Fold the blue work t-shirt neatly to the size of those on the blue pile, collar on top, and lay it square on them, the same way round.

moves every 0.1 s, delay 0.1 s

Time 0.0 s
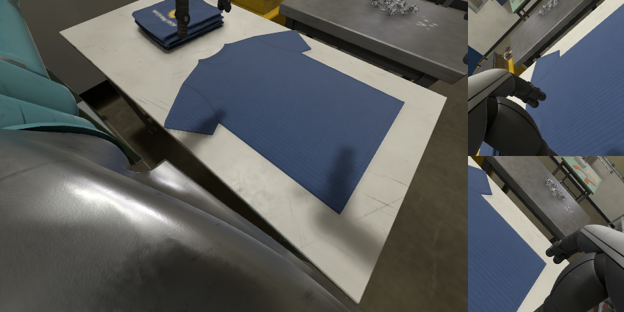C563 R576525310500600500558500581096t515488623i521606624m504606625e605498234 L486535340500600500441500419096t515512623i521394624m504394625e407519331 E536564

hold
E502490
E506465
E512432
E517405
E518394
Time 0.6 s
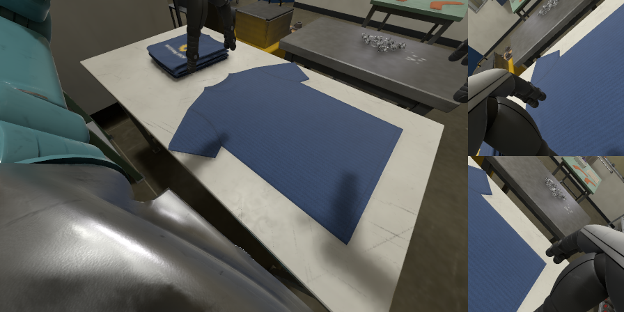C550 R579529302500600500562500578096t515488623i521606624m504606625e604502225 L491538337500600500438500422096t515512623i521394624m504394625e411522331 E538551

E517403
E512431
hold
hold
hold
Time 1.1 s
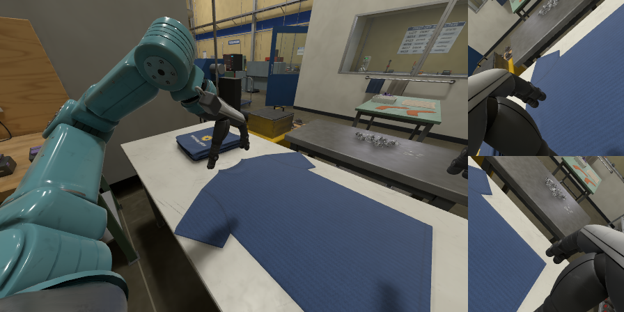C529 R583535292500600500567500574096t515488623i521606624m504606625e603509214 L498545333500600500433500426096t515512623i521394624m504394625e418529333 E542530

hold
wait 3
E510501
E534504
E568508
E599512
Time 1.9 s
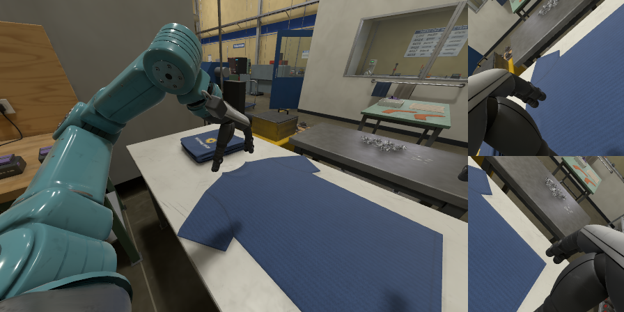C529 R588535286500600500573500569096t515488623i521606624m504606625e602509206 L506545333500600500427500432096t515512623i521394624m504394625e426529339 E547531

E617514
E619514
E602512
E571508
hold
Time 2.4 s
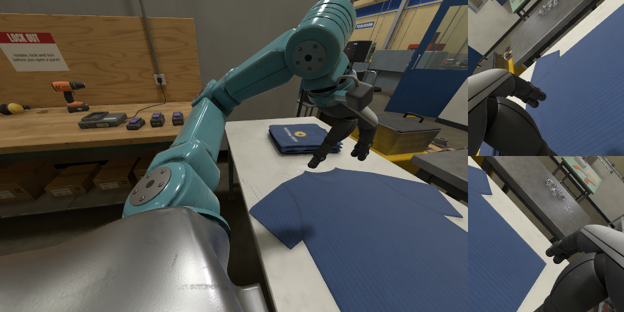C533 R604534233500600500598500521096t515488623i521606624m504606625e575507157 L558543315500600500402500479096t515512623i521394624m504394625e493527361 E577534

hold
hold
hold
hold
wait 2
E492501
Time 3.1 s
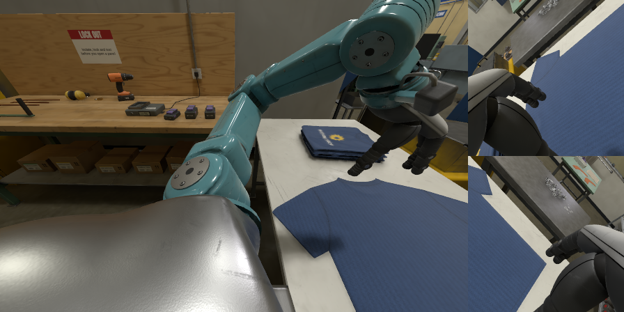C534 R604534219500600500600500508096t515488623i521606624m504606625e565507148 L569543307500600500400500492096t515512623i521394624m504394625e510527361 E585535

E471502
E441505
E410508
E382511
E361513
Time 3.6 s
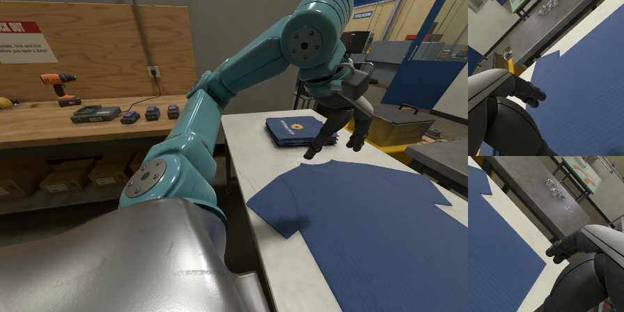C536 R601533255500600500591500541096t515488623i521606624m504606625e589506175 L539542326500600500409500459096t515512623i521394624m504394625e466527358 E566537

E350514
E349514
E358513
E377511
E404508
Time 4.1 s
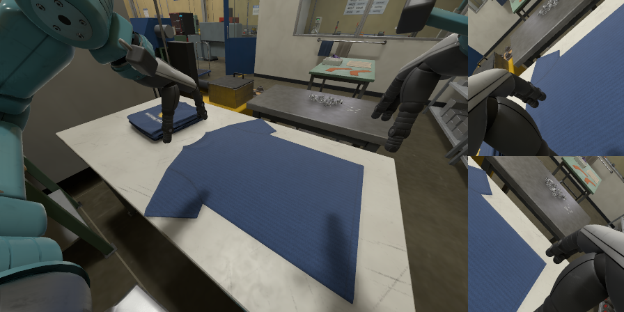C540 R554532321500600500535500594096t515488623i521606624m504606625e602505255 L460541327500600500465500406096t515512623i521394624m504394625e385525297 E521541

E437505
hold
hold
hold
hold
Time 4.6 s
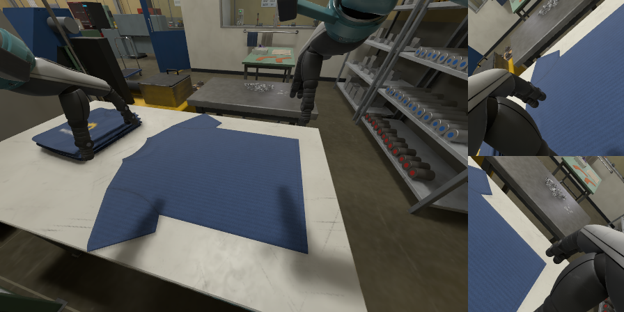C541 R533531331500600500514500599096t515488623i521606624m504606625e594505277 L440541316500600500486500401096t515512623i521394624m504394625e374525271 E508542

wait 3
B497502499
B490508497
B480517494
B471525490
B463532488
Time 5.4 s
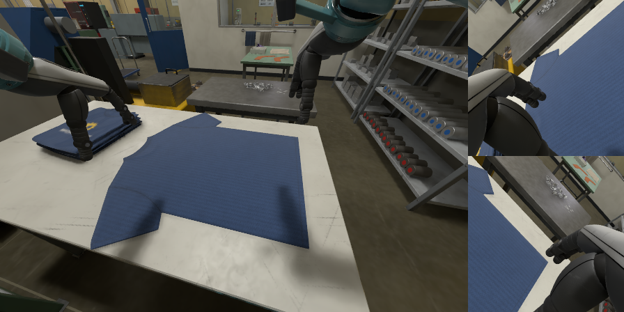C541 R533531331500600500514500599096t515488623i521606624m504606625e592505275 L440541316500600500486500401096t515512623i521394624m504394625e372525269 E508542

B457537486
B454540485
B453540485
B454539485
B457537486
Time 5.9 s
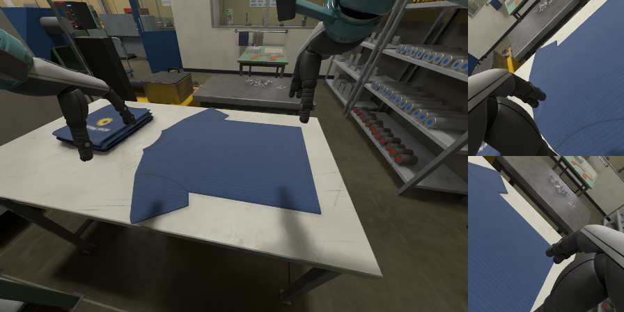C541 R533531331500600500514500599096t515488623i521606624m504606625e592505274 L440541316500600500486500401096t515512623i521394624m504394625e372525269 E508542

B462533487
B469526490
B478519493
B488511496
hold
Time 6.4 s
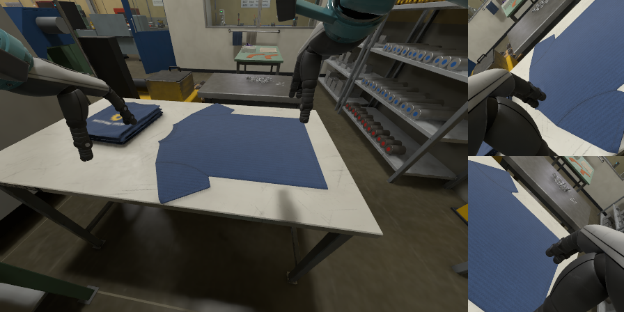C541 R533531331500600501514499599096t515488623i521606624m504606625e594505277 L440541316500600500486500401096t515512623i521394624m504394625e374525271 E508542

hold
hold
hold
hold
hold
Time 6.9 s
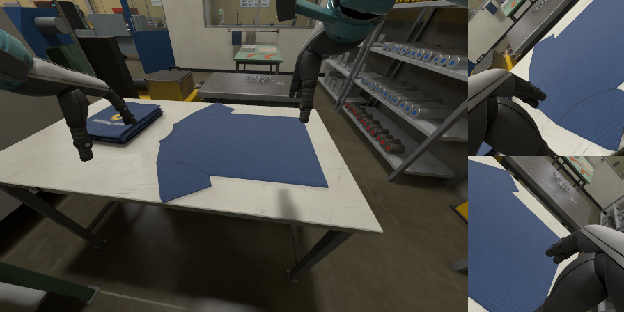C541 R533531331500600500514500599096t515488623i521606624m504606625e594505277 L440541316500600500486500401096t515512623i521394624m504394625e374525271 E508542

hold
R500499500 L500499500
R500494499e499502503 L500494499e501499502
R500487498e497501504 L500487499e502495503
R500480498501500500500e495497503 L500481498501500500500e503491504
R500478499e494494502 L500479499e504489505
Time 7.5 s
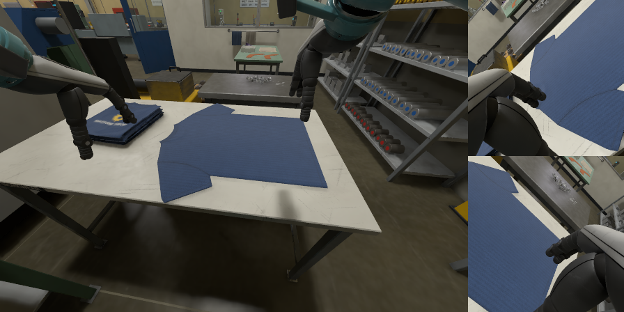C541 R533530331500600500514500599096t515488623i521606624m504606625e594507279 L440540316500600500486500401096t515512623i521394624m504394625e374526272 E508542

R500479500e494492501 L499480500e503487504
R499483500e495491500 L500483500e502486501
R500484500e496490499 L500484499e502486500
R500485500e497489498 L500485500e502487500
R500485500e497489498 L500484500e502488500
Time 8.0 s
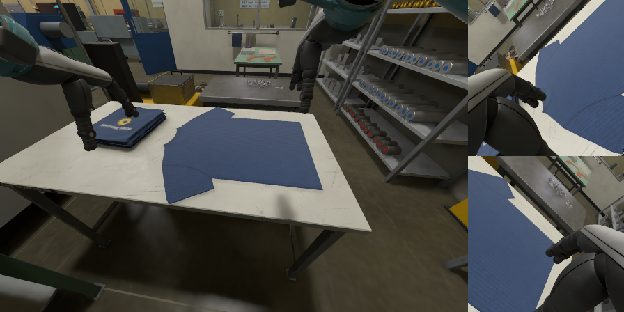C541 R534528335500600501514499599096t515488623i521606624m504606625e591511283 L440538320500600501486501401096t515512623i521394624m504394625e376528277 E508542

R500485500e497490499 L500484500e502488500
R500481500e496487499 L500481500e503485500
R500479500e495485498 L500479500e503482499
R500478500e495484498 L500478500e503480499
R500478501e495484498 L500478501e503481500
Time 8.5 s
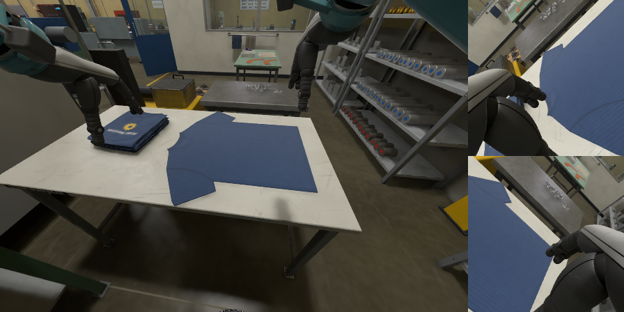C541 R534529339500600501514499599096t515488623i521606624m504606625e590514287 L441539325500600501486501401096t515512623i521394624m504394625e379530282 E508542

R500482501e495486498 L500481501e503484499
R500481501e495487499 L500481501e503484500
R500480501e494487499 L500480501e505483501
R500481501e493490500 L500481501e505485501
R500487501e495492500 L500486501499500500500e502487499
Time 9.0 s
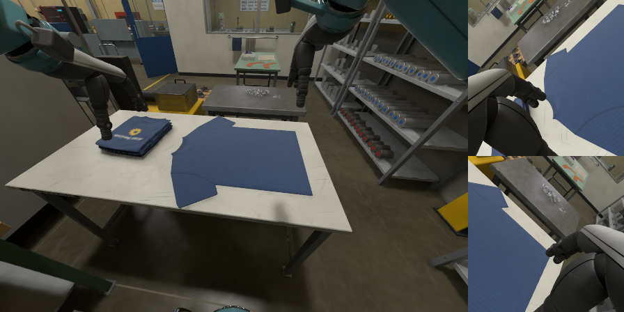C541 R535530343500600501514499599096t515488623i521606624m504606625e588518290 L441539329500600501486501401096t515512623i521394624m504394625e381533286 E508542

R500493501499500500500e496499501 L500493501e502493500
R500499501e496504502 Le502501502
hold
hold
R500498499
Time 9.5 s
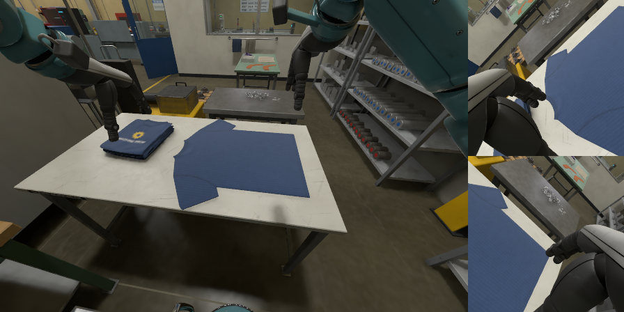C541 R535533346500600500514500599096t515488623i521606624m504606625e586524292 L442542331500600500486500401096t515512623i521394624m504394625e382536288 E508542

hold
R501501500t500502501i500498501m500497500 L501501501t500498501i500502501m500503500
R508508502t500508501i500492501m500492500e510502496 L502508503t500492501i500508501m500508500e499499498
R516516504t500511501i500489501m500488500e519503492 L504515504t500489501i500511501m500512500e495498494
R522521504t500512500i500487500m500488500e525503489 L505520505t500488500i500513500m500512500
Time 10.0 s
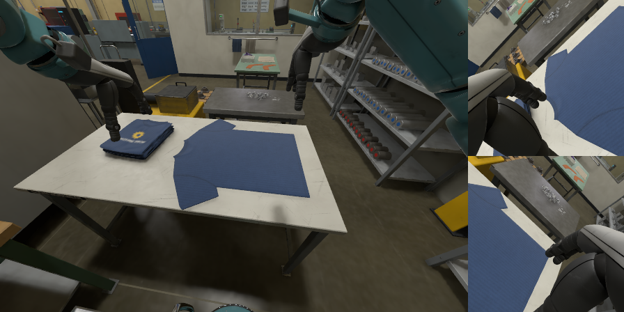C541 R536534346500600500514500599096t515491624i521603625m504603625e588524292 L442543332500600500486500401096t515509624i521397625m504397625e382536288 E508542

R523525505t500512500i500489500m500488500e526507488 L505523507t500488500i500511500m500512500
R525528506t500512500i500489500m500488500e524513489 L505527508t500488500i500512500m500512500
R526531506t500514500i500488500m500488500 L506529509t500486500i500512500m500512500
R528533506t500513500i500488500m500488500 L506531509t500487500i500512500m500512500
R529536506t500503500i500499500m500499500 L507533508t500497500i500502500m500501500
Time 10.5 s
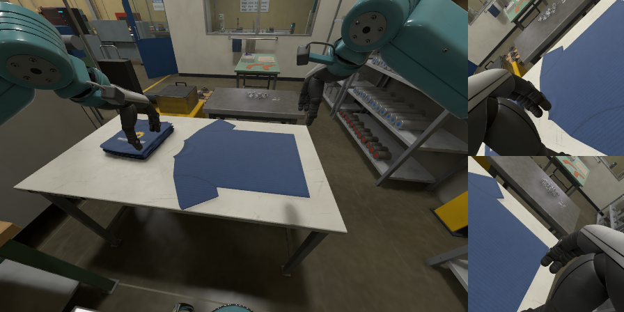C541 R550549349500600500514500599055t515512624i521582625m504582625e602532285 L445558336500600500486500401055t515488624i521419625m504418625e380541286 E508542

R529538506t501513499i500492499m500496499 L506535508t500487498i500508499m500504499
R528539506t500501500i500496500m500496500 L506537508t500499500i500503500m500504500
R527541506t500503500m500495500 L506538508t500497500m500505500
R526542506t500501500i500498500m500499500 L506539508t500499500i500501500m500501500
R524543506t501515497i500491498m500497499 L505539507t501486498i500510498m500503499
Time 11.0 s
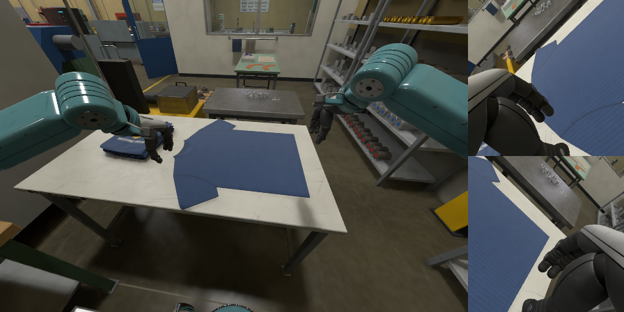C541 R565570352500600500514500599041t515519624i521574625m504576625e612544277 L449577340500600500486500401041t515481624i521425625m504424625e381549286 E508542

R522544505t499500500i500501500m500499500 L505540506t500500501i500501500m500501500
R519545504i500502500 L504540506t500503501i500498501
R517545504501501500500i500505501 L503540505
R514544504 L502540504
R510543503 L502539503i500499500
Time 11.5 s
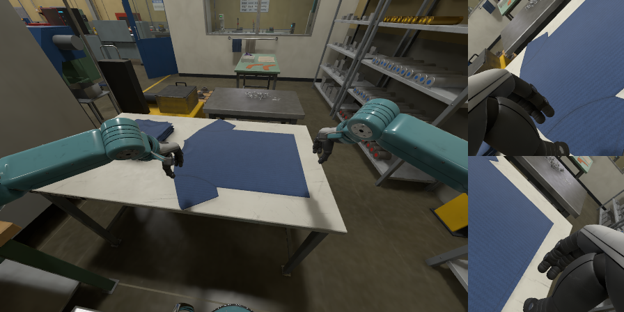C541 R575591355500600500514500599038t515521624i521573625m504575625e615553272 L451596343500600500486500401038t515479625i521426626m504425625e382556285 E508542

R508542501500500500500t500499500 L501538502
R505541500 L501537501
R503539501 L500534500
R500537501e496512499 L500533500
R499534500 L500531500
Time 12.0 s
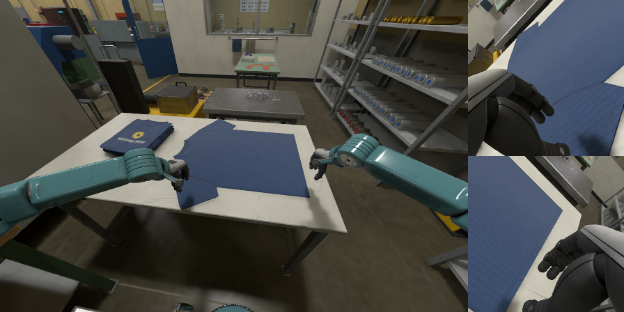C541 R579615356500600500514500599040t515519624i521574625m504575625e614564269 L451618344500600500486500401040t515480625i521426626m504425625e384565283 E508542

R500533500 L500529500
R500530500 L500526500
R500527500 L500524500
R500524500 L500521500
R500521500 L500518500
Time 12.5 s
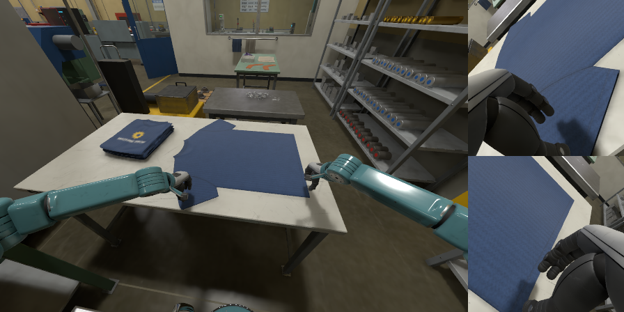C541 R578631356500600500514500599040t515519624i521574625m504575625e611570269 L451632344500600500486500401040t515480625i521425626m504425625e386571282 E508542

R500512500 L500510500
hold
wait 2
R500500500
L500500500
R500503500 L500503500
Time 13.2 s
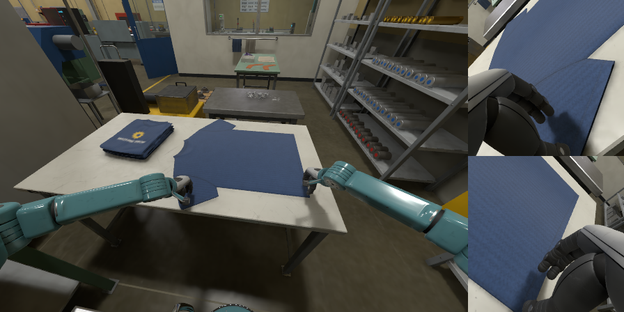C541 R579636356500600500514500599040t515519624i521574625m504575625e610571269 L451636344500600500486500401040t515480625i521425626m504425625e386572281 E508542

R500506501 L499506500
R500509502 L499508501
R500510503 L499509501
R499509503 L499509501
R499508502 L499508500
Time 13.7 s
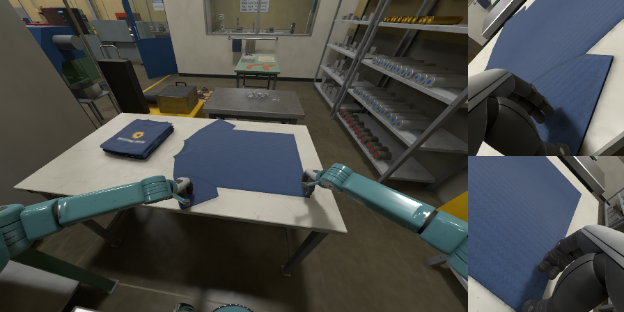C541 R578640357500600500514500599040t515519624i521574625m504575625e608573269 L451640345500600500486500401040t515480625i521425626m504425625e387574281 E508542

hold
hold
L500500501
hold
hold
hold
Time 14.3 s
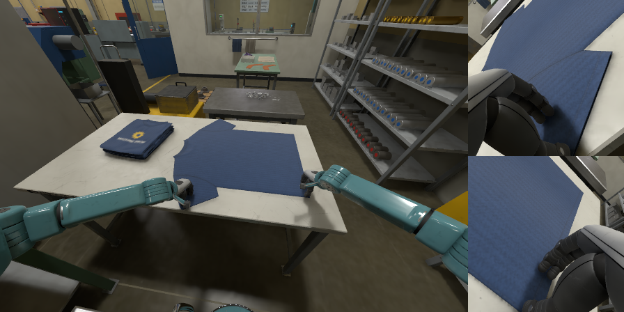C541 R578641357500600500514500599040t515519624i521574625m504575625e608574270 L451641345500600500486500401040t515480625i521425626m504425625e387574281 E508542

hold
R501501500 L500501500
R501503501 L500503500
R500504500 L500504500
R499504500 L500504500
R499504500 L500504499
R500504500 L500504499
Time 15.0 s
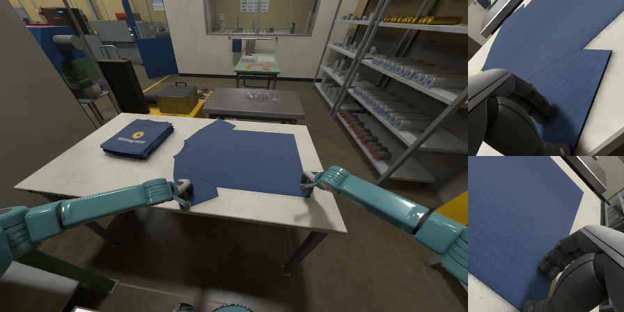C541 R578642358500600501514499599040t515519624i521574625m504574625e607574270 L451642345500600501486501401040t515480625i521426626m504425625e388575281 E508542

R500504500
hold
R500505499t501500500i500501500m500500501 Li500500499
hold
R500504499
Rm500501501 L500504500t499501499
Ri500502501
Lt499501500
Rt501501501 Li500499500
Lt500495500i500502500m500501500
Lt501490499i500505500m500503500
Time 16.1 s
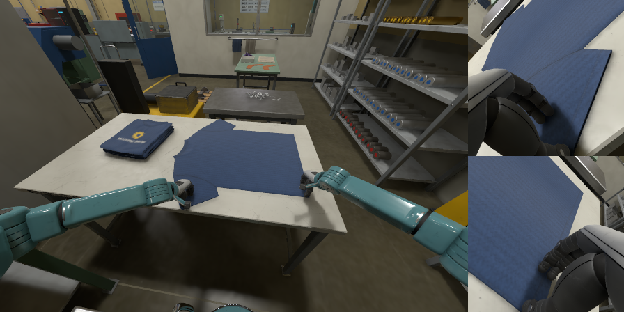C541 R579642358500600501514499599040t515519625i521574626m504574625e607574270 L451642345500600500486500401040t515481624i521426625m504426625e388575281 E508542

Rt500506500i500494500m500495500 Lt501481496i500511499m500506499
Rt500507500 Lt503471491i499518495m500510497
Rt500507499i500493499m500495500 L500504499t503471489i499520494m500512497
R500504499t500507499i500493499m500495500 Lt502479492i499517495m500510498
Rt500506499i500494499m500495500 L500502500m500508499
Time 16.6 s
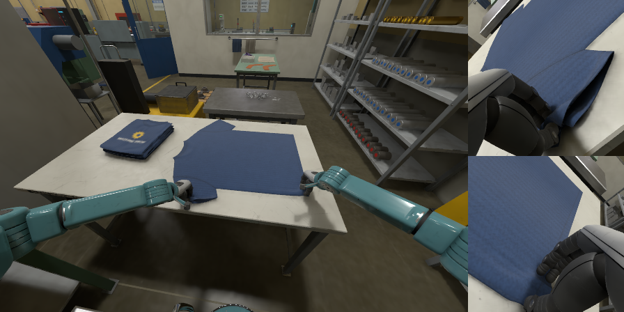C541 R579642358500600501514499599027t515526624i521567625m504568625e607574270 L451643345500600500486500401001t517455618i520440622m504438622e388575281 E508542

Rt500504500i500495500 L500503500t501486494i500513496m500506499
Rt500503500i500496500m500496500 Lt502484493i500515495m500506499
R500504499t500503500i500496500m500496500 Lt502483492i500516494m500505499
Rt500504500i500495500m500496500 Lt502482492i500517494m500505499
R500505499t500504500m500496500 Lt502481491i500518493m500505499
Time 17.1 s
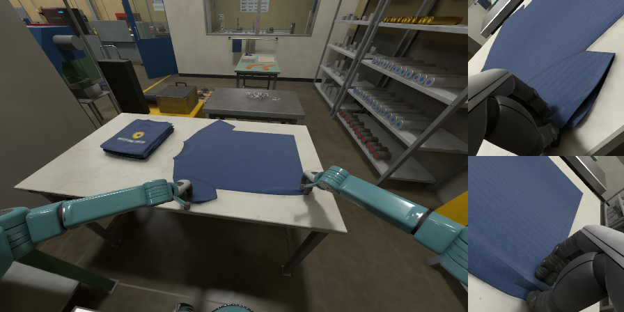C541 R578642358500600501514499599015t515531624i521561625m504562625e607574270 L451643345500600501486501401000t517455619i520441623m504445621e388575281 E508542

Rt500504500i500496500m500496501
Rt500504500i500495500m500496501 Lt502480490i499519493m501505499
Rt500505500i500495500m500496500
Rt500505500i500495500m500495500 Lt501479489i499520492
Rt500505500i500494500m500495500 L500504499t502478489i499520492m500505498
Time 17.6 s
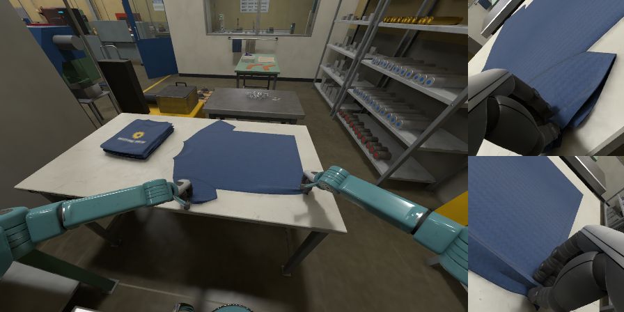C541 R578642358500600501514499599005t515536625i521556626m504556625e607574270 L451642345500600501486501401000t518455620i522442624m505447622e388575281 E508542

Rt500506499i500493499m500495500
Rt500507499i500492498m500495500 Lt501478489m500506498
R500505498t500503499i500496499m500494500 Lt501477488m500506497
Rt500505499i500496499m500499500 Li494519491
Rt501518494i499488495m500495497 Lt501476488m500507497
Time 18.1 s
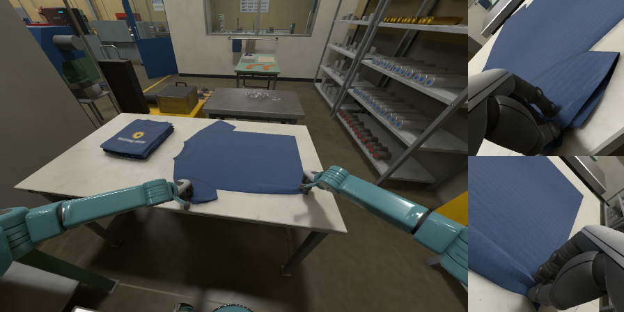C541 R578642358500600501514499599002t515535626i521552626m504551626e607574270 L451642345500600501486501401000t518455621i526444624m504448623e388575281 E508542

Rt503532487i498479491m501491495
Rt504539480i497474487m501488493
R501504499
R501504499499500500500 Lt502476487i493519491
hold
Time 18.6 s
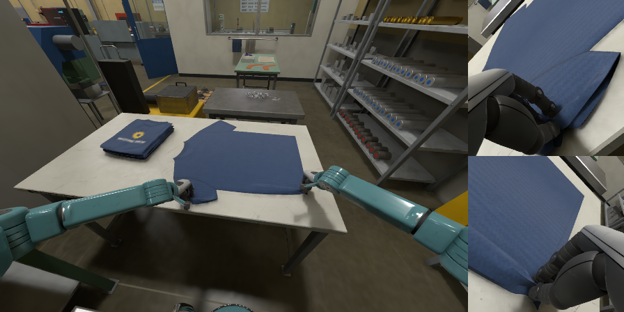C541 R578642358500600501514499599000t515538625i521551626m505551625e607574270 L451642345500600501486501401000t517454621i526444624m504447623e388575281 E508542

Rt504538481 Li493518492m501508496
Li491515493
R501505499
hold
Li491516493
hold
R501504499 Li493517492
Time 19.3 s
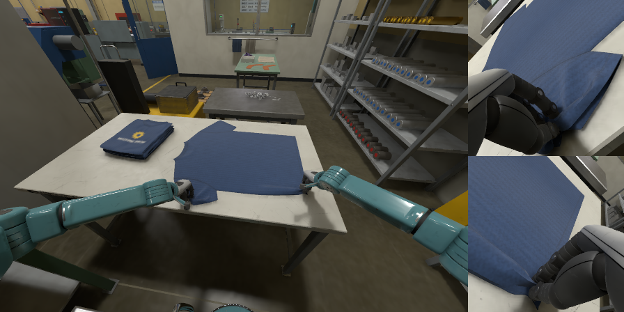C541 R578642358500600501514499599000t515538625i521551626m505551625e607574270 L451642345500600501486501401000t516454621i524445624m504447624e388575281 E508542

Lt505476487i498520490
Li499521490
R501505499
hold
L499504499
hold
hold
R501504499
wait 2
R501501497 L499501498
R500498496 L498498497499500501500
R500495495499500500500 L498495495
R500493494 L499492494t505475487m501510495
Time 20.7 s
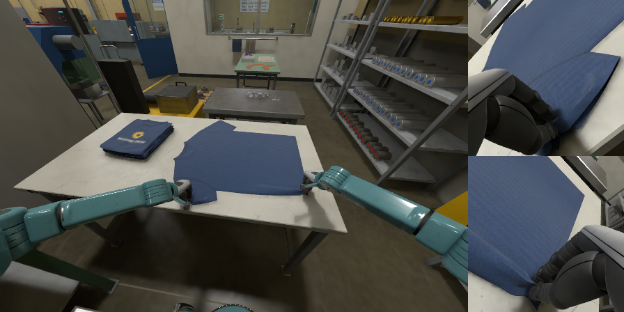C541 R578641356500600500514500599000t515538625i521551626m505551625e608574269 L450641344500600500486500401000t514454621i521445625m504446624e387574280 E508542

R500493492 L499492493499500500500
R499495491m500489494 L499494492
R499496490 L498496490
R499497488 L498497488
R498498487499500500500 L498497487m500511495
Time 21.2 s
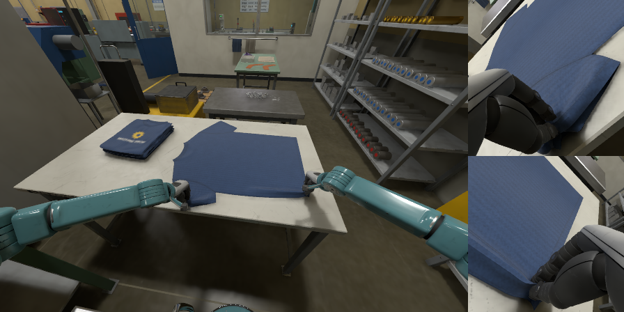C541 R578638352500600500514500599000t515539625i521551626m504549624e612573265 L450638339500600499486499401000t514454621i521444625m505446625e384573278 E508542

R498498487 L498498487
R498498488 L498499488
R499499488 L499499488
R498500489 L499499489
R498500491 L498500491
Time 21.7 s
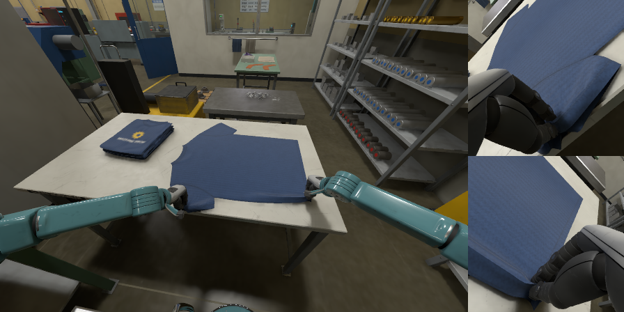C541 R577637346500600499514501599000t515539625i521551626m504549624e614573262 L449637333500600499486499401000t514454621i521444625m504446625e382572276 E508542

R499500495 L499501494
hold
L500500500
hold
hold
R499500497 L500500497
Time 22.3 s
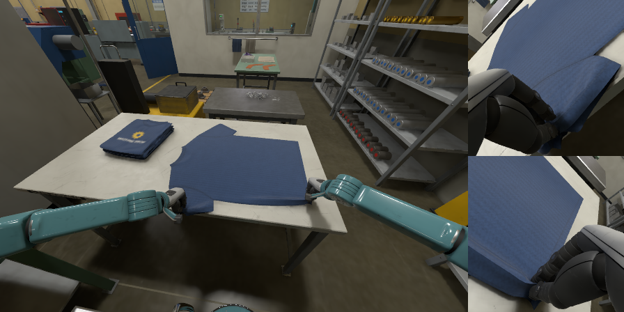C541 R577637343500600499514501599000t515539625i521551626m504549624e615573261 L448637331500600499486499401000t514454621i521444625m504446625e381571274 E508542

R499500493 L499500493
R499500491 L498500490
R499500490 L498499489
R498500488 L498500487
R498499487 L498500486
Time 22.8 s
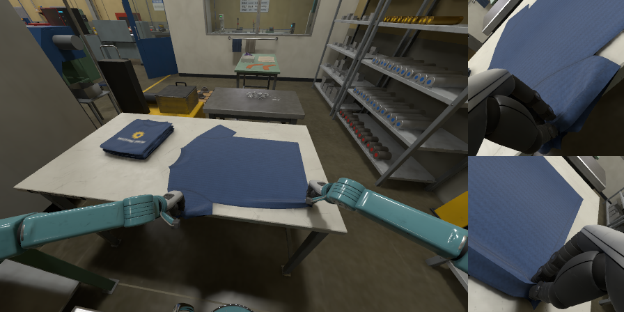C541 R576637339500600499514501599000t515539625i521551626m504549624e617573258 L448637326500600499486499401000t514454621i521444625m504446625e379570272 E508542

R499499486 L497499485
R499500486 L498499484
R498500485500500500500e506497493 L498500483
R498499485e506496493 L497500483
R498499485 L497499484
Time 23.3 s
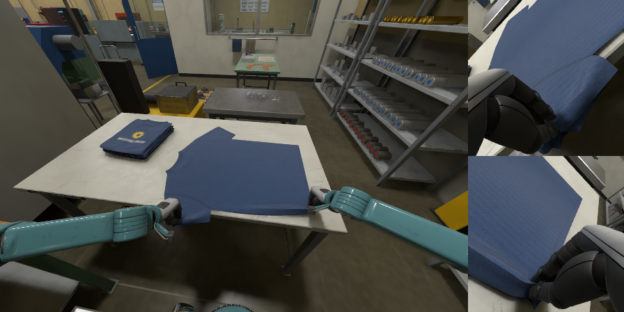C541 R575637331500600499514500599000t515539625i521551626m504549624e620572254 L446637317500600499486499401000t514454621i521444625m504446625e376568268 E508542

R498500485 L498499484
R498500486 L498500484
R497499487 L498499486
R498499488501500500500 L498499487
R499500489 L498500488501500500500
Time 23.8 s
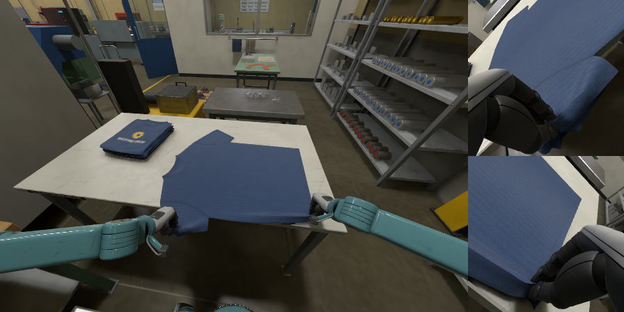C541 R574636324500600500514500599000t515539625i521551626m504549624e622571249 L445636310500600499486499401000t514454621i521444625m504446625e374567265 E508542

R499500490 L498500489
R499500493 L498500492
R499500496 L499500496
hold
hold
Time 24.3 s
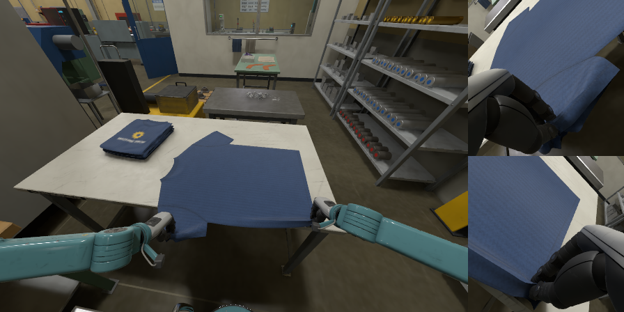C541 R573636321500600500514500599000t515539625i521551626m504549624e623571248 L445636306500600500486500401000t514454621i521444625m504446625e373566263 E508542

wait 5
L500500499
R500499500499500500500 L500497500
R500498500498500500500 L500492502498500500500
R500497502497500500500 L500487504497500500500
R501496503497500500500 L501483505497500500500
R501495503497500500500 L501481506497500500500
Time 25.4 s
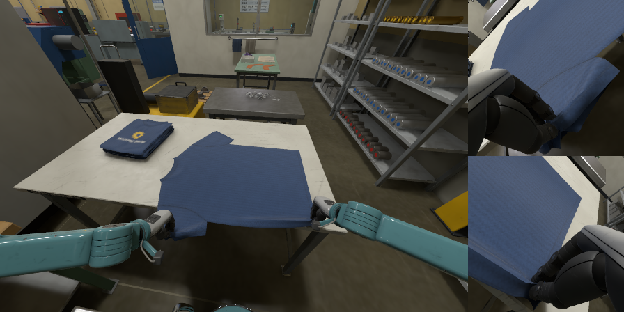C541 R573635321500600497514503599000t515539625i521551626m504549624e623571249 L445632307500600497486497401000t514454621i521444625m504446625e373564264 E508542

R501495503496500501500 L501479508496500501500
R501495504495500501500 L501478510495500501500e501490511
R501495506495501500500 L502477512495500501500
R501495506495501500500 L502476514495500501500
R501495506495500501500i497474487 L502475515495500500500
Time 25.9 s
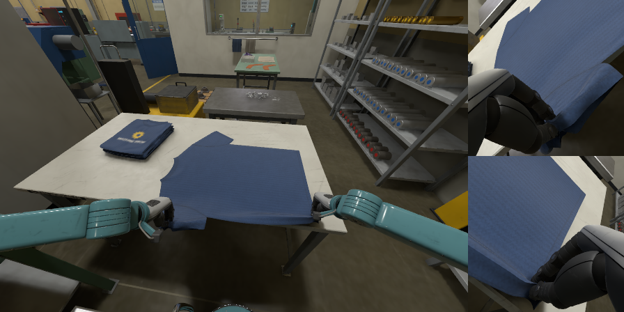C541 R574633323499599489515511598000t515539625i521551626m504549624e622569253 L445621312498599490486489402000t514454621i521444625m504446625e374560269 E508542

R501495506495500501500 L503475518495500500500
R501495507495500501500 L503476520495500501500
R501495508495500501500 L503478522494500501500
R501495508495500501500t504538481 L504480524494500501500
R501496507494500500500 L504481525495500501500
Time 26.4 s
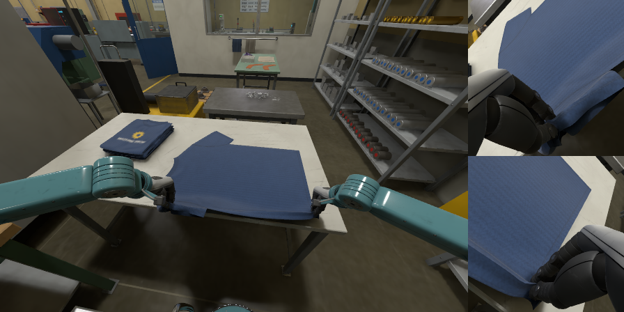C541 R574631326497598481514519597000t515539625i522551626m504549624e620568256 L447609321498598481486481403000t514454621i521444625m504446625e377559276 E508542

R501497508494500500500 L504483526495500501500
R501497508495500501500 L503485526495500501500
R501497508496500501500 L504487526496500501500
R501498507496500501500 L504489525496500501500
R501499506495500501500 L504492524496500500500t505475486
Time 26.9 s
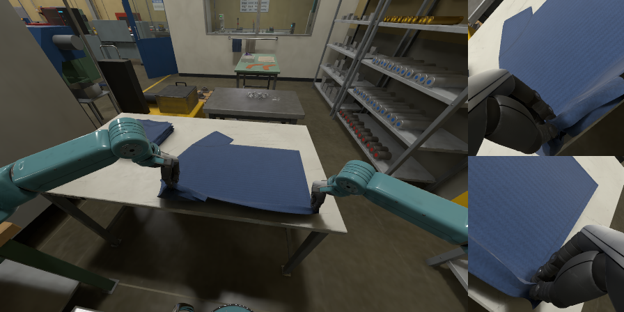C541 R575629330496596472514529595000t515539625i522551626m504549624e618567262 L449601334496596472487471405000t514454621i521444625m504446625e385559287 E508542

R501498506496500501500 L503494523496500500500
R501498506497500500500 L503495521497500501500
R501499506497500500500 L502496519497500501500
R500500505497500500500 L502498517497500501500
R501500504498500500500e497496506 L502499513
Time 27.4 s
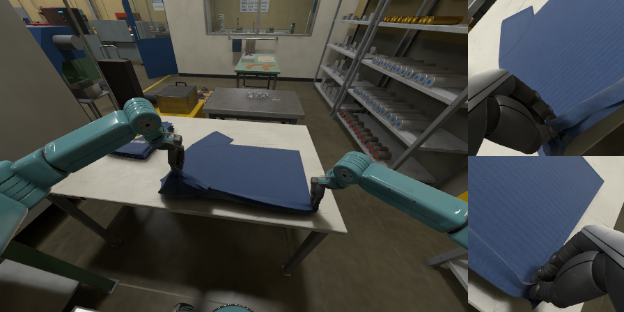C541 R575628333495593464513536592000t515539625i522551626m504549624e614567267 L450597346495593464487464408000t514454621i521444625m504446625e394559296 E508542

hold
hold
hold
hold
L500500501
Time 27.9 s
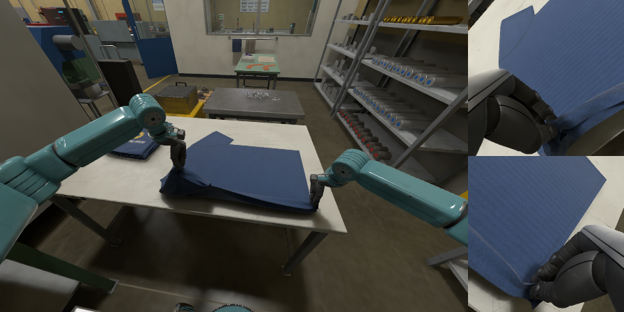C541 R575628334495593463513537592000t515539625i522551626m504549624e614566267 L451597348495593463487463408000t514454621i521444625m504446625e395559297 E508542

hold
L500500500
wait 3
R500500500499500500500 L500500501499500500500
R500499502498500501500 L501499507498500500500
R500498505498500501500 L502499514498500500500
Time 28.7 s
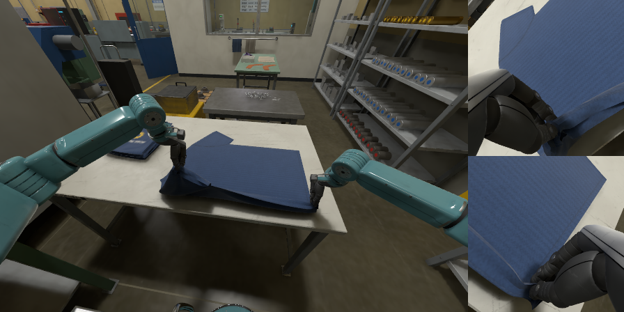C541 R575628333495592462513538592000t515539625i522551626m504549624e614566268 L451597349495593462487462408000t514454621i521444625m504446625e396559298 E508542

R501499507498500501500 L502500519497500500500
R501500508497500500500 L503501521497500500500
R501501509496500500500 L504502524497500500500
R501502509496500500500 L504504526497500501500e522493515
R502503509496500501500 L504505527497500501500
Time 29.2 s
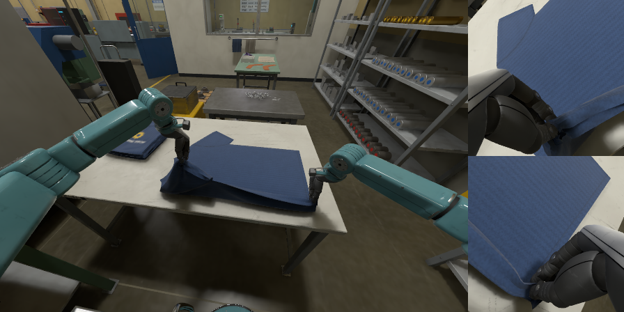C541 R576628337494590457513543589000t515539625i522551626m504549624e610566272 L452597359495590457487457411000t514454621i521444625m504446625e406557305 E508542

R502502509497500501500 L504506526497500501500
R501502508497500500500 L504507524497500501500
R501503507497500500500 L503508521497500501500
R501503506497500500500 L502508518498500500500
R501502505498500500500 L501507514498500500500
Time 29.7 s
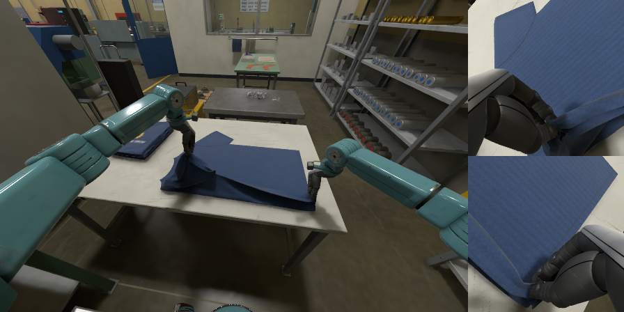C541 R576629341493587452512549586000t515539625i522551626m504549624e605566277 L454601372493587451488451414000t514454621i521444625m504446625e421553311 E508542

R500501503499500500500 L500504508
hold
hold
hold
hold
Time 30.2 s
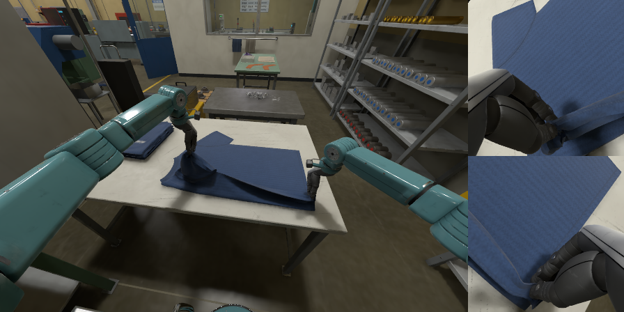C541 R576629342493587450512550586000t515539625i522551626m504549624e604566278 L454602374493586450487450415000t514454621i521444625m504446625e424553312 E508542

L501500499 B501500500
R500500499 L500500498 B502500500
R500501498 L500500498 B503500500
R500501496 L499500497 B503500500
R499500495 L499500495 B504500500
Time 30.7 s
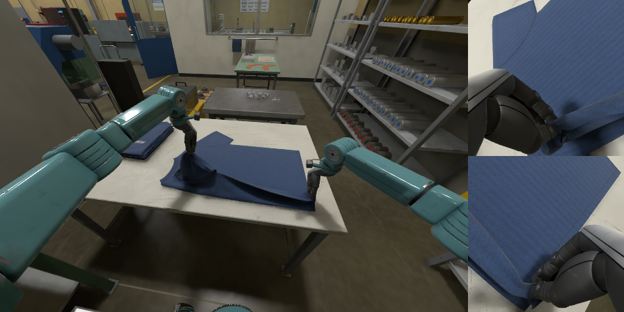C541 R576629342493587450512550586000t515539625i522551626m504549624e604566278 L454602374493586450488450414000t514454621i521444625m504446625e423553312 E508542

R499499494 L499500494 B505500500
R499500494 L499500494 B506500500
R499501493 L499500493 B507500500
R499500491 L499500492 B508500500
R499500490 L499500491 B509500500
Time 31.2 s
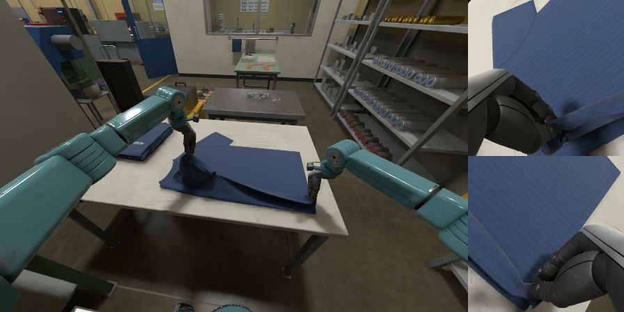C541 R576629339493587451512550586000t515539625i522551626m504549624e606566275 L454602371493586450488450414000t514454621i521444625m504446625e419555311 E508542

R499500490 L499500490 B510500500
R499500490 L498500489 B511500501
R499500489 L498500488 B511500501
R498500487 L498500488 B512500500
R498500486499500500500 L499499487 B512500500
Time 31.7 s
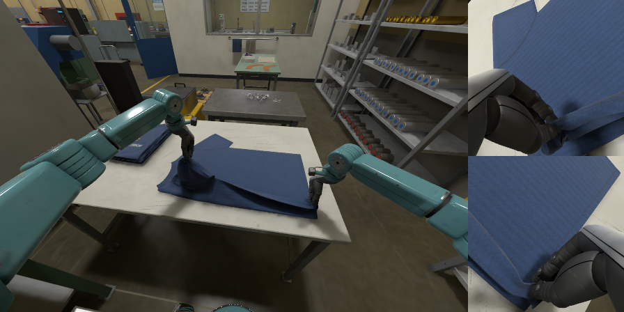C541 R575629333493587451512550586000t515539625i522551626m504549624e611567271 L453602364493587450487450414000t514454621i521444625m504446625e412557308 E508542

R498500487 L498500487 B513500500
R498500486 L498501486 B514500500
R498500485e509497491 L498500485 B514500500
R498500485 L498500484 B515500500
R498500484 L498500484 B515500500
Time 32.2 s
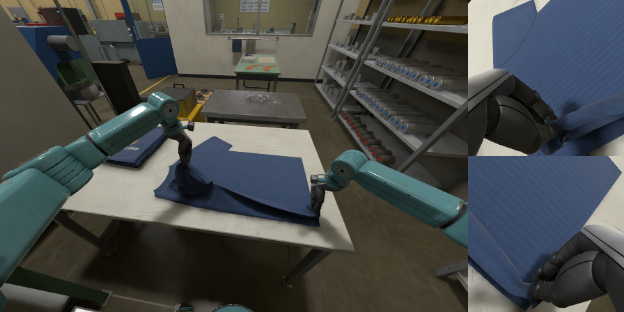C541 R574629326493586450512550586000t515539625i522551626m504549624e614567267 L452602358493587450488450414000t514454621i521444625m504446625e407559305 E508542

R498500484 L497500484e487499493 B516500500
R498500483 L498500483 B516500500
R498500483 L497499483 B516500501
R497500483 L497500483 B516500501
R497500482 L498500483 B517500500
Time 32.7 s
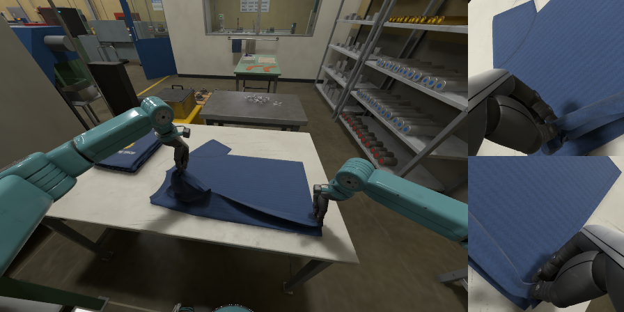C541 R573629316493586450512550586000t515539625i522551626m504549624e619566262 L451602348493587450488450414000t514454621i521444625m504446625e399560301 E508542

R498500482 L498500482 B517500500
R498500483 L498500482 B517500500
R497500482 L497499482 B517500500
R498500482 L497500483 B517500500
R498500482 L498500483 B517500500
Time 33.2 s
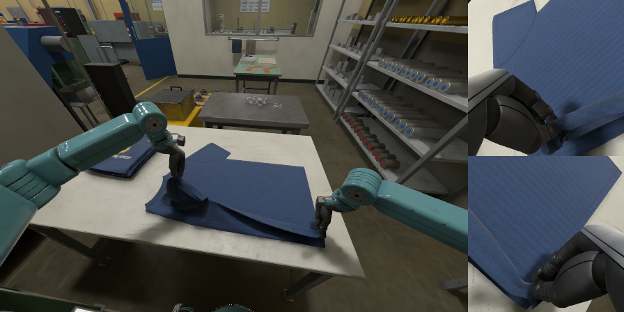C541 R571629307493586450512550586000t515539625i522551626m504549624e622566256 L449602339493587450488450414000t514454621i521444625m504446625e393560296 E508542

R498500482 L498500482 B517500501
R497500483 L498500482 B517500501
R497500483 L497500483 B517500500
R497500483 L497500484 B516500500
R498500483 L498500484 B515500500
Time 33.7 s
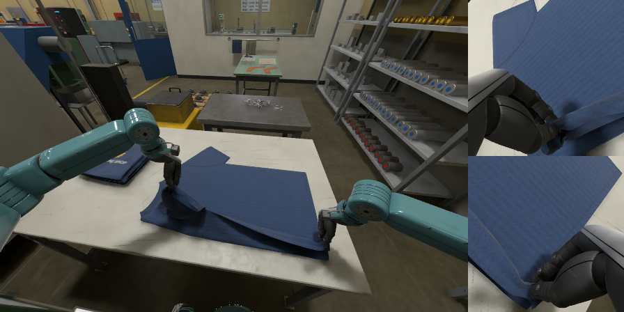C541 R570629297493586450512550586000t515539625i522551626m504549624e625565251 L448602330493587450488450414000t514454621i521444625m504446625e388560291 E508542

R498500484 L498500483 B515500500
R498500484 L498500484 B515500500
R498500485 L498500486 B515500500
R498500486 L498500486 B514500500
R498500486 L498500486 B513500500
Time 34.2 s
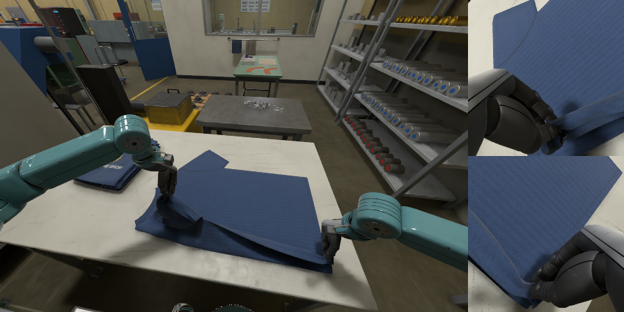C541 R569629289493586450512550586000t515539625i522551626m504549624e627564246 L447602321493587450488450414000t514454621i521444625m504446625e384559287 E508542

R498500486 L498499486 B513500501
R498500487 L498499487 B512500501
R499500489 L498500489 B511500500
R499500489 L499500489 B511500500
R498500489 L499500489 B510500500
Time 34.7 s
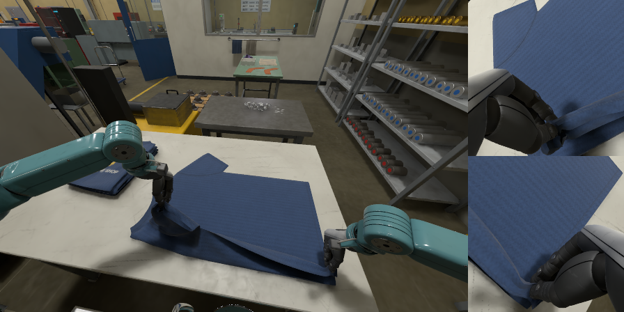C541 R568629282493586450512550586000t515539625i522551626m504549624e628563243 L446602314493587450488450414000t514454621i521444625m504446625e382559284 E508542

R498500491 L498500491 B509500500
R499500491e502495497 L498500492 B508500500
R499500492 L499500492 B507500500
R499500494 L499500493 B507500500
R499500494 L499500494 B506500500
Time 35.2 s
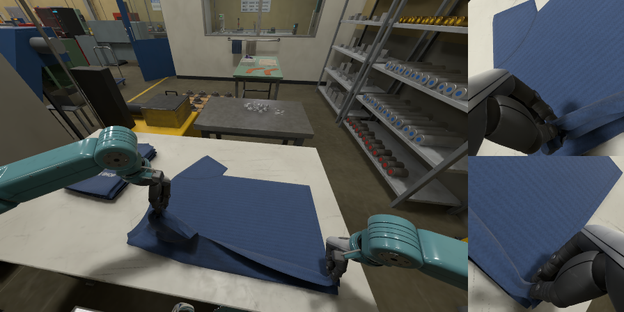C541 R567629278493586450512550586000t515539625i522551626m504549624e629562241 L446602310493587450487450414000t514454621i521444625m504446625e380558281 E508542

R500500495 L499500496 B505500500
R500500496 L500500496 B504500500
R500500497 L500500497
R500500498 L500500498 B501500500
hold
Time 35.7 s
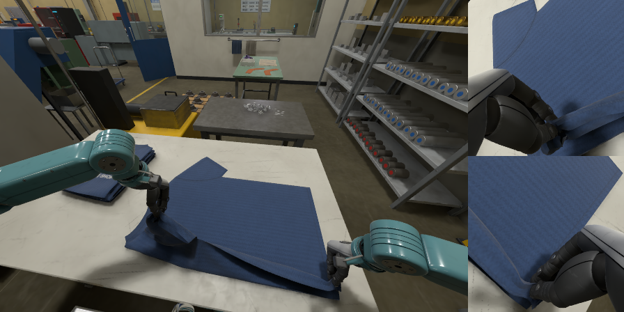C541 R567630276493586450512550585000t515539625i522551626m504549624e629562240 L445603308493586450488450414000t514454621i521444625m504446625e379558280 E508542

hold
hold
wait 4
R500500501497500500500 L501503503498500500500
R501501502494500501500 L501506507495500501500
R501502504493500501500 L501509510493500501500
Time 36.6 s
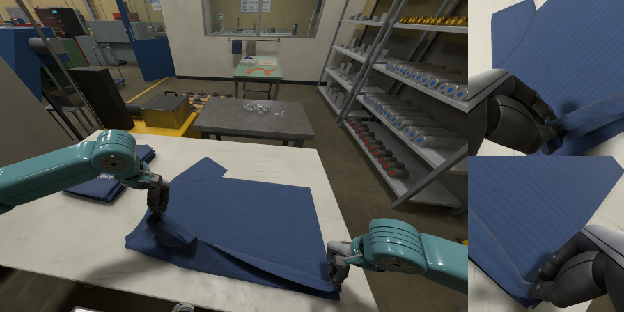C541 R567630276492584447512554583000t515540625i522551626m504549624e629562241 L445604309493585447488447416000t514454621i521444625m504446625e380559282 E508542

R501502505492500501500 L502510511492500501500
R501501505490500502500 L502512511491500502500
R501502505489500502500 L502513512491501502500
R501503505489500501500 L502515513490501502500
R501503504488500501500 L502516513489500502500
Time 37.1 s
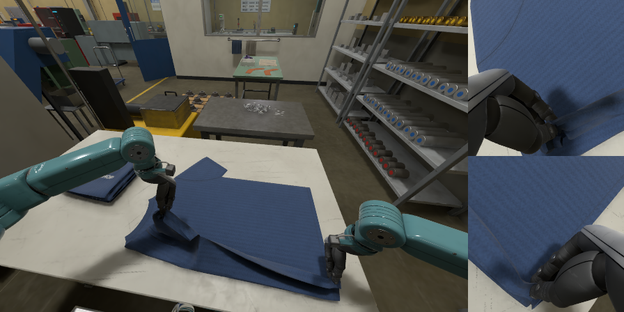C541 R568630278490573432510568572000t515540625i522551626m504549624e626565247 L446610315490575434489433426000t514454621i521444625m504446625e387563288 E508542

R501503505487500502500 L502517512489500502500
R501504506487500502500 L502518512489500502500i499522489
R501504505487500502500 L502519512489500502500
R501504504488500501500 L502520511489500502500
R501505504489500501500 L501520510490500501500
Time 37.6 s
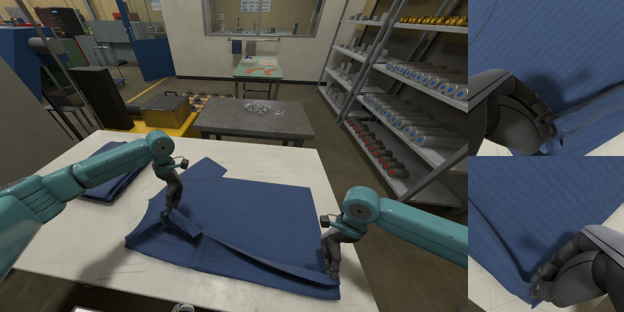C541 R568632280488555417508584554000t515540625i522552626m504549624e622568254 L447619320488558420492419442000t513454621i520444625m504446625e398569295 E508542

R501505504489500502500 L501520509491500501500
R501505504490500502500 L501519509491500502500
R501505504491500501500 L501519508492500502500
R501505503492500501500 L501517506493500501500
R500504502492500501500 L501516505493500501500
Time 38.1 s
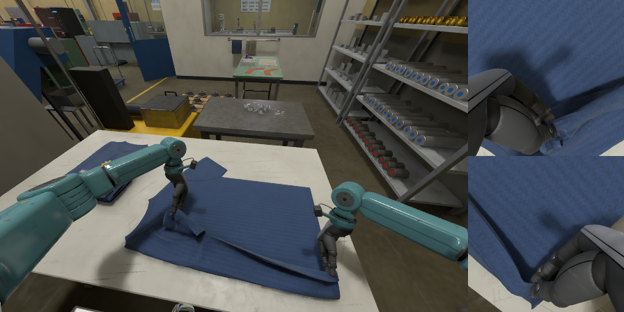C541 R569633281487540409506592540000t515540625i522552626m504549624e617571259 L448627324487545412494411455000t513454621i520444625m504446625e407572299 E508542

R500503502493500501500 L501515505494500501500
R500503502494500501500 L501512504496501501500
R500502501497500500500 L500507502498501501500
hold
L500500500500500500500
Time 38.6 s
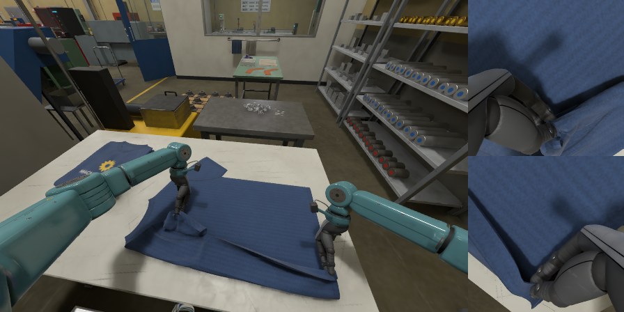C541 R569634282486531406505595531000t515540625i522552626m504549624e614574262 L448633326486538408495407463000t513454621i520444625m504446625e416574302 E508542

hold
hold
hold
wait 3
L500494496501500500500
L499489492503500499500
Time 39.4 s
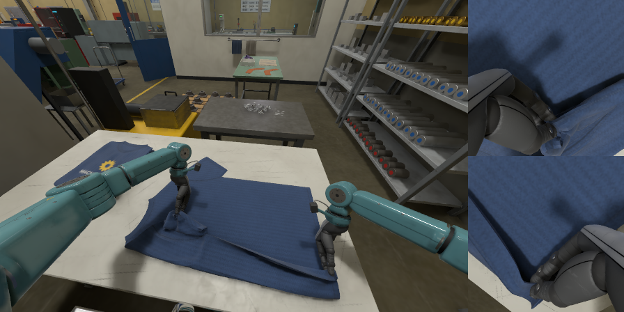C541 R569634282486531406505595531000t515540625i522552626m504549624e614574262 L448633326486538408494407463000t513454621i520444625m504446625e416574302 E508542

L498485489505500499500e475491493
L498483487506499499500e473486494
L498481485506499499500e473487492
L498480483506500499500
L497479481507500499500
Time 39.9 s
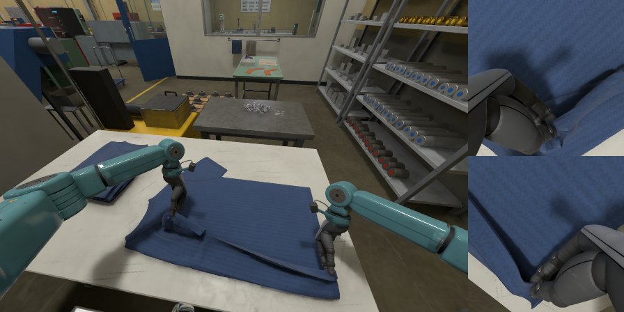C541 R569635282486531406505595531000t515540625i522552626m504549624e614574262 L447624319487547413493412453000t513454621i520444625m504446625e403570298 E508542

L496478479507500499500
L496476477507500499500
L496476475507500498500
L496477474507499498500
L496480472507500499500
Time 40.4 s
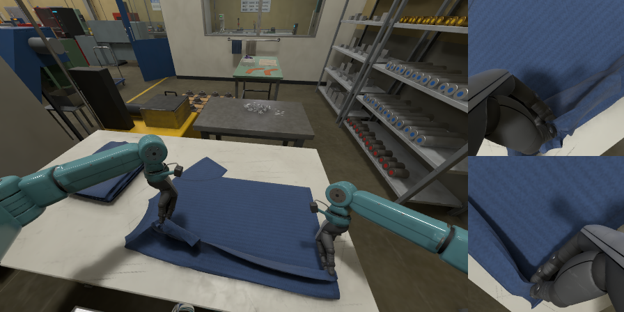C541 R569634282486531406505595531000t515540625i522552626m504549624e614574262 L445613307488560421491420441000t513454621i520444625m504446625e390564290 E508542

L496485472507500499500
L496491472506500499500
L496495473505500499500
L496498473505500499500
L496499475504500499500
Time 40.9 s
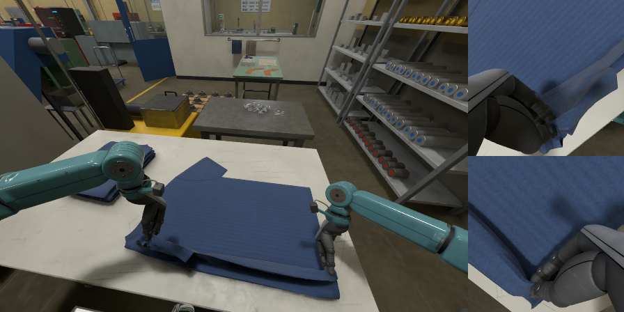C541 R569634282486531406505595531000t515540625i522552626m504549624e614574262 L443608292490570429490429431000t513454621i520444625m504446625e378558279 E508542

L496500476504500500500
L497500479504500500500
L497500484
L498500492
hold
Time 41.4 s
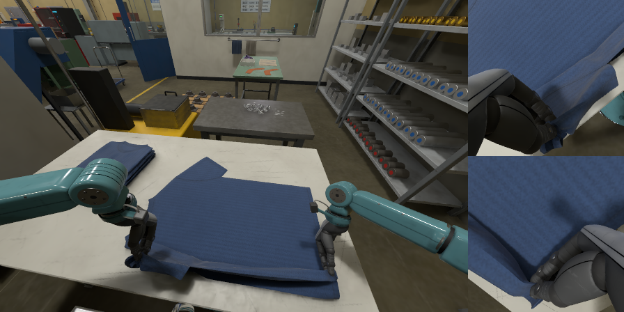C541 R569634282486531406505595531000t515540625i522552626m504549624e614574262 L441608282490574433489432427000t513454621i520444625m504446625e374555273 E508542

hold
hold
hold
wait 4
L500500499
R499498498 L500497496498500500500
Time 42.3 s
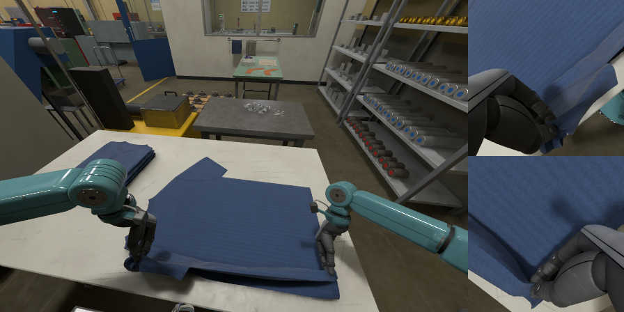C541 R569634282486531406505595531000t515540625i522552626m504549624e614574262 L441608282490573433489432427000t513454621i520444625m504446625e374555273 E508542

R499495495 L500494492495500500500
R499493492 L499493489493500501500
R498493491 L499493487491500502500
R498493490499500500500 L499494485490500502500
R498494490 L499496484488500501500
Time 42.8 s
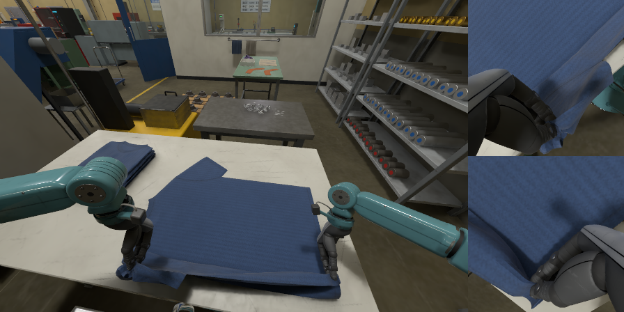C541 R568632278486531406505595531000t515540625i522552626m504549624e616573261 L441604277489565425491424435000t513454621i520444625m504446625e374555273 E508542

R498496490 L498499483487500502500
R497497490 L498501482488500502500
R498499490 L498505481488500502500
R498500489 L497509480488500502500
R498500490 L497512480489500501500
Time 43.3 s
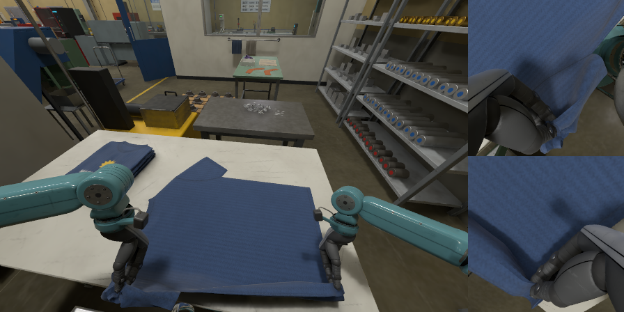C541 R567630272486531406505595530000t515540625i522552626m504549624e618572257 L440605266487545412494411456000t513454621i520444625m504446625e375558273 E508542

R498500492 L497515481490500501500
R499500493 L497517482491500502500
R499500493 L498517484492500502500
R499500494 L498516486493500501500
R499500496 L498514488494500500500
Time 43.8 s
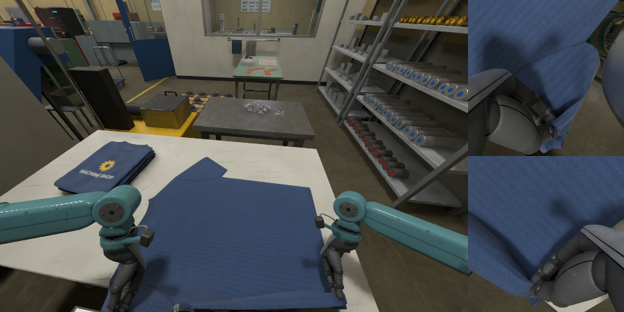C541 R566630268486531406505595530000t515540625i522552626m504549624e619572255 L438613256486530405496404471000t513454621i520444625m504446625e375562271 E508542

R500500498 L499509493
R500500499
hold
hold
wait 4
R501500501 L500498507
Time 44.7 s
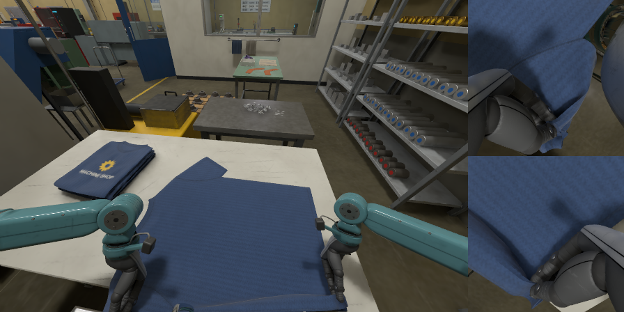C541 R566630268486531406505595530000t515540625i522552626m504549624e620572254 L438615255486527405496404473000t513454621i520444625m504446625e375563271 E508542

R501500503 L501496515501500500500
R502500504499500501500 L502495520e505497511
R502500504 L503495522501501500500e506499512
R502500504498500500500 L503495525502501500500
R502500505 L503496527502500500500
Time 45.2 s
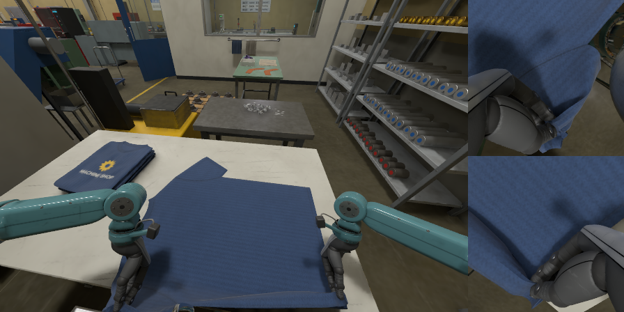C541 R567630269486529405504596529000t515540625i522552626m504549624e619572255 L439613264486529405495404472000t513454621i520444625m504446625e378563276 E508542

R502500505499500500500 L504497530503500500500
R502500506499500500500 L504498531
R502501506498500500500 L504499532503500500500
R501501507498500500500 L504499533503500500500
R501501507498500501500 L505501535e513498518
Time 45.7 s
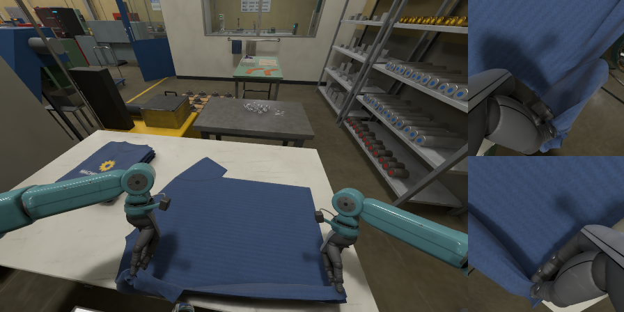C541 R567630272486527405504596526000t515540625i522552626m504549624e617573258 L441612280486533407495406467000t513454621i520444625m504446625e383565283 E508542

R501501507498500501500 L505504536502501500500e514496520
R501501508498500500500e496499508 L505508536e516500518
R501502508498500500500 L505512534502500500500e517501517
R501503508498500500500 L504514533502500500500e517498517
R501504507498500500500 L504515532502500500500e518500516
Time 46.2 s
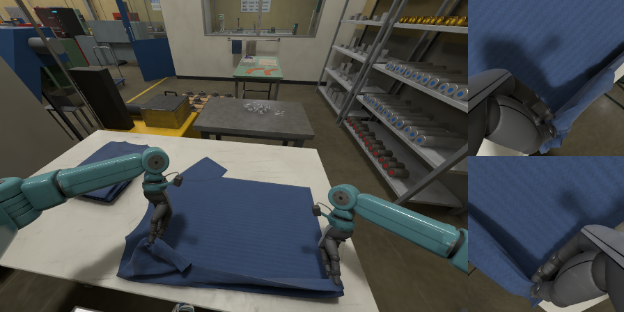C541 R568631276485523404503597523000t515540625i522552626m504549624e615573261 L444616298486536408495407464000t513454621i520444625m504446625e392564292 E508542

R501503507498500500500 L505515531
R501503507498500500500 L505515528
R500503506 L504515525
R500504505499500500500 L503516523
R500504505498500501500 L503516521501500500500
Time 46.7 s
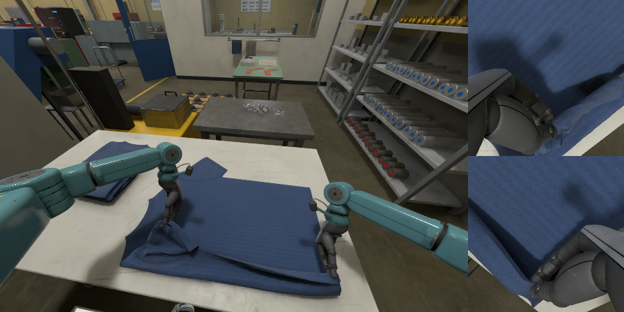C541 R568632280485520403503598520000t515540625i522552626m504549624e612574264 L446623312486537408495407464000t513454621i520444625m504446625e401566298 E508542

R501504505 L503515519
R501503504499500500500 L502513516
R500503503 L502512513
R500502502 L501507507
hold
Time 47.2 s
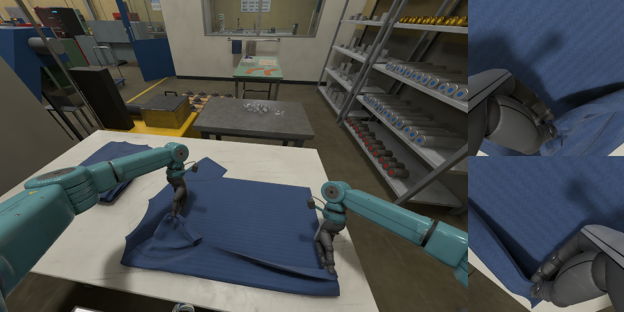C541 R568634282485518403502598518000t515540625i522552626m504549624e610575266 L447630322486537408495407463000t513454621i520444625m504446625e410569302 E508542

L500500500
hold
hold
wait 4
L500501502
R500501501 L500503504
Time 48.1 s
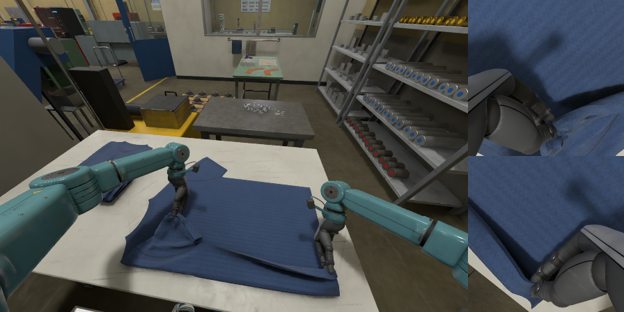C541 R568634282485518403502598518000t515540625i522552626m504549624e610575266 L447631323486537408495407463000t513454621i520444625m504446625e411569303 E508542

R500502502499499500500 L501504506
R500502503 L502504508
L502504509
R500501502 L501504509
R500502502 L501504508
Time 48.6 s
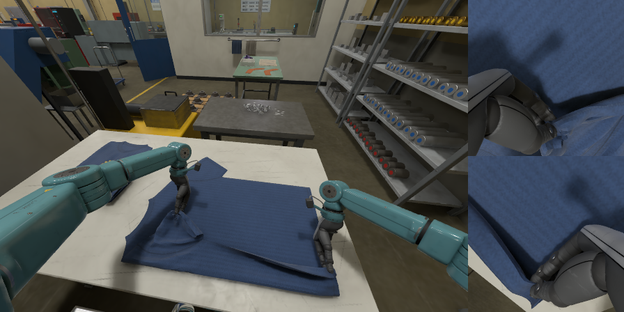C541 R569635283486517402502599517000t515540625i522552626m504549624e608576267 L448633327486537408495407463000t513454621i520444625m504446625e416570304 E508542

R500502502 L501504508
R500502502 L501503507
L501502506501500499500
L501501503
L500501501500500500500
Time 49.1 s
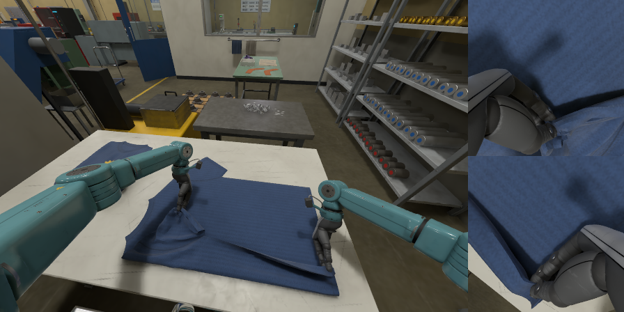C541 R569636284486517402502599517000t515540625i522552626m504549624e607576268 L448635330486538409494408462000t513454621i520444625m504446625e420570306 E508542

hold
L500500500
hold
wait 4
R500500501t504532484i497477489m501492496 Lt505479489i500519491m501509495
R501499501501500500500t502514493i499493496m500503499 L500499500t503495497i500507497m500500498
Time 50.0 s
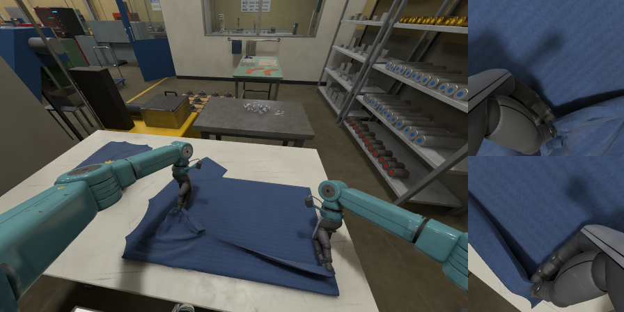C541 R569636284486517402502599517000t515540625i522552626m504549624e607576268 L448635330486538408494407463000t513454621i519444625m504446625e420570306 E508542

Rt500492499i499511499m500516501 L500499501t503515502i502492500m500489499
R500498501501501499500t500484500i499517499m500515500 Lt503522503i503487500m500486499
R500498501501501499500t500481501i499518499m500517501 L501499501t503524503i502485500m501486500
R500500502502500500500t500487501i500511500m500516501 L501499501t501514502i501491501m500493501
R501501503t500495500i500503500m500516501 L501499502t500504501i500497501
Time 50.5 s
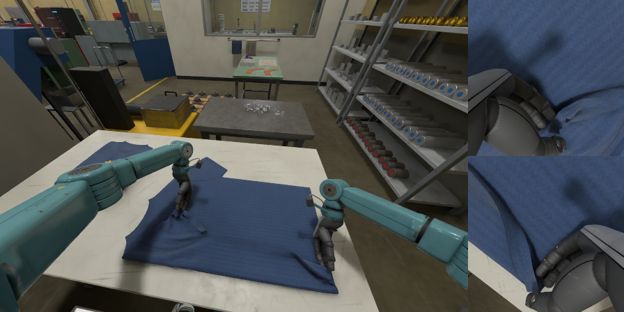C541 R569634285485520403503598519027t515524625i521570625m504563624e609575268 L449634331486538408494407463031t515476624i521430625m504430625e421570306 E508542

R501501503502500500500m500515501 L501499503
R501501505503500499500t500501500m500514501 L501498505502500500500i500501500
R502501508505500499500 L501497507504500499500
R503501511506500500500m499511501 L501497510505500499500
R503500514506500500500m499508501 L502498513505500499500
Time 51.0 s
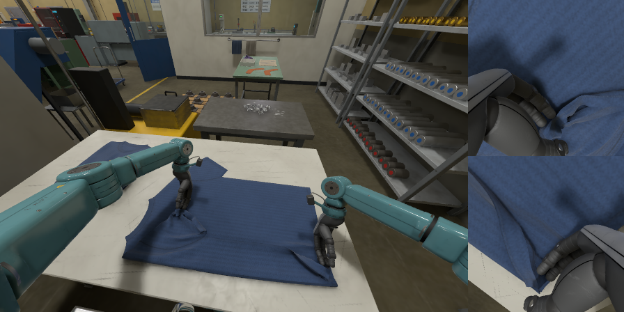C541 R569634288486528405505596528032t515524625i521570625m504574625e610574267 L449633333487542410493409458030t515476625i521431625m504430625e421569307 E508542

R503500516506500499500 L503498515506500499500
R502499516506500499500m500502500 L503497516506500499500
R502497516507500499500m500499500 L502496516506500499500
R502496516509500499500m500497500 L502496515507500499500
R502494515511500499500m500495500 L502495515509500499500
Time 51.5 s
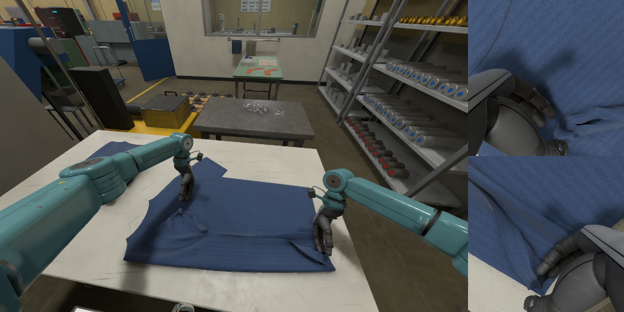C541 R571633296486541410506591540034t515524625i521570625m504576626e610572269 L450632341487552415492415449030t515476625i521431625m504430625e423566308 E508542

R502492514513500498500m500494500 L503493515510500499500
R502490515513500498500m500495500 L502492515510500499500
R503489516513500498500 L502492515510500498500
R503488516513500498500 L502491516510500498500e492491501
R502488515513500498500 L502491515509500499500
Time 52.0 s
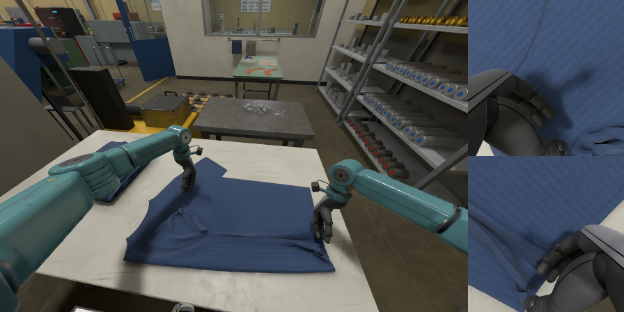C541 R572629304488559420509581558031t515524625i521570625m504570626e613568267 L451629349489565425490424435030t515476625i521431625m504430625e420564308 E508542

R501492509508500499500 L502494510506500499500
hold
hold
R500500500500500500500
hold
R499500499502500499500
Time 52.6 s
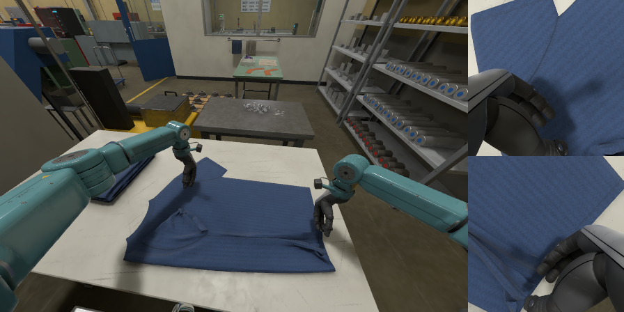C541 R572627307489567426510574566030t515524625i521570625m504570626e615566266 L452627353490571430489429430030t515476625i521431625m504430625e418562308 E508542

R497500495505500499500
R494500492509500499500
R492500490511500499500e512495486
R492500489513500498500
R491500488515500497500
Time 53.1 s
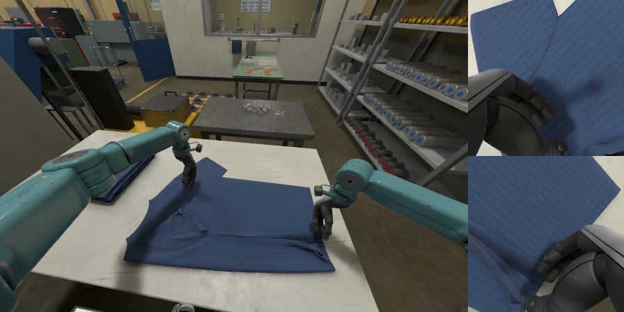C541 R570627304491577436512564576030t515524625i521570625m504570626e620565260 L452627353490571430489429430030t515476625i521431625m504430625e418562308 E508542

R491501486516500498500
R490502485516500498500
R490503485517500497500
R490503486518500497500
R490504486517500498500
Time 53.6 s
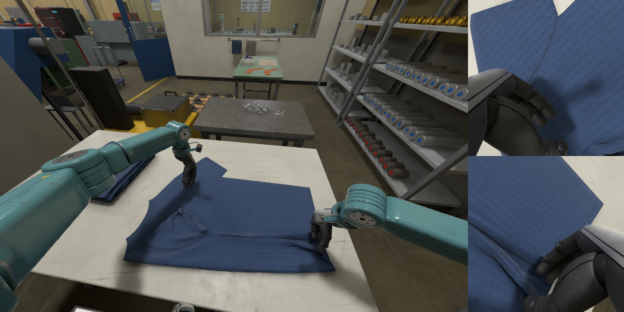C541 R565629298495593463514538592030t515524625i521570625m504570626e624566251 L452627353490571430489429430030t515476625i521431625m504430625e418562308 E508542

R491507486515500498500
R492510487513499498500
R493512489512500498500
R493514490511500498500
R494515491509500499500
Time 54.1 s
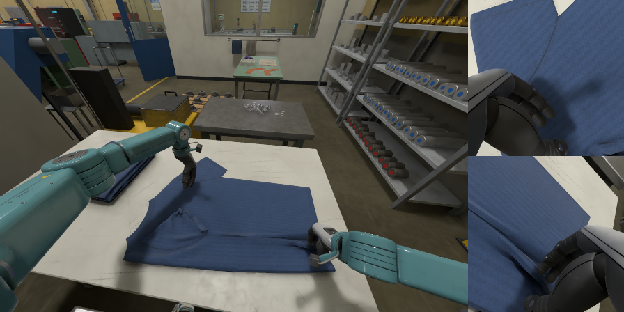C541 R560633292498599487515513598030t515524625i521570625m504570626e624572244 L452627353490571430489429430030t515476625i521431625m504430625e418562308 E508542

R495515492508500499500
R496514493507500499500
R497510495505500499500
hold
R500501500501500500500
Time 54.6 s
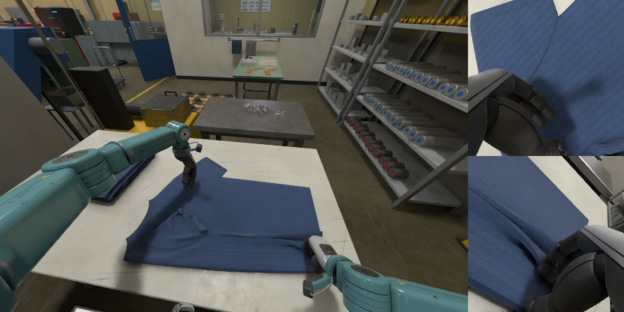C541 R558640289500600500515500599030t515524625i521570625m504570626e623576241 L452627353490571430489429430030t515476625i521431625m504430625e418562308 E508542

hold
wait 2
R500501500
hold
R500502500
R500502500
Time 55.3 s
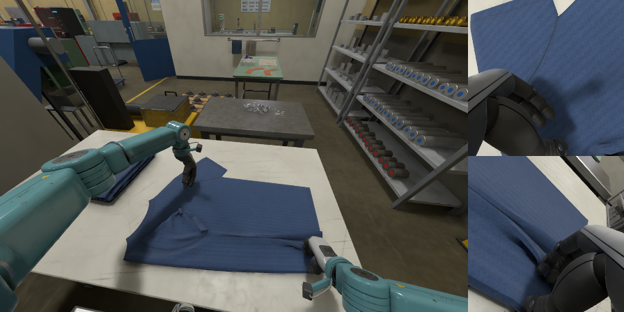C541 R558640289500600500515500599030t515524625i521570625m504570626e623576240 L452627353490571430489429430030t515476625i521431625m504430625e418562308 E508542

hold
R500502500
hold
R500502500
hold
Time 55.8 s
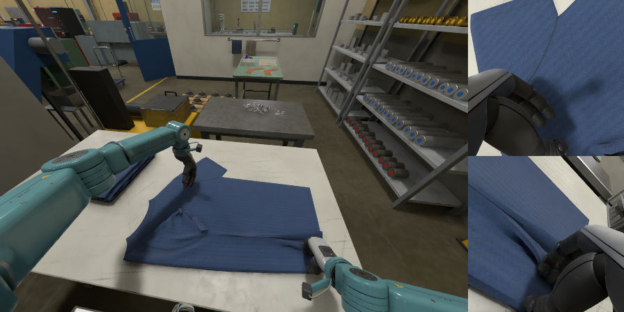C541 R558641289500600500515500599030t515525625i521570625m504570625e623577240 L452627353490571430489429430030t515476625i521431625m504430625e418562308 E508542

hold
Rt499499499m501499499
hold
Rt499498500m501500500
hold
R500501500t500501500i500499500
Rt501506499i500496499m499499500
Rt501510498i500494498m499497499
Rt500507499i500495499
Rt500503500i500498500
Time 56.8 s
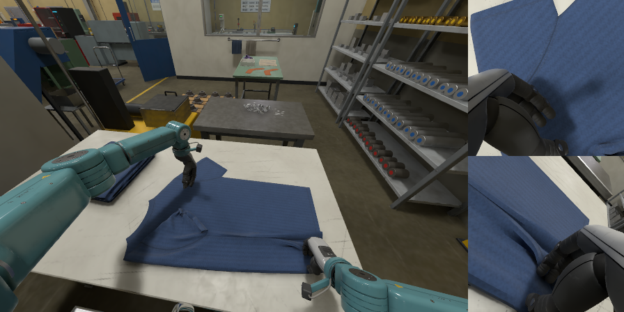C541 R558641289500600500515500599023t516529623i521566624m504568625e622577240 L452627353490571430489429430030t515476625i521431625m504430625e418562308 E508542

Rt500498501i500501501m500500501
hold
Rt500497501m500500501
hold
R500501499m500499500
R500501497
R499501495
R499501494t499499500
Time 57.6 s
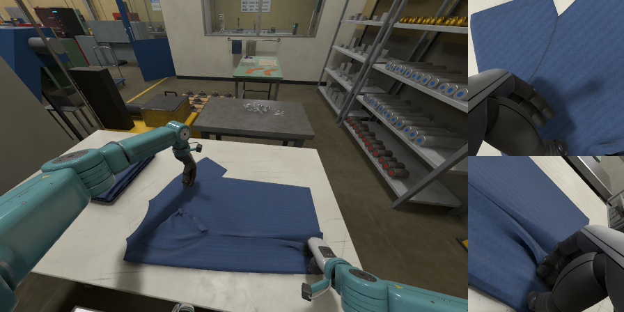C541 R558641289500600500515500599021t516529624i521565625m504566625e622577240 L452627353490571430489429430030t515476625i521431625m504430625e418562308 E508542

R499501493
R500502492
R500502491t500499500
R499501490
R499501490
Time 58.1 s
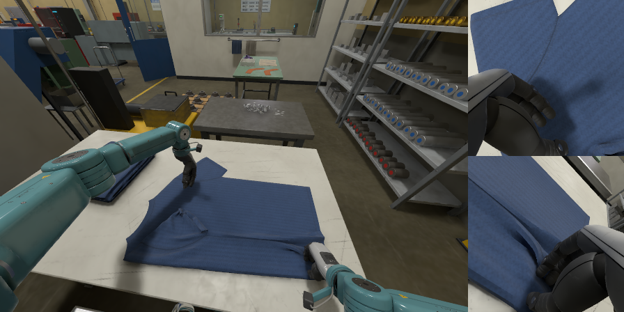C541 R558642285500600500515500599021t515529624i521565625m504566625e623577238 L452627353490571430489429430030t515476625i521431625m504430625e418562308 E508542

R499502490
R499502490
R499501491
R499502492
R500502493
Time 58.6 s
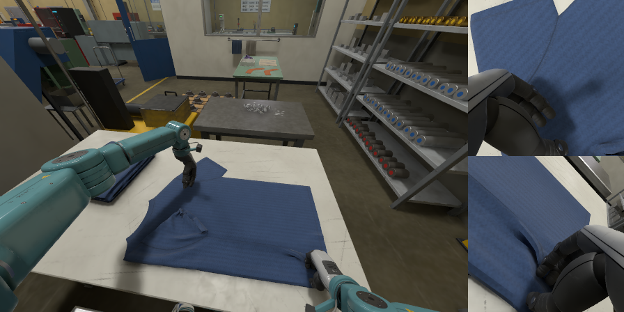C541 R557642280500600500515500599022t516529624i521565625m504566625e623578235 L452627353490571430489429430030t515476625i521431625m504430625e418562308 E508542

R500501494
hold
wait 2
Rt499498501m500500501
R500502501t499493502i500506502m500506502
R501502502t499480502i500519502m500519502
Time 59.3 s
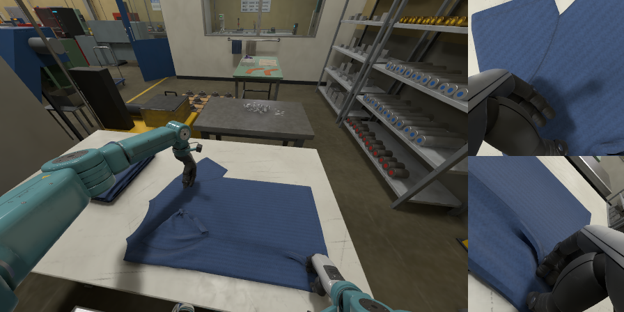C541 R557642278500600500515500599022t516529624i521565625m504566625e623578235 L452627353490571430489429430030t515476625i521431625m504430625e418562308 E508542

R501502503t500470501i500530501m500526502
R501502503t500470499i500529499m500530500
R501502504t500482498i500523497m500526498
R501502504i500515496m501520497
R501502504t500498499i500506498m501514497
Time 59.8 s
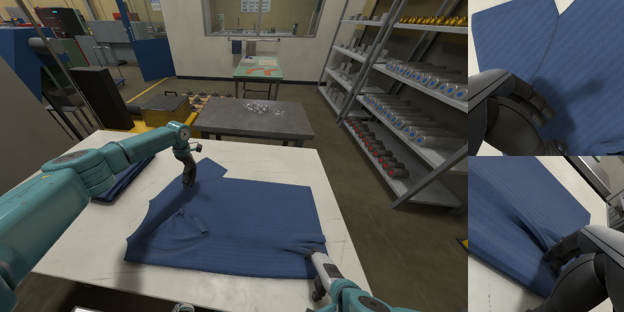C541 R557641280500600500515500599088t515496625i521600625m504598625e623578235 L452627353490571430489429430030t515476625i521431625m504430625e418562308 E508542

R501501504i500497501m501508499
R501501505i500494502m500503500
R500501504m500499501
R500501503m500497501
R500501503i500498500m499496501
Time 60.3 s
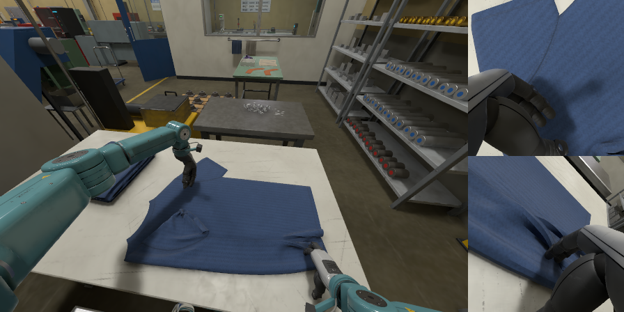C541 R558642282500600500515500599093t515495624i521600625m505607623e623578236 L452627353490571430489429430030t515476625i521431625m504430625e418562308 E508542

R501501503i500498500m499495501
R501501503m499495502
R501502503m500495502
R501502503
R501502503m500497501
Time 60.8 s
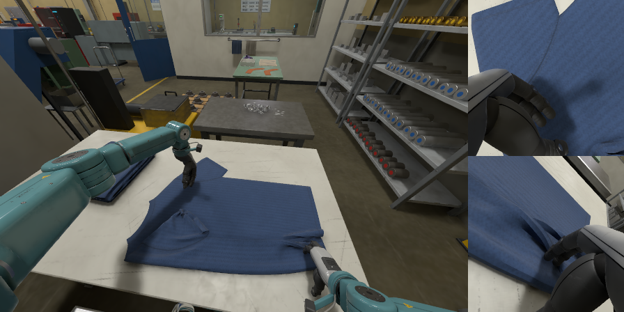C541 R558642283500600501515499599089t515495624i521597625m504600625e623577237 L452627353490571430489429430030t515476625i521431625m504430625e418562308 E508542

R501502503i500501500
R501502503
R501502504
R501501504
R501501503
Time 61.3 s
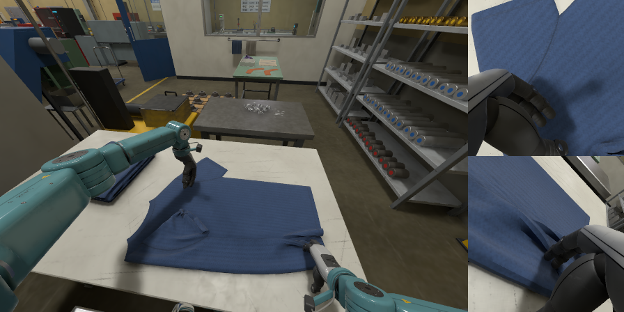C541 R558641285500600501515499599087t515495624i521598625m504596626e623577237 L452627353490571430489429430030t515476625i521431625m504430625e418562308 E508542

R500502502m500502500
R500502501i501501500
hold
Rm500502500
Ri500501500m500502500
R500499500
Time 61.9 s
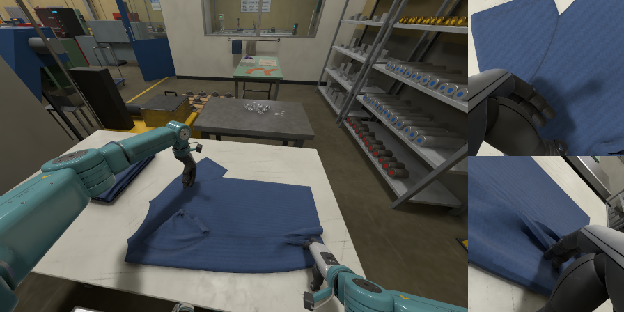C541 R558641286500600501515499599088t515495624i522598626m504598625e623577238 L452627353490571430489429430030t515476625i521431625m504430625e418562308 E508542

R500494500m500502500
R500488500
R500483500i500499500
R500482501m500499500
R501487503
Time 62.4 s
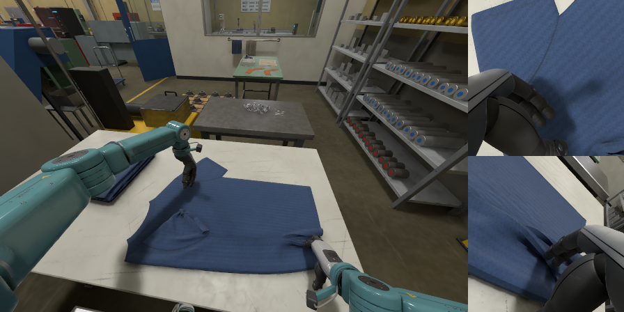C541 R558635286500600500515500599089t515495624i521598626m504599625e624575238 L452627353490571430489429430030t515476625i521431625m504430625e418562308 E508542

R501494502
hold
hold
R500500502t500503500i500499500m500499500
R500500503t500509500i500493500m500493500
R500500504t500513500i500489500m500488500
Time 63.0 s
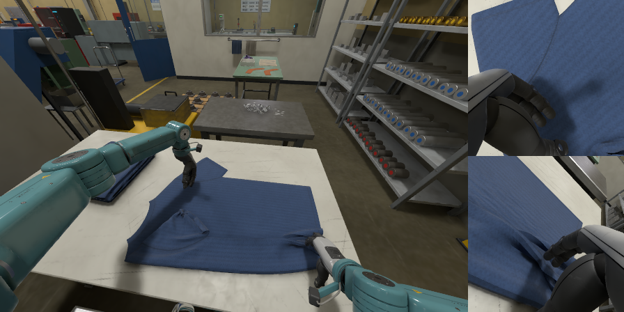C541 R558633287500600500515500599086t515496624i521597626m504598625e624575239 L452627353490571430489429430030t515476625i521431625m504430625e418562308 E508542

R500501504t500513500i500489500m500488500
R500501504t500513500i500489500m500488500
R500500504t500513500i500489500m500488500
R500500503t500511500i500489500m500488500
R500501503t500510500i500488500m500488500
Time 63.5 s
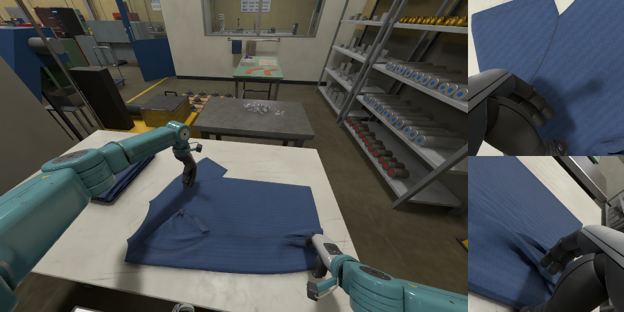C541 R558634289500600500515500599053t515514624i521582626m504581626e624575240 L452627353490571430489429430030t515476625i521431625m504430625e418562308 E508542

R500501502t500498500i500499500m500499500
R501501502t500507499i500494499m500497499
R501501502t500499500i500497500m500497500
Rt500503500i500495500m500495500
R500501501t500503500
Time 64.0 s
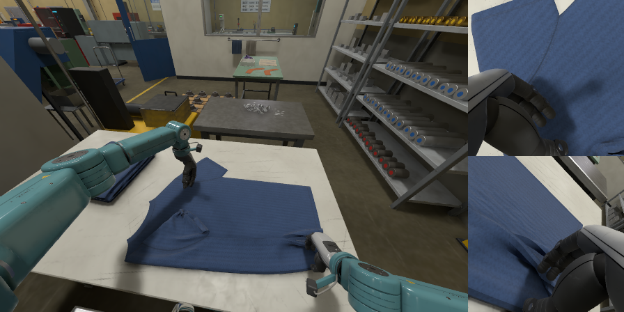C541 R559634290500600500515500599034t515523624i521571625m504572625e624575240 L452627353490571430489429430030t515476625i521431625m504430625e418562308 E508542

R500502501t501511498i500493498m500497499
R500502501t500501500i500499500m500499500
R500502501t500503500i500497500m500498500
R500503501t500509498i499493499m500496499
R500503500t500499501i500502500m500501500
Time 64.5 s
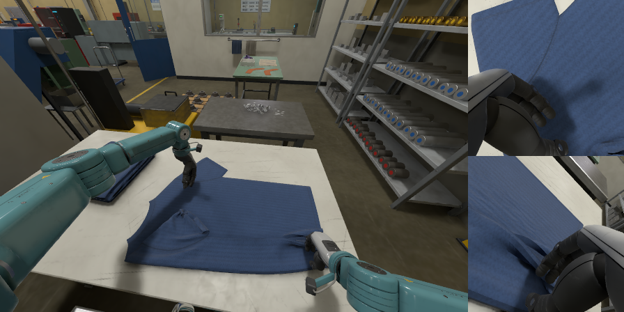C541 R559635291500600500515500599025t515527624i521566625m504567625e623575240 L452627353490571430489429430030t515476625i521431625m504430625e418562308 E508542

R499504500m500502500
R500505500
R500506500
R500507500
R500509500t500499500
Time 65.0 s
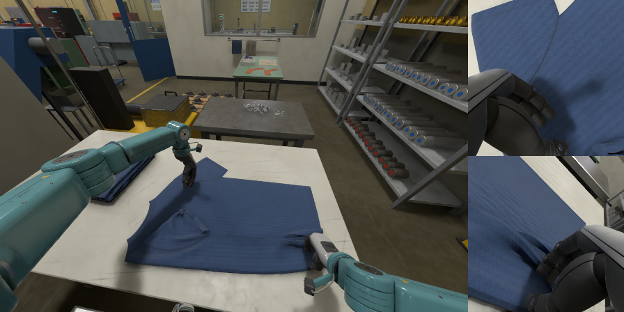C541 R559638291500600500515500599027t515526625i521568625m504569625e623576240 L452627353490571430489429430030t515476625i521431625m504430625e418562308 E508542

R500510500
hold
R500502500
hold
hold
hold
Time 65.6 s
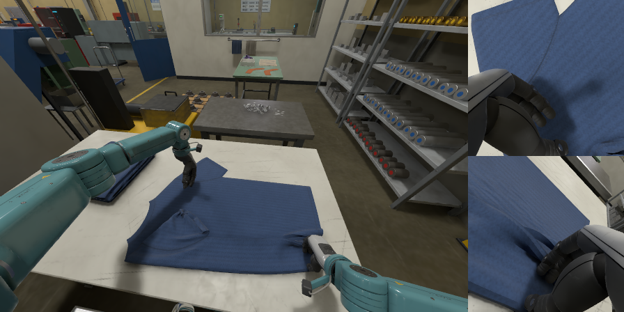C541 R559641291500600500515500599028t515526624i521569625m504569625e622577239 L452627353490571430489429430030t515476625i521431625m504430625e418562308 E508542

hold
R500501500
R500502500
R500502500
R500502500
R500502500
hold
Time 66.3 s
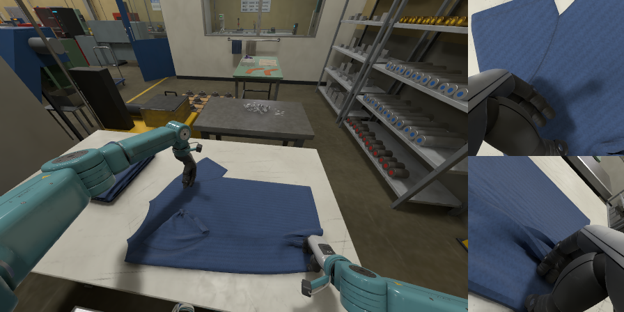C541 R559642291500600500515500599028t515526624i521568625m504568625e622578239 L452627353490571430489429430030t515476625i521431625m504430625e418562308 E508542

Rt500499500
R500502500
hold
hold
Rt499498500m500500501
hold
Ri500500501
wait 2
R500501498
R500502496
R500502494m499501500
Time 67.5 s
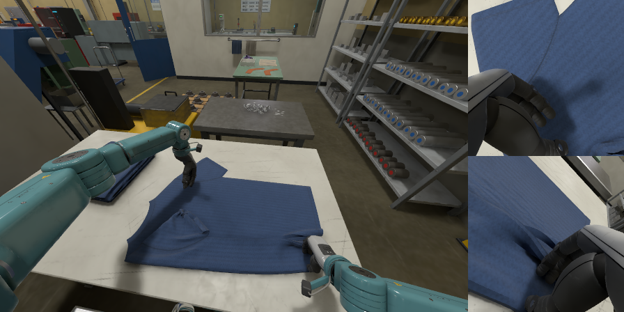C541 R559642290500600500515500599028t515525624i521568626m504568626e622578239 L452627353490571430489429430030t515476625i521431625m504430625e418562308 E508542

R500502493t500499501
R499502492
R499502490i500500499
R499502489
R499502489t501498500m501500500
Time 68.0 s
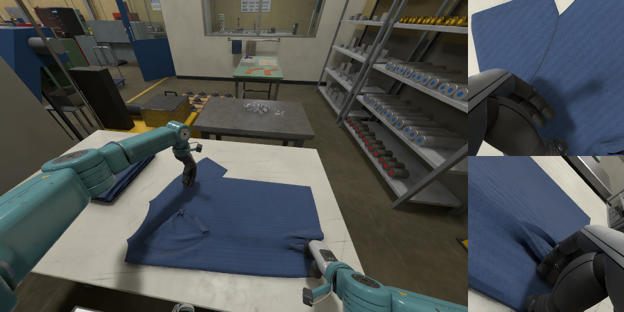C541 R558642286500600500515500599028t515526625i521568625m503569625e623578237 L452627353490571430489429430030t515476625i521431625m504430625e418562308 E508542

R499502489
R499502489
R499502490
R499502490i499500500
R499502490
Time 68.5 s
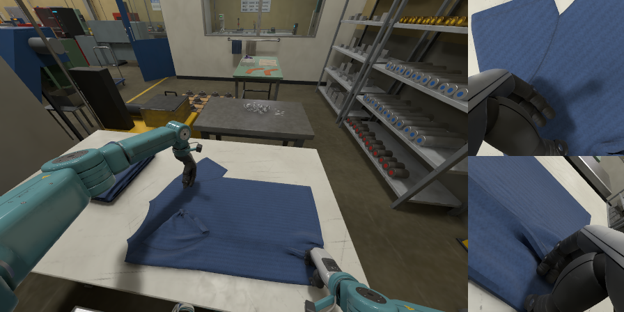C541 R558642281500600500515500599028t516526624i521569625m504568625e623578235 L452627353490571430489429430030t515476625i521431625m504430625e418562308 E508542

R499502491t499498500
R499502492i500499500
R499502493
R500502494
Ri501499500
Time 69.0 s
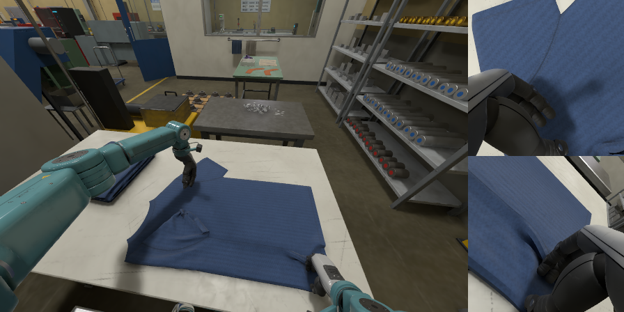C541 R557642278500600500515500599028t516525624i520569625m504568625e623579233 L452627353490571430489429430030t515476625i521431625m504430625e418562308 E508542

hold
hold
hold
R500498500498499500500t499498500
R500495500496499500500
R501492501493498500500
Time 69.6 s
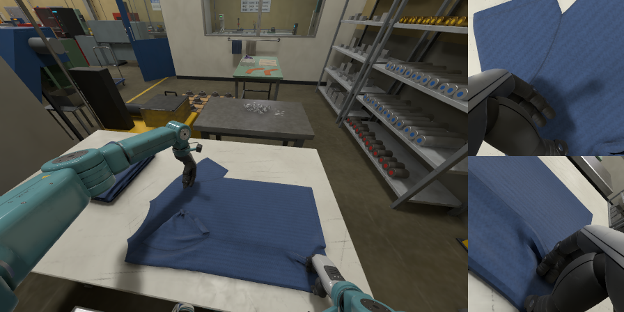C541 R557641278500600498514502599029t515524624i521568625m504569625e623578233 L452627353490571430489429430030t515476625i521431625m504430625e418562308 E508542

R501491502490497501500t500501500
R501490503488496502500
R501489504487495502500
R502488504487495501500
R504487505487494500500
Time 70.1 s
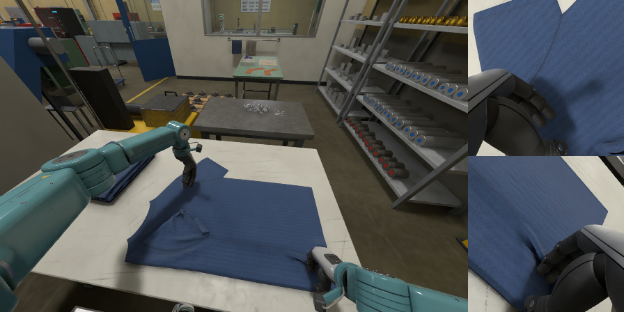C541 R558635278499597477507523597028t515525624i521568625m504569625e625573239 L452627353490571430489429430030t515476625i521431625m504430625e418562308 E508542

R506486506487494500500
R508485508487494500500
R510486510490495501500
R513487512493497501500
R518487516
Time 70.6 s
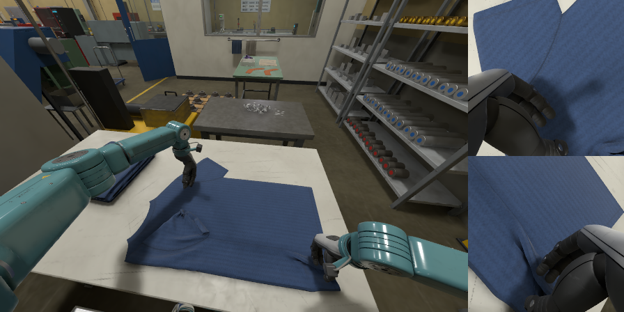C541 R563628282501591458498542591028t515525624i521568625m504569625e627566244 L452627353490571430489429430030t515476625i521431625m504430625e418562308 E508542

R522488520
R527489525
R528490526
R519493518
hold
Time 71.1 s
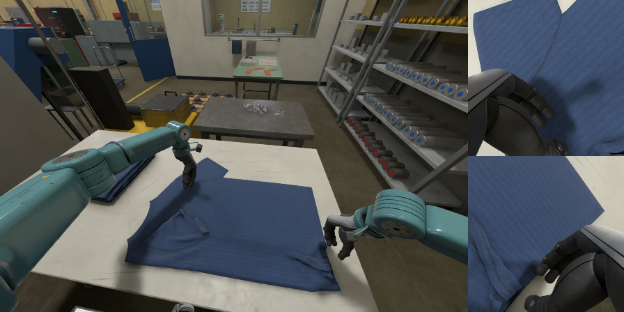C541 R575622294501590457497543590028t515525624i521568625m504569625e629560243 L452627353490571430489429430030t515476625i521431625m504430625e418562308 E508542

R501500501
hold
hold
B504500500
B515500500
B525500500
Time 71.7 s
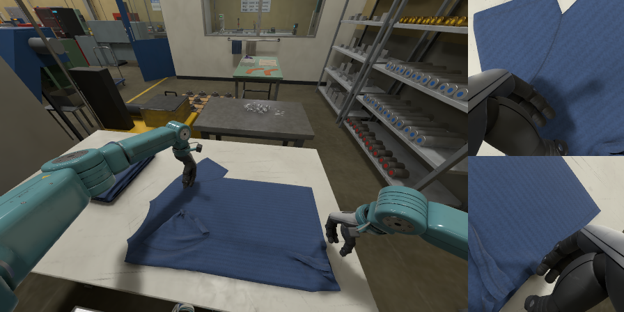C541 R575622294501591458498542591028t515525624i521568625m504569625e629560245 L452627353490571430489429430030t515476625i521431625m504430625e418562310 E508542

B526500500
B516500500
hold
hold
hold
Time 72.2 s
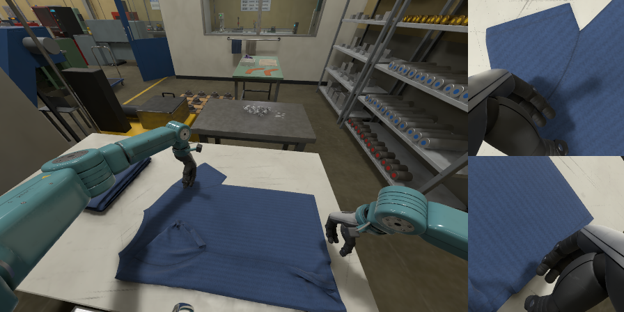C541 R575622294501590457498543590028t515525624i521568625m504569625e629560242 L452627353490570430489429430030t515476625i521431625m504430625e418562308 E508542

hold
hold
hold
R501500508502501500500t500501500i500499500m500498500 L501499505503500500500t500497500i500502500m500502500
R502500519503502500500t500503500 L503499512506500499500t500496499m500501500
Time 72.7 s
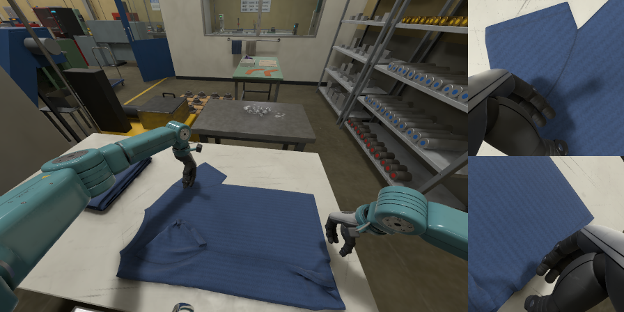C541 R575622294501591458498542591028t515525624i521568625m504569625e629560243 L452627353490571430489429430030t515476625i521431625m504430625e418562308 E508542

R503500525505502500500t501508498i499495499m500497499 L505499516509500498500t500491498i499506499m500503499
R504500527506502499500t500502500i500499500m500499500 L505499517511500498500t500499500i500501500m500502500
R503501530506502499500t500499500 L505499519512500499500
R504501532507503500500i500502501m500501500 L505499521513500498500
R504501534508503500500 L506499523514500498500
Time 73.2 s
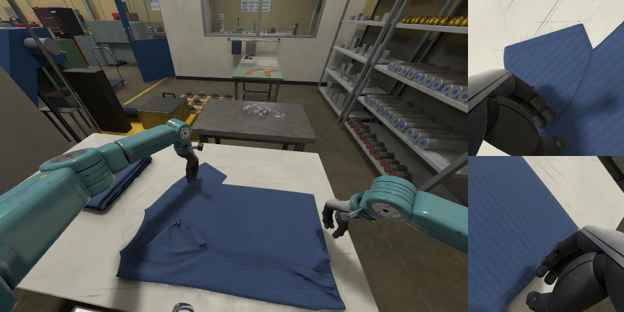C541 R577623309500594466502534594023t515528624i521566625m504566625e626563249 L455627363491583444487444418023t515472624i521433625m504433625e418561309 E508542

R504501534508504499500 L506499523514500498500
R504502533508504499500 L506499523515500498500
R504504532509504500500 L506499524516500498500
R504504532509503500500 L505499524516500497500
R504505530509504499500 L505500523516500497500
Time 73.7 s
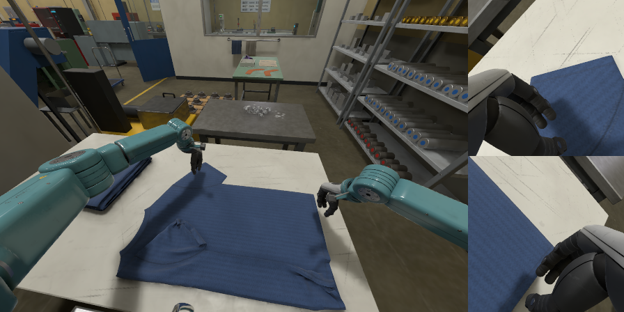C541 R579624327499598480508520598025t515527624i521567626m504567625e622567255 L458627376495595468486468406024t515473625i521433625m504433625e417562308 E508542

R504505528509504499500e493504509 L505500522516499498500
R503506525508503500500 L505501521515499498500
R504507523507502500500 L505504520511500498500
R503511520506502499500 L505510519508500499500
R503516518505501499500 L504516518506500499500
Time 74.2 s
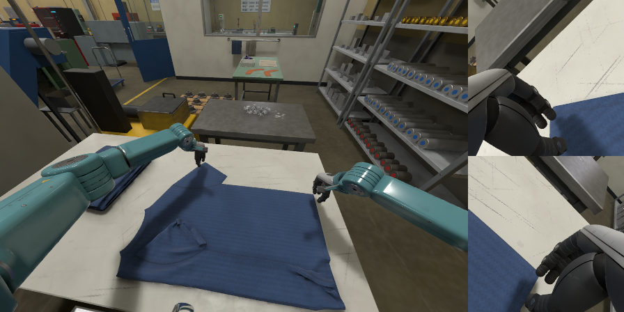C541 R581627341499600494514506599025t515527624i521567626m504567625e618570259 L461628388499600492485492401024t515473625i521433625m504433625e420565308 E508542

R502522515504500499500 L503521516505500499500
R502523512503500500500 L502521513504500499500
R501521509503500500500 L502519510504500500500
R501512505 L501511506
hold
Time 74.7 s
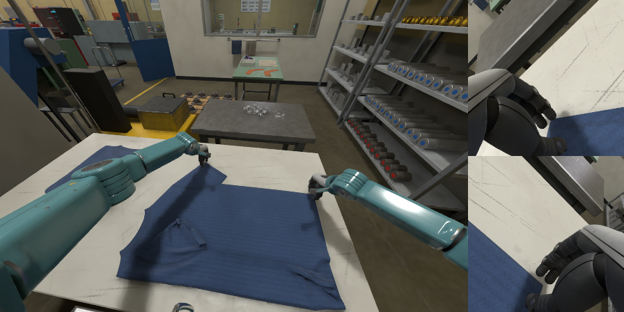C541 R582638348500600500514500599025t515527624i521567626m504567625e614575261 L462638396500600500485500401024t515473625i521433625m504433625e430569308 E508542

R500500500
L500500500
hold
hold
R500503500 L501504500
R500506499500501500500 L500507500
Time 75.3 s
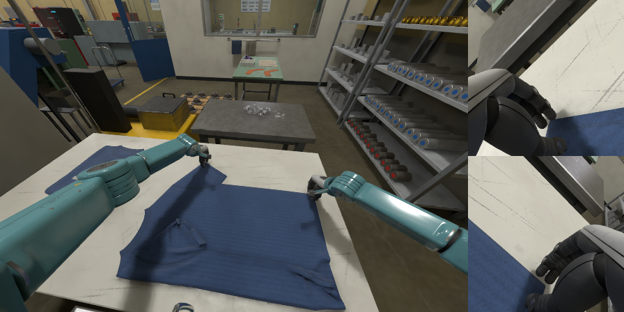C541 R582639348500600500514500599025t515527624i521567626m504567625e614575261 L462639396500600500485500401024t515473625i521433625m504433625e430569308 E508542

R500508499 L500509500
R500508499 L500509500
hold
hold
R500500500
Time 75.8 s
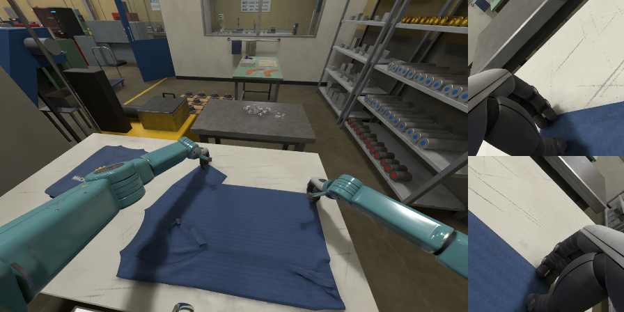C541 R582642348500600500515500599025t515527624i521567626m504567625e613577261 L462642396500600500485500401024t515473625i521433625m504433625e433571308 E508542

R500500500499500500500
hold
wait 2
R500501500 L500501500
R500502500 L500503500
R500503500 L500504500
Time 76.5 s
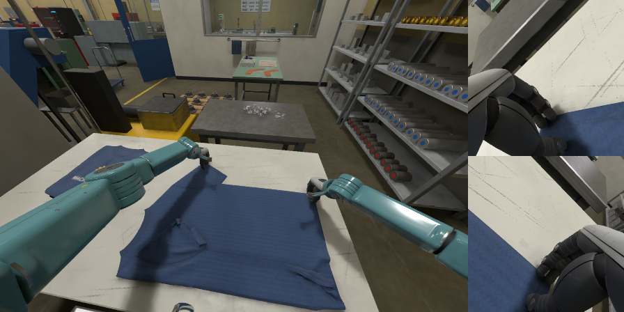C541 R582642348500600499515501599025t515527624i521567626m504567625e613577261 L462642396500600500485500401024t515473625i521433625m504433625e433571308 E508542

R500504500 L500504500
R500504500
R500504500 L499505499
R500505500
Rt500500501 L500504499i499499500
L500504499499500500500t500501499m500499500
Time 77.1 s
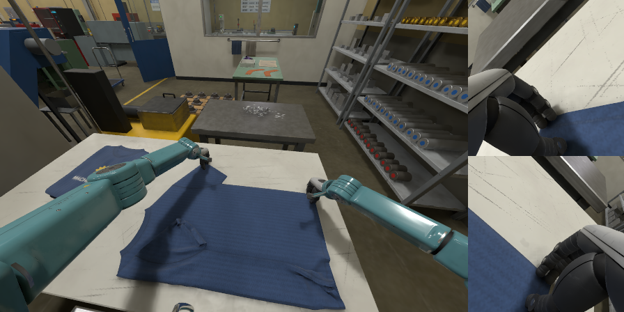C541 R582643348500600500515500599025t515526624i521566625m504567625e612577261 L462642397500600501485501401024t515473625i521433625m504434625e434571308 E508542

R500504499m499500501
Ri501501500 L499505500
Lt500501500
Lt500498500i501500500m500501500
Lt501493499i500503499m500502499
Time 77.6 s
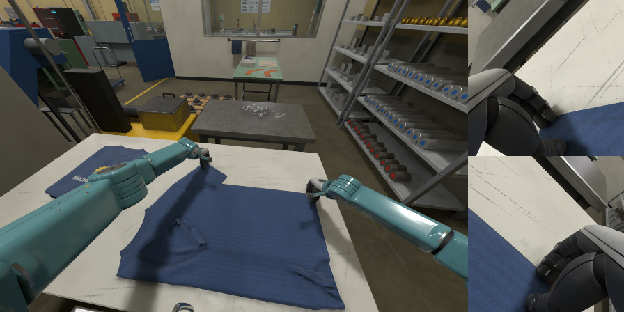C541 R582642348500600500515500599025t515527625i522567625m504566625e612577261 L462642397501600501485501401025t515474624i521434625m504434625e434571308 E508542

Ri500501500 Lt501487497i500507498m500504499
Rt501502500i499500500m501499501 Lt501488497
Rt500506500i499495500m501495500 Lt502482494i500511497m500506498
R500504500m500494500 Lt503477490i500515495m501509497
Rt500507500i500495500m500494500 L500503499t503479491i499514495
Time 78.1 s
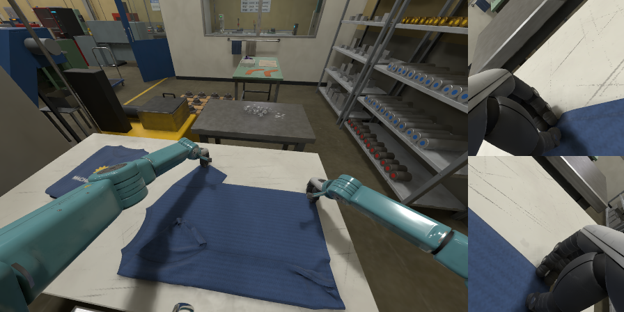C541 R582642348500600500515500599018t515530625i521564626m504562625e612577261 L462643396500600500485500401000t516455619i521444622m504441622e434571308 E508542

R501503499t501507500i500494500m500495500 L500503499i499513495m500506498
Ri500495500m500494500 L500504500t503487494i499513495m500505499
Rt500507500i500494500m500494500 Lt503486493i500515494m500505499
R500504500t500507500i500494500m500494500
Rt500507499i500494500m500494500 Lt504484493i499515494m500505499
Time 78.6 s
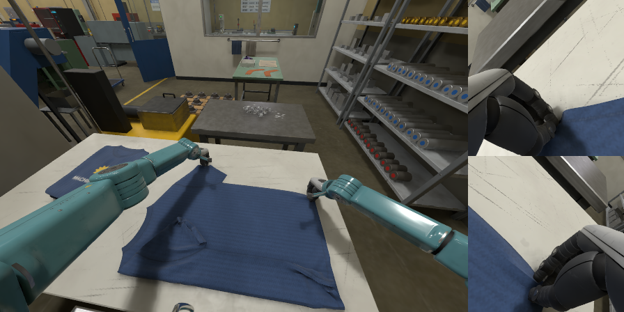C541 R582642348500600500515500599003t515537625i521556626m504554626e613577261 L462643397501600500485501401000t515451618i522446622m505447622e435571308 E508542

Rt500509499i500493500m500494500
Rt500503499i500493499m500494499 Lt504484492i497515494m500505498
Rt500505498i500496499m500498499 Lt504483491i497516493m500506498
Rt502520493i499488495m501493496
Rt503533486i498481491m501489494 Lm501506498
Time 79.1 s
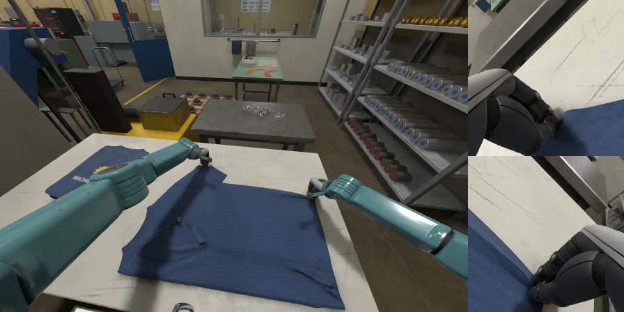C541 R582642348500600500515500599000t515538626i521551626m504551626e612577261 L463643397501600501485501401000t513451619i518446624m504448623e435571308 E508542

Rt505540480i497476487m501486492 Lt506482491i502518492
L498505499t506481490m501507497
Ri497475487m501489494 Li502519491
hold
R500501501 L500501501500500500500t501510505i500498501m500499502
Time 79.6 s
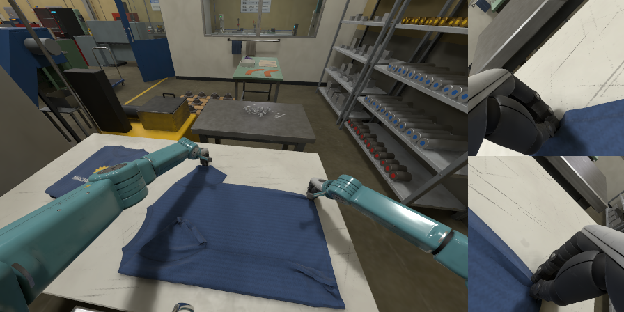C541 R582642348500600500515500599000t516540625i522551626m506548625e612577261 L462643397501600501485501401000t514451619i520447624m504448623e435571308 E508542

Lt502507505i502500502m500501502
Lm500502502
Lt501502503i501503501m500504501
Lt500499501i500505500m500505500
Lt500497501i500506499
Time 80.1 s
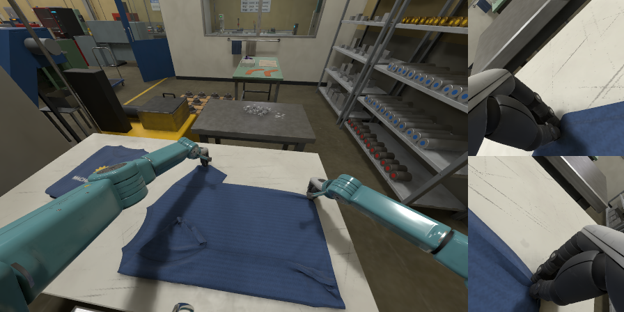C541 R582642348500600500515501599000t516540625i522551626m506548625e612577261 L462642397501600501486501401000t515457625i521447626m504451626e434571308 E508542

L500503499t500495499m500502499
Lt502484494i499512496m501506497
Lt504470486i497522490m501511494
Lt505463481i496526486m501514492
hold
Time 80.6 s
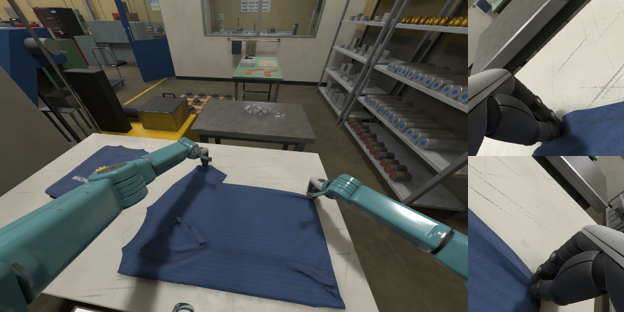C541 R582642348500600499515501599000t516540625i522551626m506548625e612577261 L462642397501600501485501401000t514454624i522450625m505453625e434571308 E508542

hold
L500500499499500501500t506469483i496523488m501511493
L499497499t504485493i498508496m500499498
L499495499t502513501i500488501m500484501
L500495500499500500500t502522501i500479500m500477500
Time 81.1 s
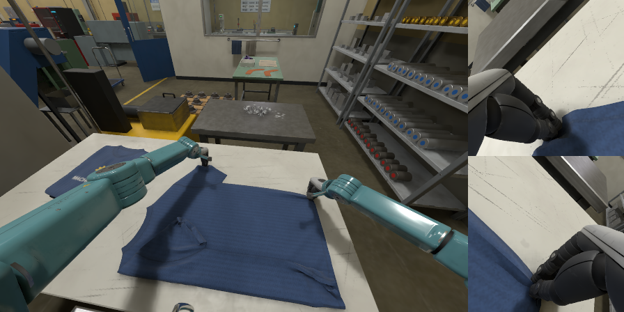C541 R582642348500600499515501599000t516540625i522551626m506547625e612577261 L462641396500600500486500401000t514453623i522447626m504448625e433570308 E508542

L500496500t502522501i500481499m500482500
L501496500t500520500i499485499m500486499
L500496500i499493500m501494500
L500497500
L500498499
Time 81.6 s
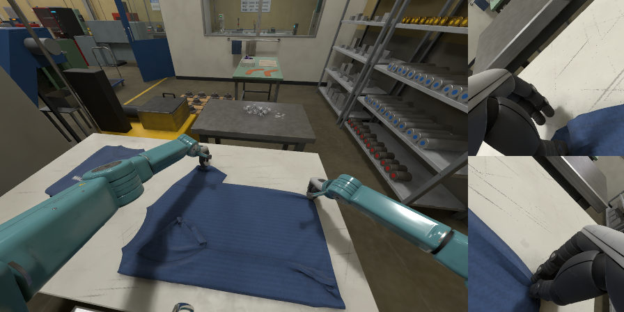C541 R582642348500600499515501599000t516540625i522552626m506547625e612577261 L462639396500600499486499401036t515478624i521427625m504427625e432570308 E508542

L500498499
L499499498
L500500497
L500501495
L501500494
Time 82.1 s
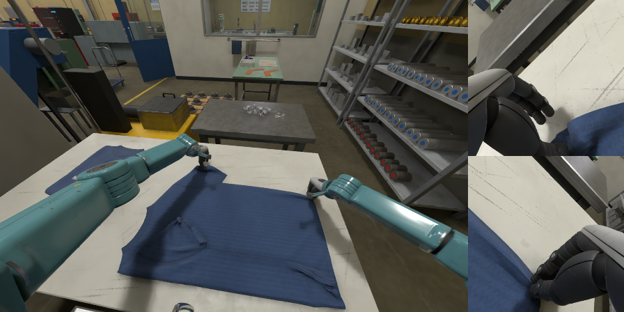C541 R582642348500600499515501599000t516540625i522551626m506547625e612577261 L462638395500600499485499401037t515479624i521426626m505427625e429570308 E508542

L500500492
L501500491
hold
hold
hold
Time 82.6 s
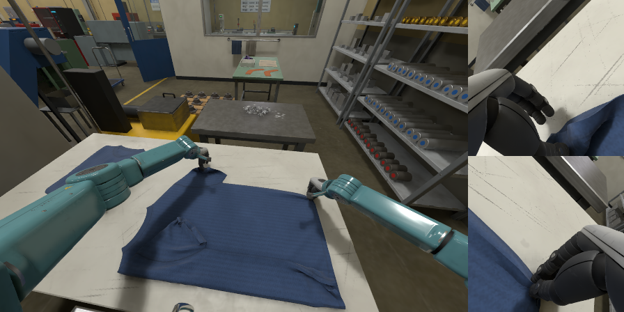C541 R582642348500600499515501599000t517540625i522551626m506547625e612577261 L462638392500600499485499401038t515479624i521426626m505427625e424570307 E508542

L500500500
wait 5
L500503500
L500506499
L500508499501500500500
L500507499
L500505499
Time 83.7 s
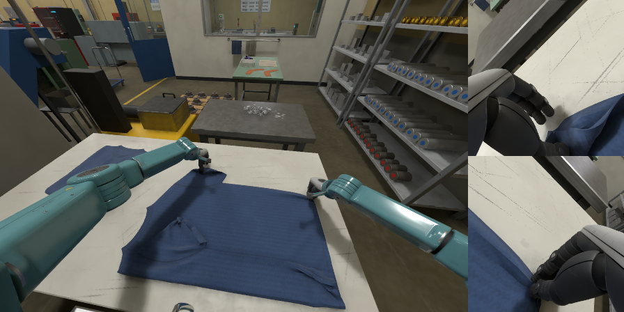C541 R582642348500600499515501599000t517540625i522552626m506547625e612577261 L462640392500600500486500401038t515479624i521426626m505427625e425571306 E508542

hold
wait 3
L501501500
L500502500
L500503500
L500504500t501501501
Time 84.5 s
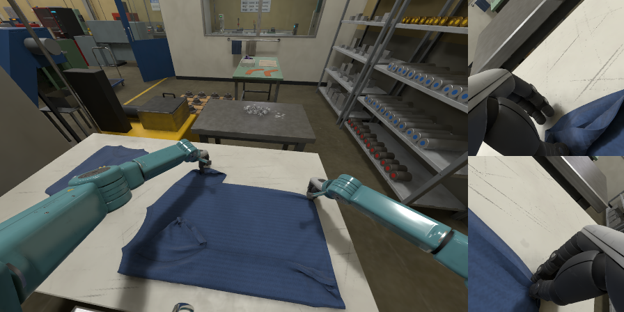C541 R582642348500600499515501599000t517540625i522552626m506547625e612577261 L462642391500600500486500401037t515479624i521426626m505427625e425572306 E508542

hold
hold
R500501500
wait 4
Lt501495500i500505500m500504500
Lt500494500i500506500m500505500
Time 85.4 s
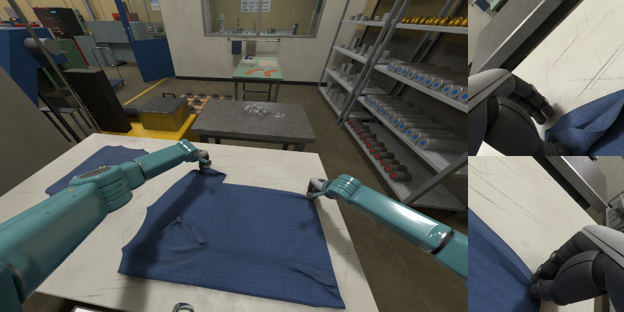C541 R582642348500600499515501599000t517540626i522552626m506547625e612577261 L462642391500600500486500401036t515479625i521427626m505428625e425572306 E508542

Li500506500
Lt500494500i500506500m500505500
Lt501494500i500506500m500505500
Lt501494500i500506500m500505500
Lt501493500i500506500m500505500
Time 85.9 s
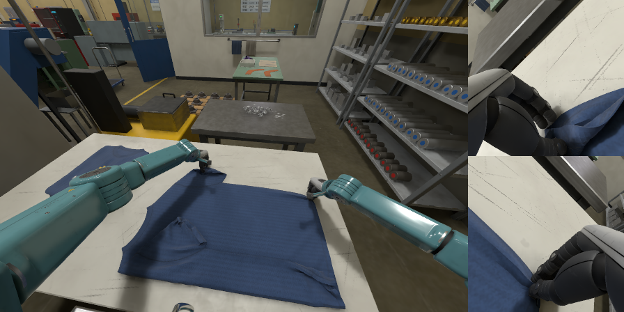C541 R582642348500600499515501599000t517540625i522551626m506547625e612577261 L462642391500600500486500401021t514473625i521437626m505436625e425572306 E508542

Lt501493499i500506499m500505500
Lt501493499i500507499m500505500
Lt500493499i500506500m500505500
L500503500m500505500
Lt500495500i500505500m500505500
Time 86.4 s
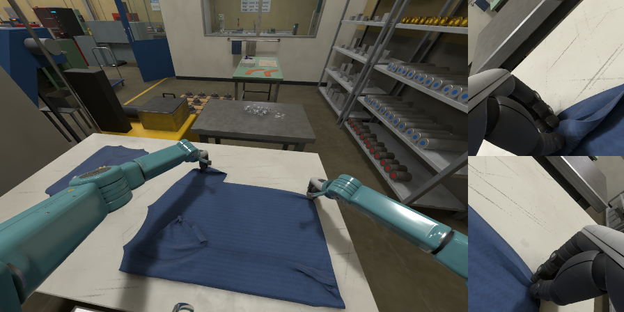C541 R582642348500600499515501599000t516540625i522552626m506547625e612577261 L462642391500600500486500401008t515466625i521445626m505442625e425572306 E508542

Lt500495500i500506499m500505500
Lt501495500i500506499m500505500
L499503500t501494500i500505499m500506500
Lt501493499m500506499
Lm500502499
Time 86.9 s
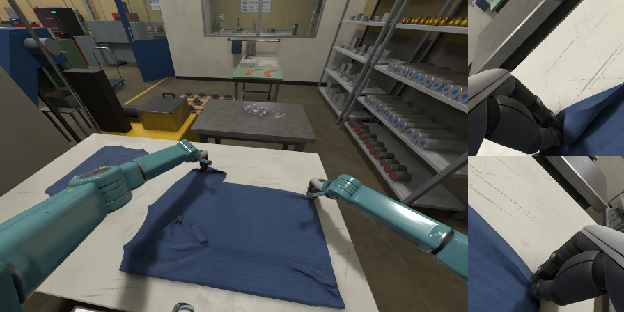C541 R582642348500600499515501599000t516540625i522552626m506547625e612577261 L462642391500600500485500401000t515462625i521451625m505448626e425572306 E508542

Lt502481493i499510496m500507496
Lt504469486i497519491m500511494
Lt505463481i497522488m501514493
hold
L499503501t506464481
hold
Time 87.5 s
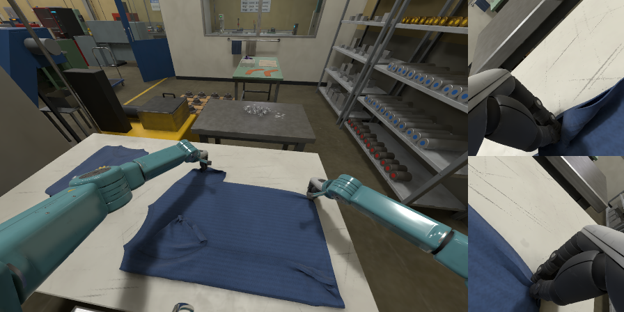C541 R582642348500600499515501599000t516540625i522552626m506547625e612577261 L462642391500600500485500401000t513459624i521455624m501450626e425572306 E508542

L499504500t507464481
hold
L499503500i497520488
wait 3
Lm504514492
hold
hold
L500504500
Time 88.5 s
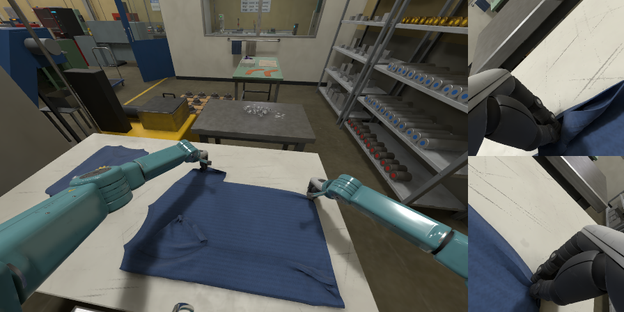C541 R582642348500600499515501599000t516540625i522551626m506548625e612577261 L462642391500600500486500401000t513458624i521455624m503449626e425572306 E508542

hold
L500503500
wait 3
L500500500
L500495500
L500490500500501500500
L500487499
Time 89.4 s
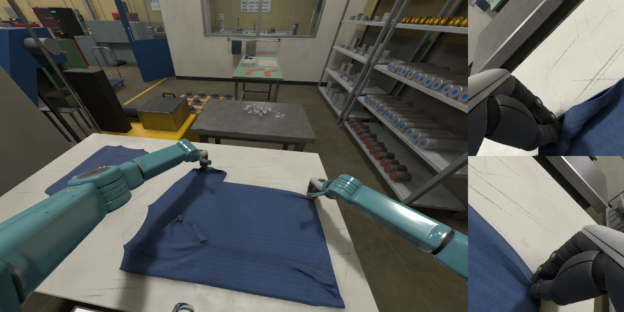C541 R582642348500600499515501599000t516540625i522551626m506548625e612577261 L462641391500600500485500401000t513458624i521455624m503449626e425572306 E508542

L499486499
L500486499
L500488500
L500490500
hold
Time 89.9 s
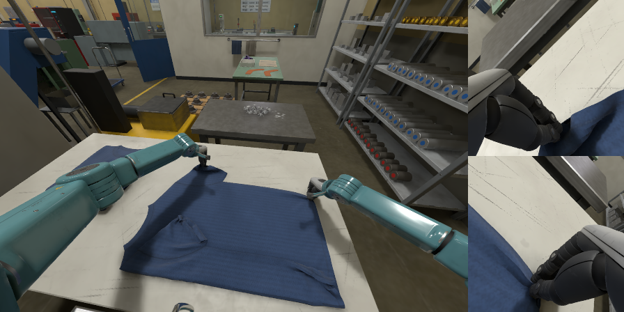C541 R582642348500600499515501599000t516540625i522551626m506548625e612577261 L462634391500600500485500401000t513458624i521455624m503449626e421570306 E508542

hold
L500500500
hold
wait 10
R500499500501500500500 L500496498
R500497499 L499491495
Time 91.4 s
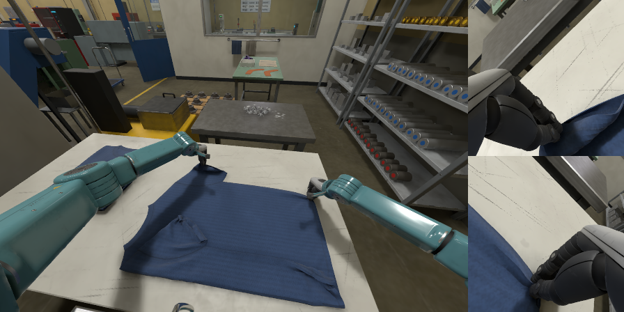C541 R582642348500600499515501599000t516540625i522551626m506548625e613577261 L462633391500600500485500401000t513458624i521455624m503449626e419569306 E508542

R500495498502500500500 L498488494501500500500
R499494497 L498487492
R499493496502500500500 L498486490501499500500
R499492496502500500500 L498484489
R500493495502500499500 L498483487501500499500
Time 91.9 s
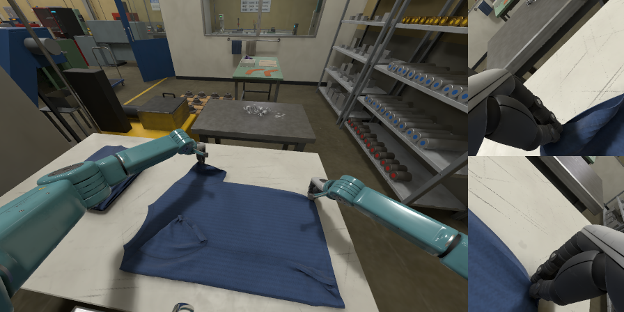C541 R581640346500600502515498599000t516540625i522551626m506548625e614577259 L461627387500600502485502401000t513458624i521455624m503449626e414568304 E508542

R499493494502500499500 L497483486502500499500
R499493493502500500500 L496484484
R499494493503500500500 L496484482501500500500e481492493
R499494492503499500500 L497484481502500500500e481492492
R498494492504499499500 L497485480502500500500
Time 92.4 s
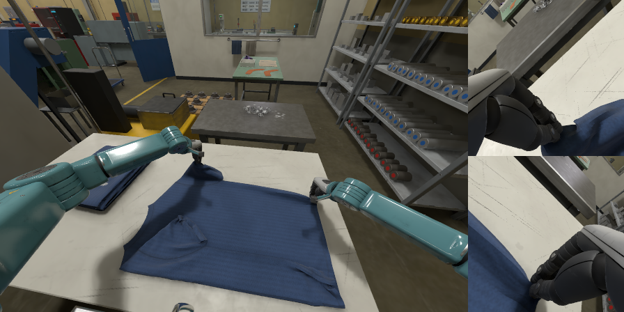C541 R581636343501600507515493599000t516540625i522551626m506548625e617576255 L459617378501600505486505401000t513458624i521455624m503449626e402564300 E508542

R499495491504500499500 L496486478502500499500
R498496490504500500500 L496487477502500499500
R499496490503500500500 L496488477502500500500
R499497489503500499500 L496488476502500500500
R499497489503500499500 L496490477
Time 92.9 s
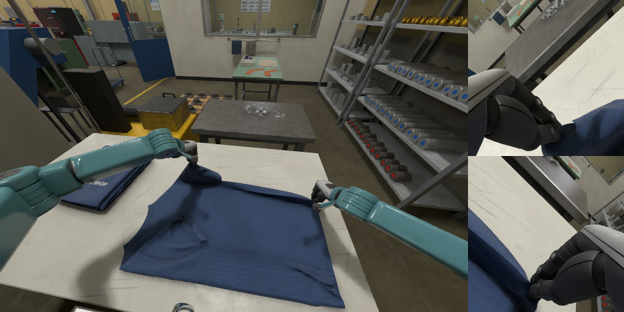C541 R580633338502599514514486598000t516540625i522551626m506548625e620575249 L458610367501600510486510401000t513458624i521455624m503449626e392562294 E508542

R498497489503500500500 L497491478501500500500
R498498490503500500500 L497492479501500500500
R499499491503500499500 L497493480501500500500
R499499492 L497495482501500500500
R499499493502500500500 L498496485501501500500
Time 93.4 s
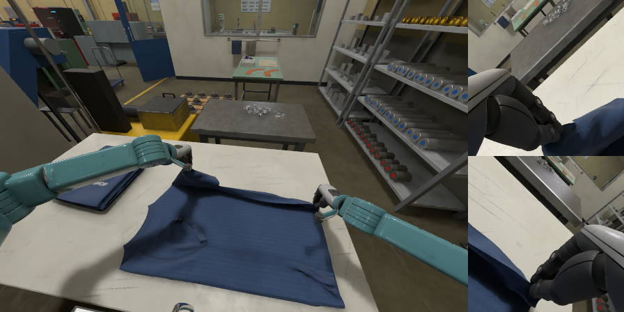C541 R579632333503598519514480597000t516540625i522551626m506548625e622575245 L456605355502599512486513402000t513458624i521455624m503449626e386561288 E508542

L498497492
L500499497
L500500500
hold
hold
hold
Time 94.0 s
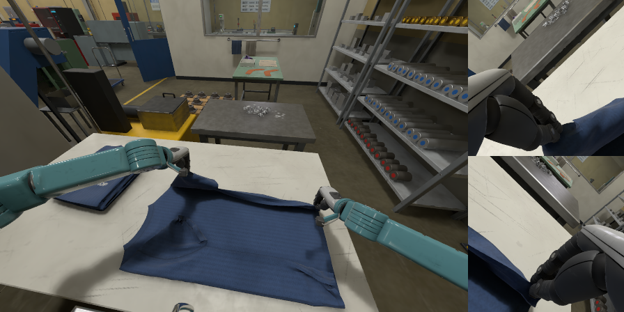C541 R579632332503598521514479597000t516540625i522551626m506548625e622575244 L455604352502599513485513402000t513458624i521455624m503449626e385560287 E508542

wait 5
R500500501 L500500501
R500500502 L500500502 B498500500
R500500504 L501500504 B496500500
R501499505 L501499505e501497503 B495500500
R501499506 L501499506 B493500500
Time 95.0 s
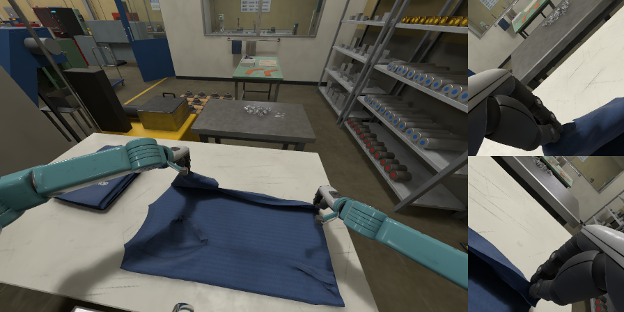C541 R579632333503598521514479597000t516540625i522551626m506548625e622575244 L455604353502599513485513402000t513458624i521455624m503449626e386560288 E508542

R501500508 L501500508 B492500500
R501500509 L501501509 B491500500
R501500511 L501500511 B490500500
R502500512 L502500512 B488500500
R502500513 L502499513 B487500500
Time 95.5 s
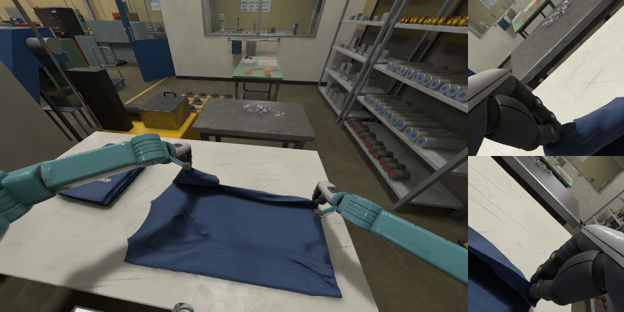C541 R580632338503598521514479597000t516540625i522551626m506548625e621576247 L456604358502599513485513402000t513458624i521455624m503449626e388560290 E508542

R502500514e496499510 L502500514 B486500500
R502500515e496498511 L502500515 B486500500
R502500516 L502500515 B485500499
R502500516 L502500516 B485500499
R503499516 L503500516 B484500500
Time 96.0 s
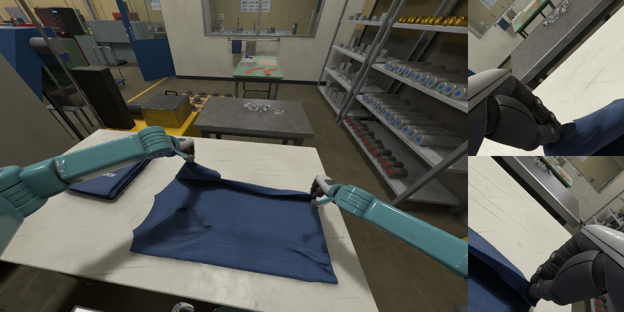C541 R581632347503598520514479597000t516540625i522551626m506548625e618576253 L457604367502599513485513402000t513458624i521455624m503449626e392561294 E508542

R502500516 L503500517501499500500 B484500500
R502500517 L502500517 B483500500
R502500517 L502500517 B483500500
R503499516 L502500516 B484500500
R502500516 L502500516 B485500500
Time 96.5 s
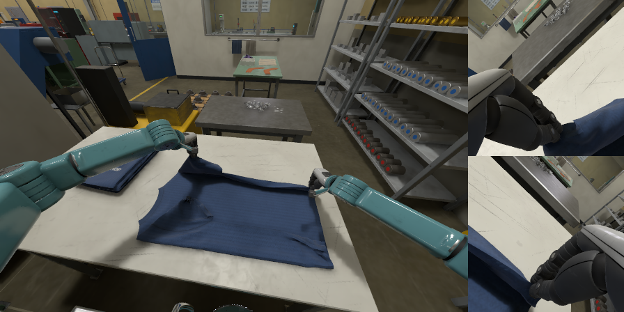C541 R582632355503598521514479597000t516540625i522551626m506548625e615577259 L458605375502599513486514402000t513458624i521455624m503449626e397561298 E508542

R503500516 L503500516 B485500500
R502500516 L502499516 B485500500
R502500514 L502499514 B485500500
R501500513 L502500514e509496507 B486500500
R502500513 L502500513 B488500499
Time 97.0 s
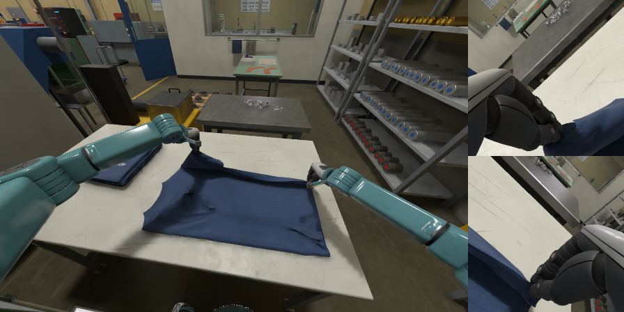C541 R584632363503598520514479597000t516540625i522551626m506548625e611577264 L460604383502599513486513402000t513458624i521455624m503449626e402561302 E508542

R502500512 L501500512 B489500499
R502500511 L502501510 B490500500
R501500509 L501500509 B491500500
R501500508 L501499508 B493500500
R501500506 L501500507 B494500500
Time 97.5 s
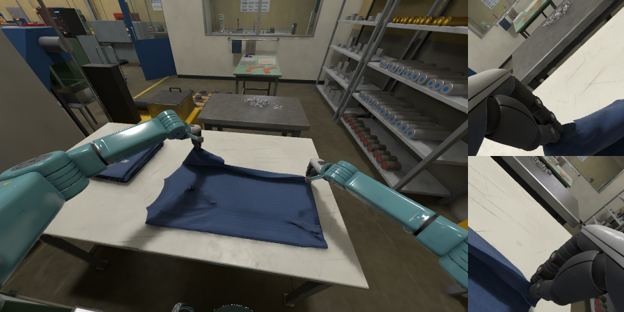C541 R584632368503598521514479597000t516540625i522551626m506548625e607576268 L460605389502599513486514402000t513458624i521455624m503449626e406560304 E508542

R500500505 L500500505 B495500500
R500500503 L500500503 B497500500
hold
R501500501
hold
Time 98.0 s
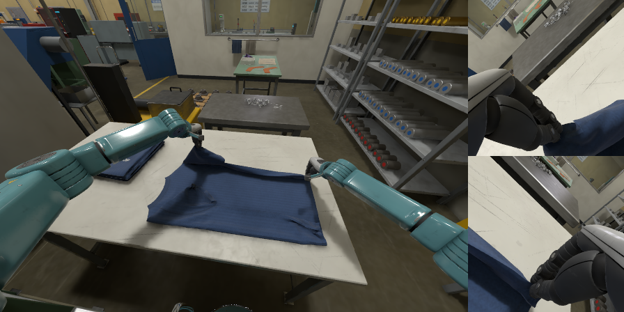C541 R584632370503598521514479597000t516540625i522551626m506548625e606576269 L460604391502599514486514402000t513458624i521455624m503449626e408560305 E508542

hold
hold
hold
hold
R499500498502500500500 L499501493502500500500
R499500496503500500500 L498503486503500499500
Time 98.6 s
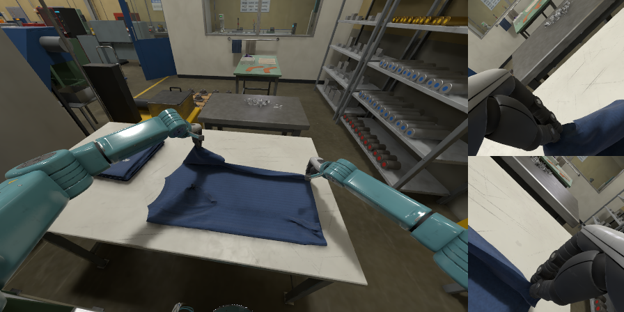C541 R585632370503598522514478597000t516540625i522551626m506548625e606576269 L460605390502599515486515402000t513458624i521455624m503449626e407560304 E508542

R499500494504500499500 L497505481504500499500
R499500494505500499500 L496506480505500499500
R498501493506500499500 L496507477505500499500
R498501492506500499500 L495508475506500499500
R498501491506500499500 L495510472506500499500
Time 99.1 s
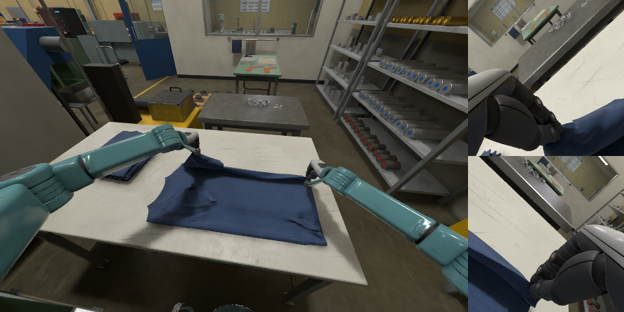C541 R584632367504595530514469594000t516540625i522551626m506548625e608580263 L458608379503597524486524404000t513458624i521455624m503449626e397565296 E508542

R498501492507500499500 L496511471507500499500
R499501491508500499500 L496513470507500499500
R499501491508500499500 L495514470507500499500e483507479
R498501491508500499500 L495515470508500499500e484506479
R498502491508500499500 L495515470508500499500
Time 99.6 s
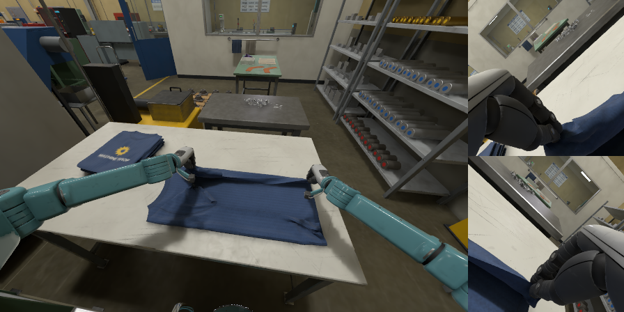C541 R583632363506590543513456589000t516540625i522551626m506548625e609585256 L456614364505593537487537408000t513458624i521455624m503449626e388569285 E508542

R498503491507500499500 L496516470508500499500
R499503491507500499500 L496516472508500499500
R499503492507500499500 L496518474507500499500
R499504493507500499500 L496518476507500499500
R498504493506500499500e497508490 L497516478507500499500
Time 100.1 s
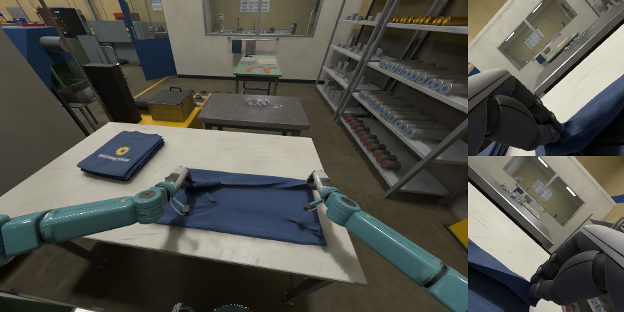C541 R582633359508584554512445583000t516540625i522551626m506547625e608591248 L454623350507587550488550414000t513458624i521455624m503449626e383575274 E508542

R499504493506500499500 L497515480506500499500
R500503495505500499500 L498513483505500500500
R500503496504500499500 L498511486504500500500
R500502498 L499507492
hold
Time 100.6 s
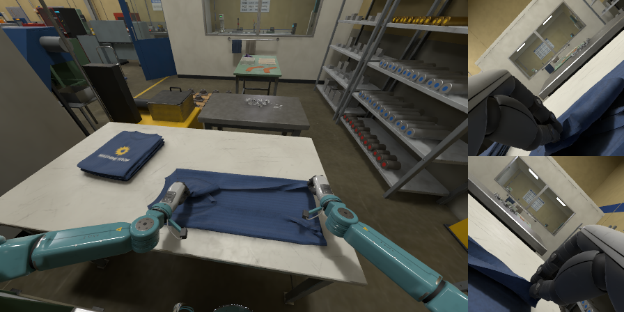C541 R582634356509579561511439578000t516540625i522551626m506547625e607594245 L453629342508582556488557419000t513458624i521455624m503449626e382578269 E508542

hold
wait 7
L500501500
R500501498501500500500 L500503498501500500500
R499502497 L500505496502500500500
R499504495501500500500 L499506495502500500500
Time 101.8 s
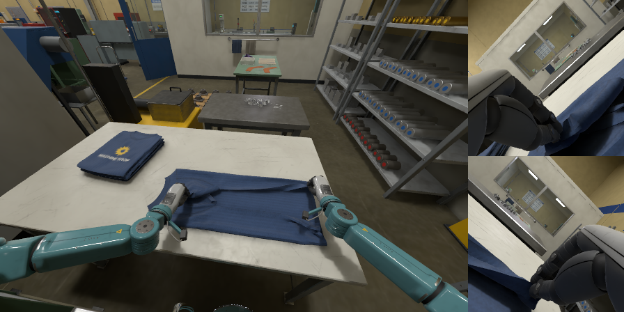C541 R582635356509579561511438578000t516540625i522551626m506547625e606594244 L453630341508582557488558419000t513458624i521455624m503449626e382579268 E508542

R499504494502500500500 L499507495502500500500
R499504494 L499508494502500500500
R499504494501501500500 L499508494502500499500
R499504495501501500500 L499507495502500499500
R499504496501500500500 L499506496
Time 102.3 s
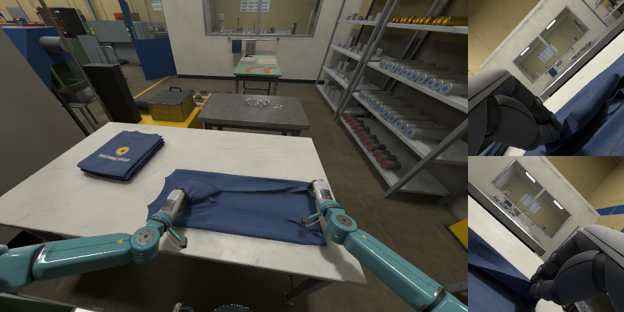C541 R581637353509577563512436576000t516540625i522551626m506547625e605596241 L452633339509579560489561421000t513458624i521455624m503449626e383581265 E508542

L500504497501500500500
R501500500501500500500 L500501499
R500500500
hold
R500500500
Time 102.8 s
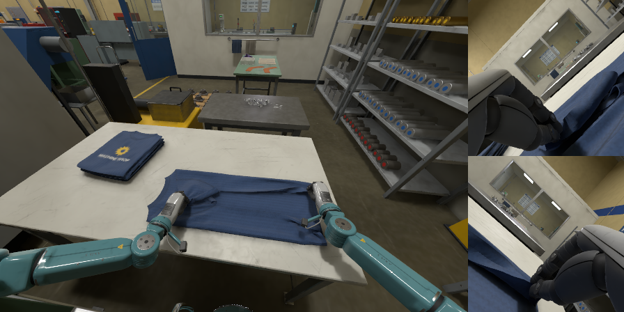C541 R581638352509576564512435575000t516540625i522551626m506547625e605597240 L452635338509579561489562422000t513458624i521455624m503449626e383582265 E508542

Rt504536482i497477489m499491494 Lt506466482i497519489m502513492
Rt502522490i498489494m499499497 Lt504480491i499507496m502504496
Rt500499497i499507499m498512499 Lt502504499i501487502m500491498
Rt499485499i500516500m498518500 Lt500517501i501481501m498489498
Rt500482500i500517500m499518501 Lt500521501m499485499
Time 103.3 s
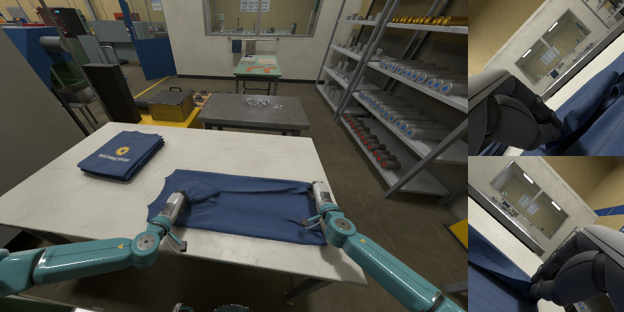C541 R581638353509576564512435575000t515541624i521555625m505553624e605597240 L452635338509579561489562422000t515458623i523448625m505444625e383582265 E508542

Rt500483501i500514500m499514501 Lt500516500i499487500
Rt500494500i500505499m500505500 Lt500506500m500494501
Rm500501500
Ri500499500 Lt500499500i499499500
hold
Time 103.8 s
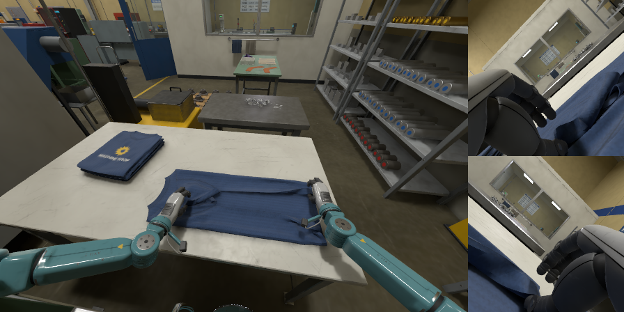C541 R581638352509576564512435575029t515525624i521569625m504569625e605597240 L452635338509579561489562422028t515475624i521432625m504432626e383582265 E508542

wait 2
R500494498499500500500 L500495499499500500500
R501489495498500500500 L499489497498500500500
R501485493496500500500 L499484496497500501500e493487504
R501483493495500500500 L500483497496501501500
R501481494492500501500 L501482499493500501500
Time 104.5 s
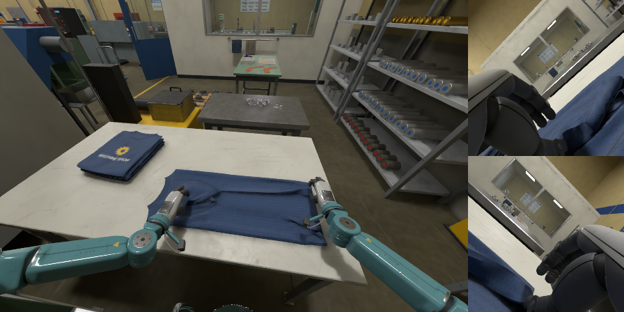C541 R582633350509579561512438578029t515525624i521569625m504569625e610593239 L452630336508581559488559420028t515475624i521432625m504432626e380577266 E508542

R502481494489500502500 L501481501490500501500
R503480494488500502500 L502480502489500502500
R502480494488500502500 L503481502489500502500
R502481495488500502500 L504482502489500502500
R503483496488499501500e513477511 L504483502489500501500
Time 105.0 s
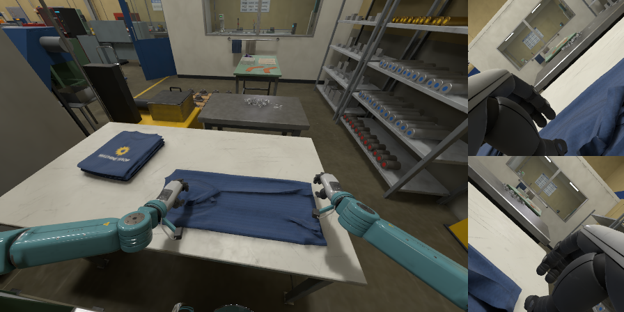C541 R583623346507589545513455588029t515525624i521569625m504569625e618582243 L453620336506590543487544411028t515475624i521432625m504432626e379571271 E508542

R504486497489499501500 L505486502490500501500
R503488497490500502500 L505489501491500501500
R502490498491500502500 L505491501492500501500
R503492499493500501500 L505493501493500501500
R502496500496500501500 L503496501
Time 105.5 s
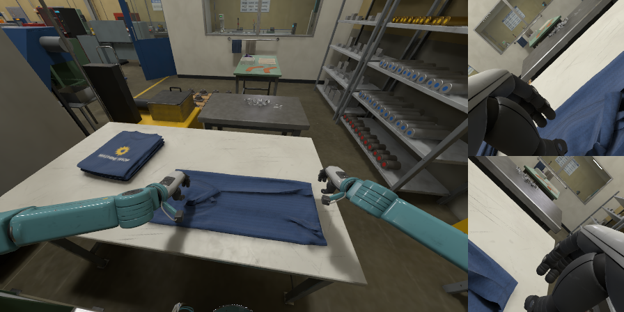C541 R584616344504596528513472595029t515525624i521569625m504569625e622574248 L455614336504596528486528405028t515475624i521432625m504432626e380568276 E508542

hold
hold
E503501
L500500500 E519508
R500500500 E545518
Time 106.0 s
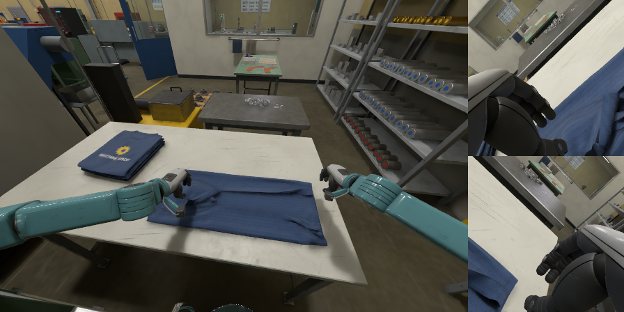C541 R585616344504597526515474595029t515525624i521569625m504569625e622573247 L457613337504597526485526405028t515475624i521432625m504432626e381568277 E508542

E569528
E574530
E557523
hold
hold
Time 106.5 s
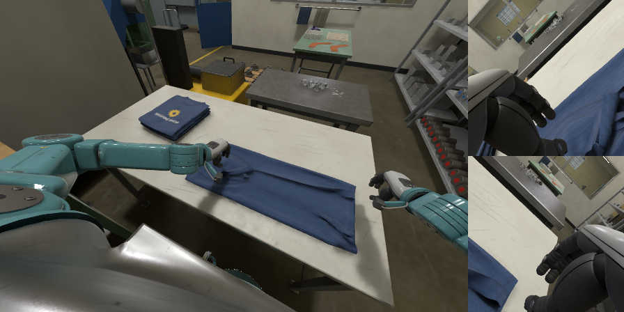C548 R616613313511597523543474586029t515525624i521569625m504569625e621571210 L492611347512597523456526414028t515475624i521432625m504432626e401566314 E526549

hold
hold
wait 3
B501499496
B504496487
B507493476
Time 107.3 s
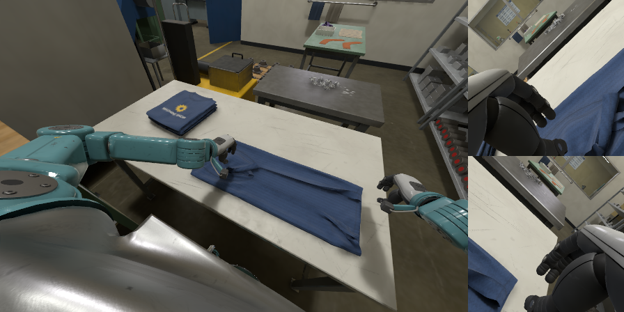C549 R618613310512597523546474585029t515525624i521569625m504569625e621571206 L495611347513597523454526415028t515475624i521432625m504432626e405566317 E528550

B510490464
B513486454
B515483445
B517481437
B518480431
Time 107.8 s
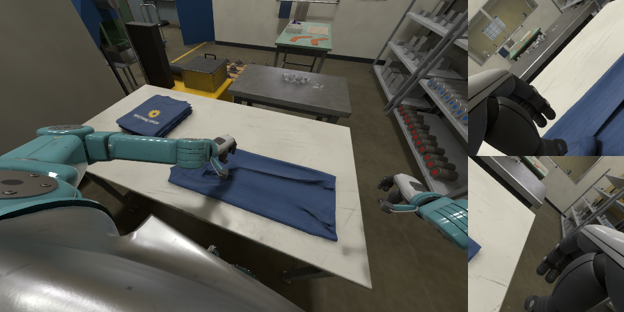C549 R618613310512597523546474585029t515525624i521569625m504569625e621571204 L495611347512597523454526415028t515475624i521432625m504432626e407566319 E528550

B519478427
B520477424
B520477423
B520477424
B519478427
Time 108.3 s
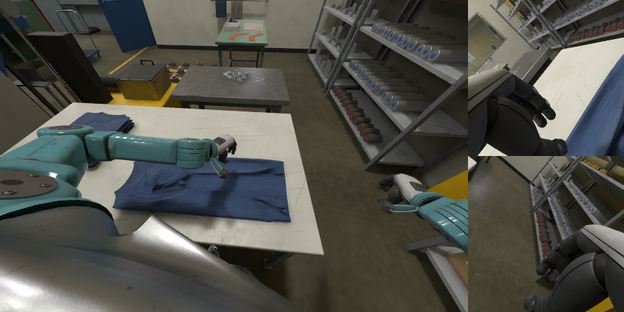C549 R618613310512597523546474585029t515525624i521569625m504569625e621571204 L495611347512597523454526415028t515475624i521432625m504432626e408566319 E528550

B518480431
B516482438
B515484446
B512486454
B510489464
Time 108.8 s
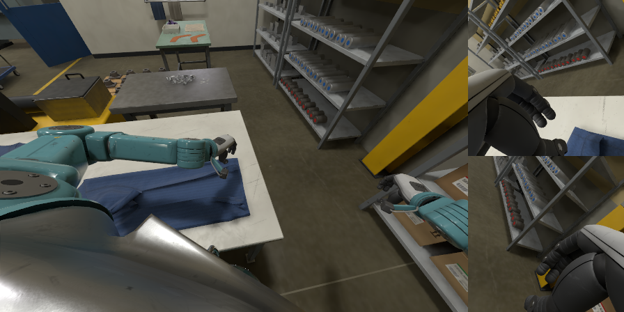C549 R618613310512597523546474585029t515525624i521569625m504569625e620571207 L495611347512597523454526415028t515475624i521432625m504432626e403566316 E528550

B507493476
B503497488
hold
hold
hold
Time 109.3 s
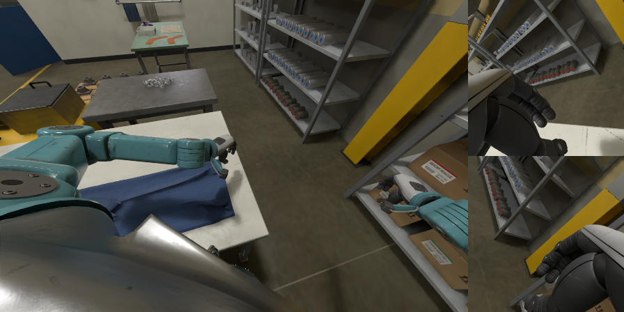C549 R618613310512597523546474585029t515525624i521569625m504569625e620571207 L495611347512597523454526415028t515475624i521432625m504432626e403566316 E528550

hold
hold
hold
hold
R500499500 L500499500
Re502504500 Le500504502
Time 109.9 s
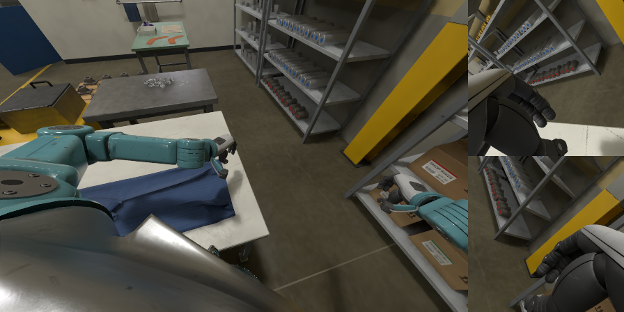C549 R618613310512597523546474585029t515525624i521569625m504569625e620571207 L495611347512597523454526415028t515475624i521432625m504432626e403566316 E528550

Re504507501 L500499500e500508504
R500500500e506510501 Le500510505
Re506510502 Le500510506
Re506512502 Le500512506
Re506512502 Le500512506
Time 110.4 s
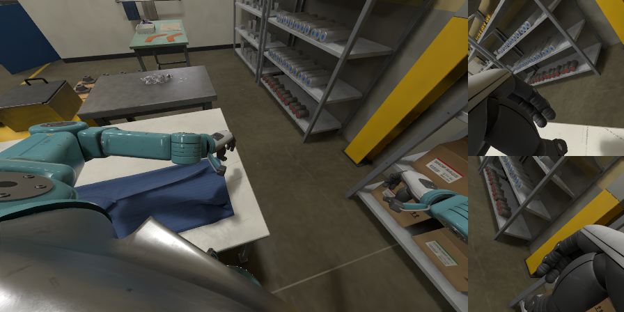C549 R617606308512597523546474585029t515525624i521569625m504569625e621567205 L494603345512597523454526415028t515475624i521432625m504432626e402562316 E528550

R500500500e505511502 L500500500e501511506
R500500500e504509502 Le501509505
R500501500e503506502 L500501500e501507504
Re502503501
hold
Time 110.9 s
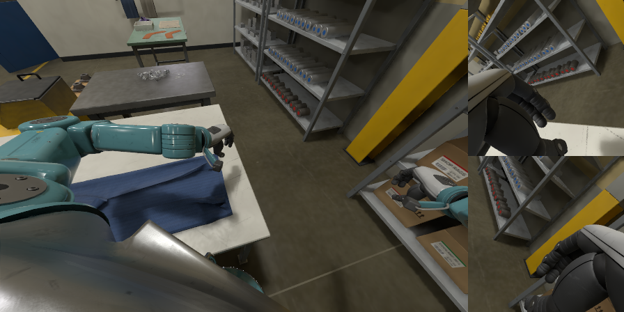C549 R616598306512597523546474585029t515525624i521569625m504569625e622565204 L492596342512597523454526415028t515475624i521432625m504432626e401560316 E528550

hold
hold
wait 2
R496500500500497500500t500496500i500504500m500505500 L500502500499501500500t500497500i500503500m500504500
R493500500501494500500t500490500i500510500m500510500 L499503499499502501500t500496499m500502499
R491501500502492500500t500485500i500515500m500515500 L498504499498503502500t501485496i500509497m500505498
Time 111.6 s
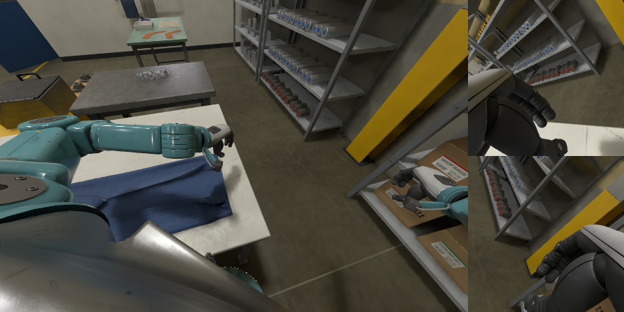C549 R615598306512597523544474586030t515524624i521569625m504569625e622565204 L492596342513597522454526415027t515474624i521432625m504432626e401560317 E528550

R490501500502492500500 L497504498498504502500t500499500i500501500m500501500
R489501500502491500500 L497504499498504501500t501492498i500506498m500504499
R489501500502490500500 L497505498498504501500t499506502i500497502m500500501
R488501500502489500500 L497506498498504502500t500497500i500501500m500501500
R487501501502488500500 L496507498497504502500t501490497i500506498m500503499
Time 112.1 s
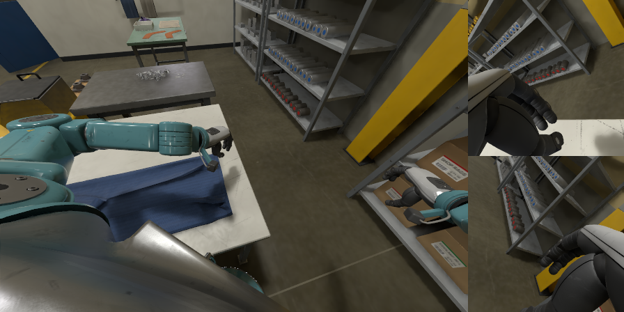C549 R609599306507596529528471591059t515510624i521584625m504584625e623564200 L491599341511598518447521418015t515467623i521438625m504437625e398557315 E528550

R486502501502488500500 L496507498497504502500t500503501i500498500m500499500
R486502501503488500500 L496506498497505502500
R485503500503487500500 L496506497497505502500
R484503500502486500500 L495507497497505503500i500498501m500499501
R484503501502485500500 L494508497497506503500
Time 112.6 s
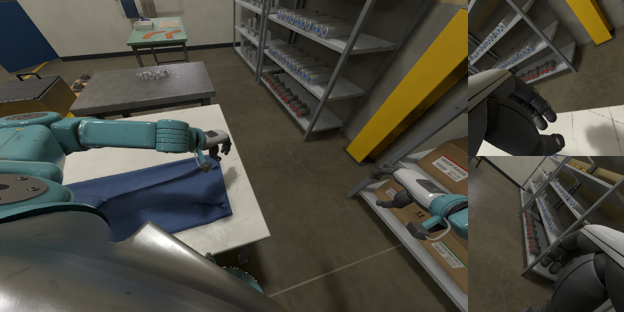C549 R601600306501594534507466594060t515509624i521584625m504584625e623562198 L488602340508599512439515422019t515470624i521436625m504436625e395555313 E528550

R483504501503485501500 L495507497497506502500
R483504501503485501500 L494508496496506502500
R482504501503485500500 L494508496496506503500
R482504501503484500500 L494508496497506503500
R481504501503484500500 L494508496497506503500
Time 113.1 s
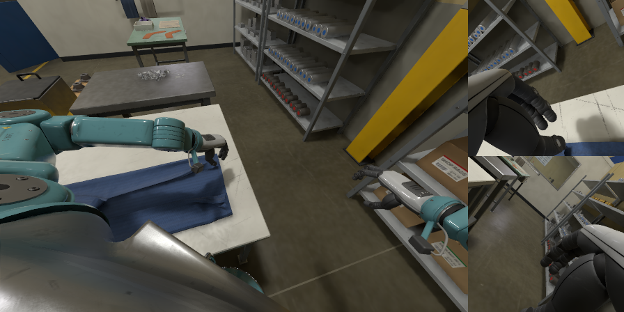C549 R591602307491592537481462590060t515509624i521584625m504584625e624561199 L485606338504600505430507429020t515470624i521436625m504436625e393553312 E528550

R482504502503484500500 L493508495496506503500
R482505502503483501500 L493508495496507503500
R483506501504483503500 L493508495498508502500
R483506501504483504500 L492507494499508502500
R482507502504483505500 L490507493499508501500
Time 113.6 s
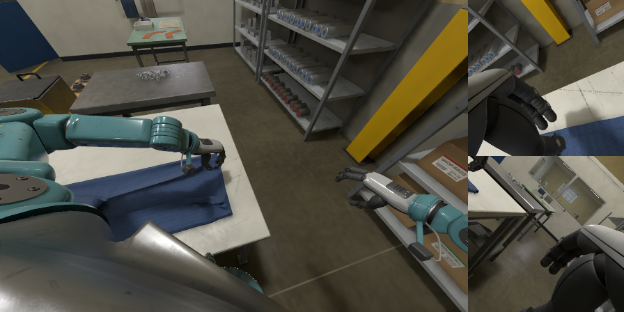C549 R582604308479590538459457580060t515509624i521584625m504584625e624559203 L482610335500600500423500437020t515470624i521436625m504436625e391551310 E528550

R482507502504482506500e491522512 L489507492499508501500
R482507502505482506500e490523513 L489507492499508501500
R483507502505483506500 L490507492499509501500
R483508502504484506500 L490507492499508501500
R484508502504484506500 L490506493499508501500
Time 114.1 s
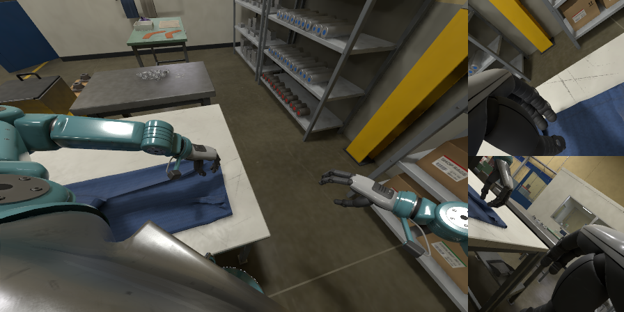C549 R571608309456583534440445558060t515509624i521584625m504584625e618573212 L476614331498600499413497451020t515470624i521436625m504436625e386546306 E528550

R484509502504484505500 L492506494500508501500
R485509503504485505500 L494507495500507501500
R485509503503486505500 L496507496499507501500
R486509502503487505500 L497507497499506501500
R487509502503487504500 L498507498500504500500
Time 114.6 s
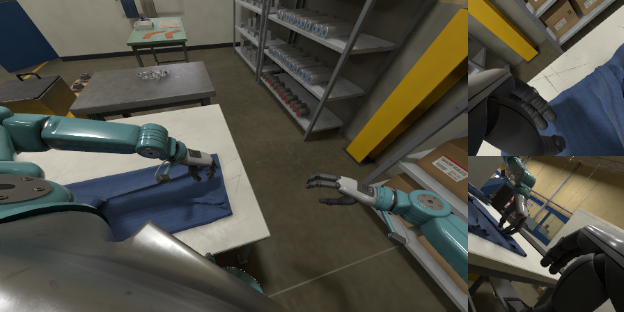C549 R563612309440576525433435536060t515509624i521584625m504584625e610581223 L472617328496600498407495463020t515470624i521436625m504436625e385545305 E528550

R487508502503487504500 L499507498
R487508503503488504500 L499507498501500498500
R488508502503489503500 L500507498
R489507502502490503500 L499507499501500498500
R491507502502491503500 L500506499
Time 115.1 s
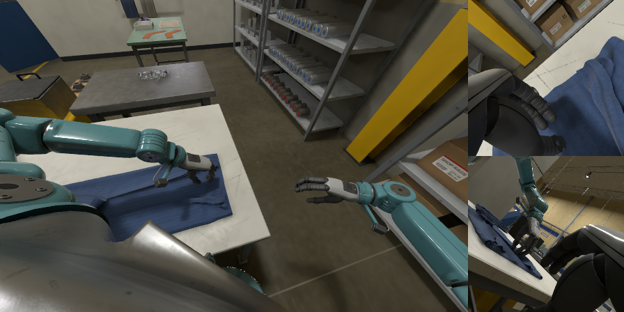C549 R556616310430570515432429517060t515509624i521584625m504584625e602584235 L472621327498600499406497465020t515470624i521436625m504436625e385545304 E528550

R491507502502492503500 L499506499500500498500
R492506502502493502500 L500505499
R495503501501495501500 L500503500
L500501500
hold
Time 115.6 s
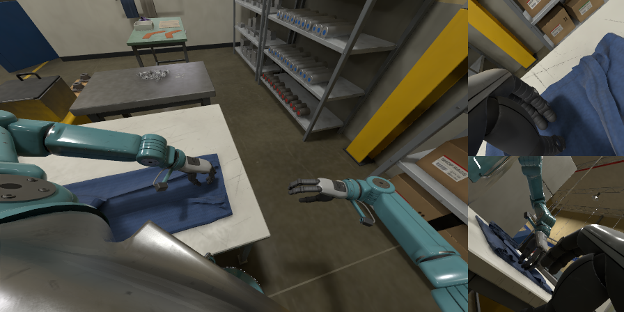C549 R552618310426567508434425507060t515509624i521584625m504584625e597584242 L472624326500600500406500465020t515470624i521436625m504436625e385546304 E528550

L500500500
hold
hold
L500501500
L500502500
L500502500
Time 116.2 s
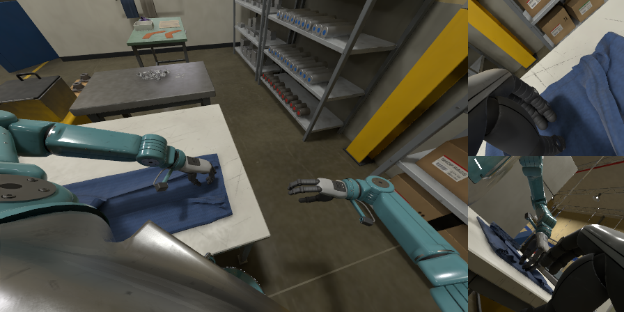C549 R552618310426567508434426507060t515509624i521584625m504584625e597584242 L472624327500600500406500465020t515470624i521436625m504436625e385546304 E528550

L500502500
L500502500
L500502500
L500502500
hold
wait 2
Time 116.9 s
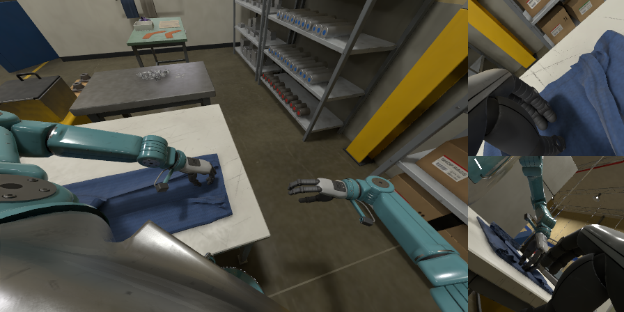C549 R552618310426567508434426507060t515509624i521584625m504584625e597584242 L472625327500600500406500465020t515471624i521436625m504436625e385546304 E528550

Lm500499500
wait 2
L501502500i500499500
L504502501
L507501502
L509501503
L510502503
L511501503
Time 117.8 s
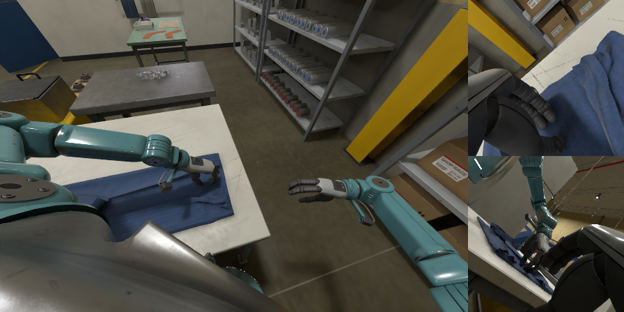C549 R552618310426567508434426507060t515509624i521584625m504584625e597584242 L475625327500600500406500465020t515471624i521436625m504436625e386548305 E528550

L512501504
L513501504
L513501504t500499500i501498501m500498501
L514501504
L515501505
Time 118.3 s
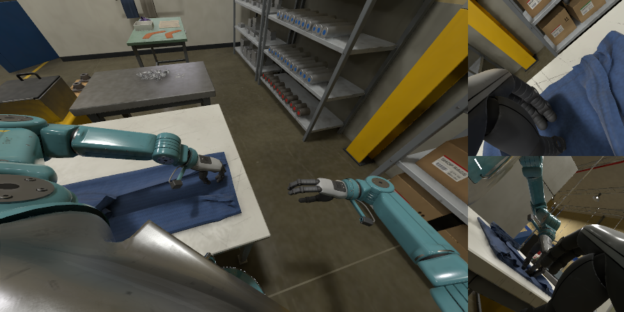C549 R552618310426567508433426507060t515509624i521584625m504584625e597584242 L481625329500600500406500465021t515471624i521436625m504436625e390553309 E528550

L515502505
L515502505t500499500i500499500
L516501505
L516502505
L516501504i499499501
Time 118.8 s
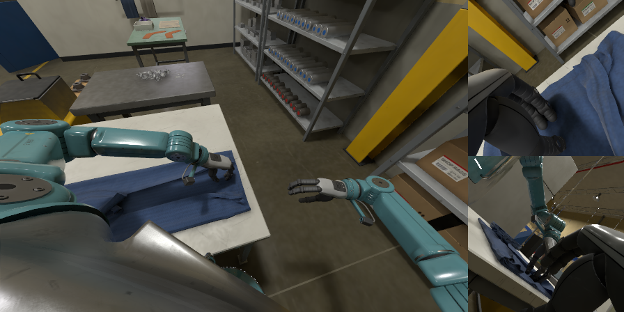C549 R552618310426567508433426507060t515509624i521584625m504584625e597584242 L490625332500600500406500465020t515471625i522436625m504436625e397560313 E528550

L515501504
L515501505
L515502505i500498500m500499501
L514502504
L513501504
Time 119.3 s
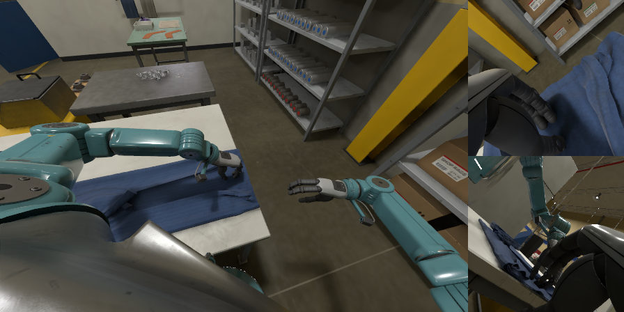C549 R552618310426567508433426507060t515509624i521584625m504584625e597584242 L497625334500600500406500465019t515471625i521436626m504436625e404564317 E528550

L512501504t501499499
L512502503i500498500
L511502503
L509501503
L508502502t500501500m500498500
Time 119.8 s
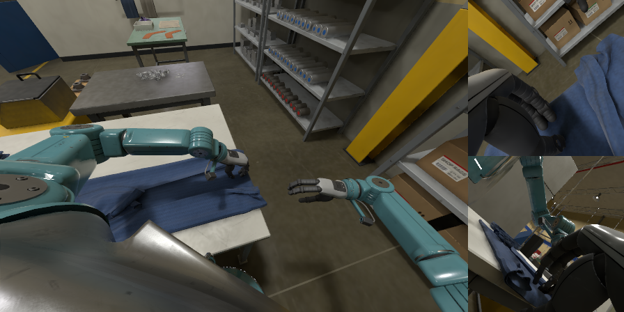C549 R552618310426567508433426507060t515509624i521584625m504584625e597584242 L503625336500600500406500465019t516470624i521435625m504436625e409567319 E528550

L506502501
hold
Lm500499500
Lt500497500i500502500m500501500
Lt500493499i500505499m500503500
Lt500490497i500507498m500504499
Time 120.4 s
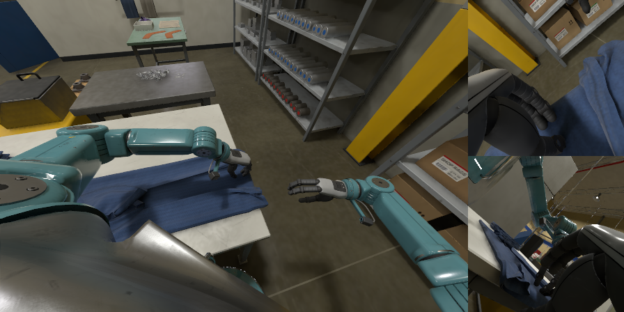C549 R552618310426567508434426507060t515509624i521584625m504584625e597584242 L505625336500600500406500465018t516470624i521436625m504437625e410568319 E528550

Lt500493498
L500501500t500498500i500501500m500501500
Lt500503502i500498501
Lt500504502i500497501m500499501
Li500498501m500500501
Li500499501
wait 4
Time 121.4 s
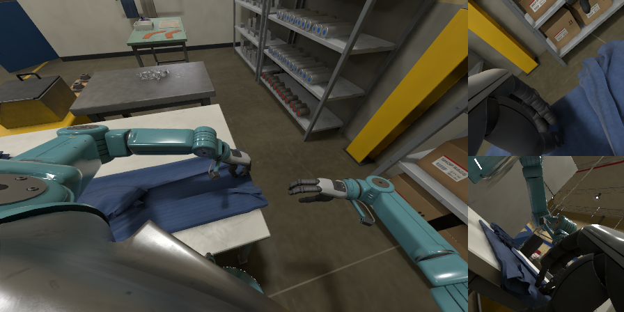C549 R552618310426567508434426507060t515509624i521584625m504584625e597584242 L505625336500600500406500465011t515466624i521440625m504440625e410568319 E528550

hold
Lt500502500
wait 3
L500494500
L500487501
L500481502
L499478503t500504501i500496500m500496500
L497478508
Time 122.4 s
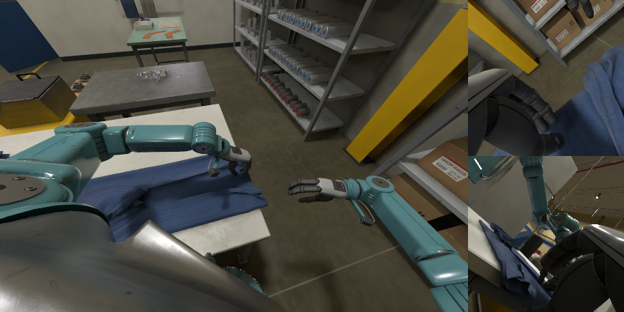C549 R552618310426567508434426507060t515509624i521584625m504584625e597584242 L505619336500600500406500465012t515467624i521440625m504440625e410565320 E528550

L497479513
L496483516
L496487515
L497493509
L499498503
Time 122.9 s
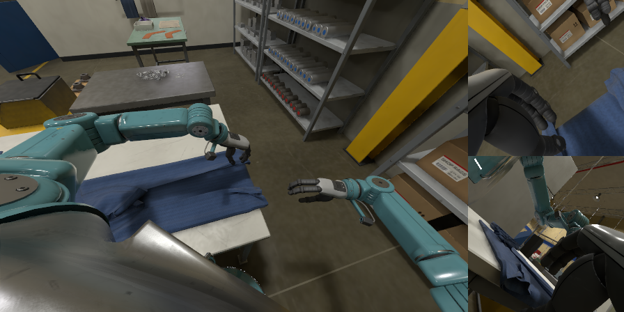C549 R552618310426567508434426507060t515509624i521584625m504584625e597584242 L503610343500600500406500465020t515471625i521436625m504436625e409561322 E528550

hold
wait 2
B500499501
B504491506
B510477515
B516464524
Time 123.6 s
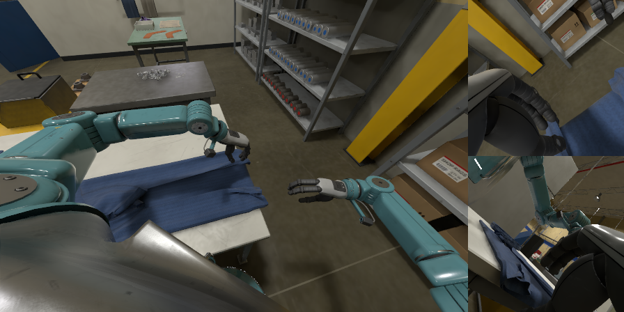C549 R552618310426567508433426507060t515509624i521584625m504584625e600584243 L503610343500600500406500465020t515471625i521436625m504436625e411561321 E528550

B520454530
B522450532
B521453531
B518460527
B513472519
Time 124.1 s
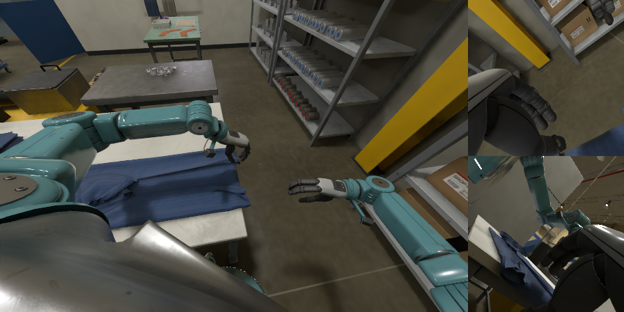C549 R552618311426567508434426507060t515509624i521584625m504584625e597584243 L502610343500600500406500465020t515471625i521436625m504436625e408561322 E528550

B506486510
hold
hold
hold
L501500500
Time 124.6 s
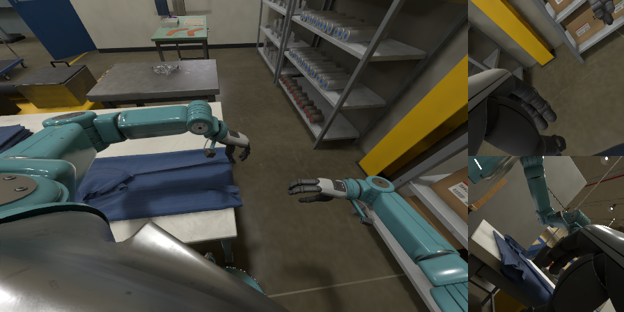C549 R552618310426567508433426507060t515509624i521584625m504584625e597584242 L503610343500600500406500465020t515471625i521436625m504436625e409561322 E528550

hold
hold
R496501500 L502500505500501502500i500499500m500499500
R493502500500500501500t500495500i500505500m500505500 L505500510499503504500t500506500i500494500m500493500
R490502500500500502500 L507500513499505506500t500512500i500488500m500488500
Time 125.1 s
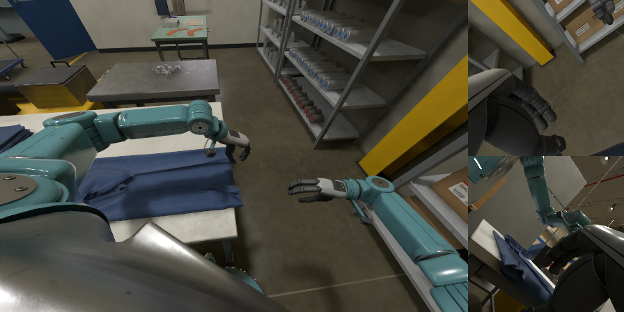C549 R551619310426567508433426507060t515509624i521584625m504584625e597584242 L503610344499600500406499465020t515471625i521436625m504436625e410561322 E528550

R489502500500501502500 L508501513499505507500t500517500i500484500m500484500
R488502500501501502500 L508501515499505508500t500518500i500482500m500482500
R487503500501501502500 L508501516498506508500t500515500i500486500m500485500
R485504501500501503500 L508501517498507509500m500491500
R484504500500500503500 L507501517499507509500i500496500
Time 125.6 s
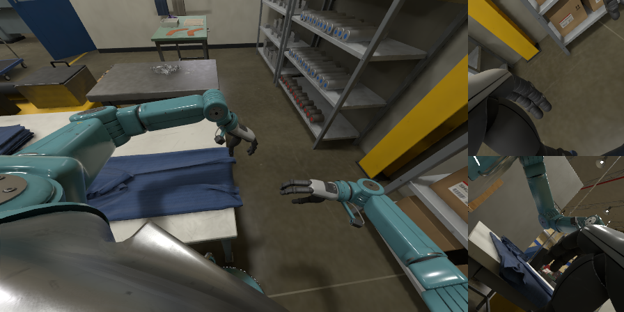C549 R545620310424564509436423507069t515505624i521589625m504589625e595587241 L506610351486599497404486475061t515491625i521415625m504414625e421561327 E528550

R483504500500500503500 L507502517499507510500
R483505500500501502500 L506502516498507510500
R483505501501501503500 L506503514498507511500
R483505501501501503500 L504503513498508511500
R482506501500501503500 L503504512499508511500
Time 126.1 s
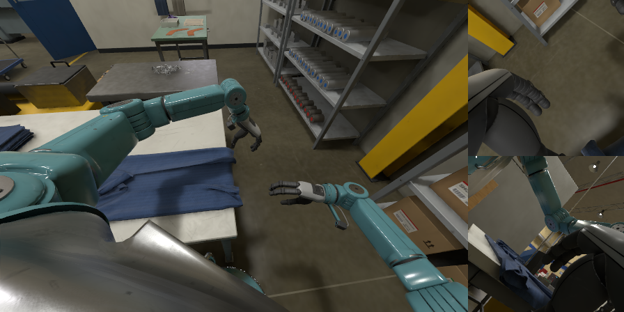C549 R535622311420559510441420508069t515505624i521589625m504589625e589591241 L509611360466594497407465490070t515496625i521411625m504411625e440558333 E528550

R482506501500501503500 L501504510499506511500
R483506500500501503500 L500507509499503512500
R483505501501500503500 L500510508500501512500
R484506501501500502500e491502505 L500513507500500512500
R484506501500500502500 L498515506500500511500
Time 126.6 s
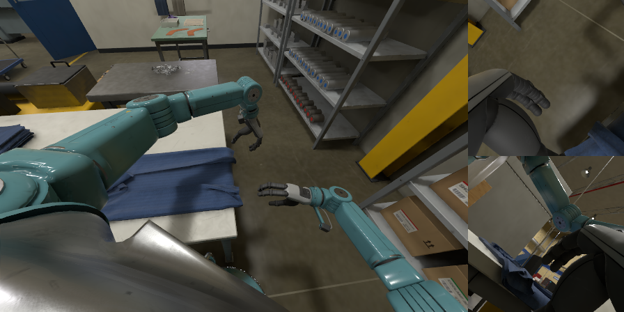C549 R527625311418555512445417508069t515505624i521589625m504589625e584594242 L509614365448586498414448497070t515496625i521411625m504411625e451557333 E528550

R486506501500500502500 L498517505500500510500
R486505501500500503500 L497517504500500510500
R488505502 L497517503500500509500
R489504502501500502500 L497516502500500508500
R491504501501500502500 L497515502500501507500
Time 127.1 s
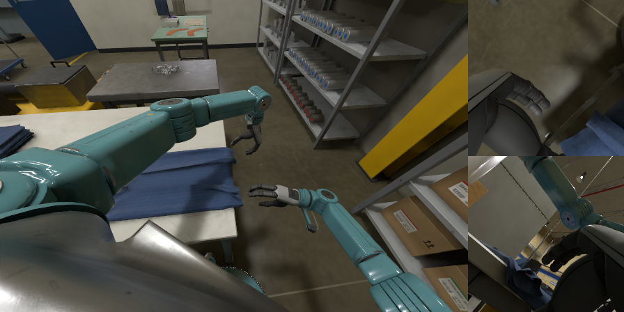C549 R519628312415552512449414507069t515505624i521589625m504589625e577595245 L507623367432573497427432497070t515496625i521411625m504411625e467558330 E528550

R492504501 L497513501500501506500
L499507500500500504500
R498500500
R500500500 L500500500
hold
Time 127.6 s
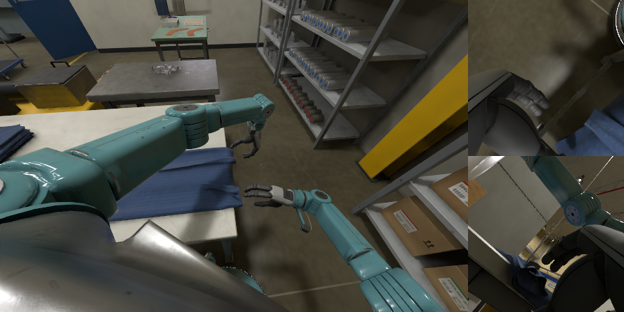C549 R516629312414550512450414507069t515505624i521589625m504589625e575595246 L506627368427568497432427498070t515496625i521411625m504411625e472559328 E528550

hold
hold
R497500500 L499501500500500502500
R493500499 L497503500500500503500
R490500498 L496504500500500505500
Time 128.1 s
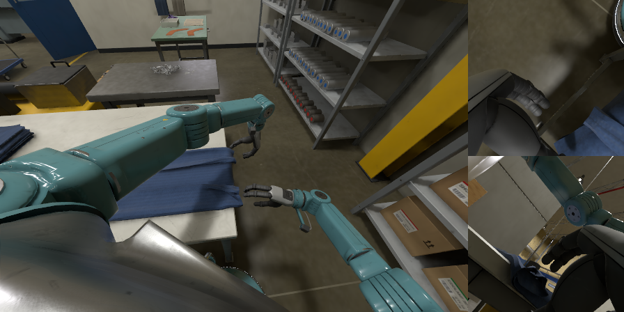C549 R514629312414550512450414507069t515505624i521589625m504589625e574596246 L505627368425566497434425498070t515496625i521411625m504411625e473560327 E528550

R489500499 L495505499500500506500
R487500499 L494504499500500507500
R486500498500500501500 L492504499500500507500
R485500498 L490502499500500506500
R485500499 L489501498500500504500
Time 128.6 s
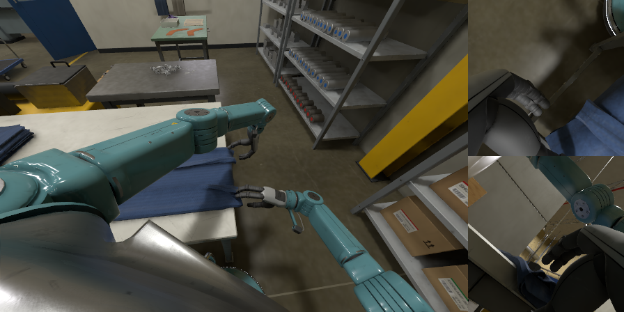C549 R508629311414550512451413507069t515505624i521589625m504589625e572597245 L502629367419558497442418498070t515496625i521411625m504411625e478560325 E528550

R485500499500500501500 L487500499500500503500
R486500499 L486500499500500503500
R488500499 L487500498500500503500
R489499499 L488501498500500502500
R490500500 L489501499500500502500
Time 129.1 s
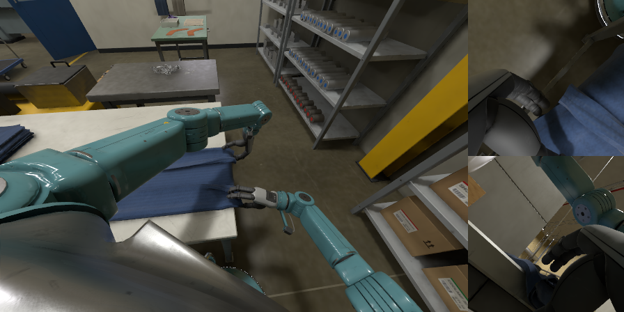C549 R501629311414549512452413507069t515505624i521589625m504589625e568598244 L494629367415553497447415498070t515496625i521411625m504411625e470562327 E528550

R492500500500500501500 L490500499
R495501500 L494500499500500501500
R498500500
Re504499500
hold
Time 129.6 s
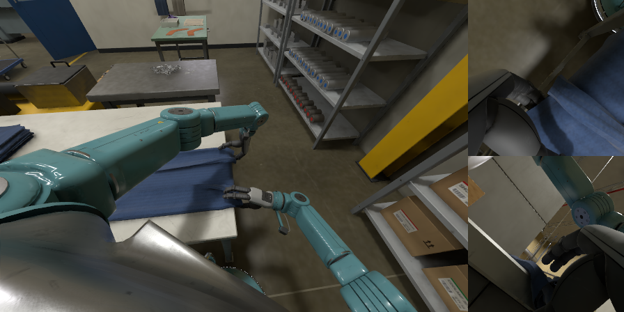C549 R498629311413548512452412507069t515505624i521589625m504589625e567598245 L491629366414552498448414498070t515496625i521411625m504411625e467562328 E528550

hold
hold
R501499500t500506500i500495500m500496500 L501499500t500497500i500504500m500504500
R502499500t500507500i500494500m500495500 L502498501t500496500i500505500m500505500
R502498500i500494500m500495500 L502498501i500505500m500505500
R502498500t500506500i500494500m500495500 L502498500t500497500i500505500m500505500
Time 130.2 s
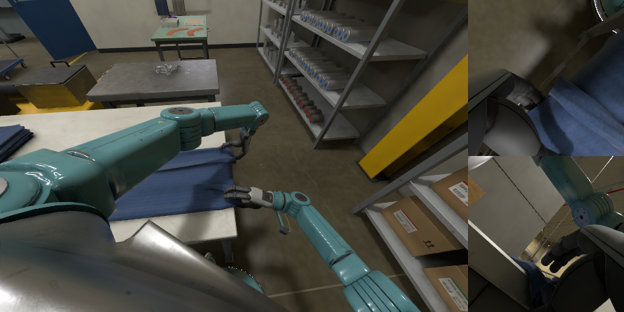C549 R499628311413548512452412507060t515510624i521584625m504585625e568598245 L492628366414552498448414498063t515493625i521414625m504415625e468562328 E528550

R502499500i500495500m500495500 L502498500t500497500i500505500m500505500
R502499500t500504500i500495500m500495500 L502498500t500497500i500505500m500505500
R502498501t500504500i500495500m500495500 L502499500t500497500i500505500m500505500
R502498501t500504500i500495500m500495500 L502499500t500496500i500505500m500505500
R502498500t500504500i500495500m500495500 L502498500t500496500i500505500m500505500
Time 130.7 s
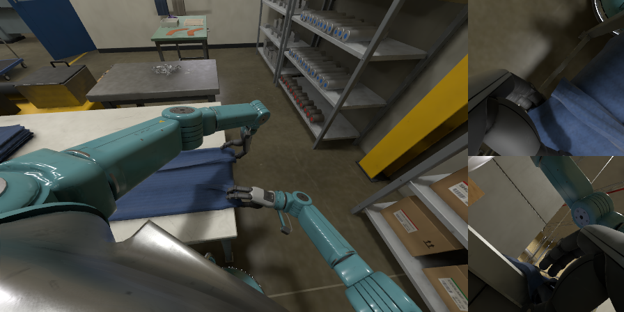C549 R500628311413548512452412507048t515515624i521577625m504579625e569598245 L493628366414552497448414498054t515490625i521421625m504421625e469561328 E528550

R502498500t500504500i500495500m500495500 L502498500t500496500i500505500m500505500
R502498500i500496500m500495500 L502498500499500500500t500496500i500505500m500505500
R502499500t500504500i500496500m500495500 L502498501t500495500i500505500m500505500
R502499500i500496500m500495500 L502498501t500495500i500505500m500505500
R502498500t500504500i500496500m500495500 L502498500t500495500i500505500m500505500
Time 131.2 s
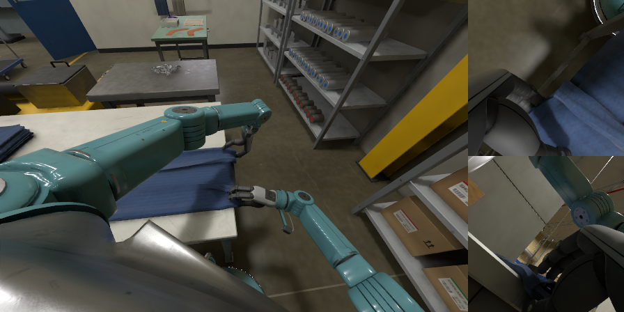C549 R501627311413548512452412507035t515521624i521570625m504570625e570598244 L494626367414552497448414499039t515483625i521429625m504429625e471561328 E528550

R502498501t500504500i500496500m500495500 L502498500t500495500i500505500m500505500
R502498501t500504500i500496500m500495500 L502498500t500494500i500505500m500505500
R502498500t500504500i500496500m500495500 L502499501t500494500i500505500m500505500
R502498500t500504500i500496500m500495500 L502499501t500494500i500505500m500505500
R502499500t500504500i500496500m500495500 L502498500t500494500i500505500m500505500
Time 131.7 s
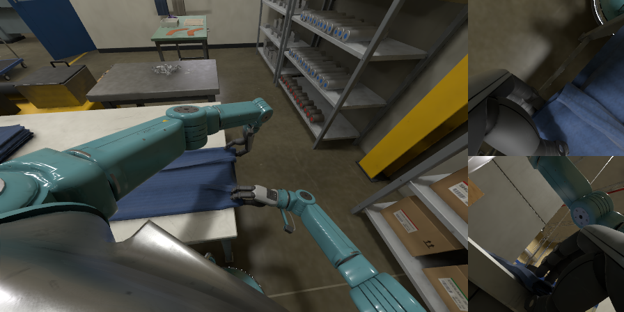C549 R502625311413548512452412507023t515526624i521564625m504563625e571598244 L495626367414552497448414499024t515475625i521436625m504437625e472560327 E528550

R502499500t500504500i500496500m500495500 L502498500t500494500i500505500m500505500
R502498500t500504500i500495500m500495500 L502498500t500494500i500506500m500505500
Rt500504500i500495500m500495500 L502498500t500494500i500506500m500505500
R501499500t500504500i500495500m500495500 Lt499494500i500506500m500505500
Rt500505500i500495500m500495500 Lt499493500i500506500m500506500
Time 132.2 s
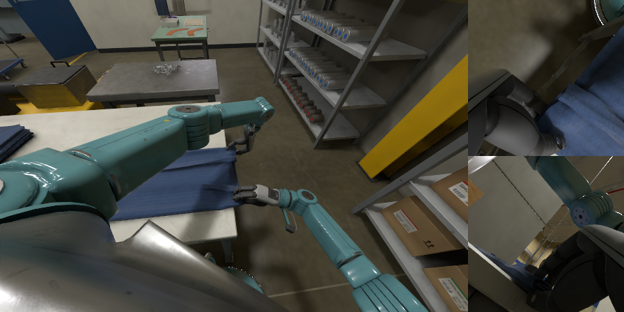C549 R503625311413548512452412507010t516531624i521557625m504556625e571598244 L496625367414552497448414499009t516468625i521444626m504444626e473560327 E528550

Rt500505500i500495500m500495500 Lt499493499i500507499m500506499
Rt499505500i500495500m500494500 Lt500492499i500508498m500507499
Rt500505500i500494499m500494499 Lt500495499i500506498m500505499
Rt500507500i500494499m500494499 Lt501481494i499512495m500506497
Rt500509497m500495497 Lt503468487i497521491m501511494
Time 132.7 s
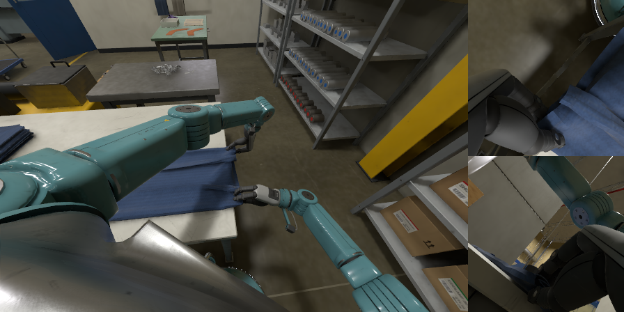C549 R503625311413548512452412507003t515534625i521551626m504551627e571598244 L496625367414552497448414499004t515467626i521448626m504448627e473560327 E528550

Rt502523491i498486494m501490495 Lt504459480i497526487m501514492
Rt504536484i497477489m501485492
Rt505539481i497475487m501484491 Li496525487
hold
Rm500484491
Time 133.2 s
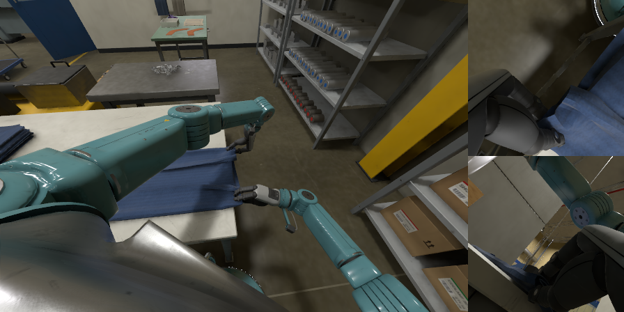C549 R503625311413548512452412507000t515535625i521550625m505551627e571598244 L496625367414552497448414499001t516465626i521450626m509448626e473560327 E528550

hold
hold
hold
hold
R499495501500500497500 L499495500500500498500
R497490500500500495500 L497490500501500496500e480492510
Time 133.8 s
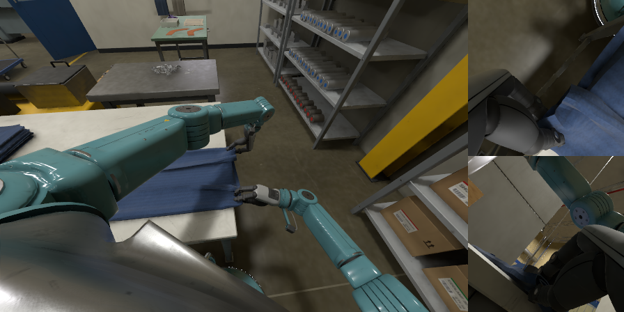C549 R503625311413548512452412507000t515535625i521550625m503550627e572598243 L496625367415552497448415499001t516465626i521450626m509448627e471560328 E528550

R496486499500500494500 L495486500501500494500
R495484499500501494500 L494484499501500493500
R494483499501500494500 L494482499501500491500
R492482499501500493500 L492481499501499491500
R491480499501500492500e516489505 L491480499500499490500
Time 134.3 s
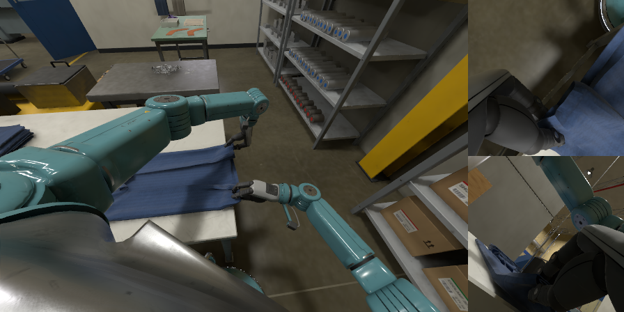C549 R501618311419557513443418506000t515535625i521550625m503549626e577597242 L494618367421561499439421497001t516465626i521450626m509448627e459556332 E528550

R490478499501500492500 L490479499501500490500
R490478499501500491500 L489478499501500490500
R489478499501500491500 L488478499501500490500
R488479498501500491500 L487478499501500490500
R486479498501500492500 L486478498501500490500
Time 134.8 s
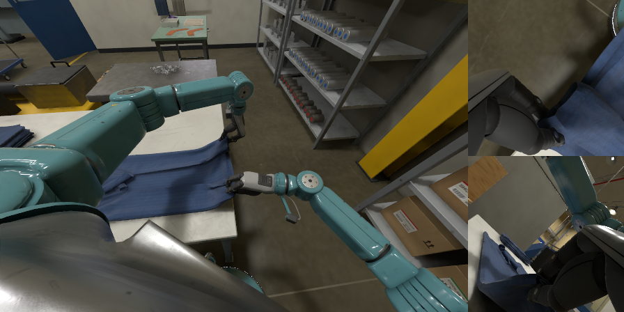C549 R495606311430570514430429505000t515535625i521550625m503549626e586588247 L489606366435576500424435495001t516465626i521450626m509448627e437552334 E528550

R485478498501500492500 L485478498501500490500
R484478499501500492500e506473521 L484479498501500490500
R484479499501500492500e504471523 L484480499501500491500
R483481498501500492500 L483481498500500491500
R483482498501500492500 L483481498500499491500
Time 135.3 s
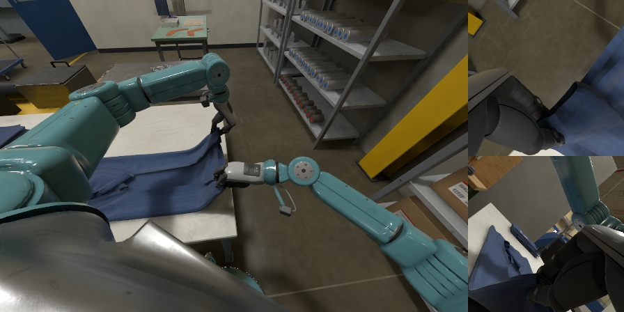C549 R488596310441579516420440504000t516535625i521550625m503549626e589575258 L481596365449586502414449494001t516465626i521450626m509448627e421548331 E528550

R483482498501500492500 L483482498501499491500
R483484498500500493500 L483484498501500492500
R484485497500499494500 L484486498500500493500
R485486498501500494500 L485487499500500493500
R486488499501500494500 L486488499501500494500
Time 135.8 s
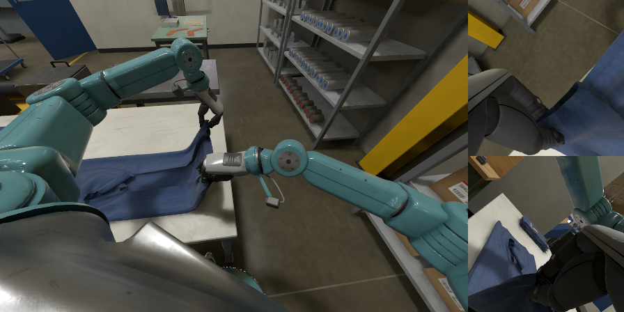C549 R479587309452586517413451502000t516535625i521550625m503548626e585561268 L473587364463593503407463493001t516465626i521450626m509448627e408545325 E528550

R487490499500500495500 L487490498501500495500
R490492498500500496500 L489492498500500495500
R494495499 L494495500
L498498500
hold
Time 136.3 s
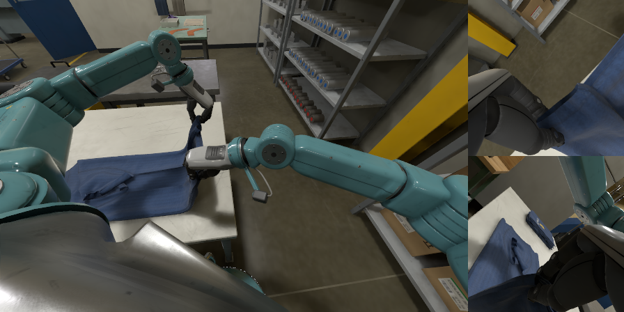C549 R474583308458589518410457502000t516536625i521550625m503548626e581554272 L468583363470595504405471493001t516465626i521450626m509448627e403544322 E528550

hold
hold
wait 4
B499501500
B496506500
B491513500
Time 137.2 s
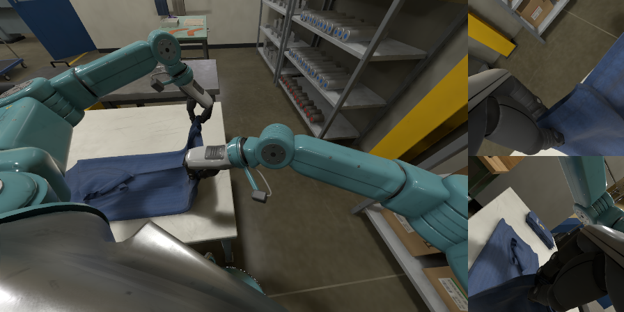C549 R474583308458589518410457502000t516536625i521550625m503548626e580554271 L468583363470595504405470493001t516465626i521450626m509448627e402544322 E528550

B486521500
B480529500
B475536500
B471542499
B468546499
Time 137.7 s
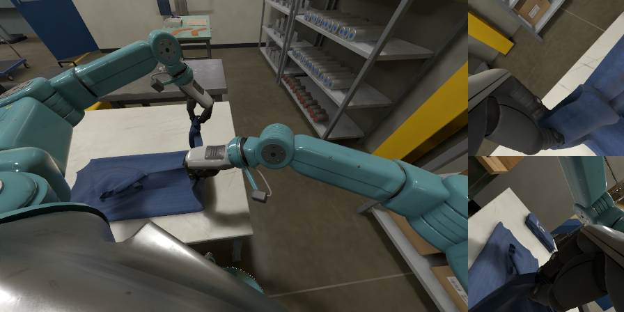C549 R474583308458589518410457502000t516536625i521550625m503548626e578555271 L468583363470595504405470493001t516465626i521450626m509448627e399544322 E528550

B466550500
B464553500
B462555500
B461556500
B462555500
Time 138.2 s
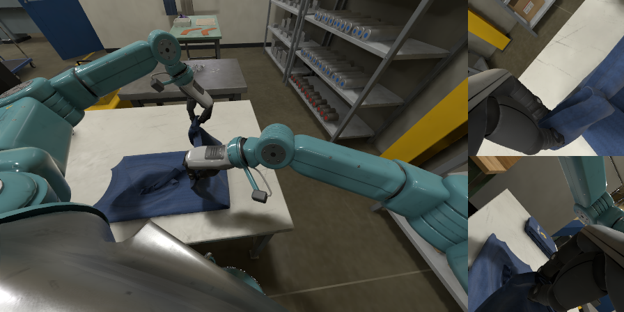C549 R474583308458589518410457502000t516536625i521550625m503548626e577555271 L468583363470595504405470493001t516465626i521450626m509448627e399544321 E528550

B464553500
B466550499
B468546499
B471540500
B476534500
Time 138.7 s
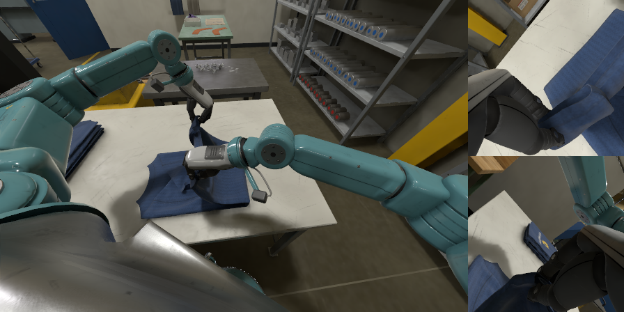C549 R474584308458589518410457502000t516536625i521550625m503548626e581554271 L468583363470595504405470493001t516465626i521450626m509448627e403544322 E528550

B481528500
B486521500
B491513500
hold
R502500500
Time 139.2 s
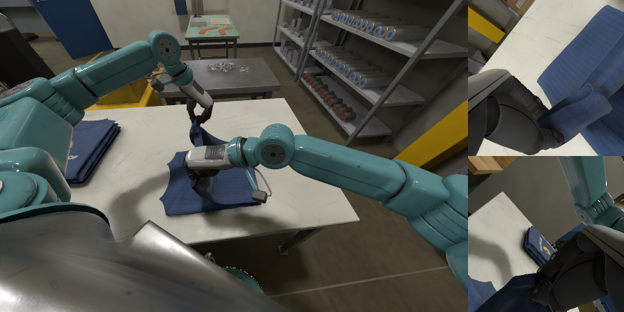C549 R474584308458589518410457502000t516536625i521550625m503548626e582554272 L468583363470595504405471493001t516465626i521450626m509448627e403544322 E528550

hold
hold
hold
hold
hold
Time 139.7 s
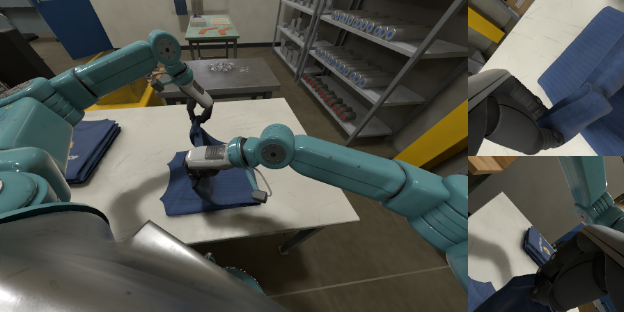C549 R474583308458589518410457502000t516536625i521550625m503548626e581555272 L468583363470595504405470493001t516465626i521450626m509448627e403544322 E528550

hold
hold
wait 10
L501500500
R502500500 L502500500 B500501501
R504500500 L504500500 B499502502
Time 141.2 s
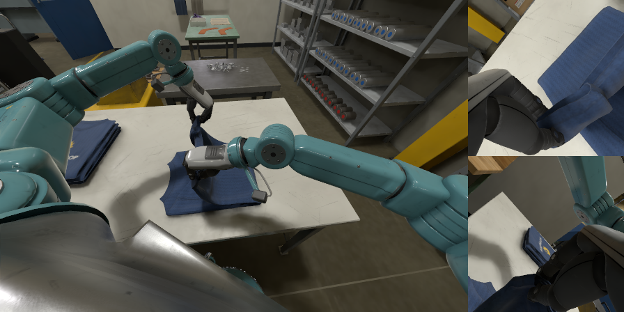C549 R474583308458589518410457502000t516536625i521550625m503548626e581555271 L468583363470595504405470493001t516465626i521450626m509448627e403544322 E528550

R506500500500501500500 L507500501500501500500 B498503503
R508500500 L510500501 B497504504
R510500500500501500500 L512500501500501500500 B497506505
R512500501 L514500500500501500500 B497507506
R513500501500501500500 L516500501500502500500 B496508506
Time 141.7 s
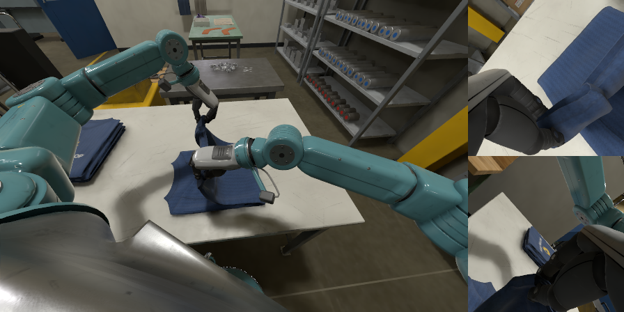C549 R478583308458589518410457503000t516536625i521550625m503548626e585555270 L473583364470595504405470494001t516465626i521450626m509448627e407545324 E528550

R515500500500502500500 L518500501 B495509507
R517500500 L520499500500502499500 B495510508
R518500500500502500500 L522500500500502499500 B494511510
R520500500500502500500 L524500501500502500500 B494511510
R521500500500502500500 L525500500500502500500 B493512510
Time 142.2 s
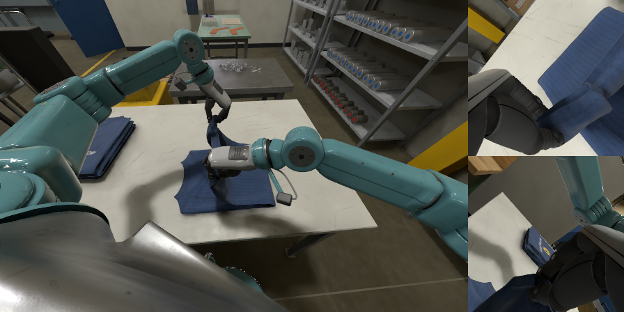C549 R487583308459589520410457506000t516536625i521550625m503548626e592556266 L483583364470595505404471497001t516465626i521450626m509448627e415546328 E528550

R523500500499502500500 L527500500501502500500 B493513511
R523500500499503499500e517497488 L528500500501502500500 B493514512
R523500499500503499500e517496487 L529500500500503499500 B493514512
R524500499500502500500e517499486 L530500499500503499500 B492514512
R525500498500502500500 L530500498500503500500 B492514512
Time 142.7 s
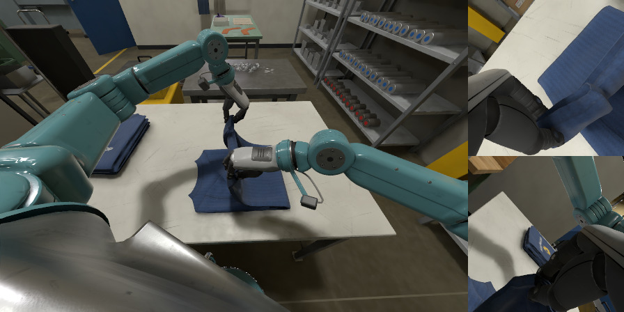C549 R501584308460589521410457511000t516536625i521550625m503548626e601556258 L500583364471595507404471502001t516465626i521450626m509448627e429547333 E528550

R525500498500503500500 L530500498500502500500 B492514512
R526500499500503500500 L530500499500502500500 B492515513
R525501498500502500500 L530500498500503500500 B492515513
R524500498500502500500 L529499498500503499500 B493514512
R524500498500503500500 L529500498500502499500 B493514512
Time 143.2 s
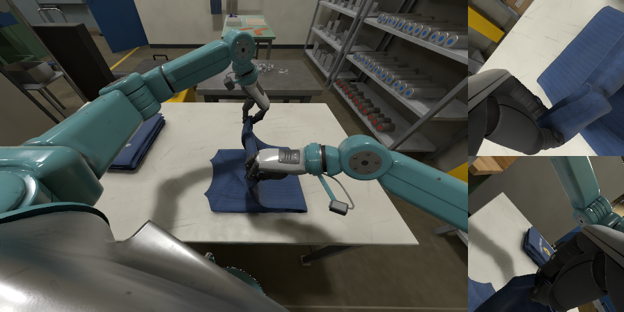C549 R513583308461589523411457514000t516536625i521550625m503548626e609556251 L514583363471595507405470506001t516465626i521450626m509448627e443547335 E528550

R525500498 L529500497501502500500e527494501 B493514512
R523500498500502500500 L527500497501503500500 B492513511
R521500497499502500500 L526499497 B493512511
R521500496499502500500e510496485 L525500497500502500500 B494512510
R520500498500502500500 L524500498500502500500 B494512510
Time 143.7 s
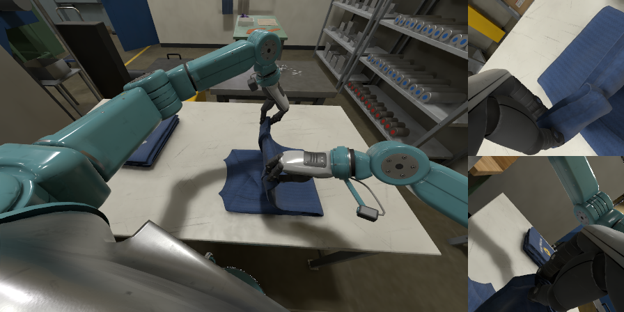C549 R526584306462589524412457518000t516536625i521550625m503548626e615557241 L530583362471595509405470510001t516465626i521450626m509448627e457545335 E528550

R518500498500502500500 L521500498500502499500 B494511509
R515500497500502499500 L519500497500502499500 B495509508
R514500497 L518500497 B495508507
R514500498500501500500 L517500497500502500500 B496508507
R511500498500502500500 L513500498 B497507506
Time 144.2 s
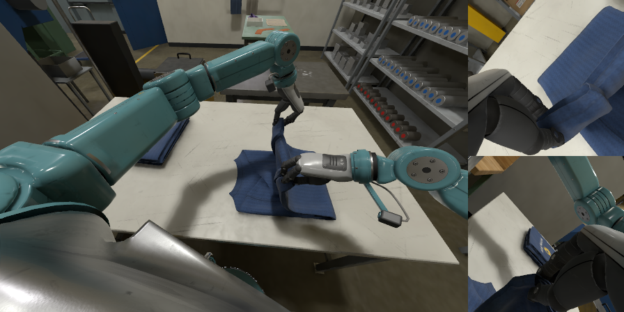C549 R534584305463589526412457521000t516536625i521550625m503548626e618557235 L540583360472595510405471513001t516465626i521450626m509448627e468543333 E528550

R509500499 L510500499 B497505505
R508500499 L509500499 B498504503
R506500499 L507500498 B498503502
R503500500 L504500499500501500500
hold
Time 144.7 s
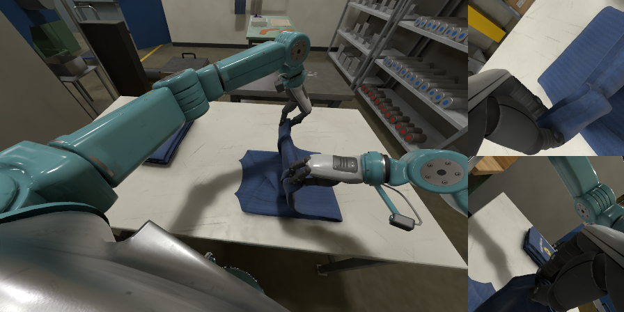C549 R538584304463589526412457522000t516536625i521550625m503548626e620557232 L544583360472595510405471514001t516465626i521450626m509448627e472543331 E528550

hold
hold
hold
hold
R497503500500500497500 L497503500500500497500
R493507500499500493500 L494507501499500494500
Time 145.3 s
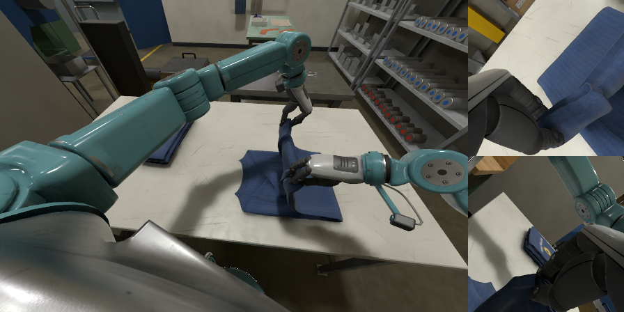C549 R538584305464589526412458522000t516536625i521550625m503548626e619556233 L544583359472596510405471514001t516465626i521450626m509448627e471543331 E528550

R490509501499500491500 L490510501499500491500
R490510501499500490500 L489510501499500490500
R489512500499500488500 L488512501499500489500
R488513500499500487500 L488513501498500488500
R486514500498500486500 L486515501498500487500
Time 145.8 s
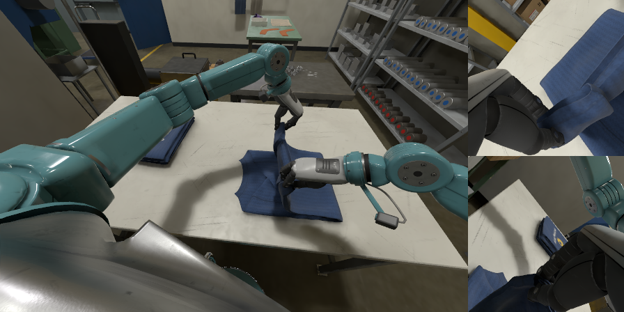C549 R534589305478594525406473522000t516536625i521550625m503548626e617552239 L540588360487599509402486515001t516465626i521450626m509448627e459550334 E528550

R485515500498500485500 L486516501498500487500
R484517500498500485500 L485517501498500486500
R484518501498500484500 L484518501499500485500
R485518501498500484500 L484519502499500485500
R485518501498500483500e474491529 L484519502498500485500
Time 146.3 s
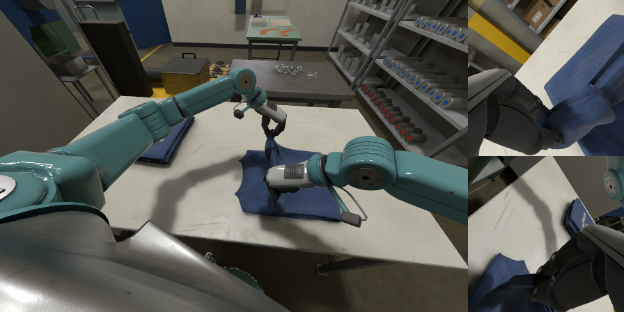C549 R526598305508597522403503523000t516536625i521550625m503547626e607547256 L533598360514599506402513515001t516465626i521450626m509448627e439565330 E528550

R485518501499500484500e470491529 L485519502498500485500
R484518501499500484500 L485520502499500485500
R485518501499500485500 L485519501499500486500
R486518501499500485500 L486519501498500487500
R487517501498500486500 L487518501498500488500
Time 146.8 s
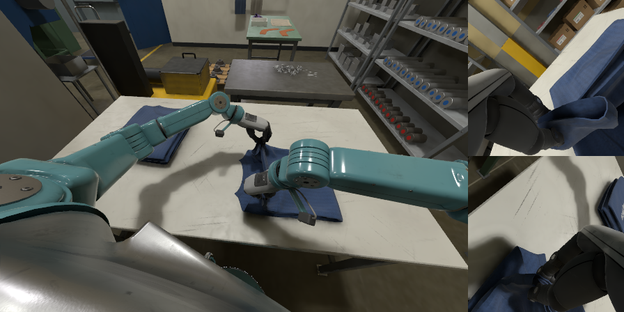C549 R520608305535592519407531522000t516536625i521550625m503547626e590544269 L526607361540592504409539514001t516465625i521450626m509448627e428576322 E528550

R488516501498500487500 L488517502499500489500
R489514501499500488500e470507512 L489515502499500490500
R490513501499500489500e474514508 L490515501499500490500
R492512501499500491500e477515506 L492513500500500492500
R493511501499500493500e481512504 L493511500500500493500
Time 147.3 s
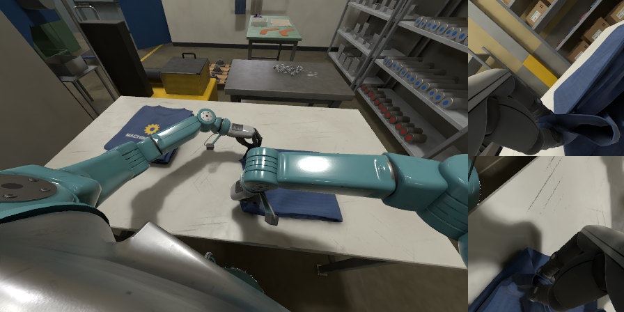C549 R515615306553583517416550521000t516536625i521550625m503547625e577547275 L521615362555583502417555513001t516464625i521449626m509448627e426583316 E528550

R496506501500500495500e488507502 L496506501
hold
hold
hold
hold
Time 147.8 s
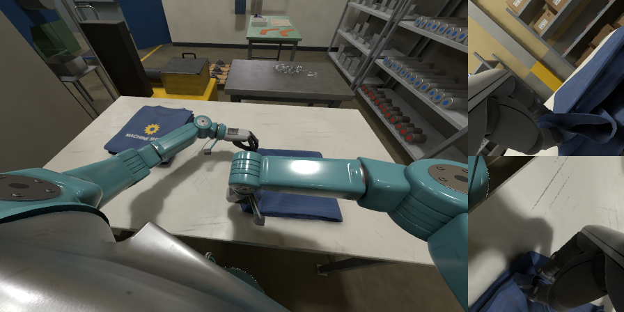C549 R514617306559579517420556521000t516536625i521550625m503547625e571551276 L519618362560580502421560513001t516464625i521449626m509448627e426586314 E528550

hold
R498500500500500499500 L499500500500500499500
R496501500500500498500e494506500 L497500500499500497500
R495501500499500497500e492510500 L495500500499501496500
R495501500499500497500e490509501 L495500501500500496500
R495501500500500497500e490507501 L496501501500500497500
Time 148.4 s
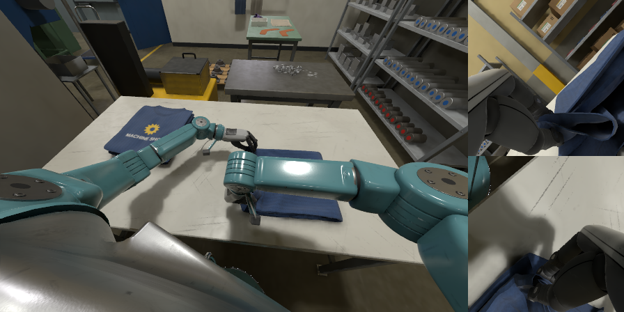C549 R512618306562577516422558521000t516536625i521550625m503547625e569553276 L518617362564577501423563513001t516464625i521449626m509447627e426587313 E528550

R495500501500500497500e491507500 L496500500499500497500
hold
hold
hold
hold
Rt503533484i497480490m501491494 Lt504466484i497520490m496511493
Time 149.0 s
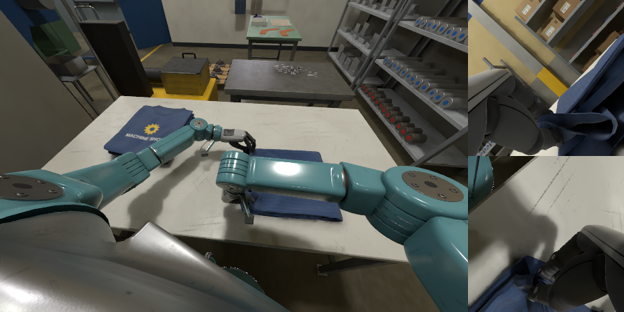C549 R511618307564575516423561520000t516536625i521550625m503547625e566555276 L517617362566575500425565512001t515464625i521449626m509447627e425588312 E528550

Rt500516493i499496497m501504498 Lt501484493i499504498m495499498
Rt499497499i500513500m499515500 Lt500503498i499489500m496489498
Rt498490500i499517501m497517500 Lt500510499i499485499m498487499
Rt498487500i499518499m498517500 Lt500512500i499483499m499487499
Rt499490500i500510499m499509500 Lt500511501i500488499m500493500
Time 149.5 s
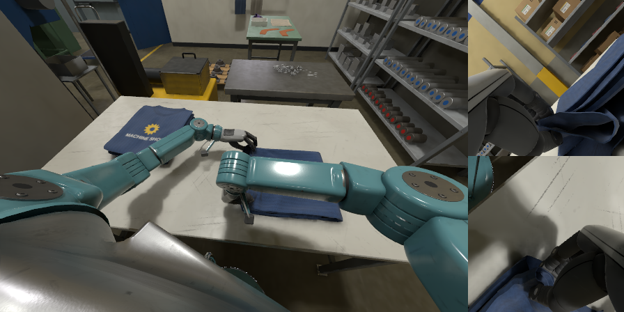C549 R511618307564575516423561520010t516535624i521559626m505560625e566555276 L517617362566575500425565512011t515466624i521441626m504438625e426588312 E528550

Rt500497500i500503499m500503500 Lt500504500i500496500m500498500
Ri500499500 Lt501500500i500501500
Lt500498500i500503500m500501500
Rm500499500 Lt500499500
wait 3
R496498500500500501500 L495498501
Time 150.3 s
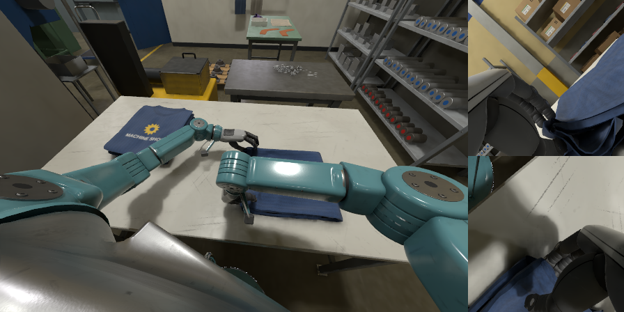C549 R511618307564575516423561520026t515526624i521568625m504567625e566555276 L517617362566575500425565512026t515474624i521433625m504432625e426588312 E528550

R492496501500500502500e497507499 L490496502
R489494501501500503500e496512497 L486494502501500500500
R488492501501500504500e497513496 L486493502
R490490501501500506500e501508497 L488491501501500502500
R493489501501500507500 L491490501500500504500
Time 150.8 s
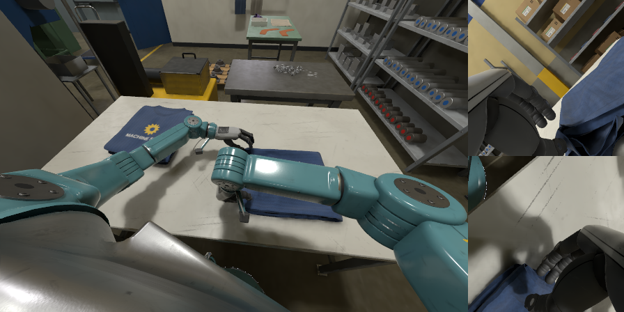C549 R506615307560578517420557521026t515526624i521568625m504567625e564559275 L511615363566575501425565513026t515474624i521433625m504432625e422587312 E528550

R496488501501500509500 L492488501500500506500
R496487500501500510500 L493487501501500507500e487484507
R497486500501500510500 L494486500501500507500
R497486500501500510500 L494486501501500507500
R498486501501500510500e516495497 L495486501500500507500
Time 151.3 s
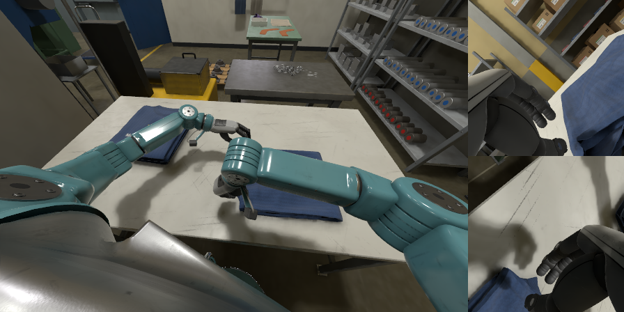C549 R503608307544588518411540522026t515526624i521568625m504567625e571560273 L507608363556583502417555513026t515474624i521433625m504432625e415579315 E528550

R499486500501500510500e517489499 L497486500501500507500
R500486500501500509500e516488499 L498486500501500506500
R500488500501500508500e514491498 L498488500500500505500
R500489500501500507500 L499489500500500505500
R501491500500500506500 L500491500501500504500
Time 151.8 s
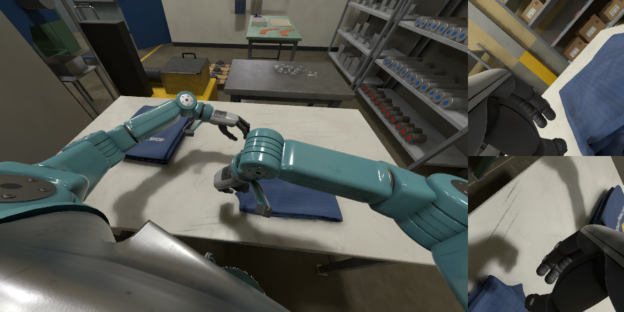C549 R502601307530593520406525523026t515526624i521568625m504567625e578555272 L505601363546589503412545514026t515474624i521433625m504432625e412572318 E528550

L501494500
L501498500500500501500
L500500500
hold
hold
B502497498
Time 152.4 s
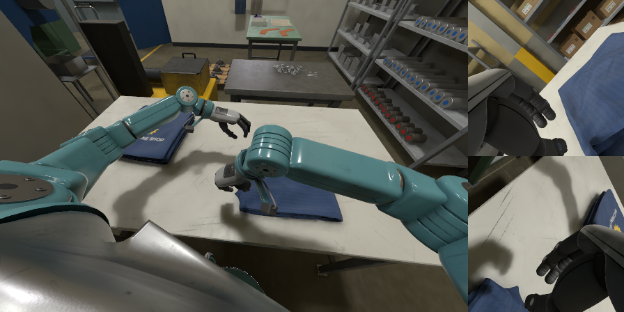C549 R502600307527594520405523522026t515526624i521568625m504567625e580556272 L505600363544590504411543514026t515474624i521433625m504432625e412571319 E528550

B506489493
R501500500 B512477485
B518465478
B523456472
B526450468
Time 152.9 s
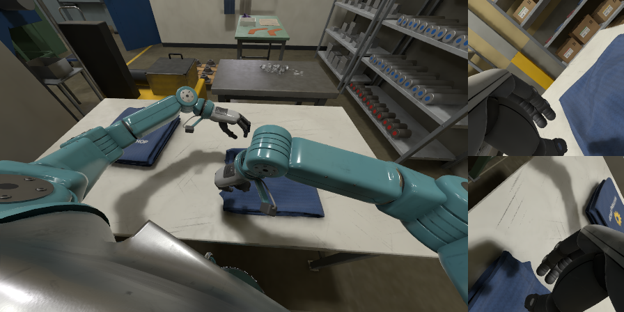C549 R502600307528594520405523522026t515526624i521568625m504567625e576556273 L505600363544590504411543514026t515474624i521433625m504432625e409571318 E528550

B527446466
B527446465
B526448467
B523454471
B519463476
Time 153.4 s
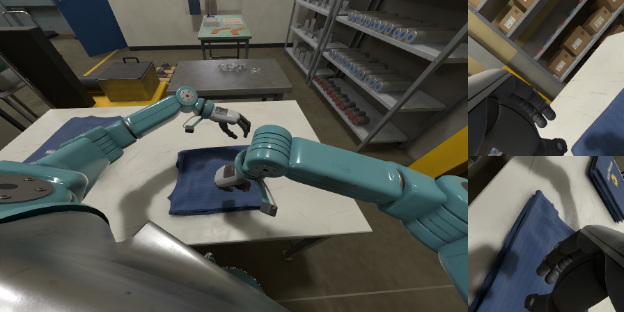C549 R502600307527594520405522522026t515526624i521568625m504567625e579556272 L505600363544590503411543514026t515474624i521433625m504432625e412571318 E528550

B514473482
B508484489
hold
hold
hold
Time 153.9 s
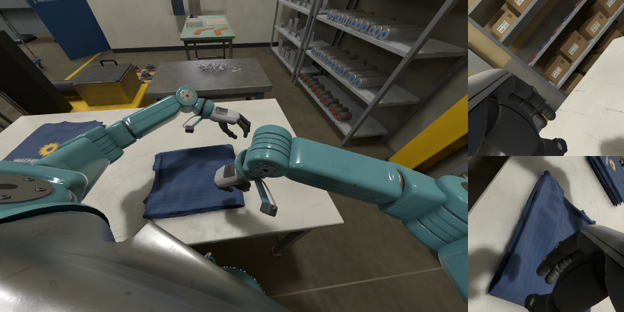C549 R502600307527594520405523522026t515526624i521568625m504567625e580556272 L505600363544590504411543514026t515474624i521433625m504432625e412571319 E528550

hold
hold
hold
hold
R504500500499500503500t500495500i500505500m500505500 L498500497500499501500t500497500i500503500m500503500
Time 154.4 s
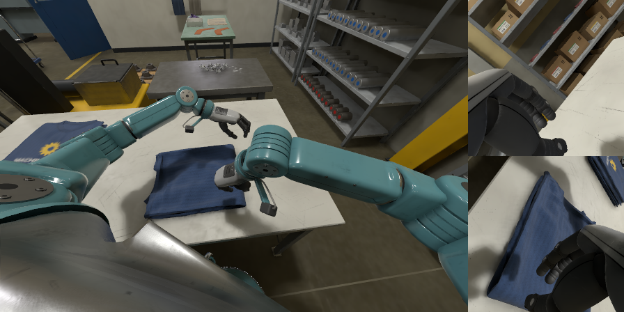C549 R502600307527594520405523522026t515526624i521568625m504567625e580556272 L505600363544590504411543514026t515474624i521433625m504432625e412571319 E528550

R508500500499500505500t500490500i500510500m500511500 L497500493499498502500t501493498i500504499m500503499
R511499499499499507500t500485500i500515500m500515500 L495500491499498504500t500499500i500501500m500502500
R512499500499499508500t500482500i500517500m500517500 L494500490499498504500t500495499i500503499m500502499
R513500500498499509500m500513500 L494500489499497504500t501486497i500509498m500505499
R513500500497499510500i500507500 L494500489499497504500t500501500i500499500m500500501
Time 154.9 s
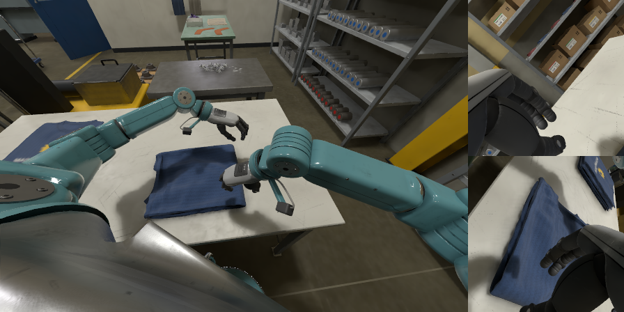C549 R506600307516597518403513521060t515510625i521585625m504584625e586558268 L503600359539592504408539510018t516469623i521436624m504436625e408569317 E528550

R514499500497499511500m500503500 L494501488499496505500t500494499i500503500m500503500
R516500500498499511500 L494501488498496506500t499508502i500495502m500498501
R516500500498499512500 L493501487498496506500
R516500500497499512500 L492501487498496506500
R517500500497499513500 L492503487498496506500t500503501
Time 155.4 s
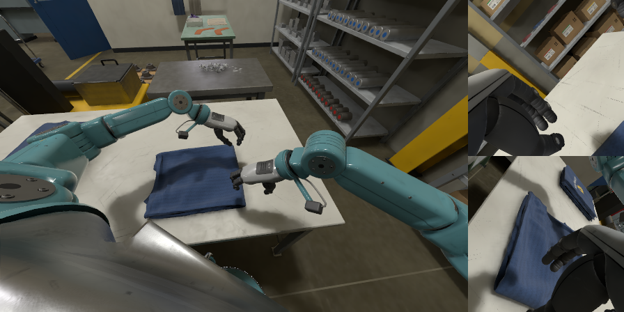C549 R514599307494599513402491519070t515504625i521589625m504589625e598565257 L498600352529596504404529501018t515469624i521436625m504436625e401564315 E528550

R517500501497499513500 L493503488499496506500
R517501501497499513500 L493503488499496506500
R516501501497499514500 L493503488498496506500
R516501501498499514500 L493503489498496507500
R516501501499499513500 L494503489498495507500
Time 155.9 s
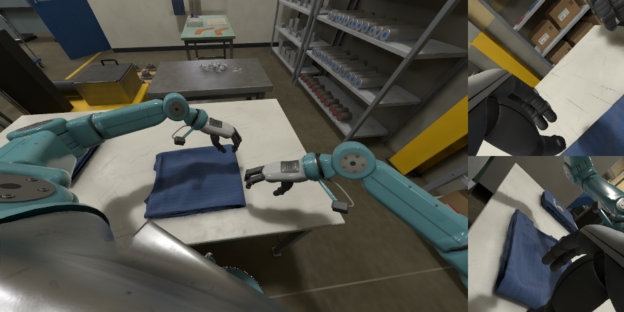C549 R522599307469595508407468518070t515504625i521589625m504589625e603573247 L494602346517598503402517493019t515471624i521436625m504436625e398560314 E528550

R515503501500498512500 L494504490498495507500
R514504502501498511500 L494505491498496506500
R514506502502499511500 L494504492499496506500
R513507501502499511500 L495504493499496505500
R512508500502499510500 L495506493499498504500
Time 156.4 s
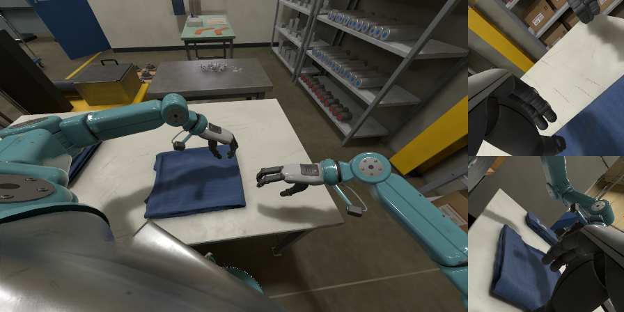C549 R528601308451587508414450515070t515504625i521589625m504589625e603579241 L491604342507600502401507485019t515471624i521436625m504436625e397559313 E528550

R511508501501499509500 L495508493499500503500
R510508502501499509500 L495509494499500502500
R509508501501499509500 L496510495499500502500
R508508501502499508500 L497510496500500502500
R507507501501499507500 L497509497
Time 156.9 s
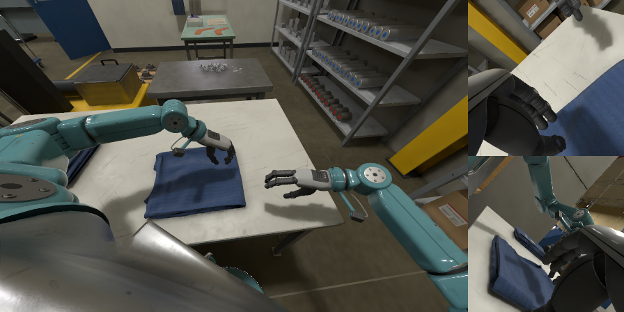C549 R533605308436576510425435511070t515504625i521589625m504589625e600586236 L488609338502600500401502484019t515471624i521436625m504436625e396559312 E528550

R506506501501499506500 L497508497500500501500
R505505501501499505500 L498507498
R503503501 L499504499500500501500
R501502500500500501500
L500500500
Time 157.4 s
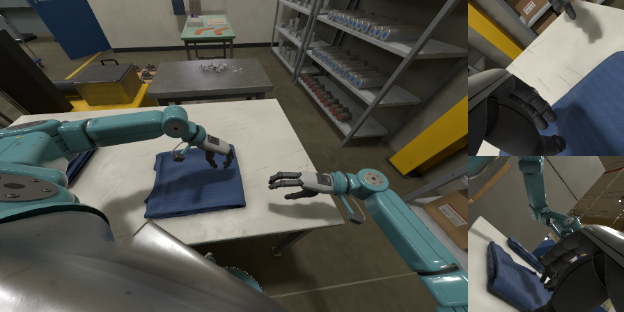C549 R535607309430571510430429510070t515504625i521589625m504589625e598588236 L487612337500600500401500484019t515471624i521436625m504436625e395559312 E528550

hold
hold
L500504500
L500507500
L500511500
L500512500
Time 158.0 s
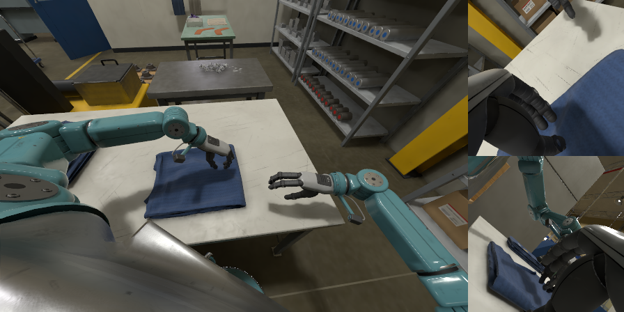C549 R535607309430571510430429510070t515504625i521589625m504589625e598588236 L487614337500600500401500484019t515471624i521436625m504436625e396560312 E528550

L500513500
L500513500
L500512500
L500509500
L500505500
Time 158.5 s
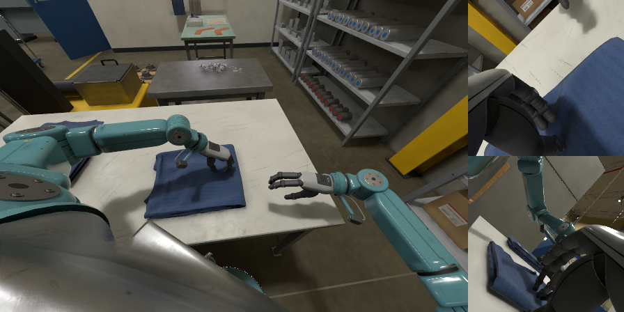C549 R535607309430571510430429510070t515504625i521589625m504589625e598588236 L487620337500600500401500484019t515471624i521436625m504436625e396563311 E528550

hold
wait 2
L500500500
L500501500
L500502500
L500503500
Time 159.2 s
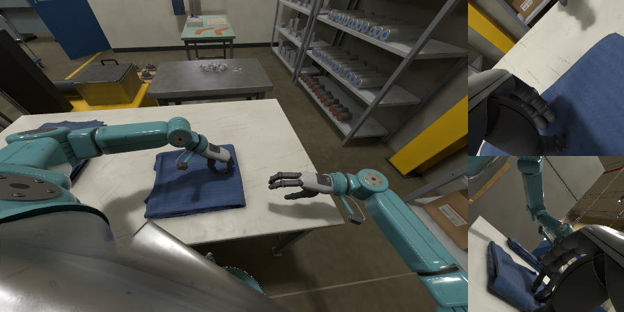C549 R535607309430571510430429510070t515504625i521589625m504589625e598588236 L487621337500600500401500484019t515471624i521436625m504436625e396563311 E528550

L500503500
hold
hold
L500501500
L500502500
hold
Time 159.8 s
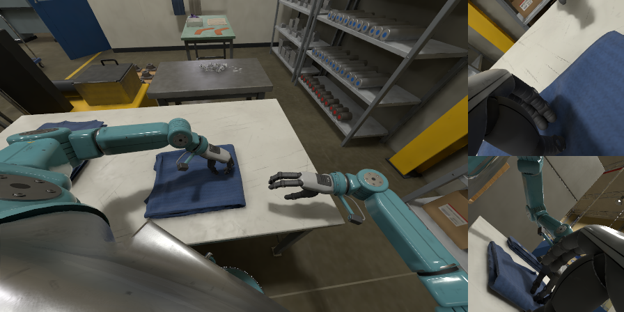C549 R535607309430571510430429510070t515504625i521589625m504589625e598588236 L487622337500600500401500484019t515471624i521436625m504436625e396564311 E528550

Lt500501500
L500501500
L500502500
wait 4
L500502500
hold
hold
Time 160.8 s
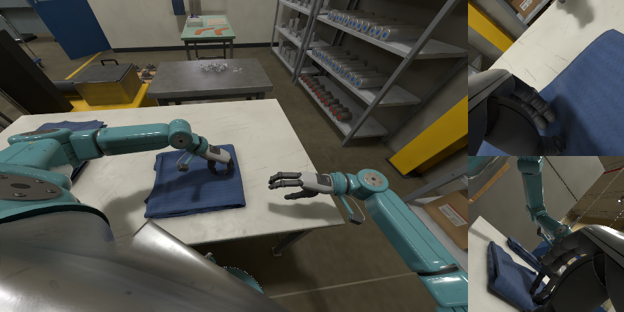C549 R535607309430571510430429510070t515504625i521589625m504589625e598588236 L487623337500600500401500484020t515471624i521436625m504436625e397564311 E528550

Lt500500499
hold
L500502500
hold
Li500501500m500501500
Lt500496500i500504499m500502499
L500502500t501492499i500507498m500503499
Lt501491498i500507498m500503499
Lt501494499i500504499
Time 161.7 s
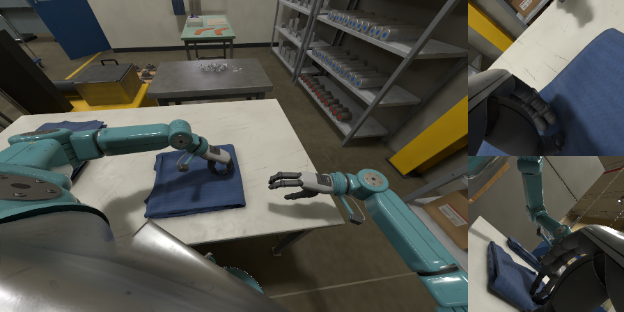C549 R535607309430571510430429510070t515504625i521589625m504589625e598588236 L487624337500600500401500484010t516466623i521442624m504438624e397564311 E528550

Lt500498500i500501500m500502500
Lt500502501i500499501m500501500 B501498500
Li500498501 B506491500
R501500500 L501501500t500503501 B512482500
B519473500
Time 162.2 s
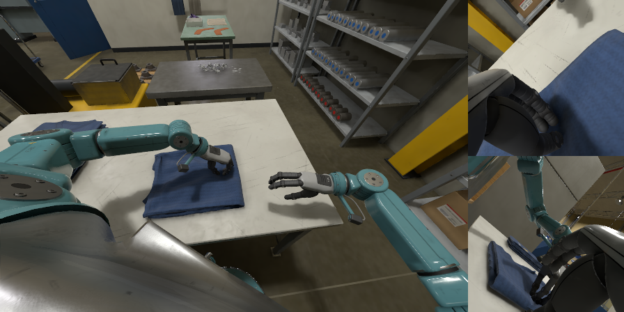C549 R536607309430571510430429510070t515504625i521589625m504589625e597588236 L488624337500600500401500484010t516466623i521442624m504440624e396564311 E528550

Lt500502501m500500501 B524465500
B528459499
B532453499
Li500499501 B535449500
B536446500
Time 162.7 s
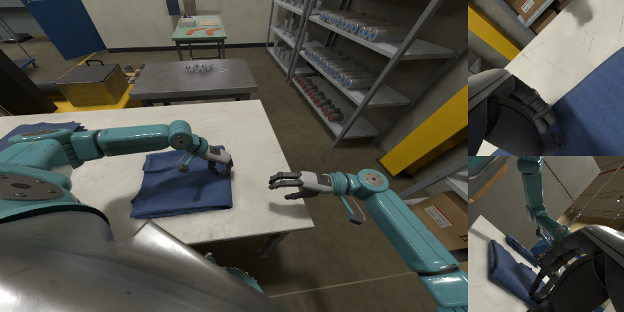C549 R535607309430571510430429510070t515504625i521589625m504589625e595588235 L487624337500600500401500484011t515468624i521442624m504441625e393564310 E528550

B537446499
Lm500500501 B537446499
B536448500
B533452500
B529457500
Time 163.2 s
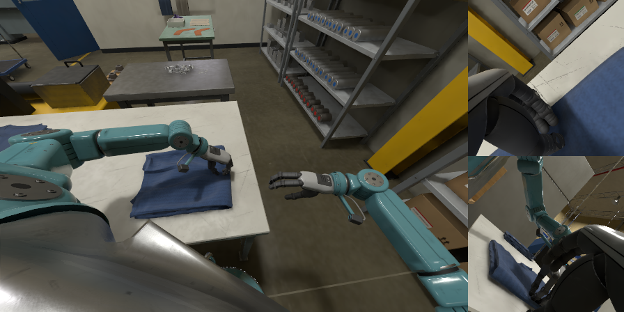C549 R535607309430571510430429510070t515504625i521589625m504589625e597588236 L487624337500600500401500484011t515468624i521442625m504442625e396564311 E528550

B525463500
B521470500
B515478499
B509486499
hold
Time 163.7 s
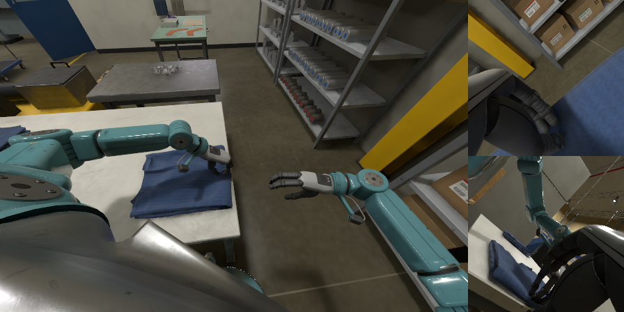C549 R535607309430571510430429510070t515504625i521589625m504589625e597588236 L487624337500600500401500484011t515468624i521442625m504442625e396564311 E528550

hold
hold
hold
hold
hold
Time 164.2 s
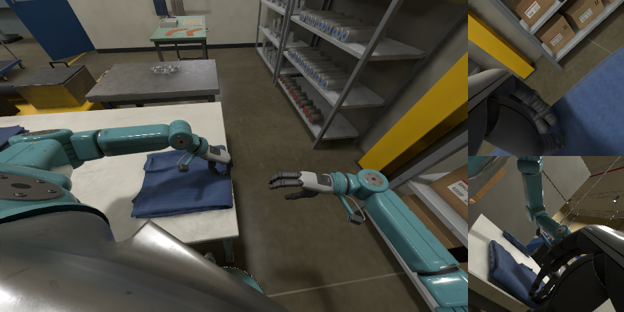C549 R535607309430571510430429510070t515504625i521589625m504589625e598588236 L487624337500600500401500484011t515468624i521442625m504441626e397564311 E528550

hold
L500496500
L500492500
L500489500
L500488500t500501500i500496500m500496499
L500487500t500503500i500494500m500494499
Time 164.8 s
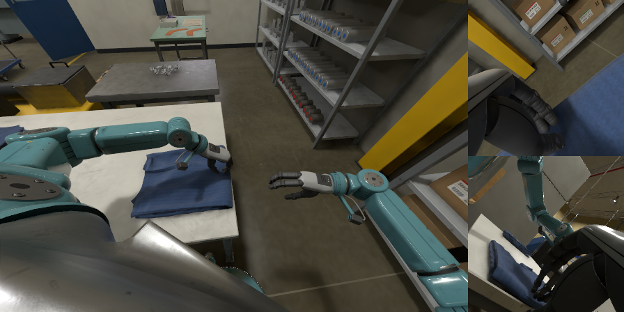C549 R535607309430571510430429510070t515504625i521589625m504589625e598588236 L487620337500600500401500484011t516468624i521441625m504441626e396563311 E528550

L500487501m500495500
L497488500
L493489499
L488490499
L483493499
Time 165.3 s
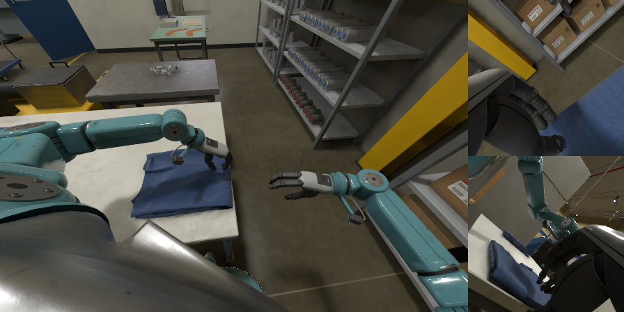C549 R535607309430571510430429510070t515504625i521589625m504589625e598588236 L484614337500600500401500484020t515470624i521436625m504436626e393558310 E528550

L481499499
L482504499
L484507499
L487509499
L492511499
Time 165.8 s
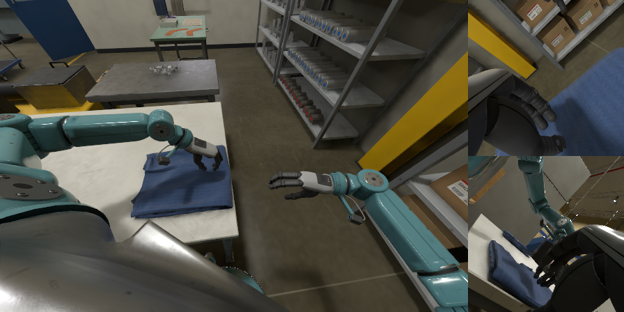C549 R535607309430571510430429510070t515504625i521589625m504589625e598588236 L476615337500600500401500484020t515470624i521436625m504436626e388551306 E528550

L497512499
L500512500
L501512500
L500512500
L500510500
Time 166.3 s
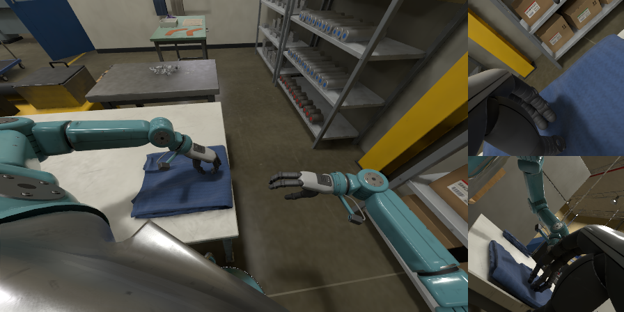C549 R535607309430571510430429510070t515504625i521589625m504589625e598588236 L475622336500600500401500484020t515471624i521436625m504436626e388554306 E528550

L500506500
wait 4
Lt499500500
L500502500
hold
Lt500500501
L500502500
hold
hold
hold
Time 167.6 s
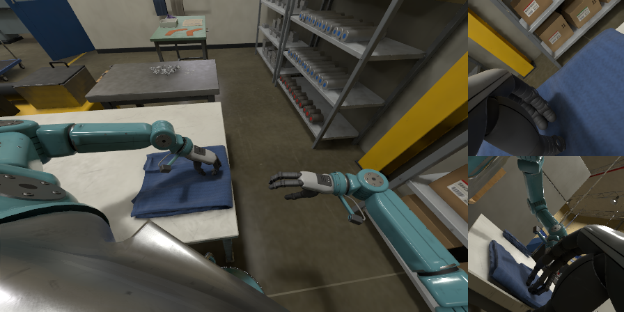C549 R535607309430571510430429510070t515504625i521589625m504589625e598588236 L475623337500600500401500484020t515471625i521436625m504436625e388554306 E528550

hold
hold
Lt500500499
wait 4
L501502500
L502502500
L504502500
L506502501
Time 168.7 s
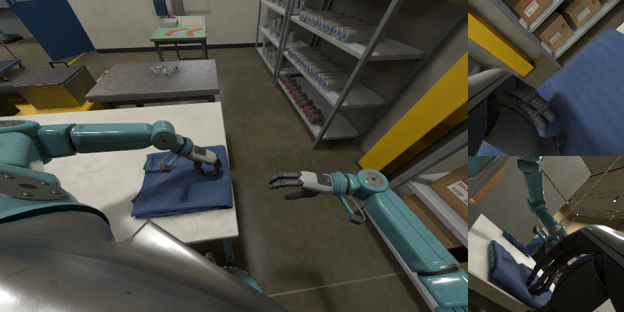C549 R535607309430571510430429510070t515504625i521589625m504589625e598588236 L476623336500600500401500484021t515472624i521436625m504436625e389555307 E528550

L507502501
L508502501t501498500
L509502501
L510502501m500500499
L510502501t501497500
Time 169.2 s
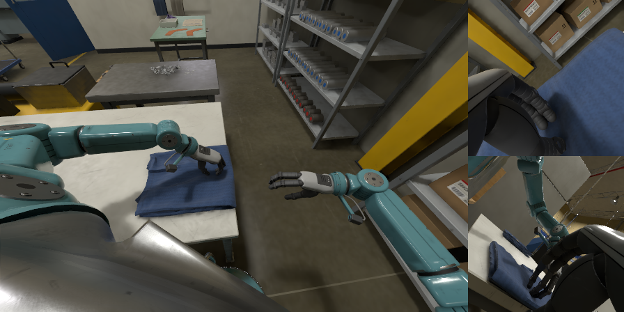C549 R535607309430571510430429510070t515504625i521589625m504589625e598588236 L480623337500600500401500484021t515472624i521436625m504436625e391558308 E528550

L510502501
L510502501m500499500
L510502501t501497500m500500501
L509502501m500500501
L508503501t501497500
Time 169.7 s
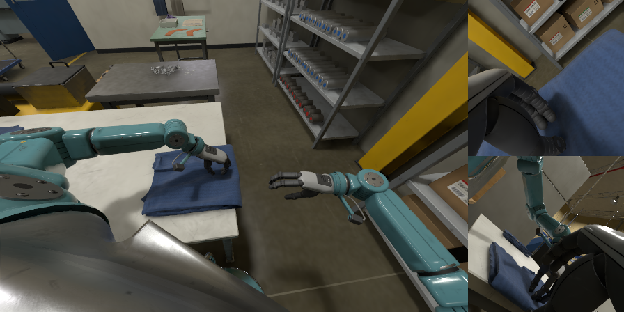C549 R535607309430571510430429510070t515504625i521589625m504589625e598588236 L485623338500600500401500484020t515471625i521436625m504436625e395563310 E528550

L507503501
L507502501
L505502501
hold
hold
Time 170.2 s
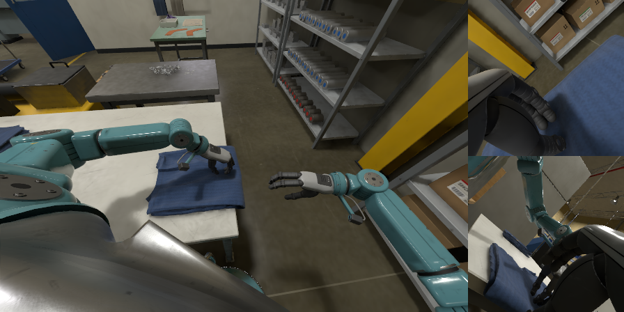C549 R535607309430571510430429510070t515504625i521589625m504589625e598588236 L488623338500600500401500484020t515470625i521436625m504436625e397565311 E528550

hold
Lt500498499
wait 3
R499502501t500495500i500505500m500505500 L501496500499500500500t500504500i500495500m500495500
R499504502500500501500 L501490500499500501500t500511500i500490500m500489500
R498506502500500502500 L501485501t500519499i500485500m500484500
R498506501500500502500i500502500 L500483501500501502500t500522499i500483500m500483500
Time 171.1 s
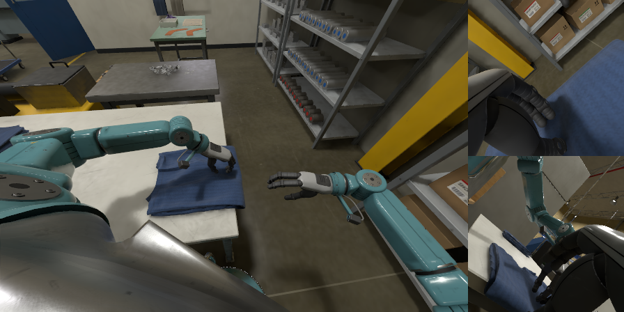C549 R535608309429570510431428510079t515500625i521593625m504594625e597589236 L488620338499600500401499484038t515479624i521427625m504426625e397564312 E528550

R497507501500500502500 L501485502500501503500t500520500i500482500m500482500
R497507502501500502500 L502487502499501503500t500515501i500485500m500485500
R497508503501500502500 L504490504499501505500i500490500
R496508502500500502500 L506491507499502506500
R496508502500500503500 L510492510499503507500
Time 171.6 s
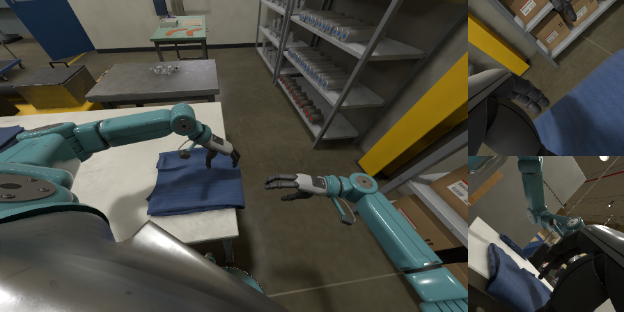C549 R533612310426567510434426509080t515499624i521594625m504594625e593591237 L489613340491600499401491487080t515501625i521406626m504406626e402564315 E528550

R495508502501500503500 L512492513499502508500
R495508502501500503500 L514493515500502508500
R495509502500500503500 L516493517500502508500
R494509502500500503500 L517494519499503508500
R493509502500500503500 L518495521499503508500
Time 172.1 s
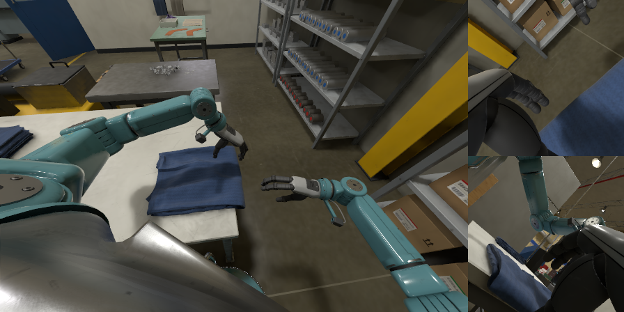C549 R530616311423562511438422509080t515499624i521594625m504594625e589593239 L496609348477597498403477491080t515501625i521406626m504406626e418566324 E528550

R493508502500500503500 L517496521500503509500
R493508502501500503500 L516497520500502509500
R493508502501500502500 L514499518500502509500
R493507502500500502500 L512501517500502509500
R492507502500500503500 L510506518500501509500
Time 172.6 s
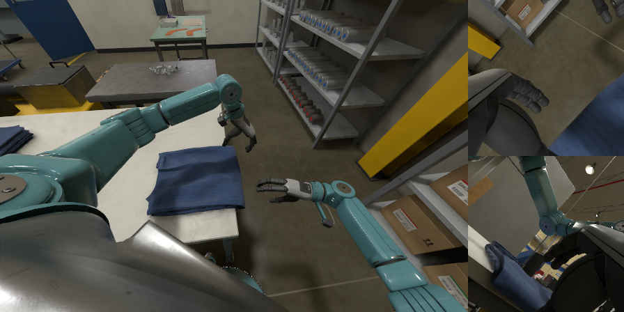C549 R527620312420559511442419508080t515499624i521594625m504594625e585594241 L503608357463593498407463496080t515501625i521406626m504406626e433564329 E528550

R492507501500500503500 L509510519500500509500
R492507501501500502500 L508514518500500509500
R492506501501500502500 L507516516500500510500
R491505501500500502500 L505517512500500509500
R491505501500500502500 L504516509500500509500
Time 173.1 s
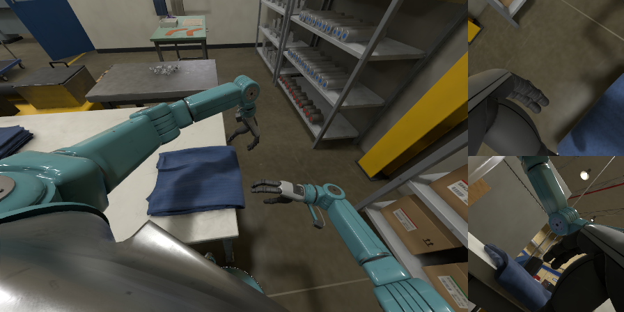C549 R521623313417554511446416507080t515499624i521594625m504594625e578595243 L507615367446584497416446496080t515501625i521406626m504406626e453562331 E528550

R491505501 L502516505500500509500
R492504500500500502500 L501514502500501509500
R492504500 L500514500500501509500
R492503500500500502500 L499513500500500509500
R492503500 L498513500500500508500
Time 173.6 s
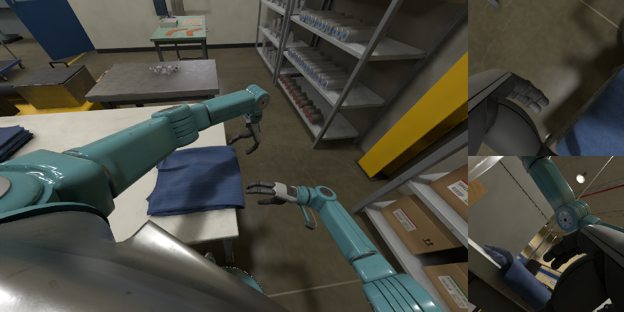C549 R517626313415552511449414507080t515499624i521594625m504594625e574596245 L506622368433574496426433497080t515501625i521406626m504406626e466561329 E528550

R493503500500500501500 L498512500500500508500
R494503500501500501500 L498511499500500507500
R495502500 L498508499500500506500
R497501500 L497505500
hold
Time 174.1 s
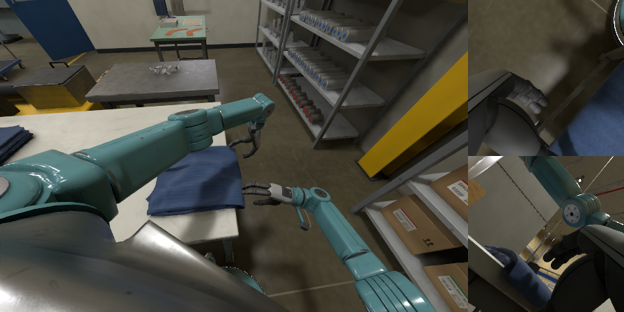C549 R514627313414550512450413506080t515499624i521594625m504594625e572596245 L505626368425566496434425498080t515501625i521406626m504406626e473562326 E528550

hold
hold
R497500500 L499500499500500502500
R493500499 L496500499500500504500
R489500498 L494501499500500505500
R487500498 L493501499501501506500
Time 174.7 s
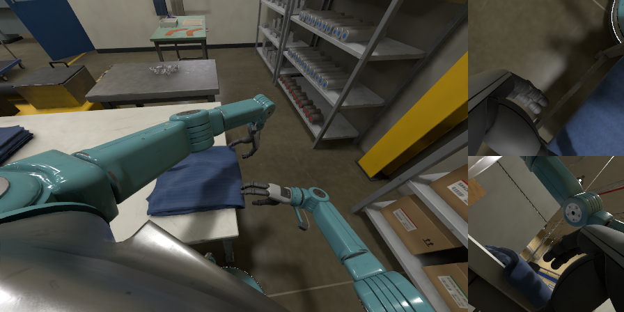C549 R512627313414550512450413506080t515499624i521594625m504594625e571597245 L503627368422563496437422498080t515501625i521406626m504406626e475562325 E528550

R486500498499500501500e497502498 L491501498501501506500
R485500498e497502499 L489501498500500506500
R485500498 L487501499499500505500
R485500499 L487500498500500504500
R485500498501500501500 L486500498500500503500
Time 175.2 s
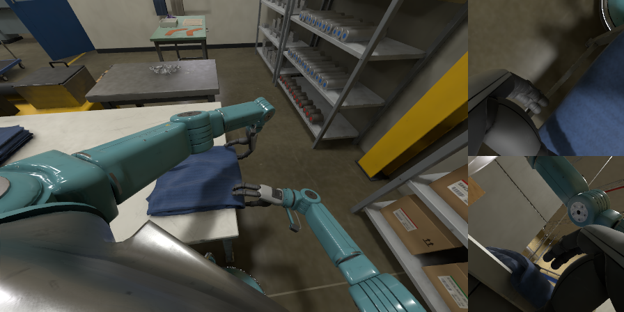C549 R505627312414550511451413507080t515499624i521594625m504594625e569598244 L498627367417555497445417498080t515501625i521406626m504406626e474563326 E528550

R487500498 L486501498500500502500
R490500499500501501500 L488500499500500502500
R492500499 L491500499500500502500
R495500499 L495500499
hold
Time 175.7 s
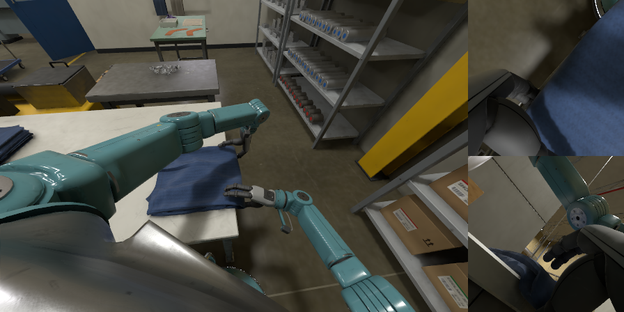C549 R499627311413548512452412507080t515499624i521594625m504594625e566600243 L492627366414552497448414498080t515501625i521406626m504406626e466564328 E528550

hold
R500500500
hold
Rt500505500i500494500m500495500 Lt500497500i500504500m500505500
R501500500 L501500500
R501499501m500495500 L501499501t500497500i500504500
R502499501t500504500i500495500m500495500 L502499501t500497500i500504500m500505500
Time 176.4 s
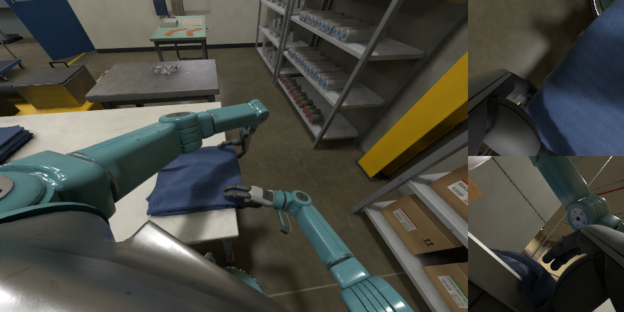C549 R499627311413548512452412507072t515503624i521589625m504590625e566600243 L492627366414552497449414498074t515499625i521409626m504410626e467564328 E528550

R502499500t500504500i500494500m500495500 L502499500t500497500i500504500m500505500
R502499500t500504500m500495500 L502499500t500497500i500504500m500505500
R501499500t500504500i500495500m500495500 L502499500t500497500i500504500m500505500
R501499500t500504500i500495500m500495500 L502499500t500497500i500505500m500505500
R502499500t500504500i500495500m500495500 L502499500t500497500m500505500
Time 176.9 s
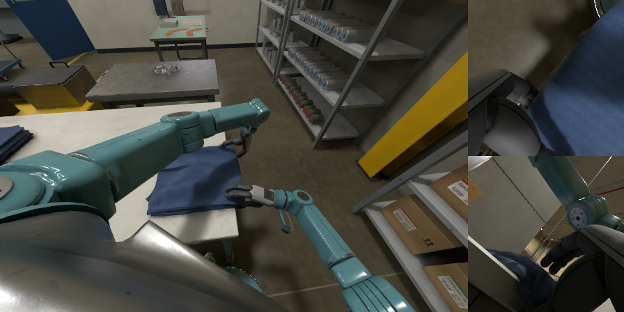C549 R499626311413548512452412507060t515508624i521582625m504583625e567600243 L493626366414552497449414498064t515495625i521415625m504417626e468564327 E528550

R502500500500499500500t500504500i500495500m500495500 Lt500497500i500505500m500505500
R502500500t500504500i500495500m500495500 L501499501t500497500i500505500m500506500
R501499501t500504500i500495500m500495500 L501499501t500497500i500505500m500506500
R501498500t500504500i500495500m500495500 L502499500t500497500i500505500m500506500
R502499500t500504500i500495500m500495500 L502499500t500496500i500505500m500506500
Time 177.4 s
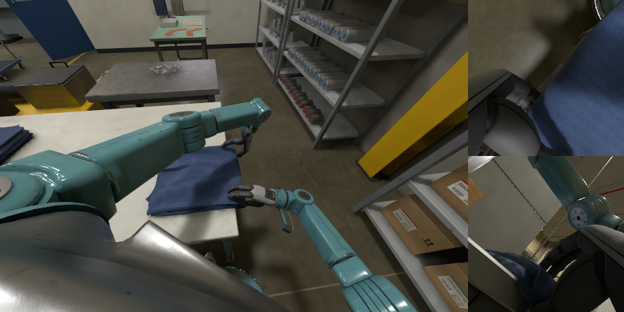C549 R500626311413548511452412507046t515514624i521575625m504575625e567599244 L493626367414552497449414498052t515491625i521422626m504425626e469564327 E528550

R502500500t500505500i500495500m500495500 L502499501t500496500i500505500m500506500
R502499501t500505500i500495500m500495500 L502499501499500500500t500496500i500505500m500506500
Rt500505500i500495500m500495500 L502499500t500495500i500506500m500506500
R502499500t500505500i500495500m500495500 Lt500495500i500506500m500506500
R502499500t500505500i500495500m500495500 L501499500t500494500i500506500m500506500
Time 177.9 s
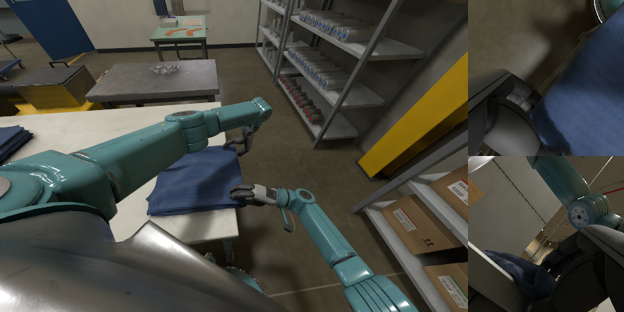C549 R501625311413548511452412507032t515520625i521567625m504568625e568599243 L494625367414552497448414498038t515485625i521430626m504434626e471563327 E528550

R502499500t500505500i500495500m500495500 L501499500t500494500i500506500m500506500
Rt500505500i500495500m500495500 L502499500t500494500i500506500m500506500
R502499500t500505500i500495500m500494500 Lt500494500i500506500m500506500
Rt500506500i500495500m500494500 L501499501t500493500i500506500m500506500
R502499501t500506500i500495500m500494500 L502499501t500493500i500506500m500506500
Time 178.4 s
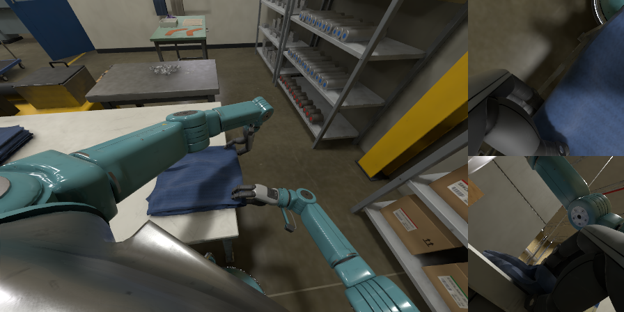C549 R502625311413548511452412507018t516527625i521560626m504560626e568599243 L495625367414551496449414498021t516477625i521439626m504443626e472563326 E528550

Rt500506500i500494500m500494500 Lt500493499i500506499m500506499
R502499500t499506500i500494500m500494500 L502499500t500493499i500507499m500506499
Rt499506499i500493499m500493499 Lt499493500i500506500m500506500
Rt499508500i500492499m500492499 Lm500505500
Rt500503499i500492498m500492498 Lt500493499i500506499
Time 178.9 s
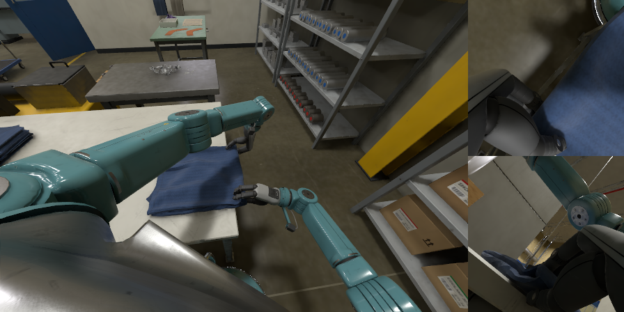C549 R503624311413548511452412507009t515531625i521555626m504555627e569599243 L496624367414551497449414498008t515471625i521446626m504450626e473562326 E528550

Rt500505499i500496499m500496498 Lt500494499i500505499
Rt501520493i499487495m501491495 Lt501480494i499511496m500507496
Rt503533487i497480491m501488493 Lt503468488i498518491m501512493
Rt504540481i497474487m501485491 Lt505459481i497524487m502515491
hold
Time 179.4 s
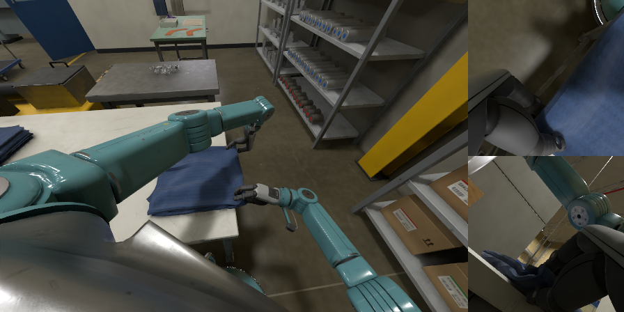C549 R503624311413548511452412507004t516533625i523551626m503552627e569599243 L496624367414552497449414498004t514469625i521451625m503451627e473562326 E528550

hold
Lt505461482i497522488
hold
Lt505461482i497523488
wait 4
R499496500500500498500 L500495500500500498500t505460482
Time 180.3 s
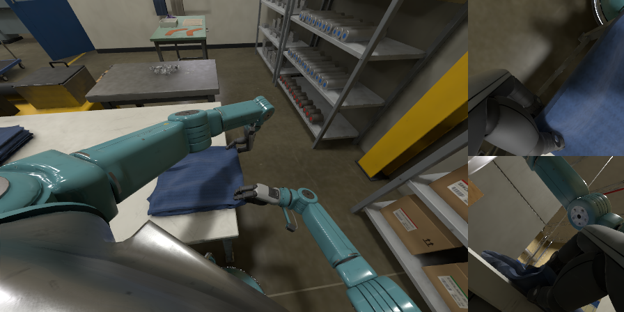C549 R503624311413548511452412507003t516534625i521552626m506552627e569599243 L496624367414551497449414498003t514469625i521450625m503451627e473562326 E528550

R498490500501500496500 L498490500501500496500
R497486499501500494500 L496486500501500494500
R496485499501500494500 L495485499501500493500i497524488e473494511
R495483499501500494500 L495483499501499493500
R495482500501500494500e515494500 L495482499501499492500
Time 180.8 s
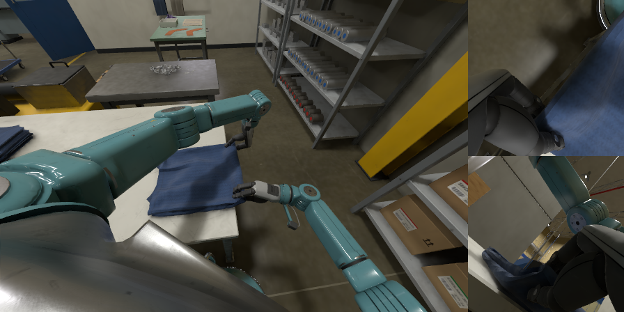C549 R501619311418555512445417505003t516534625i521552626m506552627e574599241 L495619367419559498441419497003t514469625i521451625m503451627e460560331 E528550

R494481499501500493500e516493502 L494481499501500491500
R494480499501500492500 L493480500501500491500t506459481
R493479499501500492500 L492479499501500491500
R492479499501500492500m499485492 L491479499501500491500
R489479498501500492500 L489479499501500491500
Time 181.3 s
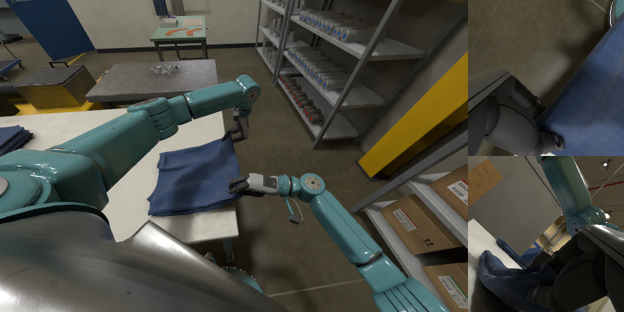C549 R498609311426566513434425504003t516534625i521552626m506552626e581594244 L492608366430571499429430495003t514469625i521451625m503451627e445558333 E528550

R487478498501500492500 L487478499501500491500
R485478498501500492500 L484478498501500490500
R484478498501500492500 L483478498501499490500
R483478497501500492500 L482478498500499490500
R483478497501500491500 L483478498500500490500
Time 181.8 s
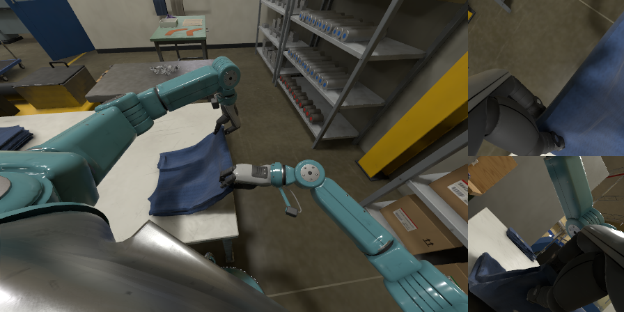C549 R492599310436575515424435503003t516534625i521552626m506552627e584588249 L485598365442582501418442493003t514469625i521451625m503451627e432556332 E528550

R483478498501500491500e502473523 L483478498501500490500
R484477498501500491500 L484478498501500490500
R487477498501500492500 L486478498501500490500m503515491
R489477498501500492500 L489478499501500491500
R492477499501500493500 L492477499501500492500
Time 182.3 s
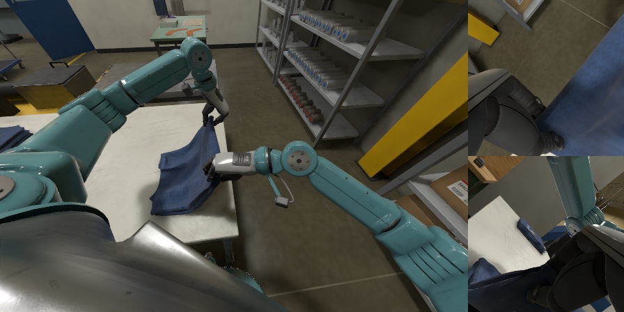C549 R484587309450585517414449502003t516534625i521552626m506552627e584572262 L477586364460592503409460493003t514469625i521451625m503450627e416552328 E528550

R494477499500500493500 L494477499501500493500
R495477499500499494500 L495477500501500493500
R496478499501500495500 L496478500500500494500
R496479499501500495500 L497479500500500494500
R497479500501500495500 L497480500501500495500
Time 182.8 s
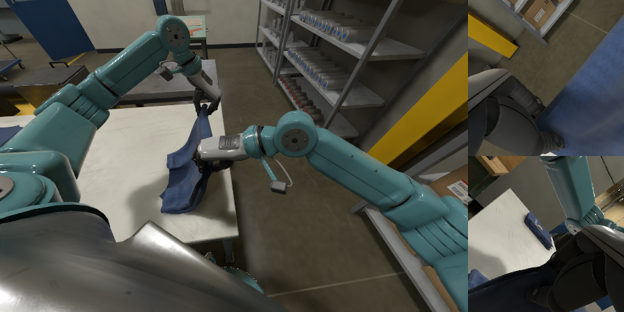C549 R481575309460590518409459501002t516534625i521552626m506551627e582560269 L474575364472596504404472492003t514468625i521451625m503450627e411549326 E528550

R497480500500500495500 L497480500501500495500
R498481499500500496500 L497481499500500495500
R499483500500500496500 L498483500500500495500
R499484500501500497500e497481506 L499485500501500496500
R498486500501500497500e499479505 L499486500501500497500
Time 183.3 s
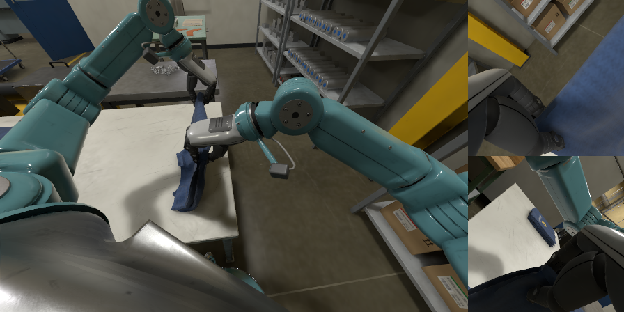C549 R480565309468593519406467501002t516534625i521552626m506551627e580550273 L473565364480598505402481492003t514468625i522451625m503450627e409546326 E528550

R499488500500500497500e499480504 L499488500500500497500
R500492500 L500492500
hold
hold
hold
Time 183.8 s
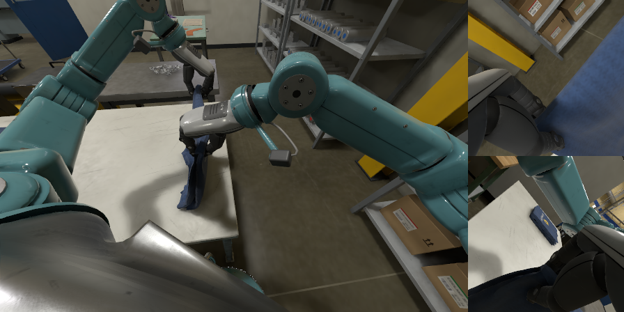C549 R480561309470594519405470501002t516534625i521552626m506551627e579545274 L473560364484598505402484492003t514468625i522451625m503450627e409545326 E528550

hold
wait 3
R500497499e498500499 L499497500e499496499
R500491499e495500498 L499490499e500493498
R499483499e492496496 L499482499501500499500e503489498
R499478499501500499500e491490495 L500477499e506485498
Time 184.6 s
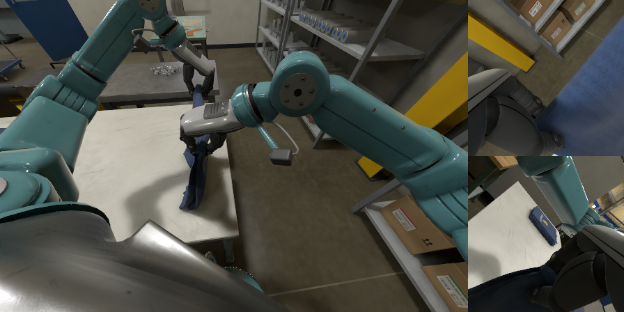C549 R481560309470594519405470500002t516534625i521552626m506551627e578548274 L474560365484599506402484492003t514468625i522451625m503450627e410546326 E528550

R500473500e491485495 L500472500e507480499
R500472500e492483496 L500472500e507479500
R500477500e494484496 L501477500e505481499
R500481500e495485495 L500481500e504482498
R501480500e495484495 L500480500e504481498
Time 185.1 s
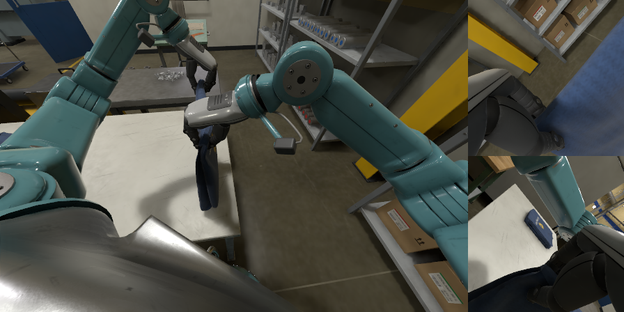C549 R482559313471594520404470500002t516534625i521552626m506551627e576551275 L475559368484599506402485492003t514468625i522451625m503450627e415547329 E528550

R500478500e495483495 L500478500e504480498
R500478500e494483496 L500478501e505480498
R500478501e494484496 L501479501e505480499
R500480501e494486496 L501481500e505482499
R501486500499500500500e495489495 L500486500e503485498
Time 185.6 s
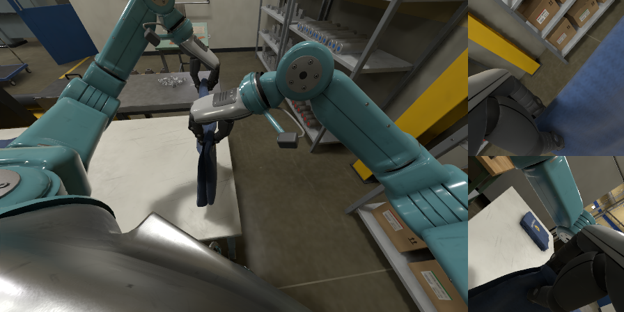C549 R484559316471594520404470500002t516534625i521552626m506551627e574554276 L477559371484599506402485492003t514468625i522451625m503450627e419549331 E528550

R501493500e496495495 L500493501500500500500e502491498
Re498500497 Le502497499
hold
hold
hold
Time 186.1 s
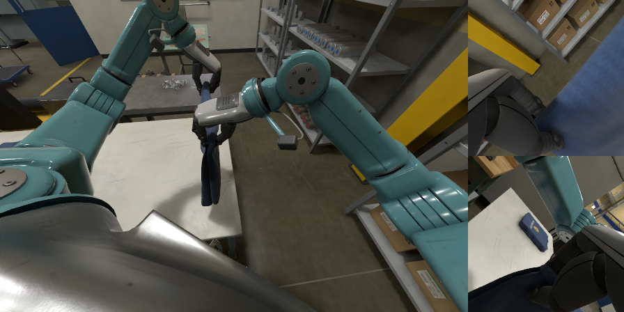C549 R485562317471594519405470500002t516534625i521552626m506551627e574558275 L478562372484599506402484492003t514468625i522451625m503450627e420551331 E528550

L500499499
hold
hold
hold
hold
hold
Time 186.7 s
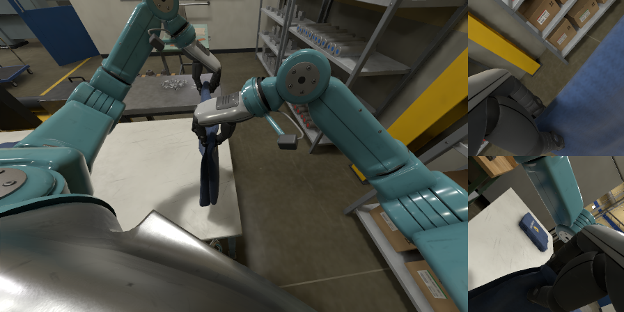C549 R485562317471594519405470500002t516534625i521552626m506551627e574557276 L478561372484599506402484492003t514468625i522451625m503450627e420551331 E528550

hold
hold
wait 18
E498500
E483497
E456493
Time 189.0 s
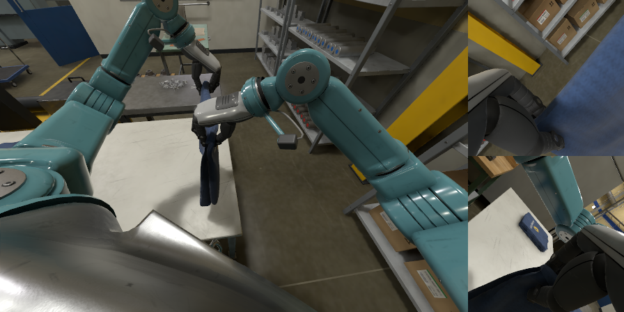C549 R483562317471594519405470499002t516534625i521552626m506551627e573557277 L475561372484599506402484490003t514468625i522451625m503450627e418551330 E527550

E427488
E413486
E420487
E447492
hold
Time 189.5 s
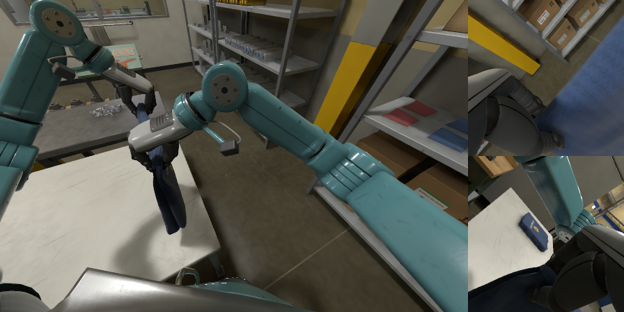C545 R453563303466594506412470463002t516534625i521552626m506551627e551558300 L425562351483599499413484454003t514468625i522451625m503450627e388552291 E505546

hold
hold
hold
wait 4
B498503500
B493511500
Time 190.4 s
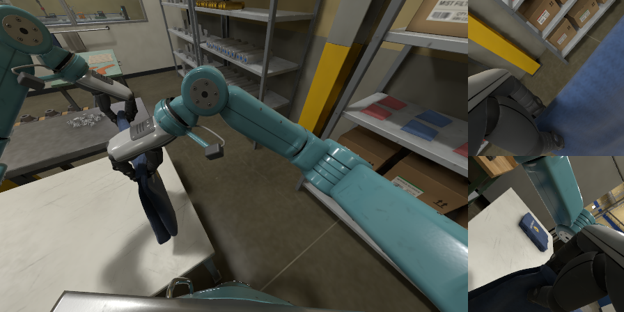C545 R451563302466594505413470460003t516534625i521552626m506552627e549559302 L421563349483599498414484451003t514468625i522451625m503450627e386552287 E503546

B485522500
R496500498500500500500 B477533500
B471541500
B467546499
B466548499
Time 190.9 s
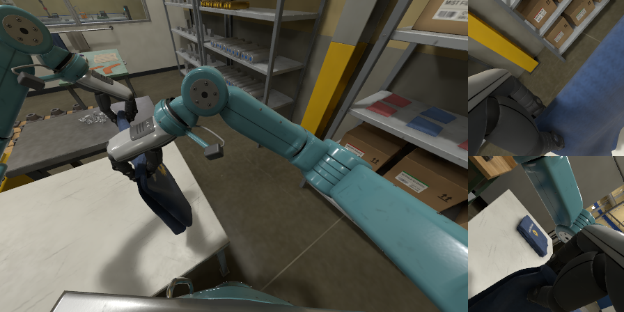C545 R450563302465594505413470460003t516534625i521552626m506552627e551559304 L421563349483599498414484451003t514468625i522451625m503450627e388552289 E503546

B468546500
B473540500
B479531500
B486520500
B494509500
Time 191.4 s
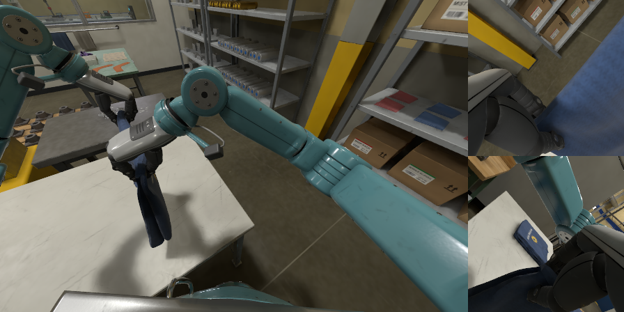C545 R451563302466594505413470460003t516534625i521552626m506552627e551559303 L421563349483599499414485451003t514468625i522451625m503450627e387552288 E503546

R503499501 B499504502
B500508508
B498517514
B496525520
B495532526
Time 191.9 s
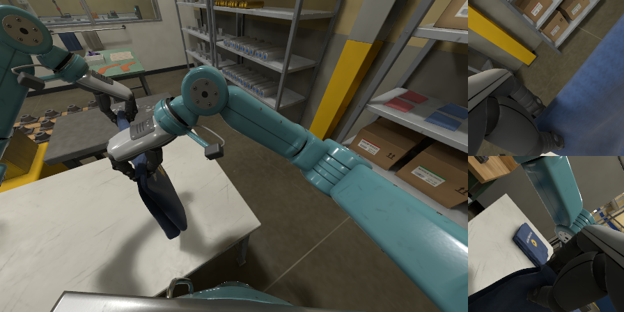C545 R450563302465594505413470460003t516534625i521552626m506552627e550559302 L421562349483598498414484451003t514468625i522451625m503450627e387552288 E503546

B494539531
B493545535
B492550540
B491555545
B490559548
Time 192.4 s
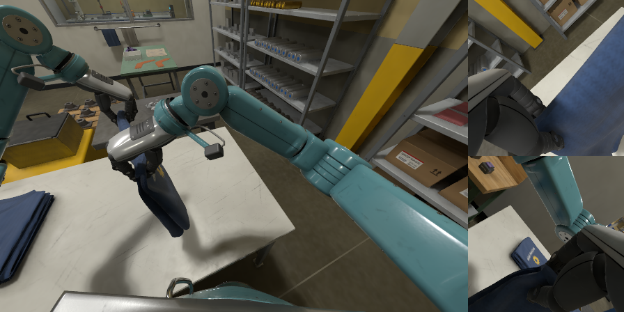C545 R450563302465594505413470460002t516535625i521552626m506552627e553559301 L421563349483599498414484451003t514468625i522451625m503450627e390552289 E503546

B489563551
B488566553
Rt503537482 B488567555
B488569556
B488570557
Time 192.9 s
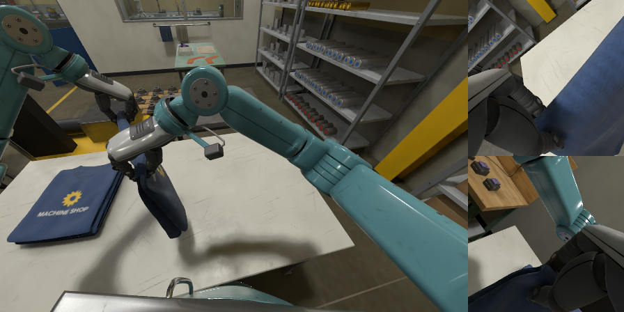C545 R450563302465594505413470460002t517535625i521552626m506552627e554559301 L421563349483599499414485451003t513468625i522451625m503450627e391552290 E503546

B488569557
B488568556
B488567554
B489564552
B490561550
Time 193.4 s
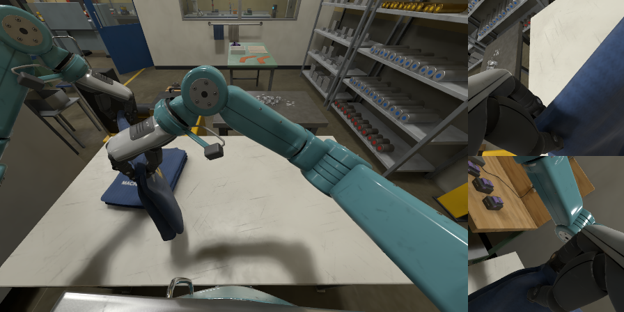C545 R451563302466594505413470460002t517535625i521552626m506551627e549559302 L421563349483599499414485451003t513468625i522451625m503450627e386552287 E503546

B490557546
B491552542
B492547538
B494541534
B495535529
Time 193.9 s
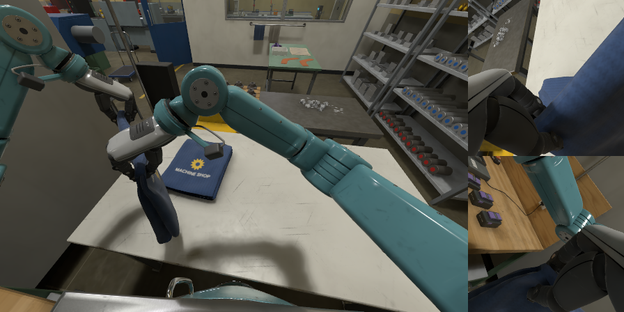C545 R451563302466594505413470460002t517535625i521552626m506551627e552559302 L421563349483599499414485451003t513468625i522451625m503450627e389552289 E503546

B496528523
B497521517
B498514511
B499507506
hold
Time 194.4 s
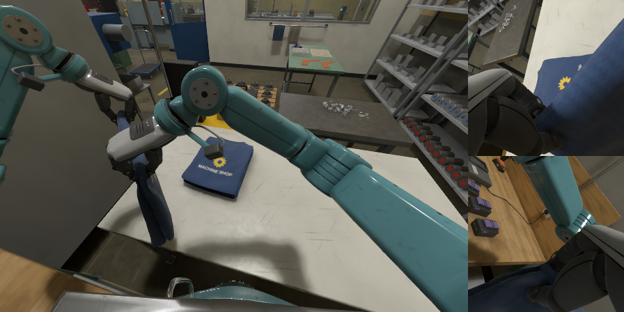C545 R451563302466594505413470460002t517535625i521552626m506551627e549559302 L421563349483599499414485451003t513468625i522451625m503450627e386552287 E503546

hold
hold
hold
hold
hold
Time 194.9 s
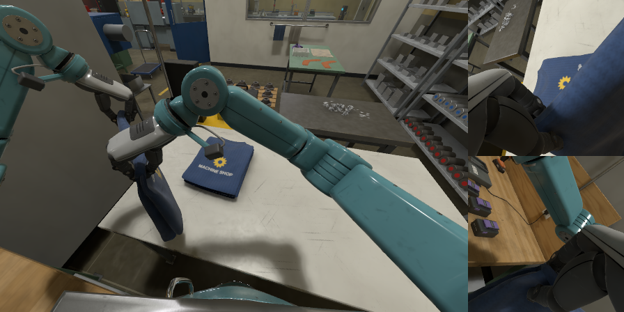C545 R451563302465594505413470460002t517535625i521552626m506551627e549559302 L421563349483599499414485451003t513468625i522451625m503450627e386552287 E503546

hold
hold
hold
hold
hold
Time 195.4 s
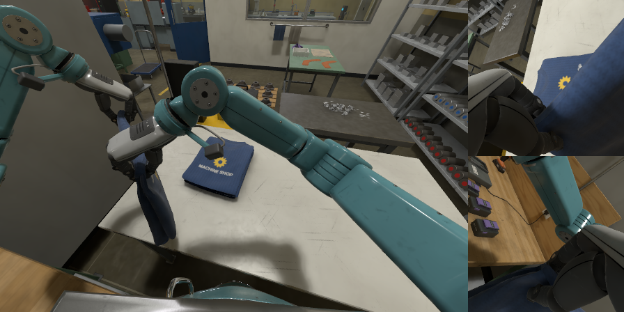C545 R450563302465594505413470460002t517535625i521552626m506551627e549559302 L421563349483599499414485451003t513468625i522451625m503450627e386552287 E503546

hold
hold
hold
hold
hold
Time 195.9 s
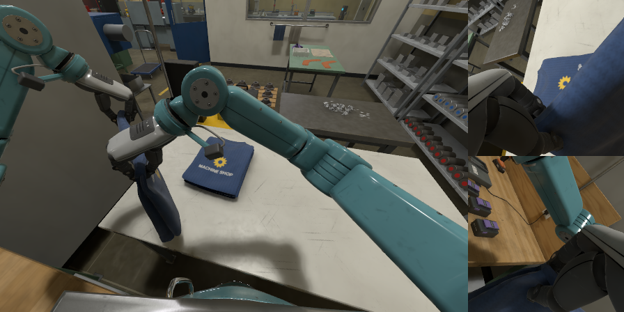C545 R450563302465594505413470460002t517535625i521552626m506551627e549559302 L421563349483599499414485451003t513468625i522451625m503450627e386552287 E503546

hold
hold
hold
hold
hold
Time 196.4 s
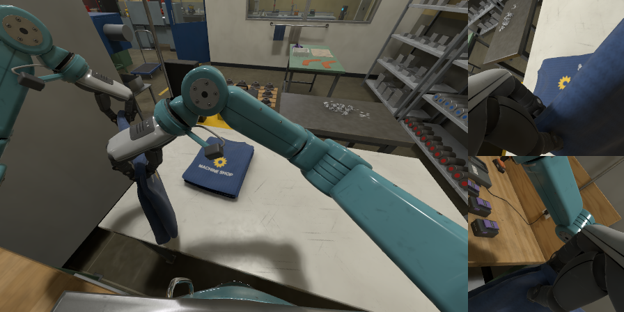C545 R450563302465594505413470460002t517535625i521552626m506551627e549559302 L421563349483599499414485451003t513468625i522451625m503450627e386552287 E503546

hold
hold
hold
hold
R501500501
R504499504501499499500e505492503 L502499503501499499500
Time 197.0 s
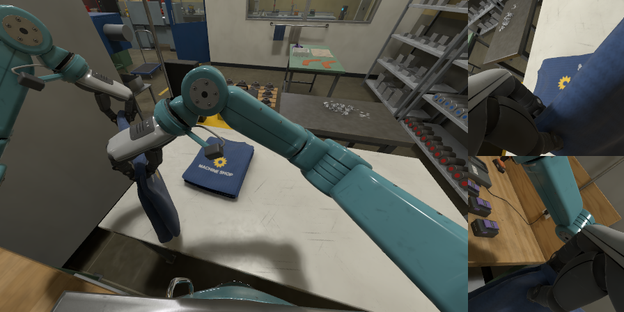C545 R450563302465594505413470460002t517535625i521552626m506551627e549559302 L421563349483599499414485451003t512468625i522451625m503450627e386552287 E503546

R508498508503498497500e510483506 L505499505502498498500
R512498511504497496500e511479506 L507498507502497497500
R513498512503497496500e512479505 L507498508502497497500
R514497513504496496500e511478505 L507498508503496497500
R514498513504496495500e510478504 L508498508503496497500
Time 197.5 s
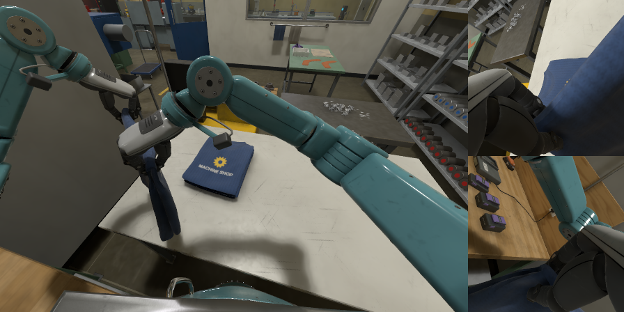C545 R456562307470595508414477455002t517535625i521552626m506551627e554549305 L424562352487599501416490447003t512468625i522451625m503450627e387553288 E503546

R515497514505496495500e507481503 L509498510504496497500
R516497516505496495500 L510497510504496496500
R518498517505496494500 L510498510504496496500
R518497517505496494500 L510497511504495496500
R519497518506495494500 L511498512504495496500
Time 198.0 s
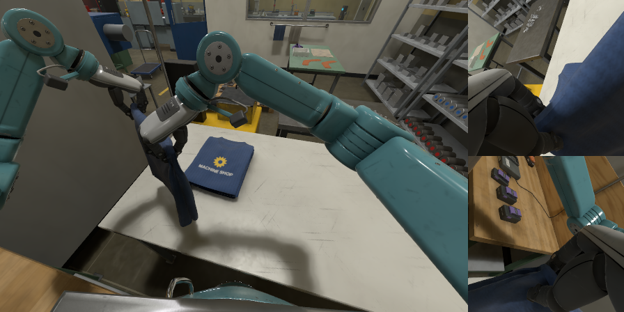C545 R464561315479597515416489447002t517535625i521552626m506551627e557542306 L429561357493600507420499440003t512468625i522451625m503450627e389554290 E503546

R520497518506495493500 L512498512504495495500
R520498519506495493500 L513498512505495495500
R521498520507495493500 L513497512505494495500
R521498520507495493500 L513497513505494495500
R522497520507495492500 L514498514505494495500
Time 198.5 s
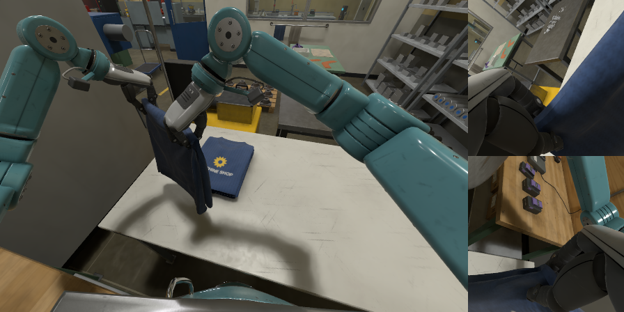C545 R474560324487596523420504440002t517535625i521552626m506551627e559537306 L435560363500599513426509434003t512468625i522451625m503450627e391556291 E503546

R522498521507494492500 L515499513505495495500
R522499521507494492500 L515499513505494495500t507460482
R522499521507494492500 L516499514505494494500
R523499521508494492500 L516499514505494494500
R523500522508495493500 L516500514506494495500
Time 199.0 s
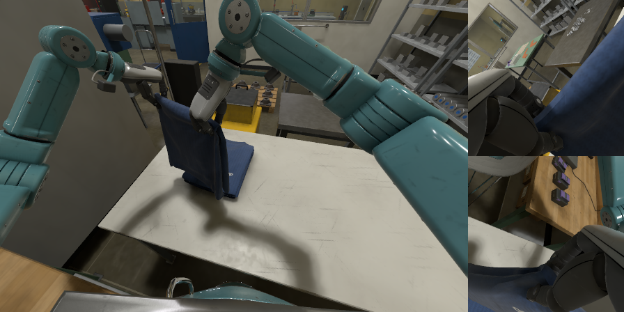C545 R488559337498593535430524433002t517535625i521552626m506551627e560531306 L444559372508597523435523427003t512468625i522451625m503449628e396560294 E503546

R524500522507495494500 L517500514506495496500
R524500521507495495500e509491499 L517500514506495497500
R524500521508496496500 L517500514506495497500
R523501521508496496500 L518500513506496497500
R523500521508496496500 L517500513506496497500
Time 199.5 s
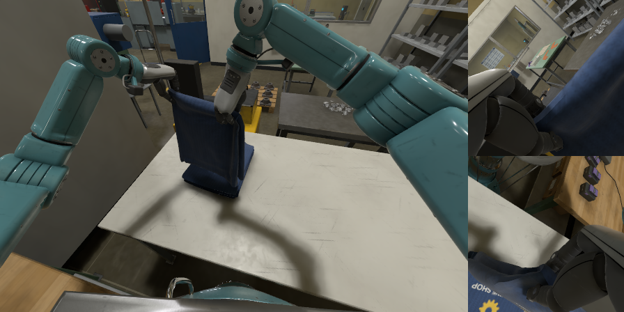C545 R500558349503588548439540431002t517535625i521552626m506551627e564528305 L453558380512593534444534424003t512467625i522450625m503449628e402563297 E503546

R523500521507496496500 L517500513506496497500
R523500521507496496500 L517500513506496497500
R522501520507496496500 L518500513506495497500
R522501519507496496500 L518501513506495497500
R522501519507497496500 L517501512506496497500
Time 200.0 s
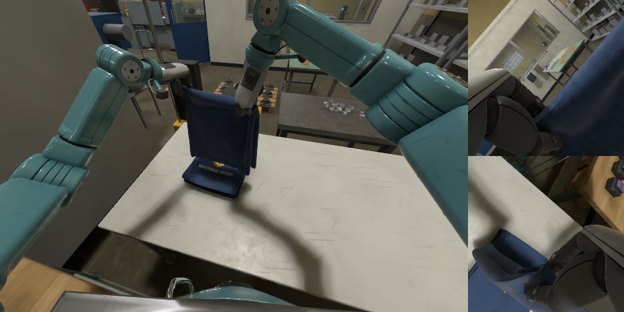C545 R512559360504581559448552432002t517535625i521552626m506551627e568527305 L463558387514589544452545424003t512467625i522450625m503449628e409566299 E503546

R521500519507497497500 L516501512505496497500
R520500518507497497500 L516500512505496497500
R519500517507496496500 L516500511505497497500
R518501516506496496500 L516500510505497498500
R517500516506497497500 L515500510505496498500
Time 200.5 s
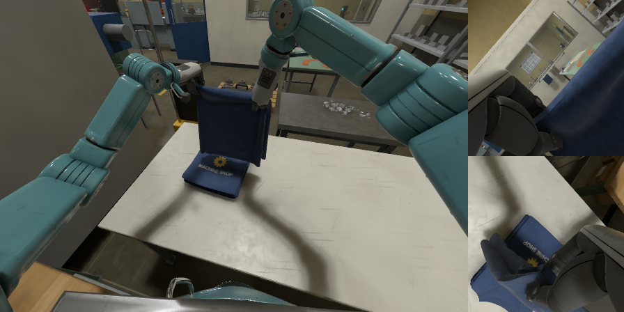C545 R523559371505573569456563436002t517535625i521552626m506551627e572527304 L472558393515584553460554426002t512467625i522450625m503449628e417569301 E503546

R517500515506498497500 L515501510505497498500
R517501514505498497500 L514501509504497498500
R515501513505497498500 L513500509504497498500
R514500513505497498500 L512500508504497498500
R513500512504498498500 L511500507504497498500
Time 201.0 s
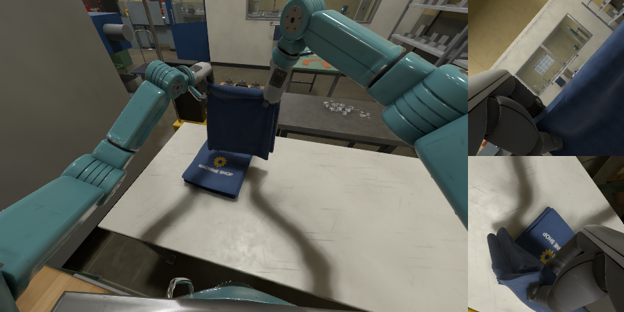C545 R531559379504566575462571440002t517535625i521552626m506551627e574528304 L479558399515579560466561428002t512467625i522450625m503449628e425570303 E503546

R512500511504498498500 L511500507504498498500
R511500509504498498500 L510500506503498498500
R510500508504498498500 L509500505503498499500
R506500505 L506500503
hold
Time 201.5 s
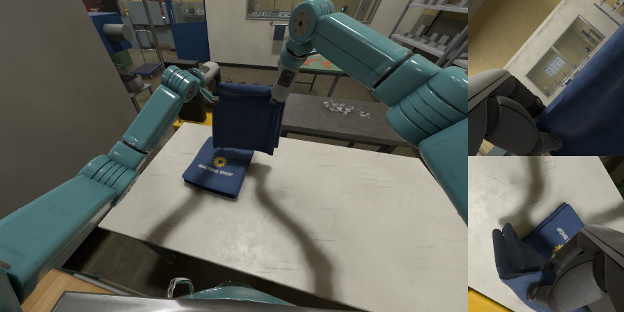C545 R537559384504561579467576444002t517535625i521552626m506551627e576528303 L484558402514575564471565430002t511467625i522450625m503449628e430571303 E503546

hold
hold
hold
hold
hold
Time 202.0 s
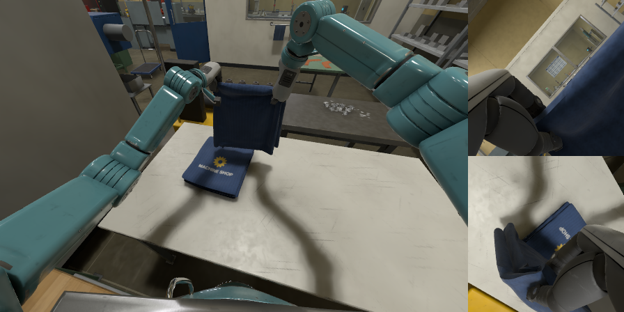C545 R537559384503560580467576444002t517535625i521552626m506551627e576528303 L485559402514575565471566430002t511467625i522450625m503449628e430571303 E503546

hold
hold
hold
hold
hold
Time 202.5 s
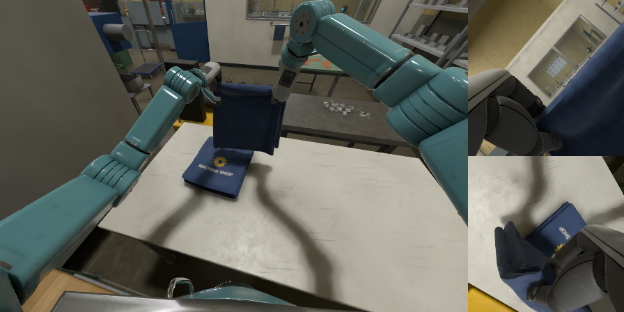C545 R537559384503560580467576444002t517535625i521552626m506551627e576528303 L485559402514575565471566430002t511467625i522450625m503449628e430571303 E503546

hold
hold
hold
hold
hold
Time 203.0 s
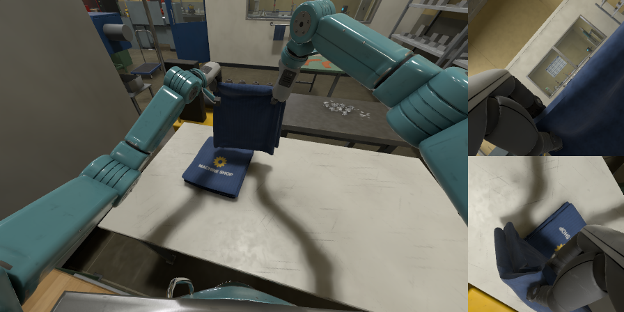C545 R537559384503560580467576444002t517535625i521552626m506551627e576528303 L485559402514575565471566430002t511467625i522450625m503449628e430571303 E503546

hold
hold
hold
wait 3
B501500500
B507505500
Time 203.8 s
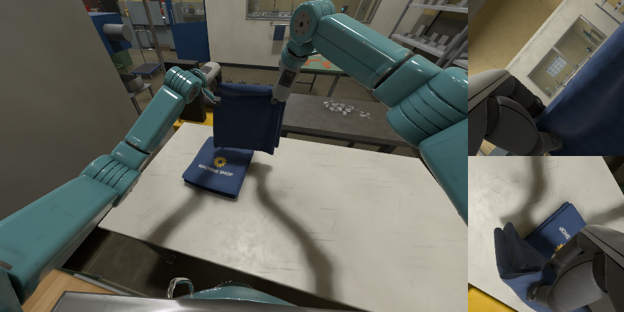C545 R537559384503560580467576444002t517535625i521552626m506551627e576528303 L485559402514575565471566430002t511467625i522450625m503449628e430571303 E503546

B519514501
B532522502
B540528503
B542530503
B538527502
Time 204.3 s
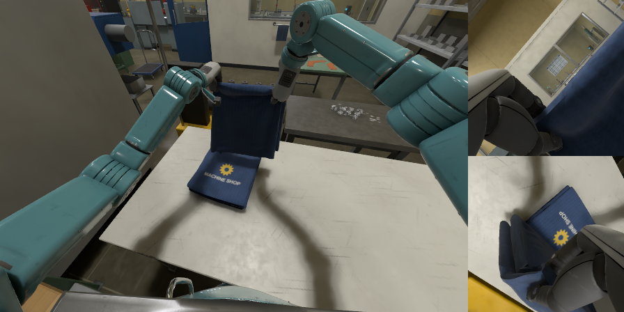C545 R537559384503560580467576444002t517535625i521552626m506551627e578528300 L485559402514575564471565430002t511467625i522450625m503449628e432571300 E503546

B529520502
B515511501
hold
hold
hold
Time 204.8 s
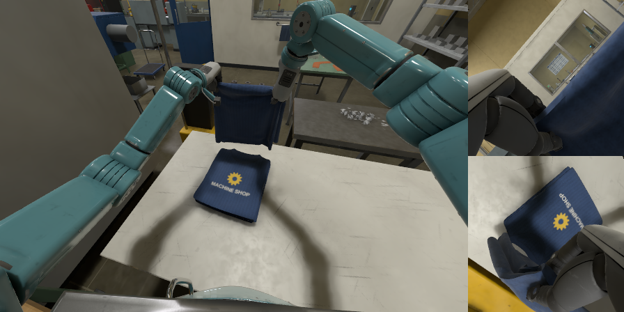C545 R537559384504560580467576444002t517535625i521552626m506551627e576528303 L485559402514575564471565430002t511467625i522450625m503449628e430571303 E503546

hold
hold
hold
hold
hold
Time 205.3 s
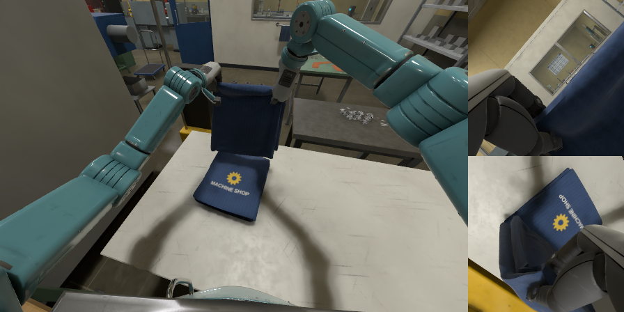C545 R537559384503560580467576444002t517535625i521552626m506551627e576528304 L485558402514575565471566430002t511467625i522450625m503449628e430571303 E503546

hold
hold
hold
hold
hold
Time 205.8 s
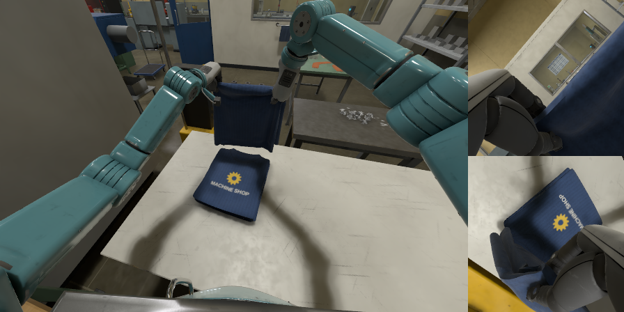C545 R537559384503560580467576444002t517535625i521552626m506551627e576528304 L485558402514575565471566430002t511467625i522450625m503449628e430571303 E503546

hold
hold
hold
hold
hold
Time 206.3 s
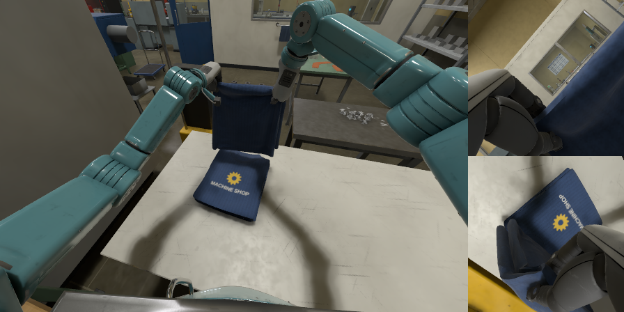C545 R537559384503560580467576444002t517535625i521552626m506551627e576528303 L485559402514575565471566430002t511467625i522450625m503449628e430571303 E503546

hold
hold
hold
hold
hold
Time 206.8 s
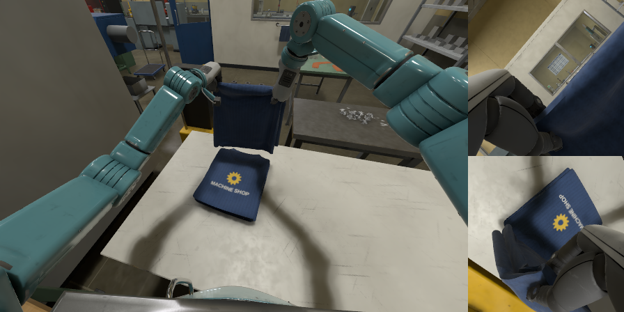C545 R537559384503560580467576444002t517535625i521552626m506551627e576528303 L485559402514575565471566430002t511467625i522450625m503449628e430571303 E503546

hold
hold
hold
hold
R501500503 L501500504
R503501507 L503501507
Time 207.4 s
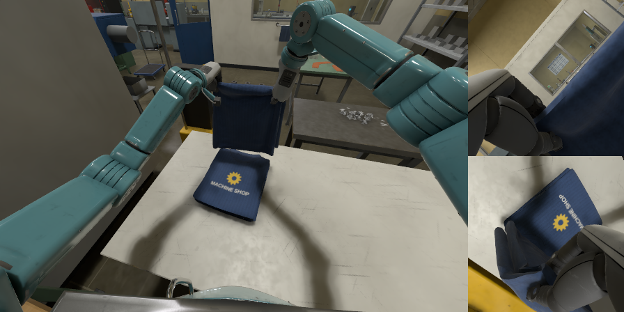C545 R537559384503560580467576444002t517535625i521552626m506551627e575528304 L485559402514575565471566430002t511467625i522450625m503449628e431571303 E503546

R504501509 L504501509
R504501510 L503501510501500500500
R504501510 L503501510
R504502509501500499500 L503503509
R504502509 L504503509
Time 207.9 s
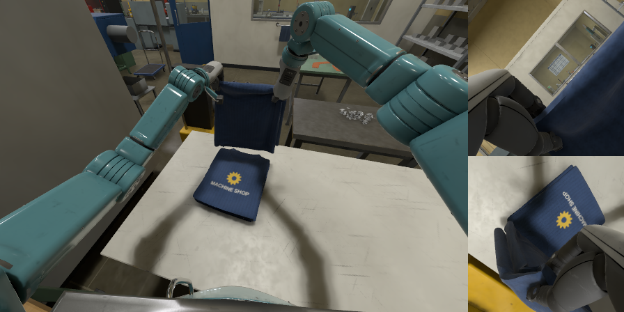C545 R539559389503560580467576444002t517535625i521552626m506551627e570528304 L487559407514575565471566431002t511467625i522450625m503449628e434568305 E503546

R504503509501501500500 L504503510501500499500
R504503509501501500500 L504503510
R504504509 L503504509
R504504508501500499500 L502504508
R503505507 L502505507501500500500
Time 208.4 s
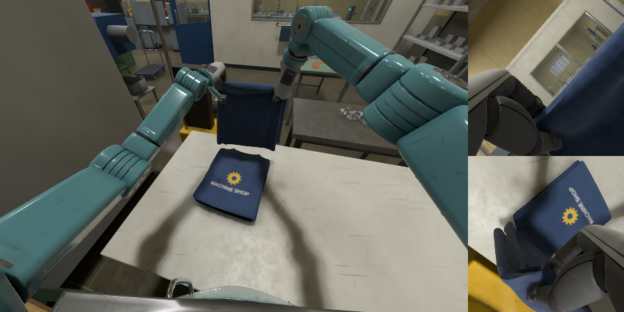C545 R541561393504559580467577445002t517535625i521552626m506551627e565527305 L488561412515574565471567431002t511467625i522450625m503449628e437566306 E503546

R503506506 L503506506
R502506506501501500500 L502506505
R502506505 L501506504501500499500
R501507503501500500500 L501507503
R501508501 L501508502
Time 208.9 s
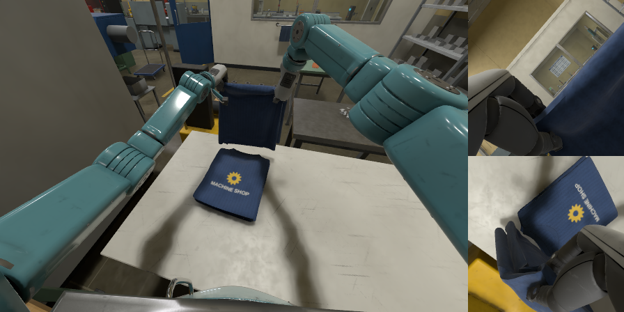C545 R542565397505558581468578446002t517535625i521552626m506551627e560528305 L490564415515573566471568432002t511467625i522450625m503449628e440565307 E503546

R501508500 L500508500501500500500
R500509499 L499509498
R498510497501500499500 L497511496501500500500
R498512494 L498512495
R498513492 L498513493501500499500
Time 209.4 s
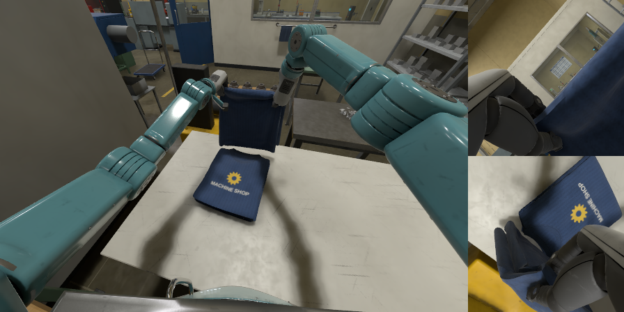C545 R542570396505557582468579447002t517535625i521552626m506551627e566533305 L489569415516572567471568433002t511467625i522450625m503449628e440569305 E503546

R498513491 L497512492
R497512491 L496513490501500500500
R496512488 L495513488501500500500
R495513486 L495513486
R495513483 L494513484501500499500
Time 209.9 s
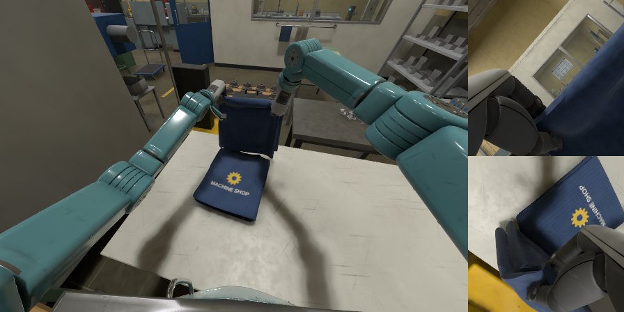C545 R541576392505557582468579447002t517535625i521552626m506551627e574537304 L488576410516571568472569434002t511467625i522450625m503449628e437576301 E503546

R494513482e517507496 L493513482502500499500
R494513481e516506496 L493513481
R493513481e515506495 L493513480501500500500
R494513481 L493513481501500500500
R494513482 L494513482
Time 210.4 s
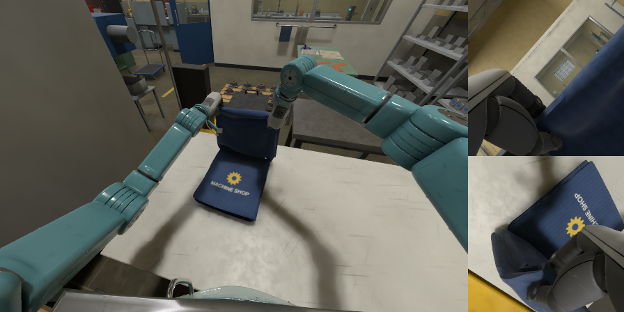C545 R537583382505557582468579447002t517535625i521552626m506551627e582541302 L485582401517570570473571435002t511467625i522450625m503449628e432587293 E503546

R494513483 L494513484501500500500
R494512484 L494513485
R495512485 L495512485501500499500
R496512486 L495512485
R496512486 L495512486501500500500
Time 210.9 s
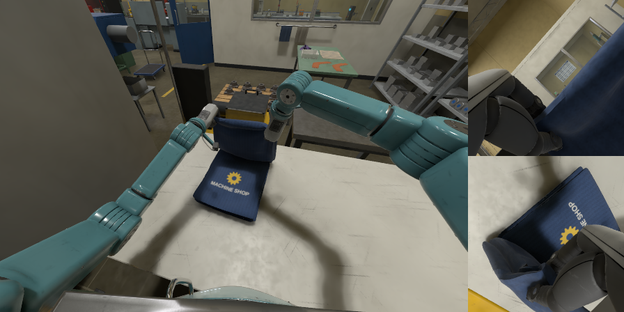C545 R534589374505557582468579447002t517535625i521552626m506551627e587545300 L482589392517569571473572436002t511467625i522450625m503449628e428594285 E503546

R495511487 L495511487
R495511488 L495512488501500500500
R496511488 L496511488
R497510488 L496510488
R497509489 L496509489
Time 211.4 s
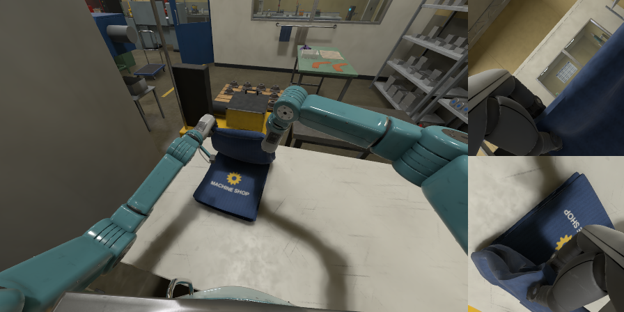C545 R532595367505557582468579447002t517535625i521552626m506551627e590549299 L479595385517568571473573437002t511467625i522450625m503449628e426600277 E503546

R496509489 L496510490501500499500
R497509490 L496509491
R497509491 L497508491
R497508492 L497508491
R497507492 L497508492501500500500
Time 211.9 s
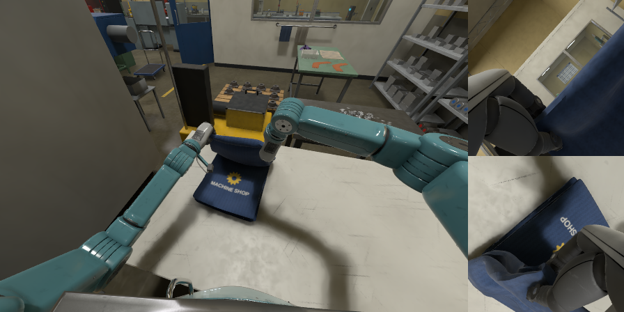C545 R530601361505557582468579447002t517535625i521552626m506551627e591552298 L477600380518567572474574438002t511467625i522450626m503449628e424604270 E503546

R498506493 L497506494
R499504496 L499503496
hold
L500500500
hold
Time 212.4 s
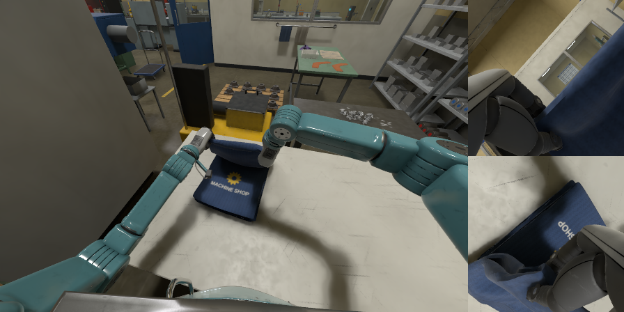C545 R529603359505557582468579447002t517535625i521552626m506551627e591553297 L476603377518567573474574438002t511467625i522450626m503449628e424605267 E503546

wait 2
R499502497 L499503497
R498505494 L497505494
R497507492499501500500 L496507492
R497507491 L497508492
R497509491 L497509491501500500500i496524487
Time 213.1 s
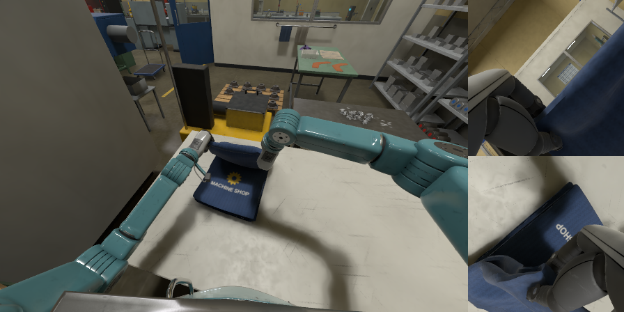C545 R528605356505558581468578447002t517535625i521552626m506551627e591554297 L475605375518567573474574438002t511467625i522450626m503449628e423606264 E503546

R497510490 L497509490
R497510489 L496510489
R496510488 L495511488
R496511488 L495512487501500499500
R496512487500500501500 L496512487
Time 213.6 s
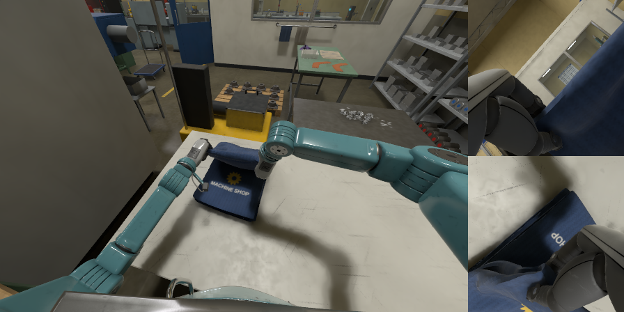C545 R526610351505558581468578447002t517535625i521552626m506551627e592557296 L473610369518566573474575439002t512467625i522450626m503449628e423608258 E503546

R496513486 L496512487
R495513486499500500500 L495513487501500500500
R495513486 L494514486
R495513486 L494514485501500500500
R495514485 L495514485
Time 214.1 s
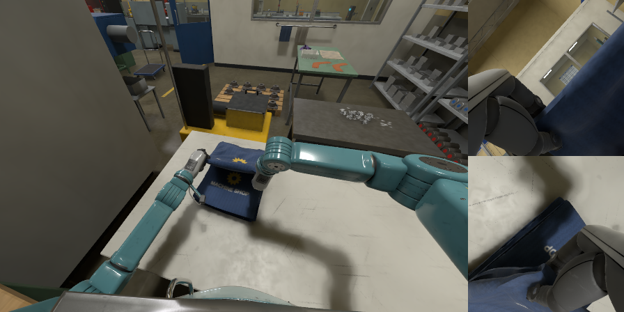C545 R523618343505559581468577446002t517535625i521552626m506551627e592562294 L471618361518565574474576440002t512467625i522450626m503449628e423611247 E503546

R495514486 L495514485501500500500
R495514486499500501500 L495514486
R495513486 L495514486
R495513485 L495514486
R495513486 L495513486
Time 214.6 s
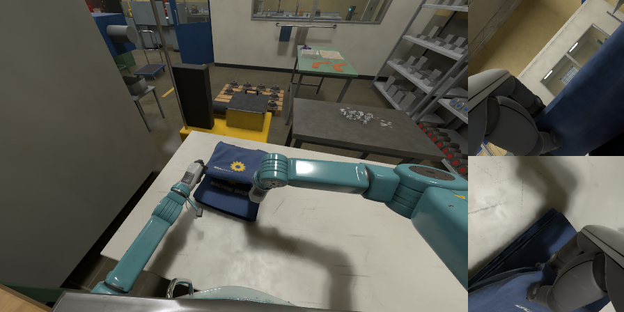C545 R521625335504559580467577445002t517535625i521552626m506551627e591567293 L468625354518564575474576441002t512467625i522450626m503448628e424612237 E503546

R495513486 L495513487501500499500
R496513487 L495513487
R496512488e497505499 L495512488
R496511488499500500500 L496511488
R496510489 L496511489
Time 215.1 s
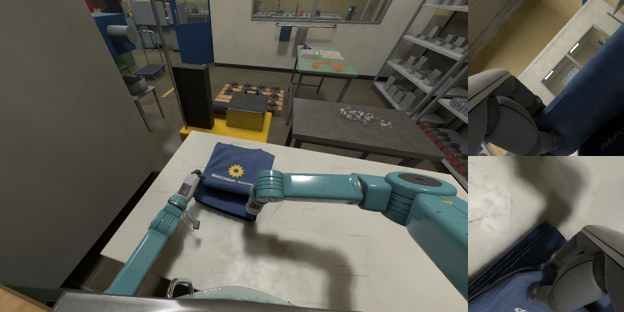C545 R518632329504560580467577445002t517535625i521552626m506551627e589571292 L466632347519563575475577442002t512467625i522450626m503448628e426612230 E503546

R496510489 L496511489
R497509490 L497509491
R497508491 L497508492
R497508493 L497507493
R498506494 L497507493
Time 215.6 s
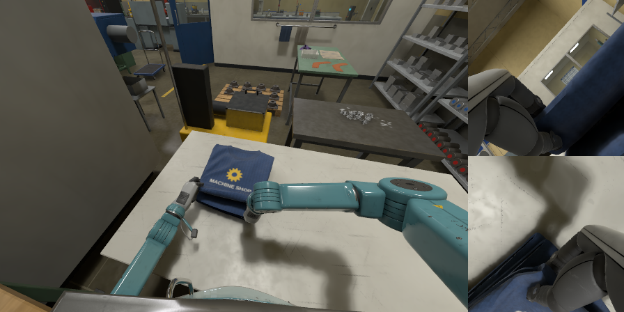C545 R517636324504560580467576444002t517535625i521552626m506551627e588573290 L464636343519563575475577442003t512467625i522450626m503448628e427612226 E503546

R499504496
L500501498501500500500
L500500500
hold
hold
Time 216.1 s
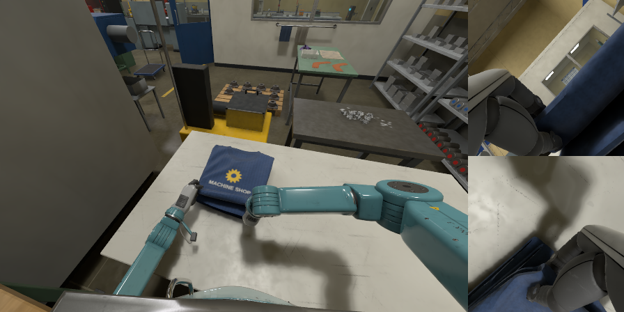C545 R516637323504560580467576444002t517535625i521552626m506551627e587575290 L464638341519562576475578442003t512467625i522450626m503448628e428611224 E503546

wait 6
R500501499 L499502499
R500503498 L499503497
R500504497499500500500 L499504497
R500504497 L499504497
hold
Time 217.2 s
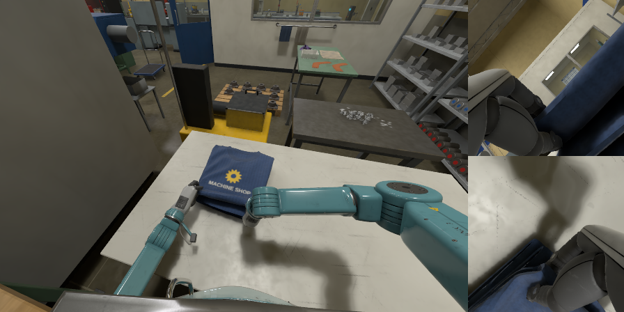C545 R516639322504561579467576444002t517535625i521552626m506551627e587575290 L463639341519562576475578442003t512467625i522450626m503448628e428611224 E503546

R500501499 L499501499499500500500
R500500499
hold
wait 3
Rt502532486i498478490m499489493 Lt507466485i497520490m502513491
Rt499514494i500495497m498502497 Lt505484494i499500499m501499496
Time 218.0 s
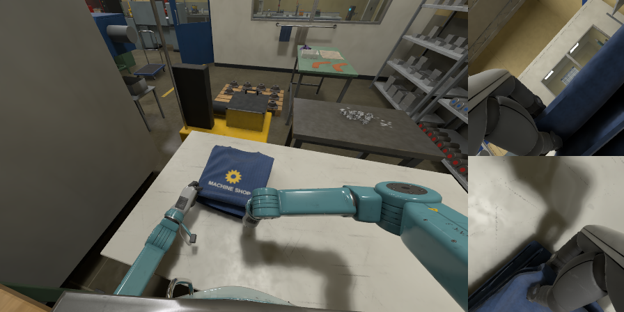C545 R516639322504561579467576444002t517535625i521552626m506551627e587576289 L463639340519563575475577442003t512467625i522450626m503448628e428611223 E503546

Rt498495499i500513499m498516500 Lt504504499i499486500m501486497
Rt498489499i500517499m499514499 Lt503511500i500482500m501485499
Rt498485501i500518499m500516499 L500500500t503514500i500480499m501484498
Ri500512499m500513499 Lt501512500i500488499m500490500
Rt500496501m500512500 Lt501510500i500496499m500496499
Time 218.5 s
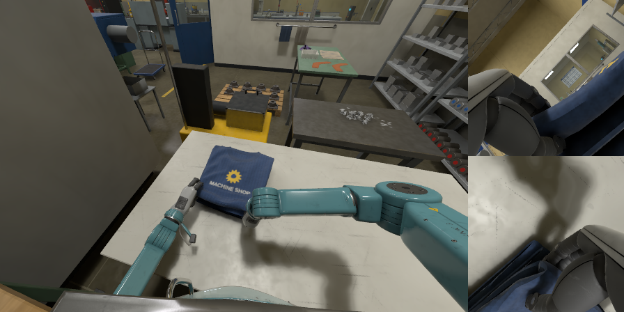C545 R516639322504560580467576444030t515523624i521569625m504567624e587575290 L463639340519563575475577442030t515474623i521428625m504429625e428611224 E503546

Rm500510500 Lt501509501i500501500m500500501
Rt501502500i500504501
Rm501508501
Rm501507502 Lt501507501i500501500
Ri500503501m501507503
Ri500502501
Rm500506503
hold
Lt500507502
Ri500501501
Rm500505501
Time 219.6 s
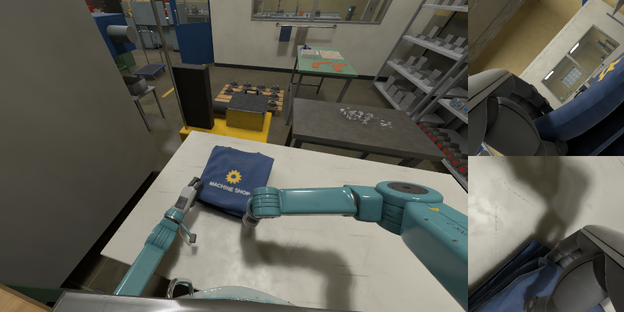C545 R516638322504561579466576444033t515523625i521571625m504571626e588575290 L463639340519563576475578442032t515477624i521430625m504429626e428611224 E503546

hold
Ri500501500
Rm500504501
hold
hold
Ri500501500
hold
hold
hold
Ri501501500m500504501
hold
Lt500508500
hold
Ri500501500
Lt500508501
hold
Rm500504500
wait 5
Ri499501500
Rm500505501
hold
hold
hold
Rm500505502
Ri501501500
hold
hold
hold
R500501500 L501501500
R500499500 L501499499
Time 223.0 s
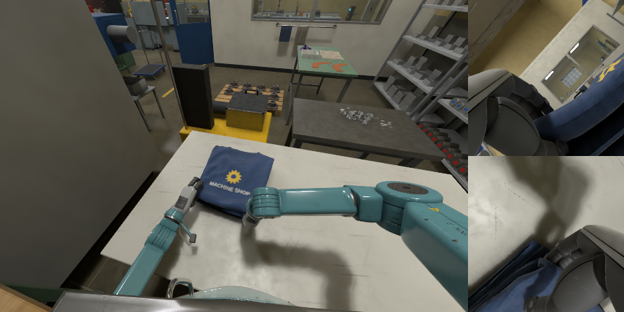C545 R516639322504561579467576444032t515523625i521570625m504570626e588575290 L463639340519563576475577442032t515477624i521430625m504429626e427611224 E503546

R500498499501500499500m500504500 L501498499
R499497499 L500498498t500506501
R499498498i500499500 L500499498
R499499497m500501500 L499499497t500503501
R498500495m500499500 L499500495
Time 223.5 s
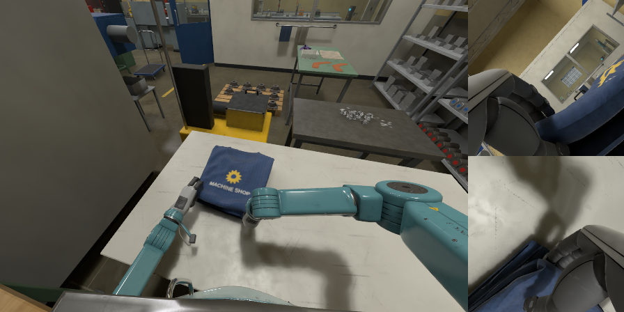C545 R516637321504560580467576444034t515523625i521571625m504574626e587575290 L463637340519563575475577442035t515480625i521430625m504429626e427611223 E503546

R497499493m500497499 L498500493t500502500
R496499492 L498500491t500501500
R496500491m500497500 L497500490
R496500489 L496500489
R495500488m500499500 L496500488t501500500
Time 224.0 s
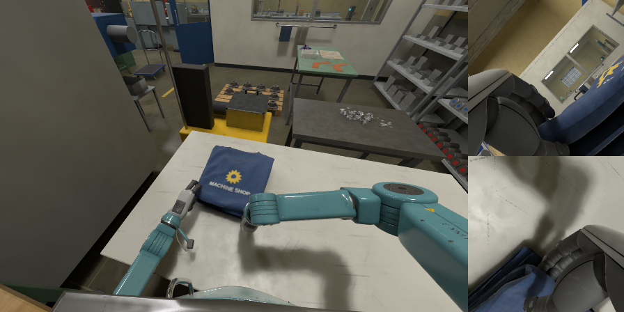C545 R514637316504560580467576444032t515523625i521570625m504571626e586577289 L462637334519563575475577442035t515480625i521430625m504429626e426610218 E503546

R495500487 L496499488t500498499
R495500487 L496499487t500497499
R496500488 L496499488
R496500488 L496500488
R496500488 L496500489
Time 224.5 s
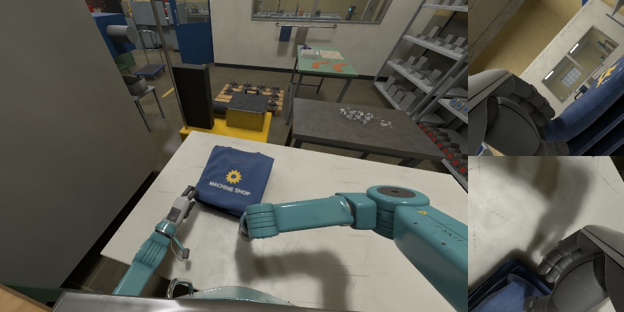C545 R512637310505560580467576444032t515523625i521570625m504570625e585578289 L460637329519563575475577442033t515477624i521430625m504429626e425608213 E503546

R497500489 L496500490
R498500491 L496500492
R499498492499500500500 L496498493
R501495492498500501500 L495495494498500501500
R503491492497500501500 L495491495497500501500
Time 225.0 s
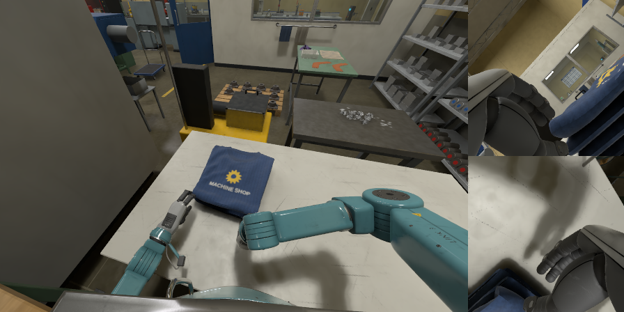C545 R511636304504561579467575443032t515523625i521570625m504570625e584580288 L457636324519564575474577441033t515477624i521430625m504429626e423606207 E503546

R506488492497500501500 L495487496497500501500
R508486493497500501500 L495486496497500501500
R509486495497500501500 L495486497497500501500
R510487497497500501500 L495486499497500501500
R511487499496500501500 L495486501497500501500
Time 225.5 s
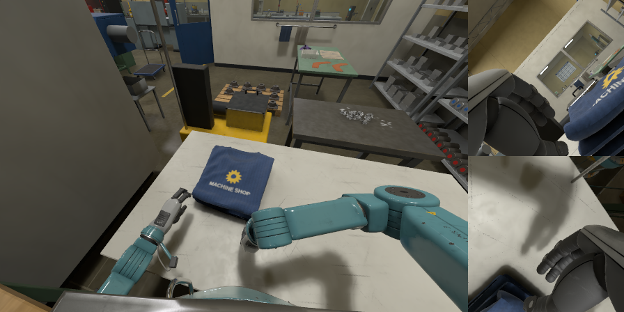C545 R515629301503566575465571439032t515523625i521570625m504570625e589577288 L455629322517568571473573437033t515477624i521430625m504429626e414602206 E503546

R513487500494500502500 L495487502497500502500
R515488501493500502500 L495487502497500502500
R517488502494500502500 L496487501496500501500e479493509
R519489503494500502500 L496487502496500501500
R520489504494500502500 L495487502496500501500
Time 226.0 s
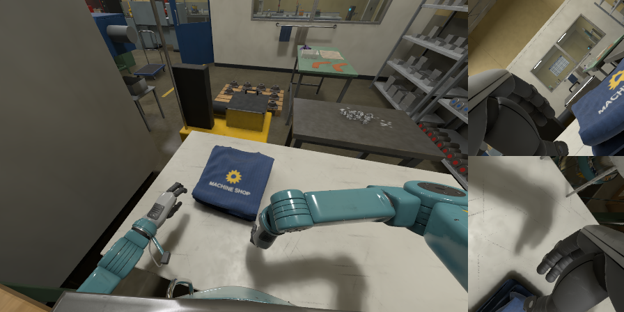C545 R523623301500574568463563432032t515523625i521570625m504570625e599570286 L452622322516573566471567432033t515477624i521430625m504429626e404599210 E503546

R522489505494500502500 L496488502496500501500
R524489506494501502500 L496488502496500502500
R527488507494501502500 L496487502497500502500
R528488508493500503500 L495487502497500501500
R529489509493500503500 L495488502496500501500
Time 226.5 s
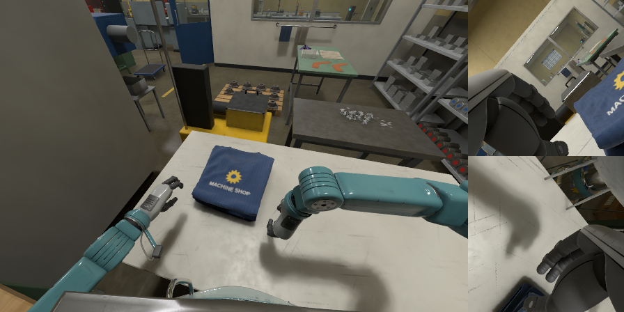C545 R535618304498580560461554426032t515523625i521570625m504570625e610563281 L450617323514578561470562428033t515477624i521430625m504429626e397596215 E503546

R531489511494500502500 L495488503496500502500
R533489512494500502500 L496487503496500502500
R535489513494500502500 L496487503496500501500
R536489515494500502500 L496487504497500501500
R535490514494500502500 L496488504497500501500
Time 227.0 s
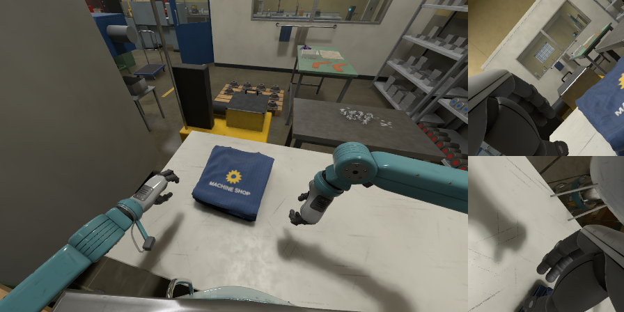C545 R554612310493587549458542420032t515523625i521570625m504570625e622554269 L447609325512582555468556424033t515477624i521430625m504429626e387591223 E503546

R522494509 L497493502498500501500
R508498503
L499499500
hold
hold
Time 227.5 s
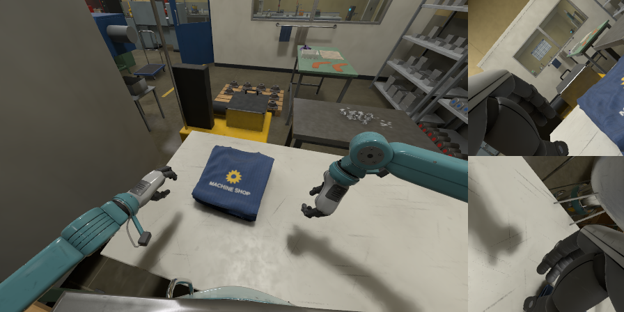C545 R559610312492588546458539418032t515523625i521570625m504570625e624552267 L446607325511584554468554422033t515477624i521430625m504429626e385589226 E503546

R502498501499500500500t500495500i500506500m500506500 L500497502t500506500i500494500m500494500
R505495500t500489500i500511500m500511500 L500494503t500511500i500488500m500489500
R507493500499500500500t500484500i500516500m500516500 L499492504t500516500i500484500m500484500
R508492500498500500500t500482500i500517500m500517500 L499491504t500518500i500482500m500482500
R509491500t500485500i500514500m500514500 L498489505t500514500i500487500m500486500
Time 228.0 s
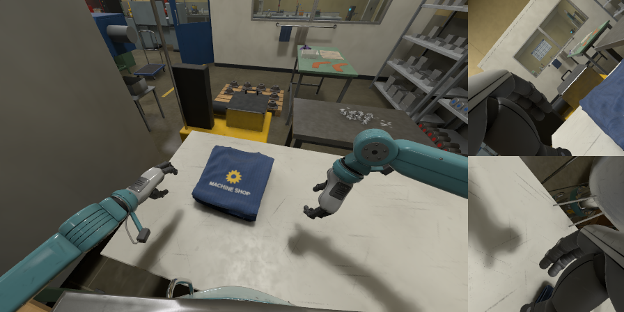C545 R562607312492589545458538417062t515509625i521586625m504586625e625551266 L446604326511584554468554423063t515492625i521414625m504414626e384588228 E503546

R510490500498500501500 L498488506i500492500
R511489500498500501500 L498487506
R511489500498500501500 L499487506
R511489500498500500500 L498487506e493492512
R510489500498500500500 L499488505e493492512
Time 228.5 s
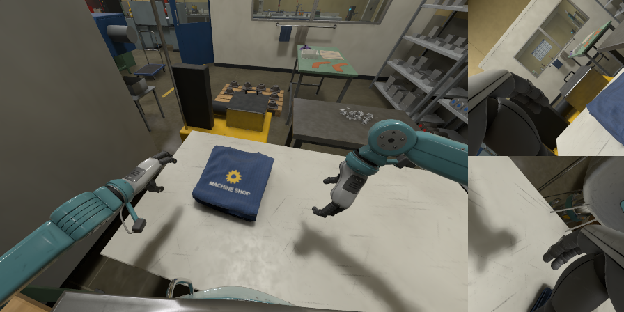C545 R568602312491591541457534416080t515499625i521594625m504594625e627548263 L445598330511584554467554423080t515500624i521406625m504406626e381586234 E503546

R509490500498500501500 L499488505e495494510
R509491500 L499490505
R508493500498500500500 L498491504
R506495500 L498493503
R503497500 L499496502
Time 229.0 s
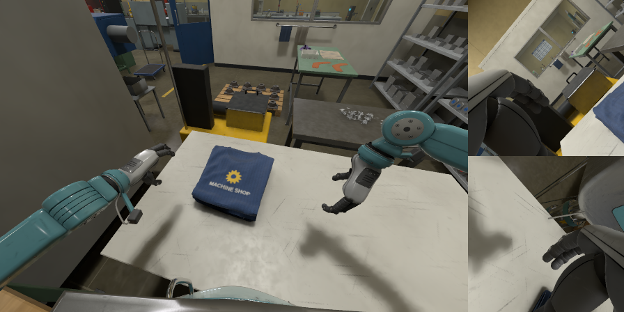C545 R572598312490592539457531415080t515499625i521594625m504594625e628547262 L444593332511584554467554423080t515501624i521406625m504406626e379583238 E503546

L500499501
hold
hold
hold
hold
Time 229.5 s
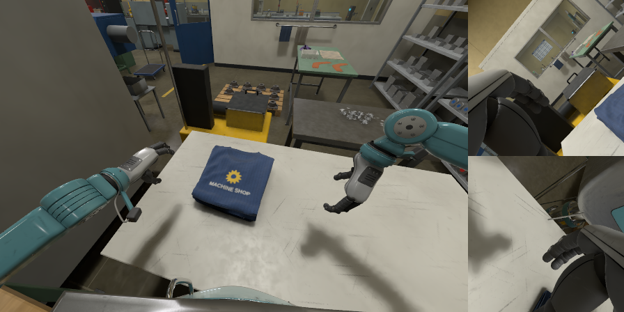C545 R572597312490592539457531415080t515499625i521594625m504594625e628546262 L444592332511584554468554423080t515501624i521406625m504406626e379583239 E503546

hold
hold
hold
hold
hold
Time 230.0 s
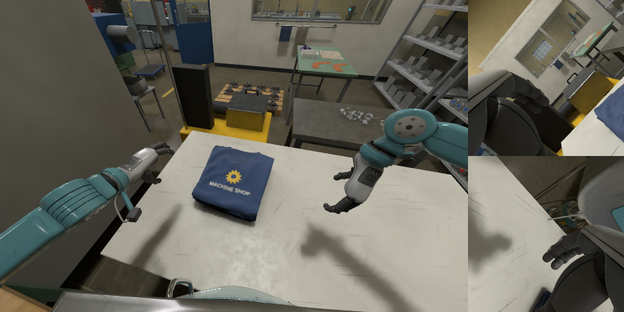C545 R572597312490592539457531415080t515499625i521594625m504594625e628546262 L444592332511584554468554423080t515501624i521406625m504406626e379583239 E503546

done
